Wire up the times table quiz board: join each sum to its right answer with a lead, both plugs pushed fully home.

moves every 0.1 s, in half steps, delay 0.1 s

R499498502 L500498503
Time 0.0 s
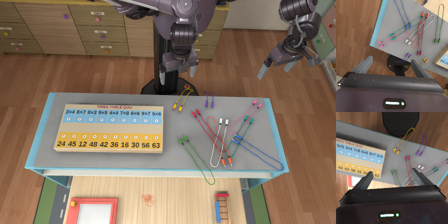C560 R512668386500600500594500533110e441591412 L604661390500600500406500467110e614587466

B497497498
B489489494
L495498504 B478479489
B468470484
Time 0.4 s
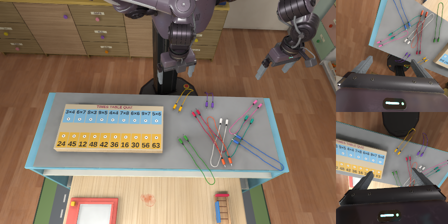C560 R506668388499600501595501532110e434591416 L598662391499600500405499469110e607587467

B461464480
B458461478
R500500503 B459461479
B463466481
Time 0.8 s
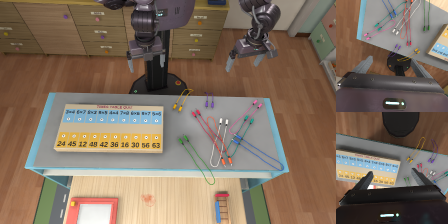C560 R478668401500600500597500526110e414591429 L570660398500600500403500474110e590587472

B471473485
B480482490
B491492496
hold
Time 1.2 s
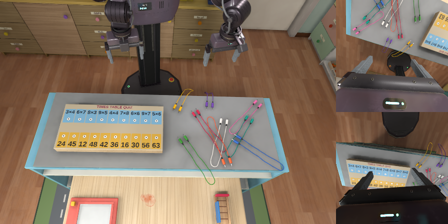C560 R460668409500600500597500522110e395591442 L552661403501600500402500478110e572587476

hold
hold
hold
hold
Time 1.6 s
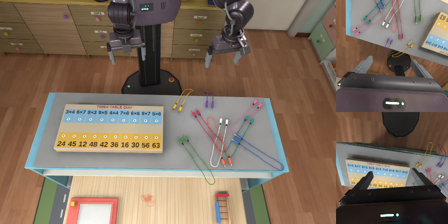C560 R463668408500600501597500522110e395591442 L555662402500600500403500478110e572587476

hold
hold
hold
L502500501
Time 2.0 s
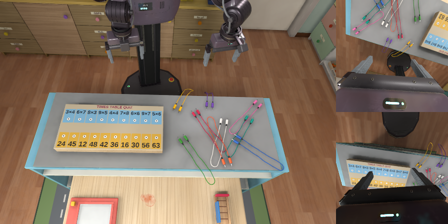C560 R461668409500600500597500522110e394591443 L553661402500600500402500478110e572587477

R502500501500498500500
R505502504500492497500
R513510500496482495500e499514484
R521518496496470492500e498526476
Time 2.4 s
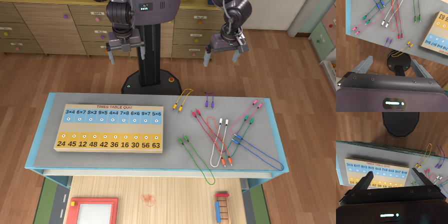C560 R463669409501600500596499527110e394591442 L553661402500600500402500478110e572587477

R529522492496460489500e496532472
R537526491494454485500e493540470
R543528490491448483500e492548468
R546528490485442481500e490556467
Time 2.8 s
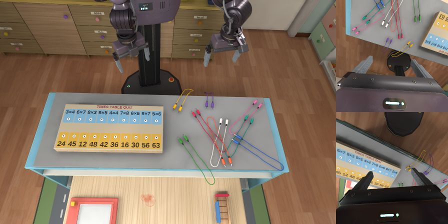C560 R470674407511599498583492556110e393598437 L554661402500600500402500478110e572587477

R550528488481440478500e487562467
R551526483478440476500e485568471
R547522478473440476500e481572475
R544518473467444477500e479574481
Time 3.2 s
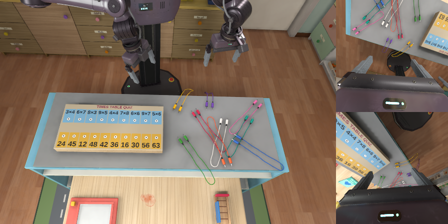C560 R481680403530595492547492588110e390611430 L553661402500600500402500478110e572587477

R538516471463448479500e480578487
R528512466461454482500e476574495
R518508463458460485500e476568502
R508506460457466490500e474562508
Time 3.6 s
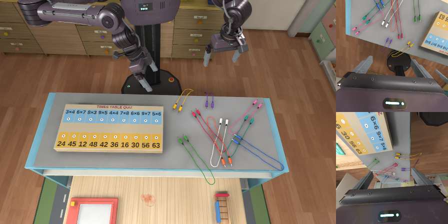C560 R488684394549585479509519598110e383631428 L553661402500600500402500478110e572587477

R497508458459474494500e477562510
R490508457461480498500e479554511
R485506461463484502500e482544514 Le495500494
R480504467468488506500e482538514
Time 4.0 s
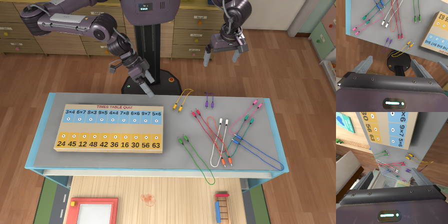C560 R487686384555575465493547588110e378642431 L553661402500600500402500478110e572587477

R481504473474490505500e490530513
R483504479478494506500e489524511
R487504485484496505500e491516508
R490502493492498504500e495510504
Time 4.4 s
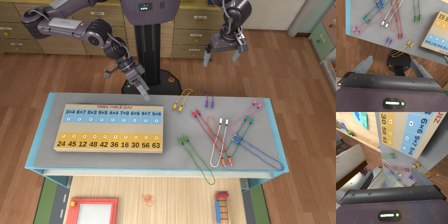C560 R483687379554571455486560578110e375647434 L553661402500600500402500478110e572586477

hold
hold
R502498501500500500500
hold
hold
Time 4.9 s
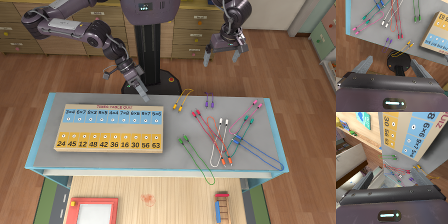C560 R482687378554571455485561578110e375648434 L553661402500600500402500478110e572587477

hold
R501498506
hold
R499498504
hold
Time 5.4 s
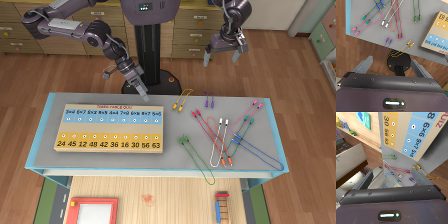C560 R482687379554571455485561578110e375648434 L553661402500600500402500478110e572587477

R500498503
hold
L500500503
L500506500
L498520493498500499500e503518480
L495536484498498496500e506530469
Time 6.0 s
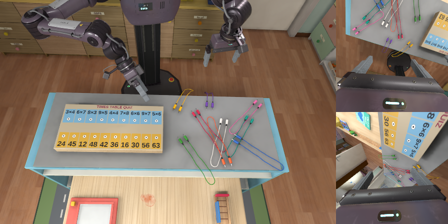C560 R482687379554571455485561578110e375648434 L553662402500600500402500478110e572588475

L493552477496496495500e508538460
L489564471494494495500e511548456
L486574469492494497500e515560454
L483580469492492497500e515570451
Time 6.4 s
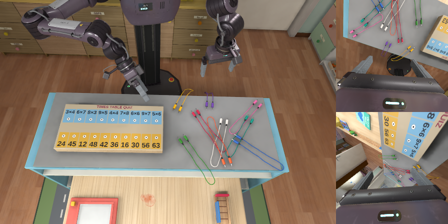C560 R482687378554571455485561578110e375648434 L551672397504600498403503475110e574595469

L484584472491488498500e514574455
L485584473490486497500e515578461
L487580477488486499500e514582465
L489572481490486500500e512576474
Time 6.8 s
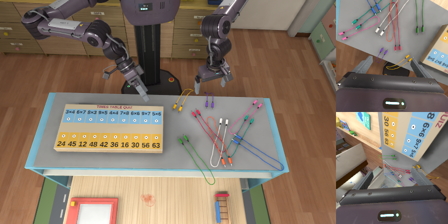C560 R482687378554571455485561578110e375648434 L547693389507599491406503466110e579615459

L494564488492486501500e509566482
L496552492493486500500e505558486
L498542496493488500500e503546490
L498526499494492501500e502530494
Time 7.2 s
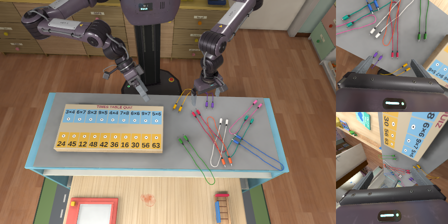C560 R482687379554571455485561578110e375648434 L546707386508599486410501456110e581627456

L499512502497496500500e498520493
Le495510494
L500500503
hold
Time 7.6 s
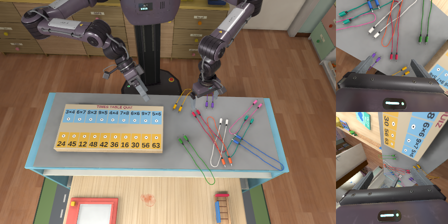C560 R482687379554571455485561578110e375648434 L546710385508598485412500453110e581630456

hold
hold
hold
L501496506
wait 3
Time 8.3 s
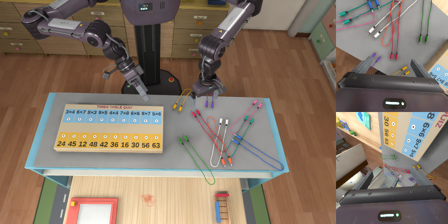C560 R482687379554571455485561578110e375648434 L546709386508598485412500453110e582630456

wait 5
L503510500502500501460
L502524497505500504460e486500489
L504536495508500503460e478500483
L506538492508500503500e475502480
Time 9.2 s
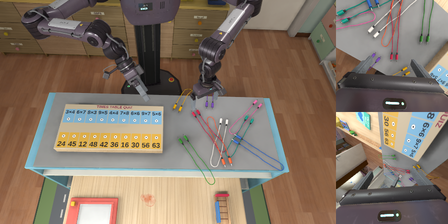C560 R482687379554571455485561578110e375648434 L546712385507599487412500453110e581630455

L506542492506498505460e475506480
L506540492506498505460e476512482
L506542492506500505460
L506542492506500505460
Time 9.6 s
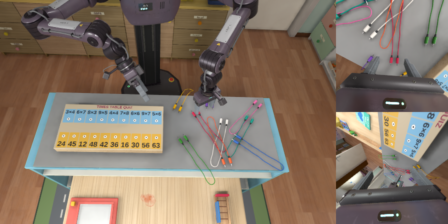C560 R482687379554571455485561578110e375648434 L547721383504600492412500453063e576631452

L506542492508500503464
L505542494508500503500
L504542495505500504500
L502538497503500502500
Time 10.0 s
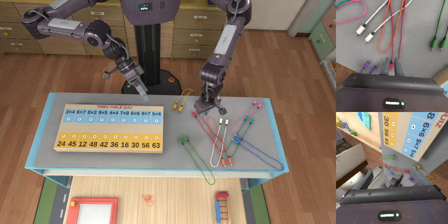C560 R482687379554571455485561578110e375648434 L548731381501600499412500453013e571637448

L502532501
L500526503
L502518504
L502512504
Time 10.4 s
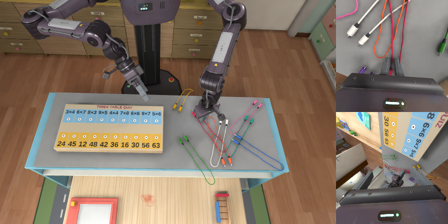C560 R482687379554571455485561578110e375648434 L549739380500600500412500453013e568642447

L500508503500500500487
hold
hold
hold
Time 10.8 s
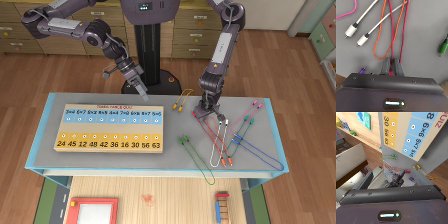C560 R482687379554571454486561578110e375648434 L549739380500600500412500453012e568642446

hold
hold
hold
hold
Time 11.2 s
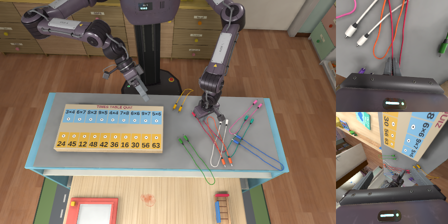C560 R482687379554571455485561578110e375648434 L548739380500600500412500453002e568642446

L502492504
L502472504498500499500
L507438498493506500500
L510412493486512499500
L516402489480518497500
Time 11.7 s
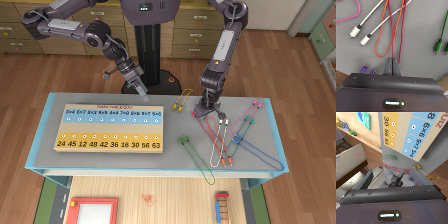C560 R482687378554571455485561578110e375648434 L549733379500600498411499454002e571639448

L519402485474524495500
L523404480471528495500e542450540
R503500502499500502460 L521404479471528495500e538452542
R506500505495494504460 L520402480471526495500
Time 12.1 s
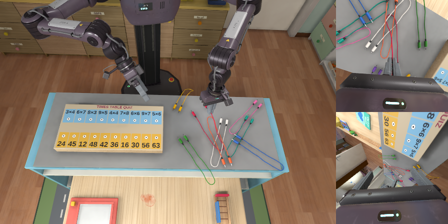C560 R482687379554571455485561578110e375648434 L553712375501598479404495471002e582627456

R511500506490488507460 L520402480471526495500
R520504507483478515460 L520402480471526495500
R530506510477470520460 L519402482471526495500e527476544
R534506511473466522460 L517402481471526495500e524480541
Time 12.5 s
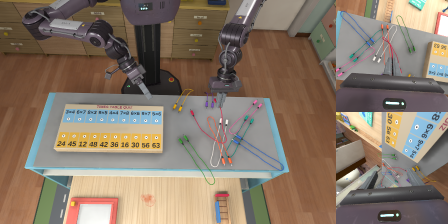C560 R485688380554571454471566569069e378648432 L558688370498589455400495495002e592618470

R533506513473466522500 L517400481471528495500e522484540
R531506512473464525500 L517400481471528495500e521488539
R533506513473464525500 L516402482471526495500e517492533
R533506513473466522500 L516402482471526495500e516494532
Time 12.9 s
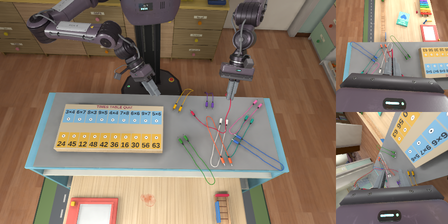C560 R492689381553571454446570546036e382648428 L561669365491579440401499514002e596616477

R531506512473466522500 L516398482471526495500e512496527
R531504512472464524500 L516398482471526495500e509496522
R533506513472464524500 L515400484471526495500e507496518
R531506512473464522500 L515400484471526495500e504496511
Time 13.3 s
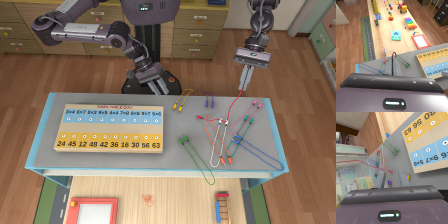C560 R501691384553571454423563510036e390646423 L566644360478563425407509535002e599614485

R530506513473464522500 L513398487470526497500e501496506
R531506512472466524500 L502400494468530496500e502498507
R531506512473466525500 L489408504466530494500e504502508
R531504512475464523500 L466426522468528496500
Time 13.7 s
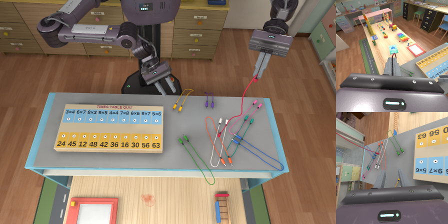C560 R507693386553571453415549480036e395645421 L568625358465548420415520549002e600614487

R530506513473464522500 L445446539471526495500
R530506513473464522500 L432462546474524495500
R530506513473464522500 L431468548475524496500
R531506512473466522500 L433468544475524496500
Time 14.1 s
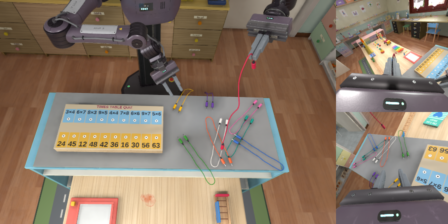C560 R515695388552571453420523445036e405642417 L556611366448529420429537559002e604618494

R528504509474468520500 L438464541477522497500
R521502509481476515500e526484492 L454466530481516498500
R511502506490486510500 L471474518488510499500
R503500502494492505500 L485486509496506499500
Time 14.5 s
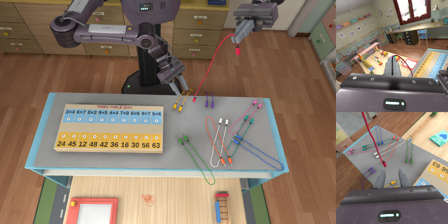C560 R521696390552571453430503428036e410639416 L546605373439519423437547562002e606620497

L492494504
R498498503
hold
hold
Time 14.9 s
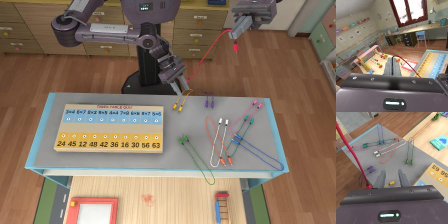C560 R522696390552571453433500426036e410639416 L544603374437518425439549563002e606620497

R499498502
hold
hold
L494498501
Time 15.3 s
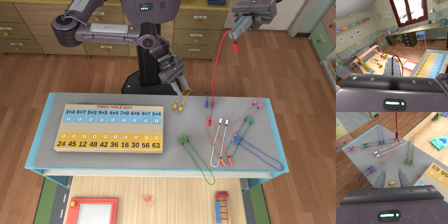C560 R522696390552571453433500426036e411639416 L544603374437518425439549563002e606620497

R494498501
hold
hold
hold
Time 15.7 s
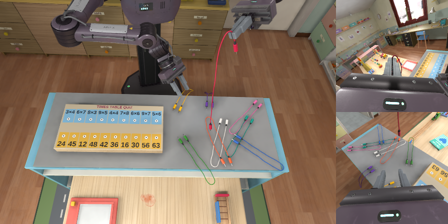C560 R521696390552571453433500426036e410639416 L544603374437518425439549563002e605620496

hold
hold
hold
hold
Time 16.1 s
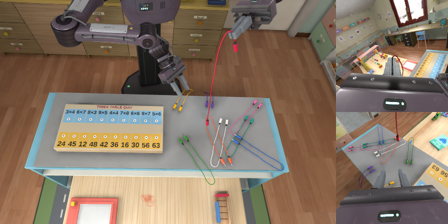C560 R522696390552571453433500426036e410639416 L544603374437518425439549563002e605620496

hold
hold
hold
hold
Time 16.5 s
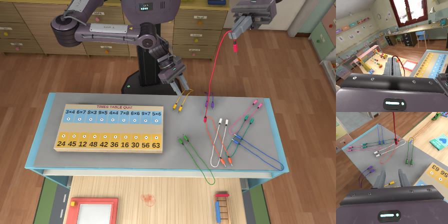C560 R521696390552571453433500426036e410639416 L544603374437518425439549563002e605620496

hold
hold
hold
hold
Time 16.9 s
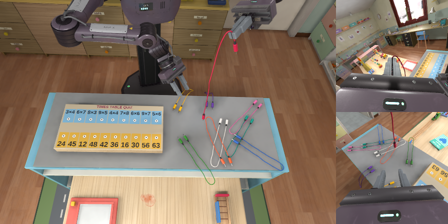C560 R521696390552571453433500426036e410639416 L544603374437518425439549563002e605620496

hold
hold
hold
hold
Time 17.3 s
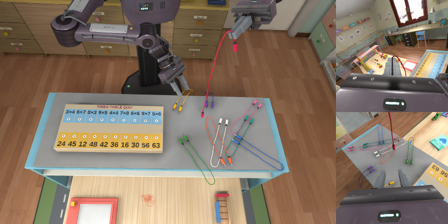C560 R521696390552571453433500426036e410639416 L544603374437518425439549563002e605620496

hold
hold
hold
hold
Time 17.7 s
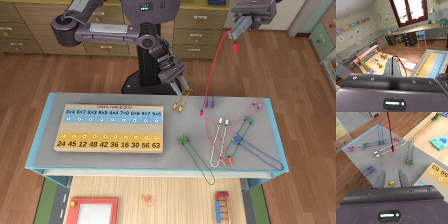C560 R521696390552571453433500426036e410639416 L544603374437518425439549563002e605620496

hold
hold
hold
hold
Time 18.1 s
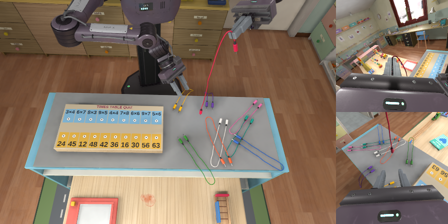C560 R521696390552571453433500426036e410639416 L544603374437518425439549563002e605620496

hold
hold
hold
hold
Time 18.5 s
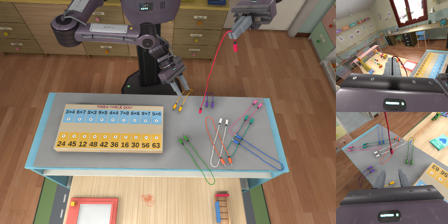C560 R521696390552571453433500426036e410639416 L544603374437518425439549563002e605620496

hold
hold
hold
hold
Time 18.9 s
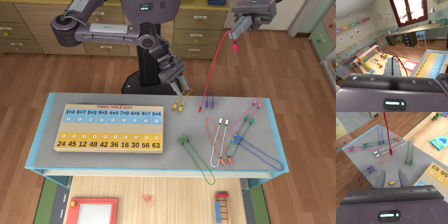C560 R521696390552571453433500426036e410639416 L544603374437518425439549563002e605620496

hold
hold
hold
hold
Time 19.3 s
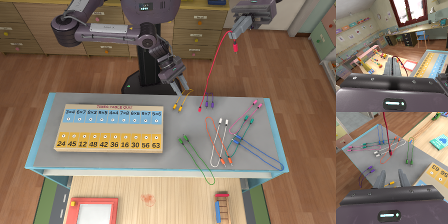C560 R521696390552571453433500426036e410639416 L544603374437518425439549563002e605620496

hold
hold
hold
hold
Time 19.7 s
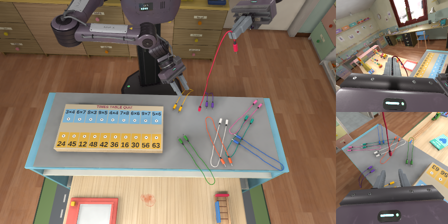C560 R521696390552571453433500426036e410639416 L544603374437518425439549563002e605620496

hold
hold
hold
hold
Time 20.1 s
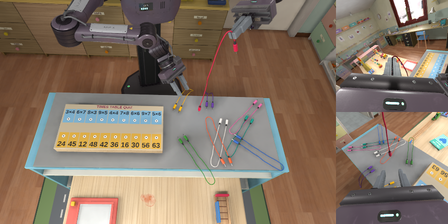C560 R521696390552571453433500426036e410639416 L544603374437518425439549563002e605620496

R510506493500500500492
R525512481502500501500
R545524461503500502500 L496500502
R562530449502500504500
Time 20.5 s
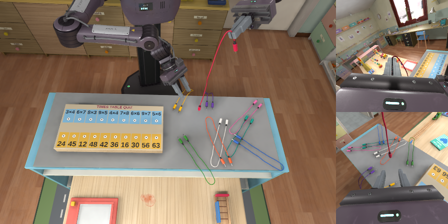C560 R526698387552572453433500426033e416640415 L544603374437518425439549563002e605620496

R559528452
R545522461
R528514474500500500500
R518508483 L495496504498500499500
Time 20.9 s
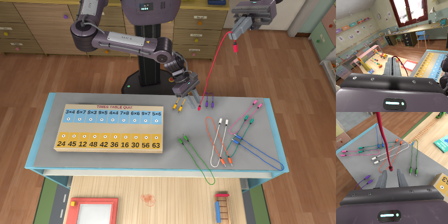C560 R537704377550573454433499426028e427642414 L544604373437518425439549563002e605620496

R509504492
R502502497
hold
hold
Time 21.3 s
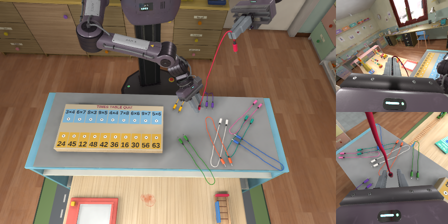C560 R540706374550573454433500426028e430643414 L544603374437518425439549562002e605620496

hold
R494496505
R492496507500500500472
R494496505
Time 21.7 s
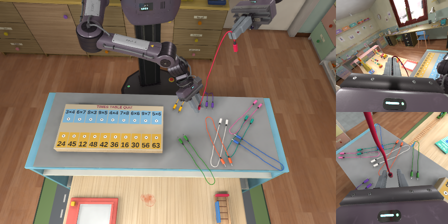C560 R540706375550573454433500426028e430643414 L544603374437518425439549562002e605620496

hold
hold
hold
hold
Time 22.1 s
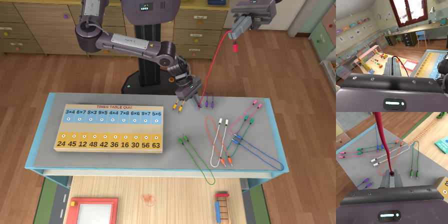C560 R539705375550573454433500426011e429643414 L544603374437518425439549562002e605620496

R496498502 L496500502500502500500
R486498495 L496506502503506502500
R471496485 L496516502506512505500
R448494473502500501500 L496526502508518506500
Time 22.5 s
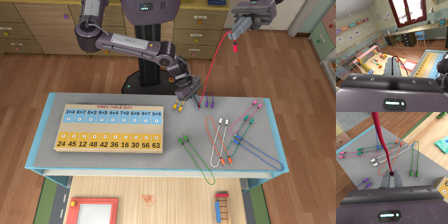C560 R537705374550573454433499426011e427643414 L544605374434518427441547565002e605621496

R426492458 L496530502511522506500
R414490451502500501500 L495532504512522507500
R407490446503500502500 L493532502511520506500
R406490448503500502500 L492534504508518506500
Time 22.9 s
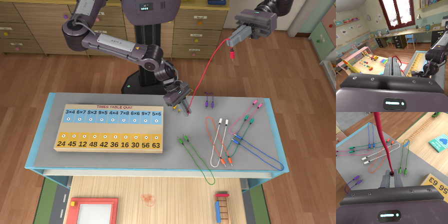C560 R521704365549574455433500426011e413641415 L544612374423520440450539577002e605623492

R406492448503500502500e446488511 L492542504510518507500e494506478
R414502451 L485566503512522507500
R423516456502500501500 L475590503512526507500
R437534464 L468612503515528509500
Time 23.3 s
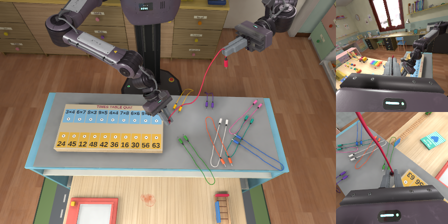C560 R502704353548576457433500426011e401640418 L541624374413520455461530587002e604626486

R454540472 L468618503515530509500
R469536484499502502500 L469620504515530509500
R482526494 L468618506515530509500
R490514500500500500500 L468618508515530509500
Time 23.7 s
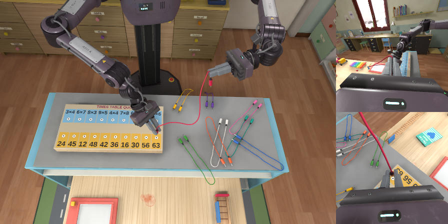C560 R494711348548576457433500426011e398643419 L536647374405518475478518596002e601634478

L470616507515530509500
L471608505515528509500
L475596503514524508500
L482568504508516506500
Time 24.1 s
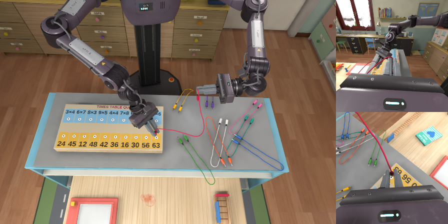C560 R492713347548577457433500426011e398644419 L529673375401512499500505600002e591645464

L488540506505510504500
L495516506
L498504503
hold
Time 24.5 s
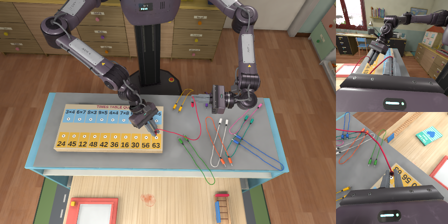C560 R492713348548577457433500426011e398644419 L527684375401508509509500600002e584651457

hold
hold
hold
L499498504500502500500
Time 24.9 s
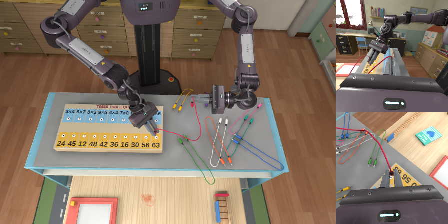C560 R492713347548577457433500426011e398644419 L527684375401509509509500600002e583651457

R500498503 L501496506
L499496504500500500500
R500498503
hold
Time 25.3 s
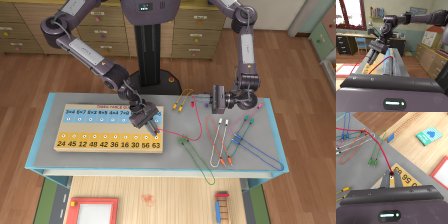C560 R492713347548577457433500426011e398644419 L527684375401508509509500600002e583651457

hold
R501510506
R501522508498500499500
R501530508
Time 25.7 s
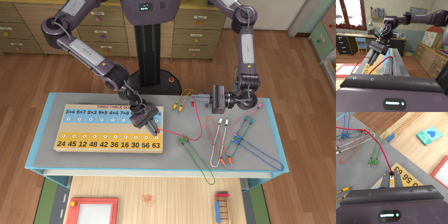C560 R493715348548577457433500426011e398644419 L527684375401508509509500600002e583651457

R501530508498500499500
R500528507
R499522504
R499516502
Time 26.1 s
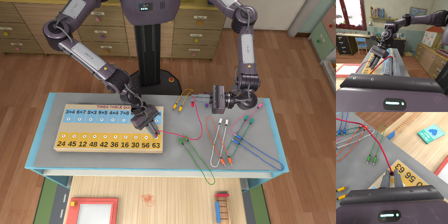C560 R493722349548576456433500426011e398648420 L527684375401508509509500600002e583651457

R499514502
R499516504
R498522506502500501500
R497528508505500504500
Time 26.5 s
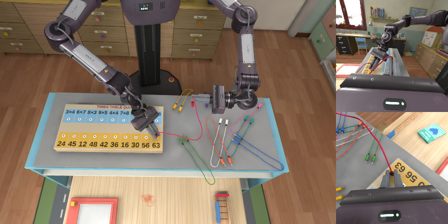C560 R493725349549575456433500426011e399650420 L527684375401508509509500600002e583651457

R495534509506500505500
R494540511506500505500
R493540512506500505500
R491542511 L500500500
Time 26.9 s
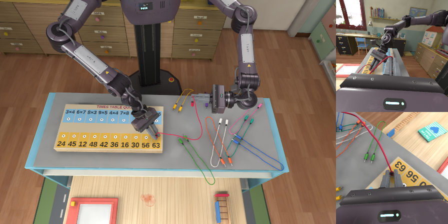C560 R493726349548576456433500426011e400650419 L527684376401508509509500600002e583651457

hold
hold
hold
R495522509
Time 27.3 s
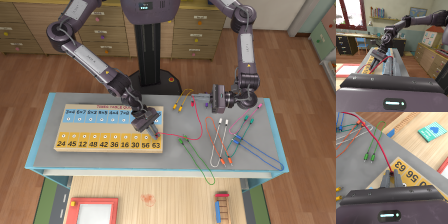C560 R493726349548576456432500426011e400651419 L527684376401508509509500600002e583652457

R498504506508498506511
R499500504
hold
hold
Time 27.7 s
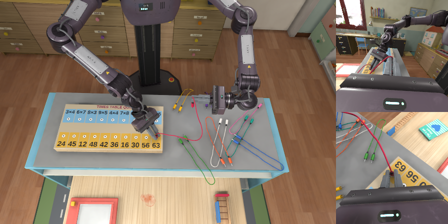C560 R493727349547578459433501426021e400650419 L527684375401508509509500600002e583651457

hold
hold
R498496503
R492486507
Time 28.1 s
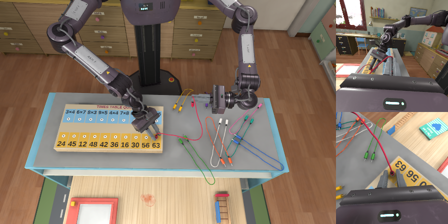C560 R493727349547578459433501426022e401650419 L527684375401508509509500600002e583651457

R485472513
R479452521
R474430528e470462510
R478410526
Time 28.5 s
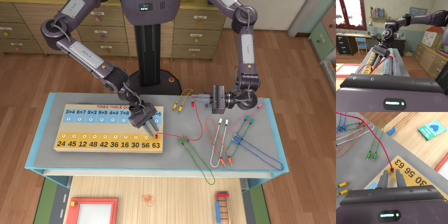C560 R489716353547578459433501426022e394644421 L527684375401508509509500600002e583651457

R488402526500500500514
R502400530
R518404536498500499500
R543426553497500498500
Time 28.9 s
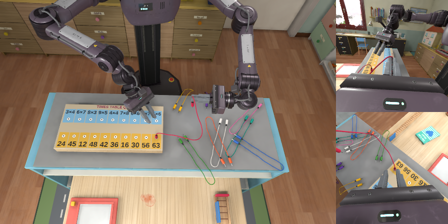C560 R489695359547578458433501426027e390636423 L527684375401508509509500600002e583651457

R563456569495500496500
R576476579495500494500
R577486580493500492500
R573492576494500495500e547496481
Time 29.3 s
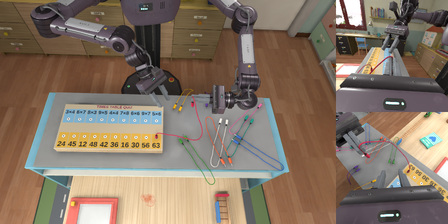C560 R502688373550574455433500426036e394634421 L527684375401508509509500600002e583651457

R563492569494500495500e549494482
R545494550496500495500e537494488
R527498531e526498492
R512498514
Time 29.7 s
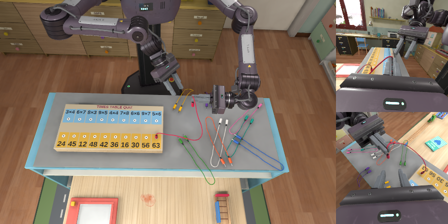C560 R515687386552571452433500426036e403633418 L527684375401508509509500600002e583651457

R502498507
R498498503498500499500
hold
hold
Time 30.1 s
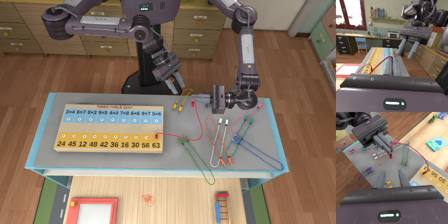C560 R516687387552570452433500426036e405632418 L527684375401508509509500600002e583652457

hold
R508504493500500500492
R521510483500500497500
R536520470498500493500
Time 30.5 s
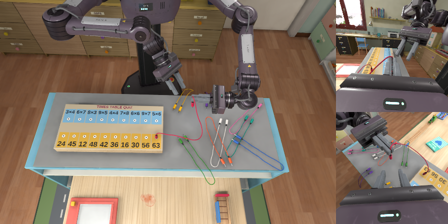C560 R517688385553570452433500426036e405633417 L527684375401508509509500600002e583652457

R547524458496500489500
R545522461
R534516468496500495500
R526510480
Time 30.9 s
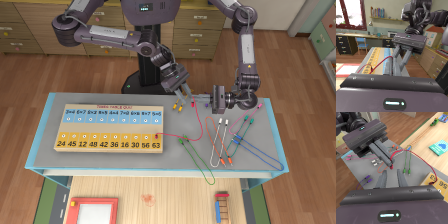C560 R527693377556567451433502426028e411637415 L527684375401508509509500600002e583652457

R518506486
R509502492
hold
hold
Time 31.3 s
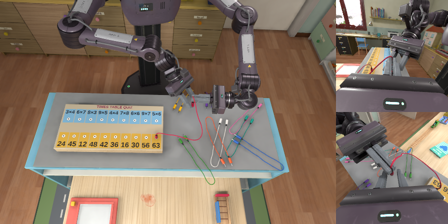C560 R530695374557566450433502426028e416639415 L527684375401508509509500600002e583651457

R498498503501500498472
hold
hold
hold
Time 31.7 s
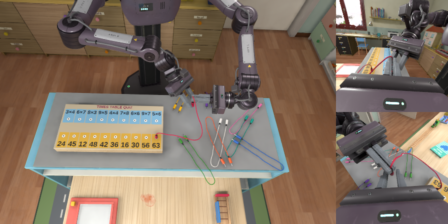C560 R530695374557566451433503426016e415639415 L527684375401508509509500600002e583651457

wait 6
R497498500
hold
hold
hold
L498498503500500500511
hold
hold
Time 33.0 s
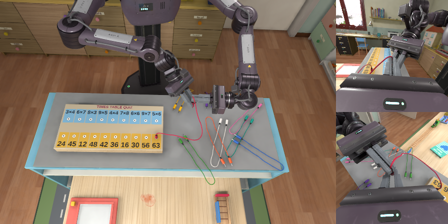C560 R530695374557566451433503426011e415639415 L527684375401508509509500600002e583652457

hold
hold
hold
R490498503 L506498505500500500509
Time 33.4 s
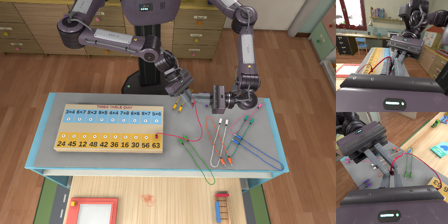C560 R530695374557566451433503426011e415639415 L527684375401508509509500600012e583652457

R479500501500500503500 L519498505
R457504497502500504500 L534500511501492498529
R432508496504500505500 L546502528502484494500
R412512496505500506500 L556506548505474491500
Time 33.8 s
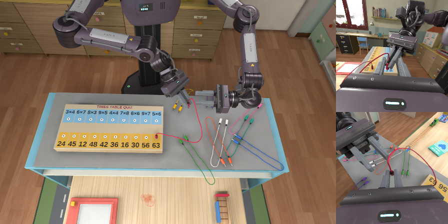C560 R524696373556567451433502426011e412639415 L533685376401509505505499600042e585651459

R407510496504498508500 L550512566509464489500
R405512495505500509500e436492524 L544518577510458487500e580476629
R400512492505500509500e435494526 L545522583510456487500e561476640
R399516490505500509500e438498531 L547526584510454487500
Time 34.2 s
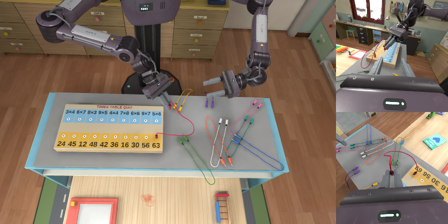C560 R501699371551573454433501426011e393638422 L546689393405520474472493596050e607645492

R408528492505500506500e445504529 L545536583511454486500
R422536493504500505500 L541542577511454486500
R438544495502500504500 L541550572509454485500
R455544496 L539560568511452486500
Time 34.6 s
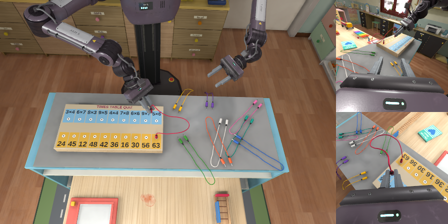C560 R484706370548576457433500426011e382640428 L556698410423532445439492579050e610643522

R471536498 L536566561511452486500e485496589
R482524501 L533572556509454485500e480496568
R492510501 L530578553511454486500e486494547
L529580550511454486500e491492528
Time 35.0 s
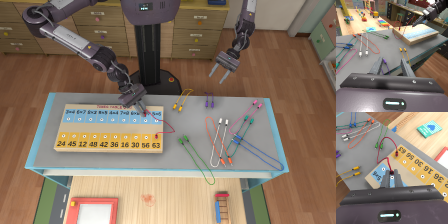C560 R479712369548576457433500426011e379642430 L563712421448543426417494555050e607642536

L527576546508456486500e498496509
L524564538507464488500e502500497
L515542527506476492500
L508524516504486495500
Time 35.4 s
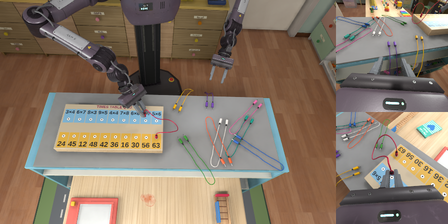C560 R479712369548576457433500426011e379643430 L568727430476552418404499528050e606641540

L501510508501494498500
L499502504500498500500
hold
hold
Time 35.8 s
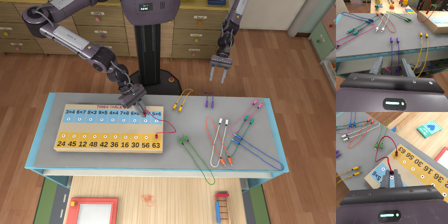C560 R479712369548576457433500426011e379643430 L569730431480553418403500523050e606641539

hold
hold
hold
L498498499
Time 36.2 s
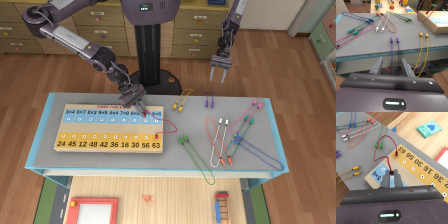C560 R479712369548576457433500426011e379643430 L569730431480553418403500524050e606641539

hold
hold
R498514506502500501500 L499500502500500500473
R498530509
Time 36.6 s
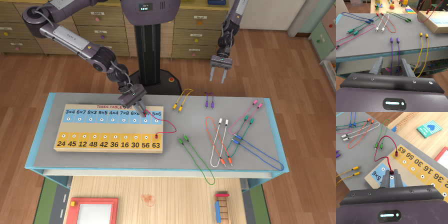C560 R479712369548576457433500426011e379643430 L569730431480553418403500524050e606641539

R498536509
R498536506e505508496 L497500500
R496530505 L495510494501496498500
R498524503 L492524484504492498500
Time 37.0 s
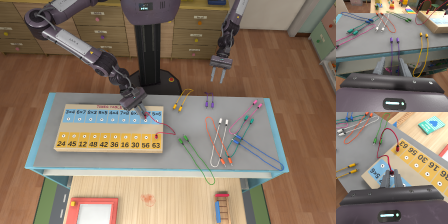C560 R479721371547577457433500426011e380645430 L569731430481553418403500522024e607641537

R499520502 L488538470506490499500
R499518502502500501500 L486546462506488499500
R496524505 L488538466504490498500
R494532505504500505500 L492526471
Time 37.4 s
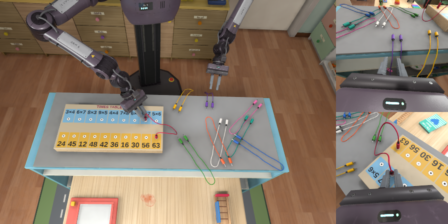C560 R480725371547577457433500426011e381647429 L567740423488557419401500515023e610647522

R492536507506500505500 L495518476
R491542508 L496516479e500518474
R490538510506500505500 L495508486e500510490
Le500504500
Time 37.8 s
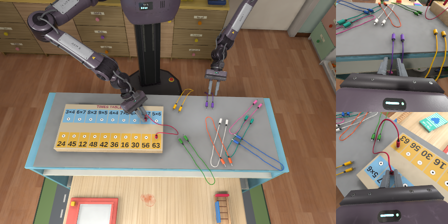C560 R479726371548577457433500426011e381648429 L566743419488557418401500515023e610650517

hold
L498500499500500500476
hold
hold
hold
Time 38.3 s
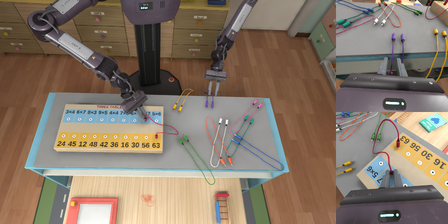C560 R479726371548577457433500426011e381648429 L566743419488556418401500514022e610651516

hold
hold
hold
hold
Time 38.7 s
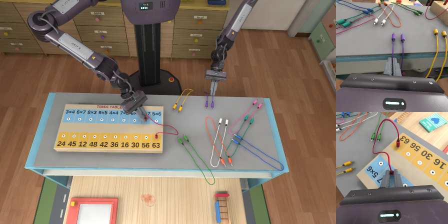C560 R479726371548577457433500426011e381648429 L566743419488556418401500514002e610651516

hold
hold
hold
L500500497
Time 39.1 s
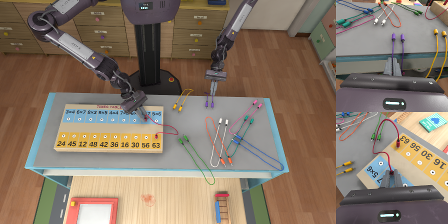C560 R479726371548577457433500426011e381648429 L566743419488556418401500514002e610651516

hold
hold
hold
R494520505 L497482500
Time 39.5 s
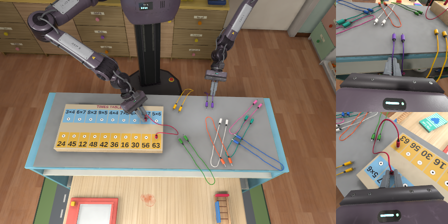C560 R479726371548577457433500426011e381648429 L566743418488556418401500514002e610651516

R496504505507500508511 L497460498
R498500503 L493430492495508494500
R496498505 L490402487487516487500
R490486510 L485384481476524482500
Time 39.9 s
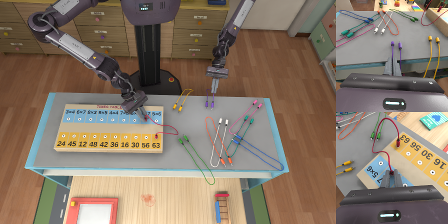C560 R480726371546579459433500426011e382647429 L565732417487555417402504518002e610648522

R482470517 L479376471470532477500
R477440520 L476372469470534474500
R476420525 L476372469468534473500
R485400516e481458515 L476374469468534473500e498496509
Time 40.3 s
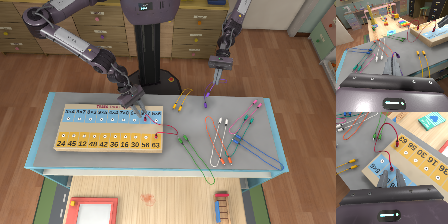C560 R475714375545579459433500426022e376643433 L560701410473537411413531539002e608642533

R501390508500500500514e498454503 L478374470470534474500e497498510
R533396503498500499500e523460483 L478374470470534474500
R566418500498500496500e543470467 L475378470470536474500
R595454498495498494500e567482453 L470380467470536474500
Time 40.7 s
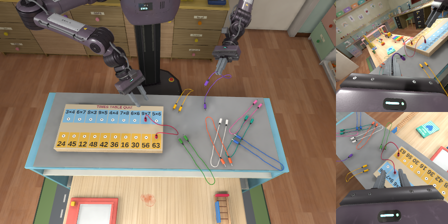C560 R480695376546579458433500426036e377636432 L556677404458525413431554549002e608641535

R612488495492500491500e580496448 L467382464470534474500
R615504498492500491500 L458384460467534474500
R604506499492500491500 L450386459467534474500
R574504502492500494500 L445392457470534474500
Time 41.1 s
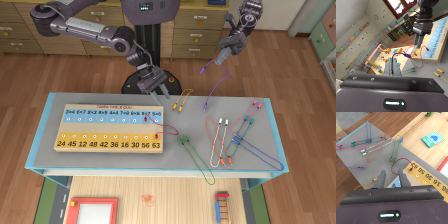C560 R507692374551573454433500426036e397634420 L547649394438514423461580547002e610641522

R544500501494500495500 L440396454470534474500
R519498502 L434400452470534474500e493470391
L431404449470532474500
L432406448470532474500
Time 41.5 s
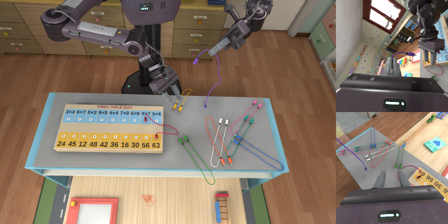C560 R513693374552571453433500426036e402635418 L533626383422512439490594533002e609635499

L433410449471532475500
L443418453473528476500
L450428459476524482500
L466450472484516488500
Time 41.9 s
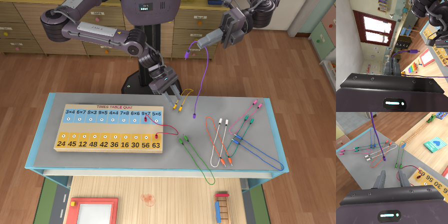C560 R513693374552571453433500426036e402635418 L520609372412516455511599513002e599623478

L482470484490510493500
L494484495495504496500
L498494499
L499498502
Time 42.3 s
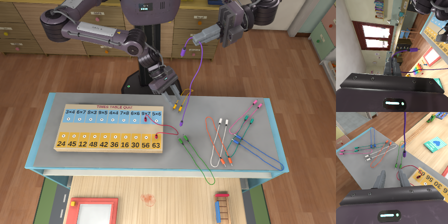C560 R513693375552571453433500426036e402635418 L518604369411517458516598508002e595620474

R499500502
hold
hold
hold
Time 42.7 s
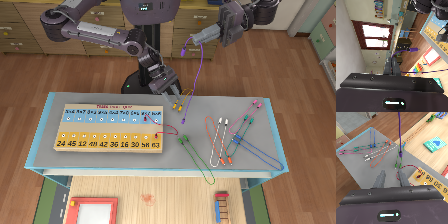C560 R513693374552571453433500426036e402635418 L518605369411517458515598508002e595620474

hold
L499498504
L498498506
hold
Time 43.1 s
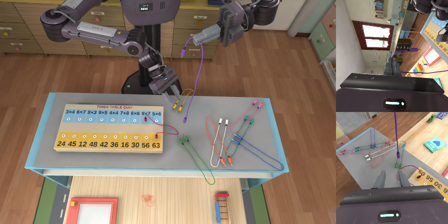C560 R513693374552571453433500426036e402635418 L518605369411517458515598508002e595620474

hold
hold
hold
hold
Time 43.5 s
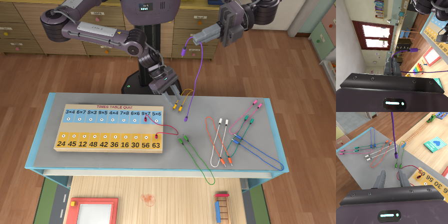C560 R513693374552571453433500426036e402635418 L518604369411517458515598508002e595620474

hold
hold
hold
hold
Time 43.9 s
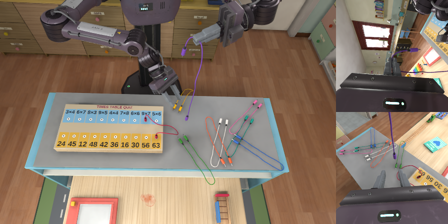C560 R513693374552571453433500426036e402635418 L518604369411517458515598508002e595620474

hold
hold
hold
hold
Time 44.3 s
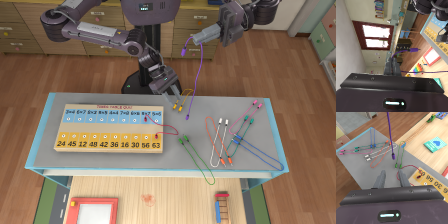C560 R513693374552571453433500426036e402635418 L518604369411517458515598508002e595620474

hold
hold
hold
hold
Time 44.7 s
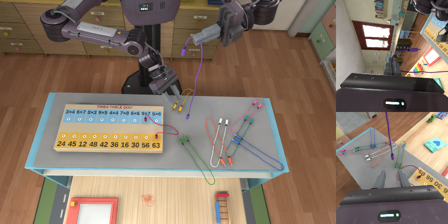C560 R513693374552571453433500426036e402635418 L518605369411517458515598508002e595620474

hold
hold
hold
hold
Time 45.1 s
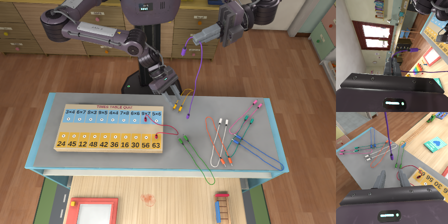C560 R513693374552571453433500426036e402635418 L518605369411517458515598508002e595620474

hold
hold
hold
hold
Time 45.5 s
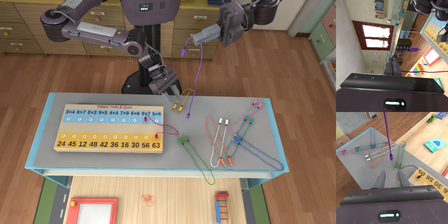C560 R513693374552571453433500426036e402635418 L518604369411517458515598508002e595620474

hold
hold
R506502495502500501492
R517508485504500505500
R532514472507500510500
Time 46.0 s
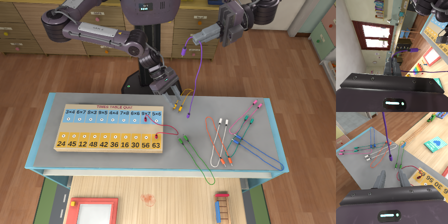C560 R515694373551572454433500426030e405635417 L518604370411517458516598508002e595620474

R542520462507500513500
R541520463506500512500 L500500503
R531518473504500508500
R520512480
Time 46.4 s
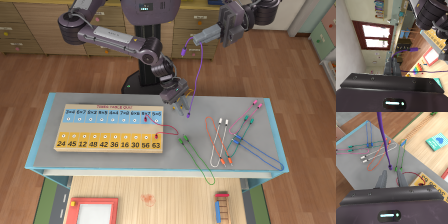C560 R524698364545579457433498426028e420635414 L518605369411517458515598508002e596620474

R513508487 L494496505498500499500
R506504492500500500500
hold
L499500502
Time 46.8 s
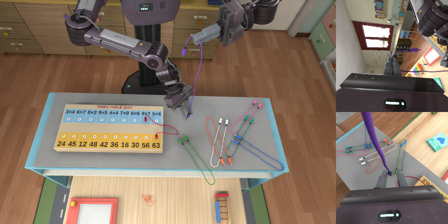C560 R526700362544579458433498426028e424635414 L518604370411517458516598507002e596620474

hold
hold
hold
R498496503
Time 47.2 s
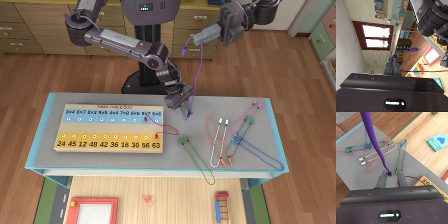C560 R526700362544579458433498426028e424635414 L518605370411517458516598507002e596620474

R498496506500500500472
hold
hold
hold
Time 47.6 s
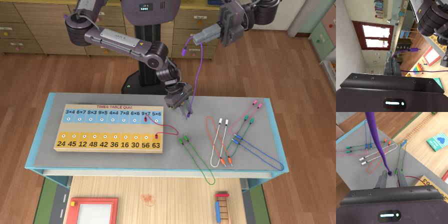C560 R526700363544579458433498426028e424635414 L518605370411517458516598507002e596620474

hold
hold
hold
hold
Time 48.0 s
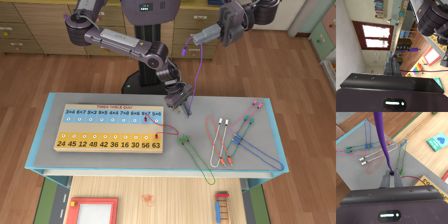C560 R526700363544579458433498426011e424635414 L518605370411517458516598507002e596620474

R494498501 L496500502
R481494495 L496510502498500499500
R462492491498500499500 L496520502498502496500
R432488480500500497500 L498528503499502494500
R405484470500500497500e423494511 L496530502499500494500
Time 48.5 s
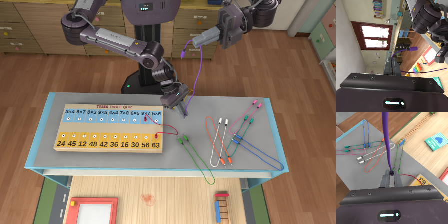C560 R520699361545579457433497425011e420635414 L518608369411519459518598506002e596620474

R388482465501500496500e414494517 L496532502498500493500e500500500
R386488465501500496500e413500524 L498534503498502493500
R396508465498500496500 L502540501496502495500
R409530471 L505554496498502496500
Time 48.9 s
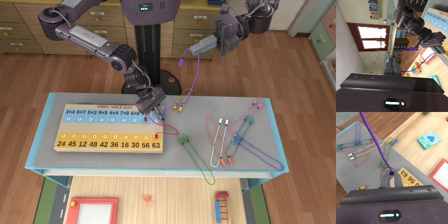C560 R494697352547577457433499426011e397635420 L518617369412522459523597504002e597622475

R431554478 L510578490498502493500
R451566485501502498500 L513604487497502490500
R469558491 L515616484497502490500
R481540495 L517620485496502492500
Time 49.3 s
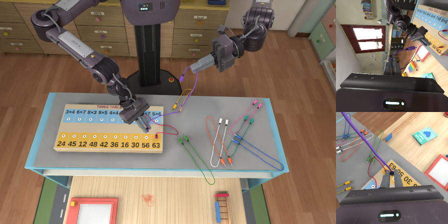C560 R483708348547577457433500426011e391639423 L520635367412526460528596503002e597626475

R493518500 L515620487496500492500e492528481
R498504503 L517618485497500490500
L514610485497502490500
L513604487496502492500
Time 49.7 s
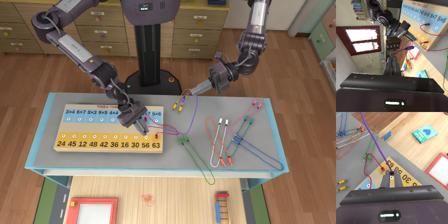C560 R481712348547577457433500426011e390642423 L524662362414531460534594500002e597632472

L509576492498500493500
L506544495
L503518500500500497500
L500506503
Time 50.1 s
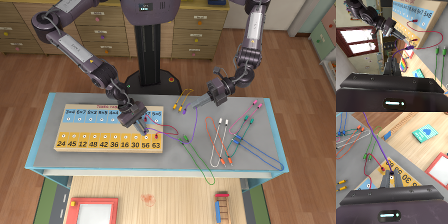C560 R481712348547577457433500426011e390642423 L526677360415534460538593498002e595638468

hold
hold
hold
hold
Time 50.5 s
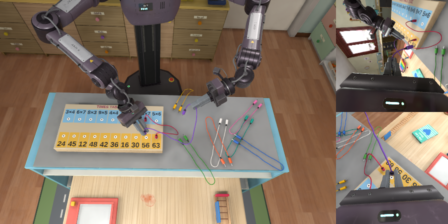C560 R481712348547577457433500426011e390642423 L526677360415534460538592498002e595638468

hold
R500498503
hold
hold
R500498503
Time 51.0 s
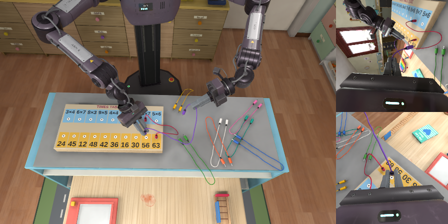C560 R481712348547577457433500426011e390642423 L526677360415534460538592498002e595637468

hold
R500500503
R501510506
R501522508
R500530510
R500534510498500499500
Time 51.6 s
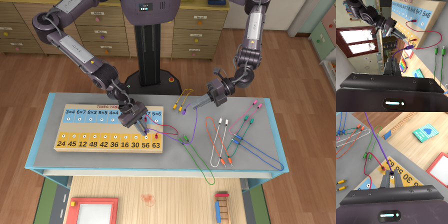C560 R482715348547577457433500426011e390643423 L526677360415534460538592498002e595637468

R500530507
R498522503
R499516502
R500514503
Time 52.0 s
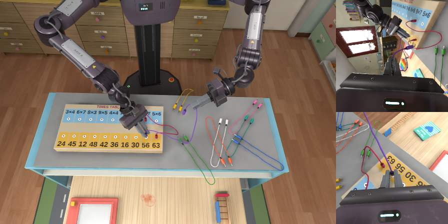C560 R482721349548576456433500426011e390646423 L526677360415534460538592498002e595637468

R500516503
R499522504502498501500
R498530506505498504500
R495534509506500505500
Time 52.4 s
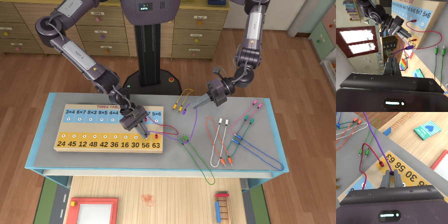C560 R481724349548576456433500426011e391648423 L526676360415534460538592498002e595637468

R494542511506500505500 L500500500
R494546511508500506500
R493542512
hold
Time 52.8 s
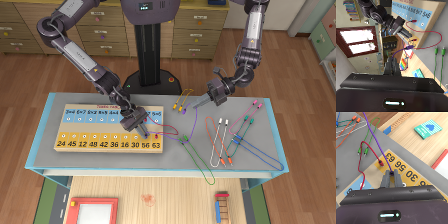C560 R481726349548576456432500426011e391648423 L526676361415534460538592498002e595638468

hold
hold
hold
R497522508
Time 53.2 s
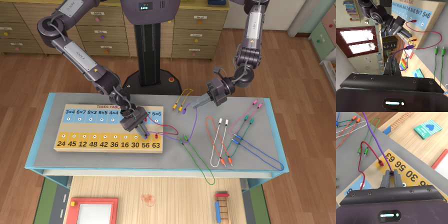C560 R481726349548576456432500426011e391648423 L526676361415534460538592498002e594638468

R498504506508498506511e513490493
R499500504
hold
hold
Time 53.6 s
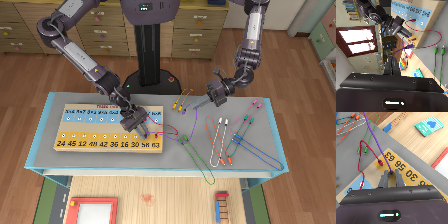C560 R481726349546578459433501426022e392647422 L526677360415534460538592499002e595638468

R498494506
R493486510
R487474513
R480452520
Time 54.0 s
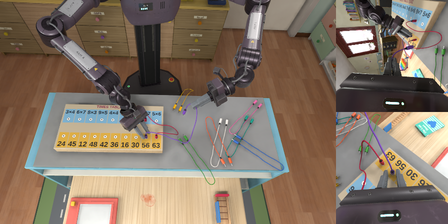C560 R481724351546579459433501426022e392646422 L526677360415534460538592498002e595637468

R473430525
R479412524
R487402523
R505400524500500500500e492460507
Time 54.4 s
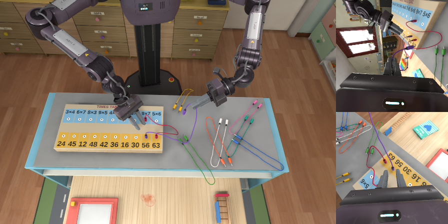C560 R476705356546579459433500426022e383639427 L526676360415534460538592498002e595637468

R521404529498500499514e506460499
R550426541497500498500
R573454553496500495500
R586476559495500494500
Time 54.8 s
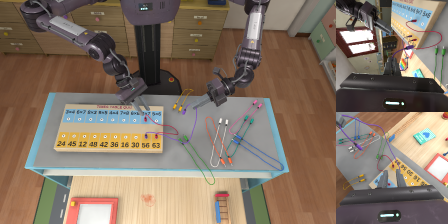C560 R486689364548577457433501426022e385632427 L526677360415534460538592498002e595637468

R590486559492500494500
R586490559492500494500
R575492553493500492500e547494478
R554494539
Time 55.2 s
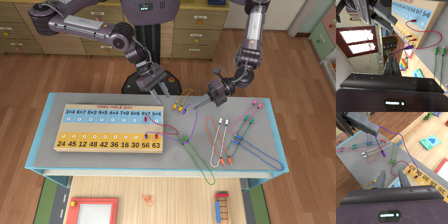C560 R505687376551572453433500426036e395632421 L526677360415534460538592498002e595637468

R530494523497498498500
R514496511
hold
hold
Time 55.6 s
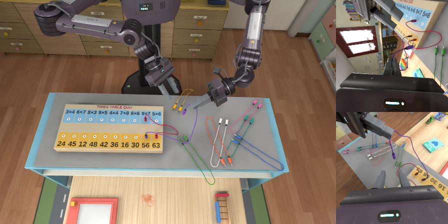C560 R509686379552571452433499426036e398631420 L526677360415534460538592498002e595638468

hold
hold
R506502495500502503492
R515508481500502510500
R530516465498500519500
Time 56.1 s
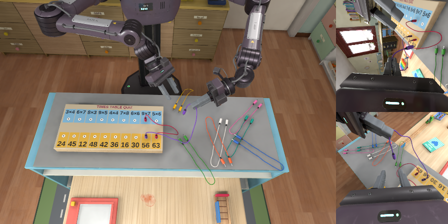C560 R510687378551571452433499426036e400631419 L526677360415534460538592498002e595638468

R539522452499500524500
R538522454499502522500
R531518463498502516500
R521514473498500509500
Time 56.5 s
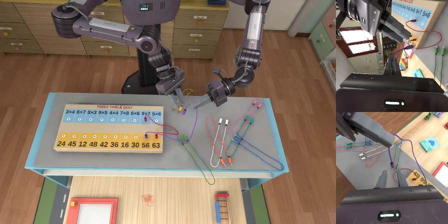C560 R517692369540578452434488426028e417629416 L526677360415534460538592498002e595638468

R513512483
R505506491
hold
hold
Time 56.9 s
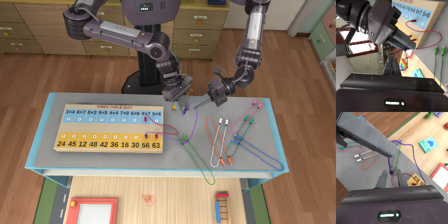C560 R521694364536580452434485426028e424629415 L526677360415534460538592498002e595637468

R499498504500500500472
hold
hold
hold
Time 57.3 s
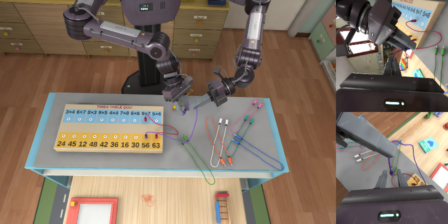C560 R521694364536580452434485426026e424629415 L526677360415534460538592498002e595638468

hold
hold
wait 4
R494498501
hold
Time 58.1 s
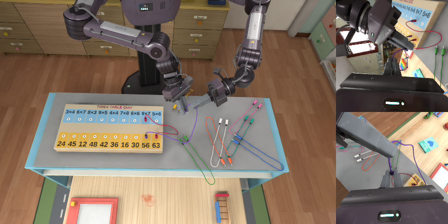C560 R521694364536580452434485426011e424629415 L526677360415534460538592498002e595638468

hold
hold
L498498503500500500511
hold
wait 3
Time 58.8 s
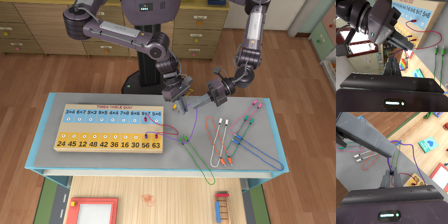C560 R521694364536580452434485426011e424629415 L526677360415534460538592498008e595638468

hold
R490498503 L504496505500500500509
R475498503501500498500 L515492514
R448498505501500496500 L521494529500504493528
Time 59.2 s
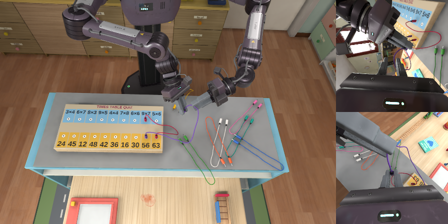C560 R520694364536580452434485426011e423629415 L527676361415534460538593498022e595638469

R417498509502500494500 L519502550502508481500
R396496511503500492500 L506516568503514470500
R386496511505500491500e391508530 L491532581506518459500
R384498509506500492500e389508543 L483540588507520452500
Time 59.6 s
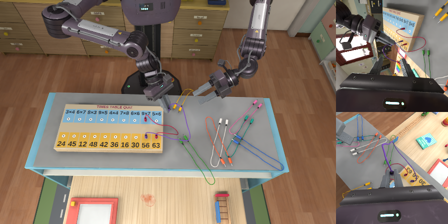C560 R502694366540579453433490426011e405631418 L530679372419549467553585497050e598631474

R384498509505500494500e395514551 L486544587507520452500
R386500511503500492500e401516560 L488548581507522452500
R386506511503500492500 L488554574508522450500
R394518510503500492500 L491560564508520450500
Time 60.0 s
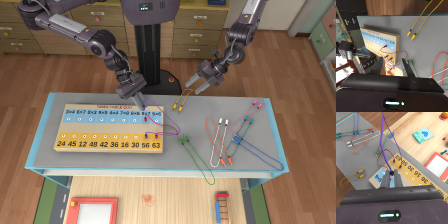C560 R476694368545577455433496426011e381633430 L528689391438576481579561489050e597619477

R410534509504500495500 L491564554507520452500e455468457
R430552506502500497500 L493572542508522453500e443476443
R448564503 L498578532509522452500e435494430
R465562503 L501580518505520454500e429506428
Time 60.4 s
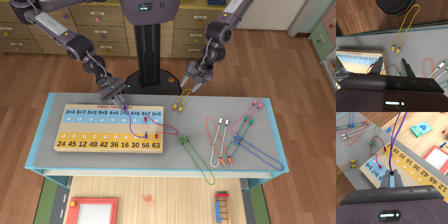C560 R456705369548576457433500426011e365639445 L526707402473596495594525476050e584611465

R479548504 L500578510505518458500e422512430
R489528504 L502564507506514466500e430516441
R498510503 L501540506504510478500e452518461
L502520504501504488500e474516478
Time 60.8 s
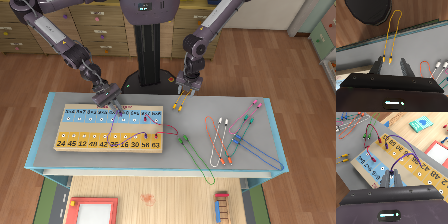C560 R453712369548576457433500426011e364641447 L526720403496600500594504467050e572613455

L503508502e493516490
L502502504498500499500e499514494
L500500503
hold
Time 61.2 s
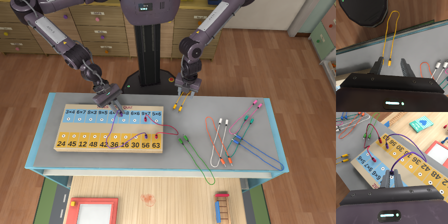C560 R453712369548577457433500426011e364641447 L526722403500600500594500466050e570616452

hold
hold
hold
L503498502
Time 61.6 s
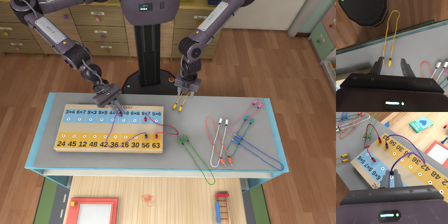C560 R453712369548577457433500426011e364641447 L526722403500600500594500466050e570616452

R505498504 L506498502
hold
hold
R503498502
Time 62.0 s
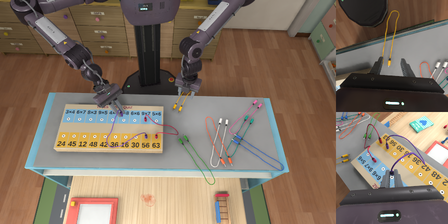C560 R454712369548577457433500426011e364641446 L526722403500600500594500466050e570616453

hold
hold
hold
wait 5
R501512506 L500498503500500500474
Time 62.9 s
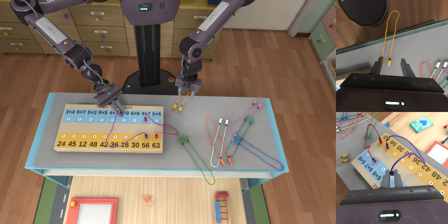C560 R454712369548577457433500426011e364641446 L526722403500600500594500466050e570616453

R500528507 L502500504
R501536508 L504508511500502500500
R501536508 L507520523
R501530506 L512536540500504500500
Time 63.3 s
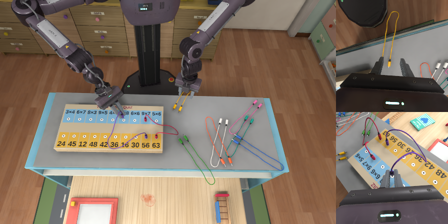C560 R454719370548577457433500426011e364643446 L527723404500600500594500465039e571616453

R499522504 L517550551500506500500e531532506
R500518503500500500500 L514550541e529546502
R502518504 L509542525499502502500
R499524504503500502500 L504534511
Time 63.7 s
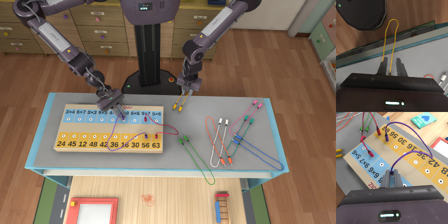C560 R454724371548576457433500426011e365644445 L530735413500600500593500462024e577624454

R497532508505500504500 L502526504
R495536509506500505500 L500518500
R496542512 L500514500
R496538512 L500508500
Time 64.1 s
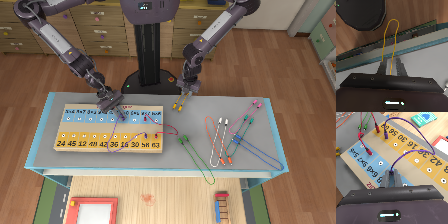C560 R454726371548576456433500426011e366645444 L530739414500600500592500462024e577627453

R494538511508500506500
L501500498501500498476
hold
hold
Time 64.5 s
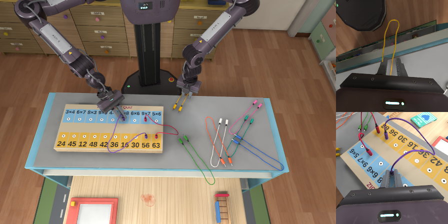C560 R454726371548576456433500426011e366645444 L530739414500600500592500462024e576627452

hold
hold
hold
hold
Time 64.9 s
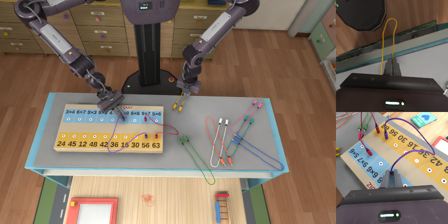C560 R454726371548576456433500426011e366645444 L530739414500600500592500462002e576627452

hold
hold
hold
L500502497
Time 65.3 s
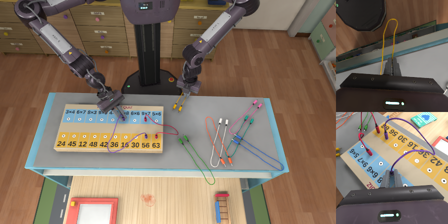C560 R454726371548576456433500426011e366645444 L530739414500600500592500462002e576627452

L498502496
hold
hold
R496538512 L500502497499500502500
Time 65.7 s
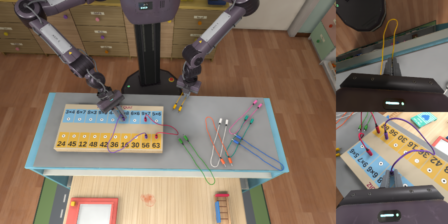C560 R454726371548576456433500426011e366645444 L530739414500600500592500462002e576627452

hold
hold
hold
hold
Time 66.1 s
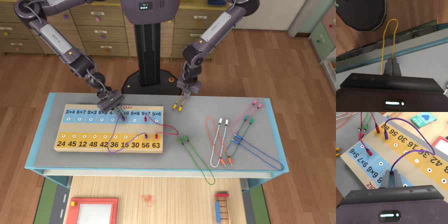C560 R454726371548576456432500426011e366645444 L530739413500600500592500462002e576627452

hold
hold
R498520509 L500486497
R499504504508498506511 L498468496499502502500
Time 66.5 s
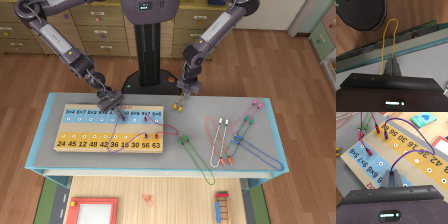C560 R454726371548576456432500426011e366645444 L530739413500600500592500462002e576627452

R501500506 L496438495496506502500
R500496507 L495410494491510505500
R494486511 L493392490483518509500e529442545
R488466516 L492386484477526513500
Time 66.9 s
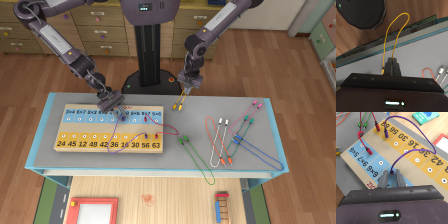C560 R454726371547579459433501426022e366645444 L529724411496600495590501456002e580620457

R480442523 L492384481476528512500
R479420524 L489384479475528513500
R490400520 L490384477476528515500
R506390515502500501514e497472508 L490384477476528515500e526474555
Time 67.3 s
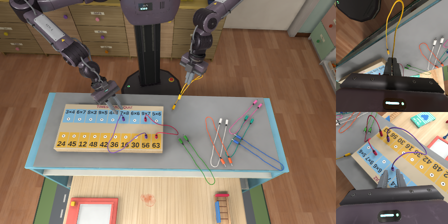C560 R449712375546579459433501426022e361642450 L526698406484596478579499438002e588610470

R533396516500500500500e509470485 L490384477475528513500e521478551
R564412519497500498500 L489382479475528513500e519486547
R592444525495500496500 L489382479476528515500e517490541
R610472531495500494500 L487382477476528515500e511492531
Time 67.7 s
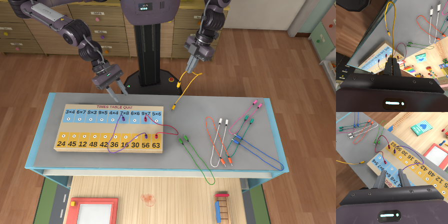C560 R459691379547577458433500426036e362636449 L523672401468588466564493423002e593605482

R616488533495500494500 L484382475475528513500e507494520
R614494535495500494500 L481382475475528513500e502494514
R611494533492500494500 L476384472475528516500e496490505
R602494531494500495500 L473384469473528515500
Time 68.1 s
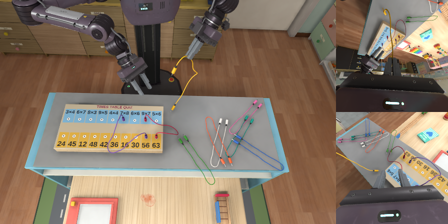C560 R487688386551573454433500426036e378632432 L519643394449575459545482412002e595602489

R576494523496500495500 L470384470473528515500
R546496515 L469386468475528513500
R518498509498500499500 L466388466475528513500
L463388466475528513500
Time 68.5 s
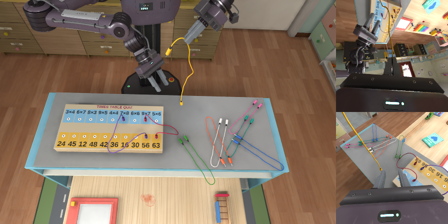C560 R499688390552571453433500426036e387631425 L514620388434563458530470409002e592600486

L469398468476524515500
L475414473480520513500
L483440482485516509500
L492464491491510505500
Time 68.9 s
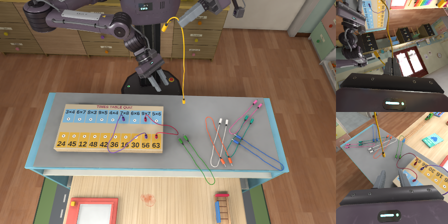C560 R499688390552571453433500426036e388631425 L507600381422549462517458411002e586598480

L497482498
R500498503 L499492502
hold
hold
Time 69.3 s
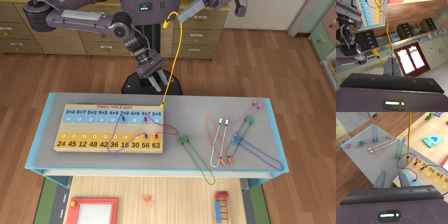C560 R499688390552571453433500426036e388631425 L507596380420547463515456411002e584597478

hold
hold
hold
R497500500 L498500506
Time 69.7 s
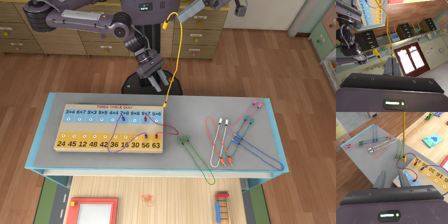C560 R499688390552571453433500426036e388631425 L507596380420547463515456411002e584597478

hold
L499498504
hold
hold
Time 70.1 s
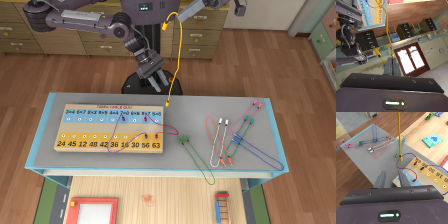C560 R498688389552571453433500426036e388631425 L506596380420547463515456411002e585597478

hold
hold
hold
hold
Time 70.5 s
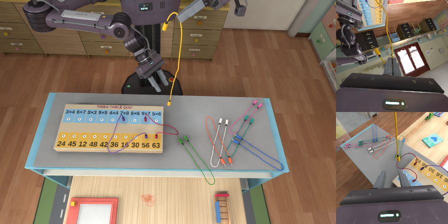C560 R498688389552571453433500426036e388631425 L507596380420547463515456411002e585597478

hold
hold
hold
hold
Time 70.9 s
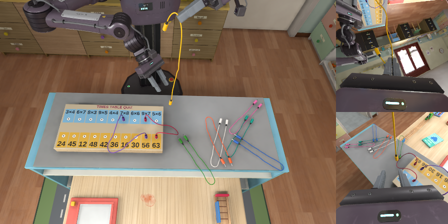C560 R498688389552571453433500426036e388631425 L507596380420547463515456411002e585597478

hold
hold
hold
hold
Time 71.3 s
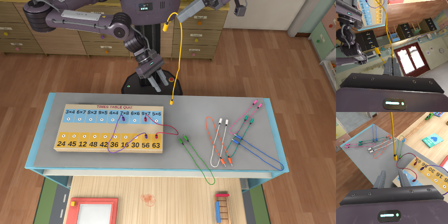C560 R498688389552571453433500426036e388631425 L506596380420547463515456411002e585597478

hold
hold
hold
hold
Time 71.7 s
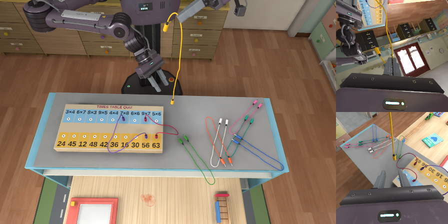C560 R498688389552571453433500426036e388631425 L507596380420547463515456411002e585597478

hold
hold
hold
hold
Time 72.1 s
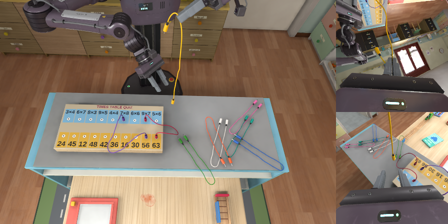C560 R498688389552571453433500426036e388631425 L507596380420547463515456411002e585597478

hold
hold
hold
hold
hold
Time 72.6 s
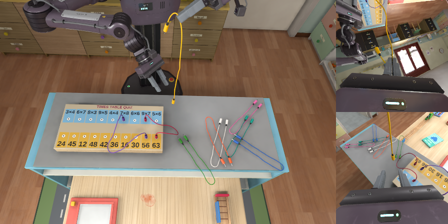C560 R498688389552571453433500426036e388631425 L507596380420547463515456411002e585597478

R506502495500500503492
R514506485502500507500
R528512471504500511500
R537516458505500514500
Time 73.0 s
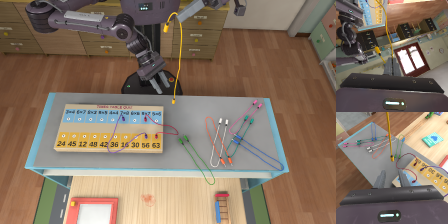C560 R502689385549574454433498426036e394630422 L506596380420547463515456411002e585597478

R536518460505500514500
R529516469503500510500
R520512480
R514508485
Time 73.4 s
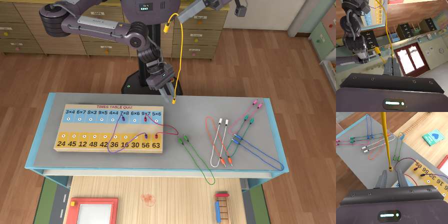C560 R508693378543579456433495426028e404630418 L507596380420547463515456411002e585597478

R506502492
R501500498
hold
hold
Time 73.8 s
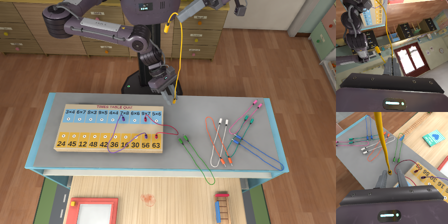C560 R510694376543579456433495426028e406630417 L507596380420547463515456411002e585597478

hold
R502498501
R502498501500500500472
R502498501
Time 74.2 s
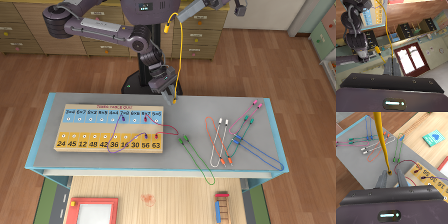C560 R510694376543579456433495426028e407630417 L507596380420547463515456411002e585597478

hold
hold
hold
hold
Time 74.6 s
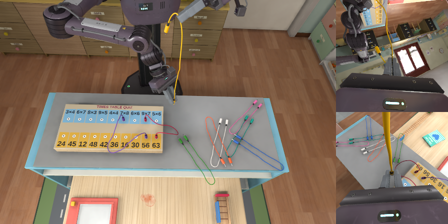C560 R510694376543579456433495426011e407630417 L507596380420547463515456411002e585597478

R496498502 L498500503498500499500
R486498495 L498508503495502496500
R474498485 L499518504490502493500
R453498469500500497500e460500512 L498526503489502489500
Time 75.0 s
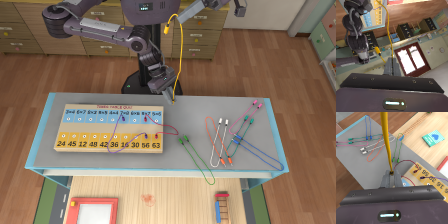C560 R507694374543579456433495426011e404631418 L507599380421548462513453413002e585597479

R431498455501500496500 L498532503487504487500
R416498445501500496500 L499534502487504487500
R412500440501500496500 L498534499487502487500
R412504440501500496500 L502538497490502487500
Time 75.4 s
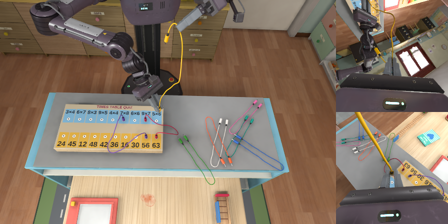C560 R493694364546578456433497426011e394631422 L507605380424551459507444417002e586597480

R417514444 L506548492489502489500
R428530452500500497500 L512572481485504486500
R444544462 L519596472484504485500e504516488
R458558470 L524610465482504484500
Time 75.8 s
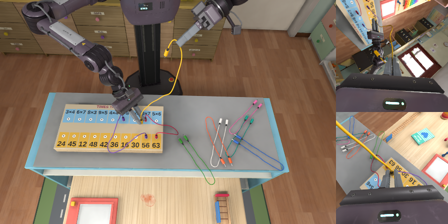C560 R475701352548577457433500425011e383636428 L509622375429555455498435424002e588600480

R470560480 L524614465482504484500
R481550488 L522616464482504484500
R490534497 L522616464482504481500
R496516502 L522614464482502481500
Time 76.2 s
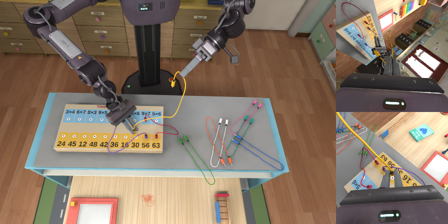C560 R470711348548577457433500425011e382640428 L513645367434556451488427433002e589604476

R499502502 L524614465481502483500
L523608467482504484500
L520596470484504485500
L514568478489502489500
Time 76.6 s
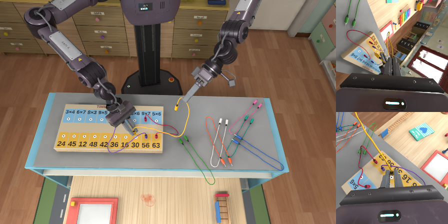C560 R470712348548577457433499426011e382641428 L518672358441558444474420445002e588613468

L509540489494500495500
L502518497497500498500
hold
Le492496494
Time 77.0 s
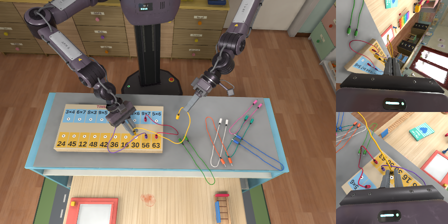C560 R470712348548577457433500426011e382641428 L519678356442557442472419448002e588616466

Re506496495
L500498503
hold
hold
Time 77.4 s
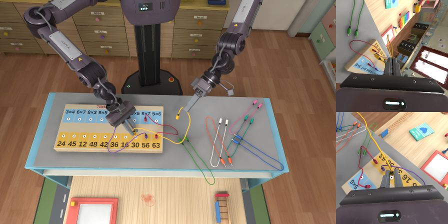C560 R470712348548577457433500426011e382640428 L519678356442558442472420448002e587615466

hold
hold
L502496504
hold
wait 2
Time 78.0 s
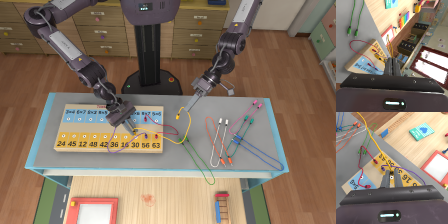C560 R470712348548577457433500426011e382640428 L520677357442558442472420448002e587615466

R500514507
R500528510
R500534510
R500534507
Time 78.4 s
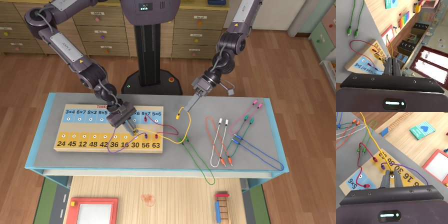C560 R470718349548577457433500426011e382643428 L520677356442558442472420448002e587615466

R501528506500500500500
R501522506
R500518503
R500520503502500501500
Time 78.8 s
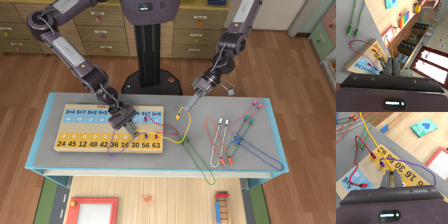C560 R470723350548577457433500426011e383644427 L520678356442558442472420448002e587615466

R498526506503500502500
R497534508505500504500
R495540509506500505500 L500500500
R494546511508500506500
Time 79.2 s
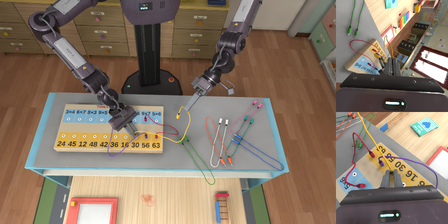C560 R470725349547577457433500426011e384646427 L520677357442558442472419448002e587615466

R493540512
R493540512
hold
hold
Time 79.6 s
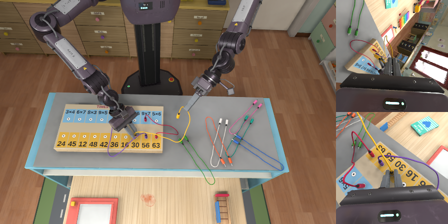C560 R470726349547577457433500426011e384646427 L520677357442557442472419448002e587615466

R495520509
R498504506508500506511
R499500504
hold
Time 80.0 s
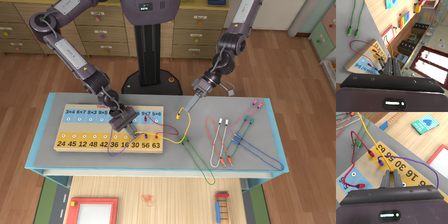C560 R470726349546579459433501426011e385646426 L520678356442558442472420448002e587615466

hold
hold
hold
R499496502
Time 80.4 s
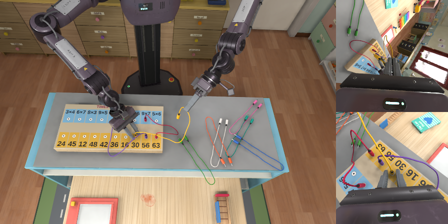C560 R470726350546579460433501426022e385646426 L520677356442558442472419448002e587615466

R494486508
R487472513
R480452520e479476514 Le496504495
R478432526e470468520
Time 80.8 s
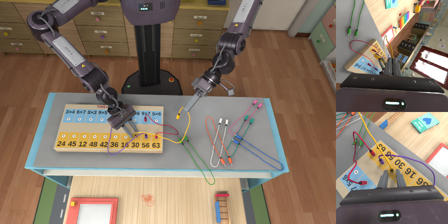C560 R467720352545579460433501426022e381643428 L520678356442558442472420448002e587615466

R480414525e474466520
R489404521
R506400522500498500500
R523402525498498499514
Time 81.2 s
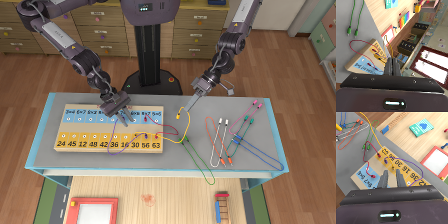C560 R465700357546579460433501426022e376635433 L519677356442558442472419448002e587615466

R552424535495500496500
R577450544495500494500
R592474548495500494500
R596484549493500492500e542492469
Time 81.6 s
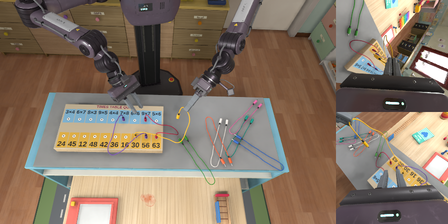C560 R479688365549576457433501426031e380632430 L520677356442558442472420448002e587615466

R592490548493500492500e543492470
R581492542492500494500
R557494531494500495500
R534494521
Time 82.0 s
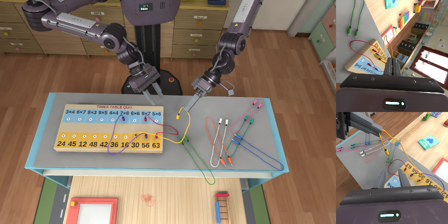C560 R496687373552572453433500426036e387631426 L520678356442558442472420448002e587615466

R514496511
R505498504
hold
hold
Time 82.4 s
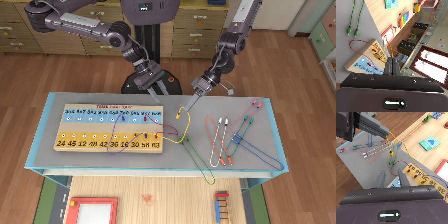C560 R499686374552571453433500426036e390631424 L520677356442558442472419448002e587615466

hold
R508504493499500502492
R522510481498500506500
R541520463497500513500
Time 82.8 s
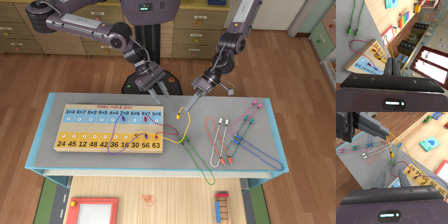C560 R500687373552571452433499426036e391631423 L520677357442558442472419448002e587615466

R555526449497500518500
R554524453496502515500
R542520462495502509500
R528514474
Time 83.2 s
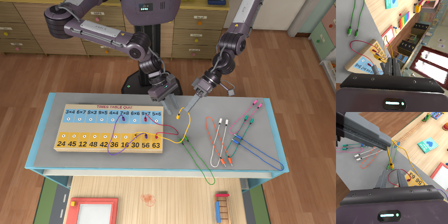C560 R511693363543576451433490426028e407630417 L520678356442558442472420448002e587615466

R516510482499500502500
R507504490
R501500498
hold
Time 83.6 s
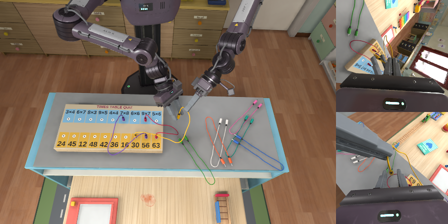C560 R515695359542576450433489426028e415631415 L520677356442558442472419448002e587615466

R498498503500500500472
hold
R499498502
hold
hold
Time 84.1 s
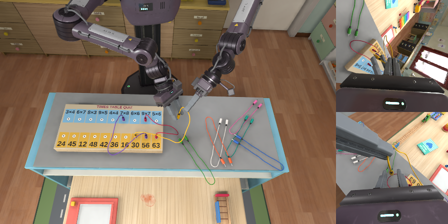C560 R515695359542576450433489426026e415631415 L520677356442558442472419448002e587615466

hold
hold
hold
L499498502500500500511
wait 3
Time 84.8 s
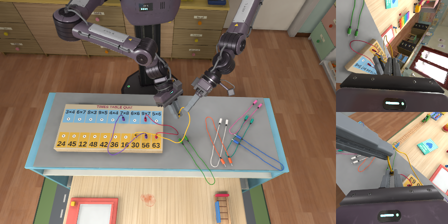C560 R515695359542576450433489426011e415631415 L520678356442558442472420448007e587615466

hold
hold
R494498505501500498500 L504494508498500499507
R481500511502500497500 L512486514
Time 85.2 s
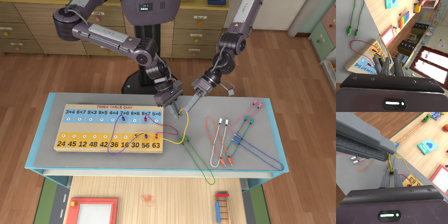C560 R515695359542576450433489426011e414631416 L520677356442558442472419448019e588615467

R463504519504500495500 L530478523500500500500
R438510528508500493500e436506514 L554472531
R429520534509500492500 L578472530
R433534532508500493500 L595480520
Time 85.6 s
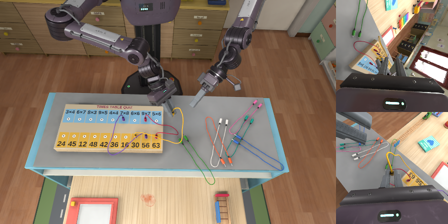C560 R507696362545576453433494426011e405632417 L527673361442557442472419448020e592613473

R446548527506500495500 L603490511
R457558520505500496500 L602496505
R469554514 L582498505
R480538510 L554496506
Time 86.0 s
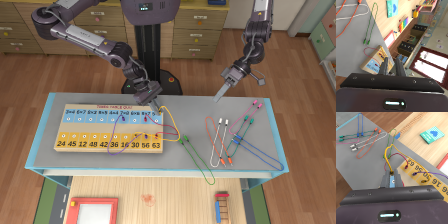C560 R494708369548577457433500426011e390639423 L551671363442557442472419448020e598615482

R490520507 L526494505
R495508504 L509496505
R496504502
hold
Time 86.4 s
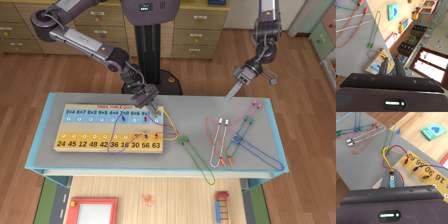C560 R492712369548576457433500426011e389640423 L557670364442557442472419448020e599615483

R499498502
L499498502
hold
hold
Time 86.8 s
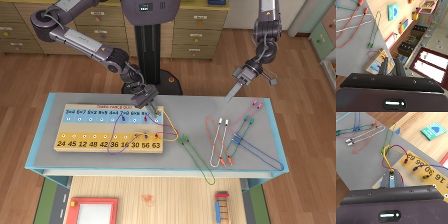C560 R492712369548576457433500426011e389640423 L557670364442558442472419448020e599615483

hold
L496498502
hold
hold
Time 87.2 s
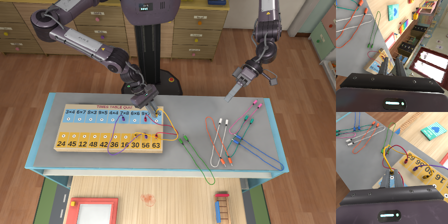C560 R492712369548576457433500426011e389640423 L557670364442558442472419448020e599615483

hold
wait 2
R498514506
R498528509
R498536509
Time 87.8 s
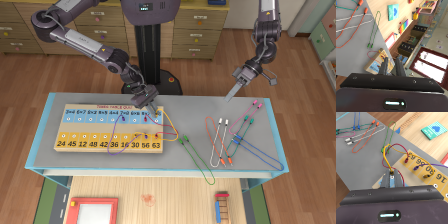C560 R492715370548577457433500426011e389641423 L557670364442558442472419448020e599615483

R498534506
R499530504
R499522504
R498520503
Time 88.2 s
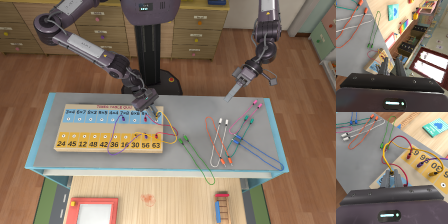C560 R492722371548576457433500426011e390644423 L557670364442558442472419448020e599615483

R499518502
R496524505502500501500e512502494
R495534506505500504500e516504492 L499500502
R494538508506500505500
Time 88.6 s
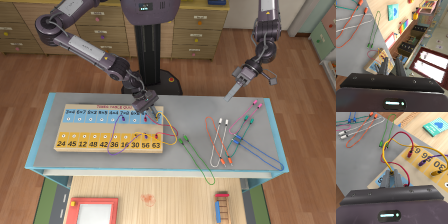C560 R492725371548576456433500426011e391645423 L557670364442558442472419448020e599615483

R493544510507498508500
R491540511
hold
hold
R494520508
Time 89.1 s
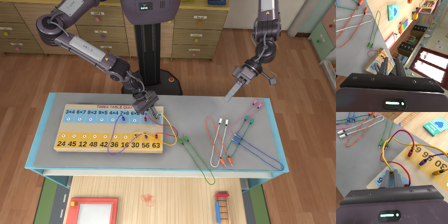C560 R492726371548576456433500426011e391646423 L557670364442557442472419448020e599616482

R496504505508500506511
R496500505
hold
hold
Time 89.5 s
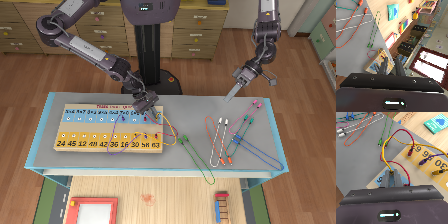C560 R492726371547578458433501426012e392645422 L557671363442558442472419448020e599616483

hold
hold
R499496502
R495486506
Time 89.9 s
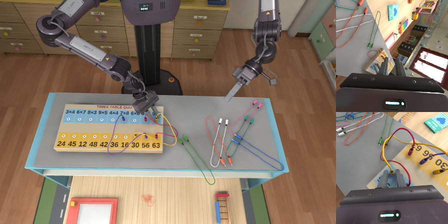C560 R492726371546579459433501426022e392645422 L557670364442558442472419448020e599615483

R486472515
R476450522
R469428527
R469410527
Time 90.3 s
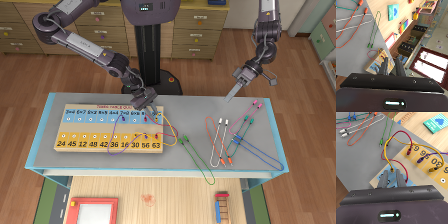C560 R489718374546579459433501426022e386641426 L557670364442558442472419448020e599615483

R473402525
R478398519e478456519
R483406515
R489430511
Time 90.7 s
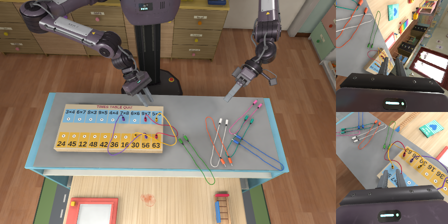C560 R484700379546578459433501426022e381634430 L557670364442558442472419448020e599615483

R493458510
R496478505
hold
hold
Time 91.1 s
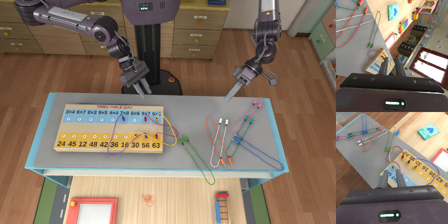C560 R482689380546579459433501426022e379630431 L557670364442558442472419448020e599615483

R499498502
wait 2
B501501499
B506505494
B516514486
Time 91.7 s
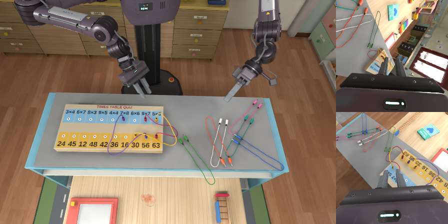C560 R482689380546579459433501426022e379630431 L557670364442558442472419448020e599615483

B527523476
B535530468
B540533465
B541534465
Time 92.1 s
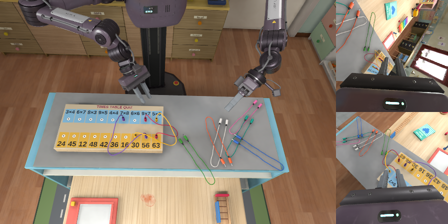C560 R484689370542579455427501432022e387630429 L557671347438558447468419450020e610615458

B537531467
B529525472
B520516481
B509507491
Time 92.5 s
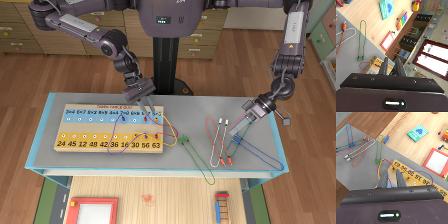C560 R486689358538579452421501438022e392630427 L557671329433558453464419453020e618615440

hold
hold
hold
hold
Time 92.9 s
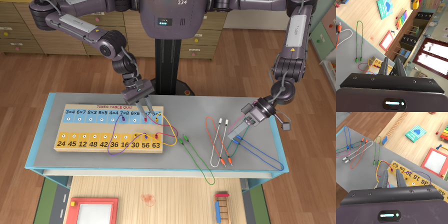C560 R485688357538579451420501440022e393630427 L555670327433558454463419454020e619615437

hold
hold
hold
hold
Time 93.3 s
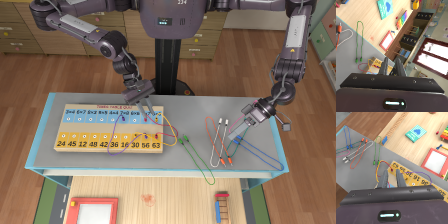C560 R485689356538579451420501440022e393630426 L556671326433558454463419454020e619615436

hold
R485498509498496499514 L508492509500500500503
R469498517498492499500 L517486513502496501530
R444496533497484498500 L515488519505486504500
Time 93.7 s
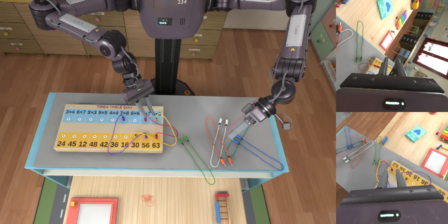C560 R484689357538578451421501439022e392631427 L556670327433558454463419454020e619615437

R421492547495476494500 L510496520511474506500
R403492557493470492500 L499510514517464508500
R396494559493468492500 L490524507520458510500
R401496553495470494500 L486532502521456511500e502518491
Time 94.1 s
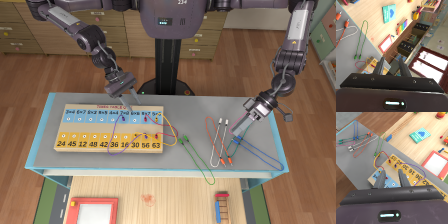C560 R465687368551575457435501424036e377638456 L559670331441559445479423439050e623616442

R413496547495474494500 L487534500521454511500e498518486
R438496535496480495500 L492534501521454511500
R462496524498488499500 L489532504519456512500
R483498512500494500500 L488534506519454512500
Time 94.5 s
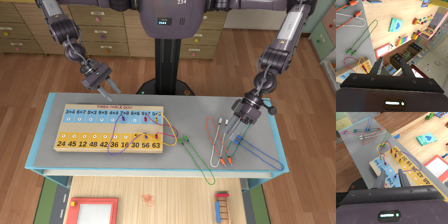C560 R448686377561570464449500414036e375641472 L556678331456564437509434426050e622619439

L488534506521454511500
L488532506521454511500
L487532507520456510500
L488534509520456510500
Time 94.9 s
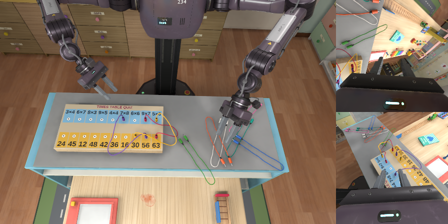C560 R447686378562571465450500413036e375641472 L553686331473571435541448425050e617618433

L488532509521454511500e459492458
L488532509521454511500e455494457
L488532509520454513500e453502456
L487534510521454511500
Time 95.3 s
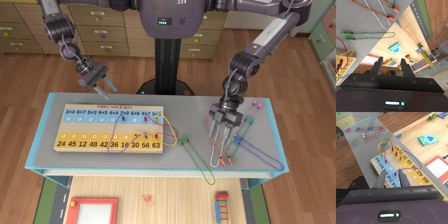C560 R447687378561571465450500413036e375641472 L550693333488580441569464437050e608617424

L487532510520454510500
L487532510520454510500
L487532510520454513500
L486534512520454513500
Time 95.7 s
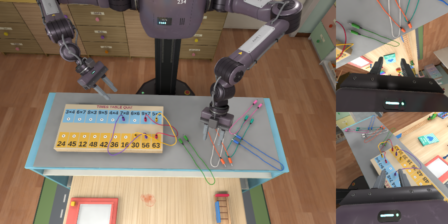C560 R447687378561571465450500413036e375641472 L546701334500588452590479461050e598620416

L487534513521454511500
L485532513521454511500e445516470
L485532513520454510500e444512475
L485532513520456510500
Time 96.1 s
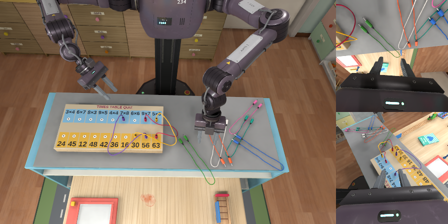C560 R447687378561571465450500413036e375641472 L543709337506595468599492493050e587623410

L485532513521456511500
L483532512520454513500
L483530512519454512500e448524483
L483530512520456510500e443516486
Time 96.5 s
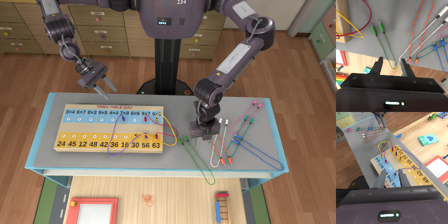C560 R447686378561571465450500413036e375642472 L539715339506598483597498522050e580628407

L483526512520460510500e446520489
L487520510514470508500e460518492
L492512507508480506500
L499504504503490502500
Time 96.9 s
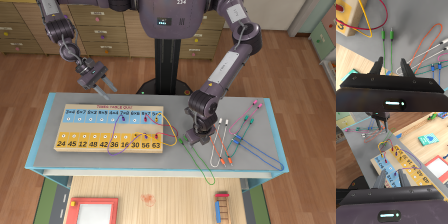C560 R447687378562571465450500413036e375642472 L535721341501600499587500550050e571632405

hold
Le490494500
hold
L500498503
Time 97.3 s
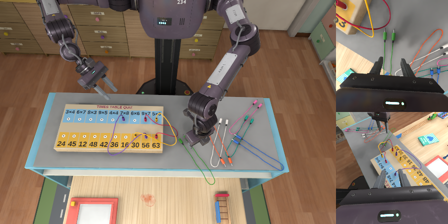C560 R447687378562571465450500413036e375642472 L535722341500600500584500554050e569632404

hold
hold
hold
L505500504
R503498502 L506500505
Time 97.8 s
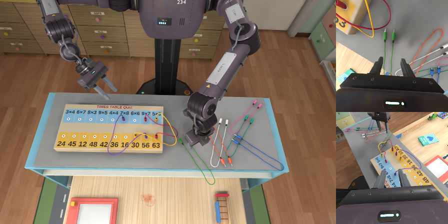C560 R447686378562571465450500413036e375642472 L535722341500600500584500554050e569631404

hold
L503498502
R503498502
hold
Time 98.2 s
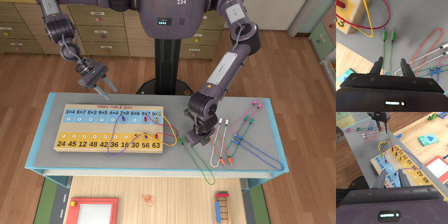C560 R447686378562571465450500413036e375642472 L535722341500600500584500554050e570631404

L503504502500500500474
L504514501
L505530496
L506546492
L508554493
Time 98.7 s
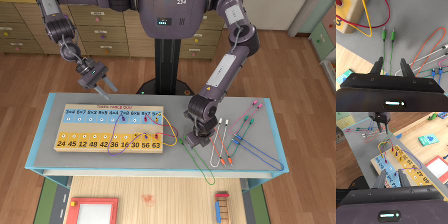C560 R448686378562571465450500413036e375642472 L536727340500600500584500554035e567636404

L505546496
L504534501
L503526502
L502520504
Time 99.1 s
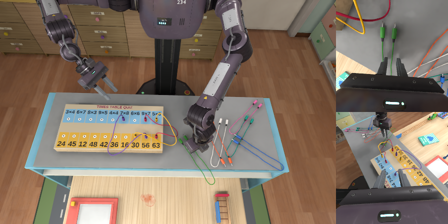C560 R447686378562571465450500413036e375642472 L537736338500600500585500553024e565641404

L502514504
L502506504
L502502504
hold
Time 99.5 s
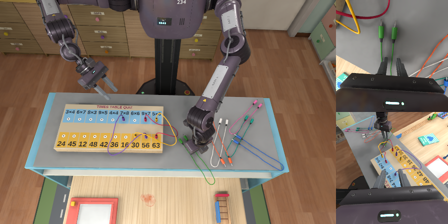C560 R447686378562571465450500413036e375641472 L537739338500600500584500554024e564643404

hold
L502502504500500500476
hold
hold
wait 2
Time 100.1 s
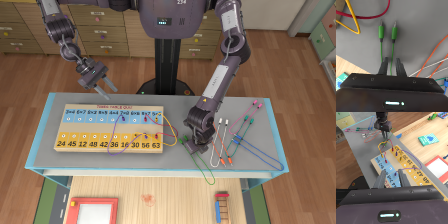C560 R447686378562571465450500413036e375641472 L537739338500600500584500553013e564643404

hold
hold
hold
L502486504
L502464504499500502500
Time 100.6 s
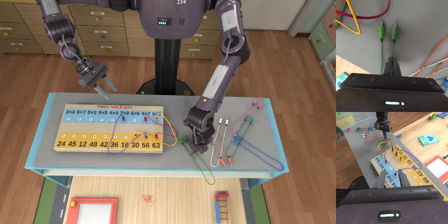C560 R447686378562571465450500413036e375641472 L537739338500600500584500554002e564643404

L501434506495504504500
L498414509491510505500
L495404509485516509500
L494404511483520512500
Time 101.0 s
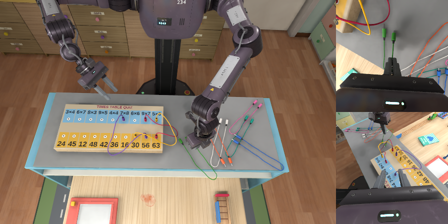C560 R448686378562571465450500413036e375642472 L536724339497600494587505549002e572634405

L493402510480522513500
L490402510480522513500
L490402510480522513500e550454531
L493402510481522511500
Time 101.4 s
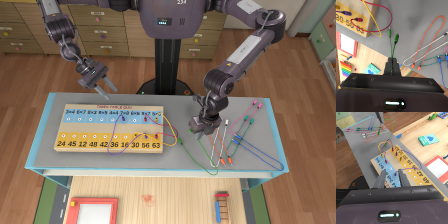C560 R448686378562571465450500413036e375641472 L534700341484597479593522529002e591620413

L491402511481522511500
L490402510480522513500
L491402511480522513500
L491402511482522514500
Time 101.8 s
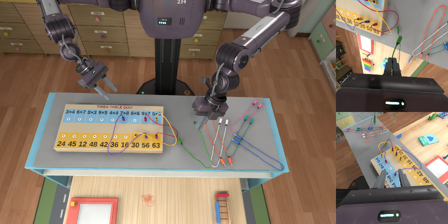C560 R447686378562571465450500413036e375641472 L531678343472591469594533509002e601613420

L491402511482520514500
L491400511480520513500e526480532
L490400513480522513500e521480531
R503498502 L491400511480522513500e519484527
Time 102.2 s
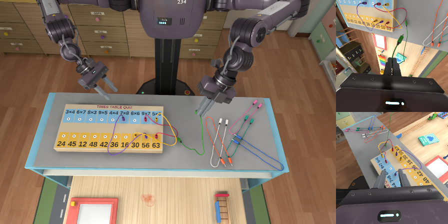C560 R448687378562571465450500413036e375641472 L529659345459583463591541492002e607610426

R514498498500502500500 L491400511480522513500
R529498489500504500500 L490400513480522513500
R554498479499506502500 L491400511480522513500
R577498469499510502500 L490402513480522513500
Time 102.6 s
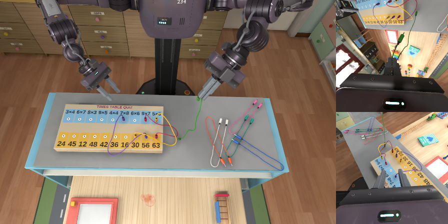C560 R454686375560571463448500415036e375640467 L526634347444571459582546467002e611606433

R591498464500512500500 L488404516479522514500
R596498460500512500500e523478404 L480406520479522514500
R600498458500514500500e535476396 L465420526480520513500
R597498459499514502500e546476394 L452436529481520511500
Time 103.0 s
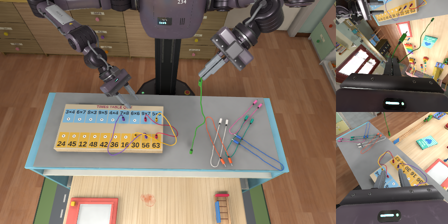C560 R472686367557571459441500419036e378637452 L523617350432560459572547450002e613605435

R592498462497512500500 L445444529481520511500
R581498467498510499500 L448446525484518511500
R558498477500508500500 L462458516488512509500
R534496488 L478468509491508505500
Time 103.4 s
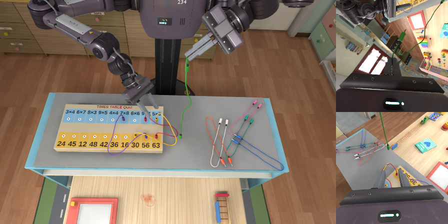C560 R491687358553571454434500424036e389633432 L511605355422550462561545435002e612605435

R515498497498502499500 L492480504
R504498501 L498490503497502500500e497494500
R500498503 Le499496502
hold
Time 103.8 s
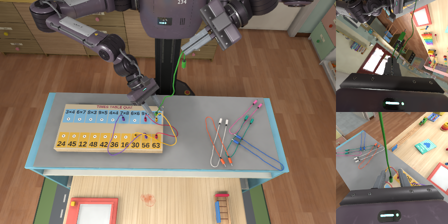C560 R494686357553570452433500426036e392633427 L509601356420547463558544431002e611604434

hold
hold
hold
hold
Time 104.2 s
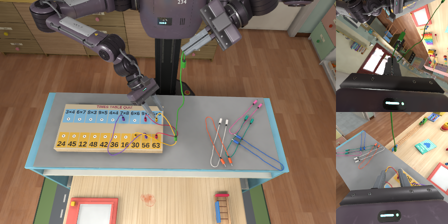C560 R494686357553570453433500426036e392633427 L510601355420547463558544431002e611604434

R498498503 L499498504
hold
hold
hold
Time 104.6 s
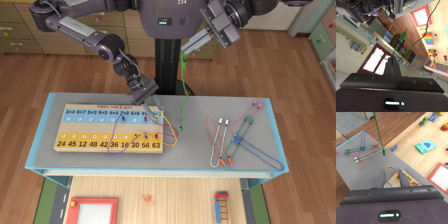C560 R494686357553570453433500426036e392633427 L509601356420547463558544431002e611604434

L500500503
hold
hold
L500498503
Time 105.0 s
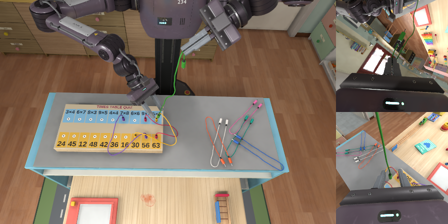C560 R494686357553570453433500426036e392633427 L509602356420547463558544431002e611604434

hold
hold
hold
hold
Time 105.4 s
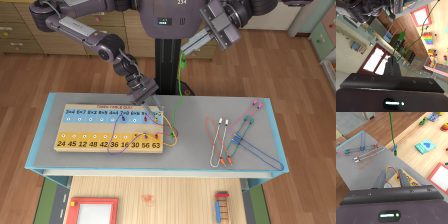C560 R494686357553570453433500426036e392633427 L509602356420547463558544431002e611604434

hold
hold
hold
hold
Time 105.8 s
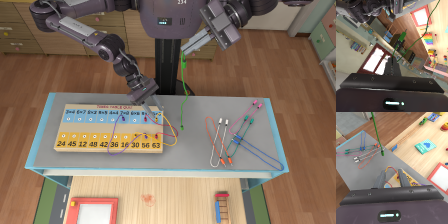C560 R494686357553570453433500426036e392633427 L509601356420547463558544431002e611604434

hold
hold
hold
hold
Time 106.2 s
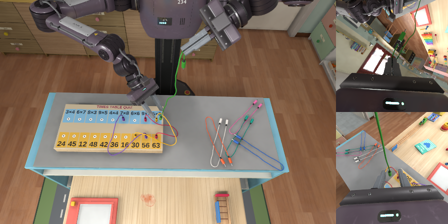C560 R494686357553570453433500426036e392633427 L509601356420547463558544431002e611604434

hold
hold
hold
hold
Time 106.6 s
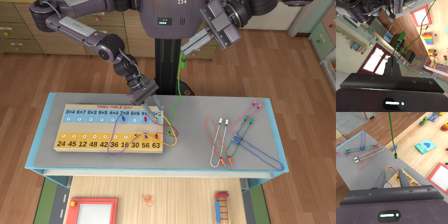C560 R494686357553570453433500426036e392633427 L509602356420547463558544431002e611604434

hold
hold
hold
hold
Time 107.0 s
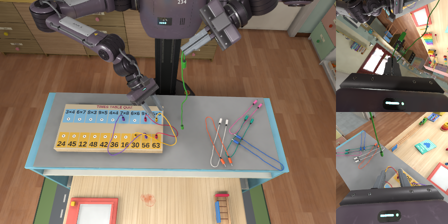C560 R494686357553570453433500426036e392633427 L509601356420547463558544431002e611604434

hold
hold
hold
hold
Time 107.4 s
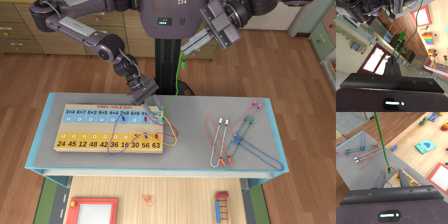C560 R494686357553570453433500426036e392633427 L509602356420547463558544431002e611604434

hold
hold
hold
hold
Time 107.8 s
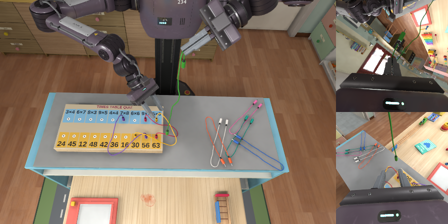C560 R494686357553570453433500426036e392633427 L509602356420547463558544431002e611604434

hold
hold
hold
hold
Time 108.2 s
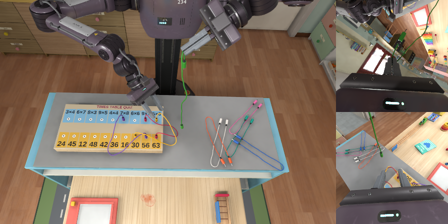C560 R494686357553570453433500426036e392633427 L509602356420547463558544431002e611604434

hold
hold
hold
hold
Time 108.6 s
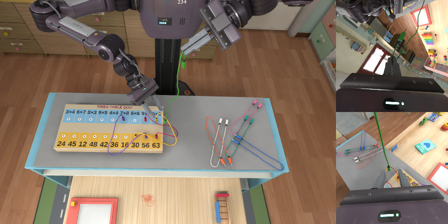C560 R494686357553570453433500426036e392633427 L509602356420547463558544431002e611604434

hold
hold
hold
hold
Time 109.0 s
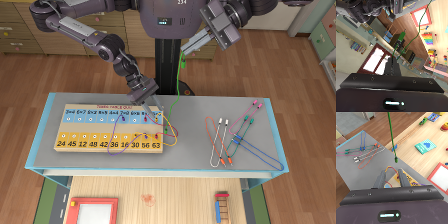C560 R494686357553570453433500426036e392633427 L509602356420547463558544431002e611604434

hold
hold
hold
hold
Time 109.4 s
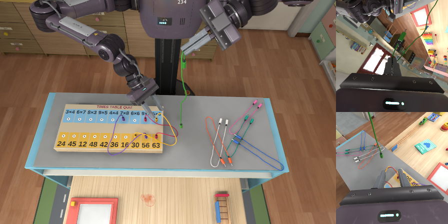C560 R494686357553570453433500426036e392633427 L509602356420547463558544431002e611604434

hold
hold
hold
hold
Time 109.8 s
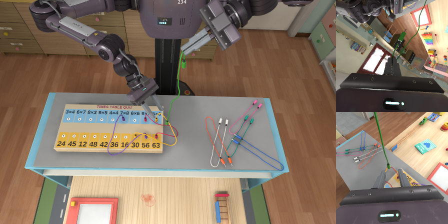C560 R494686357553570453433500426036e392633427 L509602356420547463558544431002e611604434

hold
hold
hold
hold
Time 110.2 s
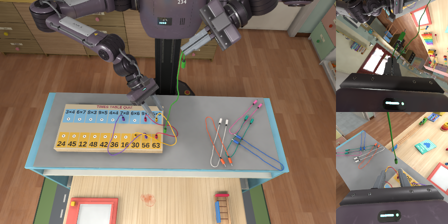C560 R494686357553570453433500426036e392633427 L509602356420547463558544431002e611604434

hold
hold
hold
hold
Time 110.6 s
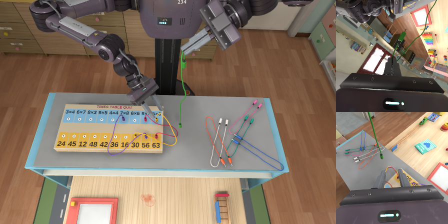C560 R494686357553570453433500426036e392633427 L509602356420547463558544431002e611604434

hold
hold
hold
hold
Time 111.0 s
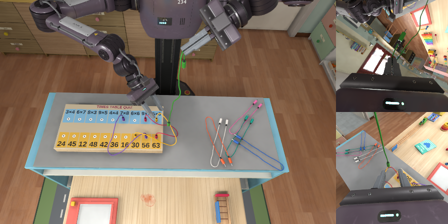C560 R494686357553570453433500426036e392633427 L509602356420547463558544431002e611604434

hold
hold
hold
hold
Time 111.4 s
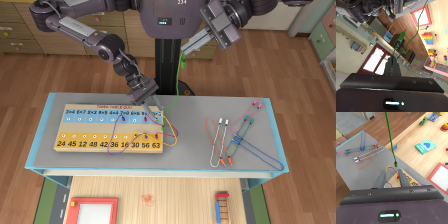C560 R494686357553570453433500426036e392633427 L509602356420547463558544431002e611604434

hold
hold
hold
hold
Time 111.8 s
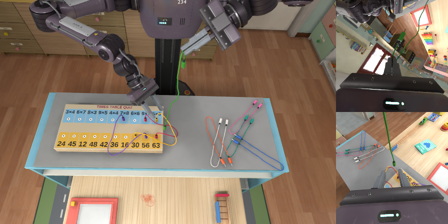C560 R494686357553570453433500426036e392633427 L509601356420547463558544431002e611604434

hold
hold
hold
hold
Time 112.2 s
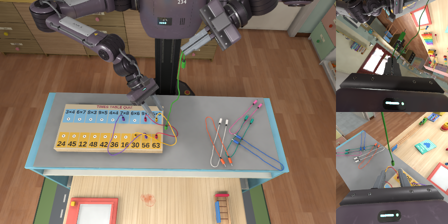C560 R494686357553570453433500426036e392633427 L509602356420547463558544431002e611604434

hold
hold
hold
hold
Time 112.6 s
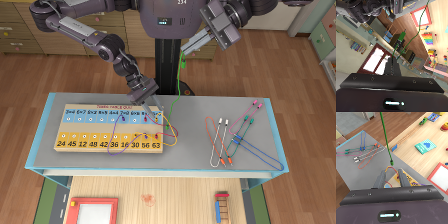C560 R494686357553570453433500426036e392633427 L509602356420547463558544431002e611604434

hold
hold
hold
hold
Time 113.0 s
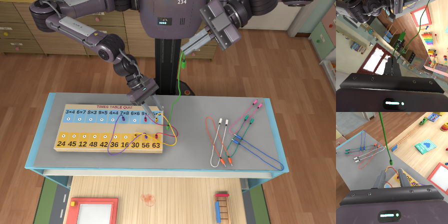C560 R494686357553570453433500426036e392633427 L509602356420547463558544431002e611604434

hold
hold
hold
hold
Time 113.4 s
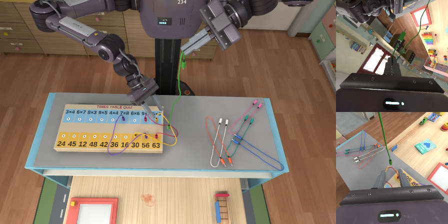C560 R494686357553570453433500426036e392633427 L509602356420547463558544431002e611604434

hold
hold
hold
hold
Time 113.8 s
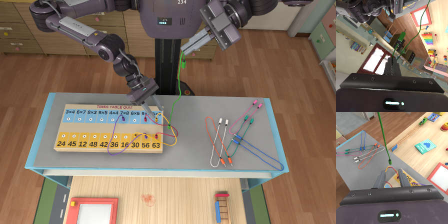C560 R494686357553570453433500426036e392633427 L509602356420547463558544431002e611604434

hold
R508506496503500502492
R517516491505500504500
R530530480507500508500
R538540474508500509500
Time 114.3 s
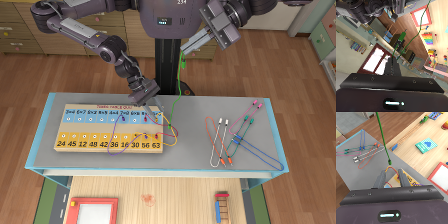C560 R495688356552572454433501426036e394632424 L509601356420547463558544431002e611604434

R540534475507500508500
R533526480504502505500
R522516484503502502500
R514510488
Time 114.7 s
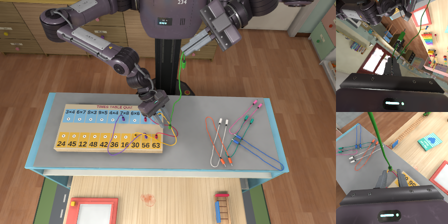C560 R503696350547577458433501426028e405633415 L510602355420547463558544432002e611604434

R506504495
R503500500
hold
hold
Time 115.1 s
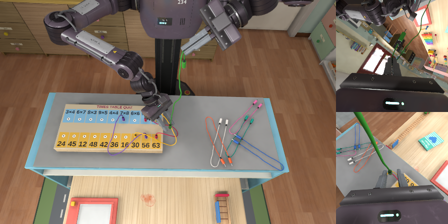C560 R506697348547578458433501426028e408633413 L509601356420547463558544431002e611604434

hold
R502498501
R503498500500500500472
hold
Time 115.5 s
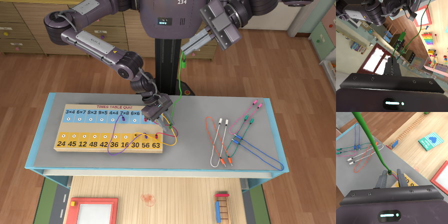C560 R506697348547578458433501426028e408633412 L509601356420547463558544431002e611604434

hold
hold
hold
hold
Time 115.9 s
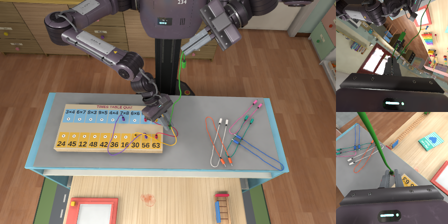C560 R506697348547578459433501426011e408633412 L510602356420547463558544431002e611604434

L499500504502500501500
R488498503 L499506504504496505500
R470496502 L500516503507492508500
R443494502497500500500e464496528 L500524503511488511500
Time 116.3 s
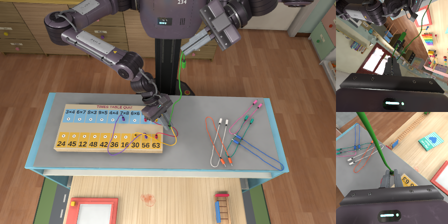C560 R504697348547578458433501426011e406634414 L509603356420546462558547434002e612606434

R420492502e451494541 L498526503513484513500
R405488502 L498530503513484513500
R396490504 L498532503513484513500
R395498502498498499500 L499530502511486511500
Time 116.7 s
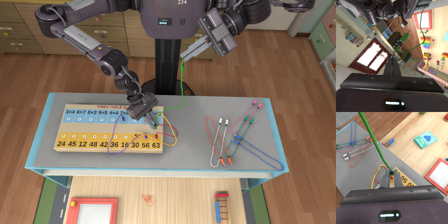C560 R486696348547577457433500426011e393633426 L509609356420543457560558446002e616611435

R400508502 L499534502511486511500
R416526501 L500556500513484513500
R433544502 L500578497515482517500
R450556502 L499598494518478519500e520550500
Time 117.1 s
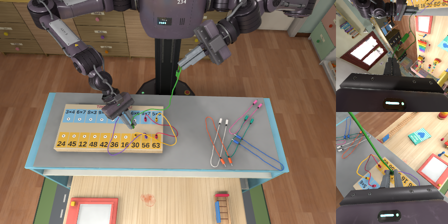C560 R466699348548577457433500425011e385637437 L509620355422540452560569459002e619619435

R464558500 L499612494521476521500e516550499
R479548501 L498620496521476521500e511550499
R489532501497502500500 L498622496521474521500
R495516504 L496618495521474521500
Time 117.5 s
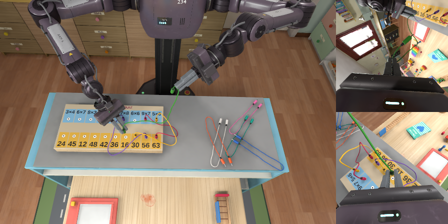C560 R459710348548577458433500425011e384640438 L508642354425536445554581479002e622627435

R499504504500500500500 L498618496520476520500
L498610496518478519500
L501596496517480518500e493544490
L500568497511484511500e491526488
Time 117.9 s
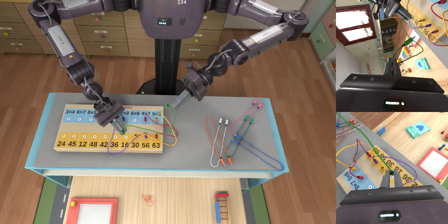C560 R458713348548576457433500426011e384641439 L507668352430534437543590502002e622640433

L500540500507490508500
L500518503
hold
L502500501
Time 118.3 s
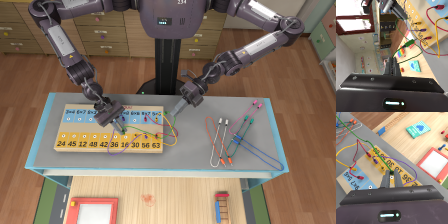C560 R458713348548577457433500426011e384640439 L507679351433534434536593511002e621644432

hold
hold
hold
hold
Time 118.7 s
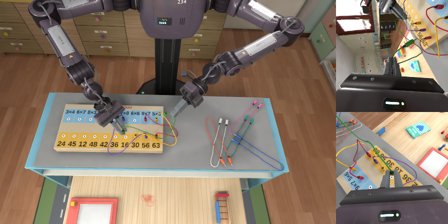C560 R458712348548577457433500426011e384640439 L507679351433534434536593511002e621644432

hold
L503496502
hold
hold
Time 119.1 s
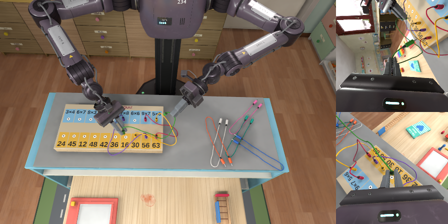C560 R458712348548576457433500426011e384640439 L507679351433534434536593511002e621644432

hold
R501512506
R501526508502500501500
R501534508
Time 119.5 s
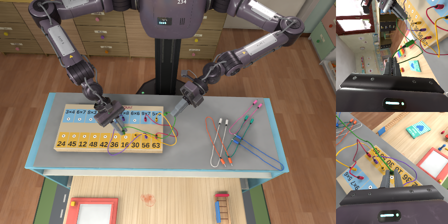C560 R458714348548577457433500426011e384641439 L507679351433534434536593511002e621644432

R502534507
R501528506499500502500
R499522504 L500498503
R500518503
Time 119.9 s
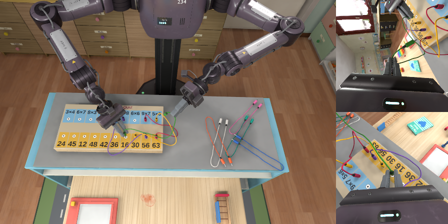C560 R458721349547577457433500426011e384643438 L507679351433534434536593511002e621644432

R500520503
R499524504503500502500e508500486
R498532506505500504500e511500483
R497536508506500505500
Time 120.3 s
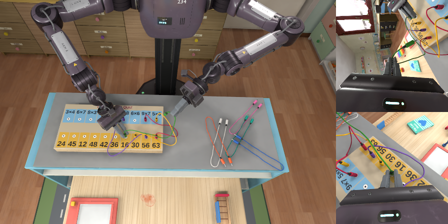C560 R458725349547577457433499426011e385643436 L507678352433534434536593511002e621644432

R497544510
hold
R496536512508500506500
hold
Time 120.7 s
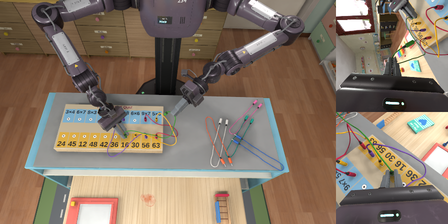C560 R458726349547577457433499426011e385643436 L507678352433534434536593511002e621644432

hold
R497518508
R499504504506500505511
R500500503
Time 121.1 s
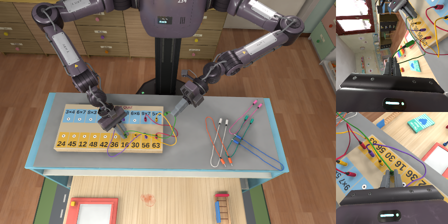C560 R458726349547578458433500425011e386643436 L508679351433534434536593511002e621644432

hold
hold
hold
R500496503502500501500
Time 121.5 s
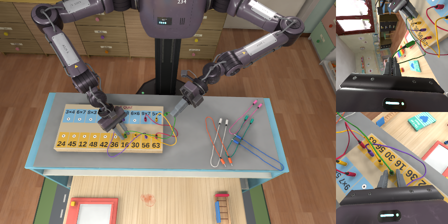C560 R458726349545579459433500426022e386643435 L507678351433534434536593511002e621644432

R499494504
R494484508
R486468515
R480442523
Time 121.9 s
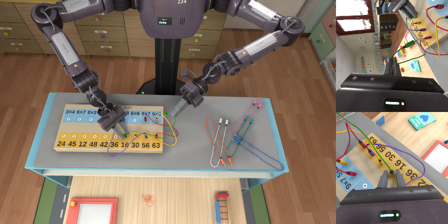C560 R458725350545580460433500425022e385642436 L507679351433534434536593511002e621644432

R476416527
R483396525
R499388522500500500514
R529394525498500499500
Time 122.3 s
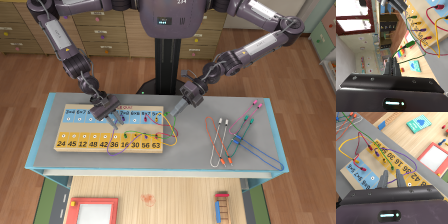C560 R453705355545579459433500426022e380638446 L507678351433534434536593511002e621644432

R560408531496500495500
R588442537493500492500e508484486
R608470543492500491500e514486473
R613484544492500491500
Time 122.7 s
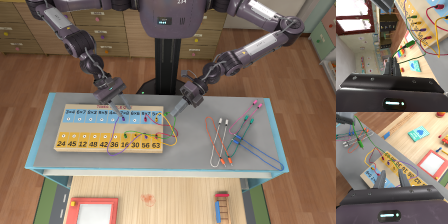C560 R467689362548576456433500426036e381634444 L507679351433534434536593511002e621644432

R604488539493500492500
R576492529495500494500
R547494518
R521498511
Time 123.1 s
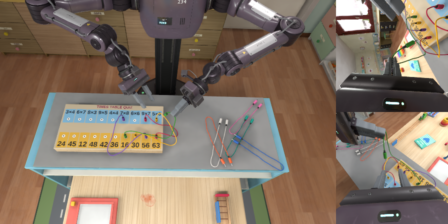C560 R486687369551572453433500426036e385634438 L507678351433534434536593511002e621644432

R508498506498500499500
hold
hold
R504502498503496502492
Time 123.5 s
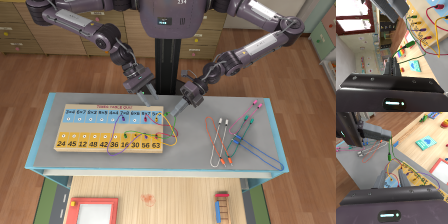C560 R489686370552571452433500426036e386633436 L507678351433534434536593511002e621644432

R512504491511492506500
R521504483519484512500
R530506478525478517500e561464431
R535508474530476520500
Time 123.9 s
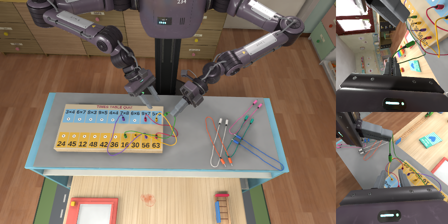C560 R491687368552577462438503422036e390631430 L507678351433534434536593511002e621644432

R535508474531476522500
R533510480525482517500
R529512485516488512500
R523514490508492506500
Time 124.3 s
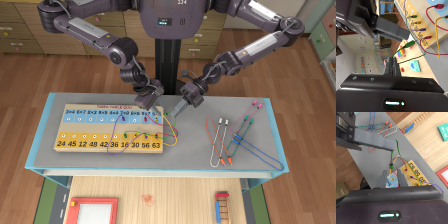C560 R499690362544589488451513414028e407624415 L507679351433534434536593511002e621644432

R518514493503496502472
R508508496
hold
hold
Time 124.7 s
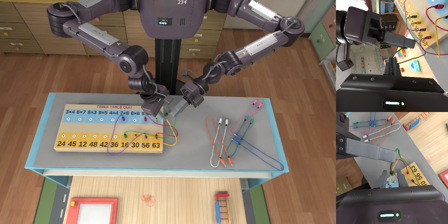C560 R503692359542591494454515413028e415623410 L507678351433534434536593511002e621644432

R499500504
hold
hold
hold
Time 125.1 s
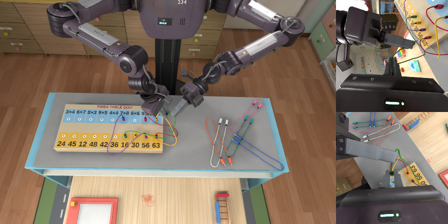C560 R503693359542591494454515413011e415623410 L507679351433534434536593511002e621644432

hold
L500498503500500500511
hold
L499498502
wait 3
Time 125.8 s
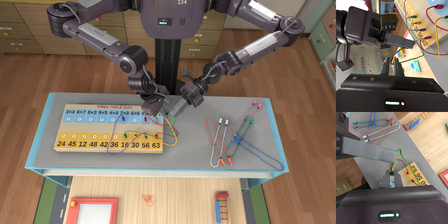C560 R503693359542591494454515413011e415623410 L507679351433534434536593511013e621644432

R493498502498502499500 L507496508500500500509
R479498504496504499500 L515494517
R455500509492506497500 L534494521505498496528
R429500514489508494500 L561498522512496491500
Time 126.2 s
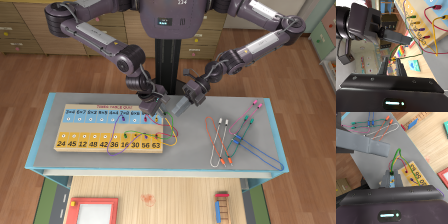C560 R500693360542590491452514413011e412624411 L510678353433535434536592512028e623644434

R408500518488512493500 L585510515519496485500
R397500519486514492500 L604524499529494479500
R393502518485514491500 L614534489534492476500e512470524
R391502517485514491500 L621538487535490474500
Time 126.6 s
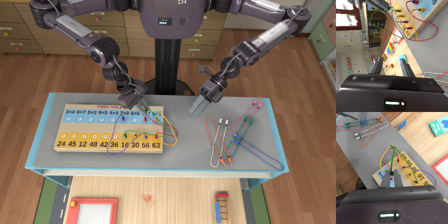C560 R479693363546586478445508417011e394628426 L530681354442553438547584528050e629640444

R391504517483514492500 L621538487535490474500
R393510518483514492500 L619542490535490474500
R404522517488512493500 L619546490535492474500
R419538513491510495500 L616552491535492474500
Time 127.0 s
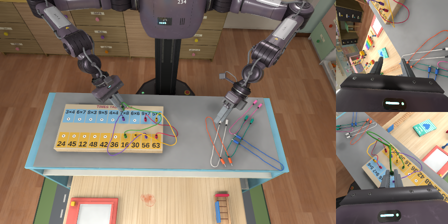C560 R455695367548579462436502423011e379636451 L556691351459577452558563552050e630636446

R437554510494506498500 L613558491535490474500e475480458
R454564507497504498500 L611562490535490474500
R467560507 L607566489534492473500
R481544505 L602572492534492473500
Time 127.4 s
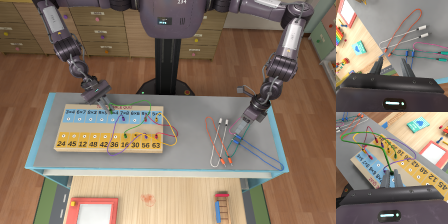C560 R443707369548577457433501426011e376641464 L581704349477594473563535569050e625632438

R491526505 L593572494532492474500
R498510503 L581568497530492478500e429502425
L562552498522494481500e434498439
R500498503 L541530496513496487500
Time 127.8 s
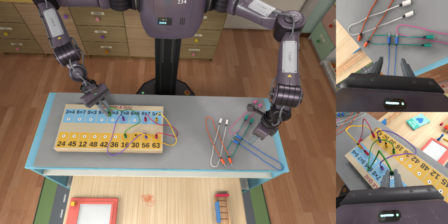C560 R441713369548577457433500426011e375641465 L600719347495600496563507578050e613632424

L521514499506498492500
L508506503
hold
L502502504
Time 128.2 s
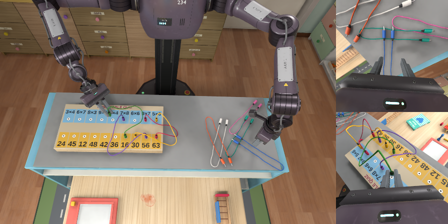C560 R441712369548577457433500426011e375642466 L605722347500600500562500579050e607633419

L502500501
hold
hold
hold
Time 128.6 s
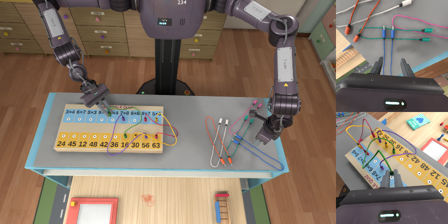C560 R441712369548577457433500426011e375642465 L605722346500600500562500579050e607633419

hold
L499500504
hold
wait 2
R501512506499500502500 L500498503500500500474
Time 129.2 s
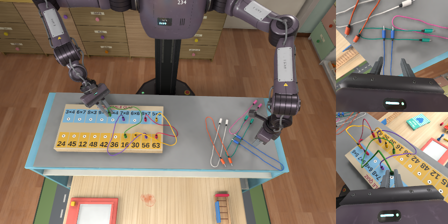C560 R441712369548577457433500426011e375642466 L604722346500600500562500579050e607633419

R503526510 L500500503
R504534508 L503510502500498500500
R502534507 L507522498500496500500
R501528506 L510540493500492500500
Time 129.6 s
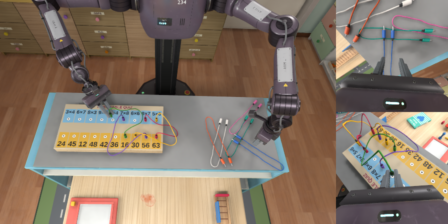C560 R441717370547577457433500426011e375642465 L605723346500600500561500579032e607634419

R500522503 L513550490500490500500
R502518501 L509550495
R500516503 L505540496500496500500
R499520504500500503500 L503530502
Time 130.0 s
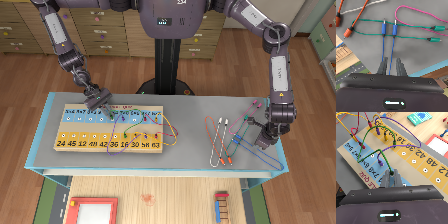C560 R441723370548577457433500426011e376643464 L607733344500600500557500582024e603640415

R500530507e503498480 L500522503
R498534509505500504500e503498477 L500516503
R497540510508500503500e503502477 L499512502
R497534510509500505500e503502480
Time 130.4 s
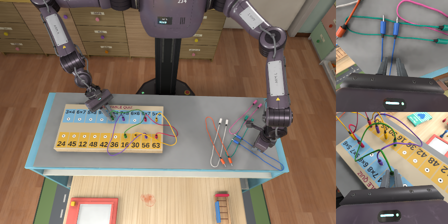C560 R441726370547577456433498426011e376642462 L607739345500600500556500583024e600644414

hold
hold
L498500499500500500477
hold
hold
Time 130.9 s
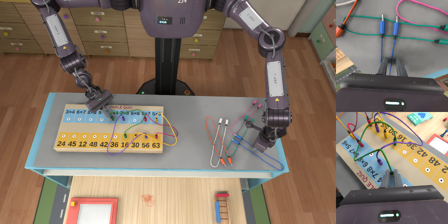C560 R441726370547577456433499426011e376642462 L607739344500600500556500583023e600644414

hold
hold
hold
hold
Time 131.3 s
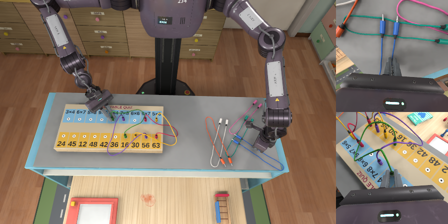C560 R441726370547577457433499426011e376642462 L607739344500600500556500583002e600644414

hold
R498518509 L499484502
R499504504508500503511 L497462500499502502500
R499500504 L490430500492506504500
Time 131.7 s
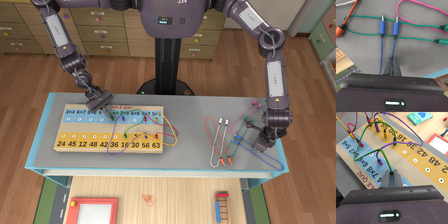C560 R441726370547577457433499426011e376642462 L607739344500600500556500583002e600643414

R498498506 L481404505485510509500
R491486511 L471386505478516516500
R488466516 L464380505471522521500
R483440519 L459378504469524524500
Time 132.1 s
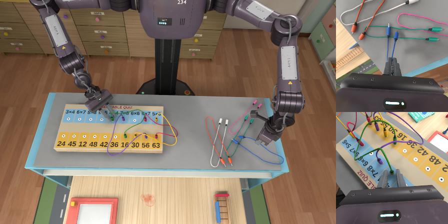C560 R440725371546579459433500425022e376642463 L603719344493599490562512578002e613633424

R480420523 L458378503469524524500
R493400515 L456378501469522521500e536478558
R514390505500500500514 L456376501469524521500
R542398495 L455378503469524524500
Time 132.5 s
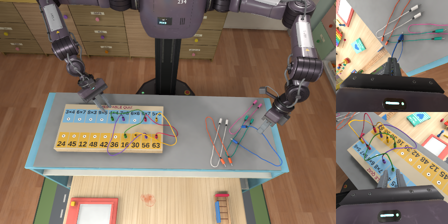C560 R438705375546579459433500426022e375642472 L593689344471590467570543556002e627626442

R571420486498498499500 L451380505469524524500
R599456480497496498500 L444382507467524523500
R614488477498494496500e519474409 L436384511466524524500
R618504475498494496500 L429388516466526524500
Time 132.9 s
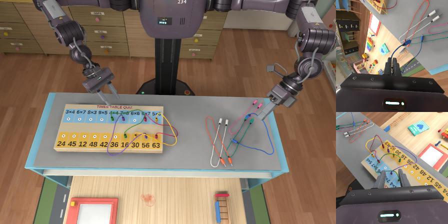C560 R452691372547578458434500425036e376639462 L583665345452576456569564534002e630627449

R615506475495494496500 L424390520466526524500
R618508477496494495500 L417396522467524523500
R618508477496496495500 L410400525467524523500e506504512
R617508476495496496500 L406404526466524524500e501502506
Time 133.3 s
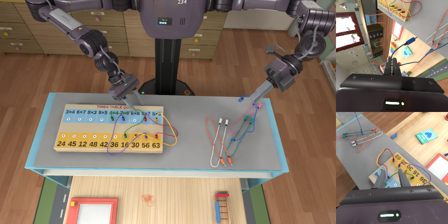C560 R478692366551576460438500422036e383634440 L566641349431553450560580503002e632629454

R617508476495494496500 L410404529466524524500
R617508476496494495500e577494416 L418412525470522522500
R617508476496496495500 L430422519474520518500
R611508477495496496500 L449444514480514513500
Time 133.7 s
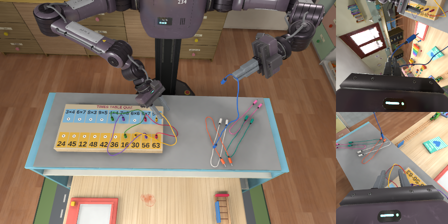C560 R507695360555573460441500419036e403632416 L545619354414526455541586470002e632629453

R601508480495494496500 L470466507488508509500
R575504484 L485482503
R545502491498498496500
R518500496
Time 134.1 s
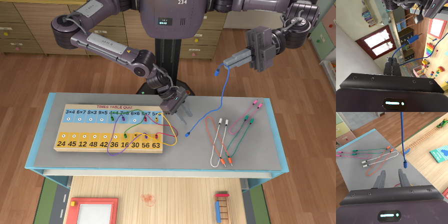C560 R526696356558572460444500417036e415634408 L540612355411518459535585462002e632629452

R503498500
hold
hold
hold
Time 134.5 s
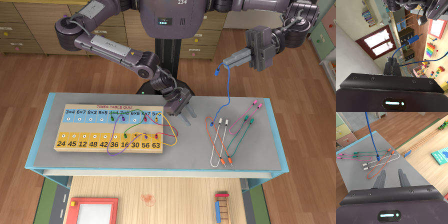C560 R529696355559570460444500417036e417635407 L539612356411518458535585462002e632629452

hold
hold
R496500502 L495498504
hold
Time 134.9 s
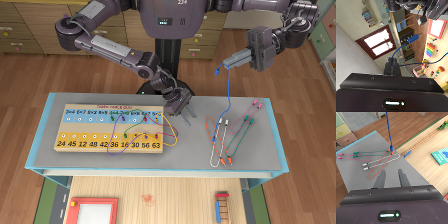C560 R529696355559570460444500417036e417635407 L540612355411518458535585462002e632629452

R496500502
hold
hold
hold
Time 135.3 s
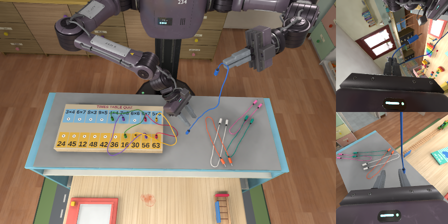C560 R528697355559570460444500417036e417635407 L539612355411518458535585462002e632629452

hold
hold
hold
hold
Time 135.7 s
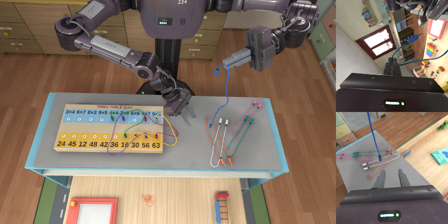C560 R528697355559570460444500417036e417635407 L539612355411518458535585462002e632629452

hold
hold
hold
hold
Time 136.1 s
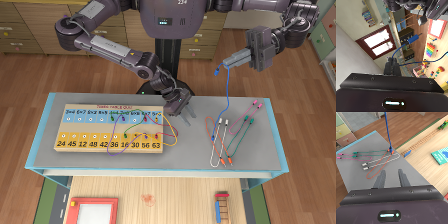C560 R528697355559570460444500417036e417635407 L539612355411518458535585462002e632629452

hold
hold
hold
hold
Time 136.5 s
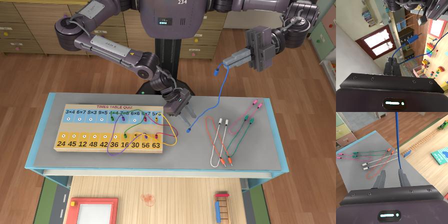C560 R528697355559570460444500417036e417635407 L539612355411518458535585462002e632629452

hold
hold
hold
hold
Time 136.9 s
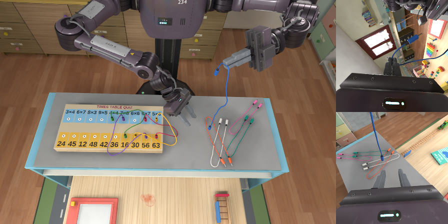C560 R528697355559570460444500417036e417635407 L539612355411518458535585462002e632629452

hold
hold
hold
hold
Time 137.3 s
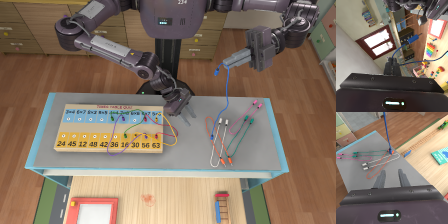C560 R528697355559570460444500417036e417635407 L539612355411518458535585462002e632629452

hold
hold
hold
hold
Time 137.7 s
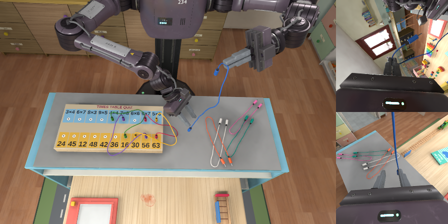C560 R528697355559570460444500417036e417635407 L539612355411518458535585462002e632629452

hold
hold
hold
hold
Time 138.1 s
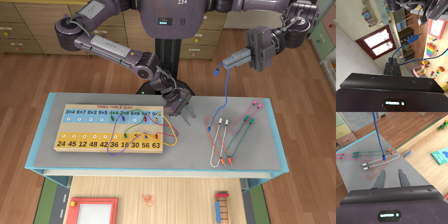C560 R528697355559570460444500417036e417635407 L539612355411518458535585462002e632629452

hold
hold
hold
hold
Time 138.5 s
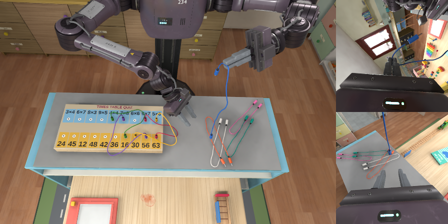C560 R528697355559570460444500417036e417635407 L539612355411518458535585462002e632629452

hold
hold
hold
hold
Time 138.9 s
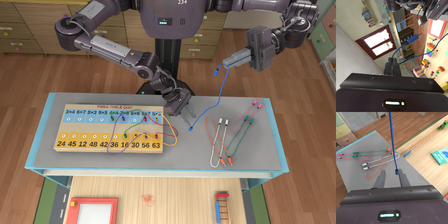C560 R528697355559570460444500417036e417635407 L539612355411518458535585462002e632629452

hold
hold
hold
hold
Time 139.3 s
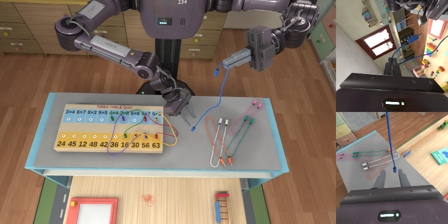C560 R528697355559570460444500417036e417635407 L539612355411518458535585462002e632629452

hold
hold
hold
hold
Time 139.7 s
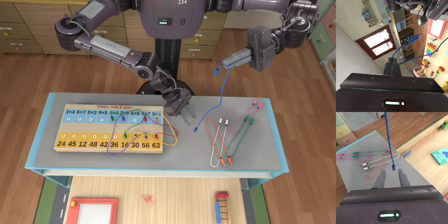C560 R528697355559570460444500417036e417635407 L539612355411518458535585462002e632629452

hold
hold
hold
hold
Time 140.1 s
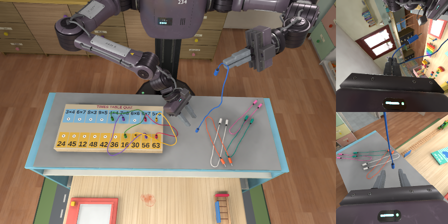C560 R528697355559570460444500417036e417635407 L539612355411518458535585462002e632629452

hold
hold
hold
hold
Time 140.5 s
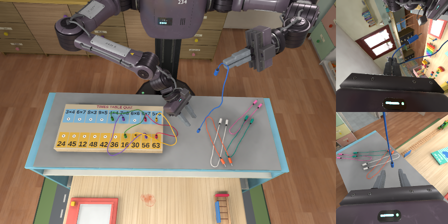C560 R528697355559570460444500417036e417635407 L539612355411518458535585462002e632629452

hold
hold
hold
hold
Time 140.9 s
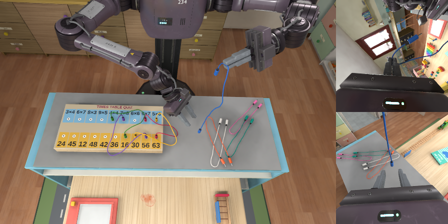C560 R528697355559570460444500417036e417635407 L539612355411518458535585462002e632629452

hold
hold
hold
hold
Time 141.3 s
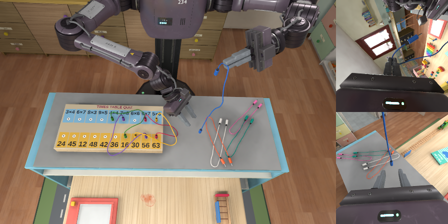C560 R528697355559570460444500417036e417635407 L539612355411518458535585462002e632629452

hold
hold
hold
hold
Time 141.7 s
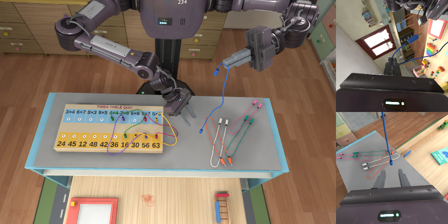C560 R528697355559570460444500417036e417635407 L539612355411518458535585462002e632629452

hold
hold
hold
R504504498500500503492
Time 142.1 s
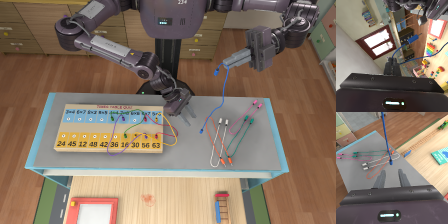C560 R528697355559570460444500417036e417635407 L539612355411518458535585462002e632629452

R513512493504500505500
R527522485508500509500
R533532480510500510500 L499500502
R533530480510500507500
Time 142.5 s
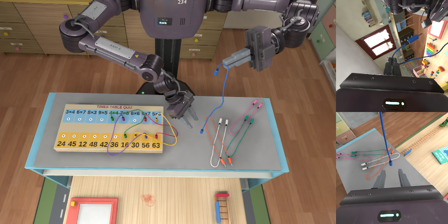C560 R532700353556574463444500417034e423635404 L539612356411518458535585462002e632629452

R528522484506500505500
R520512487
R513508493
R506504495
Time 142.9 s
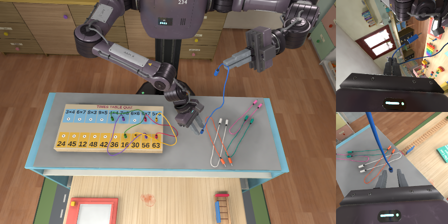C560 R539706348553578467444502417028e434636401 L539612355411518458535585462002e632629452

hold
hold
hold
R498498503
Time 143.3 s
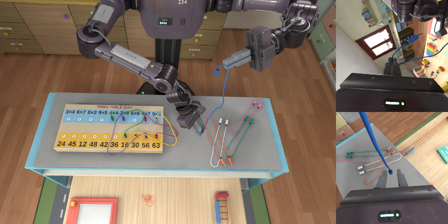C560 R540706348553578467444502417028e435637401 L539612355411518458535585462002e632629452

R499498502
R503498500
R504498498500500500472
hold
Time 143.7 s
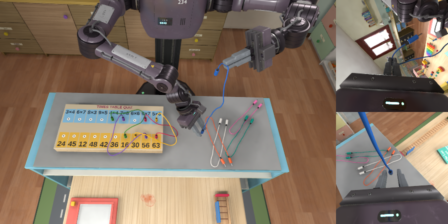C560 R540706347553578467444502417028e436637400 L539612355411518458535585462002e632629452

hold
R498498503
hold
hold
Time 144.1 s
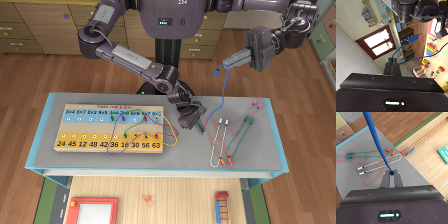C560 R540706347553578466444502417011e436637400 L539612355411518458535585462002e632629452

R490494503 L496504502
R478488503e488488503 L496512502503496502500
R452476503 L498522503506492502500
R422464503 L498526503507490500500
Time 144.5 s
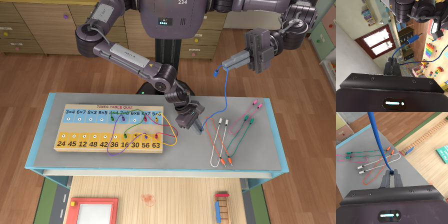C560 R537705347553578466444502417011e434635401 L539614355412518457535586464002e632630452

R402460503498500499500 L495530504510490500500
R390462501 L492530504510490500500
R385470502 L489530501507490500500
R385476502499500502500 L487534500507490500500
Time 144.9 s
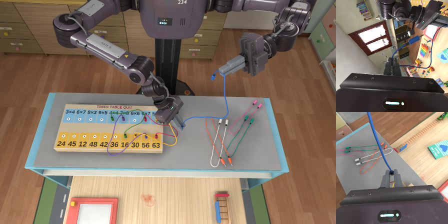C560 R512696347553577465444501417011e412631410 L538622355415521451537589473002e633632454

R385484502 L473546499509490502500
R382490503e429498559 L453562499512488501500e496504479
R380496501498500499500e435502561 L435578496512486501500e490500470
R380500501e442506562 L426584494512486501500
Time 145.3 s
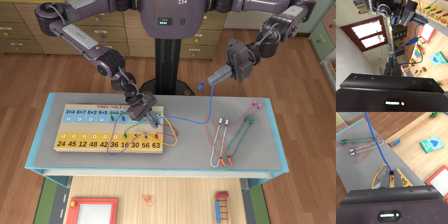C560 R490693348553577465444500417011e399631420 L531633355419523446538591483002e633633453

R382502503 L424588494512484501500
R385504502 L425590496513484503500
R393516501 L427588497513484503500
R408536502 L427588497512486501500
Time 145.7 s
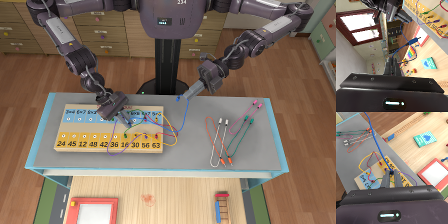C560 R461695348553577464444500417011e385634437 L512655353426529439538593498002e626636439

R425554503 L430586496512486501500
R445564503497500500500 L435580496512486501500e450520434
R465560503 L450562497509488502500
R480546503 L468538498504492501500
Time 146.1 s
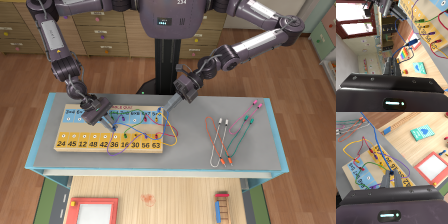C560 R449707348553577464444500417011e382637442 L499672352432533435537593508002e618640428

R493526502 L486520502504496501500
R499510502 L498506503
R500502503 L500500503
hold
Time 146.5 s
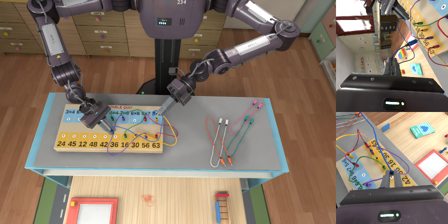C560 R447712348553576464444499417011e382639442 L495676351434534434536593512002e614642424

hold
hold
hold
hold
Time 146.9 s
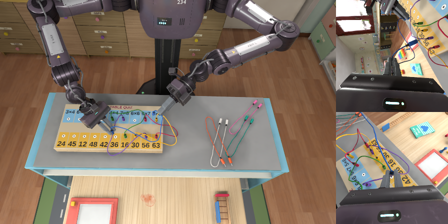C560 R446713348553576464444499417011e382639442 L495676351433534434536593512002e614642424

R503496502
R506496502 L506496502
R506496502 L508496503
hold
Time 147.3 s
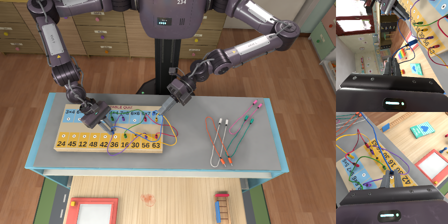C560 R447712348553576464444499417011e382639442 L496676351434534434536593512002e614642424

hold
hold
hold
hold
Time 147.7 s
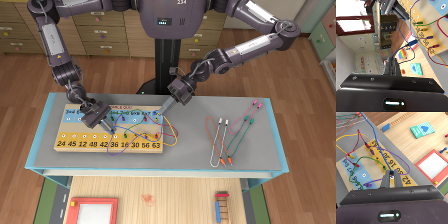C560 R447712348553576464444499417011e382639442 L496676351433534434536593512002e614642424

hold
R512508501502500501500
R517522501503500502500
R516532502
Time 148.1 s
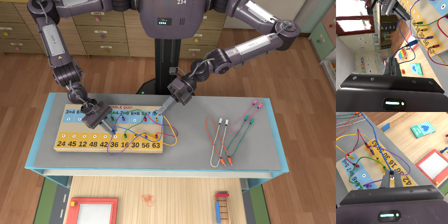C560 R448714348553577464444500417011e382639441 L496676351433534434536593512002e614642424

R510536503502500501500
R502530504
R495520506
R490510507
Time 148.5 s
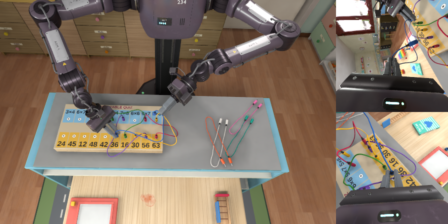C560 R449721348552578465444501417011e384641438 L496676351433534434536593512002e614642424

R487504507e500492500
R490502507e498496499
R495506506e500504497
R499514504e503506492
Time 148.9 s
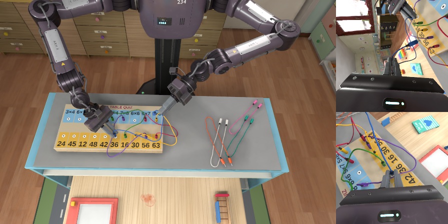C560 R447723349552578465444501417011e383641440 L496676351433534434536593512002e614642424

R500518503e504504488
R501526506502500504500
R500534507504500505500
R498540509506500505500
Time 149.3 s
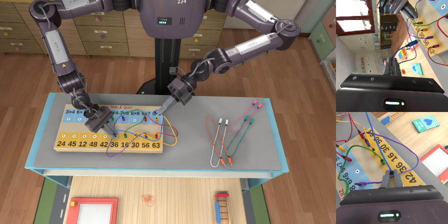C560 R447725349552578465444500417011e384641439 L496675352433534434536593511002e614642424

R497544510508502506500
R497540510
R497542510 L500502497
hold
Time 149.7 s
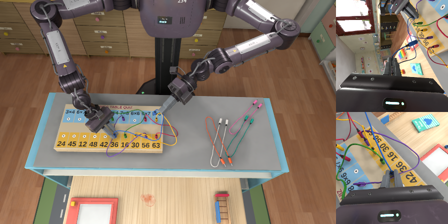C560 R447726349551578464444499417011e384642438 L496675352433534434536593511002e614642424

hold
R500520507508500506500
R499504504508500506511
R502498504
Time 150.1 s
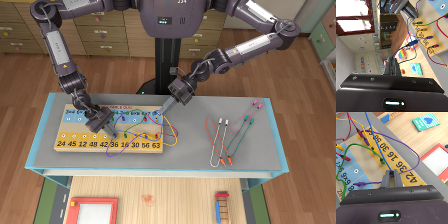C560 R447726349551579465444500417011e384642438 L496676351433534434536593512002e614642424

hold
hold
hold
hold
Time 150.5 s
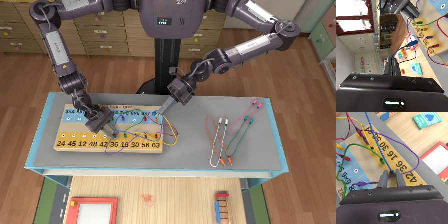C560 R447726350550580467444501417022e384641438 L496676351433534434536593512002e614642424

R500496503
R492484507
R486468512
R478442519
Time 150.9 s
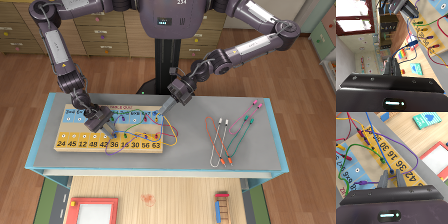C560 R445724350549580467444501417022e384641439 L496676351433534434536593512002e614642424

R475418523
R481396521
R495388519500500500514
R526394522500500497500
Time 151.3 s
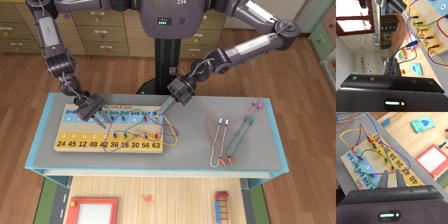C560 R441702355550580466444500417022e379637449 L496676351433534434536593512002e614642424

R556408528496500495500
R587438534493500492500
R606468539493500490500e505492494
R612484541493498490500
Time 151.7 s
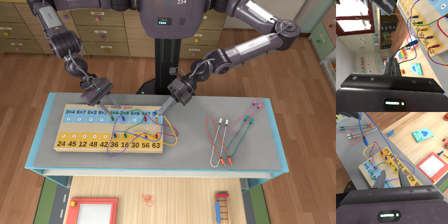C560 R458688362554576463443500418036e379635450 L496676351433534434536593512002e614642424

R602488538493498490500
R575492530495500491500
R547494518
R523496510
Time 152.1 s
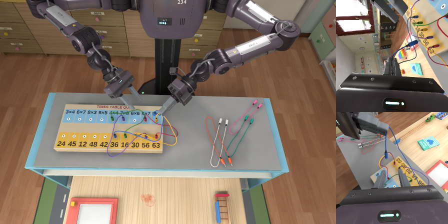C560 R475686368558571460444500417036e380635447 L496676351433534434536593512002e614642424

R509498505498500499500
hold
hold
hold
hold
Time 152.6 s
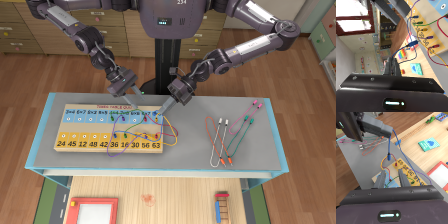C560 R476686368558571460444500417036e380635447 L496676351433534434536593512002e614642424

R499500502
hold
hold
hold
R510500497505500504492
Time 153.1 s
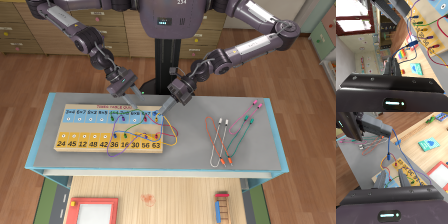C560 R475686368558571460444500417036e380635447 L496676351433534434536593512002e614642424

R519504492513498510500
R536508482522498517500
R551510476529500522500e576452392
R554512476527500521500e580454403
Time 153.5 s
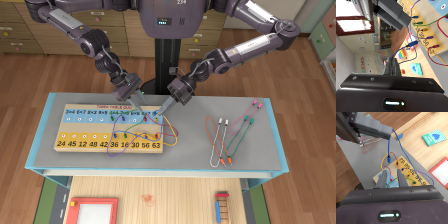C560 R481688365552580470444505417028e385631437 L496676351434534434536592512002e614642424

R545514481521500516500
R533514487510500510500
R522512491504500505472
R510508497
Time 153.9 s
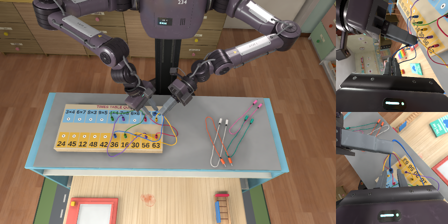C560 R490691360543588481443510418021e400624421 L496676351433534434536593512002e614642424

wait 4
L500498503500500500511
hold
hold
hold
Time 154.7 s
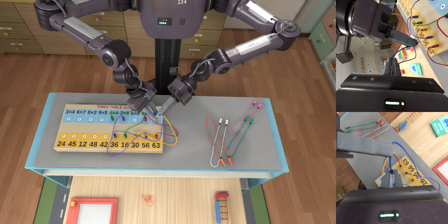C560 R490692360543588481443510418011e402624419 L496676351433534434536592512002e614642424

hold
hold
R495500504498500499500 L506496505500500500509
R484502508495500496500 L515494514
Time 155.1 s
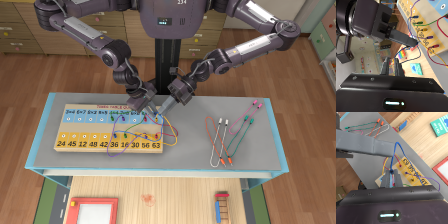C560 R490692360543588481443510418011e402624419 L496676351433534434536593512013e614642424

R464508518488500493500 L533496520504502495528
R441514528480500487500 L554502519510502487500
R430526532478500486500 L570516504516504479500
R430540532481500488500 L584538486524508468500
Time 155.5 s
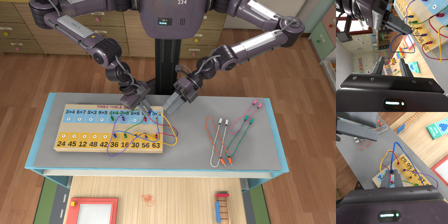C560 R481695364549582472444505417011e387632434 L505676354435542436542589516050e620639431

R442554523486500492500 L596552473529508462500e499464502
R455564519491500495500 L600554468532508462500e487464487
R469558514 L599556470532508462500e475468476
R481544511 L595560475530508460500
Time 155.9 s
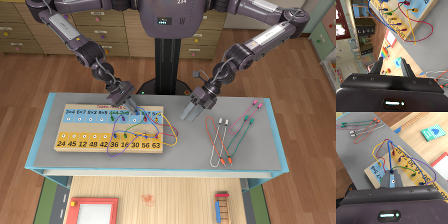C560 R469707369553577464444500417011e380638447 L526687348447571453566569530050e619632430

R491526508 L590564478530508460500
R496508505 L586570480530508460500
L581576479530508460500
L577580479530508460500
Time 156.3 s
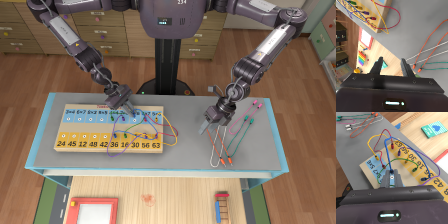C560 R467712369553577464444500417011e380640448 L546702343469592475584538538050e607628420

R502498501 L569578482528506464500
L559570485526506467500
L546554490518504473500
L528532494511502483500
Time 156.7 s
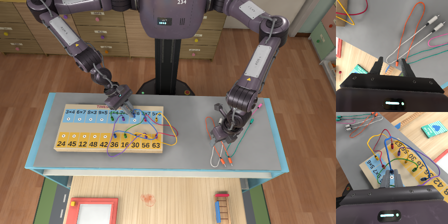C560 R467712369553577464444500417011e380640448 L559717339491599495592510538050e592630410

L516516499505502491500
L509508502
hold
L502500504500500500500
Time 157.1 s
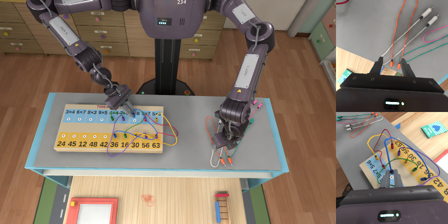C560 R467712369553577464444500417011e380640448 L562722337500600500593500537050e583632407

hold
hold
hold
hold
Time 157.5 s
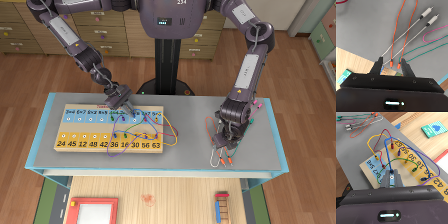C560 R467712369553577464444500417011e380640448 L562722337500600500593500537050e583632407

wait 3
R500512507 L502498504500500500462
R497526510 L502500504
R497534510 L499510504500498500500
R497536510502500501500 L499524504500496500500
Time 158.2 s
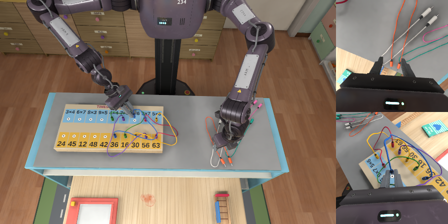C560 R466716371553577464444500417011e380641448 L562723337500600500593500537046e583633407

R500528507 L499540504500494500500
R500522503 L500552503500494500500
R502518501 L500550503500496500500
R502518504 L502540504
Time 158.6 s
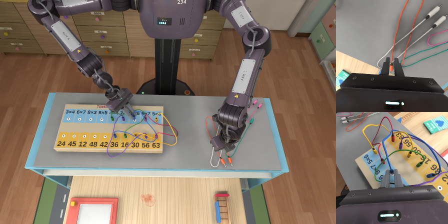C560 R466722371553577465444501417011e380642447 L562731337500600500591500540012e581637406

R499522504502500501500 L502530504
R498530506503500502500 L502522504
R498536509504500505500 L500516503
R497540510507500508500e510498475 L502512501
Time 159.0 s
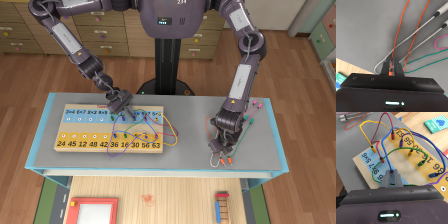C560 R466725371553577464444500417011e380643446 L562738338500600500591500541012e580642406

R497534510 L502506501500498500500
hold
hold
L502506501500500500488
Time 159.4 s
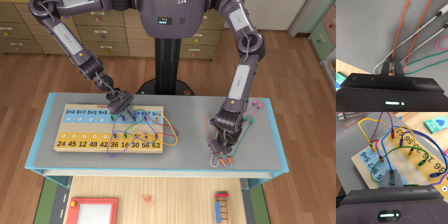C560 R466726371553577464444500417011e381642445 L562739338500600500591500542012e579643405

hold
hold
L502504501
hold
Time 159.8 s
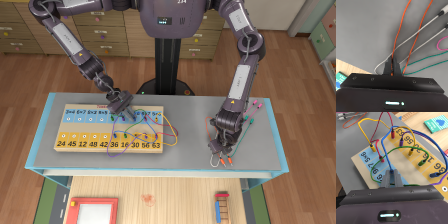C560 R466726371553577464444500417011e381642445 L561739338499600500591501542002e579643405

hold
R497518508 L505488504e500484500
R499504504508500506511 L505468504
R499500504 L500438507498496506500
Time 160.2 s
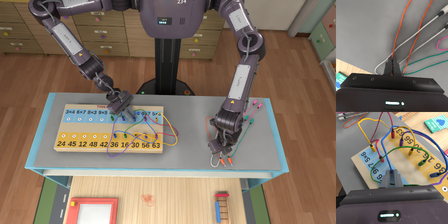C560 R466726371553577465444500417011e381642445 L562738338500600500591500542002e580642406

R499498504 L493414515497488513500
R493486510 L493402522499482522500
R486466515 L489402527498480526500
R478440519 L489404527497478530500
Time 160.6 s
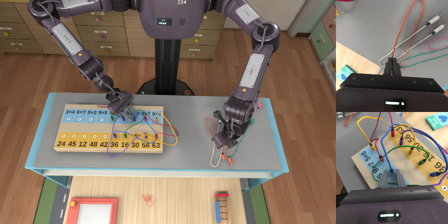C560 R465724372551579467444501417022e380641447 L560719340488599498585511551002e596630412

R475416519 L489404527497476530500
R487396513 L489404527497476530500
R508388503500502500514 L489404524496478528500
R540398488498504499500 L490406523498478529500
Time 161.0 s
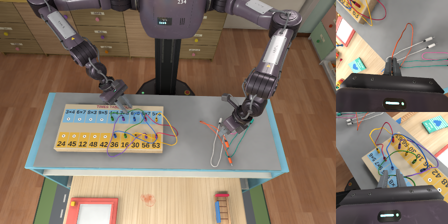C560 R461708375551579467444501417022e377639455 L558700345470595491573529563002e608628420

R572418475497504498500 L490404523497478530500e546490548
R598456467496506495500 L491404521497476530500e542494547
R611486464495508494500e549470404 L490402523495476529500
R615502462493510492500e562478399 L492404524496478528500
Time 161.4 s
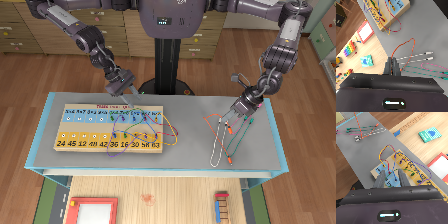C560 R475691370551577463441501419036e382634444 L556679350452586482552544573002e619626431

R615504462493510492500 L492402524496478528500
R612504463493510492500 L490400523497478530500
R602504465492508494500 L490400523497478530500
R577504476494506495500 L490402523495478529500
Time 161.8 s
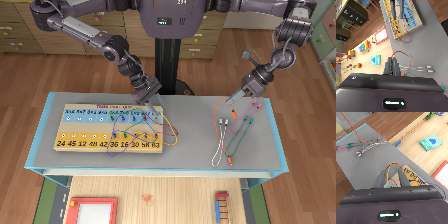C560 R500692361552573456436501423036e396630423 L554657354439573470528555579002e626627441

R547500485495504496500 L489402524496478528500
R518500493 L489400524496476528500
L489398521495476529500
R496500502 L486400515496476532500e509500525
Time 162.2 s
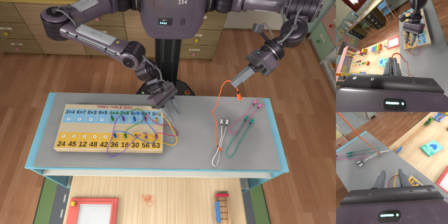C560 R512692357553571453433500425036e405631415 L553636359431558457501560580002e631629450

L482404504496476532500e505494516
L471420482495476529500
L461438462495476529500
L456458446496478528500
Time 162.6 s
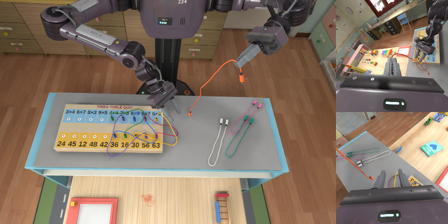C560 R512692357553571453433499425036e405631415 L549615359429540442472560575002e632628453

L454466439496480525500
L454464442495480524500
L458462453496482522500
L469466471497486518500
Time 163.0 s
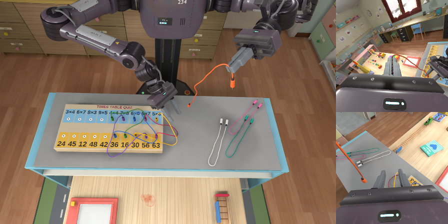C560 R512692357553571453433500425036e405631415 L538606345434523429447553567002e626627442

L480472487499490512500
L491484495498494506500
L497492500
hold
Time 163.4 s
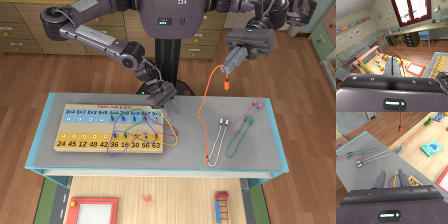C560 R512692357553571453433500425036e405631415 L534601341437518425439549562002e625627439

hold
hold
hold
hold
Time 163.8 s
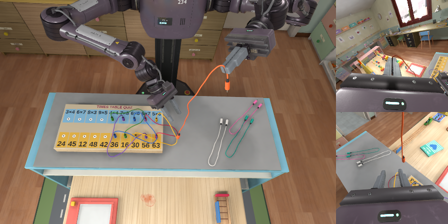C560 R512692357553571453433500425036e405631415 L534601341437517425439549562002e625627439

L498498503
R498498503 L496498502
hold
hold
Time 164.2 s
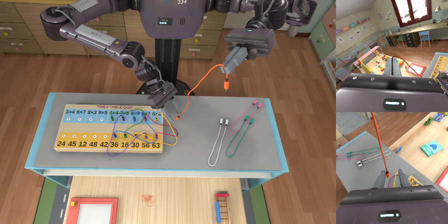C560 R512692357553571453433500425036e405631415 L534601341437517425439549562002e625627439

hold
hold
hold
hold
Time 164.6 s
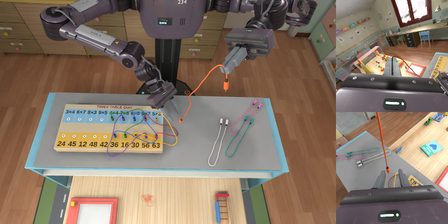C560 R512692357553571453433500425036e405631415 L534601341437517425439549562002e625627439

hold
hold
hold
hold
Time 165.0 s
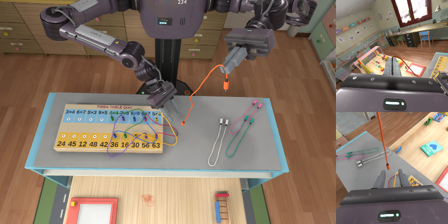C560 R511692357553571453433500425036e405631415 L534601341437517425439549562002e625627439

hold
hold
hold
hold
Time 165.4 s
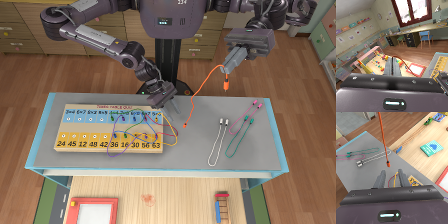C560 R512692357553571453433500425036e405631415 L534601341437517425439549562002e625627439

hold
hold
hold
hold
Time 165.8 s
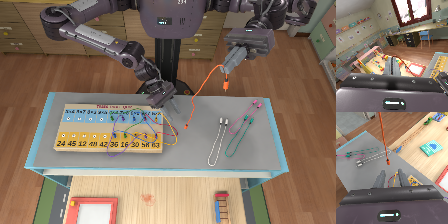C560 R512692357553571453433500425036e405631415 L534601341437517425439549562002e625627439

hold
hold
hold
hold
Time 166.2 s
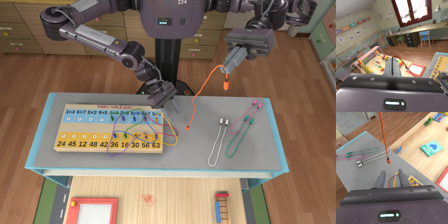C560 R512692357553571453433500425036e405631415 L534601341437517425439549562002e625627439

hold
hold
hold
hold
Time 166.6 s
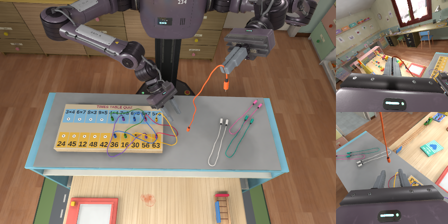C560 R512692357553571453433500425036e405631415 L534601341437517425439549562002e625627439

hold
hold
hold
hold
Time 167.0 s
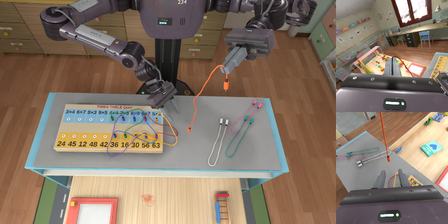C560 R512692357553571453433500425036e405631415 L534601341437517425439549562002e625627439

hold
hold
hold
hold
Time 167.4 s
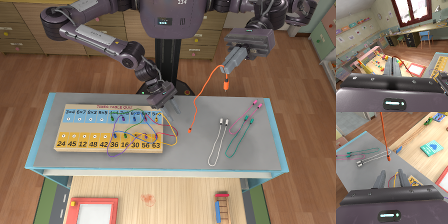C560 R512692357553571453433500425036e405631415 L534601341437517425439549562002e625627439

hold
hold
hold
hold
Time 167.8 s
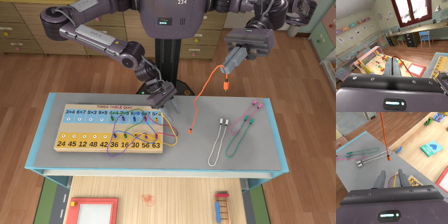C560 R512692357553571453433500425036e405631415 L534601341437517425439549562002e625627439

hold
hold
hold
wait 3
R509506495502500501492
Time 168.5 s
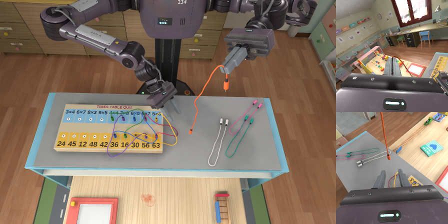C560 R512692357553571453433500425036e405631415 L534601341437517425439549562002e625627439

R523514487502500504500
R542524475504502508500
R555532464505502509500e584496453
R554530466504500508500
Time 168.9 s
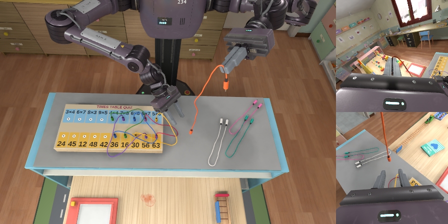C560 R518696352549574454433499426031e417631408 L534601341437518425439549562002e624626439

R542522475501500506500 L499498504
R526516482500500503500
R515510487
R506504492
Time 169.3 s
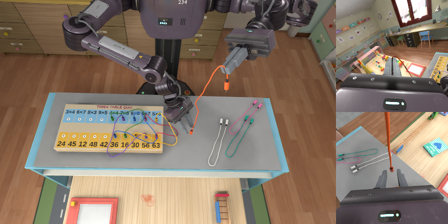C560 R527702346546577456433497426028e426632403 L534601341437517425439549562002e625626439

R501500498
R500498500
hold
hold
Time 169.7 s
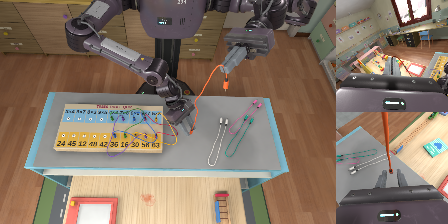C560 R528702345547576455433498426028e427632403 L534601341437517425439549562002e625626439

hold
R500498500
R504498498500500500472
hold
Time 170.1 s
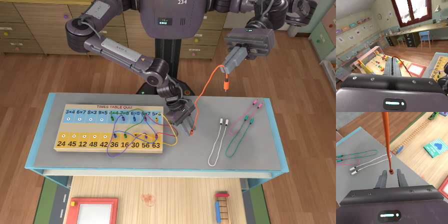C560 R528702345547576455433498426028e428632403 L534601341437517425439549562002e625627439

hold
hold
R497498500
hold
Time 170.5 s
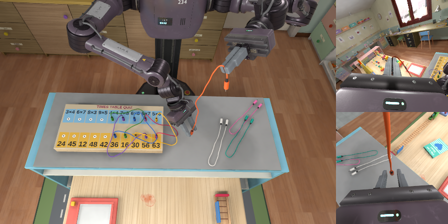C560 R529702345547577456433498426022e428632403 L534601341437517425439549562002e625627439

hold
hold
R495498504 L498500503
R482494504 L498508503506502502500
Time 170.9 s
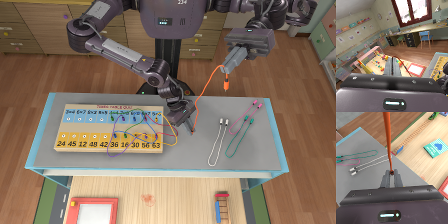C560 R529702345547577456433498426011e428632403 L534601341437517425439549562002e625627439

R465486503 L498518503512506504500
R436478504 L496526502515510507500
R409472503501500498500 L496532502518510506500
R392472506 L492534504518510506500
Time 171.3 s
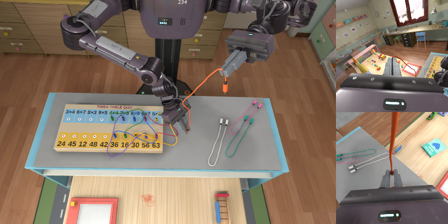C560 R519699345547576455433498426011e416631408 L534606341432522430441541570002e625628438

R384476507 L488534506518508506500
R384480507e423494557 L482540507516508505500e498506493
R384486504503500500500 L473548509516508505500
R384492504 L452566513518510506500
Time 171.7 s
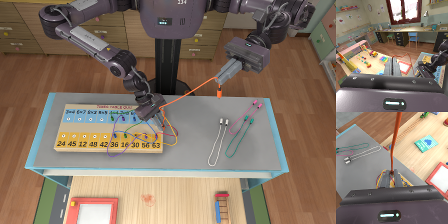C560 R497695346547576456433498426011e402630418 L532613341427527437444530577002e625630438

R384498507 L431584518520510507500
R384498504 L420592522520510507500
R384498504 L417594522520510507500e479530469
R384502507 L419594523520510507500e477530467
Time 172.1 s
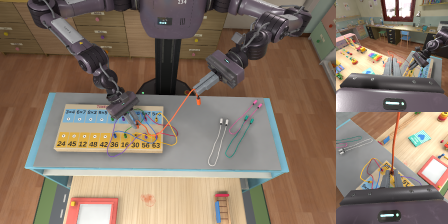C560 R468693347547577457433499426011e385633437 L516633345421532448449513585002e621637432

R387510506 L422594523520510507500e472534464
R401526504501500498500 L422596523520510507500e465540460
R419544503 L421596520520510507500e461544462
R439560504 L424596520521510509500e458546465
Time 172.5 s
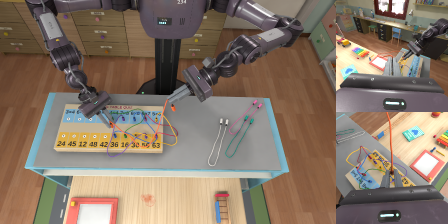C560 R444698348548576457433500426011e380636447 L498655350415535459456497590002e614645424

R456566501 L424592520521510509500e452542463
R473554502 L427586522518510509500
R486538505 L436578521515510507500
R496516505 L455556516512506504500
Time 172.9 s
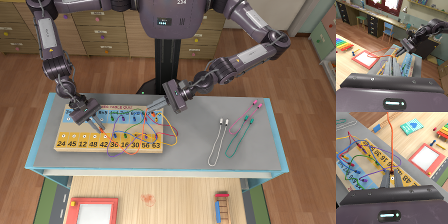C560 R435710348548576457433501426011e379639449 L483673353411535470463482591002e607652419

R500504503 L474534510508504503500
L490514507
hold
hold
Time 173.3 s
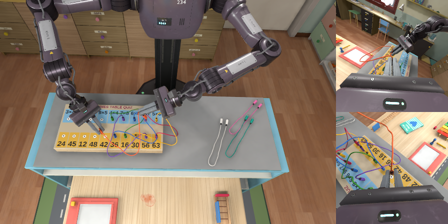C560 R435712348548576457433500426011e379639449 L475682355409534476467476591002e601658416

hold
L500498503
hold
R503496502 L503498502
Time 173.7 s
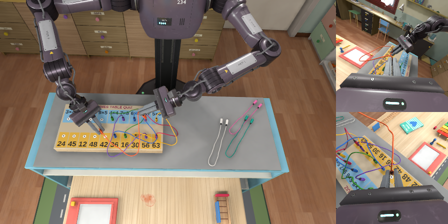C560 R435712348548576457433500426011e379639448 L475682355409534476467476591002e601657416

R506496502 L506498502
hold
hold
hold
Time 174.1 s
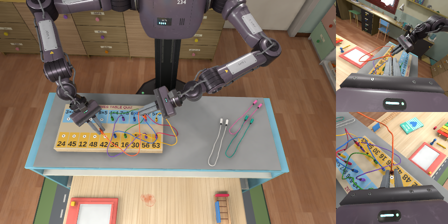C560 R435712348548576457433500426011e379639448 L476682355409534476467476591002e601657417

hold
hold
R501512506
R500528510500500503500
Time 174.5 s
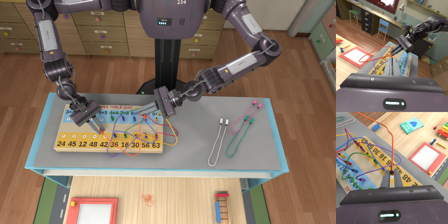C560 R435712348548576457433500426011e379639448 L476682355409534476467476591002e601657416

R501534511
R503534510
R502528507e506500489
R502524504
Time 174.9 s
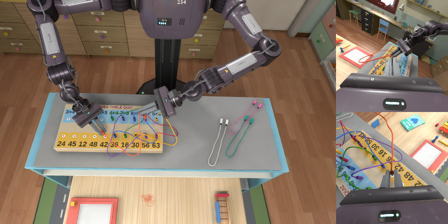C560 R435719349547577457433500426011e380641448 L476682355409534476467476591002e601657416

R500520503
R500520503
R501522506503500502500
R500530507505500504500
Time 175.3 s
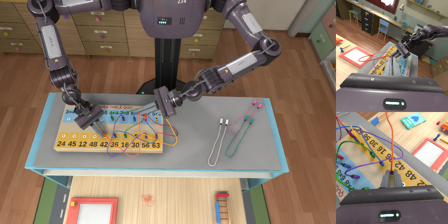C560 R435724350547577457433500426011e380641446 L476682356409534476467476591002e601657417

R498536509506500505500
R499542512
R499536512
R497536513509502505500
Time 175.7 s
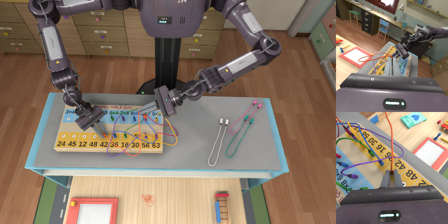C560 R435726349547577457433499426011e381642445 L476682356409534476467476591002e601657416

hold
hold
R498518509
R501504506509500505511
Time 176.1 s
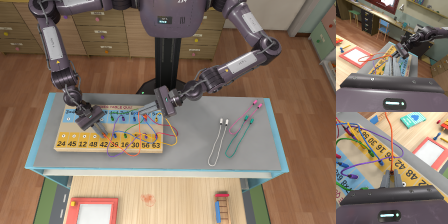C560 R435726349547577457433499426011e381642445 L476682356409534476467476591002e601657416

R502500504
hold
hold
hold
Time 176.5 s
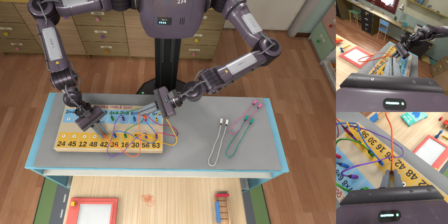C560 R435726349546579459433501426011e381641445 L475682355409534476467476591002e601657416

hold
R500494503
R494482508
R488466516
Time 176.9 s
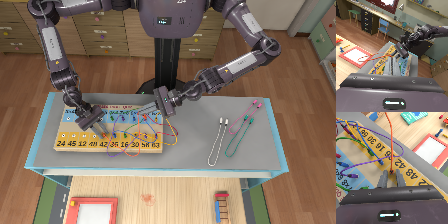C560 R435726350545580460433501426022e380641446 L476682355409534476467476591002e601657417

R479440524
R476416527
R483396525
R499386522500500500514
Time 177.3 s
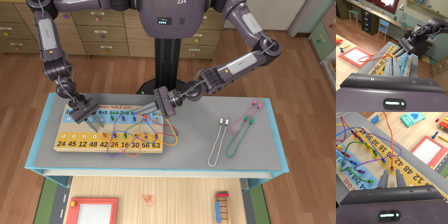C560 R430711355545580460433501426022e377639455 L475682355409534476467476591002e601657417

R529392525498498499500
R560410531495498496500
R590442537493500492500
R608470540492500491500
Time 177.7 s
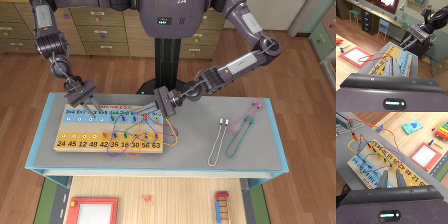C560 R438690360547577458433500426036e376638460 L476682355409534476467476591002e601657417

R612484541492500491500
R604488539493500492500
R576490529495500494500
R548494519
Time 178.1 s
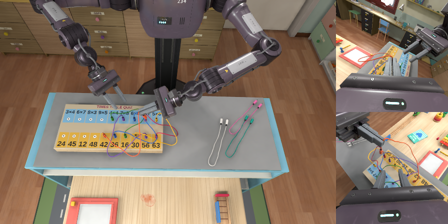C560 R461687368551572454433500426036e377638458 L476682355409534476467476591002e601657417

R523496510497500498500
R509498505
hold
R503498502
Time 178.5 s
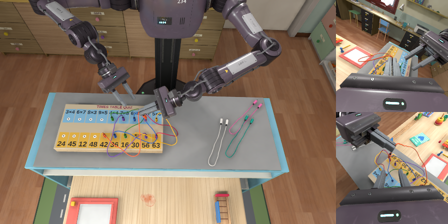C560 R465686370552571452432500426036e377638457 L476682355409534476467476591002e601657416

hold
hold
R511502496504498495492
R521508486509498489500
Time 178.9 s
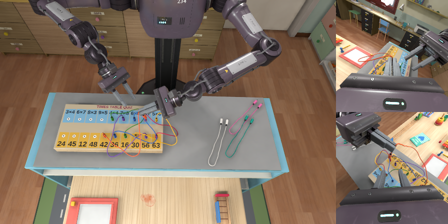C560 R466686370552571452433500426036e377638457 L476682355409534476467476591002e601657416

R536518472513500480500
R549524462517498475500 L502500501
R549524462515498477500
R544518469511500483500
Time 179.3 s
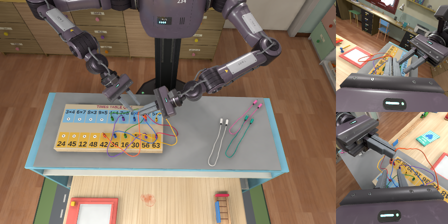C560 R473690364563567460435516426028e379638448 L476682355409534476466476591002e601657416

R534512478506500489500
R527506485
R515502494
hold
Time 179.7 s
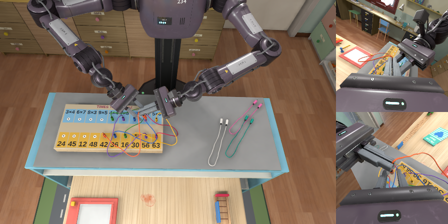C560 R480694358569563464437527427028e383639440 L475682355409534476467476591002e601657416

hold
R500498503500500500472
hold
R503498502
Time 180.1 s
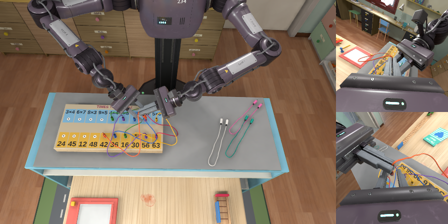C560 R481694357569563464437526427028e383639439 L475682355409534476467476591002e601657417

R503498502
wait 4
L503498502500500500511
hold
hold
L500498503
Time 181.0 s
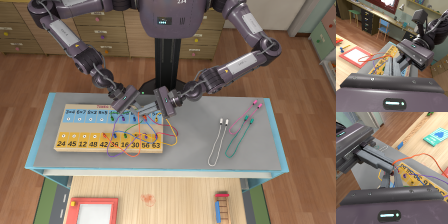C560 R481694357569563464437526427011e384639439 L476682355409534476467476591002e601657417

hold
hold
R495498504 L509496505500500500509
R481498505498500503500 L522492507
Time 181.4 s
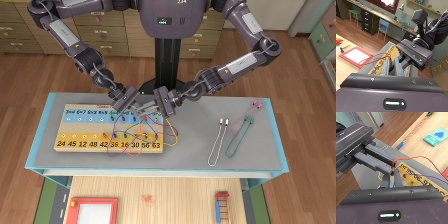C560 R481694357569563464437526427011e384639439 L475682355409534476467476591013e601657416

R454498510498500506500 L547490511502498497528
R425498516498500509500 L575492514505496491500
R404496517496500512500 L595502518508494483500
R393498518495500514500 L611514517514490475500e552462537
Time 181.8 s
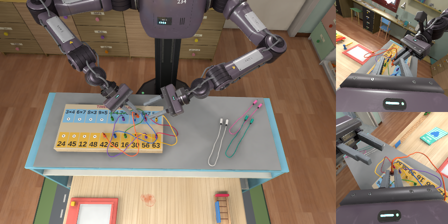C560 R468694359565566463436522426011e379639450 L488681357412540475463475590050e611653423

R390500519496500515500 L620520514516488472500e550460541
R388500517497500513500 L621522513518490471500e541464539
R388500517497500513500 L623524514518490471500e534464534
R388500517496500515500 L623524514518488471500e530466533
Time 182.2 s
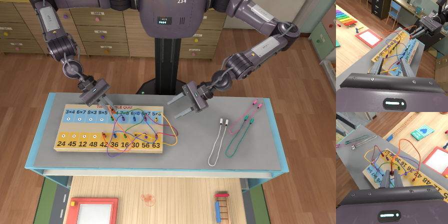C560 R446694363559570460434514426011e376639461 L510685360422557474452474584050e620647430

R387502519495500514500 L623524514518488471500
R390506519495500514500 L623526514518488471500
R398518518497500513500 L622530515516488469500
R415536515498500509500 L622536515517488468500
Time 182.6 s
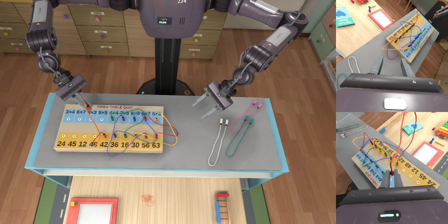C560 R418695367551575458433503426011e375641473 L540691363442578476438476575050e627640440

R434552510498500506500 L620542514519488469500
R451566508 L619546513519488469500e503486502
R467560507 L617550515519490469500e503482500
R481544505 L616554513516490469500e497474498
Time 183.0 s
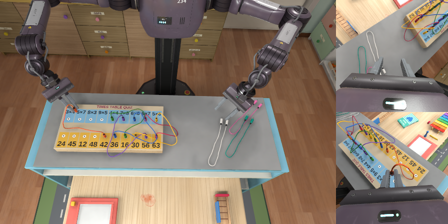C560 R405706369548576457433501425011e375641474 L563699365460590482428481567050e628638442

R492526504 L613558514516488469500e493470492
L610560514516488469500e486470482
L603560514515488471500e484476478
L591556512514490473500e484490475
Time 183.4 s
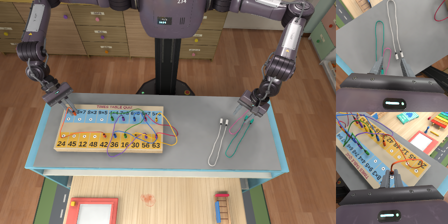C560 R402712369548576457433500426011e375641474 L590713368485599493419492558050e627631441

L570544511511492479500e485502476
L545528507508494486500
R500498503 L525512504
R500498503499500502500 L509504505
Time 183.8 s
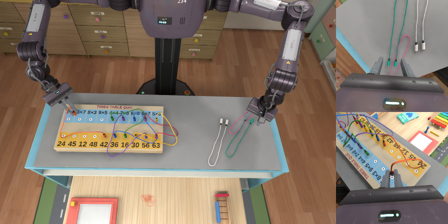C560 R403712369548576457433500426011e375641474 L603721369499600500415499553050e625632438

L504502505500500497500
L500500503
L500500500500500500500
hold
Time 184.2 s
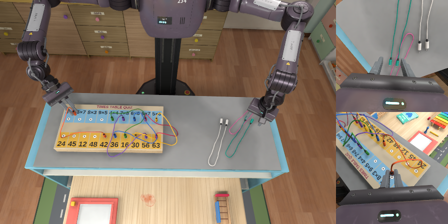C560 R402712369548577457433500426011e375641474 L604722370500600500415500553050e625632438

L500498503
R502506504 L500498503500500500473
R502520507
R502530507501500498500 L498504499
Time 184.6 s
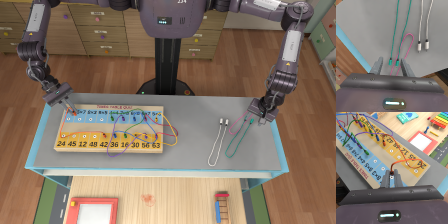C560 R403713369548577457433500426011e375641474 L604722370500600500415500552050e625632437

R502534507 L493512490
R501532506 L484528475500498500500
R500526503 L476542459
R500520503 L476548462
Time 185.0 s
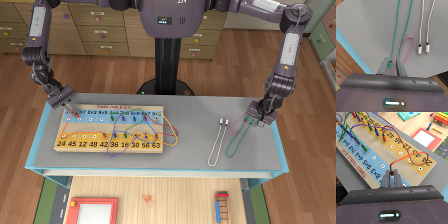C560 R403720370548576457433501426011e375641473 L602725367500600500415500552023e622633434

R500516503 L482546474
R501518506 L493538490
R501526506502500504500 L500530497
R501534508505500504500 L500522500
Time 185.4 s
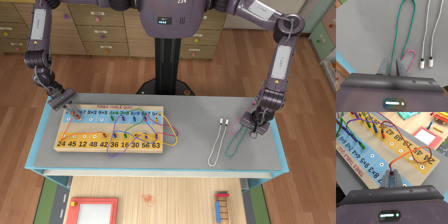C560 R403724370549576457433500426011e375641472 L598736360500600501414500552023e616638426

R500540510508500503500 L500516500500498500500
R500540510508500503500 L498508499
hold
L498500499
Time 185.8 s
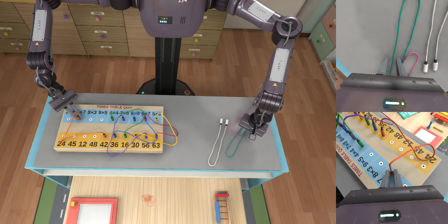C560 R403726370548576456433499426011e375641470 L599739360500600500414500551023e615640425

L498500499500500500477
hold
hold
hold
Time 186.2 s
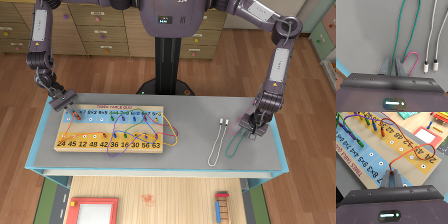C560 R403726370548576456433499426011e375641470 L599739360500600500414500551003e615640425

hold
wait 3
R500518507 L494486501
R501504506509500505511 L494466501499502502500
R502500504 L491436498494502505500e515470519
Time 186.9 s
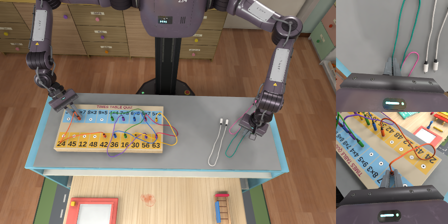C560 R403726370547577458433500425011e375641470 L599738360500600500414500551002e616639426

R501498506 L486410502490504510500e527458534
R494486511 L475394503483508519500
R488466516 L465388503478512526500
R484440521e499504524 L463386502475514529500
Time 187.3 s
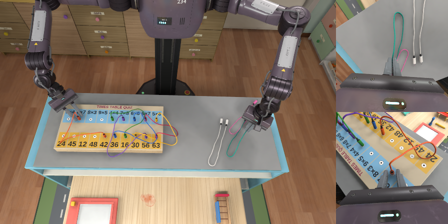C560 R402725371547579459433501426022e375641471 L595721360492599492416497554002e622632434

R483420525 L463384502475514529500
R497400518 L462384501475514529500e525490552
R515390509500500500514 L462384501475514529500e520492546
R547398501 L463384499474514530500e517496543
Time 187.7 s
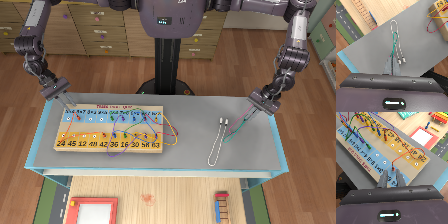C560 R400705376546579459433501426022e375641480 L585692360466591474425491565002e631630451

R574416499500500497500 L462386501474514530500
R600450498 L458384503474514528500
R614482499498500499500e499504479 L454384505474514528500
R620500499497500498500 L445386506474514530500
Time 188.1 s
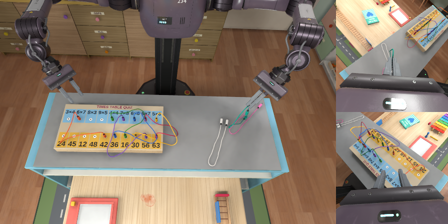C560 R417690375547578459433501426036e375642478 L576666360445574462434490575002e634630458

R620502499495500496500 L437390507473514532500
R620504499 L430394509471514531500
R620504499498500496500 L425398513472514529500
R620504499496500495500 L422402513474514530500
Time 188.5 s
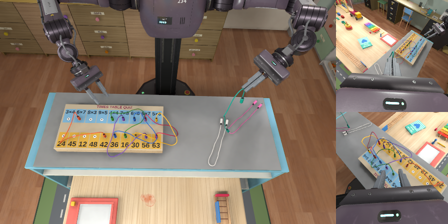C560 R440691374548577457433500426036e375641472 L564645361428554457444491582002e635631462

R620504499 L422404513474514530500e498500499
R620504499497500498500 L427412512476512527500e498496493
R618504497497500498500 L437424510479510524500e499498489
R618504500497498498500e539486396 L457448507484508518500
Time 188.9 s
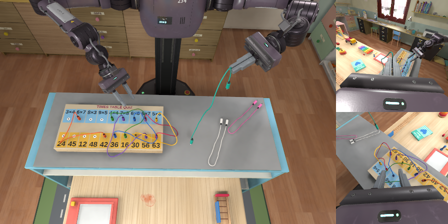C560 R467692373549575456433501426036e377638455 L547624363415529457454496589002e635632462

R620502499497500498500e553484392 L475468503490506510500
R620502499497500498500e564484393 L489484504
R617502499495500496500e576488397 L498496503499500502500
R614502499
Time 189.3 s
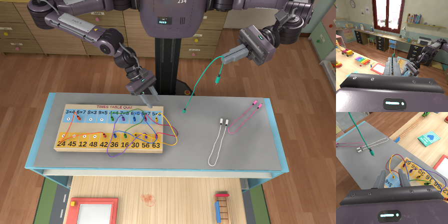C560 R493694372551573454433500426036e389635431 L540616364411518459458500591002e635632460

R603502501497500498500
R577502501
R546500503
R519498502
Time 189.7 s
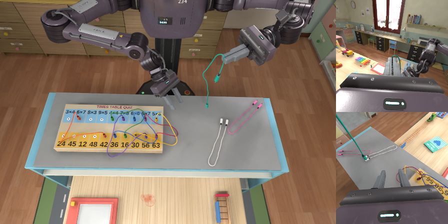C560 R517694372552571453433500426036e407634413 L541616364411517459458500591002e635632460

R503498502
hold
hold
L499498502
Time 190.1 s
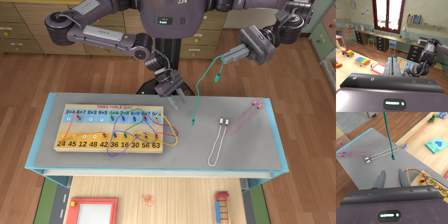C560 R518694372552571453433500426036e408634412 L540616364411518459458500591002e635632460

hold
hold
hold
R496500502 L495498504
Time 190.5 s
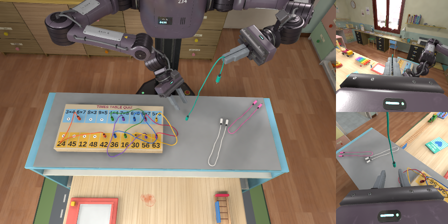C560 R519694372552571453433500426036e408634412 L541616364411518459458500591002e635632460

R493500502
hold
L496500502
hold
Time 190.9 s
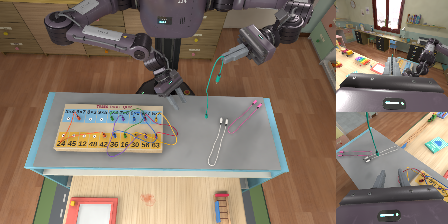C560 R518695372552571453433500426036e408634412 L540616364411518459458500591002e635631460

hold
L498498503
hold
hold
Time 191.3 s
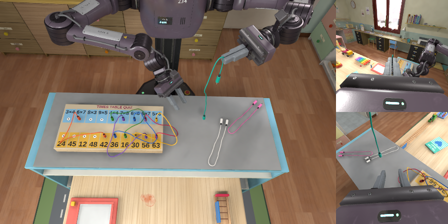C560 R518695372552571453433500426036e408634412 L540616364411518459458500591002e635631460

hold
hold
hold
hold
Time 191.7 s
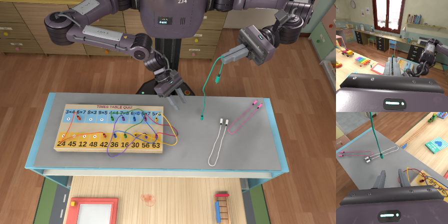C560 R518695372552571453433500426036e408634412 L540616364411518459458500591002e635631460

hold
hold
hold
hold
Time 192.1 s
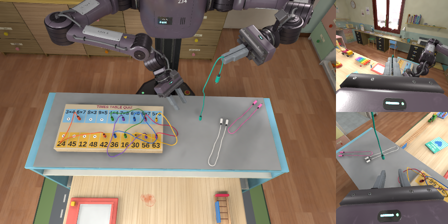C560 R518695372552571453433500426036e408634412 L540616364411518459458500591002e635631460

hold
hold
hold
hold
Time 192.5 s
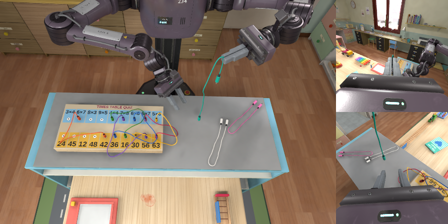C560 R518695372552571453433500426036e408634412 L540616364411518459458500591002e635631460

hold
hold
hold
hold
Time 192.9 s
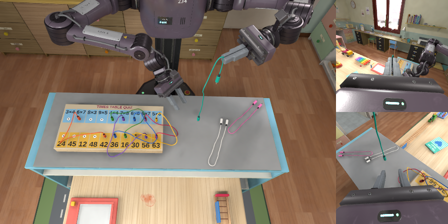C560 R518695372552571453433500426036e408634412 L540616364411518459458500591002e635631460

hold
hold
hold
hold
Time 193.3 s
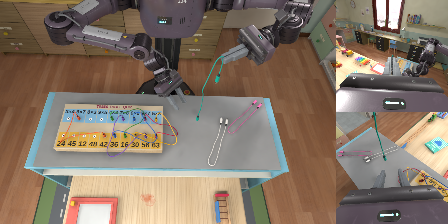C560 R518695372552571453433500426036e408634412 L540616364411518459458500591002e635631460

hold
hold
R510506497501500498492
R526518492
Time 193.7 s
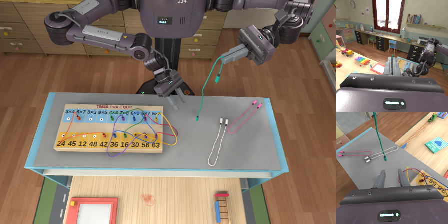C560 R518695372552571453433500426036e408634412 L540616364411518459458500591002e635631460

R548534484502500501500
R565544477504500501500
R561538476504500501500e567512468
R547528478
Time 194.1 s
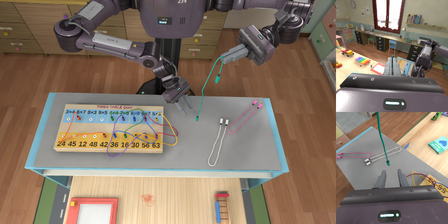C560 R528702368552572455433502426028e418638406 L540616364411518459458500591002e635631460

R531518483
R519512489
R508504493
hold
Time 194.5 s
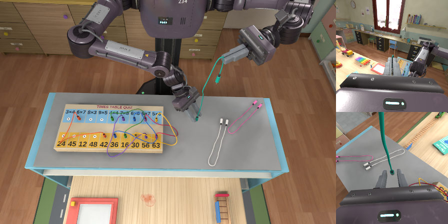C560 R537707363552573455433502426028e427639403 L540616364411518459458500591002e635631460

R500498500
hold
hold
R498498503
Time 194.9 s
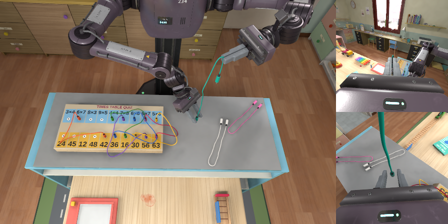C560 R537707363552573455433502426028e427640403 L540616364411518459458500591002e635631460

hold
R496498505
R495498506500500500472
R495496504
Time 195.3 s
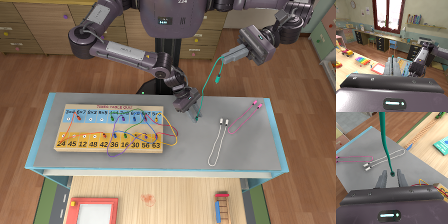C560 R537707363552573455433502426028e427640403 L540616364411518459458500591002e635631460

hold
hold
hold
hold
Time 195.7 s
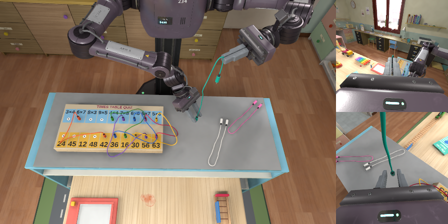C560 R536707363552573455433502426014e427639403 L540616364411518459458500591002e635631460

hold
hold
R496498502
R483492499 L498506503506498502500
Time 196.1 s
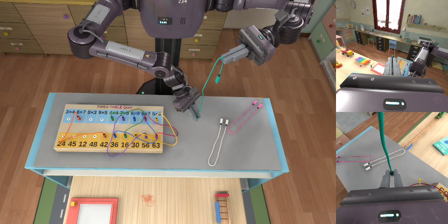C560 R536707363552573455433502426011e427639403 L540616364411518459458500591002e635631460

R464484498 L498516503512496504500
R434472494502500501500 L496524502518494506500
R406462491 L496528502522494507500
R390460489 L495530504524494505500
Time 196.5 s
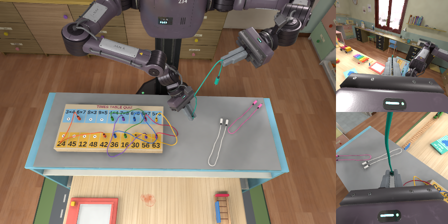C560 R529703362551573455433502426011e419638406 L540620364411518458456491589002e635632461

R383464488502498501500 L490532503524494505500
R381470487 L484530501521494506500
R381476487500500503500e428488568 L474530498521494506500
R381486487 L446538494521494506500
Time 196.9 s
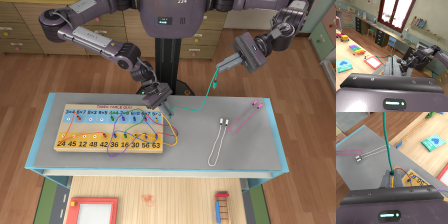C560 R500695359551574456433502425011e395634423 L538628364412522457452471583002e635634460

R380490486 L420546489521494506500e481490445
R378496485502500501500 L404550484522494507500
R377498486 L398552485525492507500
R377500486500500503500 L397556486525492507500
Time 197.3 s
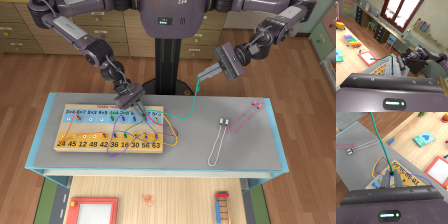C560 R477693356550575457433501425011e386635436 L523637361413525457451457576002e631632450

R380500486 L397554486522492507500
R381498487 L400554486524492508500e445508417
R381500487500500503500 L400556486524494508500e434508419
R380502486 L398556485524494508500e427516421
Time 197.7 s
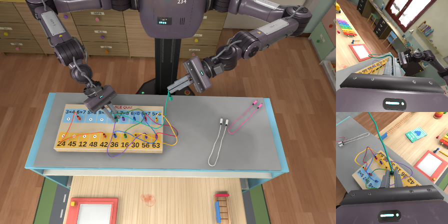C560 R450693353550575457433501425011e379637449 L500649358414528457449441563002e621634432

R384508487502502501500 L398556485525492507500e420520426
R396522488502502501500e498498506 L400552486524492505500e417522434
R410540492500500503500 L403552486522492507500e412528440
R432556493 L410550486522494507500e417528451
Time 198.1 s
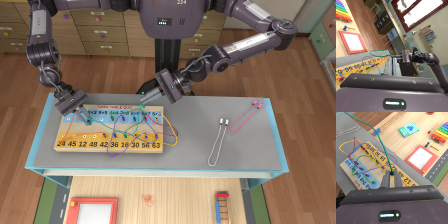C560 R424696350549576457433501426011e378638454 L476662354415532459450428548002e604637416

R452568496 L420546489521494506500
R474554498 L443530492514496505500
R487538500 L468516496508498503500
R496518502 L490506500
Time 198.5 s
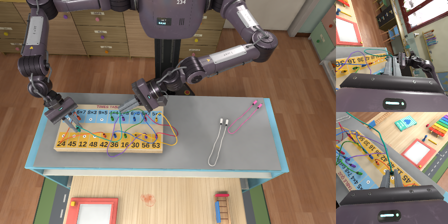C560 R412711348548577457433500425011e378640453 L457672351415534460452419534002e587644408

R500504503 L500500503
hold
L500498503
hold
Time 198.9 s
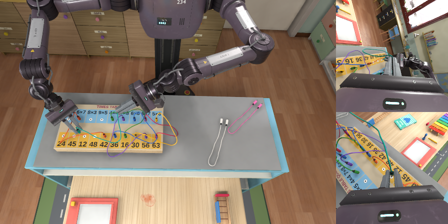C560 R411712348548577457433500426011e378640453 L457673351415534460452419533002e586644408

L502498501
R503498502
hold
R505498504 L505498504
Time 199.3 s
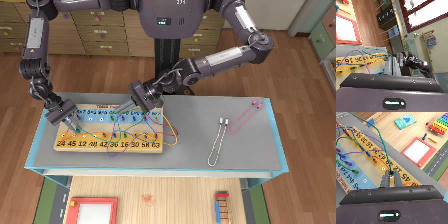C560 R411712348548577457433500426011e378640453 L456673351415534460452419533002e586644407

R508496503 L508498503
R506496502
hold
L503498502
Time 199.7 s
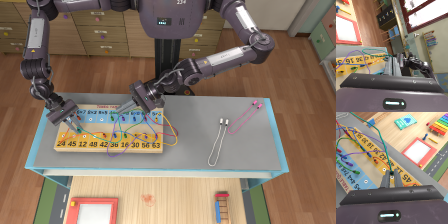C560 R412712348548577457433500426011e378640453 L457673351415534460452419533002e587644408

hold
hold
R504512505
R504526508498500499500
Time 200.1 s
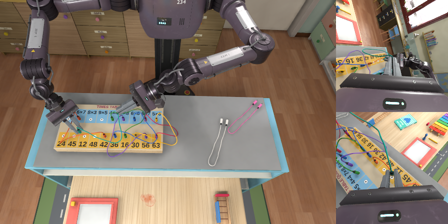C560 R412712348548576457433500426011e378640453 L457673351415534461452419533002e587644408

R504534508
R502534507498500499500
R501528506
R502522504
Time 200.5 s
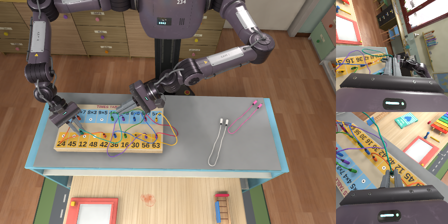C560 R413720349549576457433500425011e378642453 L457673351415534460452419533002e587644408

R503518502
R502518501e503496482
R501522506502500501500e505498484
R500530507505500504500
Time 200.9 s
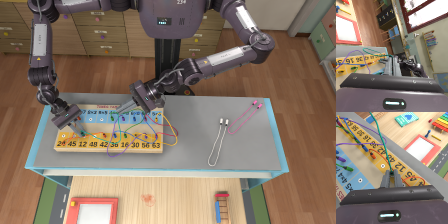C560 R413724349549575456433500425011e378642451 L457672351415534460452419533002e587644408

R500538510
R499542512506502505500
R499538512
R499538512509500505500
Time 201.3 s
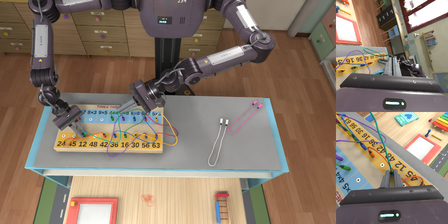C560 R413726349548575456433499426011e379642450 L458673351415534460452419533002e587644408

hold
hold
hold
R501518508
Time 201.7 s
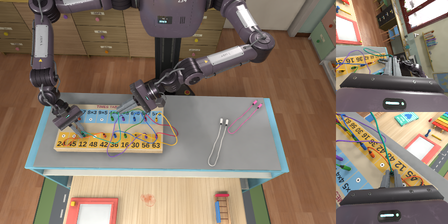C560 R413726349549575456433499425011e379643450 L458673351415534460452419533002e586644408

R501504506509500505511
R502500504
hold
hold
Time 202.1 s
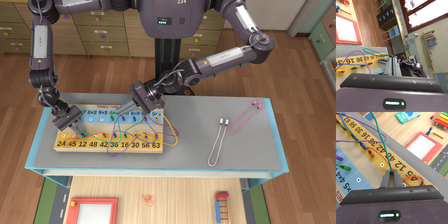C560 R413726349548577458434501425011e379642450 L457673351415535461452419533002e587644408

R502498504
hold
R502494504
R495484509
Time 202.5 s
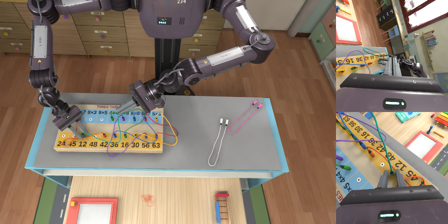C560 R413726349547578459433501425022e379642450 L457673351415534461452419533002e587644408

R486466515
R477440523
R475418529
R485398526
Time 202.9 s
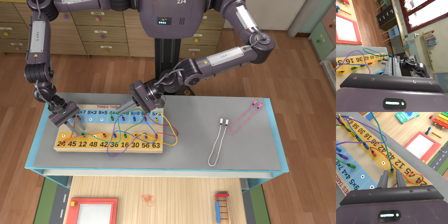C560 R409716353547578459433501426022e377640457 L457673351415534461452419533002e587644408

R499388522500500500514
R529392525498500499500
R560408531498500496500
R589440538495500494500
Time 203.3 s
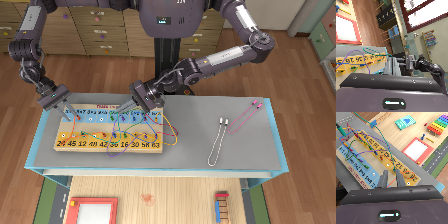C560 R411694358547577458433500426022e375639464 L457673351415534461452419533002e587644408

R607470542493500492500
R610484544493500492500
R604488539493500492500
R578492530
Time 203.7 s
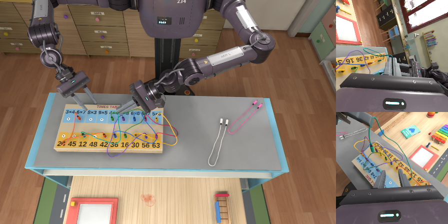C560 R433687367551573454433500426036e375640471 L457673351415534461452419533002e587644408

R548494519497498498500
R523496510
R509498505
hold
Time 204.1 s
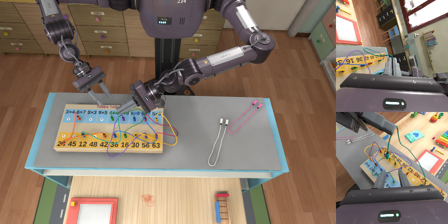C560 R442686370552571453433500426036e375640471 L457673351415534460452419533002e587644408

hold
hold
hold
hold
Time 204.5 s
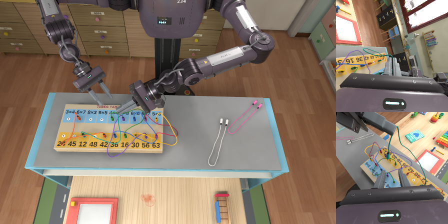C560 R443686370553571453433500426036e375640471 L457673351415534461452419533002e587644408

R500500503
hold
R500498503
hold
hold
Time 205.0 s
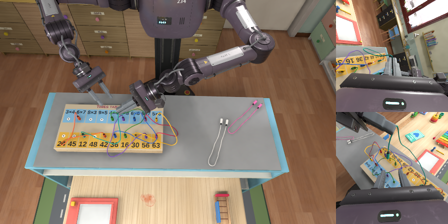C560 R442687370553571453433500425036e375640471 L457673351415534460452419533002e587644408

R511500496506500499492
R523502490512500501500
R539506479523500503500
R550508471530500503500e526470391
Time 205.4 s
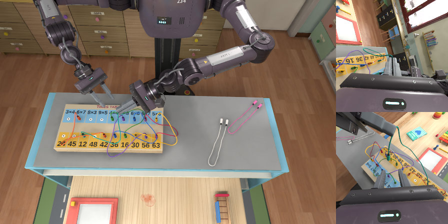C560 R446687367552575460433507426036e376639462 L457673351415534460452419533002e587644408

R552510469528500504500e528468398
R544510473518500503500e531474420
R533512483512500501500
R523510490
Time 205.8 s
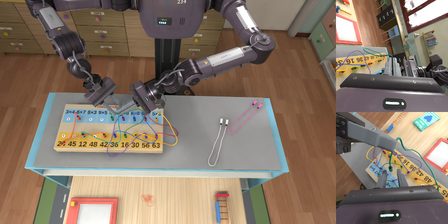C560 R455690361551582472433517427028e380634446 L457673351415534461452419533002e587644408

R512506497
hold
hold
R503498502500500500472
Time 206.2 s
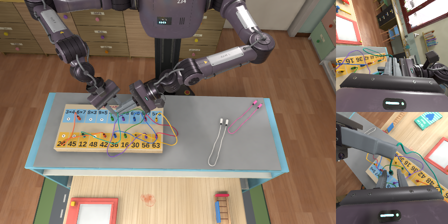C560 R457691360551582473433518428028e382633443 L457673351415534461452419533002e587644408

hold
hold
hold
hold
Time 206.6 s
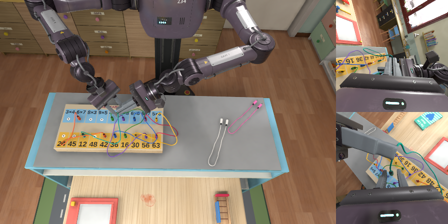C560 R457691360551582473433518428017e382633442 L457673351415534460452419533002e587644408

hold
hold
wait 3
L502498501502500501511
hold
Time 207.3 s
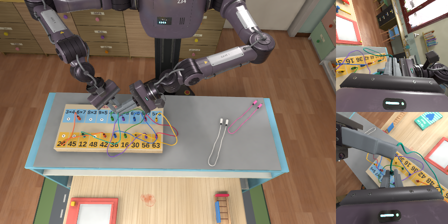C560 R457691360551582473433518428011e382633442 L457673351415534461452419533002e587644408

hold
hold
hold
hold
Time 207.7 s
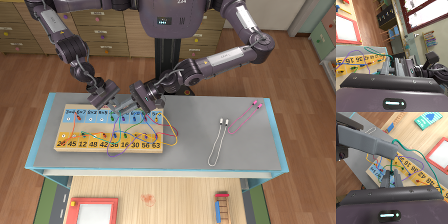C560 R457691360551582473433518428011e382633442 L457673351415534461452418533013e587644408

R493498502 L510496507498500499509
R478500506497500500500 L523492513
R453500509494500501500 L548492519500500497528e539488515
R423500514492500501500 L578496530502504491500e560478526
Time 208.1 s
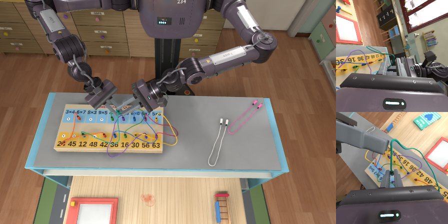C560 R452692360551581472433517427011e380634447 L462672353415535461451419533035e592643410

R401500517490500503500 L602506535503508482500e575474537
R390502519489500504500 L614520535503510477500e574476544
R388504517489500504500 L620528534505512474500e571470549
R387504516489500501500 L623530534506512472500
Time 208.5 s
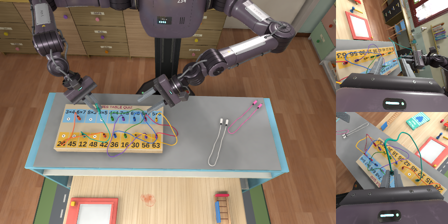C560 R428692364549580465433509426011e376638462 L486676360419549467441427535050e609637420

R387506516489500501500 L624530532504512472500
R387510516490500503500 L623530534504512472500
R397522516490500503500 L624530535506512472500e541480552
R413536514492500504500 L626528534506512472500e538476552
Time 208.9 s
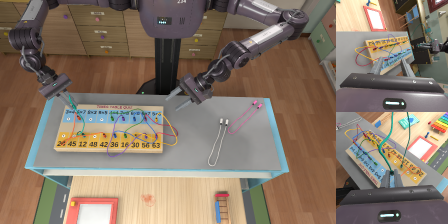C560 R403695367549577459433503426011e375641472 L513682367429566475430439538050e621633432

R430554512495500504500 L626528534505512471500e531480549
R448564508 L626530534505512471500e527486546
R465562506 L626532534505512471500
R482546504 L623534534505512474500
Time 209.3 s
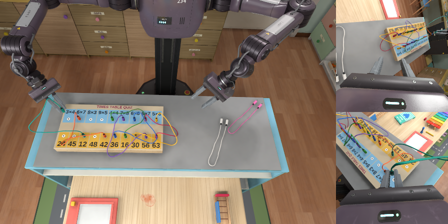C560 R392707369548577457433500426011e375642473 L537688373441578482423452542050e627630441

R492528504 L623538534506512472500
L626540534505512471500
L624542532505512471500e510498526
L623546534505512471500e509498525
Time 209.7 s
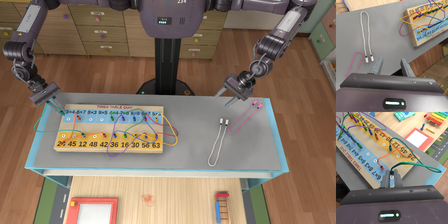C560 R390712369548577457433500426011e375642472 L566697380459591490418468548050e632631452

L621550533505512471500e509502522
L618552533505512471500
L618554530505512471500
L617558532505512471500
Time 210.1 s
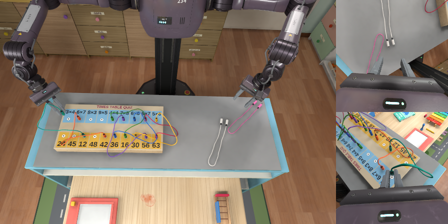C560 R390712369548577457433500426011e375642472 L589707386475597495418482554050e634632457

L612556531504512472500
L606552529505510474500
R500498503 L583542523504508478500
L553528516501506486500
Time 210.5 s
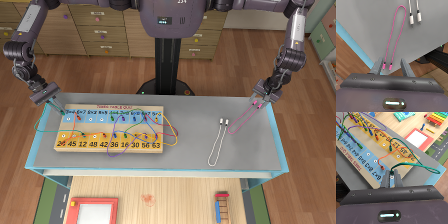C560 R390712369548577457433500426011e375642472 L612719392495600500420496560050e635635461

L530514508500502493500
L514504505501500496500
hold
hold
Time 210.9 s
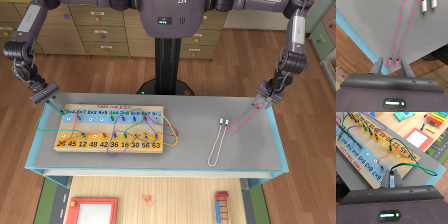C560 R390712369548577457433500426011e375642472 L618722393500600500422500562050e636636462

hold
hold
L499500502
hold
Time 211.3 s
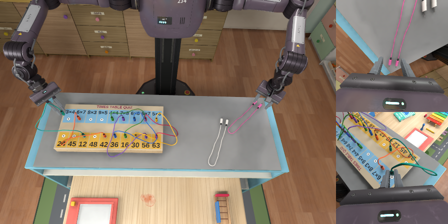C560 R390712369548577457433500426011e375642472 L618722393500600500422500562050e636636462

L499500502
hold
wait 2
R501512506498500499500 L500498503500500500474
R501528508 L500500500
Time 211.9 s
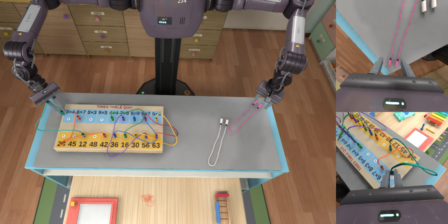C560 R390712369548577457433500426011e375642472 L618722393500600500422500562050e636636462

R501536508 L494508495499502502500
R502534507 L489520489500506500500e492492474
R501528506 L478536476500510500500e489490459
R500522503 L472548468498512499500
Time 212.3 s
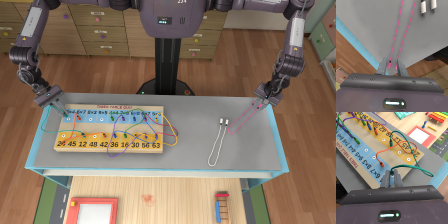C560 R390721371548576457433500426011e375642472 L615727390500600500424500565024e634635457

R502520501 L477550477500510500500
R502518501 L487542487499506502500
R501522506502500501500 L496532495
R501530508503500502500 L500526500
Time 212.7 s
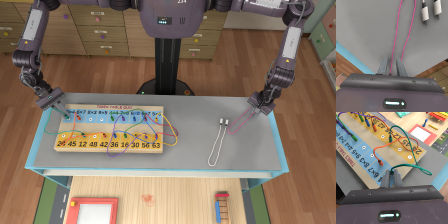C560 R390725371548576456433500426011e375642470 L611736386499600500428499569024e632636450

R500536510506500505500 L500518500
R500542510 L498512499
R499538512 L498506499
hold
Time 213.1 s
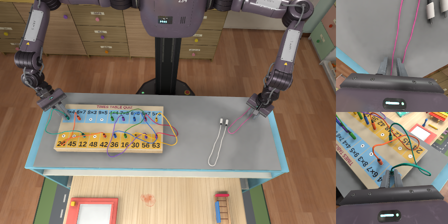C560 R390726371547576456433498426011e375642469 L612739386499600500428500569023e631637449

L497500500501500498500
L497500500501500498476
hold
hold
hold
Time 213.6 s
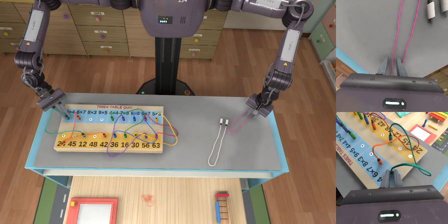C560 R390726371548576456433498425011e375642469 L612739386500600500428500569023e631637449

hold
hold
hold
hold
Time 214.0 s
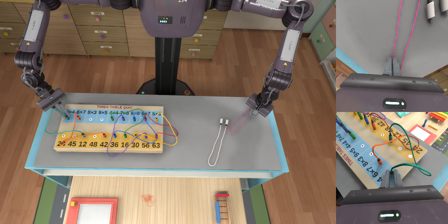C560 R390726371548576456433498425011e375642469 L612739386500600500428500569002e631637449

R501518508 L498484499
R501504506509502505511 L496462499499500502500
R502500504508500503500 L487428497495502506500
R499498504 L480402497489504514500
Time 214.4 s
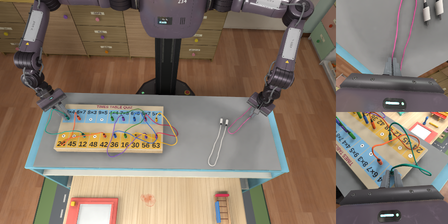C560 R390726370547578458433500426011e375642470 L611734385499600499428500569002e632637450

R494486511 L472388496485506523500
R487468517 L465380493481508528500
R483442522 L462376491480508530500
R485420523 L462378491480508530500
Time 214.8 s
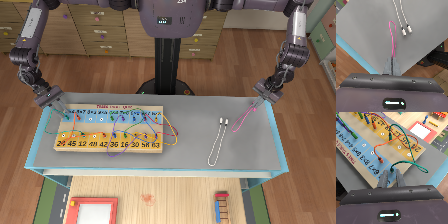C560 R387719374546578459433500426022e375642473 L603705383478596485432496573002e636635465

R499400517e501508521 L461378488478508531500
R520390510500500500514 L461378488478508531500
R548396504 L459378488478508531500
R573416503501500498500 L456378489478508531500
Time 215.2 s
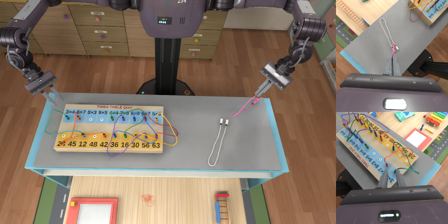C560 R389699376546578458433500426022e375643478 L595681381458587474437494578002e637636470

R598450500500500497500 L448382485478510531500
R614482499 L439384484476510532500
R618498500497500498500 L428390482476508532500
R620502501495500496500 L419396481477508533500
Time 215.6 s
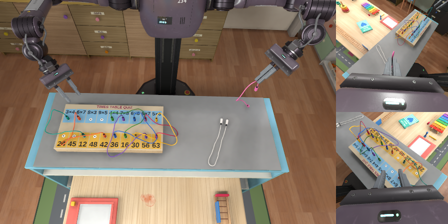C560 R411691375546578458433500426036e375643479 L583655377438569463444494583002e637635472

R619504503 L410404479477510533500e500492500
R620504501498498496500 L406410478477508533500
R620504501498498496500 L401410477476508532500
R618504500497500498500 L401416477476508532500
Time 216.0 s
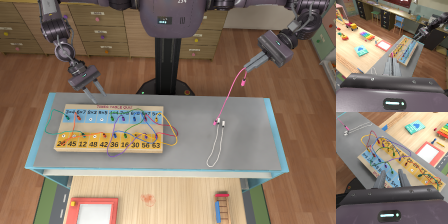C560 R438692375548576457433500426036e375642476 L563634373421546459451495587002e637633472

R618502500497500498500 L409422478478508531500
R620502501498500496500 L420430479481506528500
R620502501495500496500 L443450486487504520500
R619502503e530470402 L466470492490502513500
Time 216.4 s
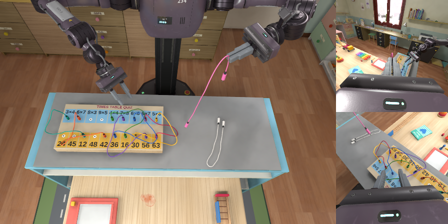C560 R464693375550575456433500426036e376639461 L544618368412522459457499590002e636631465

R619502503497500498500 L486484499e498492493
R618500500497500498500
R620504504498500496500 L500498503
R617504502
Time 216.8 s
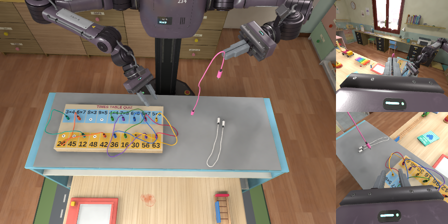C560 R491693375551573454433500426036e385632438 L541615367411517458458500591002e635630464

R614504502497500498500
R604502502497500498500e588490419
R576500503e567492446
R543498503498500499500e540496470
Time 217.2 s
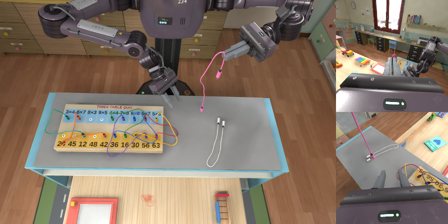C560 R516695374552571453433500426036e407629414 L541615367411517458458500591002e635630464

R518498503
R503500502
hold
hold
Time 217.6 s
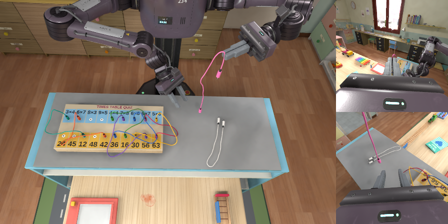C560 R519695374552571452433500426036e409629412 L541615367411517458458500591002e635630464

hold
hold
hold
hold
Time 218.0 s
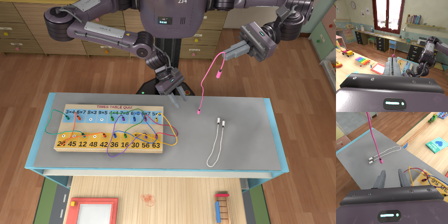C560 R519695374552571452433500426036e409629412 L541615367411517458458500591002e635630464

R496498502
R493498502 L495498504
hold
hold
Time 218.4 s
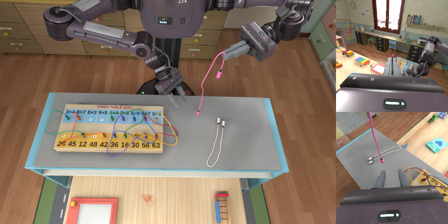C560 R519695374552571452433500426036e408629412 L541615367411517458458500591002e635630464

hold
hold
hold
hold
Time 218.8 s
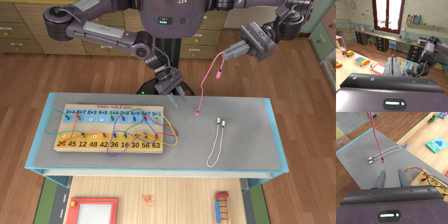C560 R519695374552571452433500426036e409629412 L541615367411517458458500591002e635630464

hold
hold
hold
hold
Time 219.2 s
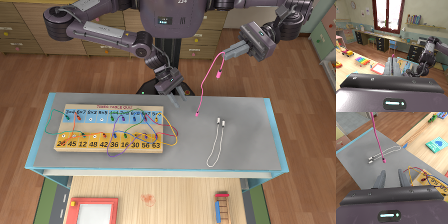C560 R519695374552571452433500426036e409629412 L541615367411517458458500591002e635630464

hold
hold
hold
hold
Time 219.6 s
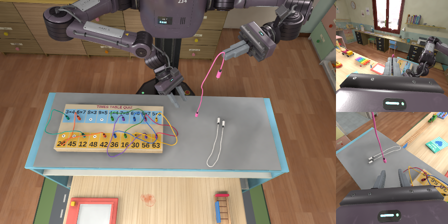C560 R519695374552571452433500426036e409629412 L541615367411517458458500591002e635630464

hold
hold
hold
R510508500500500500492
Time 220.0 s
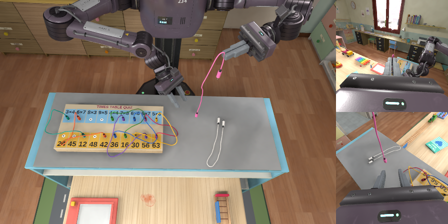C560 R519695374552571452433500426036e409629412 L541615367411517458458500591002e635630464

R524518495502500501500
R544530489505500504500
R561538484506500505500
R556538483505500504500 L499500502
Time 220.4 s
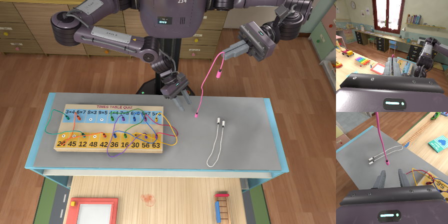C560 R528701372550574455433501426028e420631406 L541615367411517458458500591002e635630464

R542528485
R527516488500500500500
R516510489
R508504493
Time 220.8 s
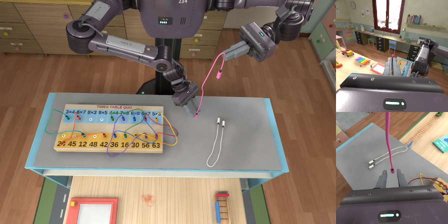C560 R535706368550575456433501426028e428634403 L541616367411517458458500591002e635630464

R502500497
hold
hold
hold
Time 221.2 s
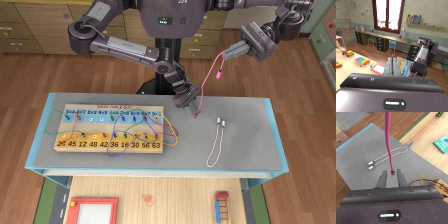C560 R536706367550575456433501426028e428634402 L541616367411517458458500591002e635630464

R500498500
R501498498500500500472
hold
hold
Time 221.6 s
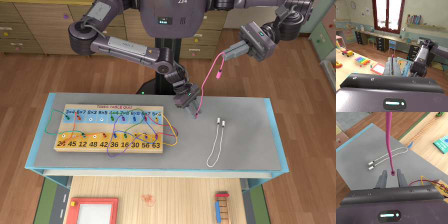C560 R536706367550575456433501426028e429634402 L541616367411517458458500591002e635630464

hold
hold
hold
R496498502 L498500503502500501500
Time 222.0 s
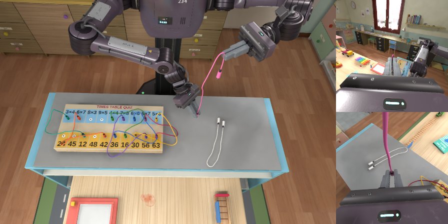C560 R536706367550575456433501426011e429634402 L541616367411517458458500591002e635630464

R483494499 L498506503506498502500
R462486496e469488511 L498514503512496504500
R432474493e442482523 L496524502519494505500
R407464489502500501500e418482538 L495530504524494505500
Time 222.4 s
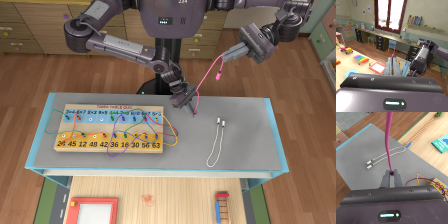C560 R529703366550574455433501426011e421632405 L541619367411519458455490589002e636631464

R391464487e408482551 L492530504525494507500
R385466485 L492530501522494507500
R384472484 L487530500521494506500
R384476484 L474530498519494505500
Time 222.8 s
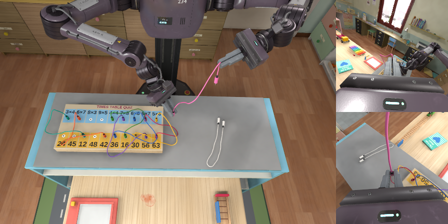C560 R507697363549575456433501426011e405629415 L540625367412521457453475584002e636632464

R381482484 L446540494521494506500
R380490486502500501500 L420548489522494507500
R378496485e450508572 L403554486522494507500e475478430
R379498483e458510568 L397556484522494507500
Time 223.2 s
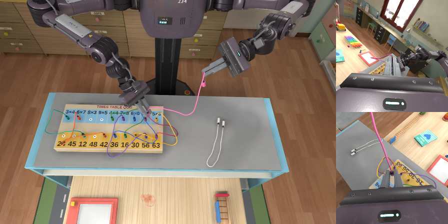C560 R481694359549575457433501426011e388632432 L526635365413524457451459577002e634630457

R381498484e467512563 L397556484524492508500
R381500484500500503500 L397558486525492507500
R381498484 L399558488524492505500
R383498485 L398556485524492508500
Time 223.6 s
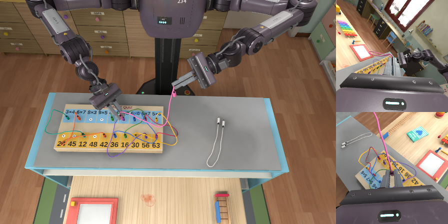C560 R454694356549576457433501426011e380634447 L503648361414528458449443565002e625627440

R383498485 L398558485524494508500
R384500484 L399558483524494508500e420514421
R384502484 L399556483524492508500
R387506486500500503500 L401554484524492505500
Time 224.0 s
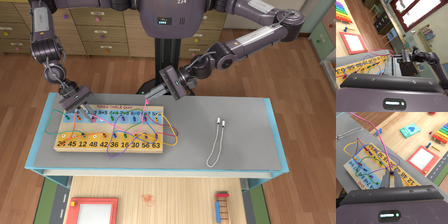C560 R428694352549576457433501426011e377637456 L480661357414531459450429550002e610629422

R399522488 L409550488521494506500
R415542490e505496484 L419546488520494507500e419530458
R435558493 L442532490514496505500
R454564495 L466518494509496502500
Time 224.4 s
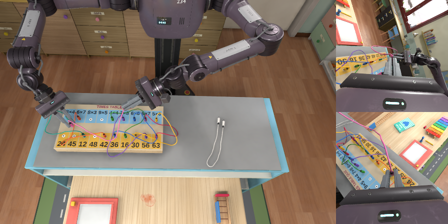C560 R406701349548576457433501426011e377637455 L460672354415534460452420535002e592636410

R473556499 L487506500504498501500
R487536500 L500500503
R496516502
R500506503 L503498502
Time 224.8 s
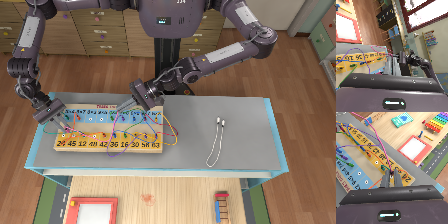C560 R400712348548577457433500426011e378639453 L457674353415534460452419533002e587638408

hold
hold
hold
hold
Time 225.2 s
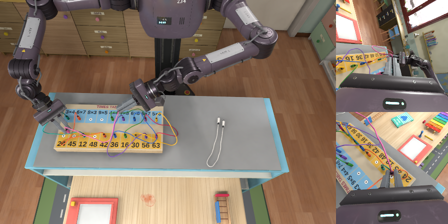C560 R400713348548577457433500426011e378639453 L457674353415534460452419533002e587638408

R503496502
hold
R503496502 L503498502
R506496502 L508498503
R509496502 L509498502
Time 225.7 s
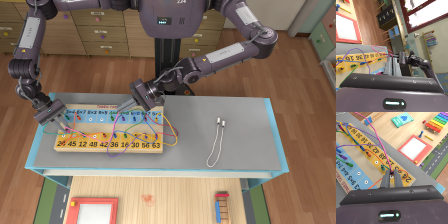C560 R400712348548577457433500426011e378639453 L457674353415534460452419533002e587638408

R506496502
hold
hold
hold
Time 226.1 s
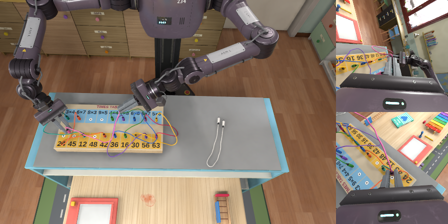C560 R401712348548577457433500426011e378639453 L458674353415534460452419533002e588638408

hold
R497508510
R494520518
R493532515
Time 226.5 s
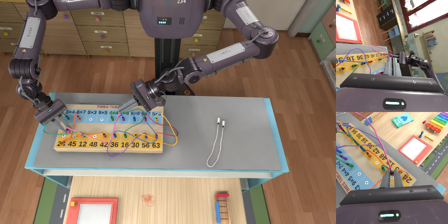C560 R400714349548577457433500426011e378639454 L458674353415534460452419533002e588638408

R498536509
R504528501
R510516497
R510512497
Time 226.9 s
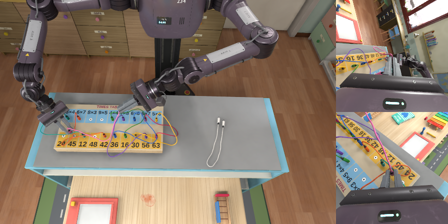C560 R400720350548576457433500426011e378640453 L458674353415534460452419533002e588638408

R508510499
R503512502
R500516503
R501526506502500501500
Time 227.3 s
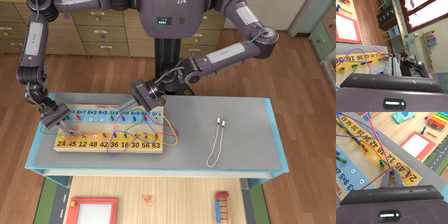C560 R401723349548576457433500426011e378641452 L458674353415534460452419533002e588638408

R501534508505500504500
R500538510506500505500
R500546513509500505500
R500540513
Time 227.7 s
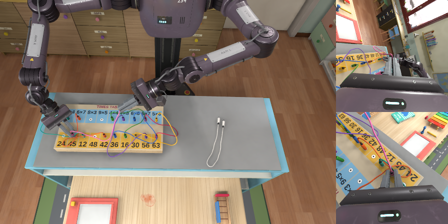C560 R401726349548576456433499426011e379641450 L458674354415534460452419533002e587638408

hold
R500540513509500505500
hold
L498500499
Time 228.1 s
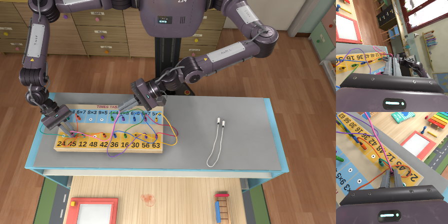C560 R401726349548576456433499426011e379642450 L458674354415534460452419533002e587638408

R500536513
R501520508
R501504506509500505511
R502500504
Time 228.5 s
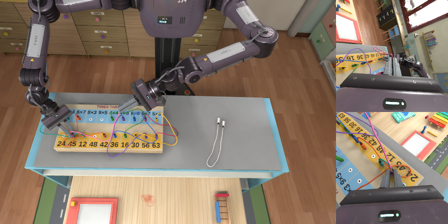C560 R401726349547577457433500426011e379642450 L458674353415534460452419533002e587638408

R502498504
hold
hold
R502498504
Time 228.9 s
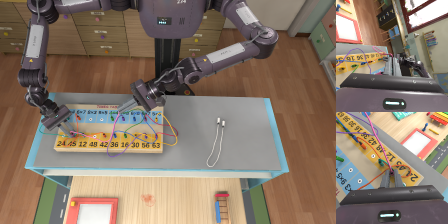C560 R401726349547579459433501426022e379641449 L458674353415534460452419533002e588638408

R502496504
R495484509
R486468515
R480442523
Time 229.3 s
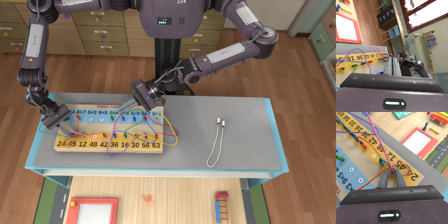C560 R400725350546579460433501426022e379641450 L458674353415534460452419533002e588638408

R476418527
R485398526
R499388522500500500514
R527394524498500499500
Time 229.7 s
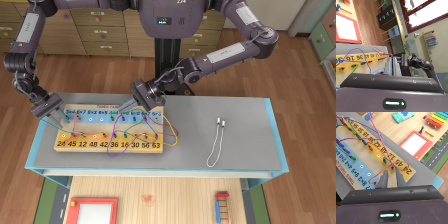C560 R396705355546579459433500426022e376639460 L458674353415534460452419533002e588638408

R558408529498500496500
R584434535496500495500
R604456542497498498500
R615472543497498498500
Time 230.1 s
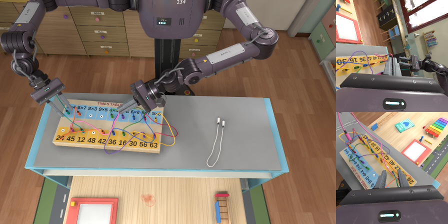C560 R407691360549576457433501426036e375640467 L458674353415535460452419532002e588638408

R618488540498500496500
R612496535496500495500e500512510
R601496532495500494500e502510504
R575494527e503506500
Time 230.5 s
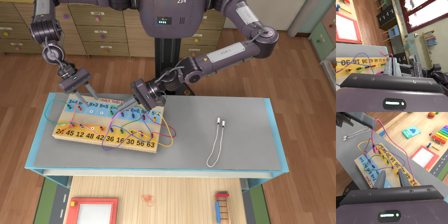C560 R432687369551573454433500426036e375642473 L458674353415534460452419533002e588638408

R547494518
R524498511500498497500
hold
R503498502
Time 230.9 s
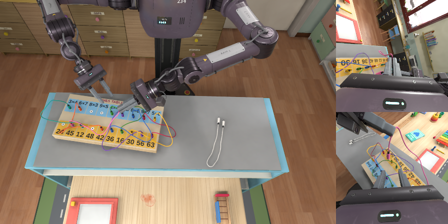C560 R443686372553571453433501426036e375643473 L458674353415534460452419533002e587638408

hold
hold
hold
hold
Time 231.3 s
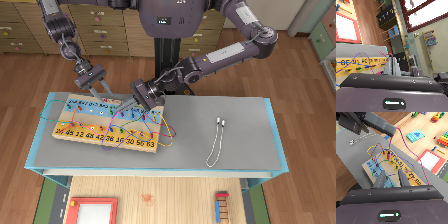C560 R443686372553571453433501425036e375643473 L458674353415534460452419533002e587638408

R500500503
hold
R500500503
hold
hold
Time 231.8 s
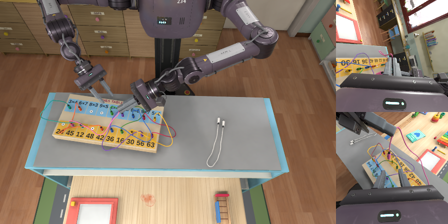C560 R443687372553571453433501425036e375643473 L458674353415534460452419533002e587638408

R510500497505500504492
R520500490512500504500
R535502477524500508500
R547506468533500510500
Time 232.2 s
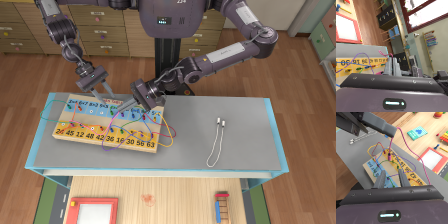C560 R447687370551577461433506426028e376638463 L458674353415534460452419533002e587638408

R550510468530500510500
R542510475521500509500
R531510483512500504500
R521510489504500501472
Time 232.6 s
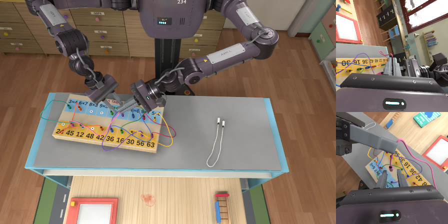C560 R456690363546585475433515427028e382629443 L458674353415534460452419533002e587638408

R511506496
hold
R503498502
hold
hold
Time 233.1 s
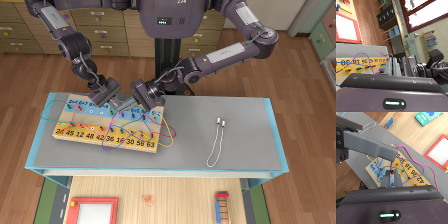C560 R457691362546585475433515427011e383629442 L458674353415534460452419533002e587638408

hold
hold
L502498501500500500511
hold
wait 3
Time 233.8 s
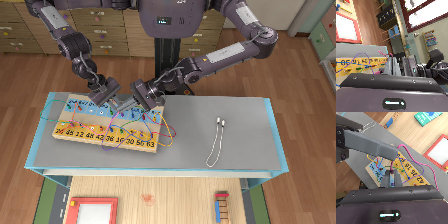C560 R457691362546585475433515427011e383629442 L458674353415535460452419533004e587638408

L502498504
R496500505499500502500 L510496507500500500509
R487500510497500500500 L521492511
R467500520490500500500 L543492516501500496528e530484513
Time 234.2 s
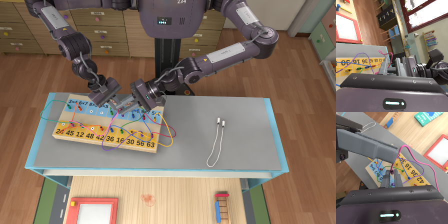C560 R457691362546585475433515427011e383629442 L458674354415535460452419533022e588638408

R444502533484500498500 L567498521503502490500e550478523
R427510542481500498500 L589510523506504482500e555472530
R418520548478500499500 L605526520509506472500e554466534
R423534544483500499500 L616538516511506466500e550468536
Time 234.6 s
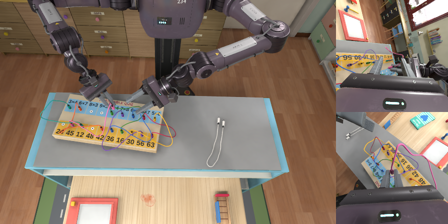C560 R445692368547582466433508426011e377636458 L472674357418542462446422531050e599633413

R439546534488500499500 L619540513512508464500e543466536
R455556526493500500500 L620540511512508464500e533466533
R464562520494500501500 L619542513512506464500e525468530
R475556516 L619544516514506463500e519472525
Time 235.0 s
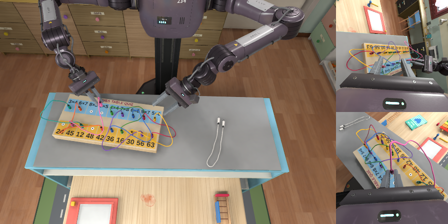C560 R430704377548577458433500426011e375645479 L500684360432567472427438528050e611624423

R486542512 L619546516514508463500e511474519
R492524507 L617550515512508464500e505476514
L615554515512506464500
R502500501 L613560514512506461500
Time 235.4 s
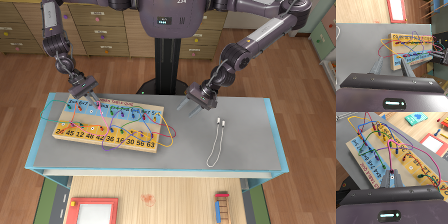C560 R427712378548577457433500426011e375645480 L526695363451585482414457528050e614619428

L611562513512506461500
L610566514512506461500e483490487
L607568514514508463500e478490483
L599564513511506466500e480506480
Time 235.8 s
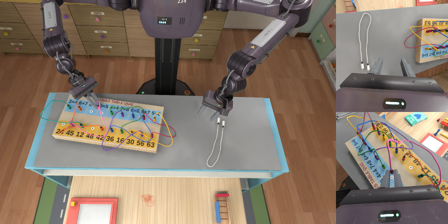C560 R427712378547577457433500426011e375645480 L547707365474596491407477529050e612618427

L587560511509506469500e486522479
L565548510508504476500
L542530507505502484500
L524516505502502491500
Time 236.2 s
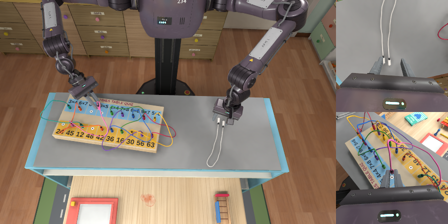C560 R427712378547577457433500426011e375645480 L566721367497600500405497532050e609621423

L510506503
hold
hold
hold
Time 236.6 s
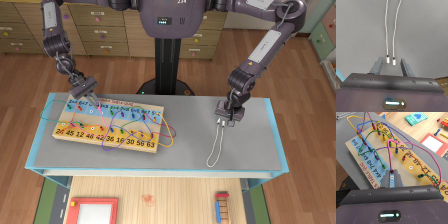C560 R427712378547577457433500426011e375645480 L568722367499600500405499533050e609621423

hold
hold
L499500502
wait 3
R500512507 L503498502500500500466
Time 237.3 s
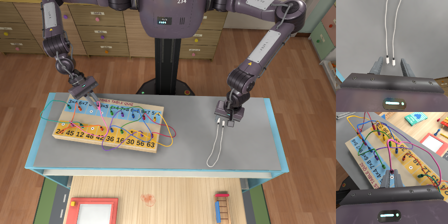C560 R427712378547577457433500426011e375645480 L568722367499600500405499533050e608621422

R499526512 L502500501
R497532513501502498500 L497508490
R497532510 L493518480e480522477
R498528506502500501500 L488534460e468540466
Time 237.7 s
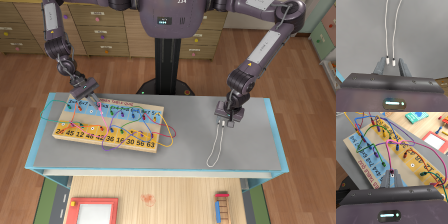C560 R426718380548577457433501426011e375645481 L567723366499600500405499533023e607623420

R502522504 L482548448501502498500
R503518502 L485548458
R502518501 L491540473
R501520506 L497534490497500500500
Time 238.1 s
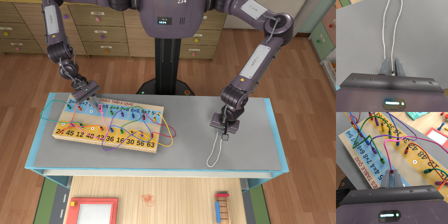C560 R426723380547577458433501426011e375645479 L564732357500600501406500533016e599629414

R500528507503500502500 L502528501
R498534509506500505500 L503520502
R500540510 L501514498
R499532512
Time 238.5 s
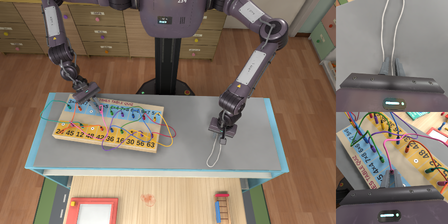C560 R426726380547577457433500426012e375644478 L564739356500600500406500533016e597634412

hold
R499530512509500505500 L500500500500500500484
hold
hold
hold
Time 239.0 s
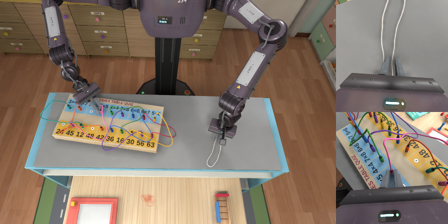C560 R426726380547577457433500426011e375644478 L564739355500600500406500533012e596634412

hold
hold
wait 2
R500516507 L497484500
R501502506509500505511 L497464500
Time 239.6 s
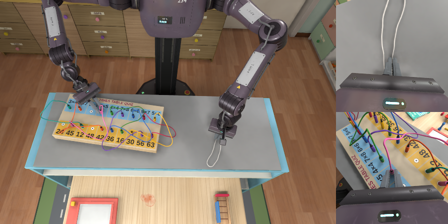C560 R426726380547577457433500426011e375644478 L564739356500600500406500533002e597634412

R501500506 L492434501496502505500
R501498506 L485406503493504512500e529450525
R494486511 L478390506491508518500
R487468517 L472384506487510523500
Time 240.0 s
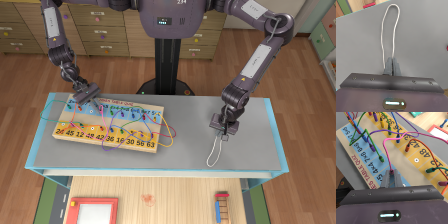C560 R426726381546579460433502426019e375644478 L561723355494600496407496536002e604624418

R481440521 L470382507486510525500
R482416524 L468382506486510527500e535468542
R493398515 L468382503486510527500
R512390507500500500514 L468382503486510525500
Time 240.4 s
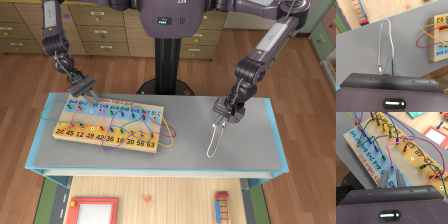C560 R422711385546579460433501426022e376646487 L554697356474596487412482544002e613617428

R544396496 L469382504486508525500
R573414488498500499500 L468382506486508527500e520484530
R598448484497500498500 L468382506486510527500e516484528
R613478484495500496500 L464382510485510526500e512488524
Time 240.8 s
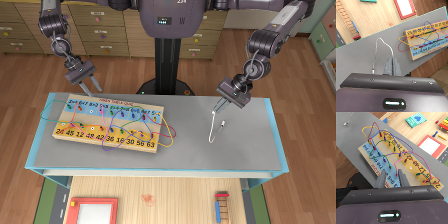C560 R433691383546579459433501426036e375644480 L546671357455587480420471552002e618614436

R621494484496498495500 L459382514485510526500e511494521
R622496483495498494500 L454382520485510526500e509496517
R620498481494500495500 L450386525486510527500e509498515
R619500483495500496500 L447390530486512527500e509500512
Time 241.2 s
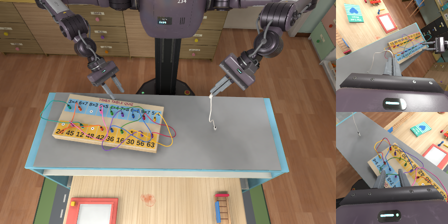C560 R456690379549576457433501425036e375640467 L538648359440576475429464560002e621613440

R622498483495500496500 L446392534485510526500e507500510
R620498481494500495500 L445394536485510526500e505502506
R616498483494500495500e556470391 L447400533486510525500e500502500
R605498485495500496500e561474401 L454412527487508523500e496502495
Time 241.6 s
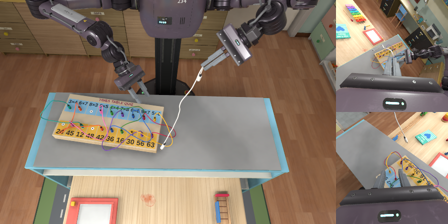C560 R482690375551573455433500426036e382633443 L526624366424560473442458570002e622612443

R577498489497500498500e551484431 L465436519492506517500e496500492
R546500495498500496500 L478462509495504509500e495496494
R520498497 L486482505496502505500e496500495
R506496499 L494492505
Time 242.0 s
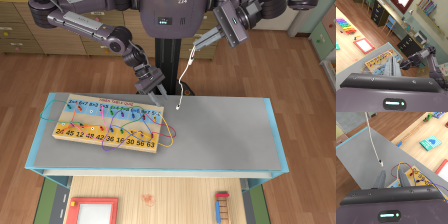C560 R500690372552571453433500426036e392629427 L519610370416548474451456575002e622612442

hold
hold
hold
hold
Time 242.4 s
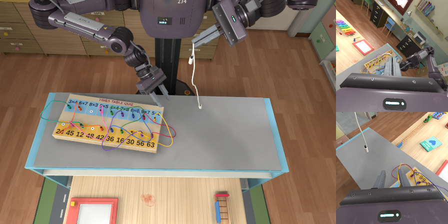C560 R501689372553571453433500426036e393629426 L518609370416547473452456576002e622612442

L499498502
hold
R498500503
hold
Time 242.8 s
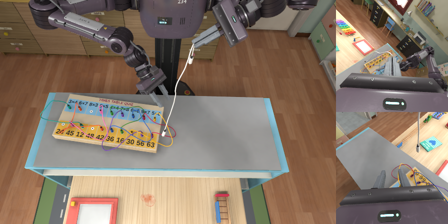C560 R501689372553571453433500426036e393629426 L518609370416547474451456575002e622612442

hold
R499498502
hold
hold
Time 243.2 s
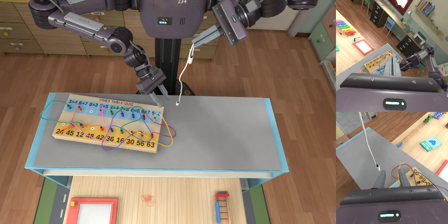C560 R500690372553571453433500426036e393629427 L518609370416547474451456576002e622612442

hold
hold
hold
hold
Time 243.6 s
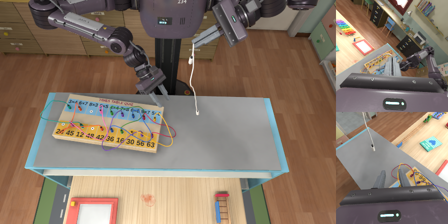C560 R500690372553571453433500426036e393629427 L518609370416547474451456576002e622612442

hold
hold
hold
hold
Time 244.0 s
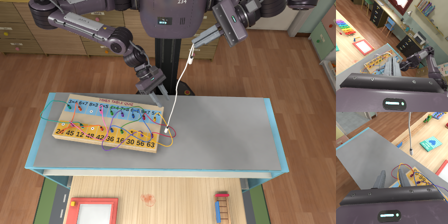C560 R500690372553571453433500426036e393629427 L518609370416547474451456576002e622612442

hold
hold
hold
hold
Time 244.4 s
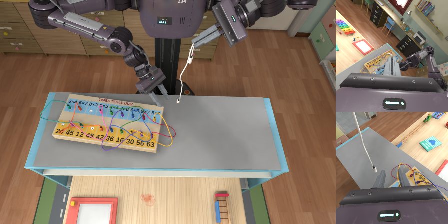C560 R500690372553571453433500426036e393629427 L518609370416547474451456576002e622612442

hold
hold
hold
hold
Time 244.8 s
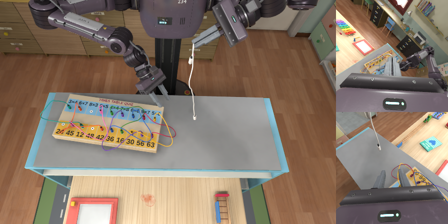C560 R500690372553571453433500426036e393629427 L518609370416547473451456576002e622612442

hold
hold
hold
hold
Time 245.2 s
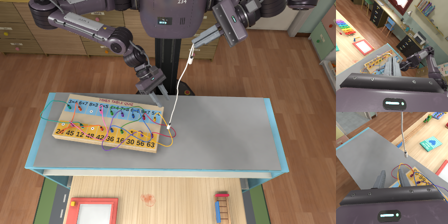C560 R500690372553571453433500426036e393629427 L518609370416547474451456576002e622612442

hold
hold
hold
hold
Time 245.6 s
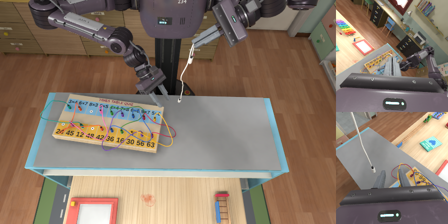C560 R500690372553571453433500426036e393629427 L518609370416547474451456576002e622612442

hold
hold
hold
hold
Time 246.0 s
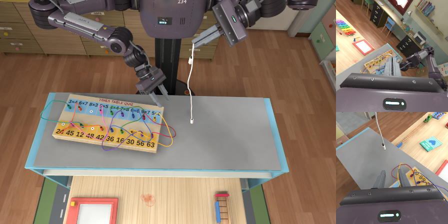C560 R500690372553571453433500426036e393629427 L518609370416547474451456576002e622612442

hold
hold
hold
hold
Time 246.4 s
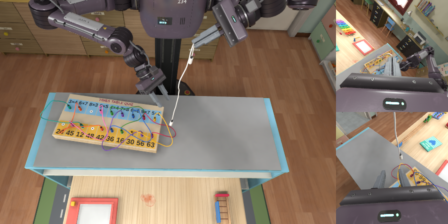C560 R500690372553571453433500426036e393629427 L518609370416547474451456576002e622612442

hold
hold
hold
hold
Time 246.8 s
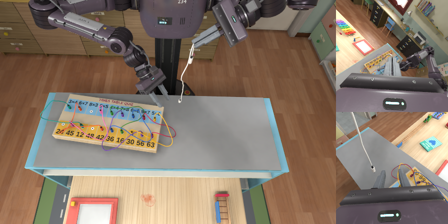C560 R500690372553571453433500426036e393629427 L518609370416547474451456576002e622612442

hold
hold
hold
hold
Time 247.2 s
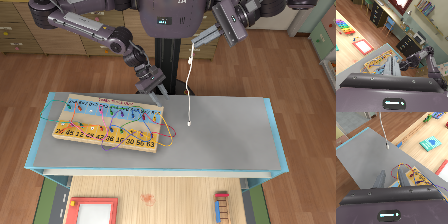C560 R500690372553571453433500426036e393629427 L518609370416547474451456576002e622612442

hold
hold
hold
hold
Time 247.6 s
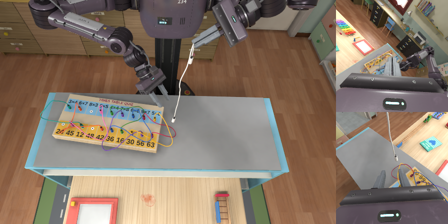C560 R500690372553571453433500426036e393629427 L518609370416547474451456576002e622612442

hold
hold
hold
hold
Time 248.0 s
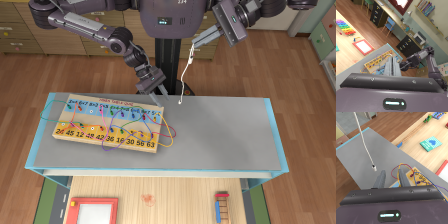C560 R500690372553571453433500426036e393629427 L518609370416547474451456576002e622612442

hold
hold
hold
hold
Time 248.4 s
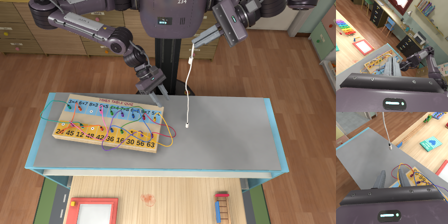C560 R500690372553571453433500426036e393629427 L518609370416547473451456576002e622612442

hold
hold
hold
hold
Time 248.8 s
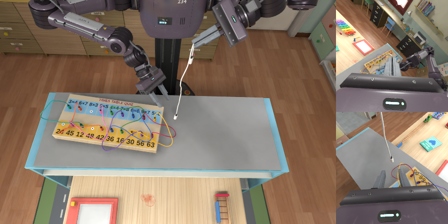C560 R500690372553571453433500426036e393629427 L518609370416547474451456576002e622612442

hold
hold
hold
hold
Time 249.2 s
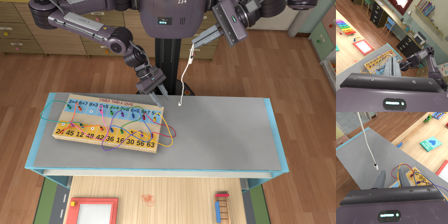C560 R500690372553571453433500426036e393629427 L518609370416547474451456576002e622612442

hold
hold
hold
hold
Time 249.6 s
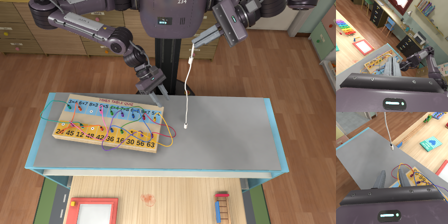C560 R500690372553571453433500426036e393629427 L518609370416547473451456576002e622612442

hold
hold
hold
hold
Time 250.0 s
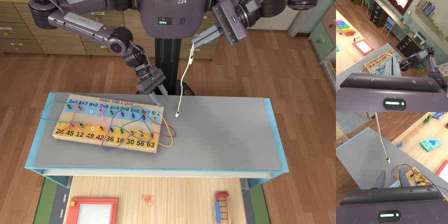C560 R500690372553571453433500426036e393629427 L518609370416547474451456576002e622612442

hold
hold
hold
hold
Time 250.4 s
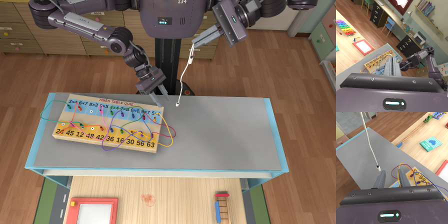C560 R500690372553571453433500426036e393629427 L518609370416547474451456576002e622612442

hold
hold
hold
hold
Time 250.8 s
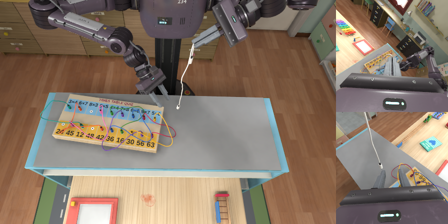C560 R500690372553571453433500426036e393629427 L518609370416547474451456576002e622612442

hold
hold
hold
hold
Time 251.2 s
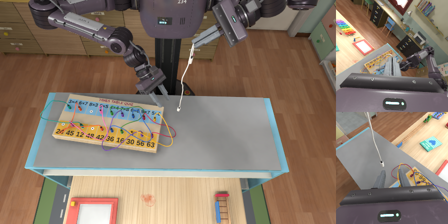C560 R500690372553571453433500426036e393629427 L518609370416547474451456576002e622612442

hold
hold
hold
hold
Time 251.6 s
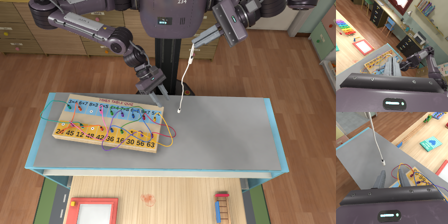C560 R500690372553571453433500426036e393629427 L518609370416547474451456576002e622612442

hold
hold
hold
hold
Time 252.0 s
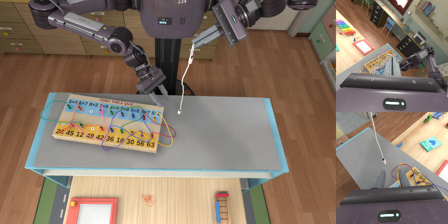C560 R500690372553571453433500426036e393629427 L518609370416547474451456576002e622612442

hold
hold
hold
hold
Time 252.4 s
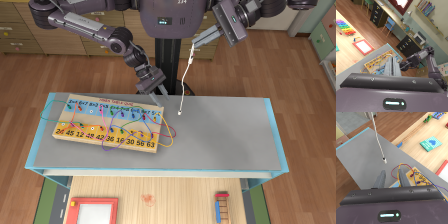C560 R500690372553571453433500426036e393629427 L518609370416547474451456576002e622612442

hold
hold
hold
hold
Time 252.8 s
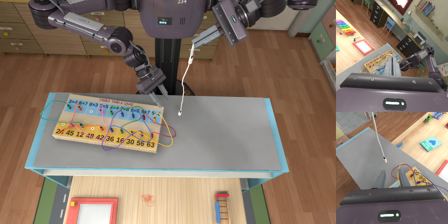C560 R500690372553571453433500426036e393629427 L518609370416547474451456576002e622612442

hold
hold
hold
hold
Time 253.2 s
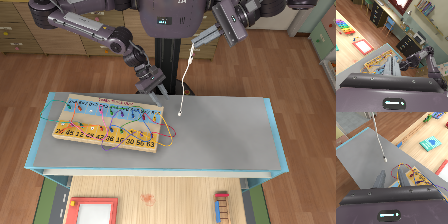C560 R500690372553571453433500426036e393629427 L518609370416547474451456576002e622612442

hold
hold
R511504499502500504492
R525512494505500506500
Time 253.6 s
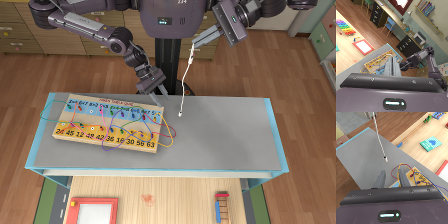C560 R501690372553571453433500426036e393629427 L518609370416547473451456576002e622612442

R544524489508500509500
R558532484511500511500
R555530481513500510500
R543524483508500506500
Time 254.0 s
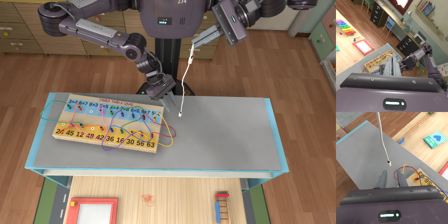C560 R511695368547578459433501425028e404627416 L518609370416547473451456575002e621612442

R528516486
R516510489
R508506493500500500500
hold
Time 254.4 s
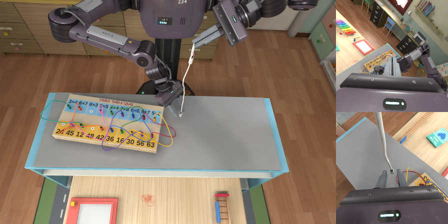C560 R517699365546580461433502425028e414628410 L518609370416547474451456576002e622612442

L499500502
hold
hold
hold
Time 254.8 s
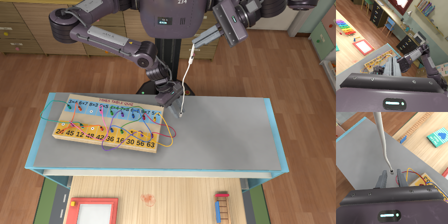C560 R517699364546580461433502425028e414628409 L518609370416547474451456576002e622612442

R503498500
R504498498500500500472
hold
R499498502
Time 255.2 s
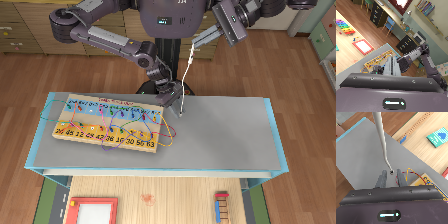C560 R518699364546580461433502425025e415628409 L518609370416547473451456576002e622612442

hold
hold
hold
R496498502 L498500503
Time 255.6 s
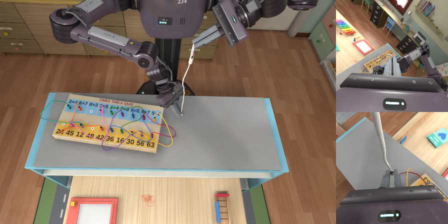C560 R518699364546580461433502425011e415628409 L518609370416547474451456576002e622612442

R485494503e490490507 L498508503503498502500
R467490507e475490516 L498518503506498505500
R437486512 L498524503508496506500
R409484516498500499500 L498528503508494506500
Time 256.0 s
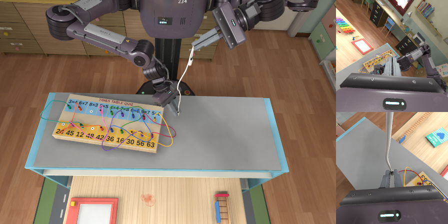C560 R511698365546580461433502426011e408627413 L518612370415546474451451573002e623615442

R393482518 L495528504508496506500
R386484521498500499500 L491528505509496505500
R384488519 L488530503509496505500
R387490519 L482534504508496506500
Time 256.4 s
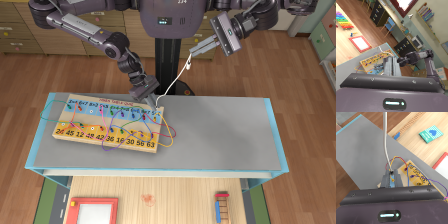C560 R489695368547579460433501426011e393629427 L517618370414544474451445568002e624618442

R388494517497500500500 L464546505510494507500
R388496517 L441560510511494509500
R385498518 L425570513511494509500e480518464
R385498518498500499500 L416574511512494507500e475512458
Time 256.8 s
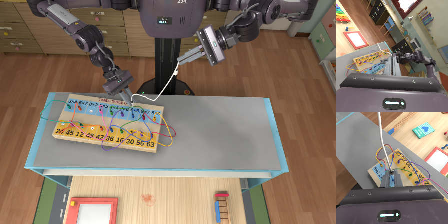C560 R461693373547578458433500425011e377637456 L505632371413541474452437560002e623623437

R387500519 L413576511511494509500
R387500519 L415576513511494509500
R388504517500500500500 L416576514511494509500
R394510517e505524556 L417576512511494509500
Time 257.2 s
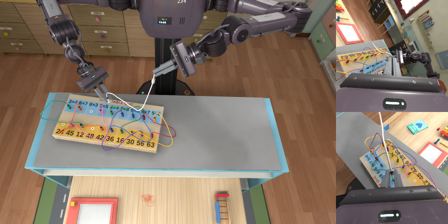C560 R436694377547577458433500425011e375642476 L485649374412538473453429552002e615629426

R407526516498500499500 L417578512511494509500e447534447
R423544514 L417576512511494509500e439538448
R440560512 L423570511511494509500e441540455
R458564508 L433564509510494507500
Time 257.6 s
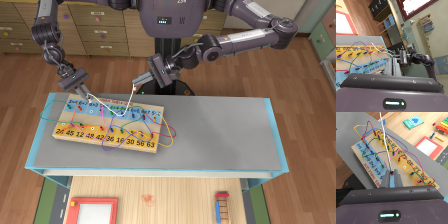C560 R418703379548576457434500425011e376645484 L466666376410535473456421543002e602637415

R475552506 L454546507506496505500
R489534504 L474526508505496504500
R496516505 L491510505
R500504503 L498502503500500500500
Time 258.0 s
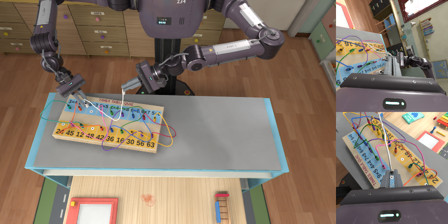C560 R414712380548577457433500425011e376645485 L459673377410534472457418539002e596643411

hold
hold
hold
hold
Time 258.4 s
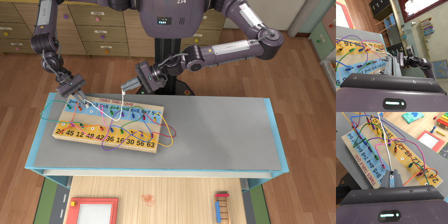C560 R413712380548577457433500425011e376645484 L458673377410534472457419539002e595642411

hold
hold
R503498502 L503498502
R506496502 L505498504
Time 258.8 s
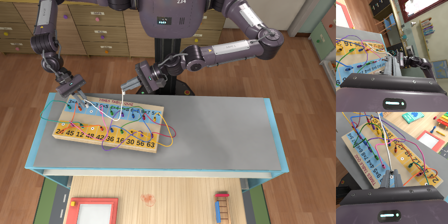C560 R414712380548577457433500425011e376645484 L458673377410534472457419539002e595642411

hold
hold
hold
hold
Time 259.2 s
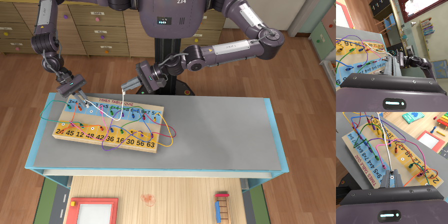C560 R414712380548577457433500425011e376645484 L459673377410534472457419539002e596642411

hold
hold
hold
hold
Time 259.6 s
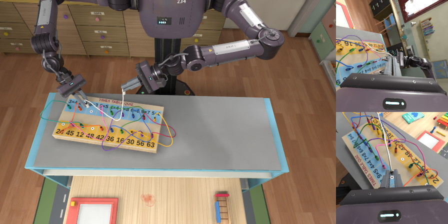C560 R414712380548577457433500425011e376645484 L459673377410534472457419539002e596642411

R501512506
R501528508500500503500
R501536508
R501536508500500503500
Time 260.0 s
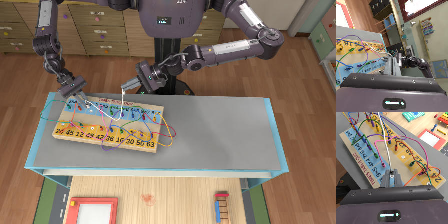C560 R414717381547577458433500425011e376645484 L459673377410534472457419539002e596642411

R500530507
R499522504
R502516501
R503516502502500501500
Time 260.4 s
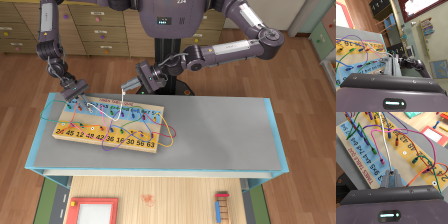C560 R414723381547578458434499425011e375644483 L459673377410534472457419539002e596642411

R499522504
R500528507503500502500
R500532507505500504500
R498538509506500505500
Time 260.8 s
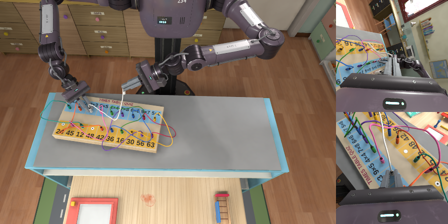C560 R414726382546578458434499425011e375644482 L459673378410534472457419539002e596642411

R499534512
R499534512509502505500
hold
hold
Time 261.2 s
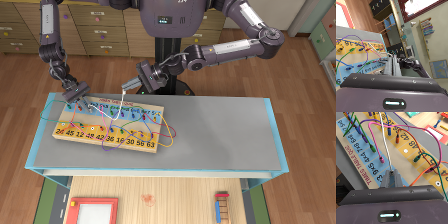C560 R414726381546578457434499425011e375644481 L459673378410534472457419539002e595643411

hold
R500518507e500506487
R500502503
R502500497506498505500
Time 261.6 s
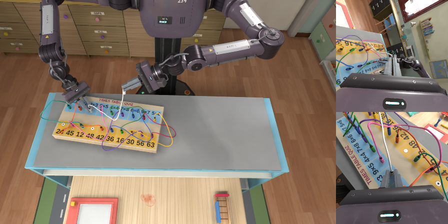C560 R414726381546579459434500425011e375645481 L459673377410534472457419539002e595643411

R503498490503496502500
R505498481499494502500
R504498472498492503500
R506498472499492502500
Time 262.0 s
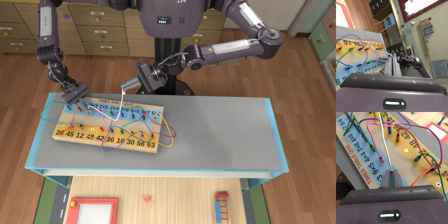C560 R414726379547580462436500423011e375644477 L459673378410534472457419539002e596642411

R505498476499494502500
R506498479499492502500
R506498482500492500500
R506498482500494500500
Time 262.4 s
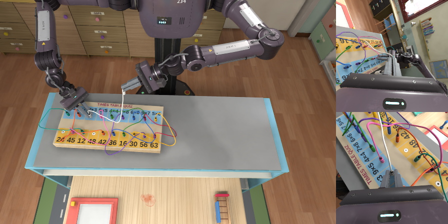C560 R415726374548580465441500419011e375642470 L459673377410534472457419539002e596642411

R505498484500494500500
R504498488
hold
hold
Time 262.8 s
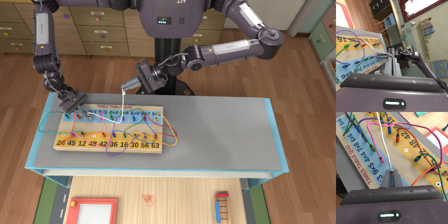C560 R415726371550580467444501417011e375641465 L459673377410534472457419539002e596642411

hold
hold
R503498500
R502498501497500500511
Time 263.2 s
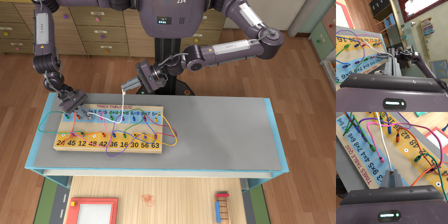C560 R415726371550580467444501417011e375641465 L459673377410534472457419539002e596642411

hold
hold
hold
hold
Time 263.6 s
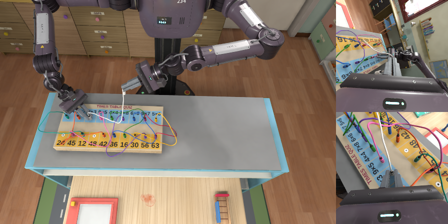C560 R415726371550580467444500417013e375641466 L459673377410534472457419539002e596642411

hold
R500496503
R494486508
R489472511
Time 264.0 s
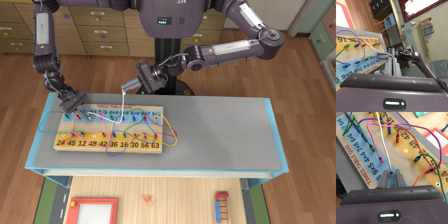C560 R414725372550580466444500417022e375642467 L459673377410534472457419539002e596642411

R481450518
R475428523
R480410523
R491400521500500500514
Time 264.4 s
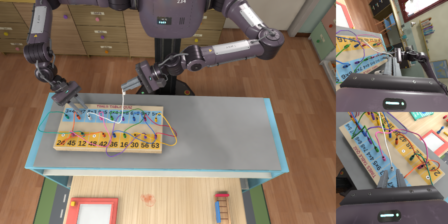C560 R410713375550580466444500417022e375642473 L459673377410534472457419539002e596642411

R509398522501502498500
R529402525500502497500e502512514
R559426535496504495500e504524528
R581456545495508494500
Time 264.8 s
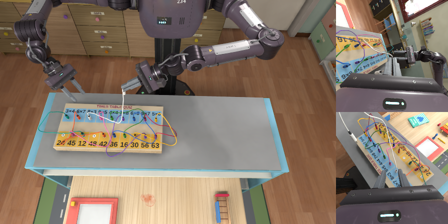C560 R413692380550579464443499418036e375644478 L459673377410534472457419539002e596642411

R595476550495510491500
R598486550495510491500
R595490548493508492500e511524539
R585492543493506492500e511526531
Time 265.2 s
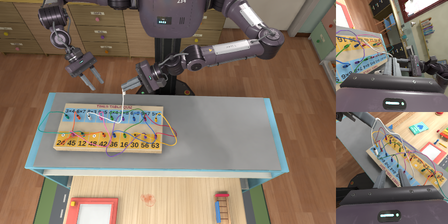C560 R436687391552574456436499423036e378652491 L459673377410534472457419539002e596642411

R560494531495506494500
R535494520
R517496511500500497500
R508498503
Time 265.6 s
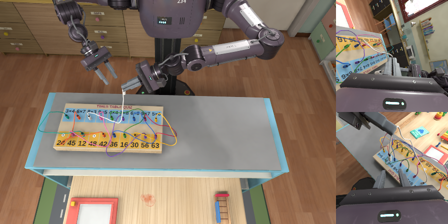C560 R445686396553571453434499425036e379654495 L459673377410534472457419539002e596642411

hold
R502498504500500500500
hold
hold
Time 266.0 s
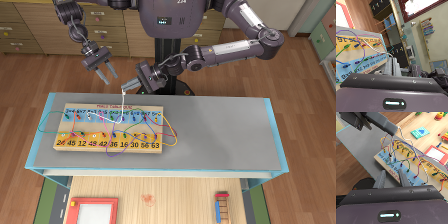C560 R445686396553571453434500425036e379655495 L459673377410534472457419539002e596642411

R509502495505500504492
R518506486510500507500
R531512476517500513500
R542516469522500517500
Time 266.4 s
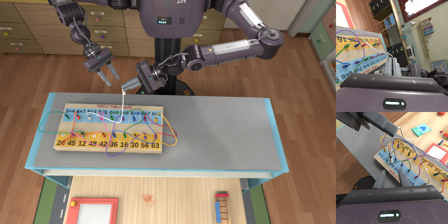C560 R448688393549577459434502425036e376648483 L459673377410534472457419539002e596642411

R542518469519500517500
R537518475513500513500
R528514484506500505500
R519510489502500501500
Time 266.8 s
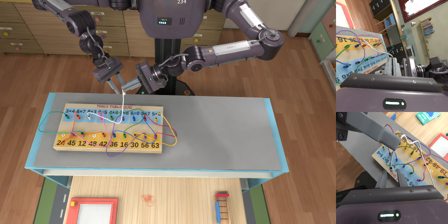C560 R456692386542585468434505425028e376637462 L459673377410534472457419539002e596642411

R509506495
hold
hold
R503498502500500500472
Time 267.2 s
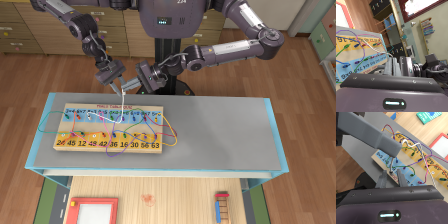C560 R457693385542585468433505425028e376637460 L459673377410534472457419539002e596642411

hold
hold
hold
hold
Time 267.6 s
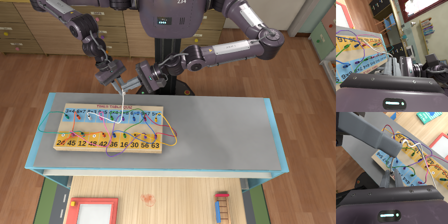C560 R457693385542585468433505426011e376637460 L459673377410534472457419539002e596642411

hold
hold
hold
L502498501500500500511
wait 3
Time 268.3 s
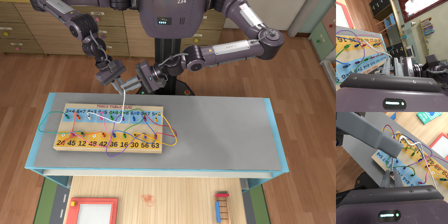C560 R457693385542585468433505426011e376637460 L459673377410534472457419539013e596642411

R496498499 L509496505500500500507
R480498493 L521492509
R460498480496500499500 L543486513
R436498466494500498500 L568482517e559488535
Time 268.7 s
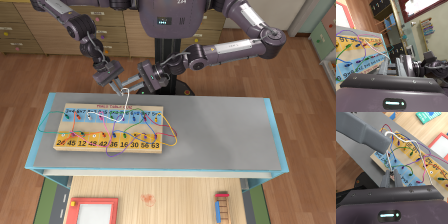C560 R454693384542585468434505425011e376637461 L462672378410534472457419539020e597642412

R417498457495500496500 L583482516e572486548
R407500451495500496500 L591486512e575492557
R403500448494500498500 L578492507e561496552
R402500447494502498500 L555496504e539496538
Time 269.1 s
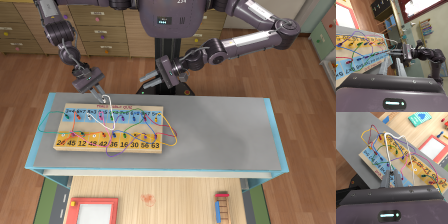C560 R435693374544582465434504425011e375640467 L480669380410534472457419539020e612640422

R402500447492502497500 L528498504
R401500449492500497500 L512500501
R402500447494500498500
R405506450494502498500
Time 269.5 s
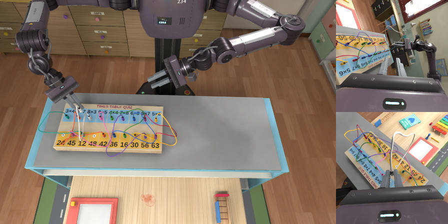C560 R413694362547579461434502425011e375639465 L485669380410534472457419539020e618639428

R414518454494502498500
R428536462496500499500e510484457
R442550471
R456560479496502502500
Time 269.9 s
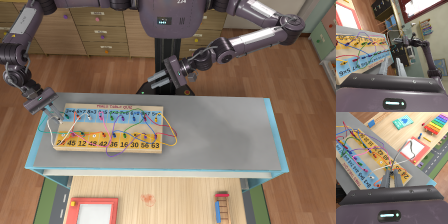C560 R393701351548577458434501425011e377636455 L485669380410534472457419539020e618639428

R471560488
R485542493
R494524498500500500500
R499510502
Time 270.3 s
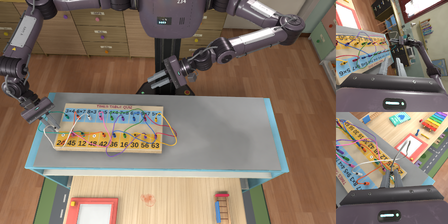C560 R389711349548577457433500425011e378637451 L485669380410535472457419539020e618639428

R503502502
hold
L500498503
hold
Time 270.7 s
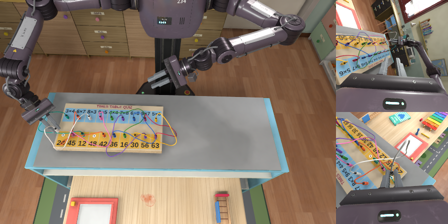C560 R389712349548577457433500425011e379638451 L485669381410534472457419539020e618639428

hold
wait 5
R500506500
R498516499
R498524499
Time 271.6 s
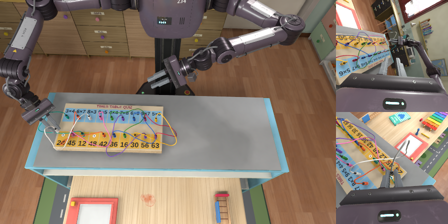C560 R388713348548577457433500425011e379638450 L485669381410534472457419539020e618639428

R500526500
R502524501498500499500
R502520501
R502518501
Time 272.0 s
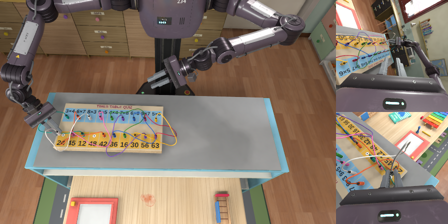C560 R388719348548576457434500425011e379639448 L485669380410534472457419539020e618639428

R502514504
R504508508
R503502512
R503500515
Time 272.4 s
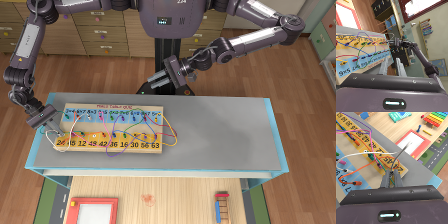C560 R388723348548576457434500425011e380640448 L485669380410534472457419539020e618639428

R503500515
R503502510
R504504505
R502504501
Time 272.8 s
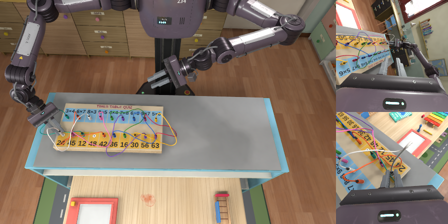C560 R389723350549576457434500425011e379640450 L485669381410534472457419539020e618639428

R502504501
hold
hold
R500512503502500501500
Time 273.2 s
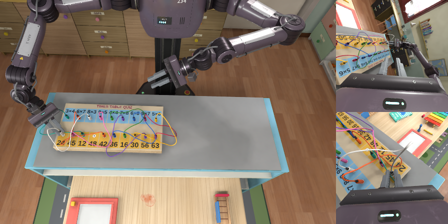C560 R389723350549576457434500425011e379641450 L485669381410534472457419539020e618639428

R501520506503500502500
R500526507505500504500
R501534508
R500542510506502505500
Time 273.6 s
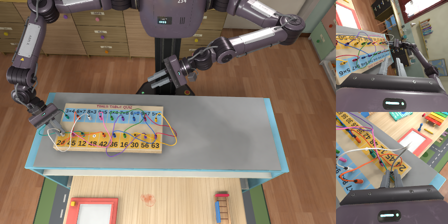C560 R389725350548576457434500425011e379641449 L485669381410534472457419539020e618639428

R500542510
R499542512509500505500
hold
hold
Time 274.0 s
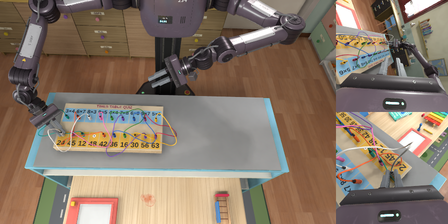C560 R389726350548576456434499425011e380642448 L486669381410534472457419539020e618639428

hold
R500520507
R501502506509500505511
R502498504
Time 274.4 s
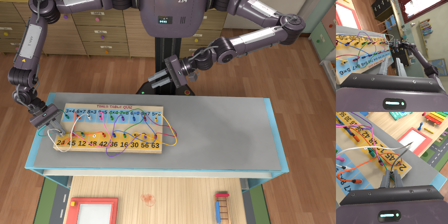C560 R389726350548577458434500425011e380641448 L485669380410534472457419539020e618639428

hold
hold
hold
hold
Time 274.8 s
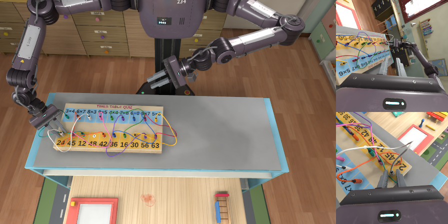C560 R389726350547579460434501425022e380641448 L485669380410535472457419539020e618639428

hold
hold
R500496503
R499482504
R495466506
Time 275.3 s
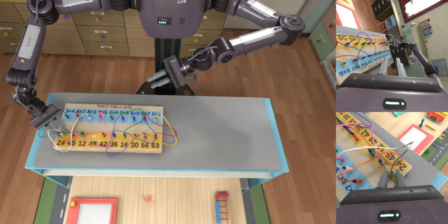C560 R388726351547579460434501425022e379640448 L485669380410534472457419539020e618639428

R493450510
R492442514499500502528
R490436513
R489434511500500500500
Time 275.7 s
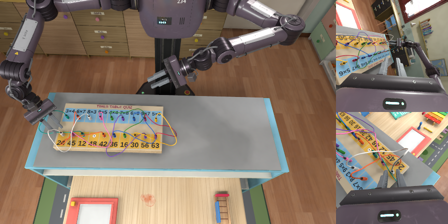C560 R387717352546579460434501425022e378639452 L485669380410534472457419539020e618639428

R486424515
R483412519
R480402523
R480406523
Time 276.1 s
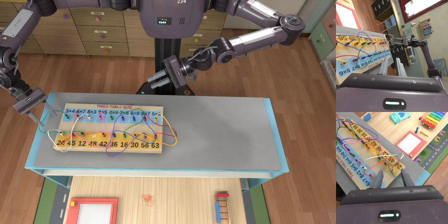C560 R383700355546579459433500425050e377636455 L485669380410534472457419539020e618639428

R485428516
R493456510
R499478504
hold
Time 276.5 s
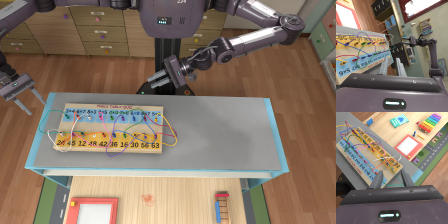C560 R379684358546579459433501425050e378633455 L485669381410534472457419539020e618639428

R502496504
hold
hold
R502498501
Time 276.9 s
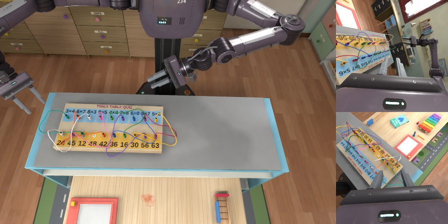C560 R379684359546579460434501425050e378633455 L485669381410534472457419539020e618639428

hold
hold
hold
hold
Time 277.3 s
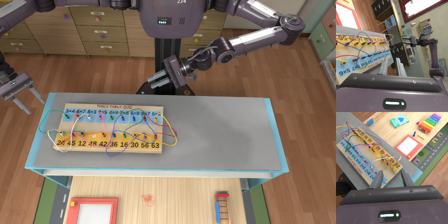C560 R379684358546579460434501425050e378633455 L485669380410534472457419539020e618639428

hold
hold
hold
hold
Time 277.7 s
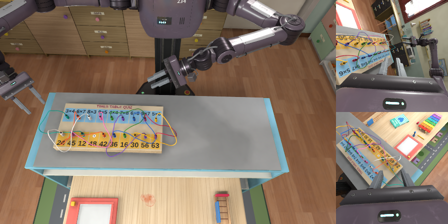C560 R379684359546579460434501425050e378633455 L485669380410534472457419539020e618639428

hold
hold
hold
hold
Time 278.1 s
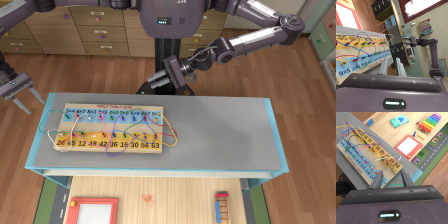C560 R379684359546579460434501425050e378633455 L485669380410534472457419539020e618639428

done
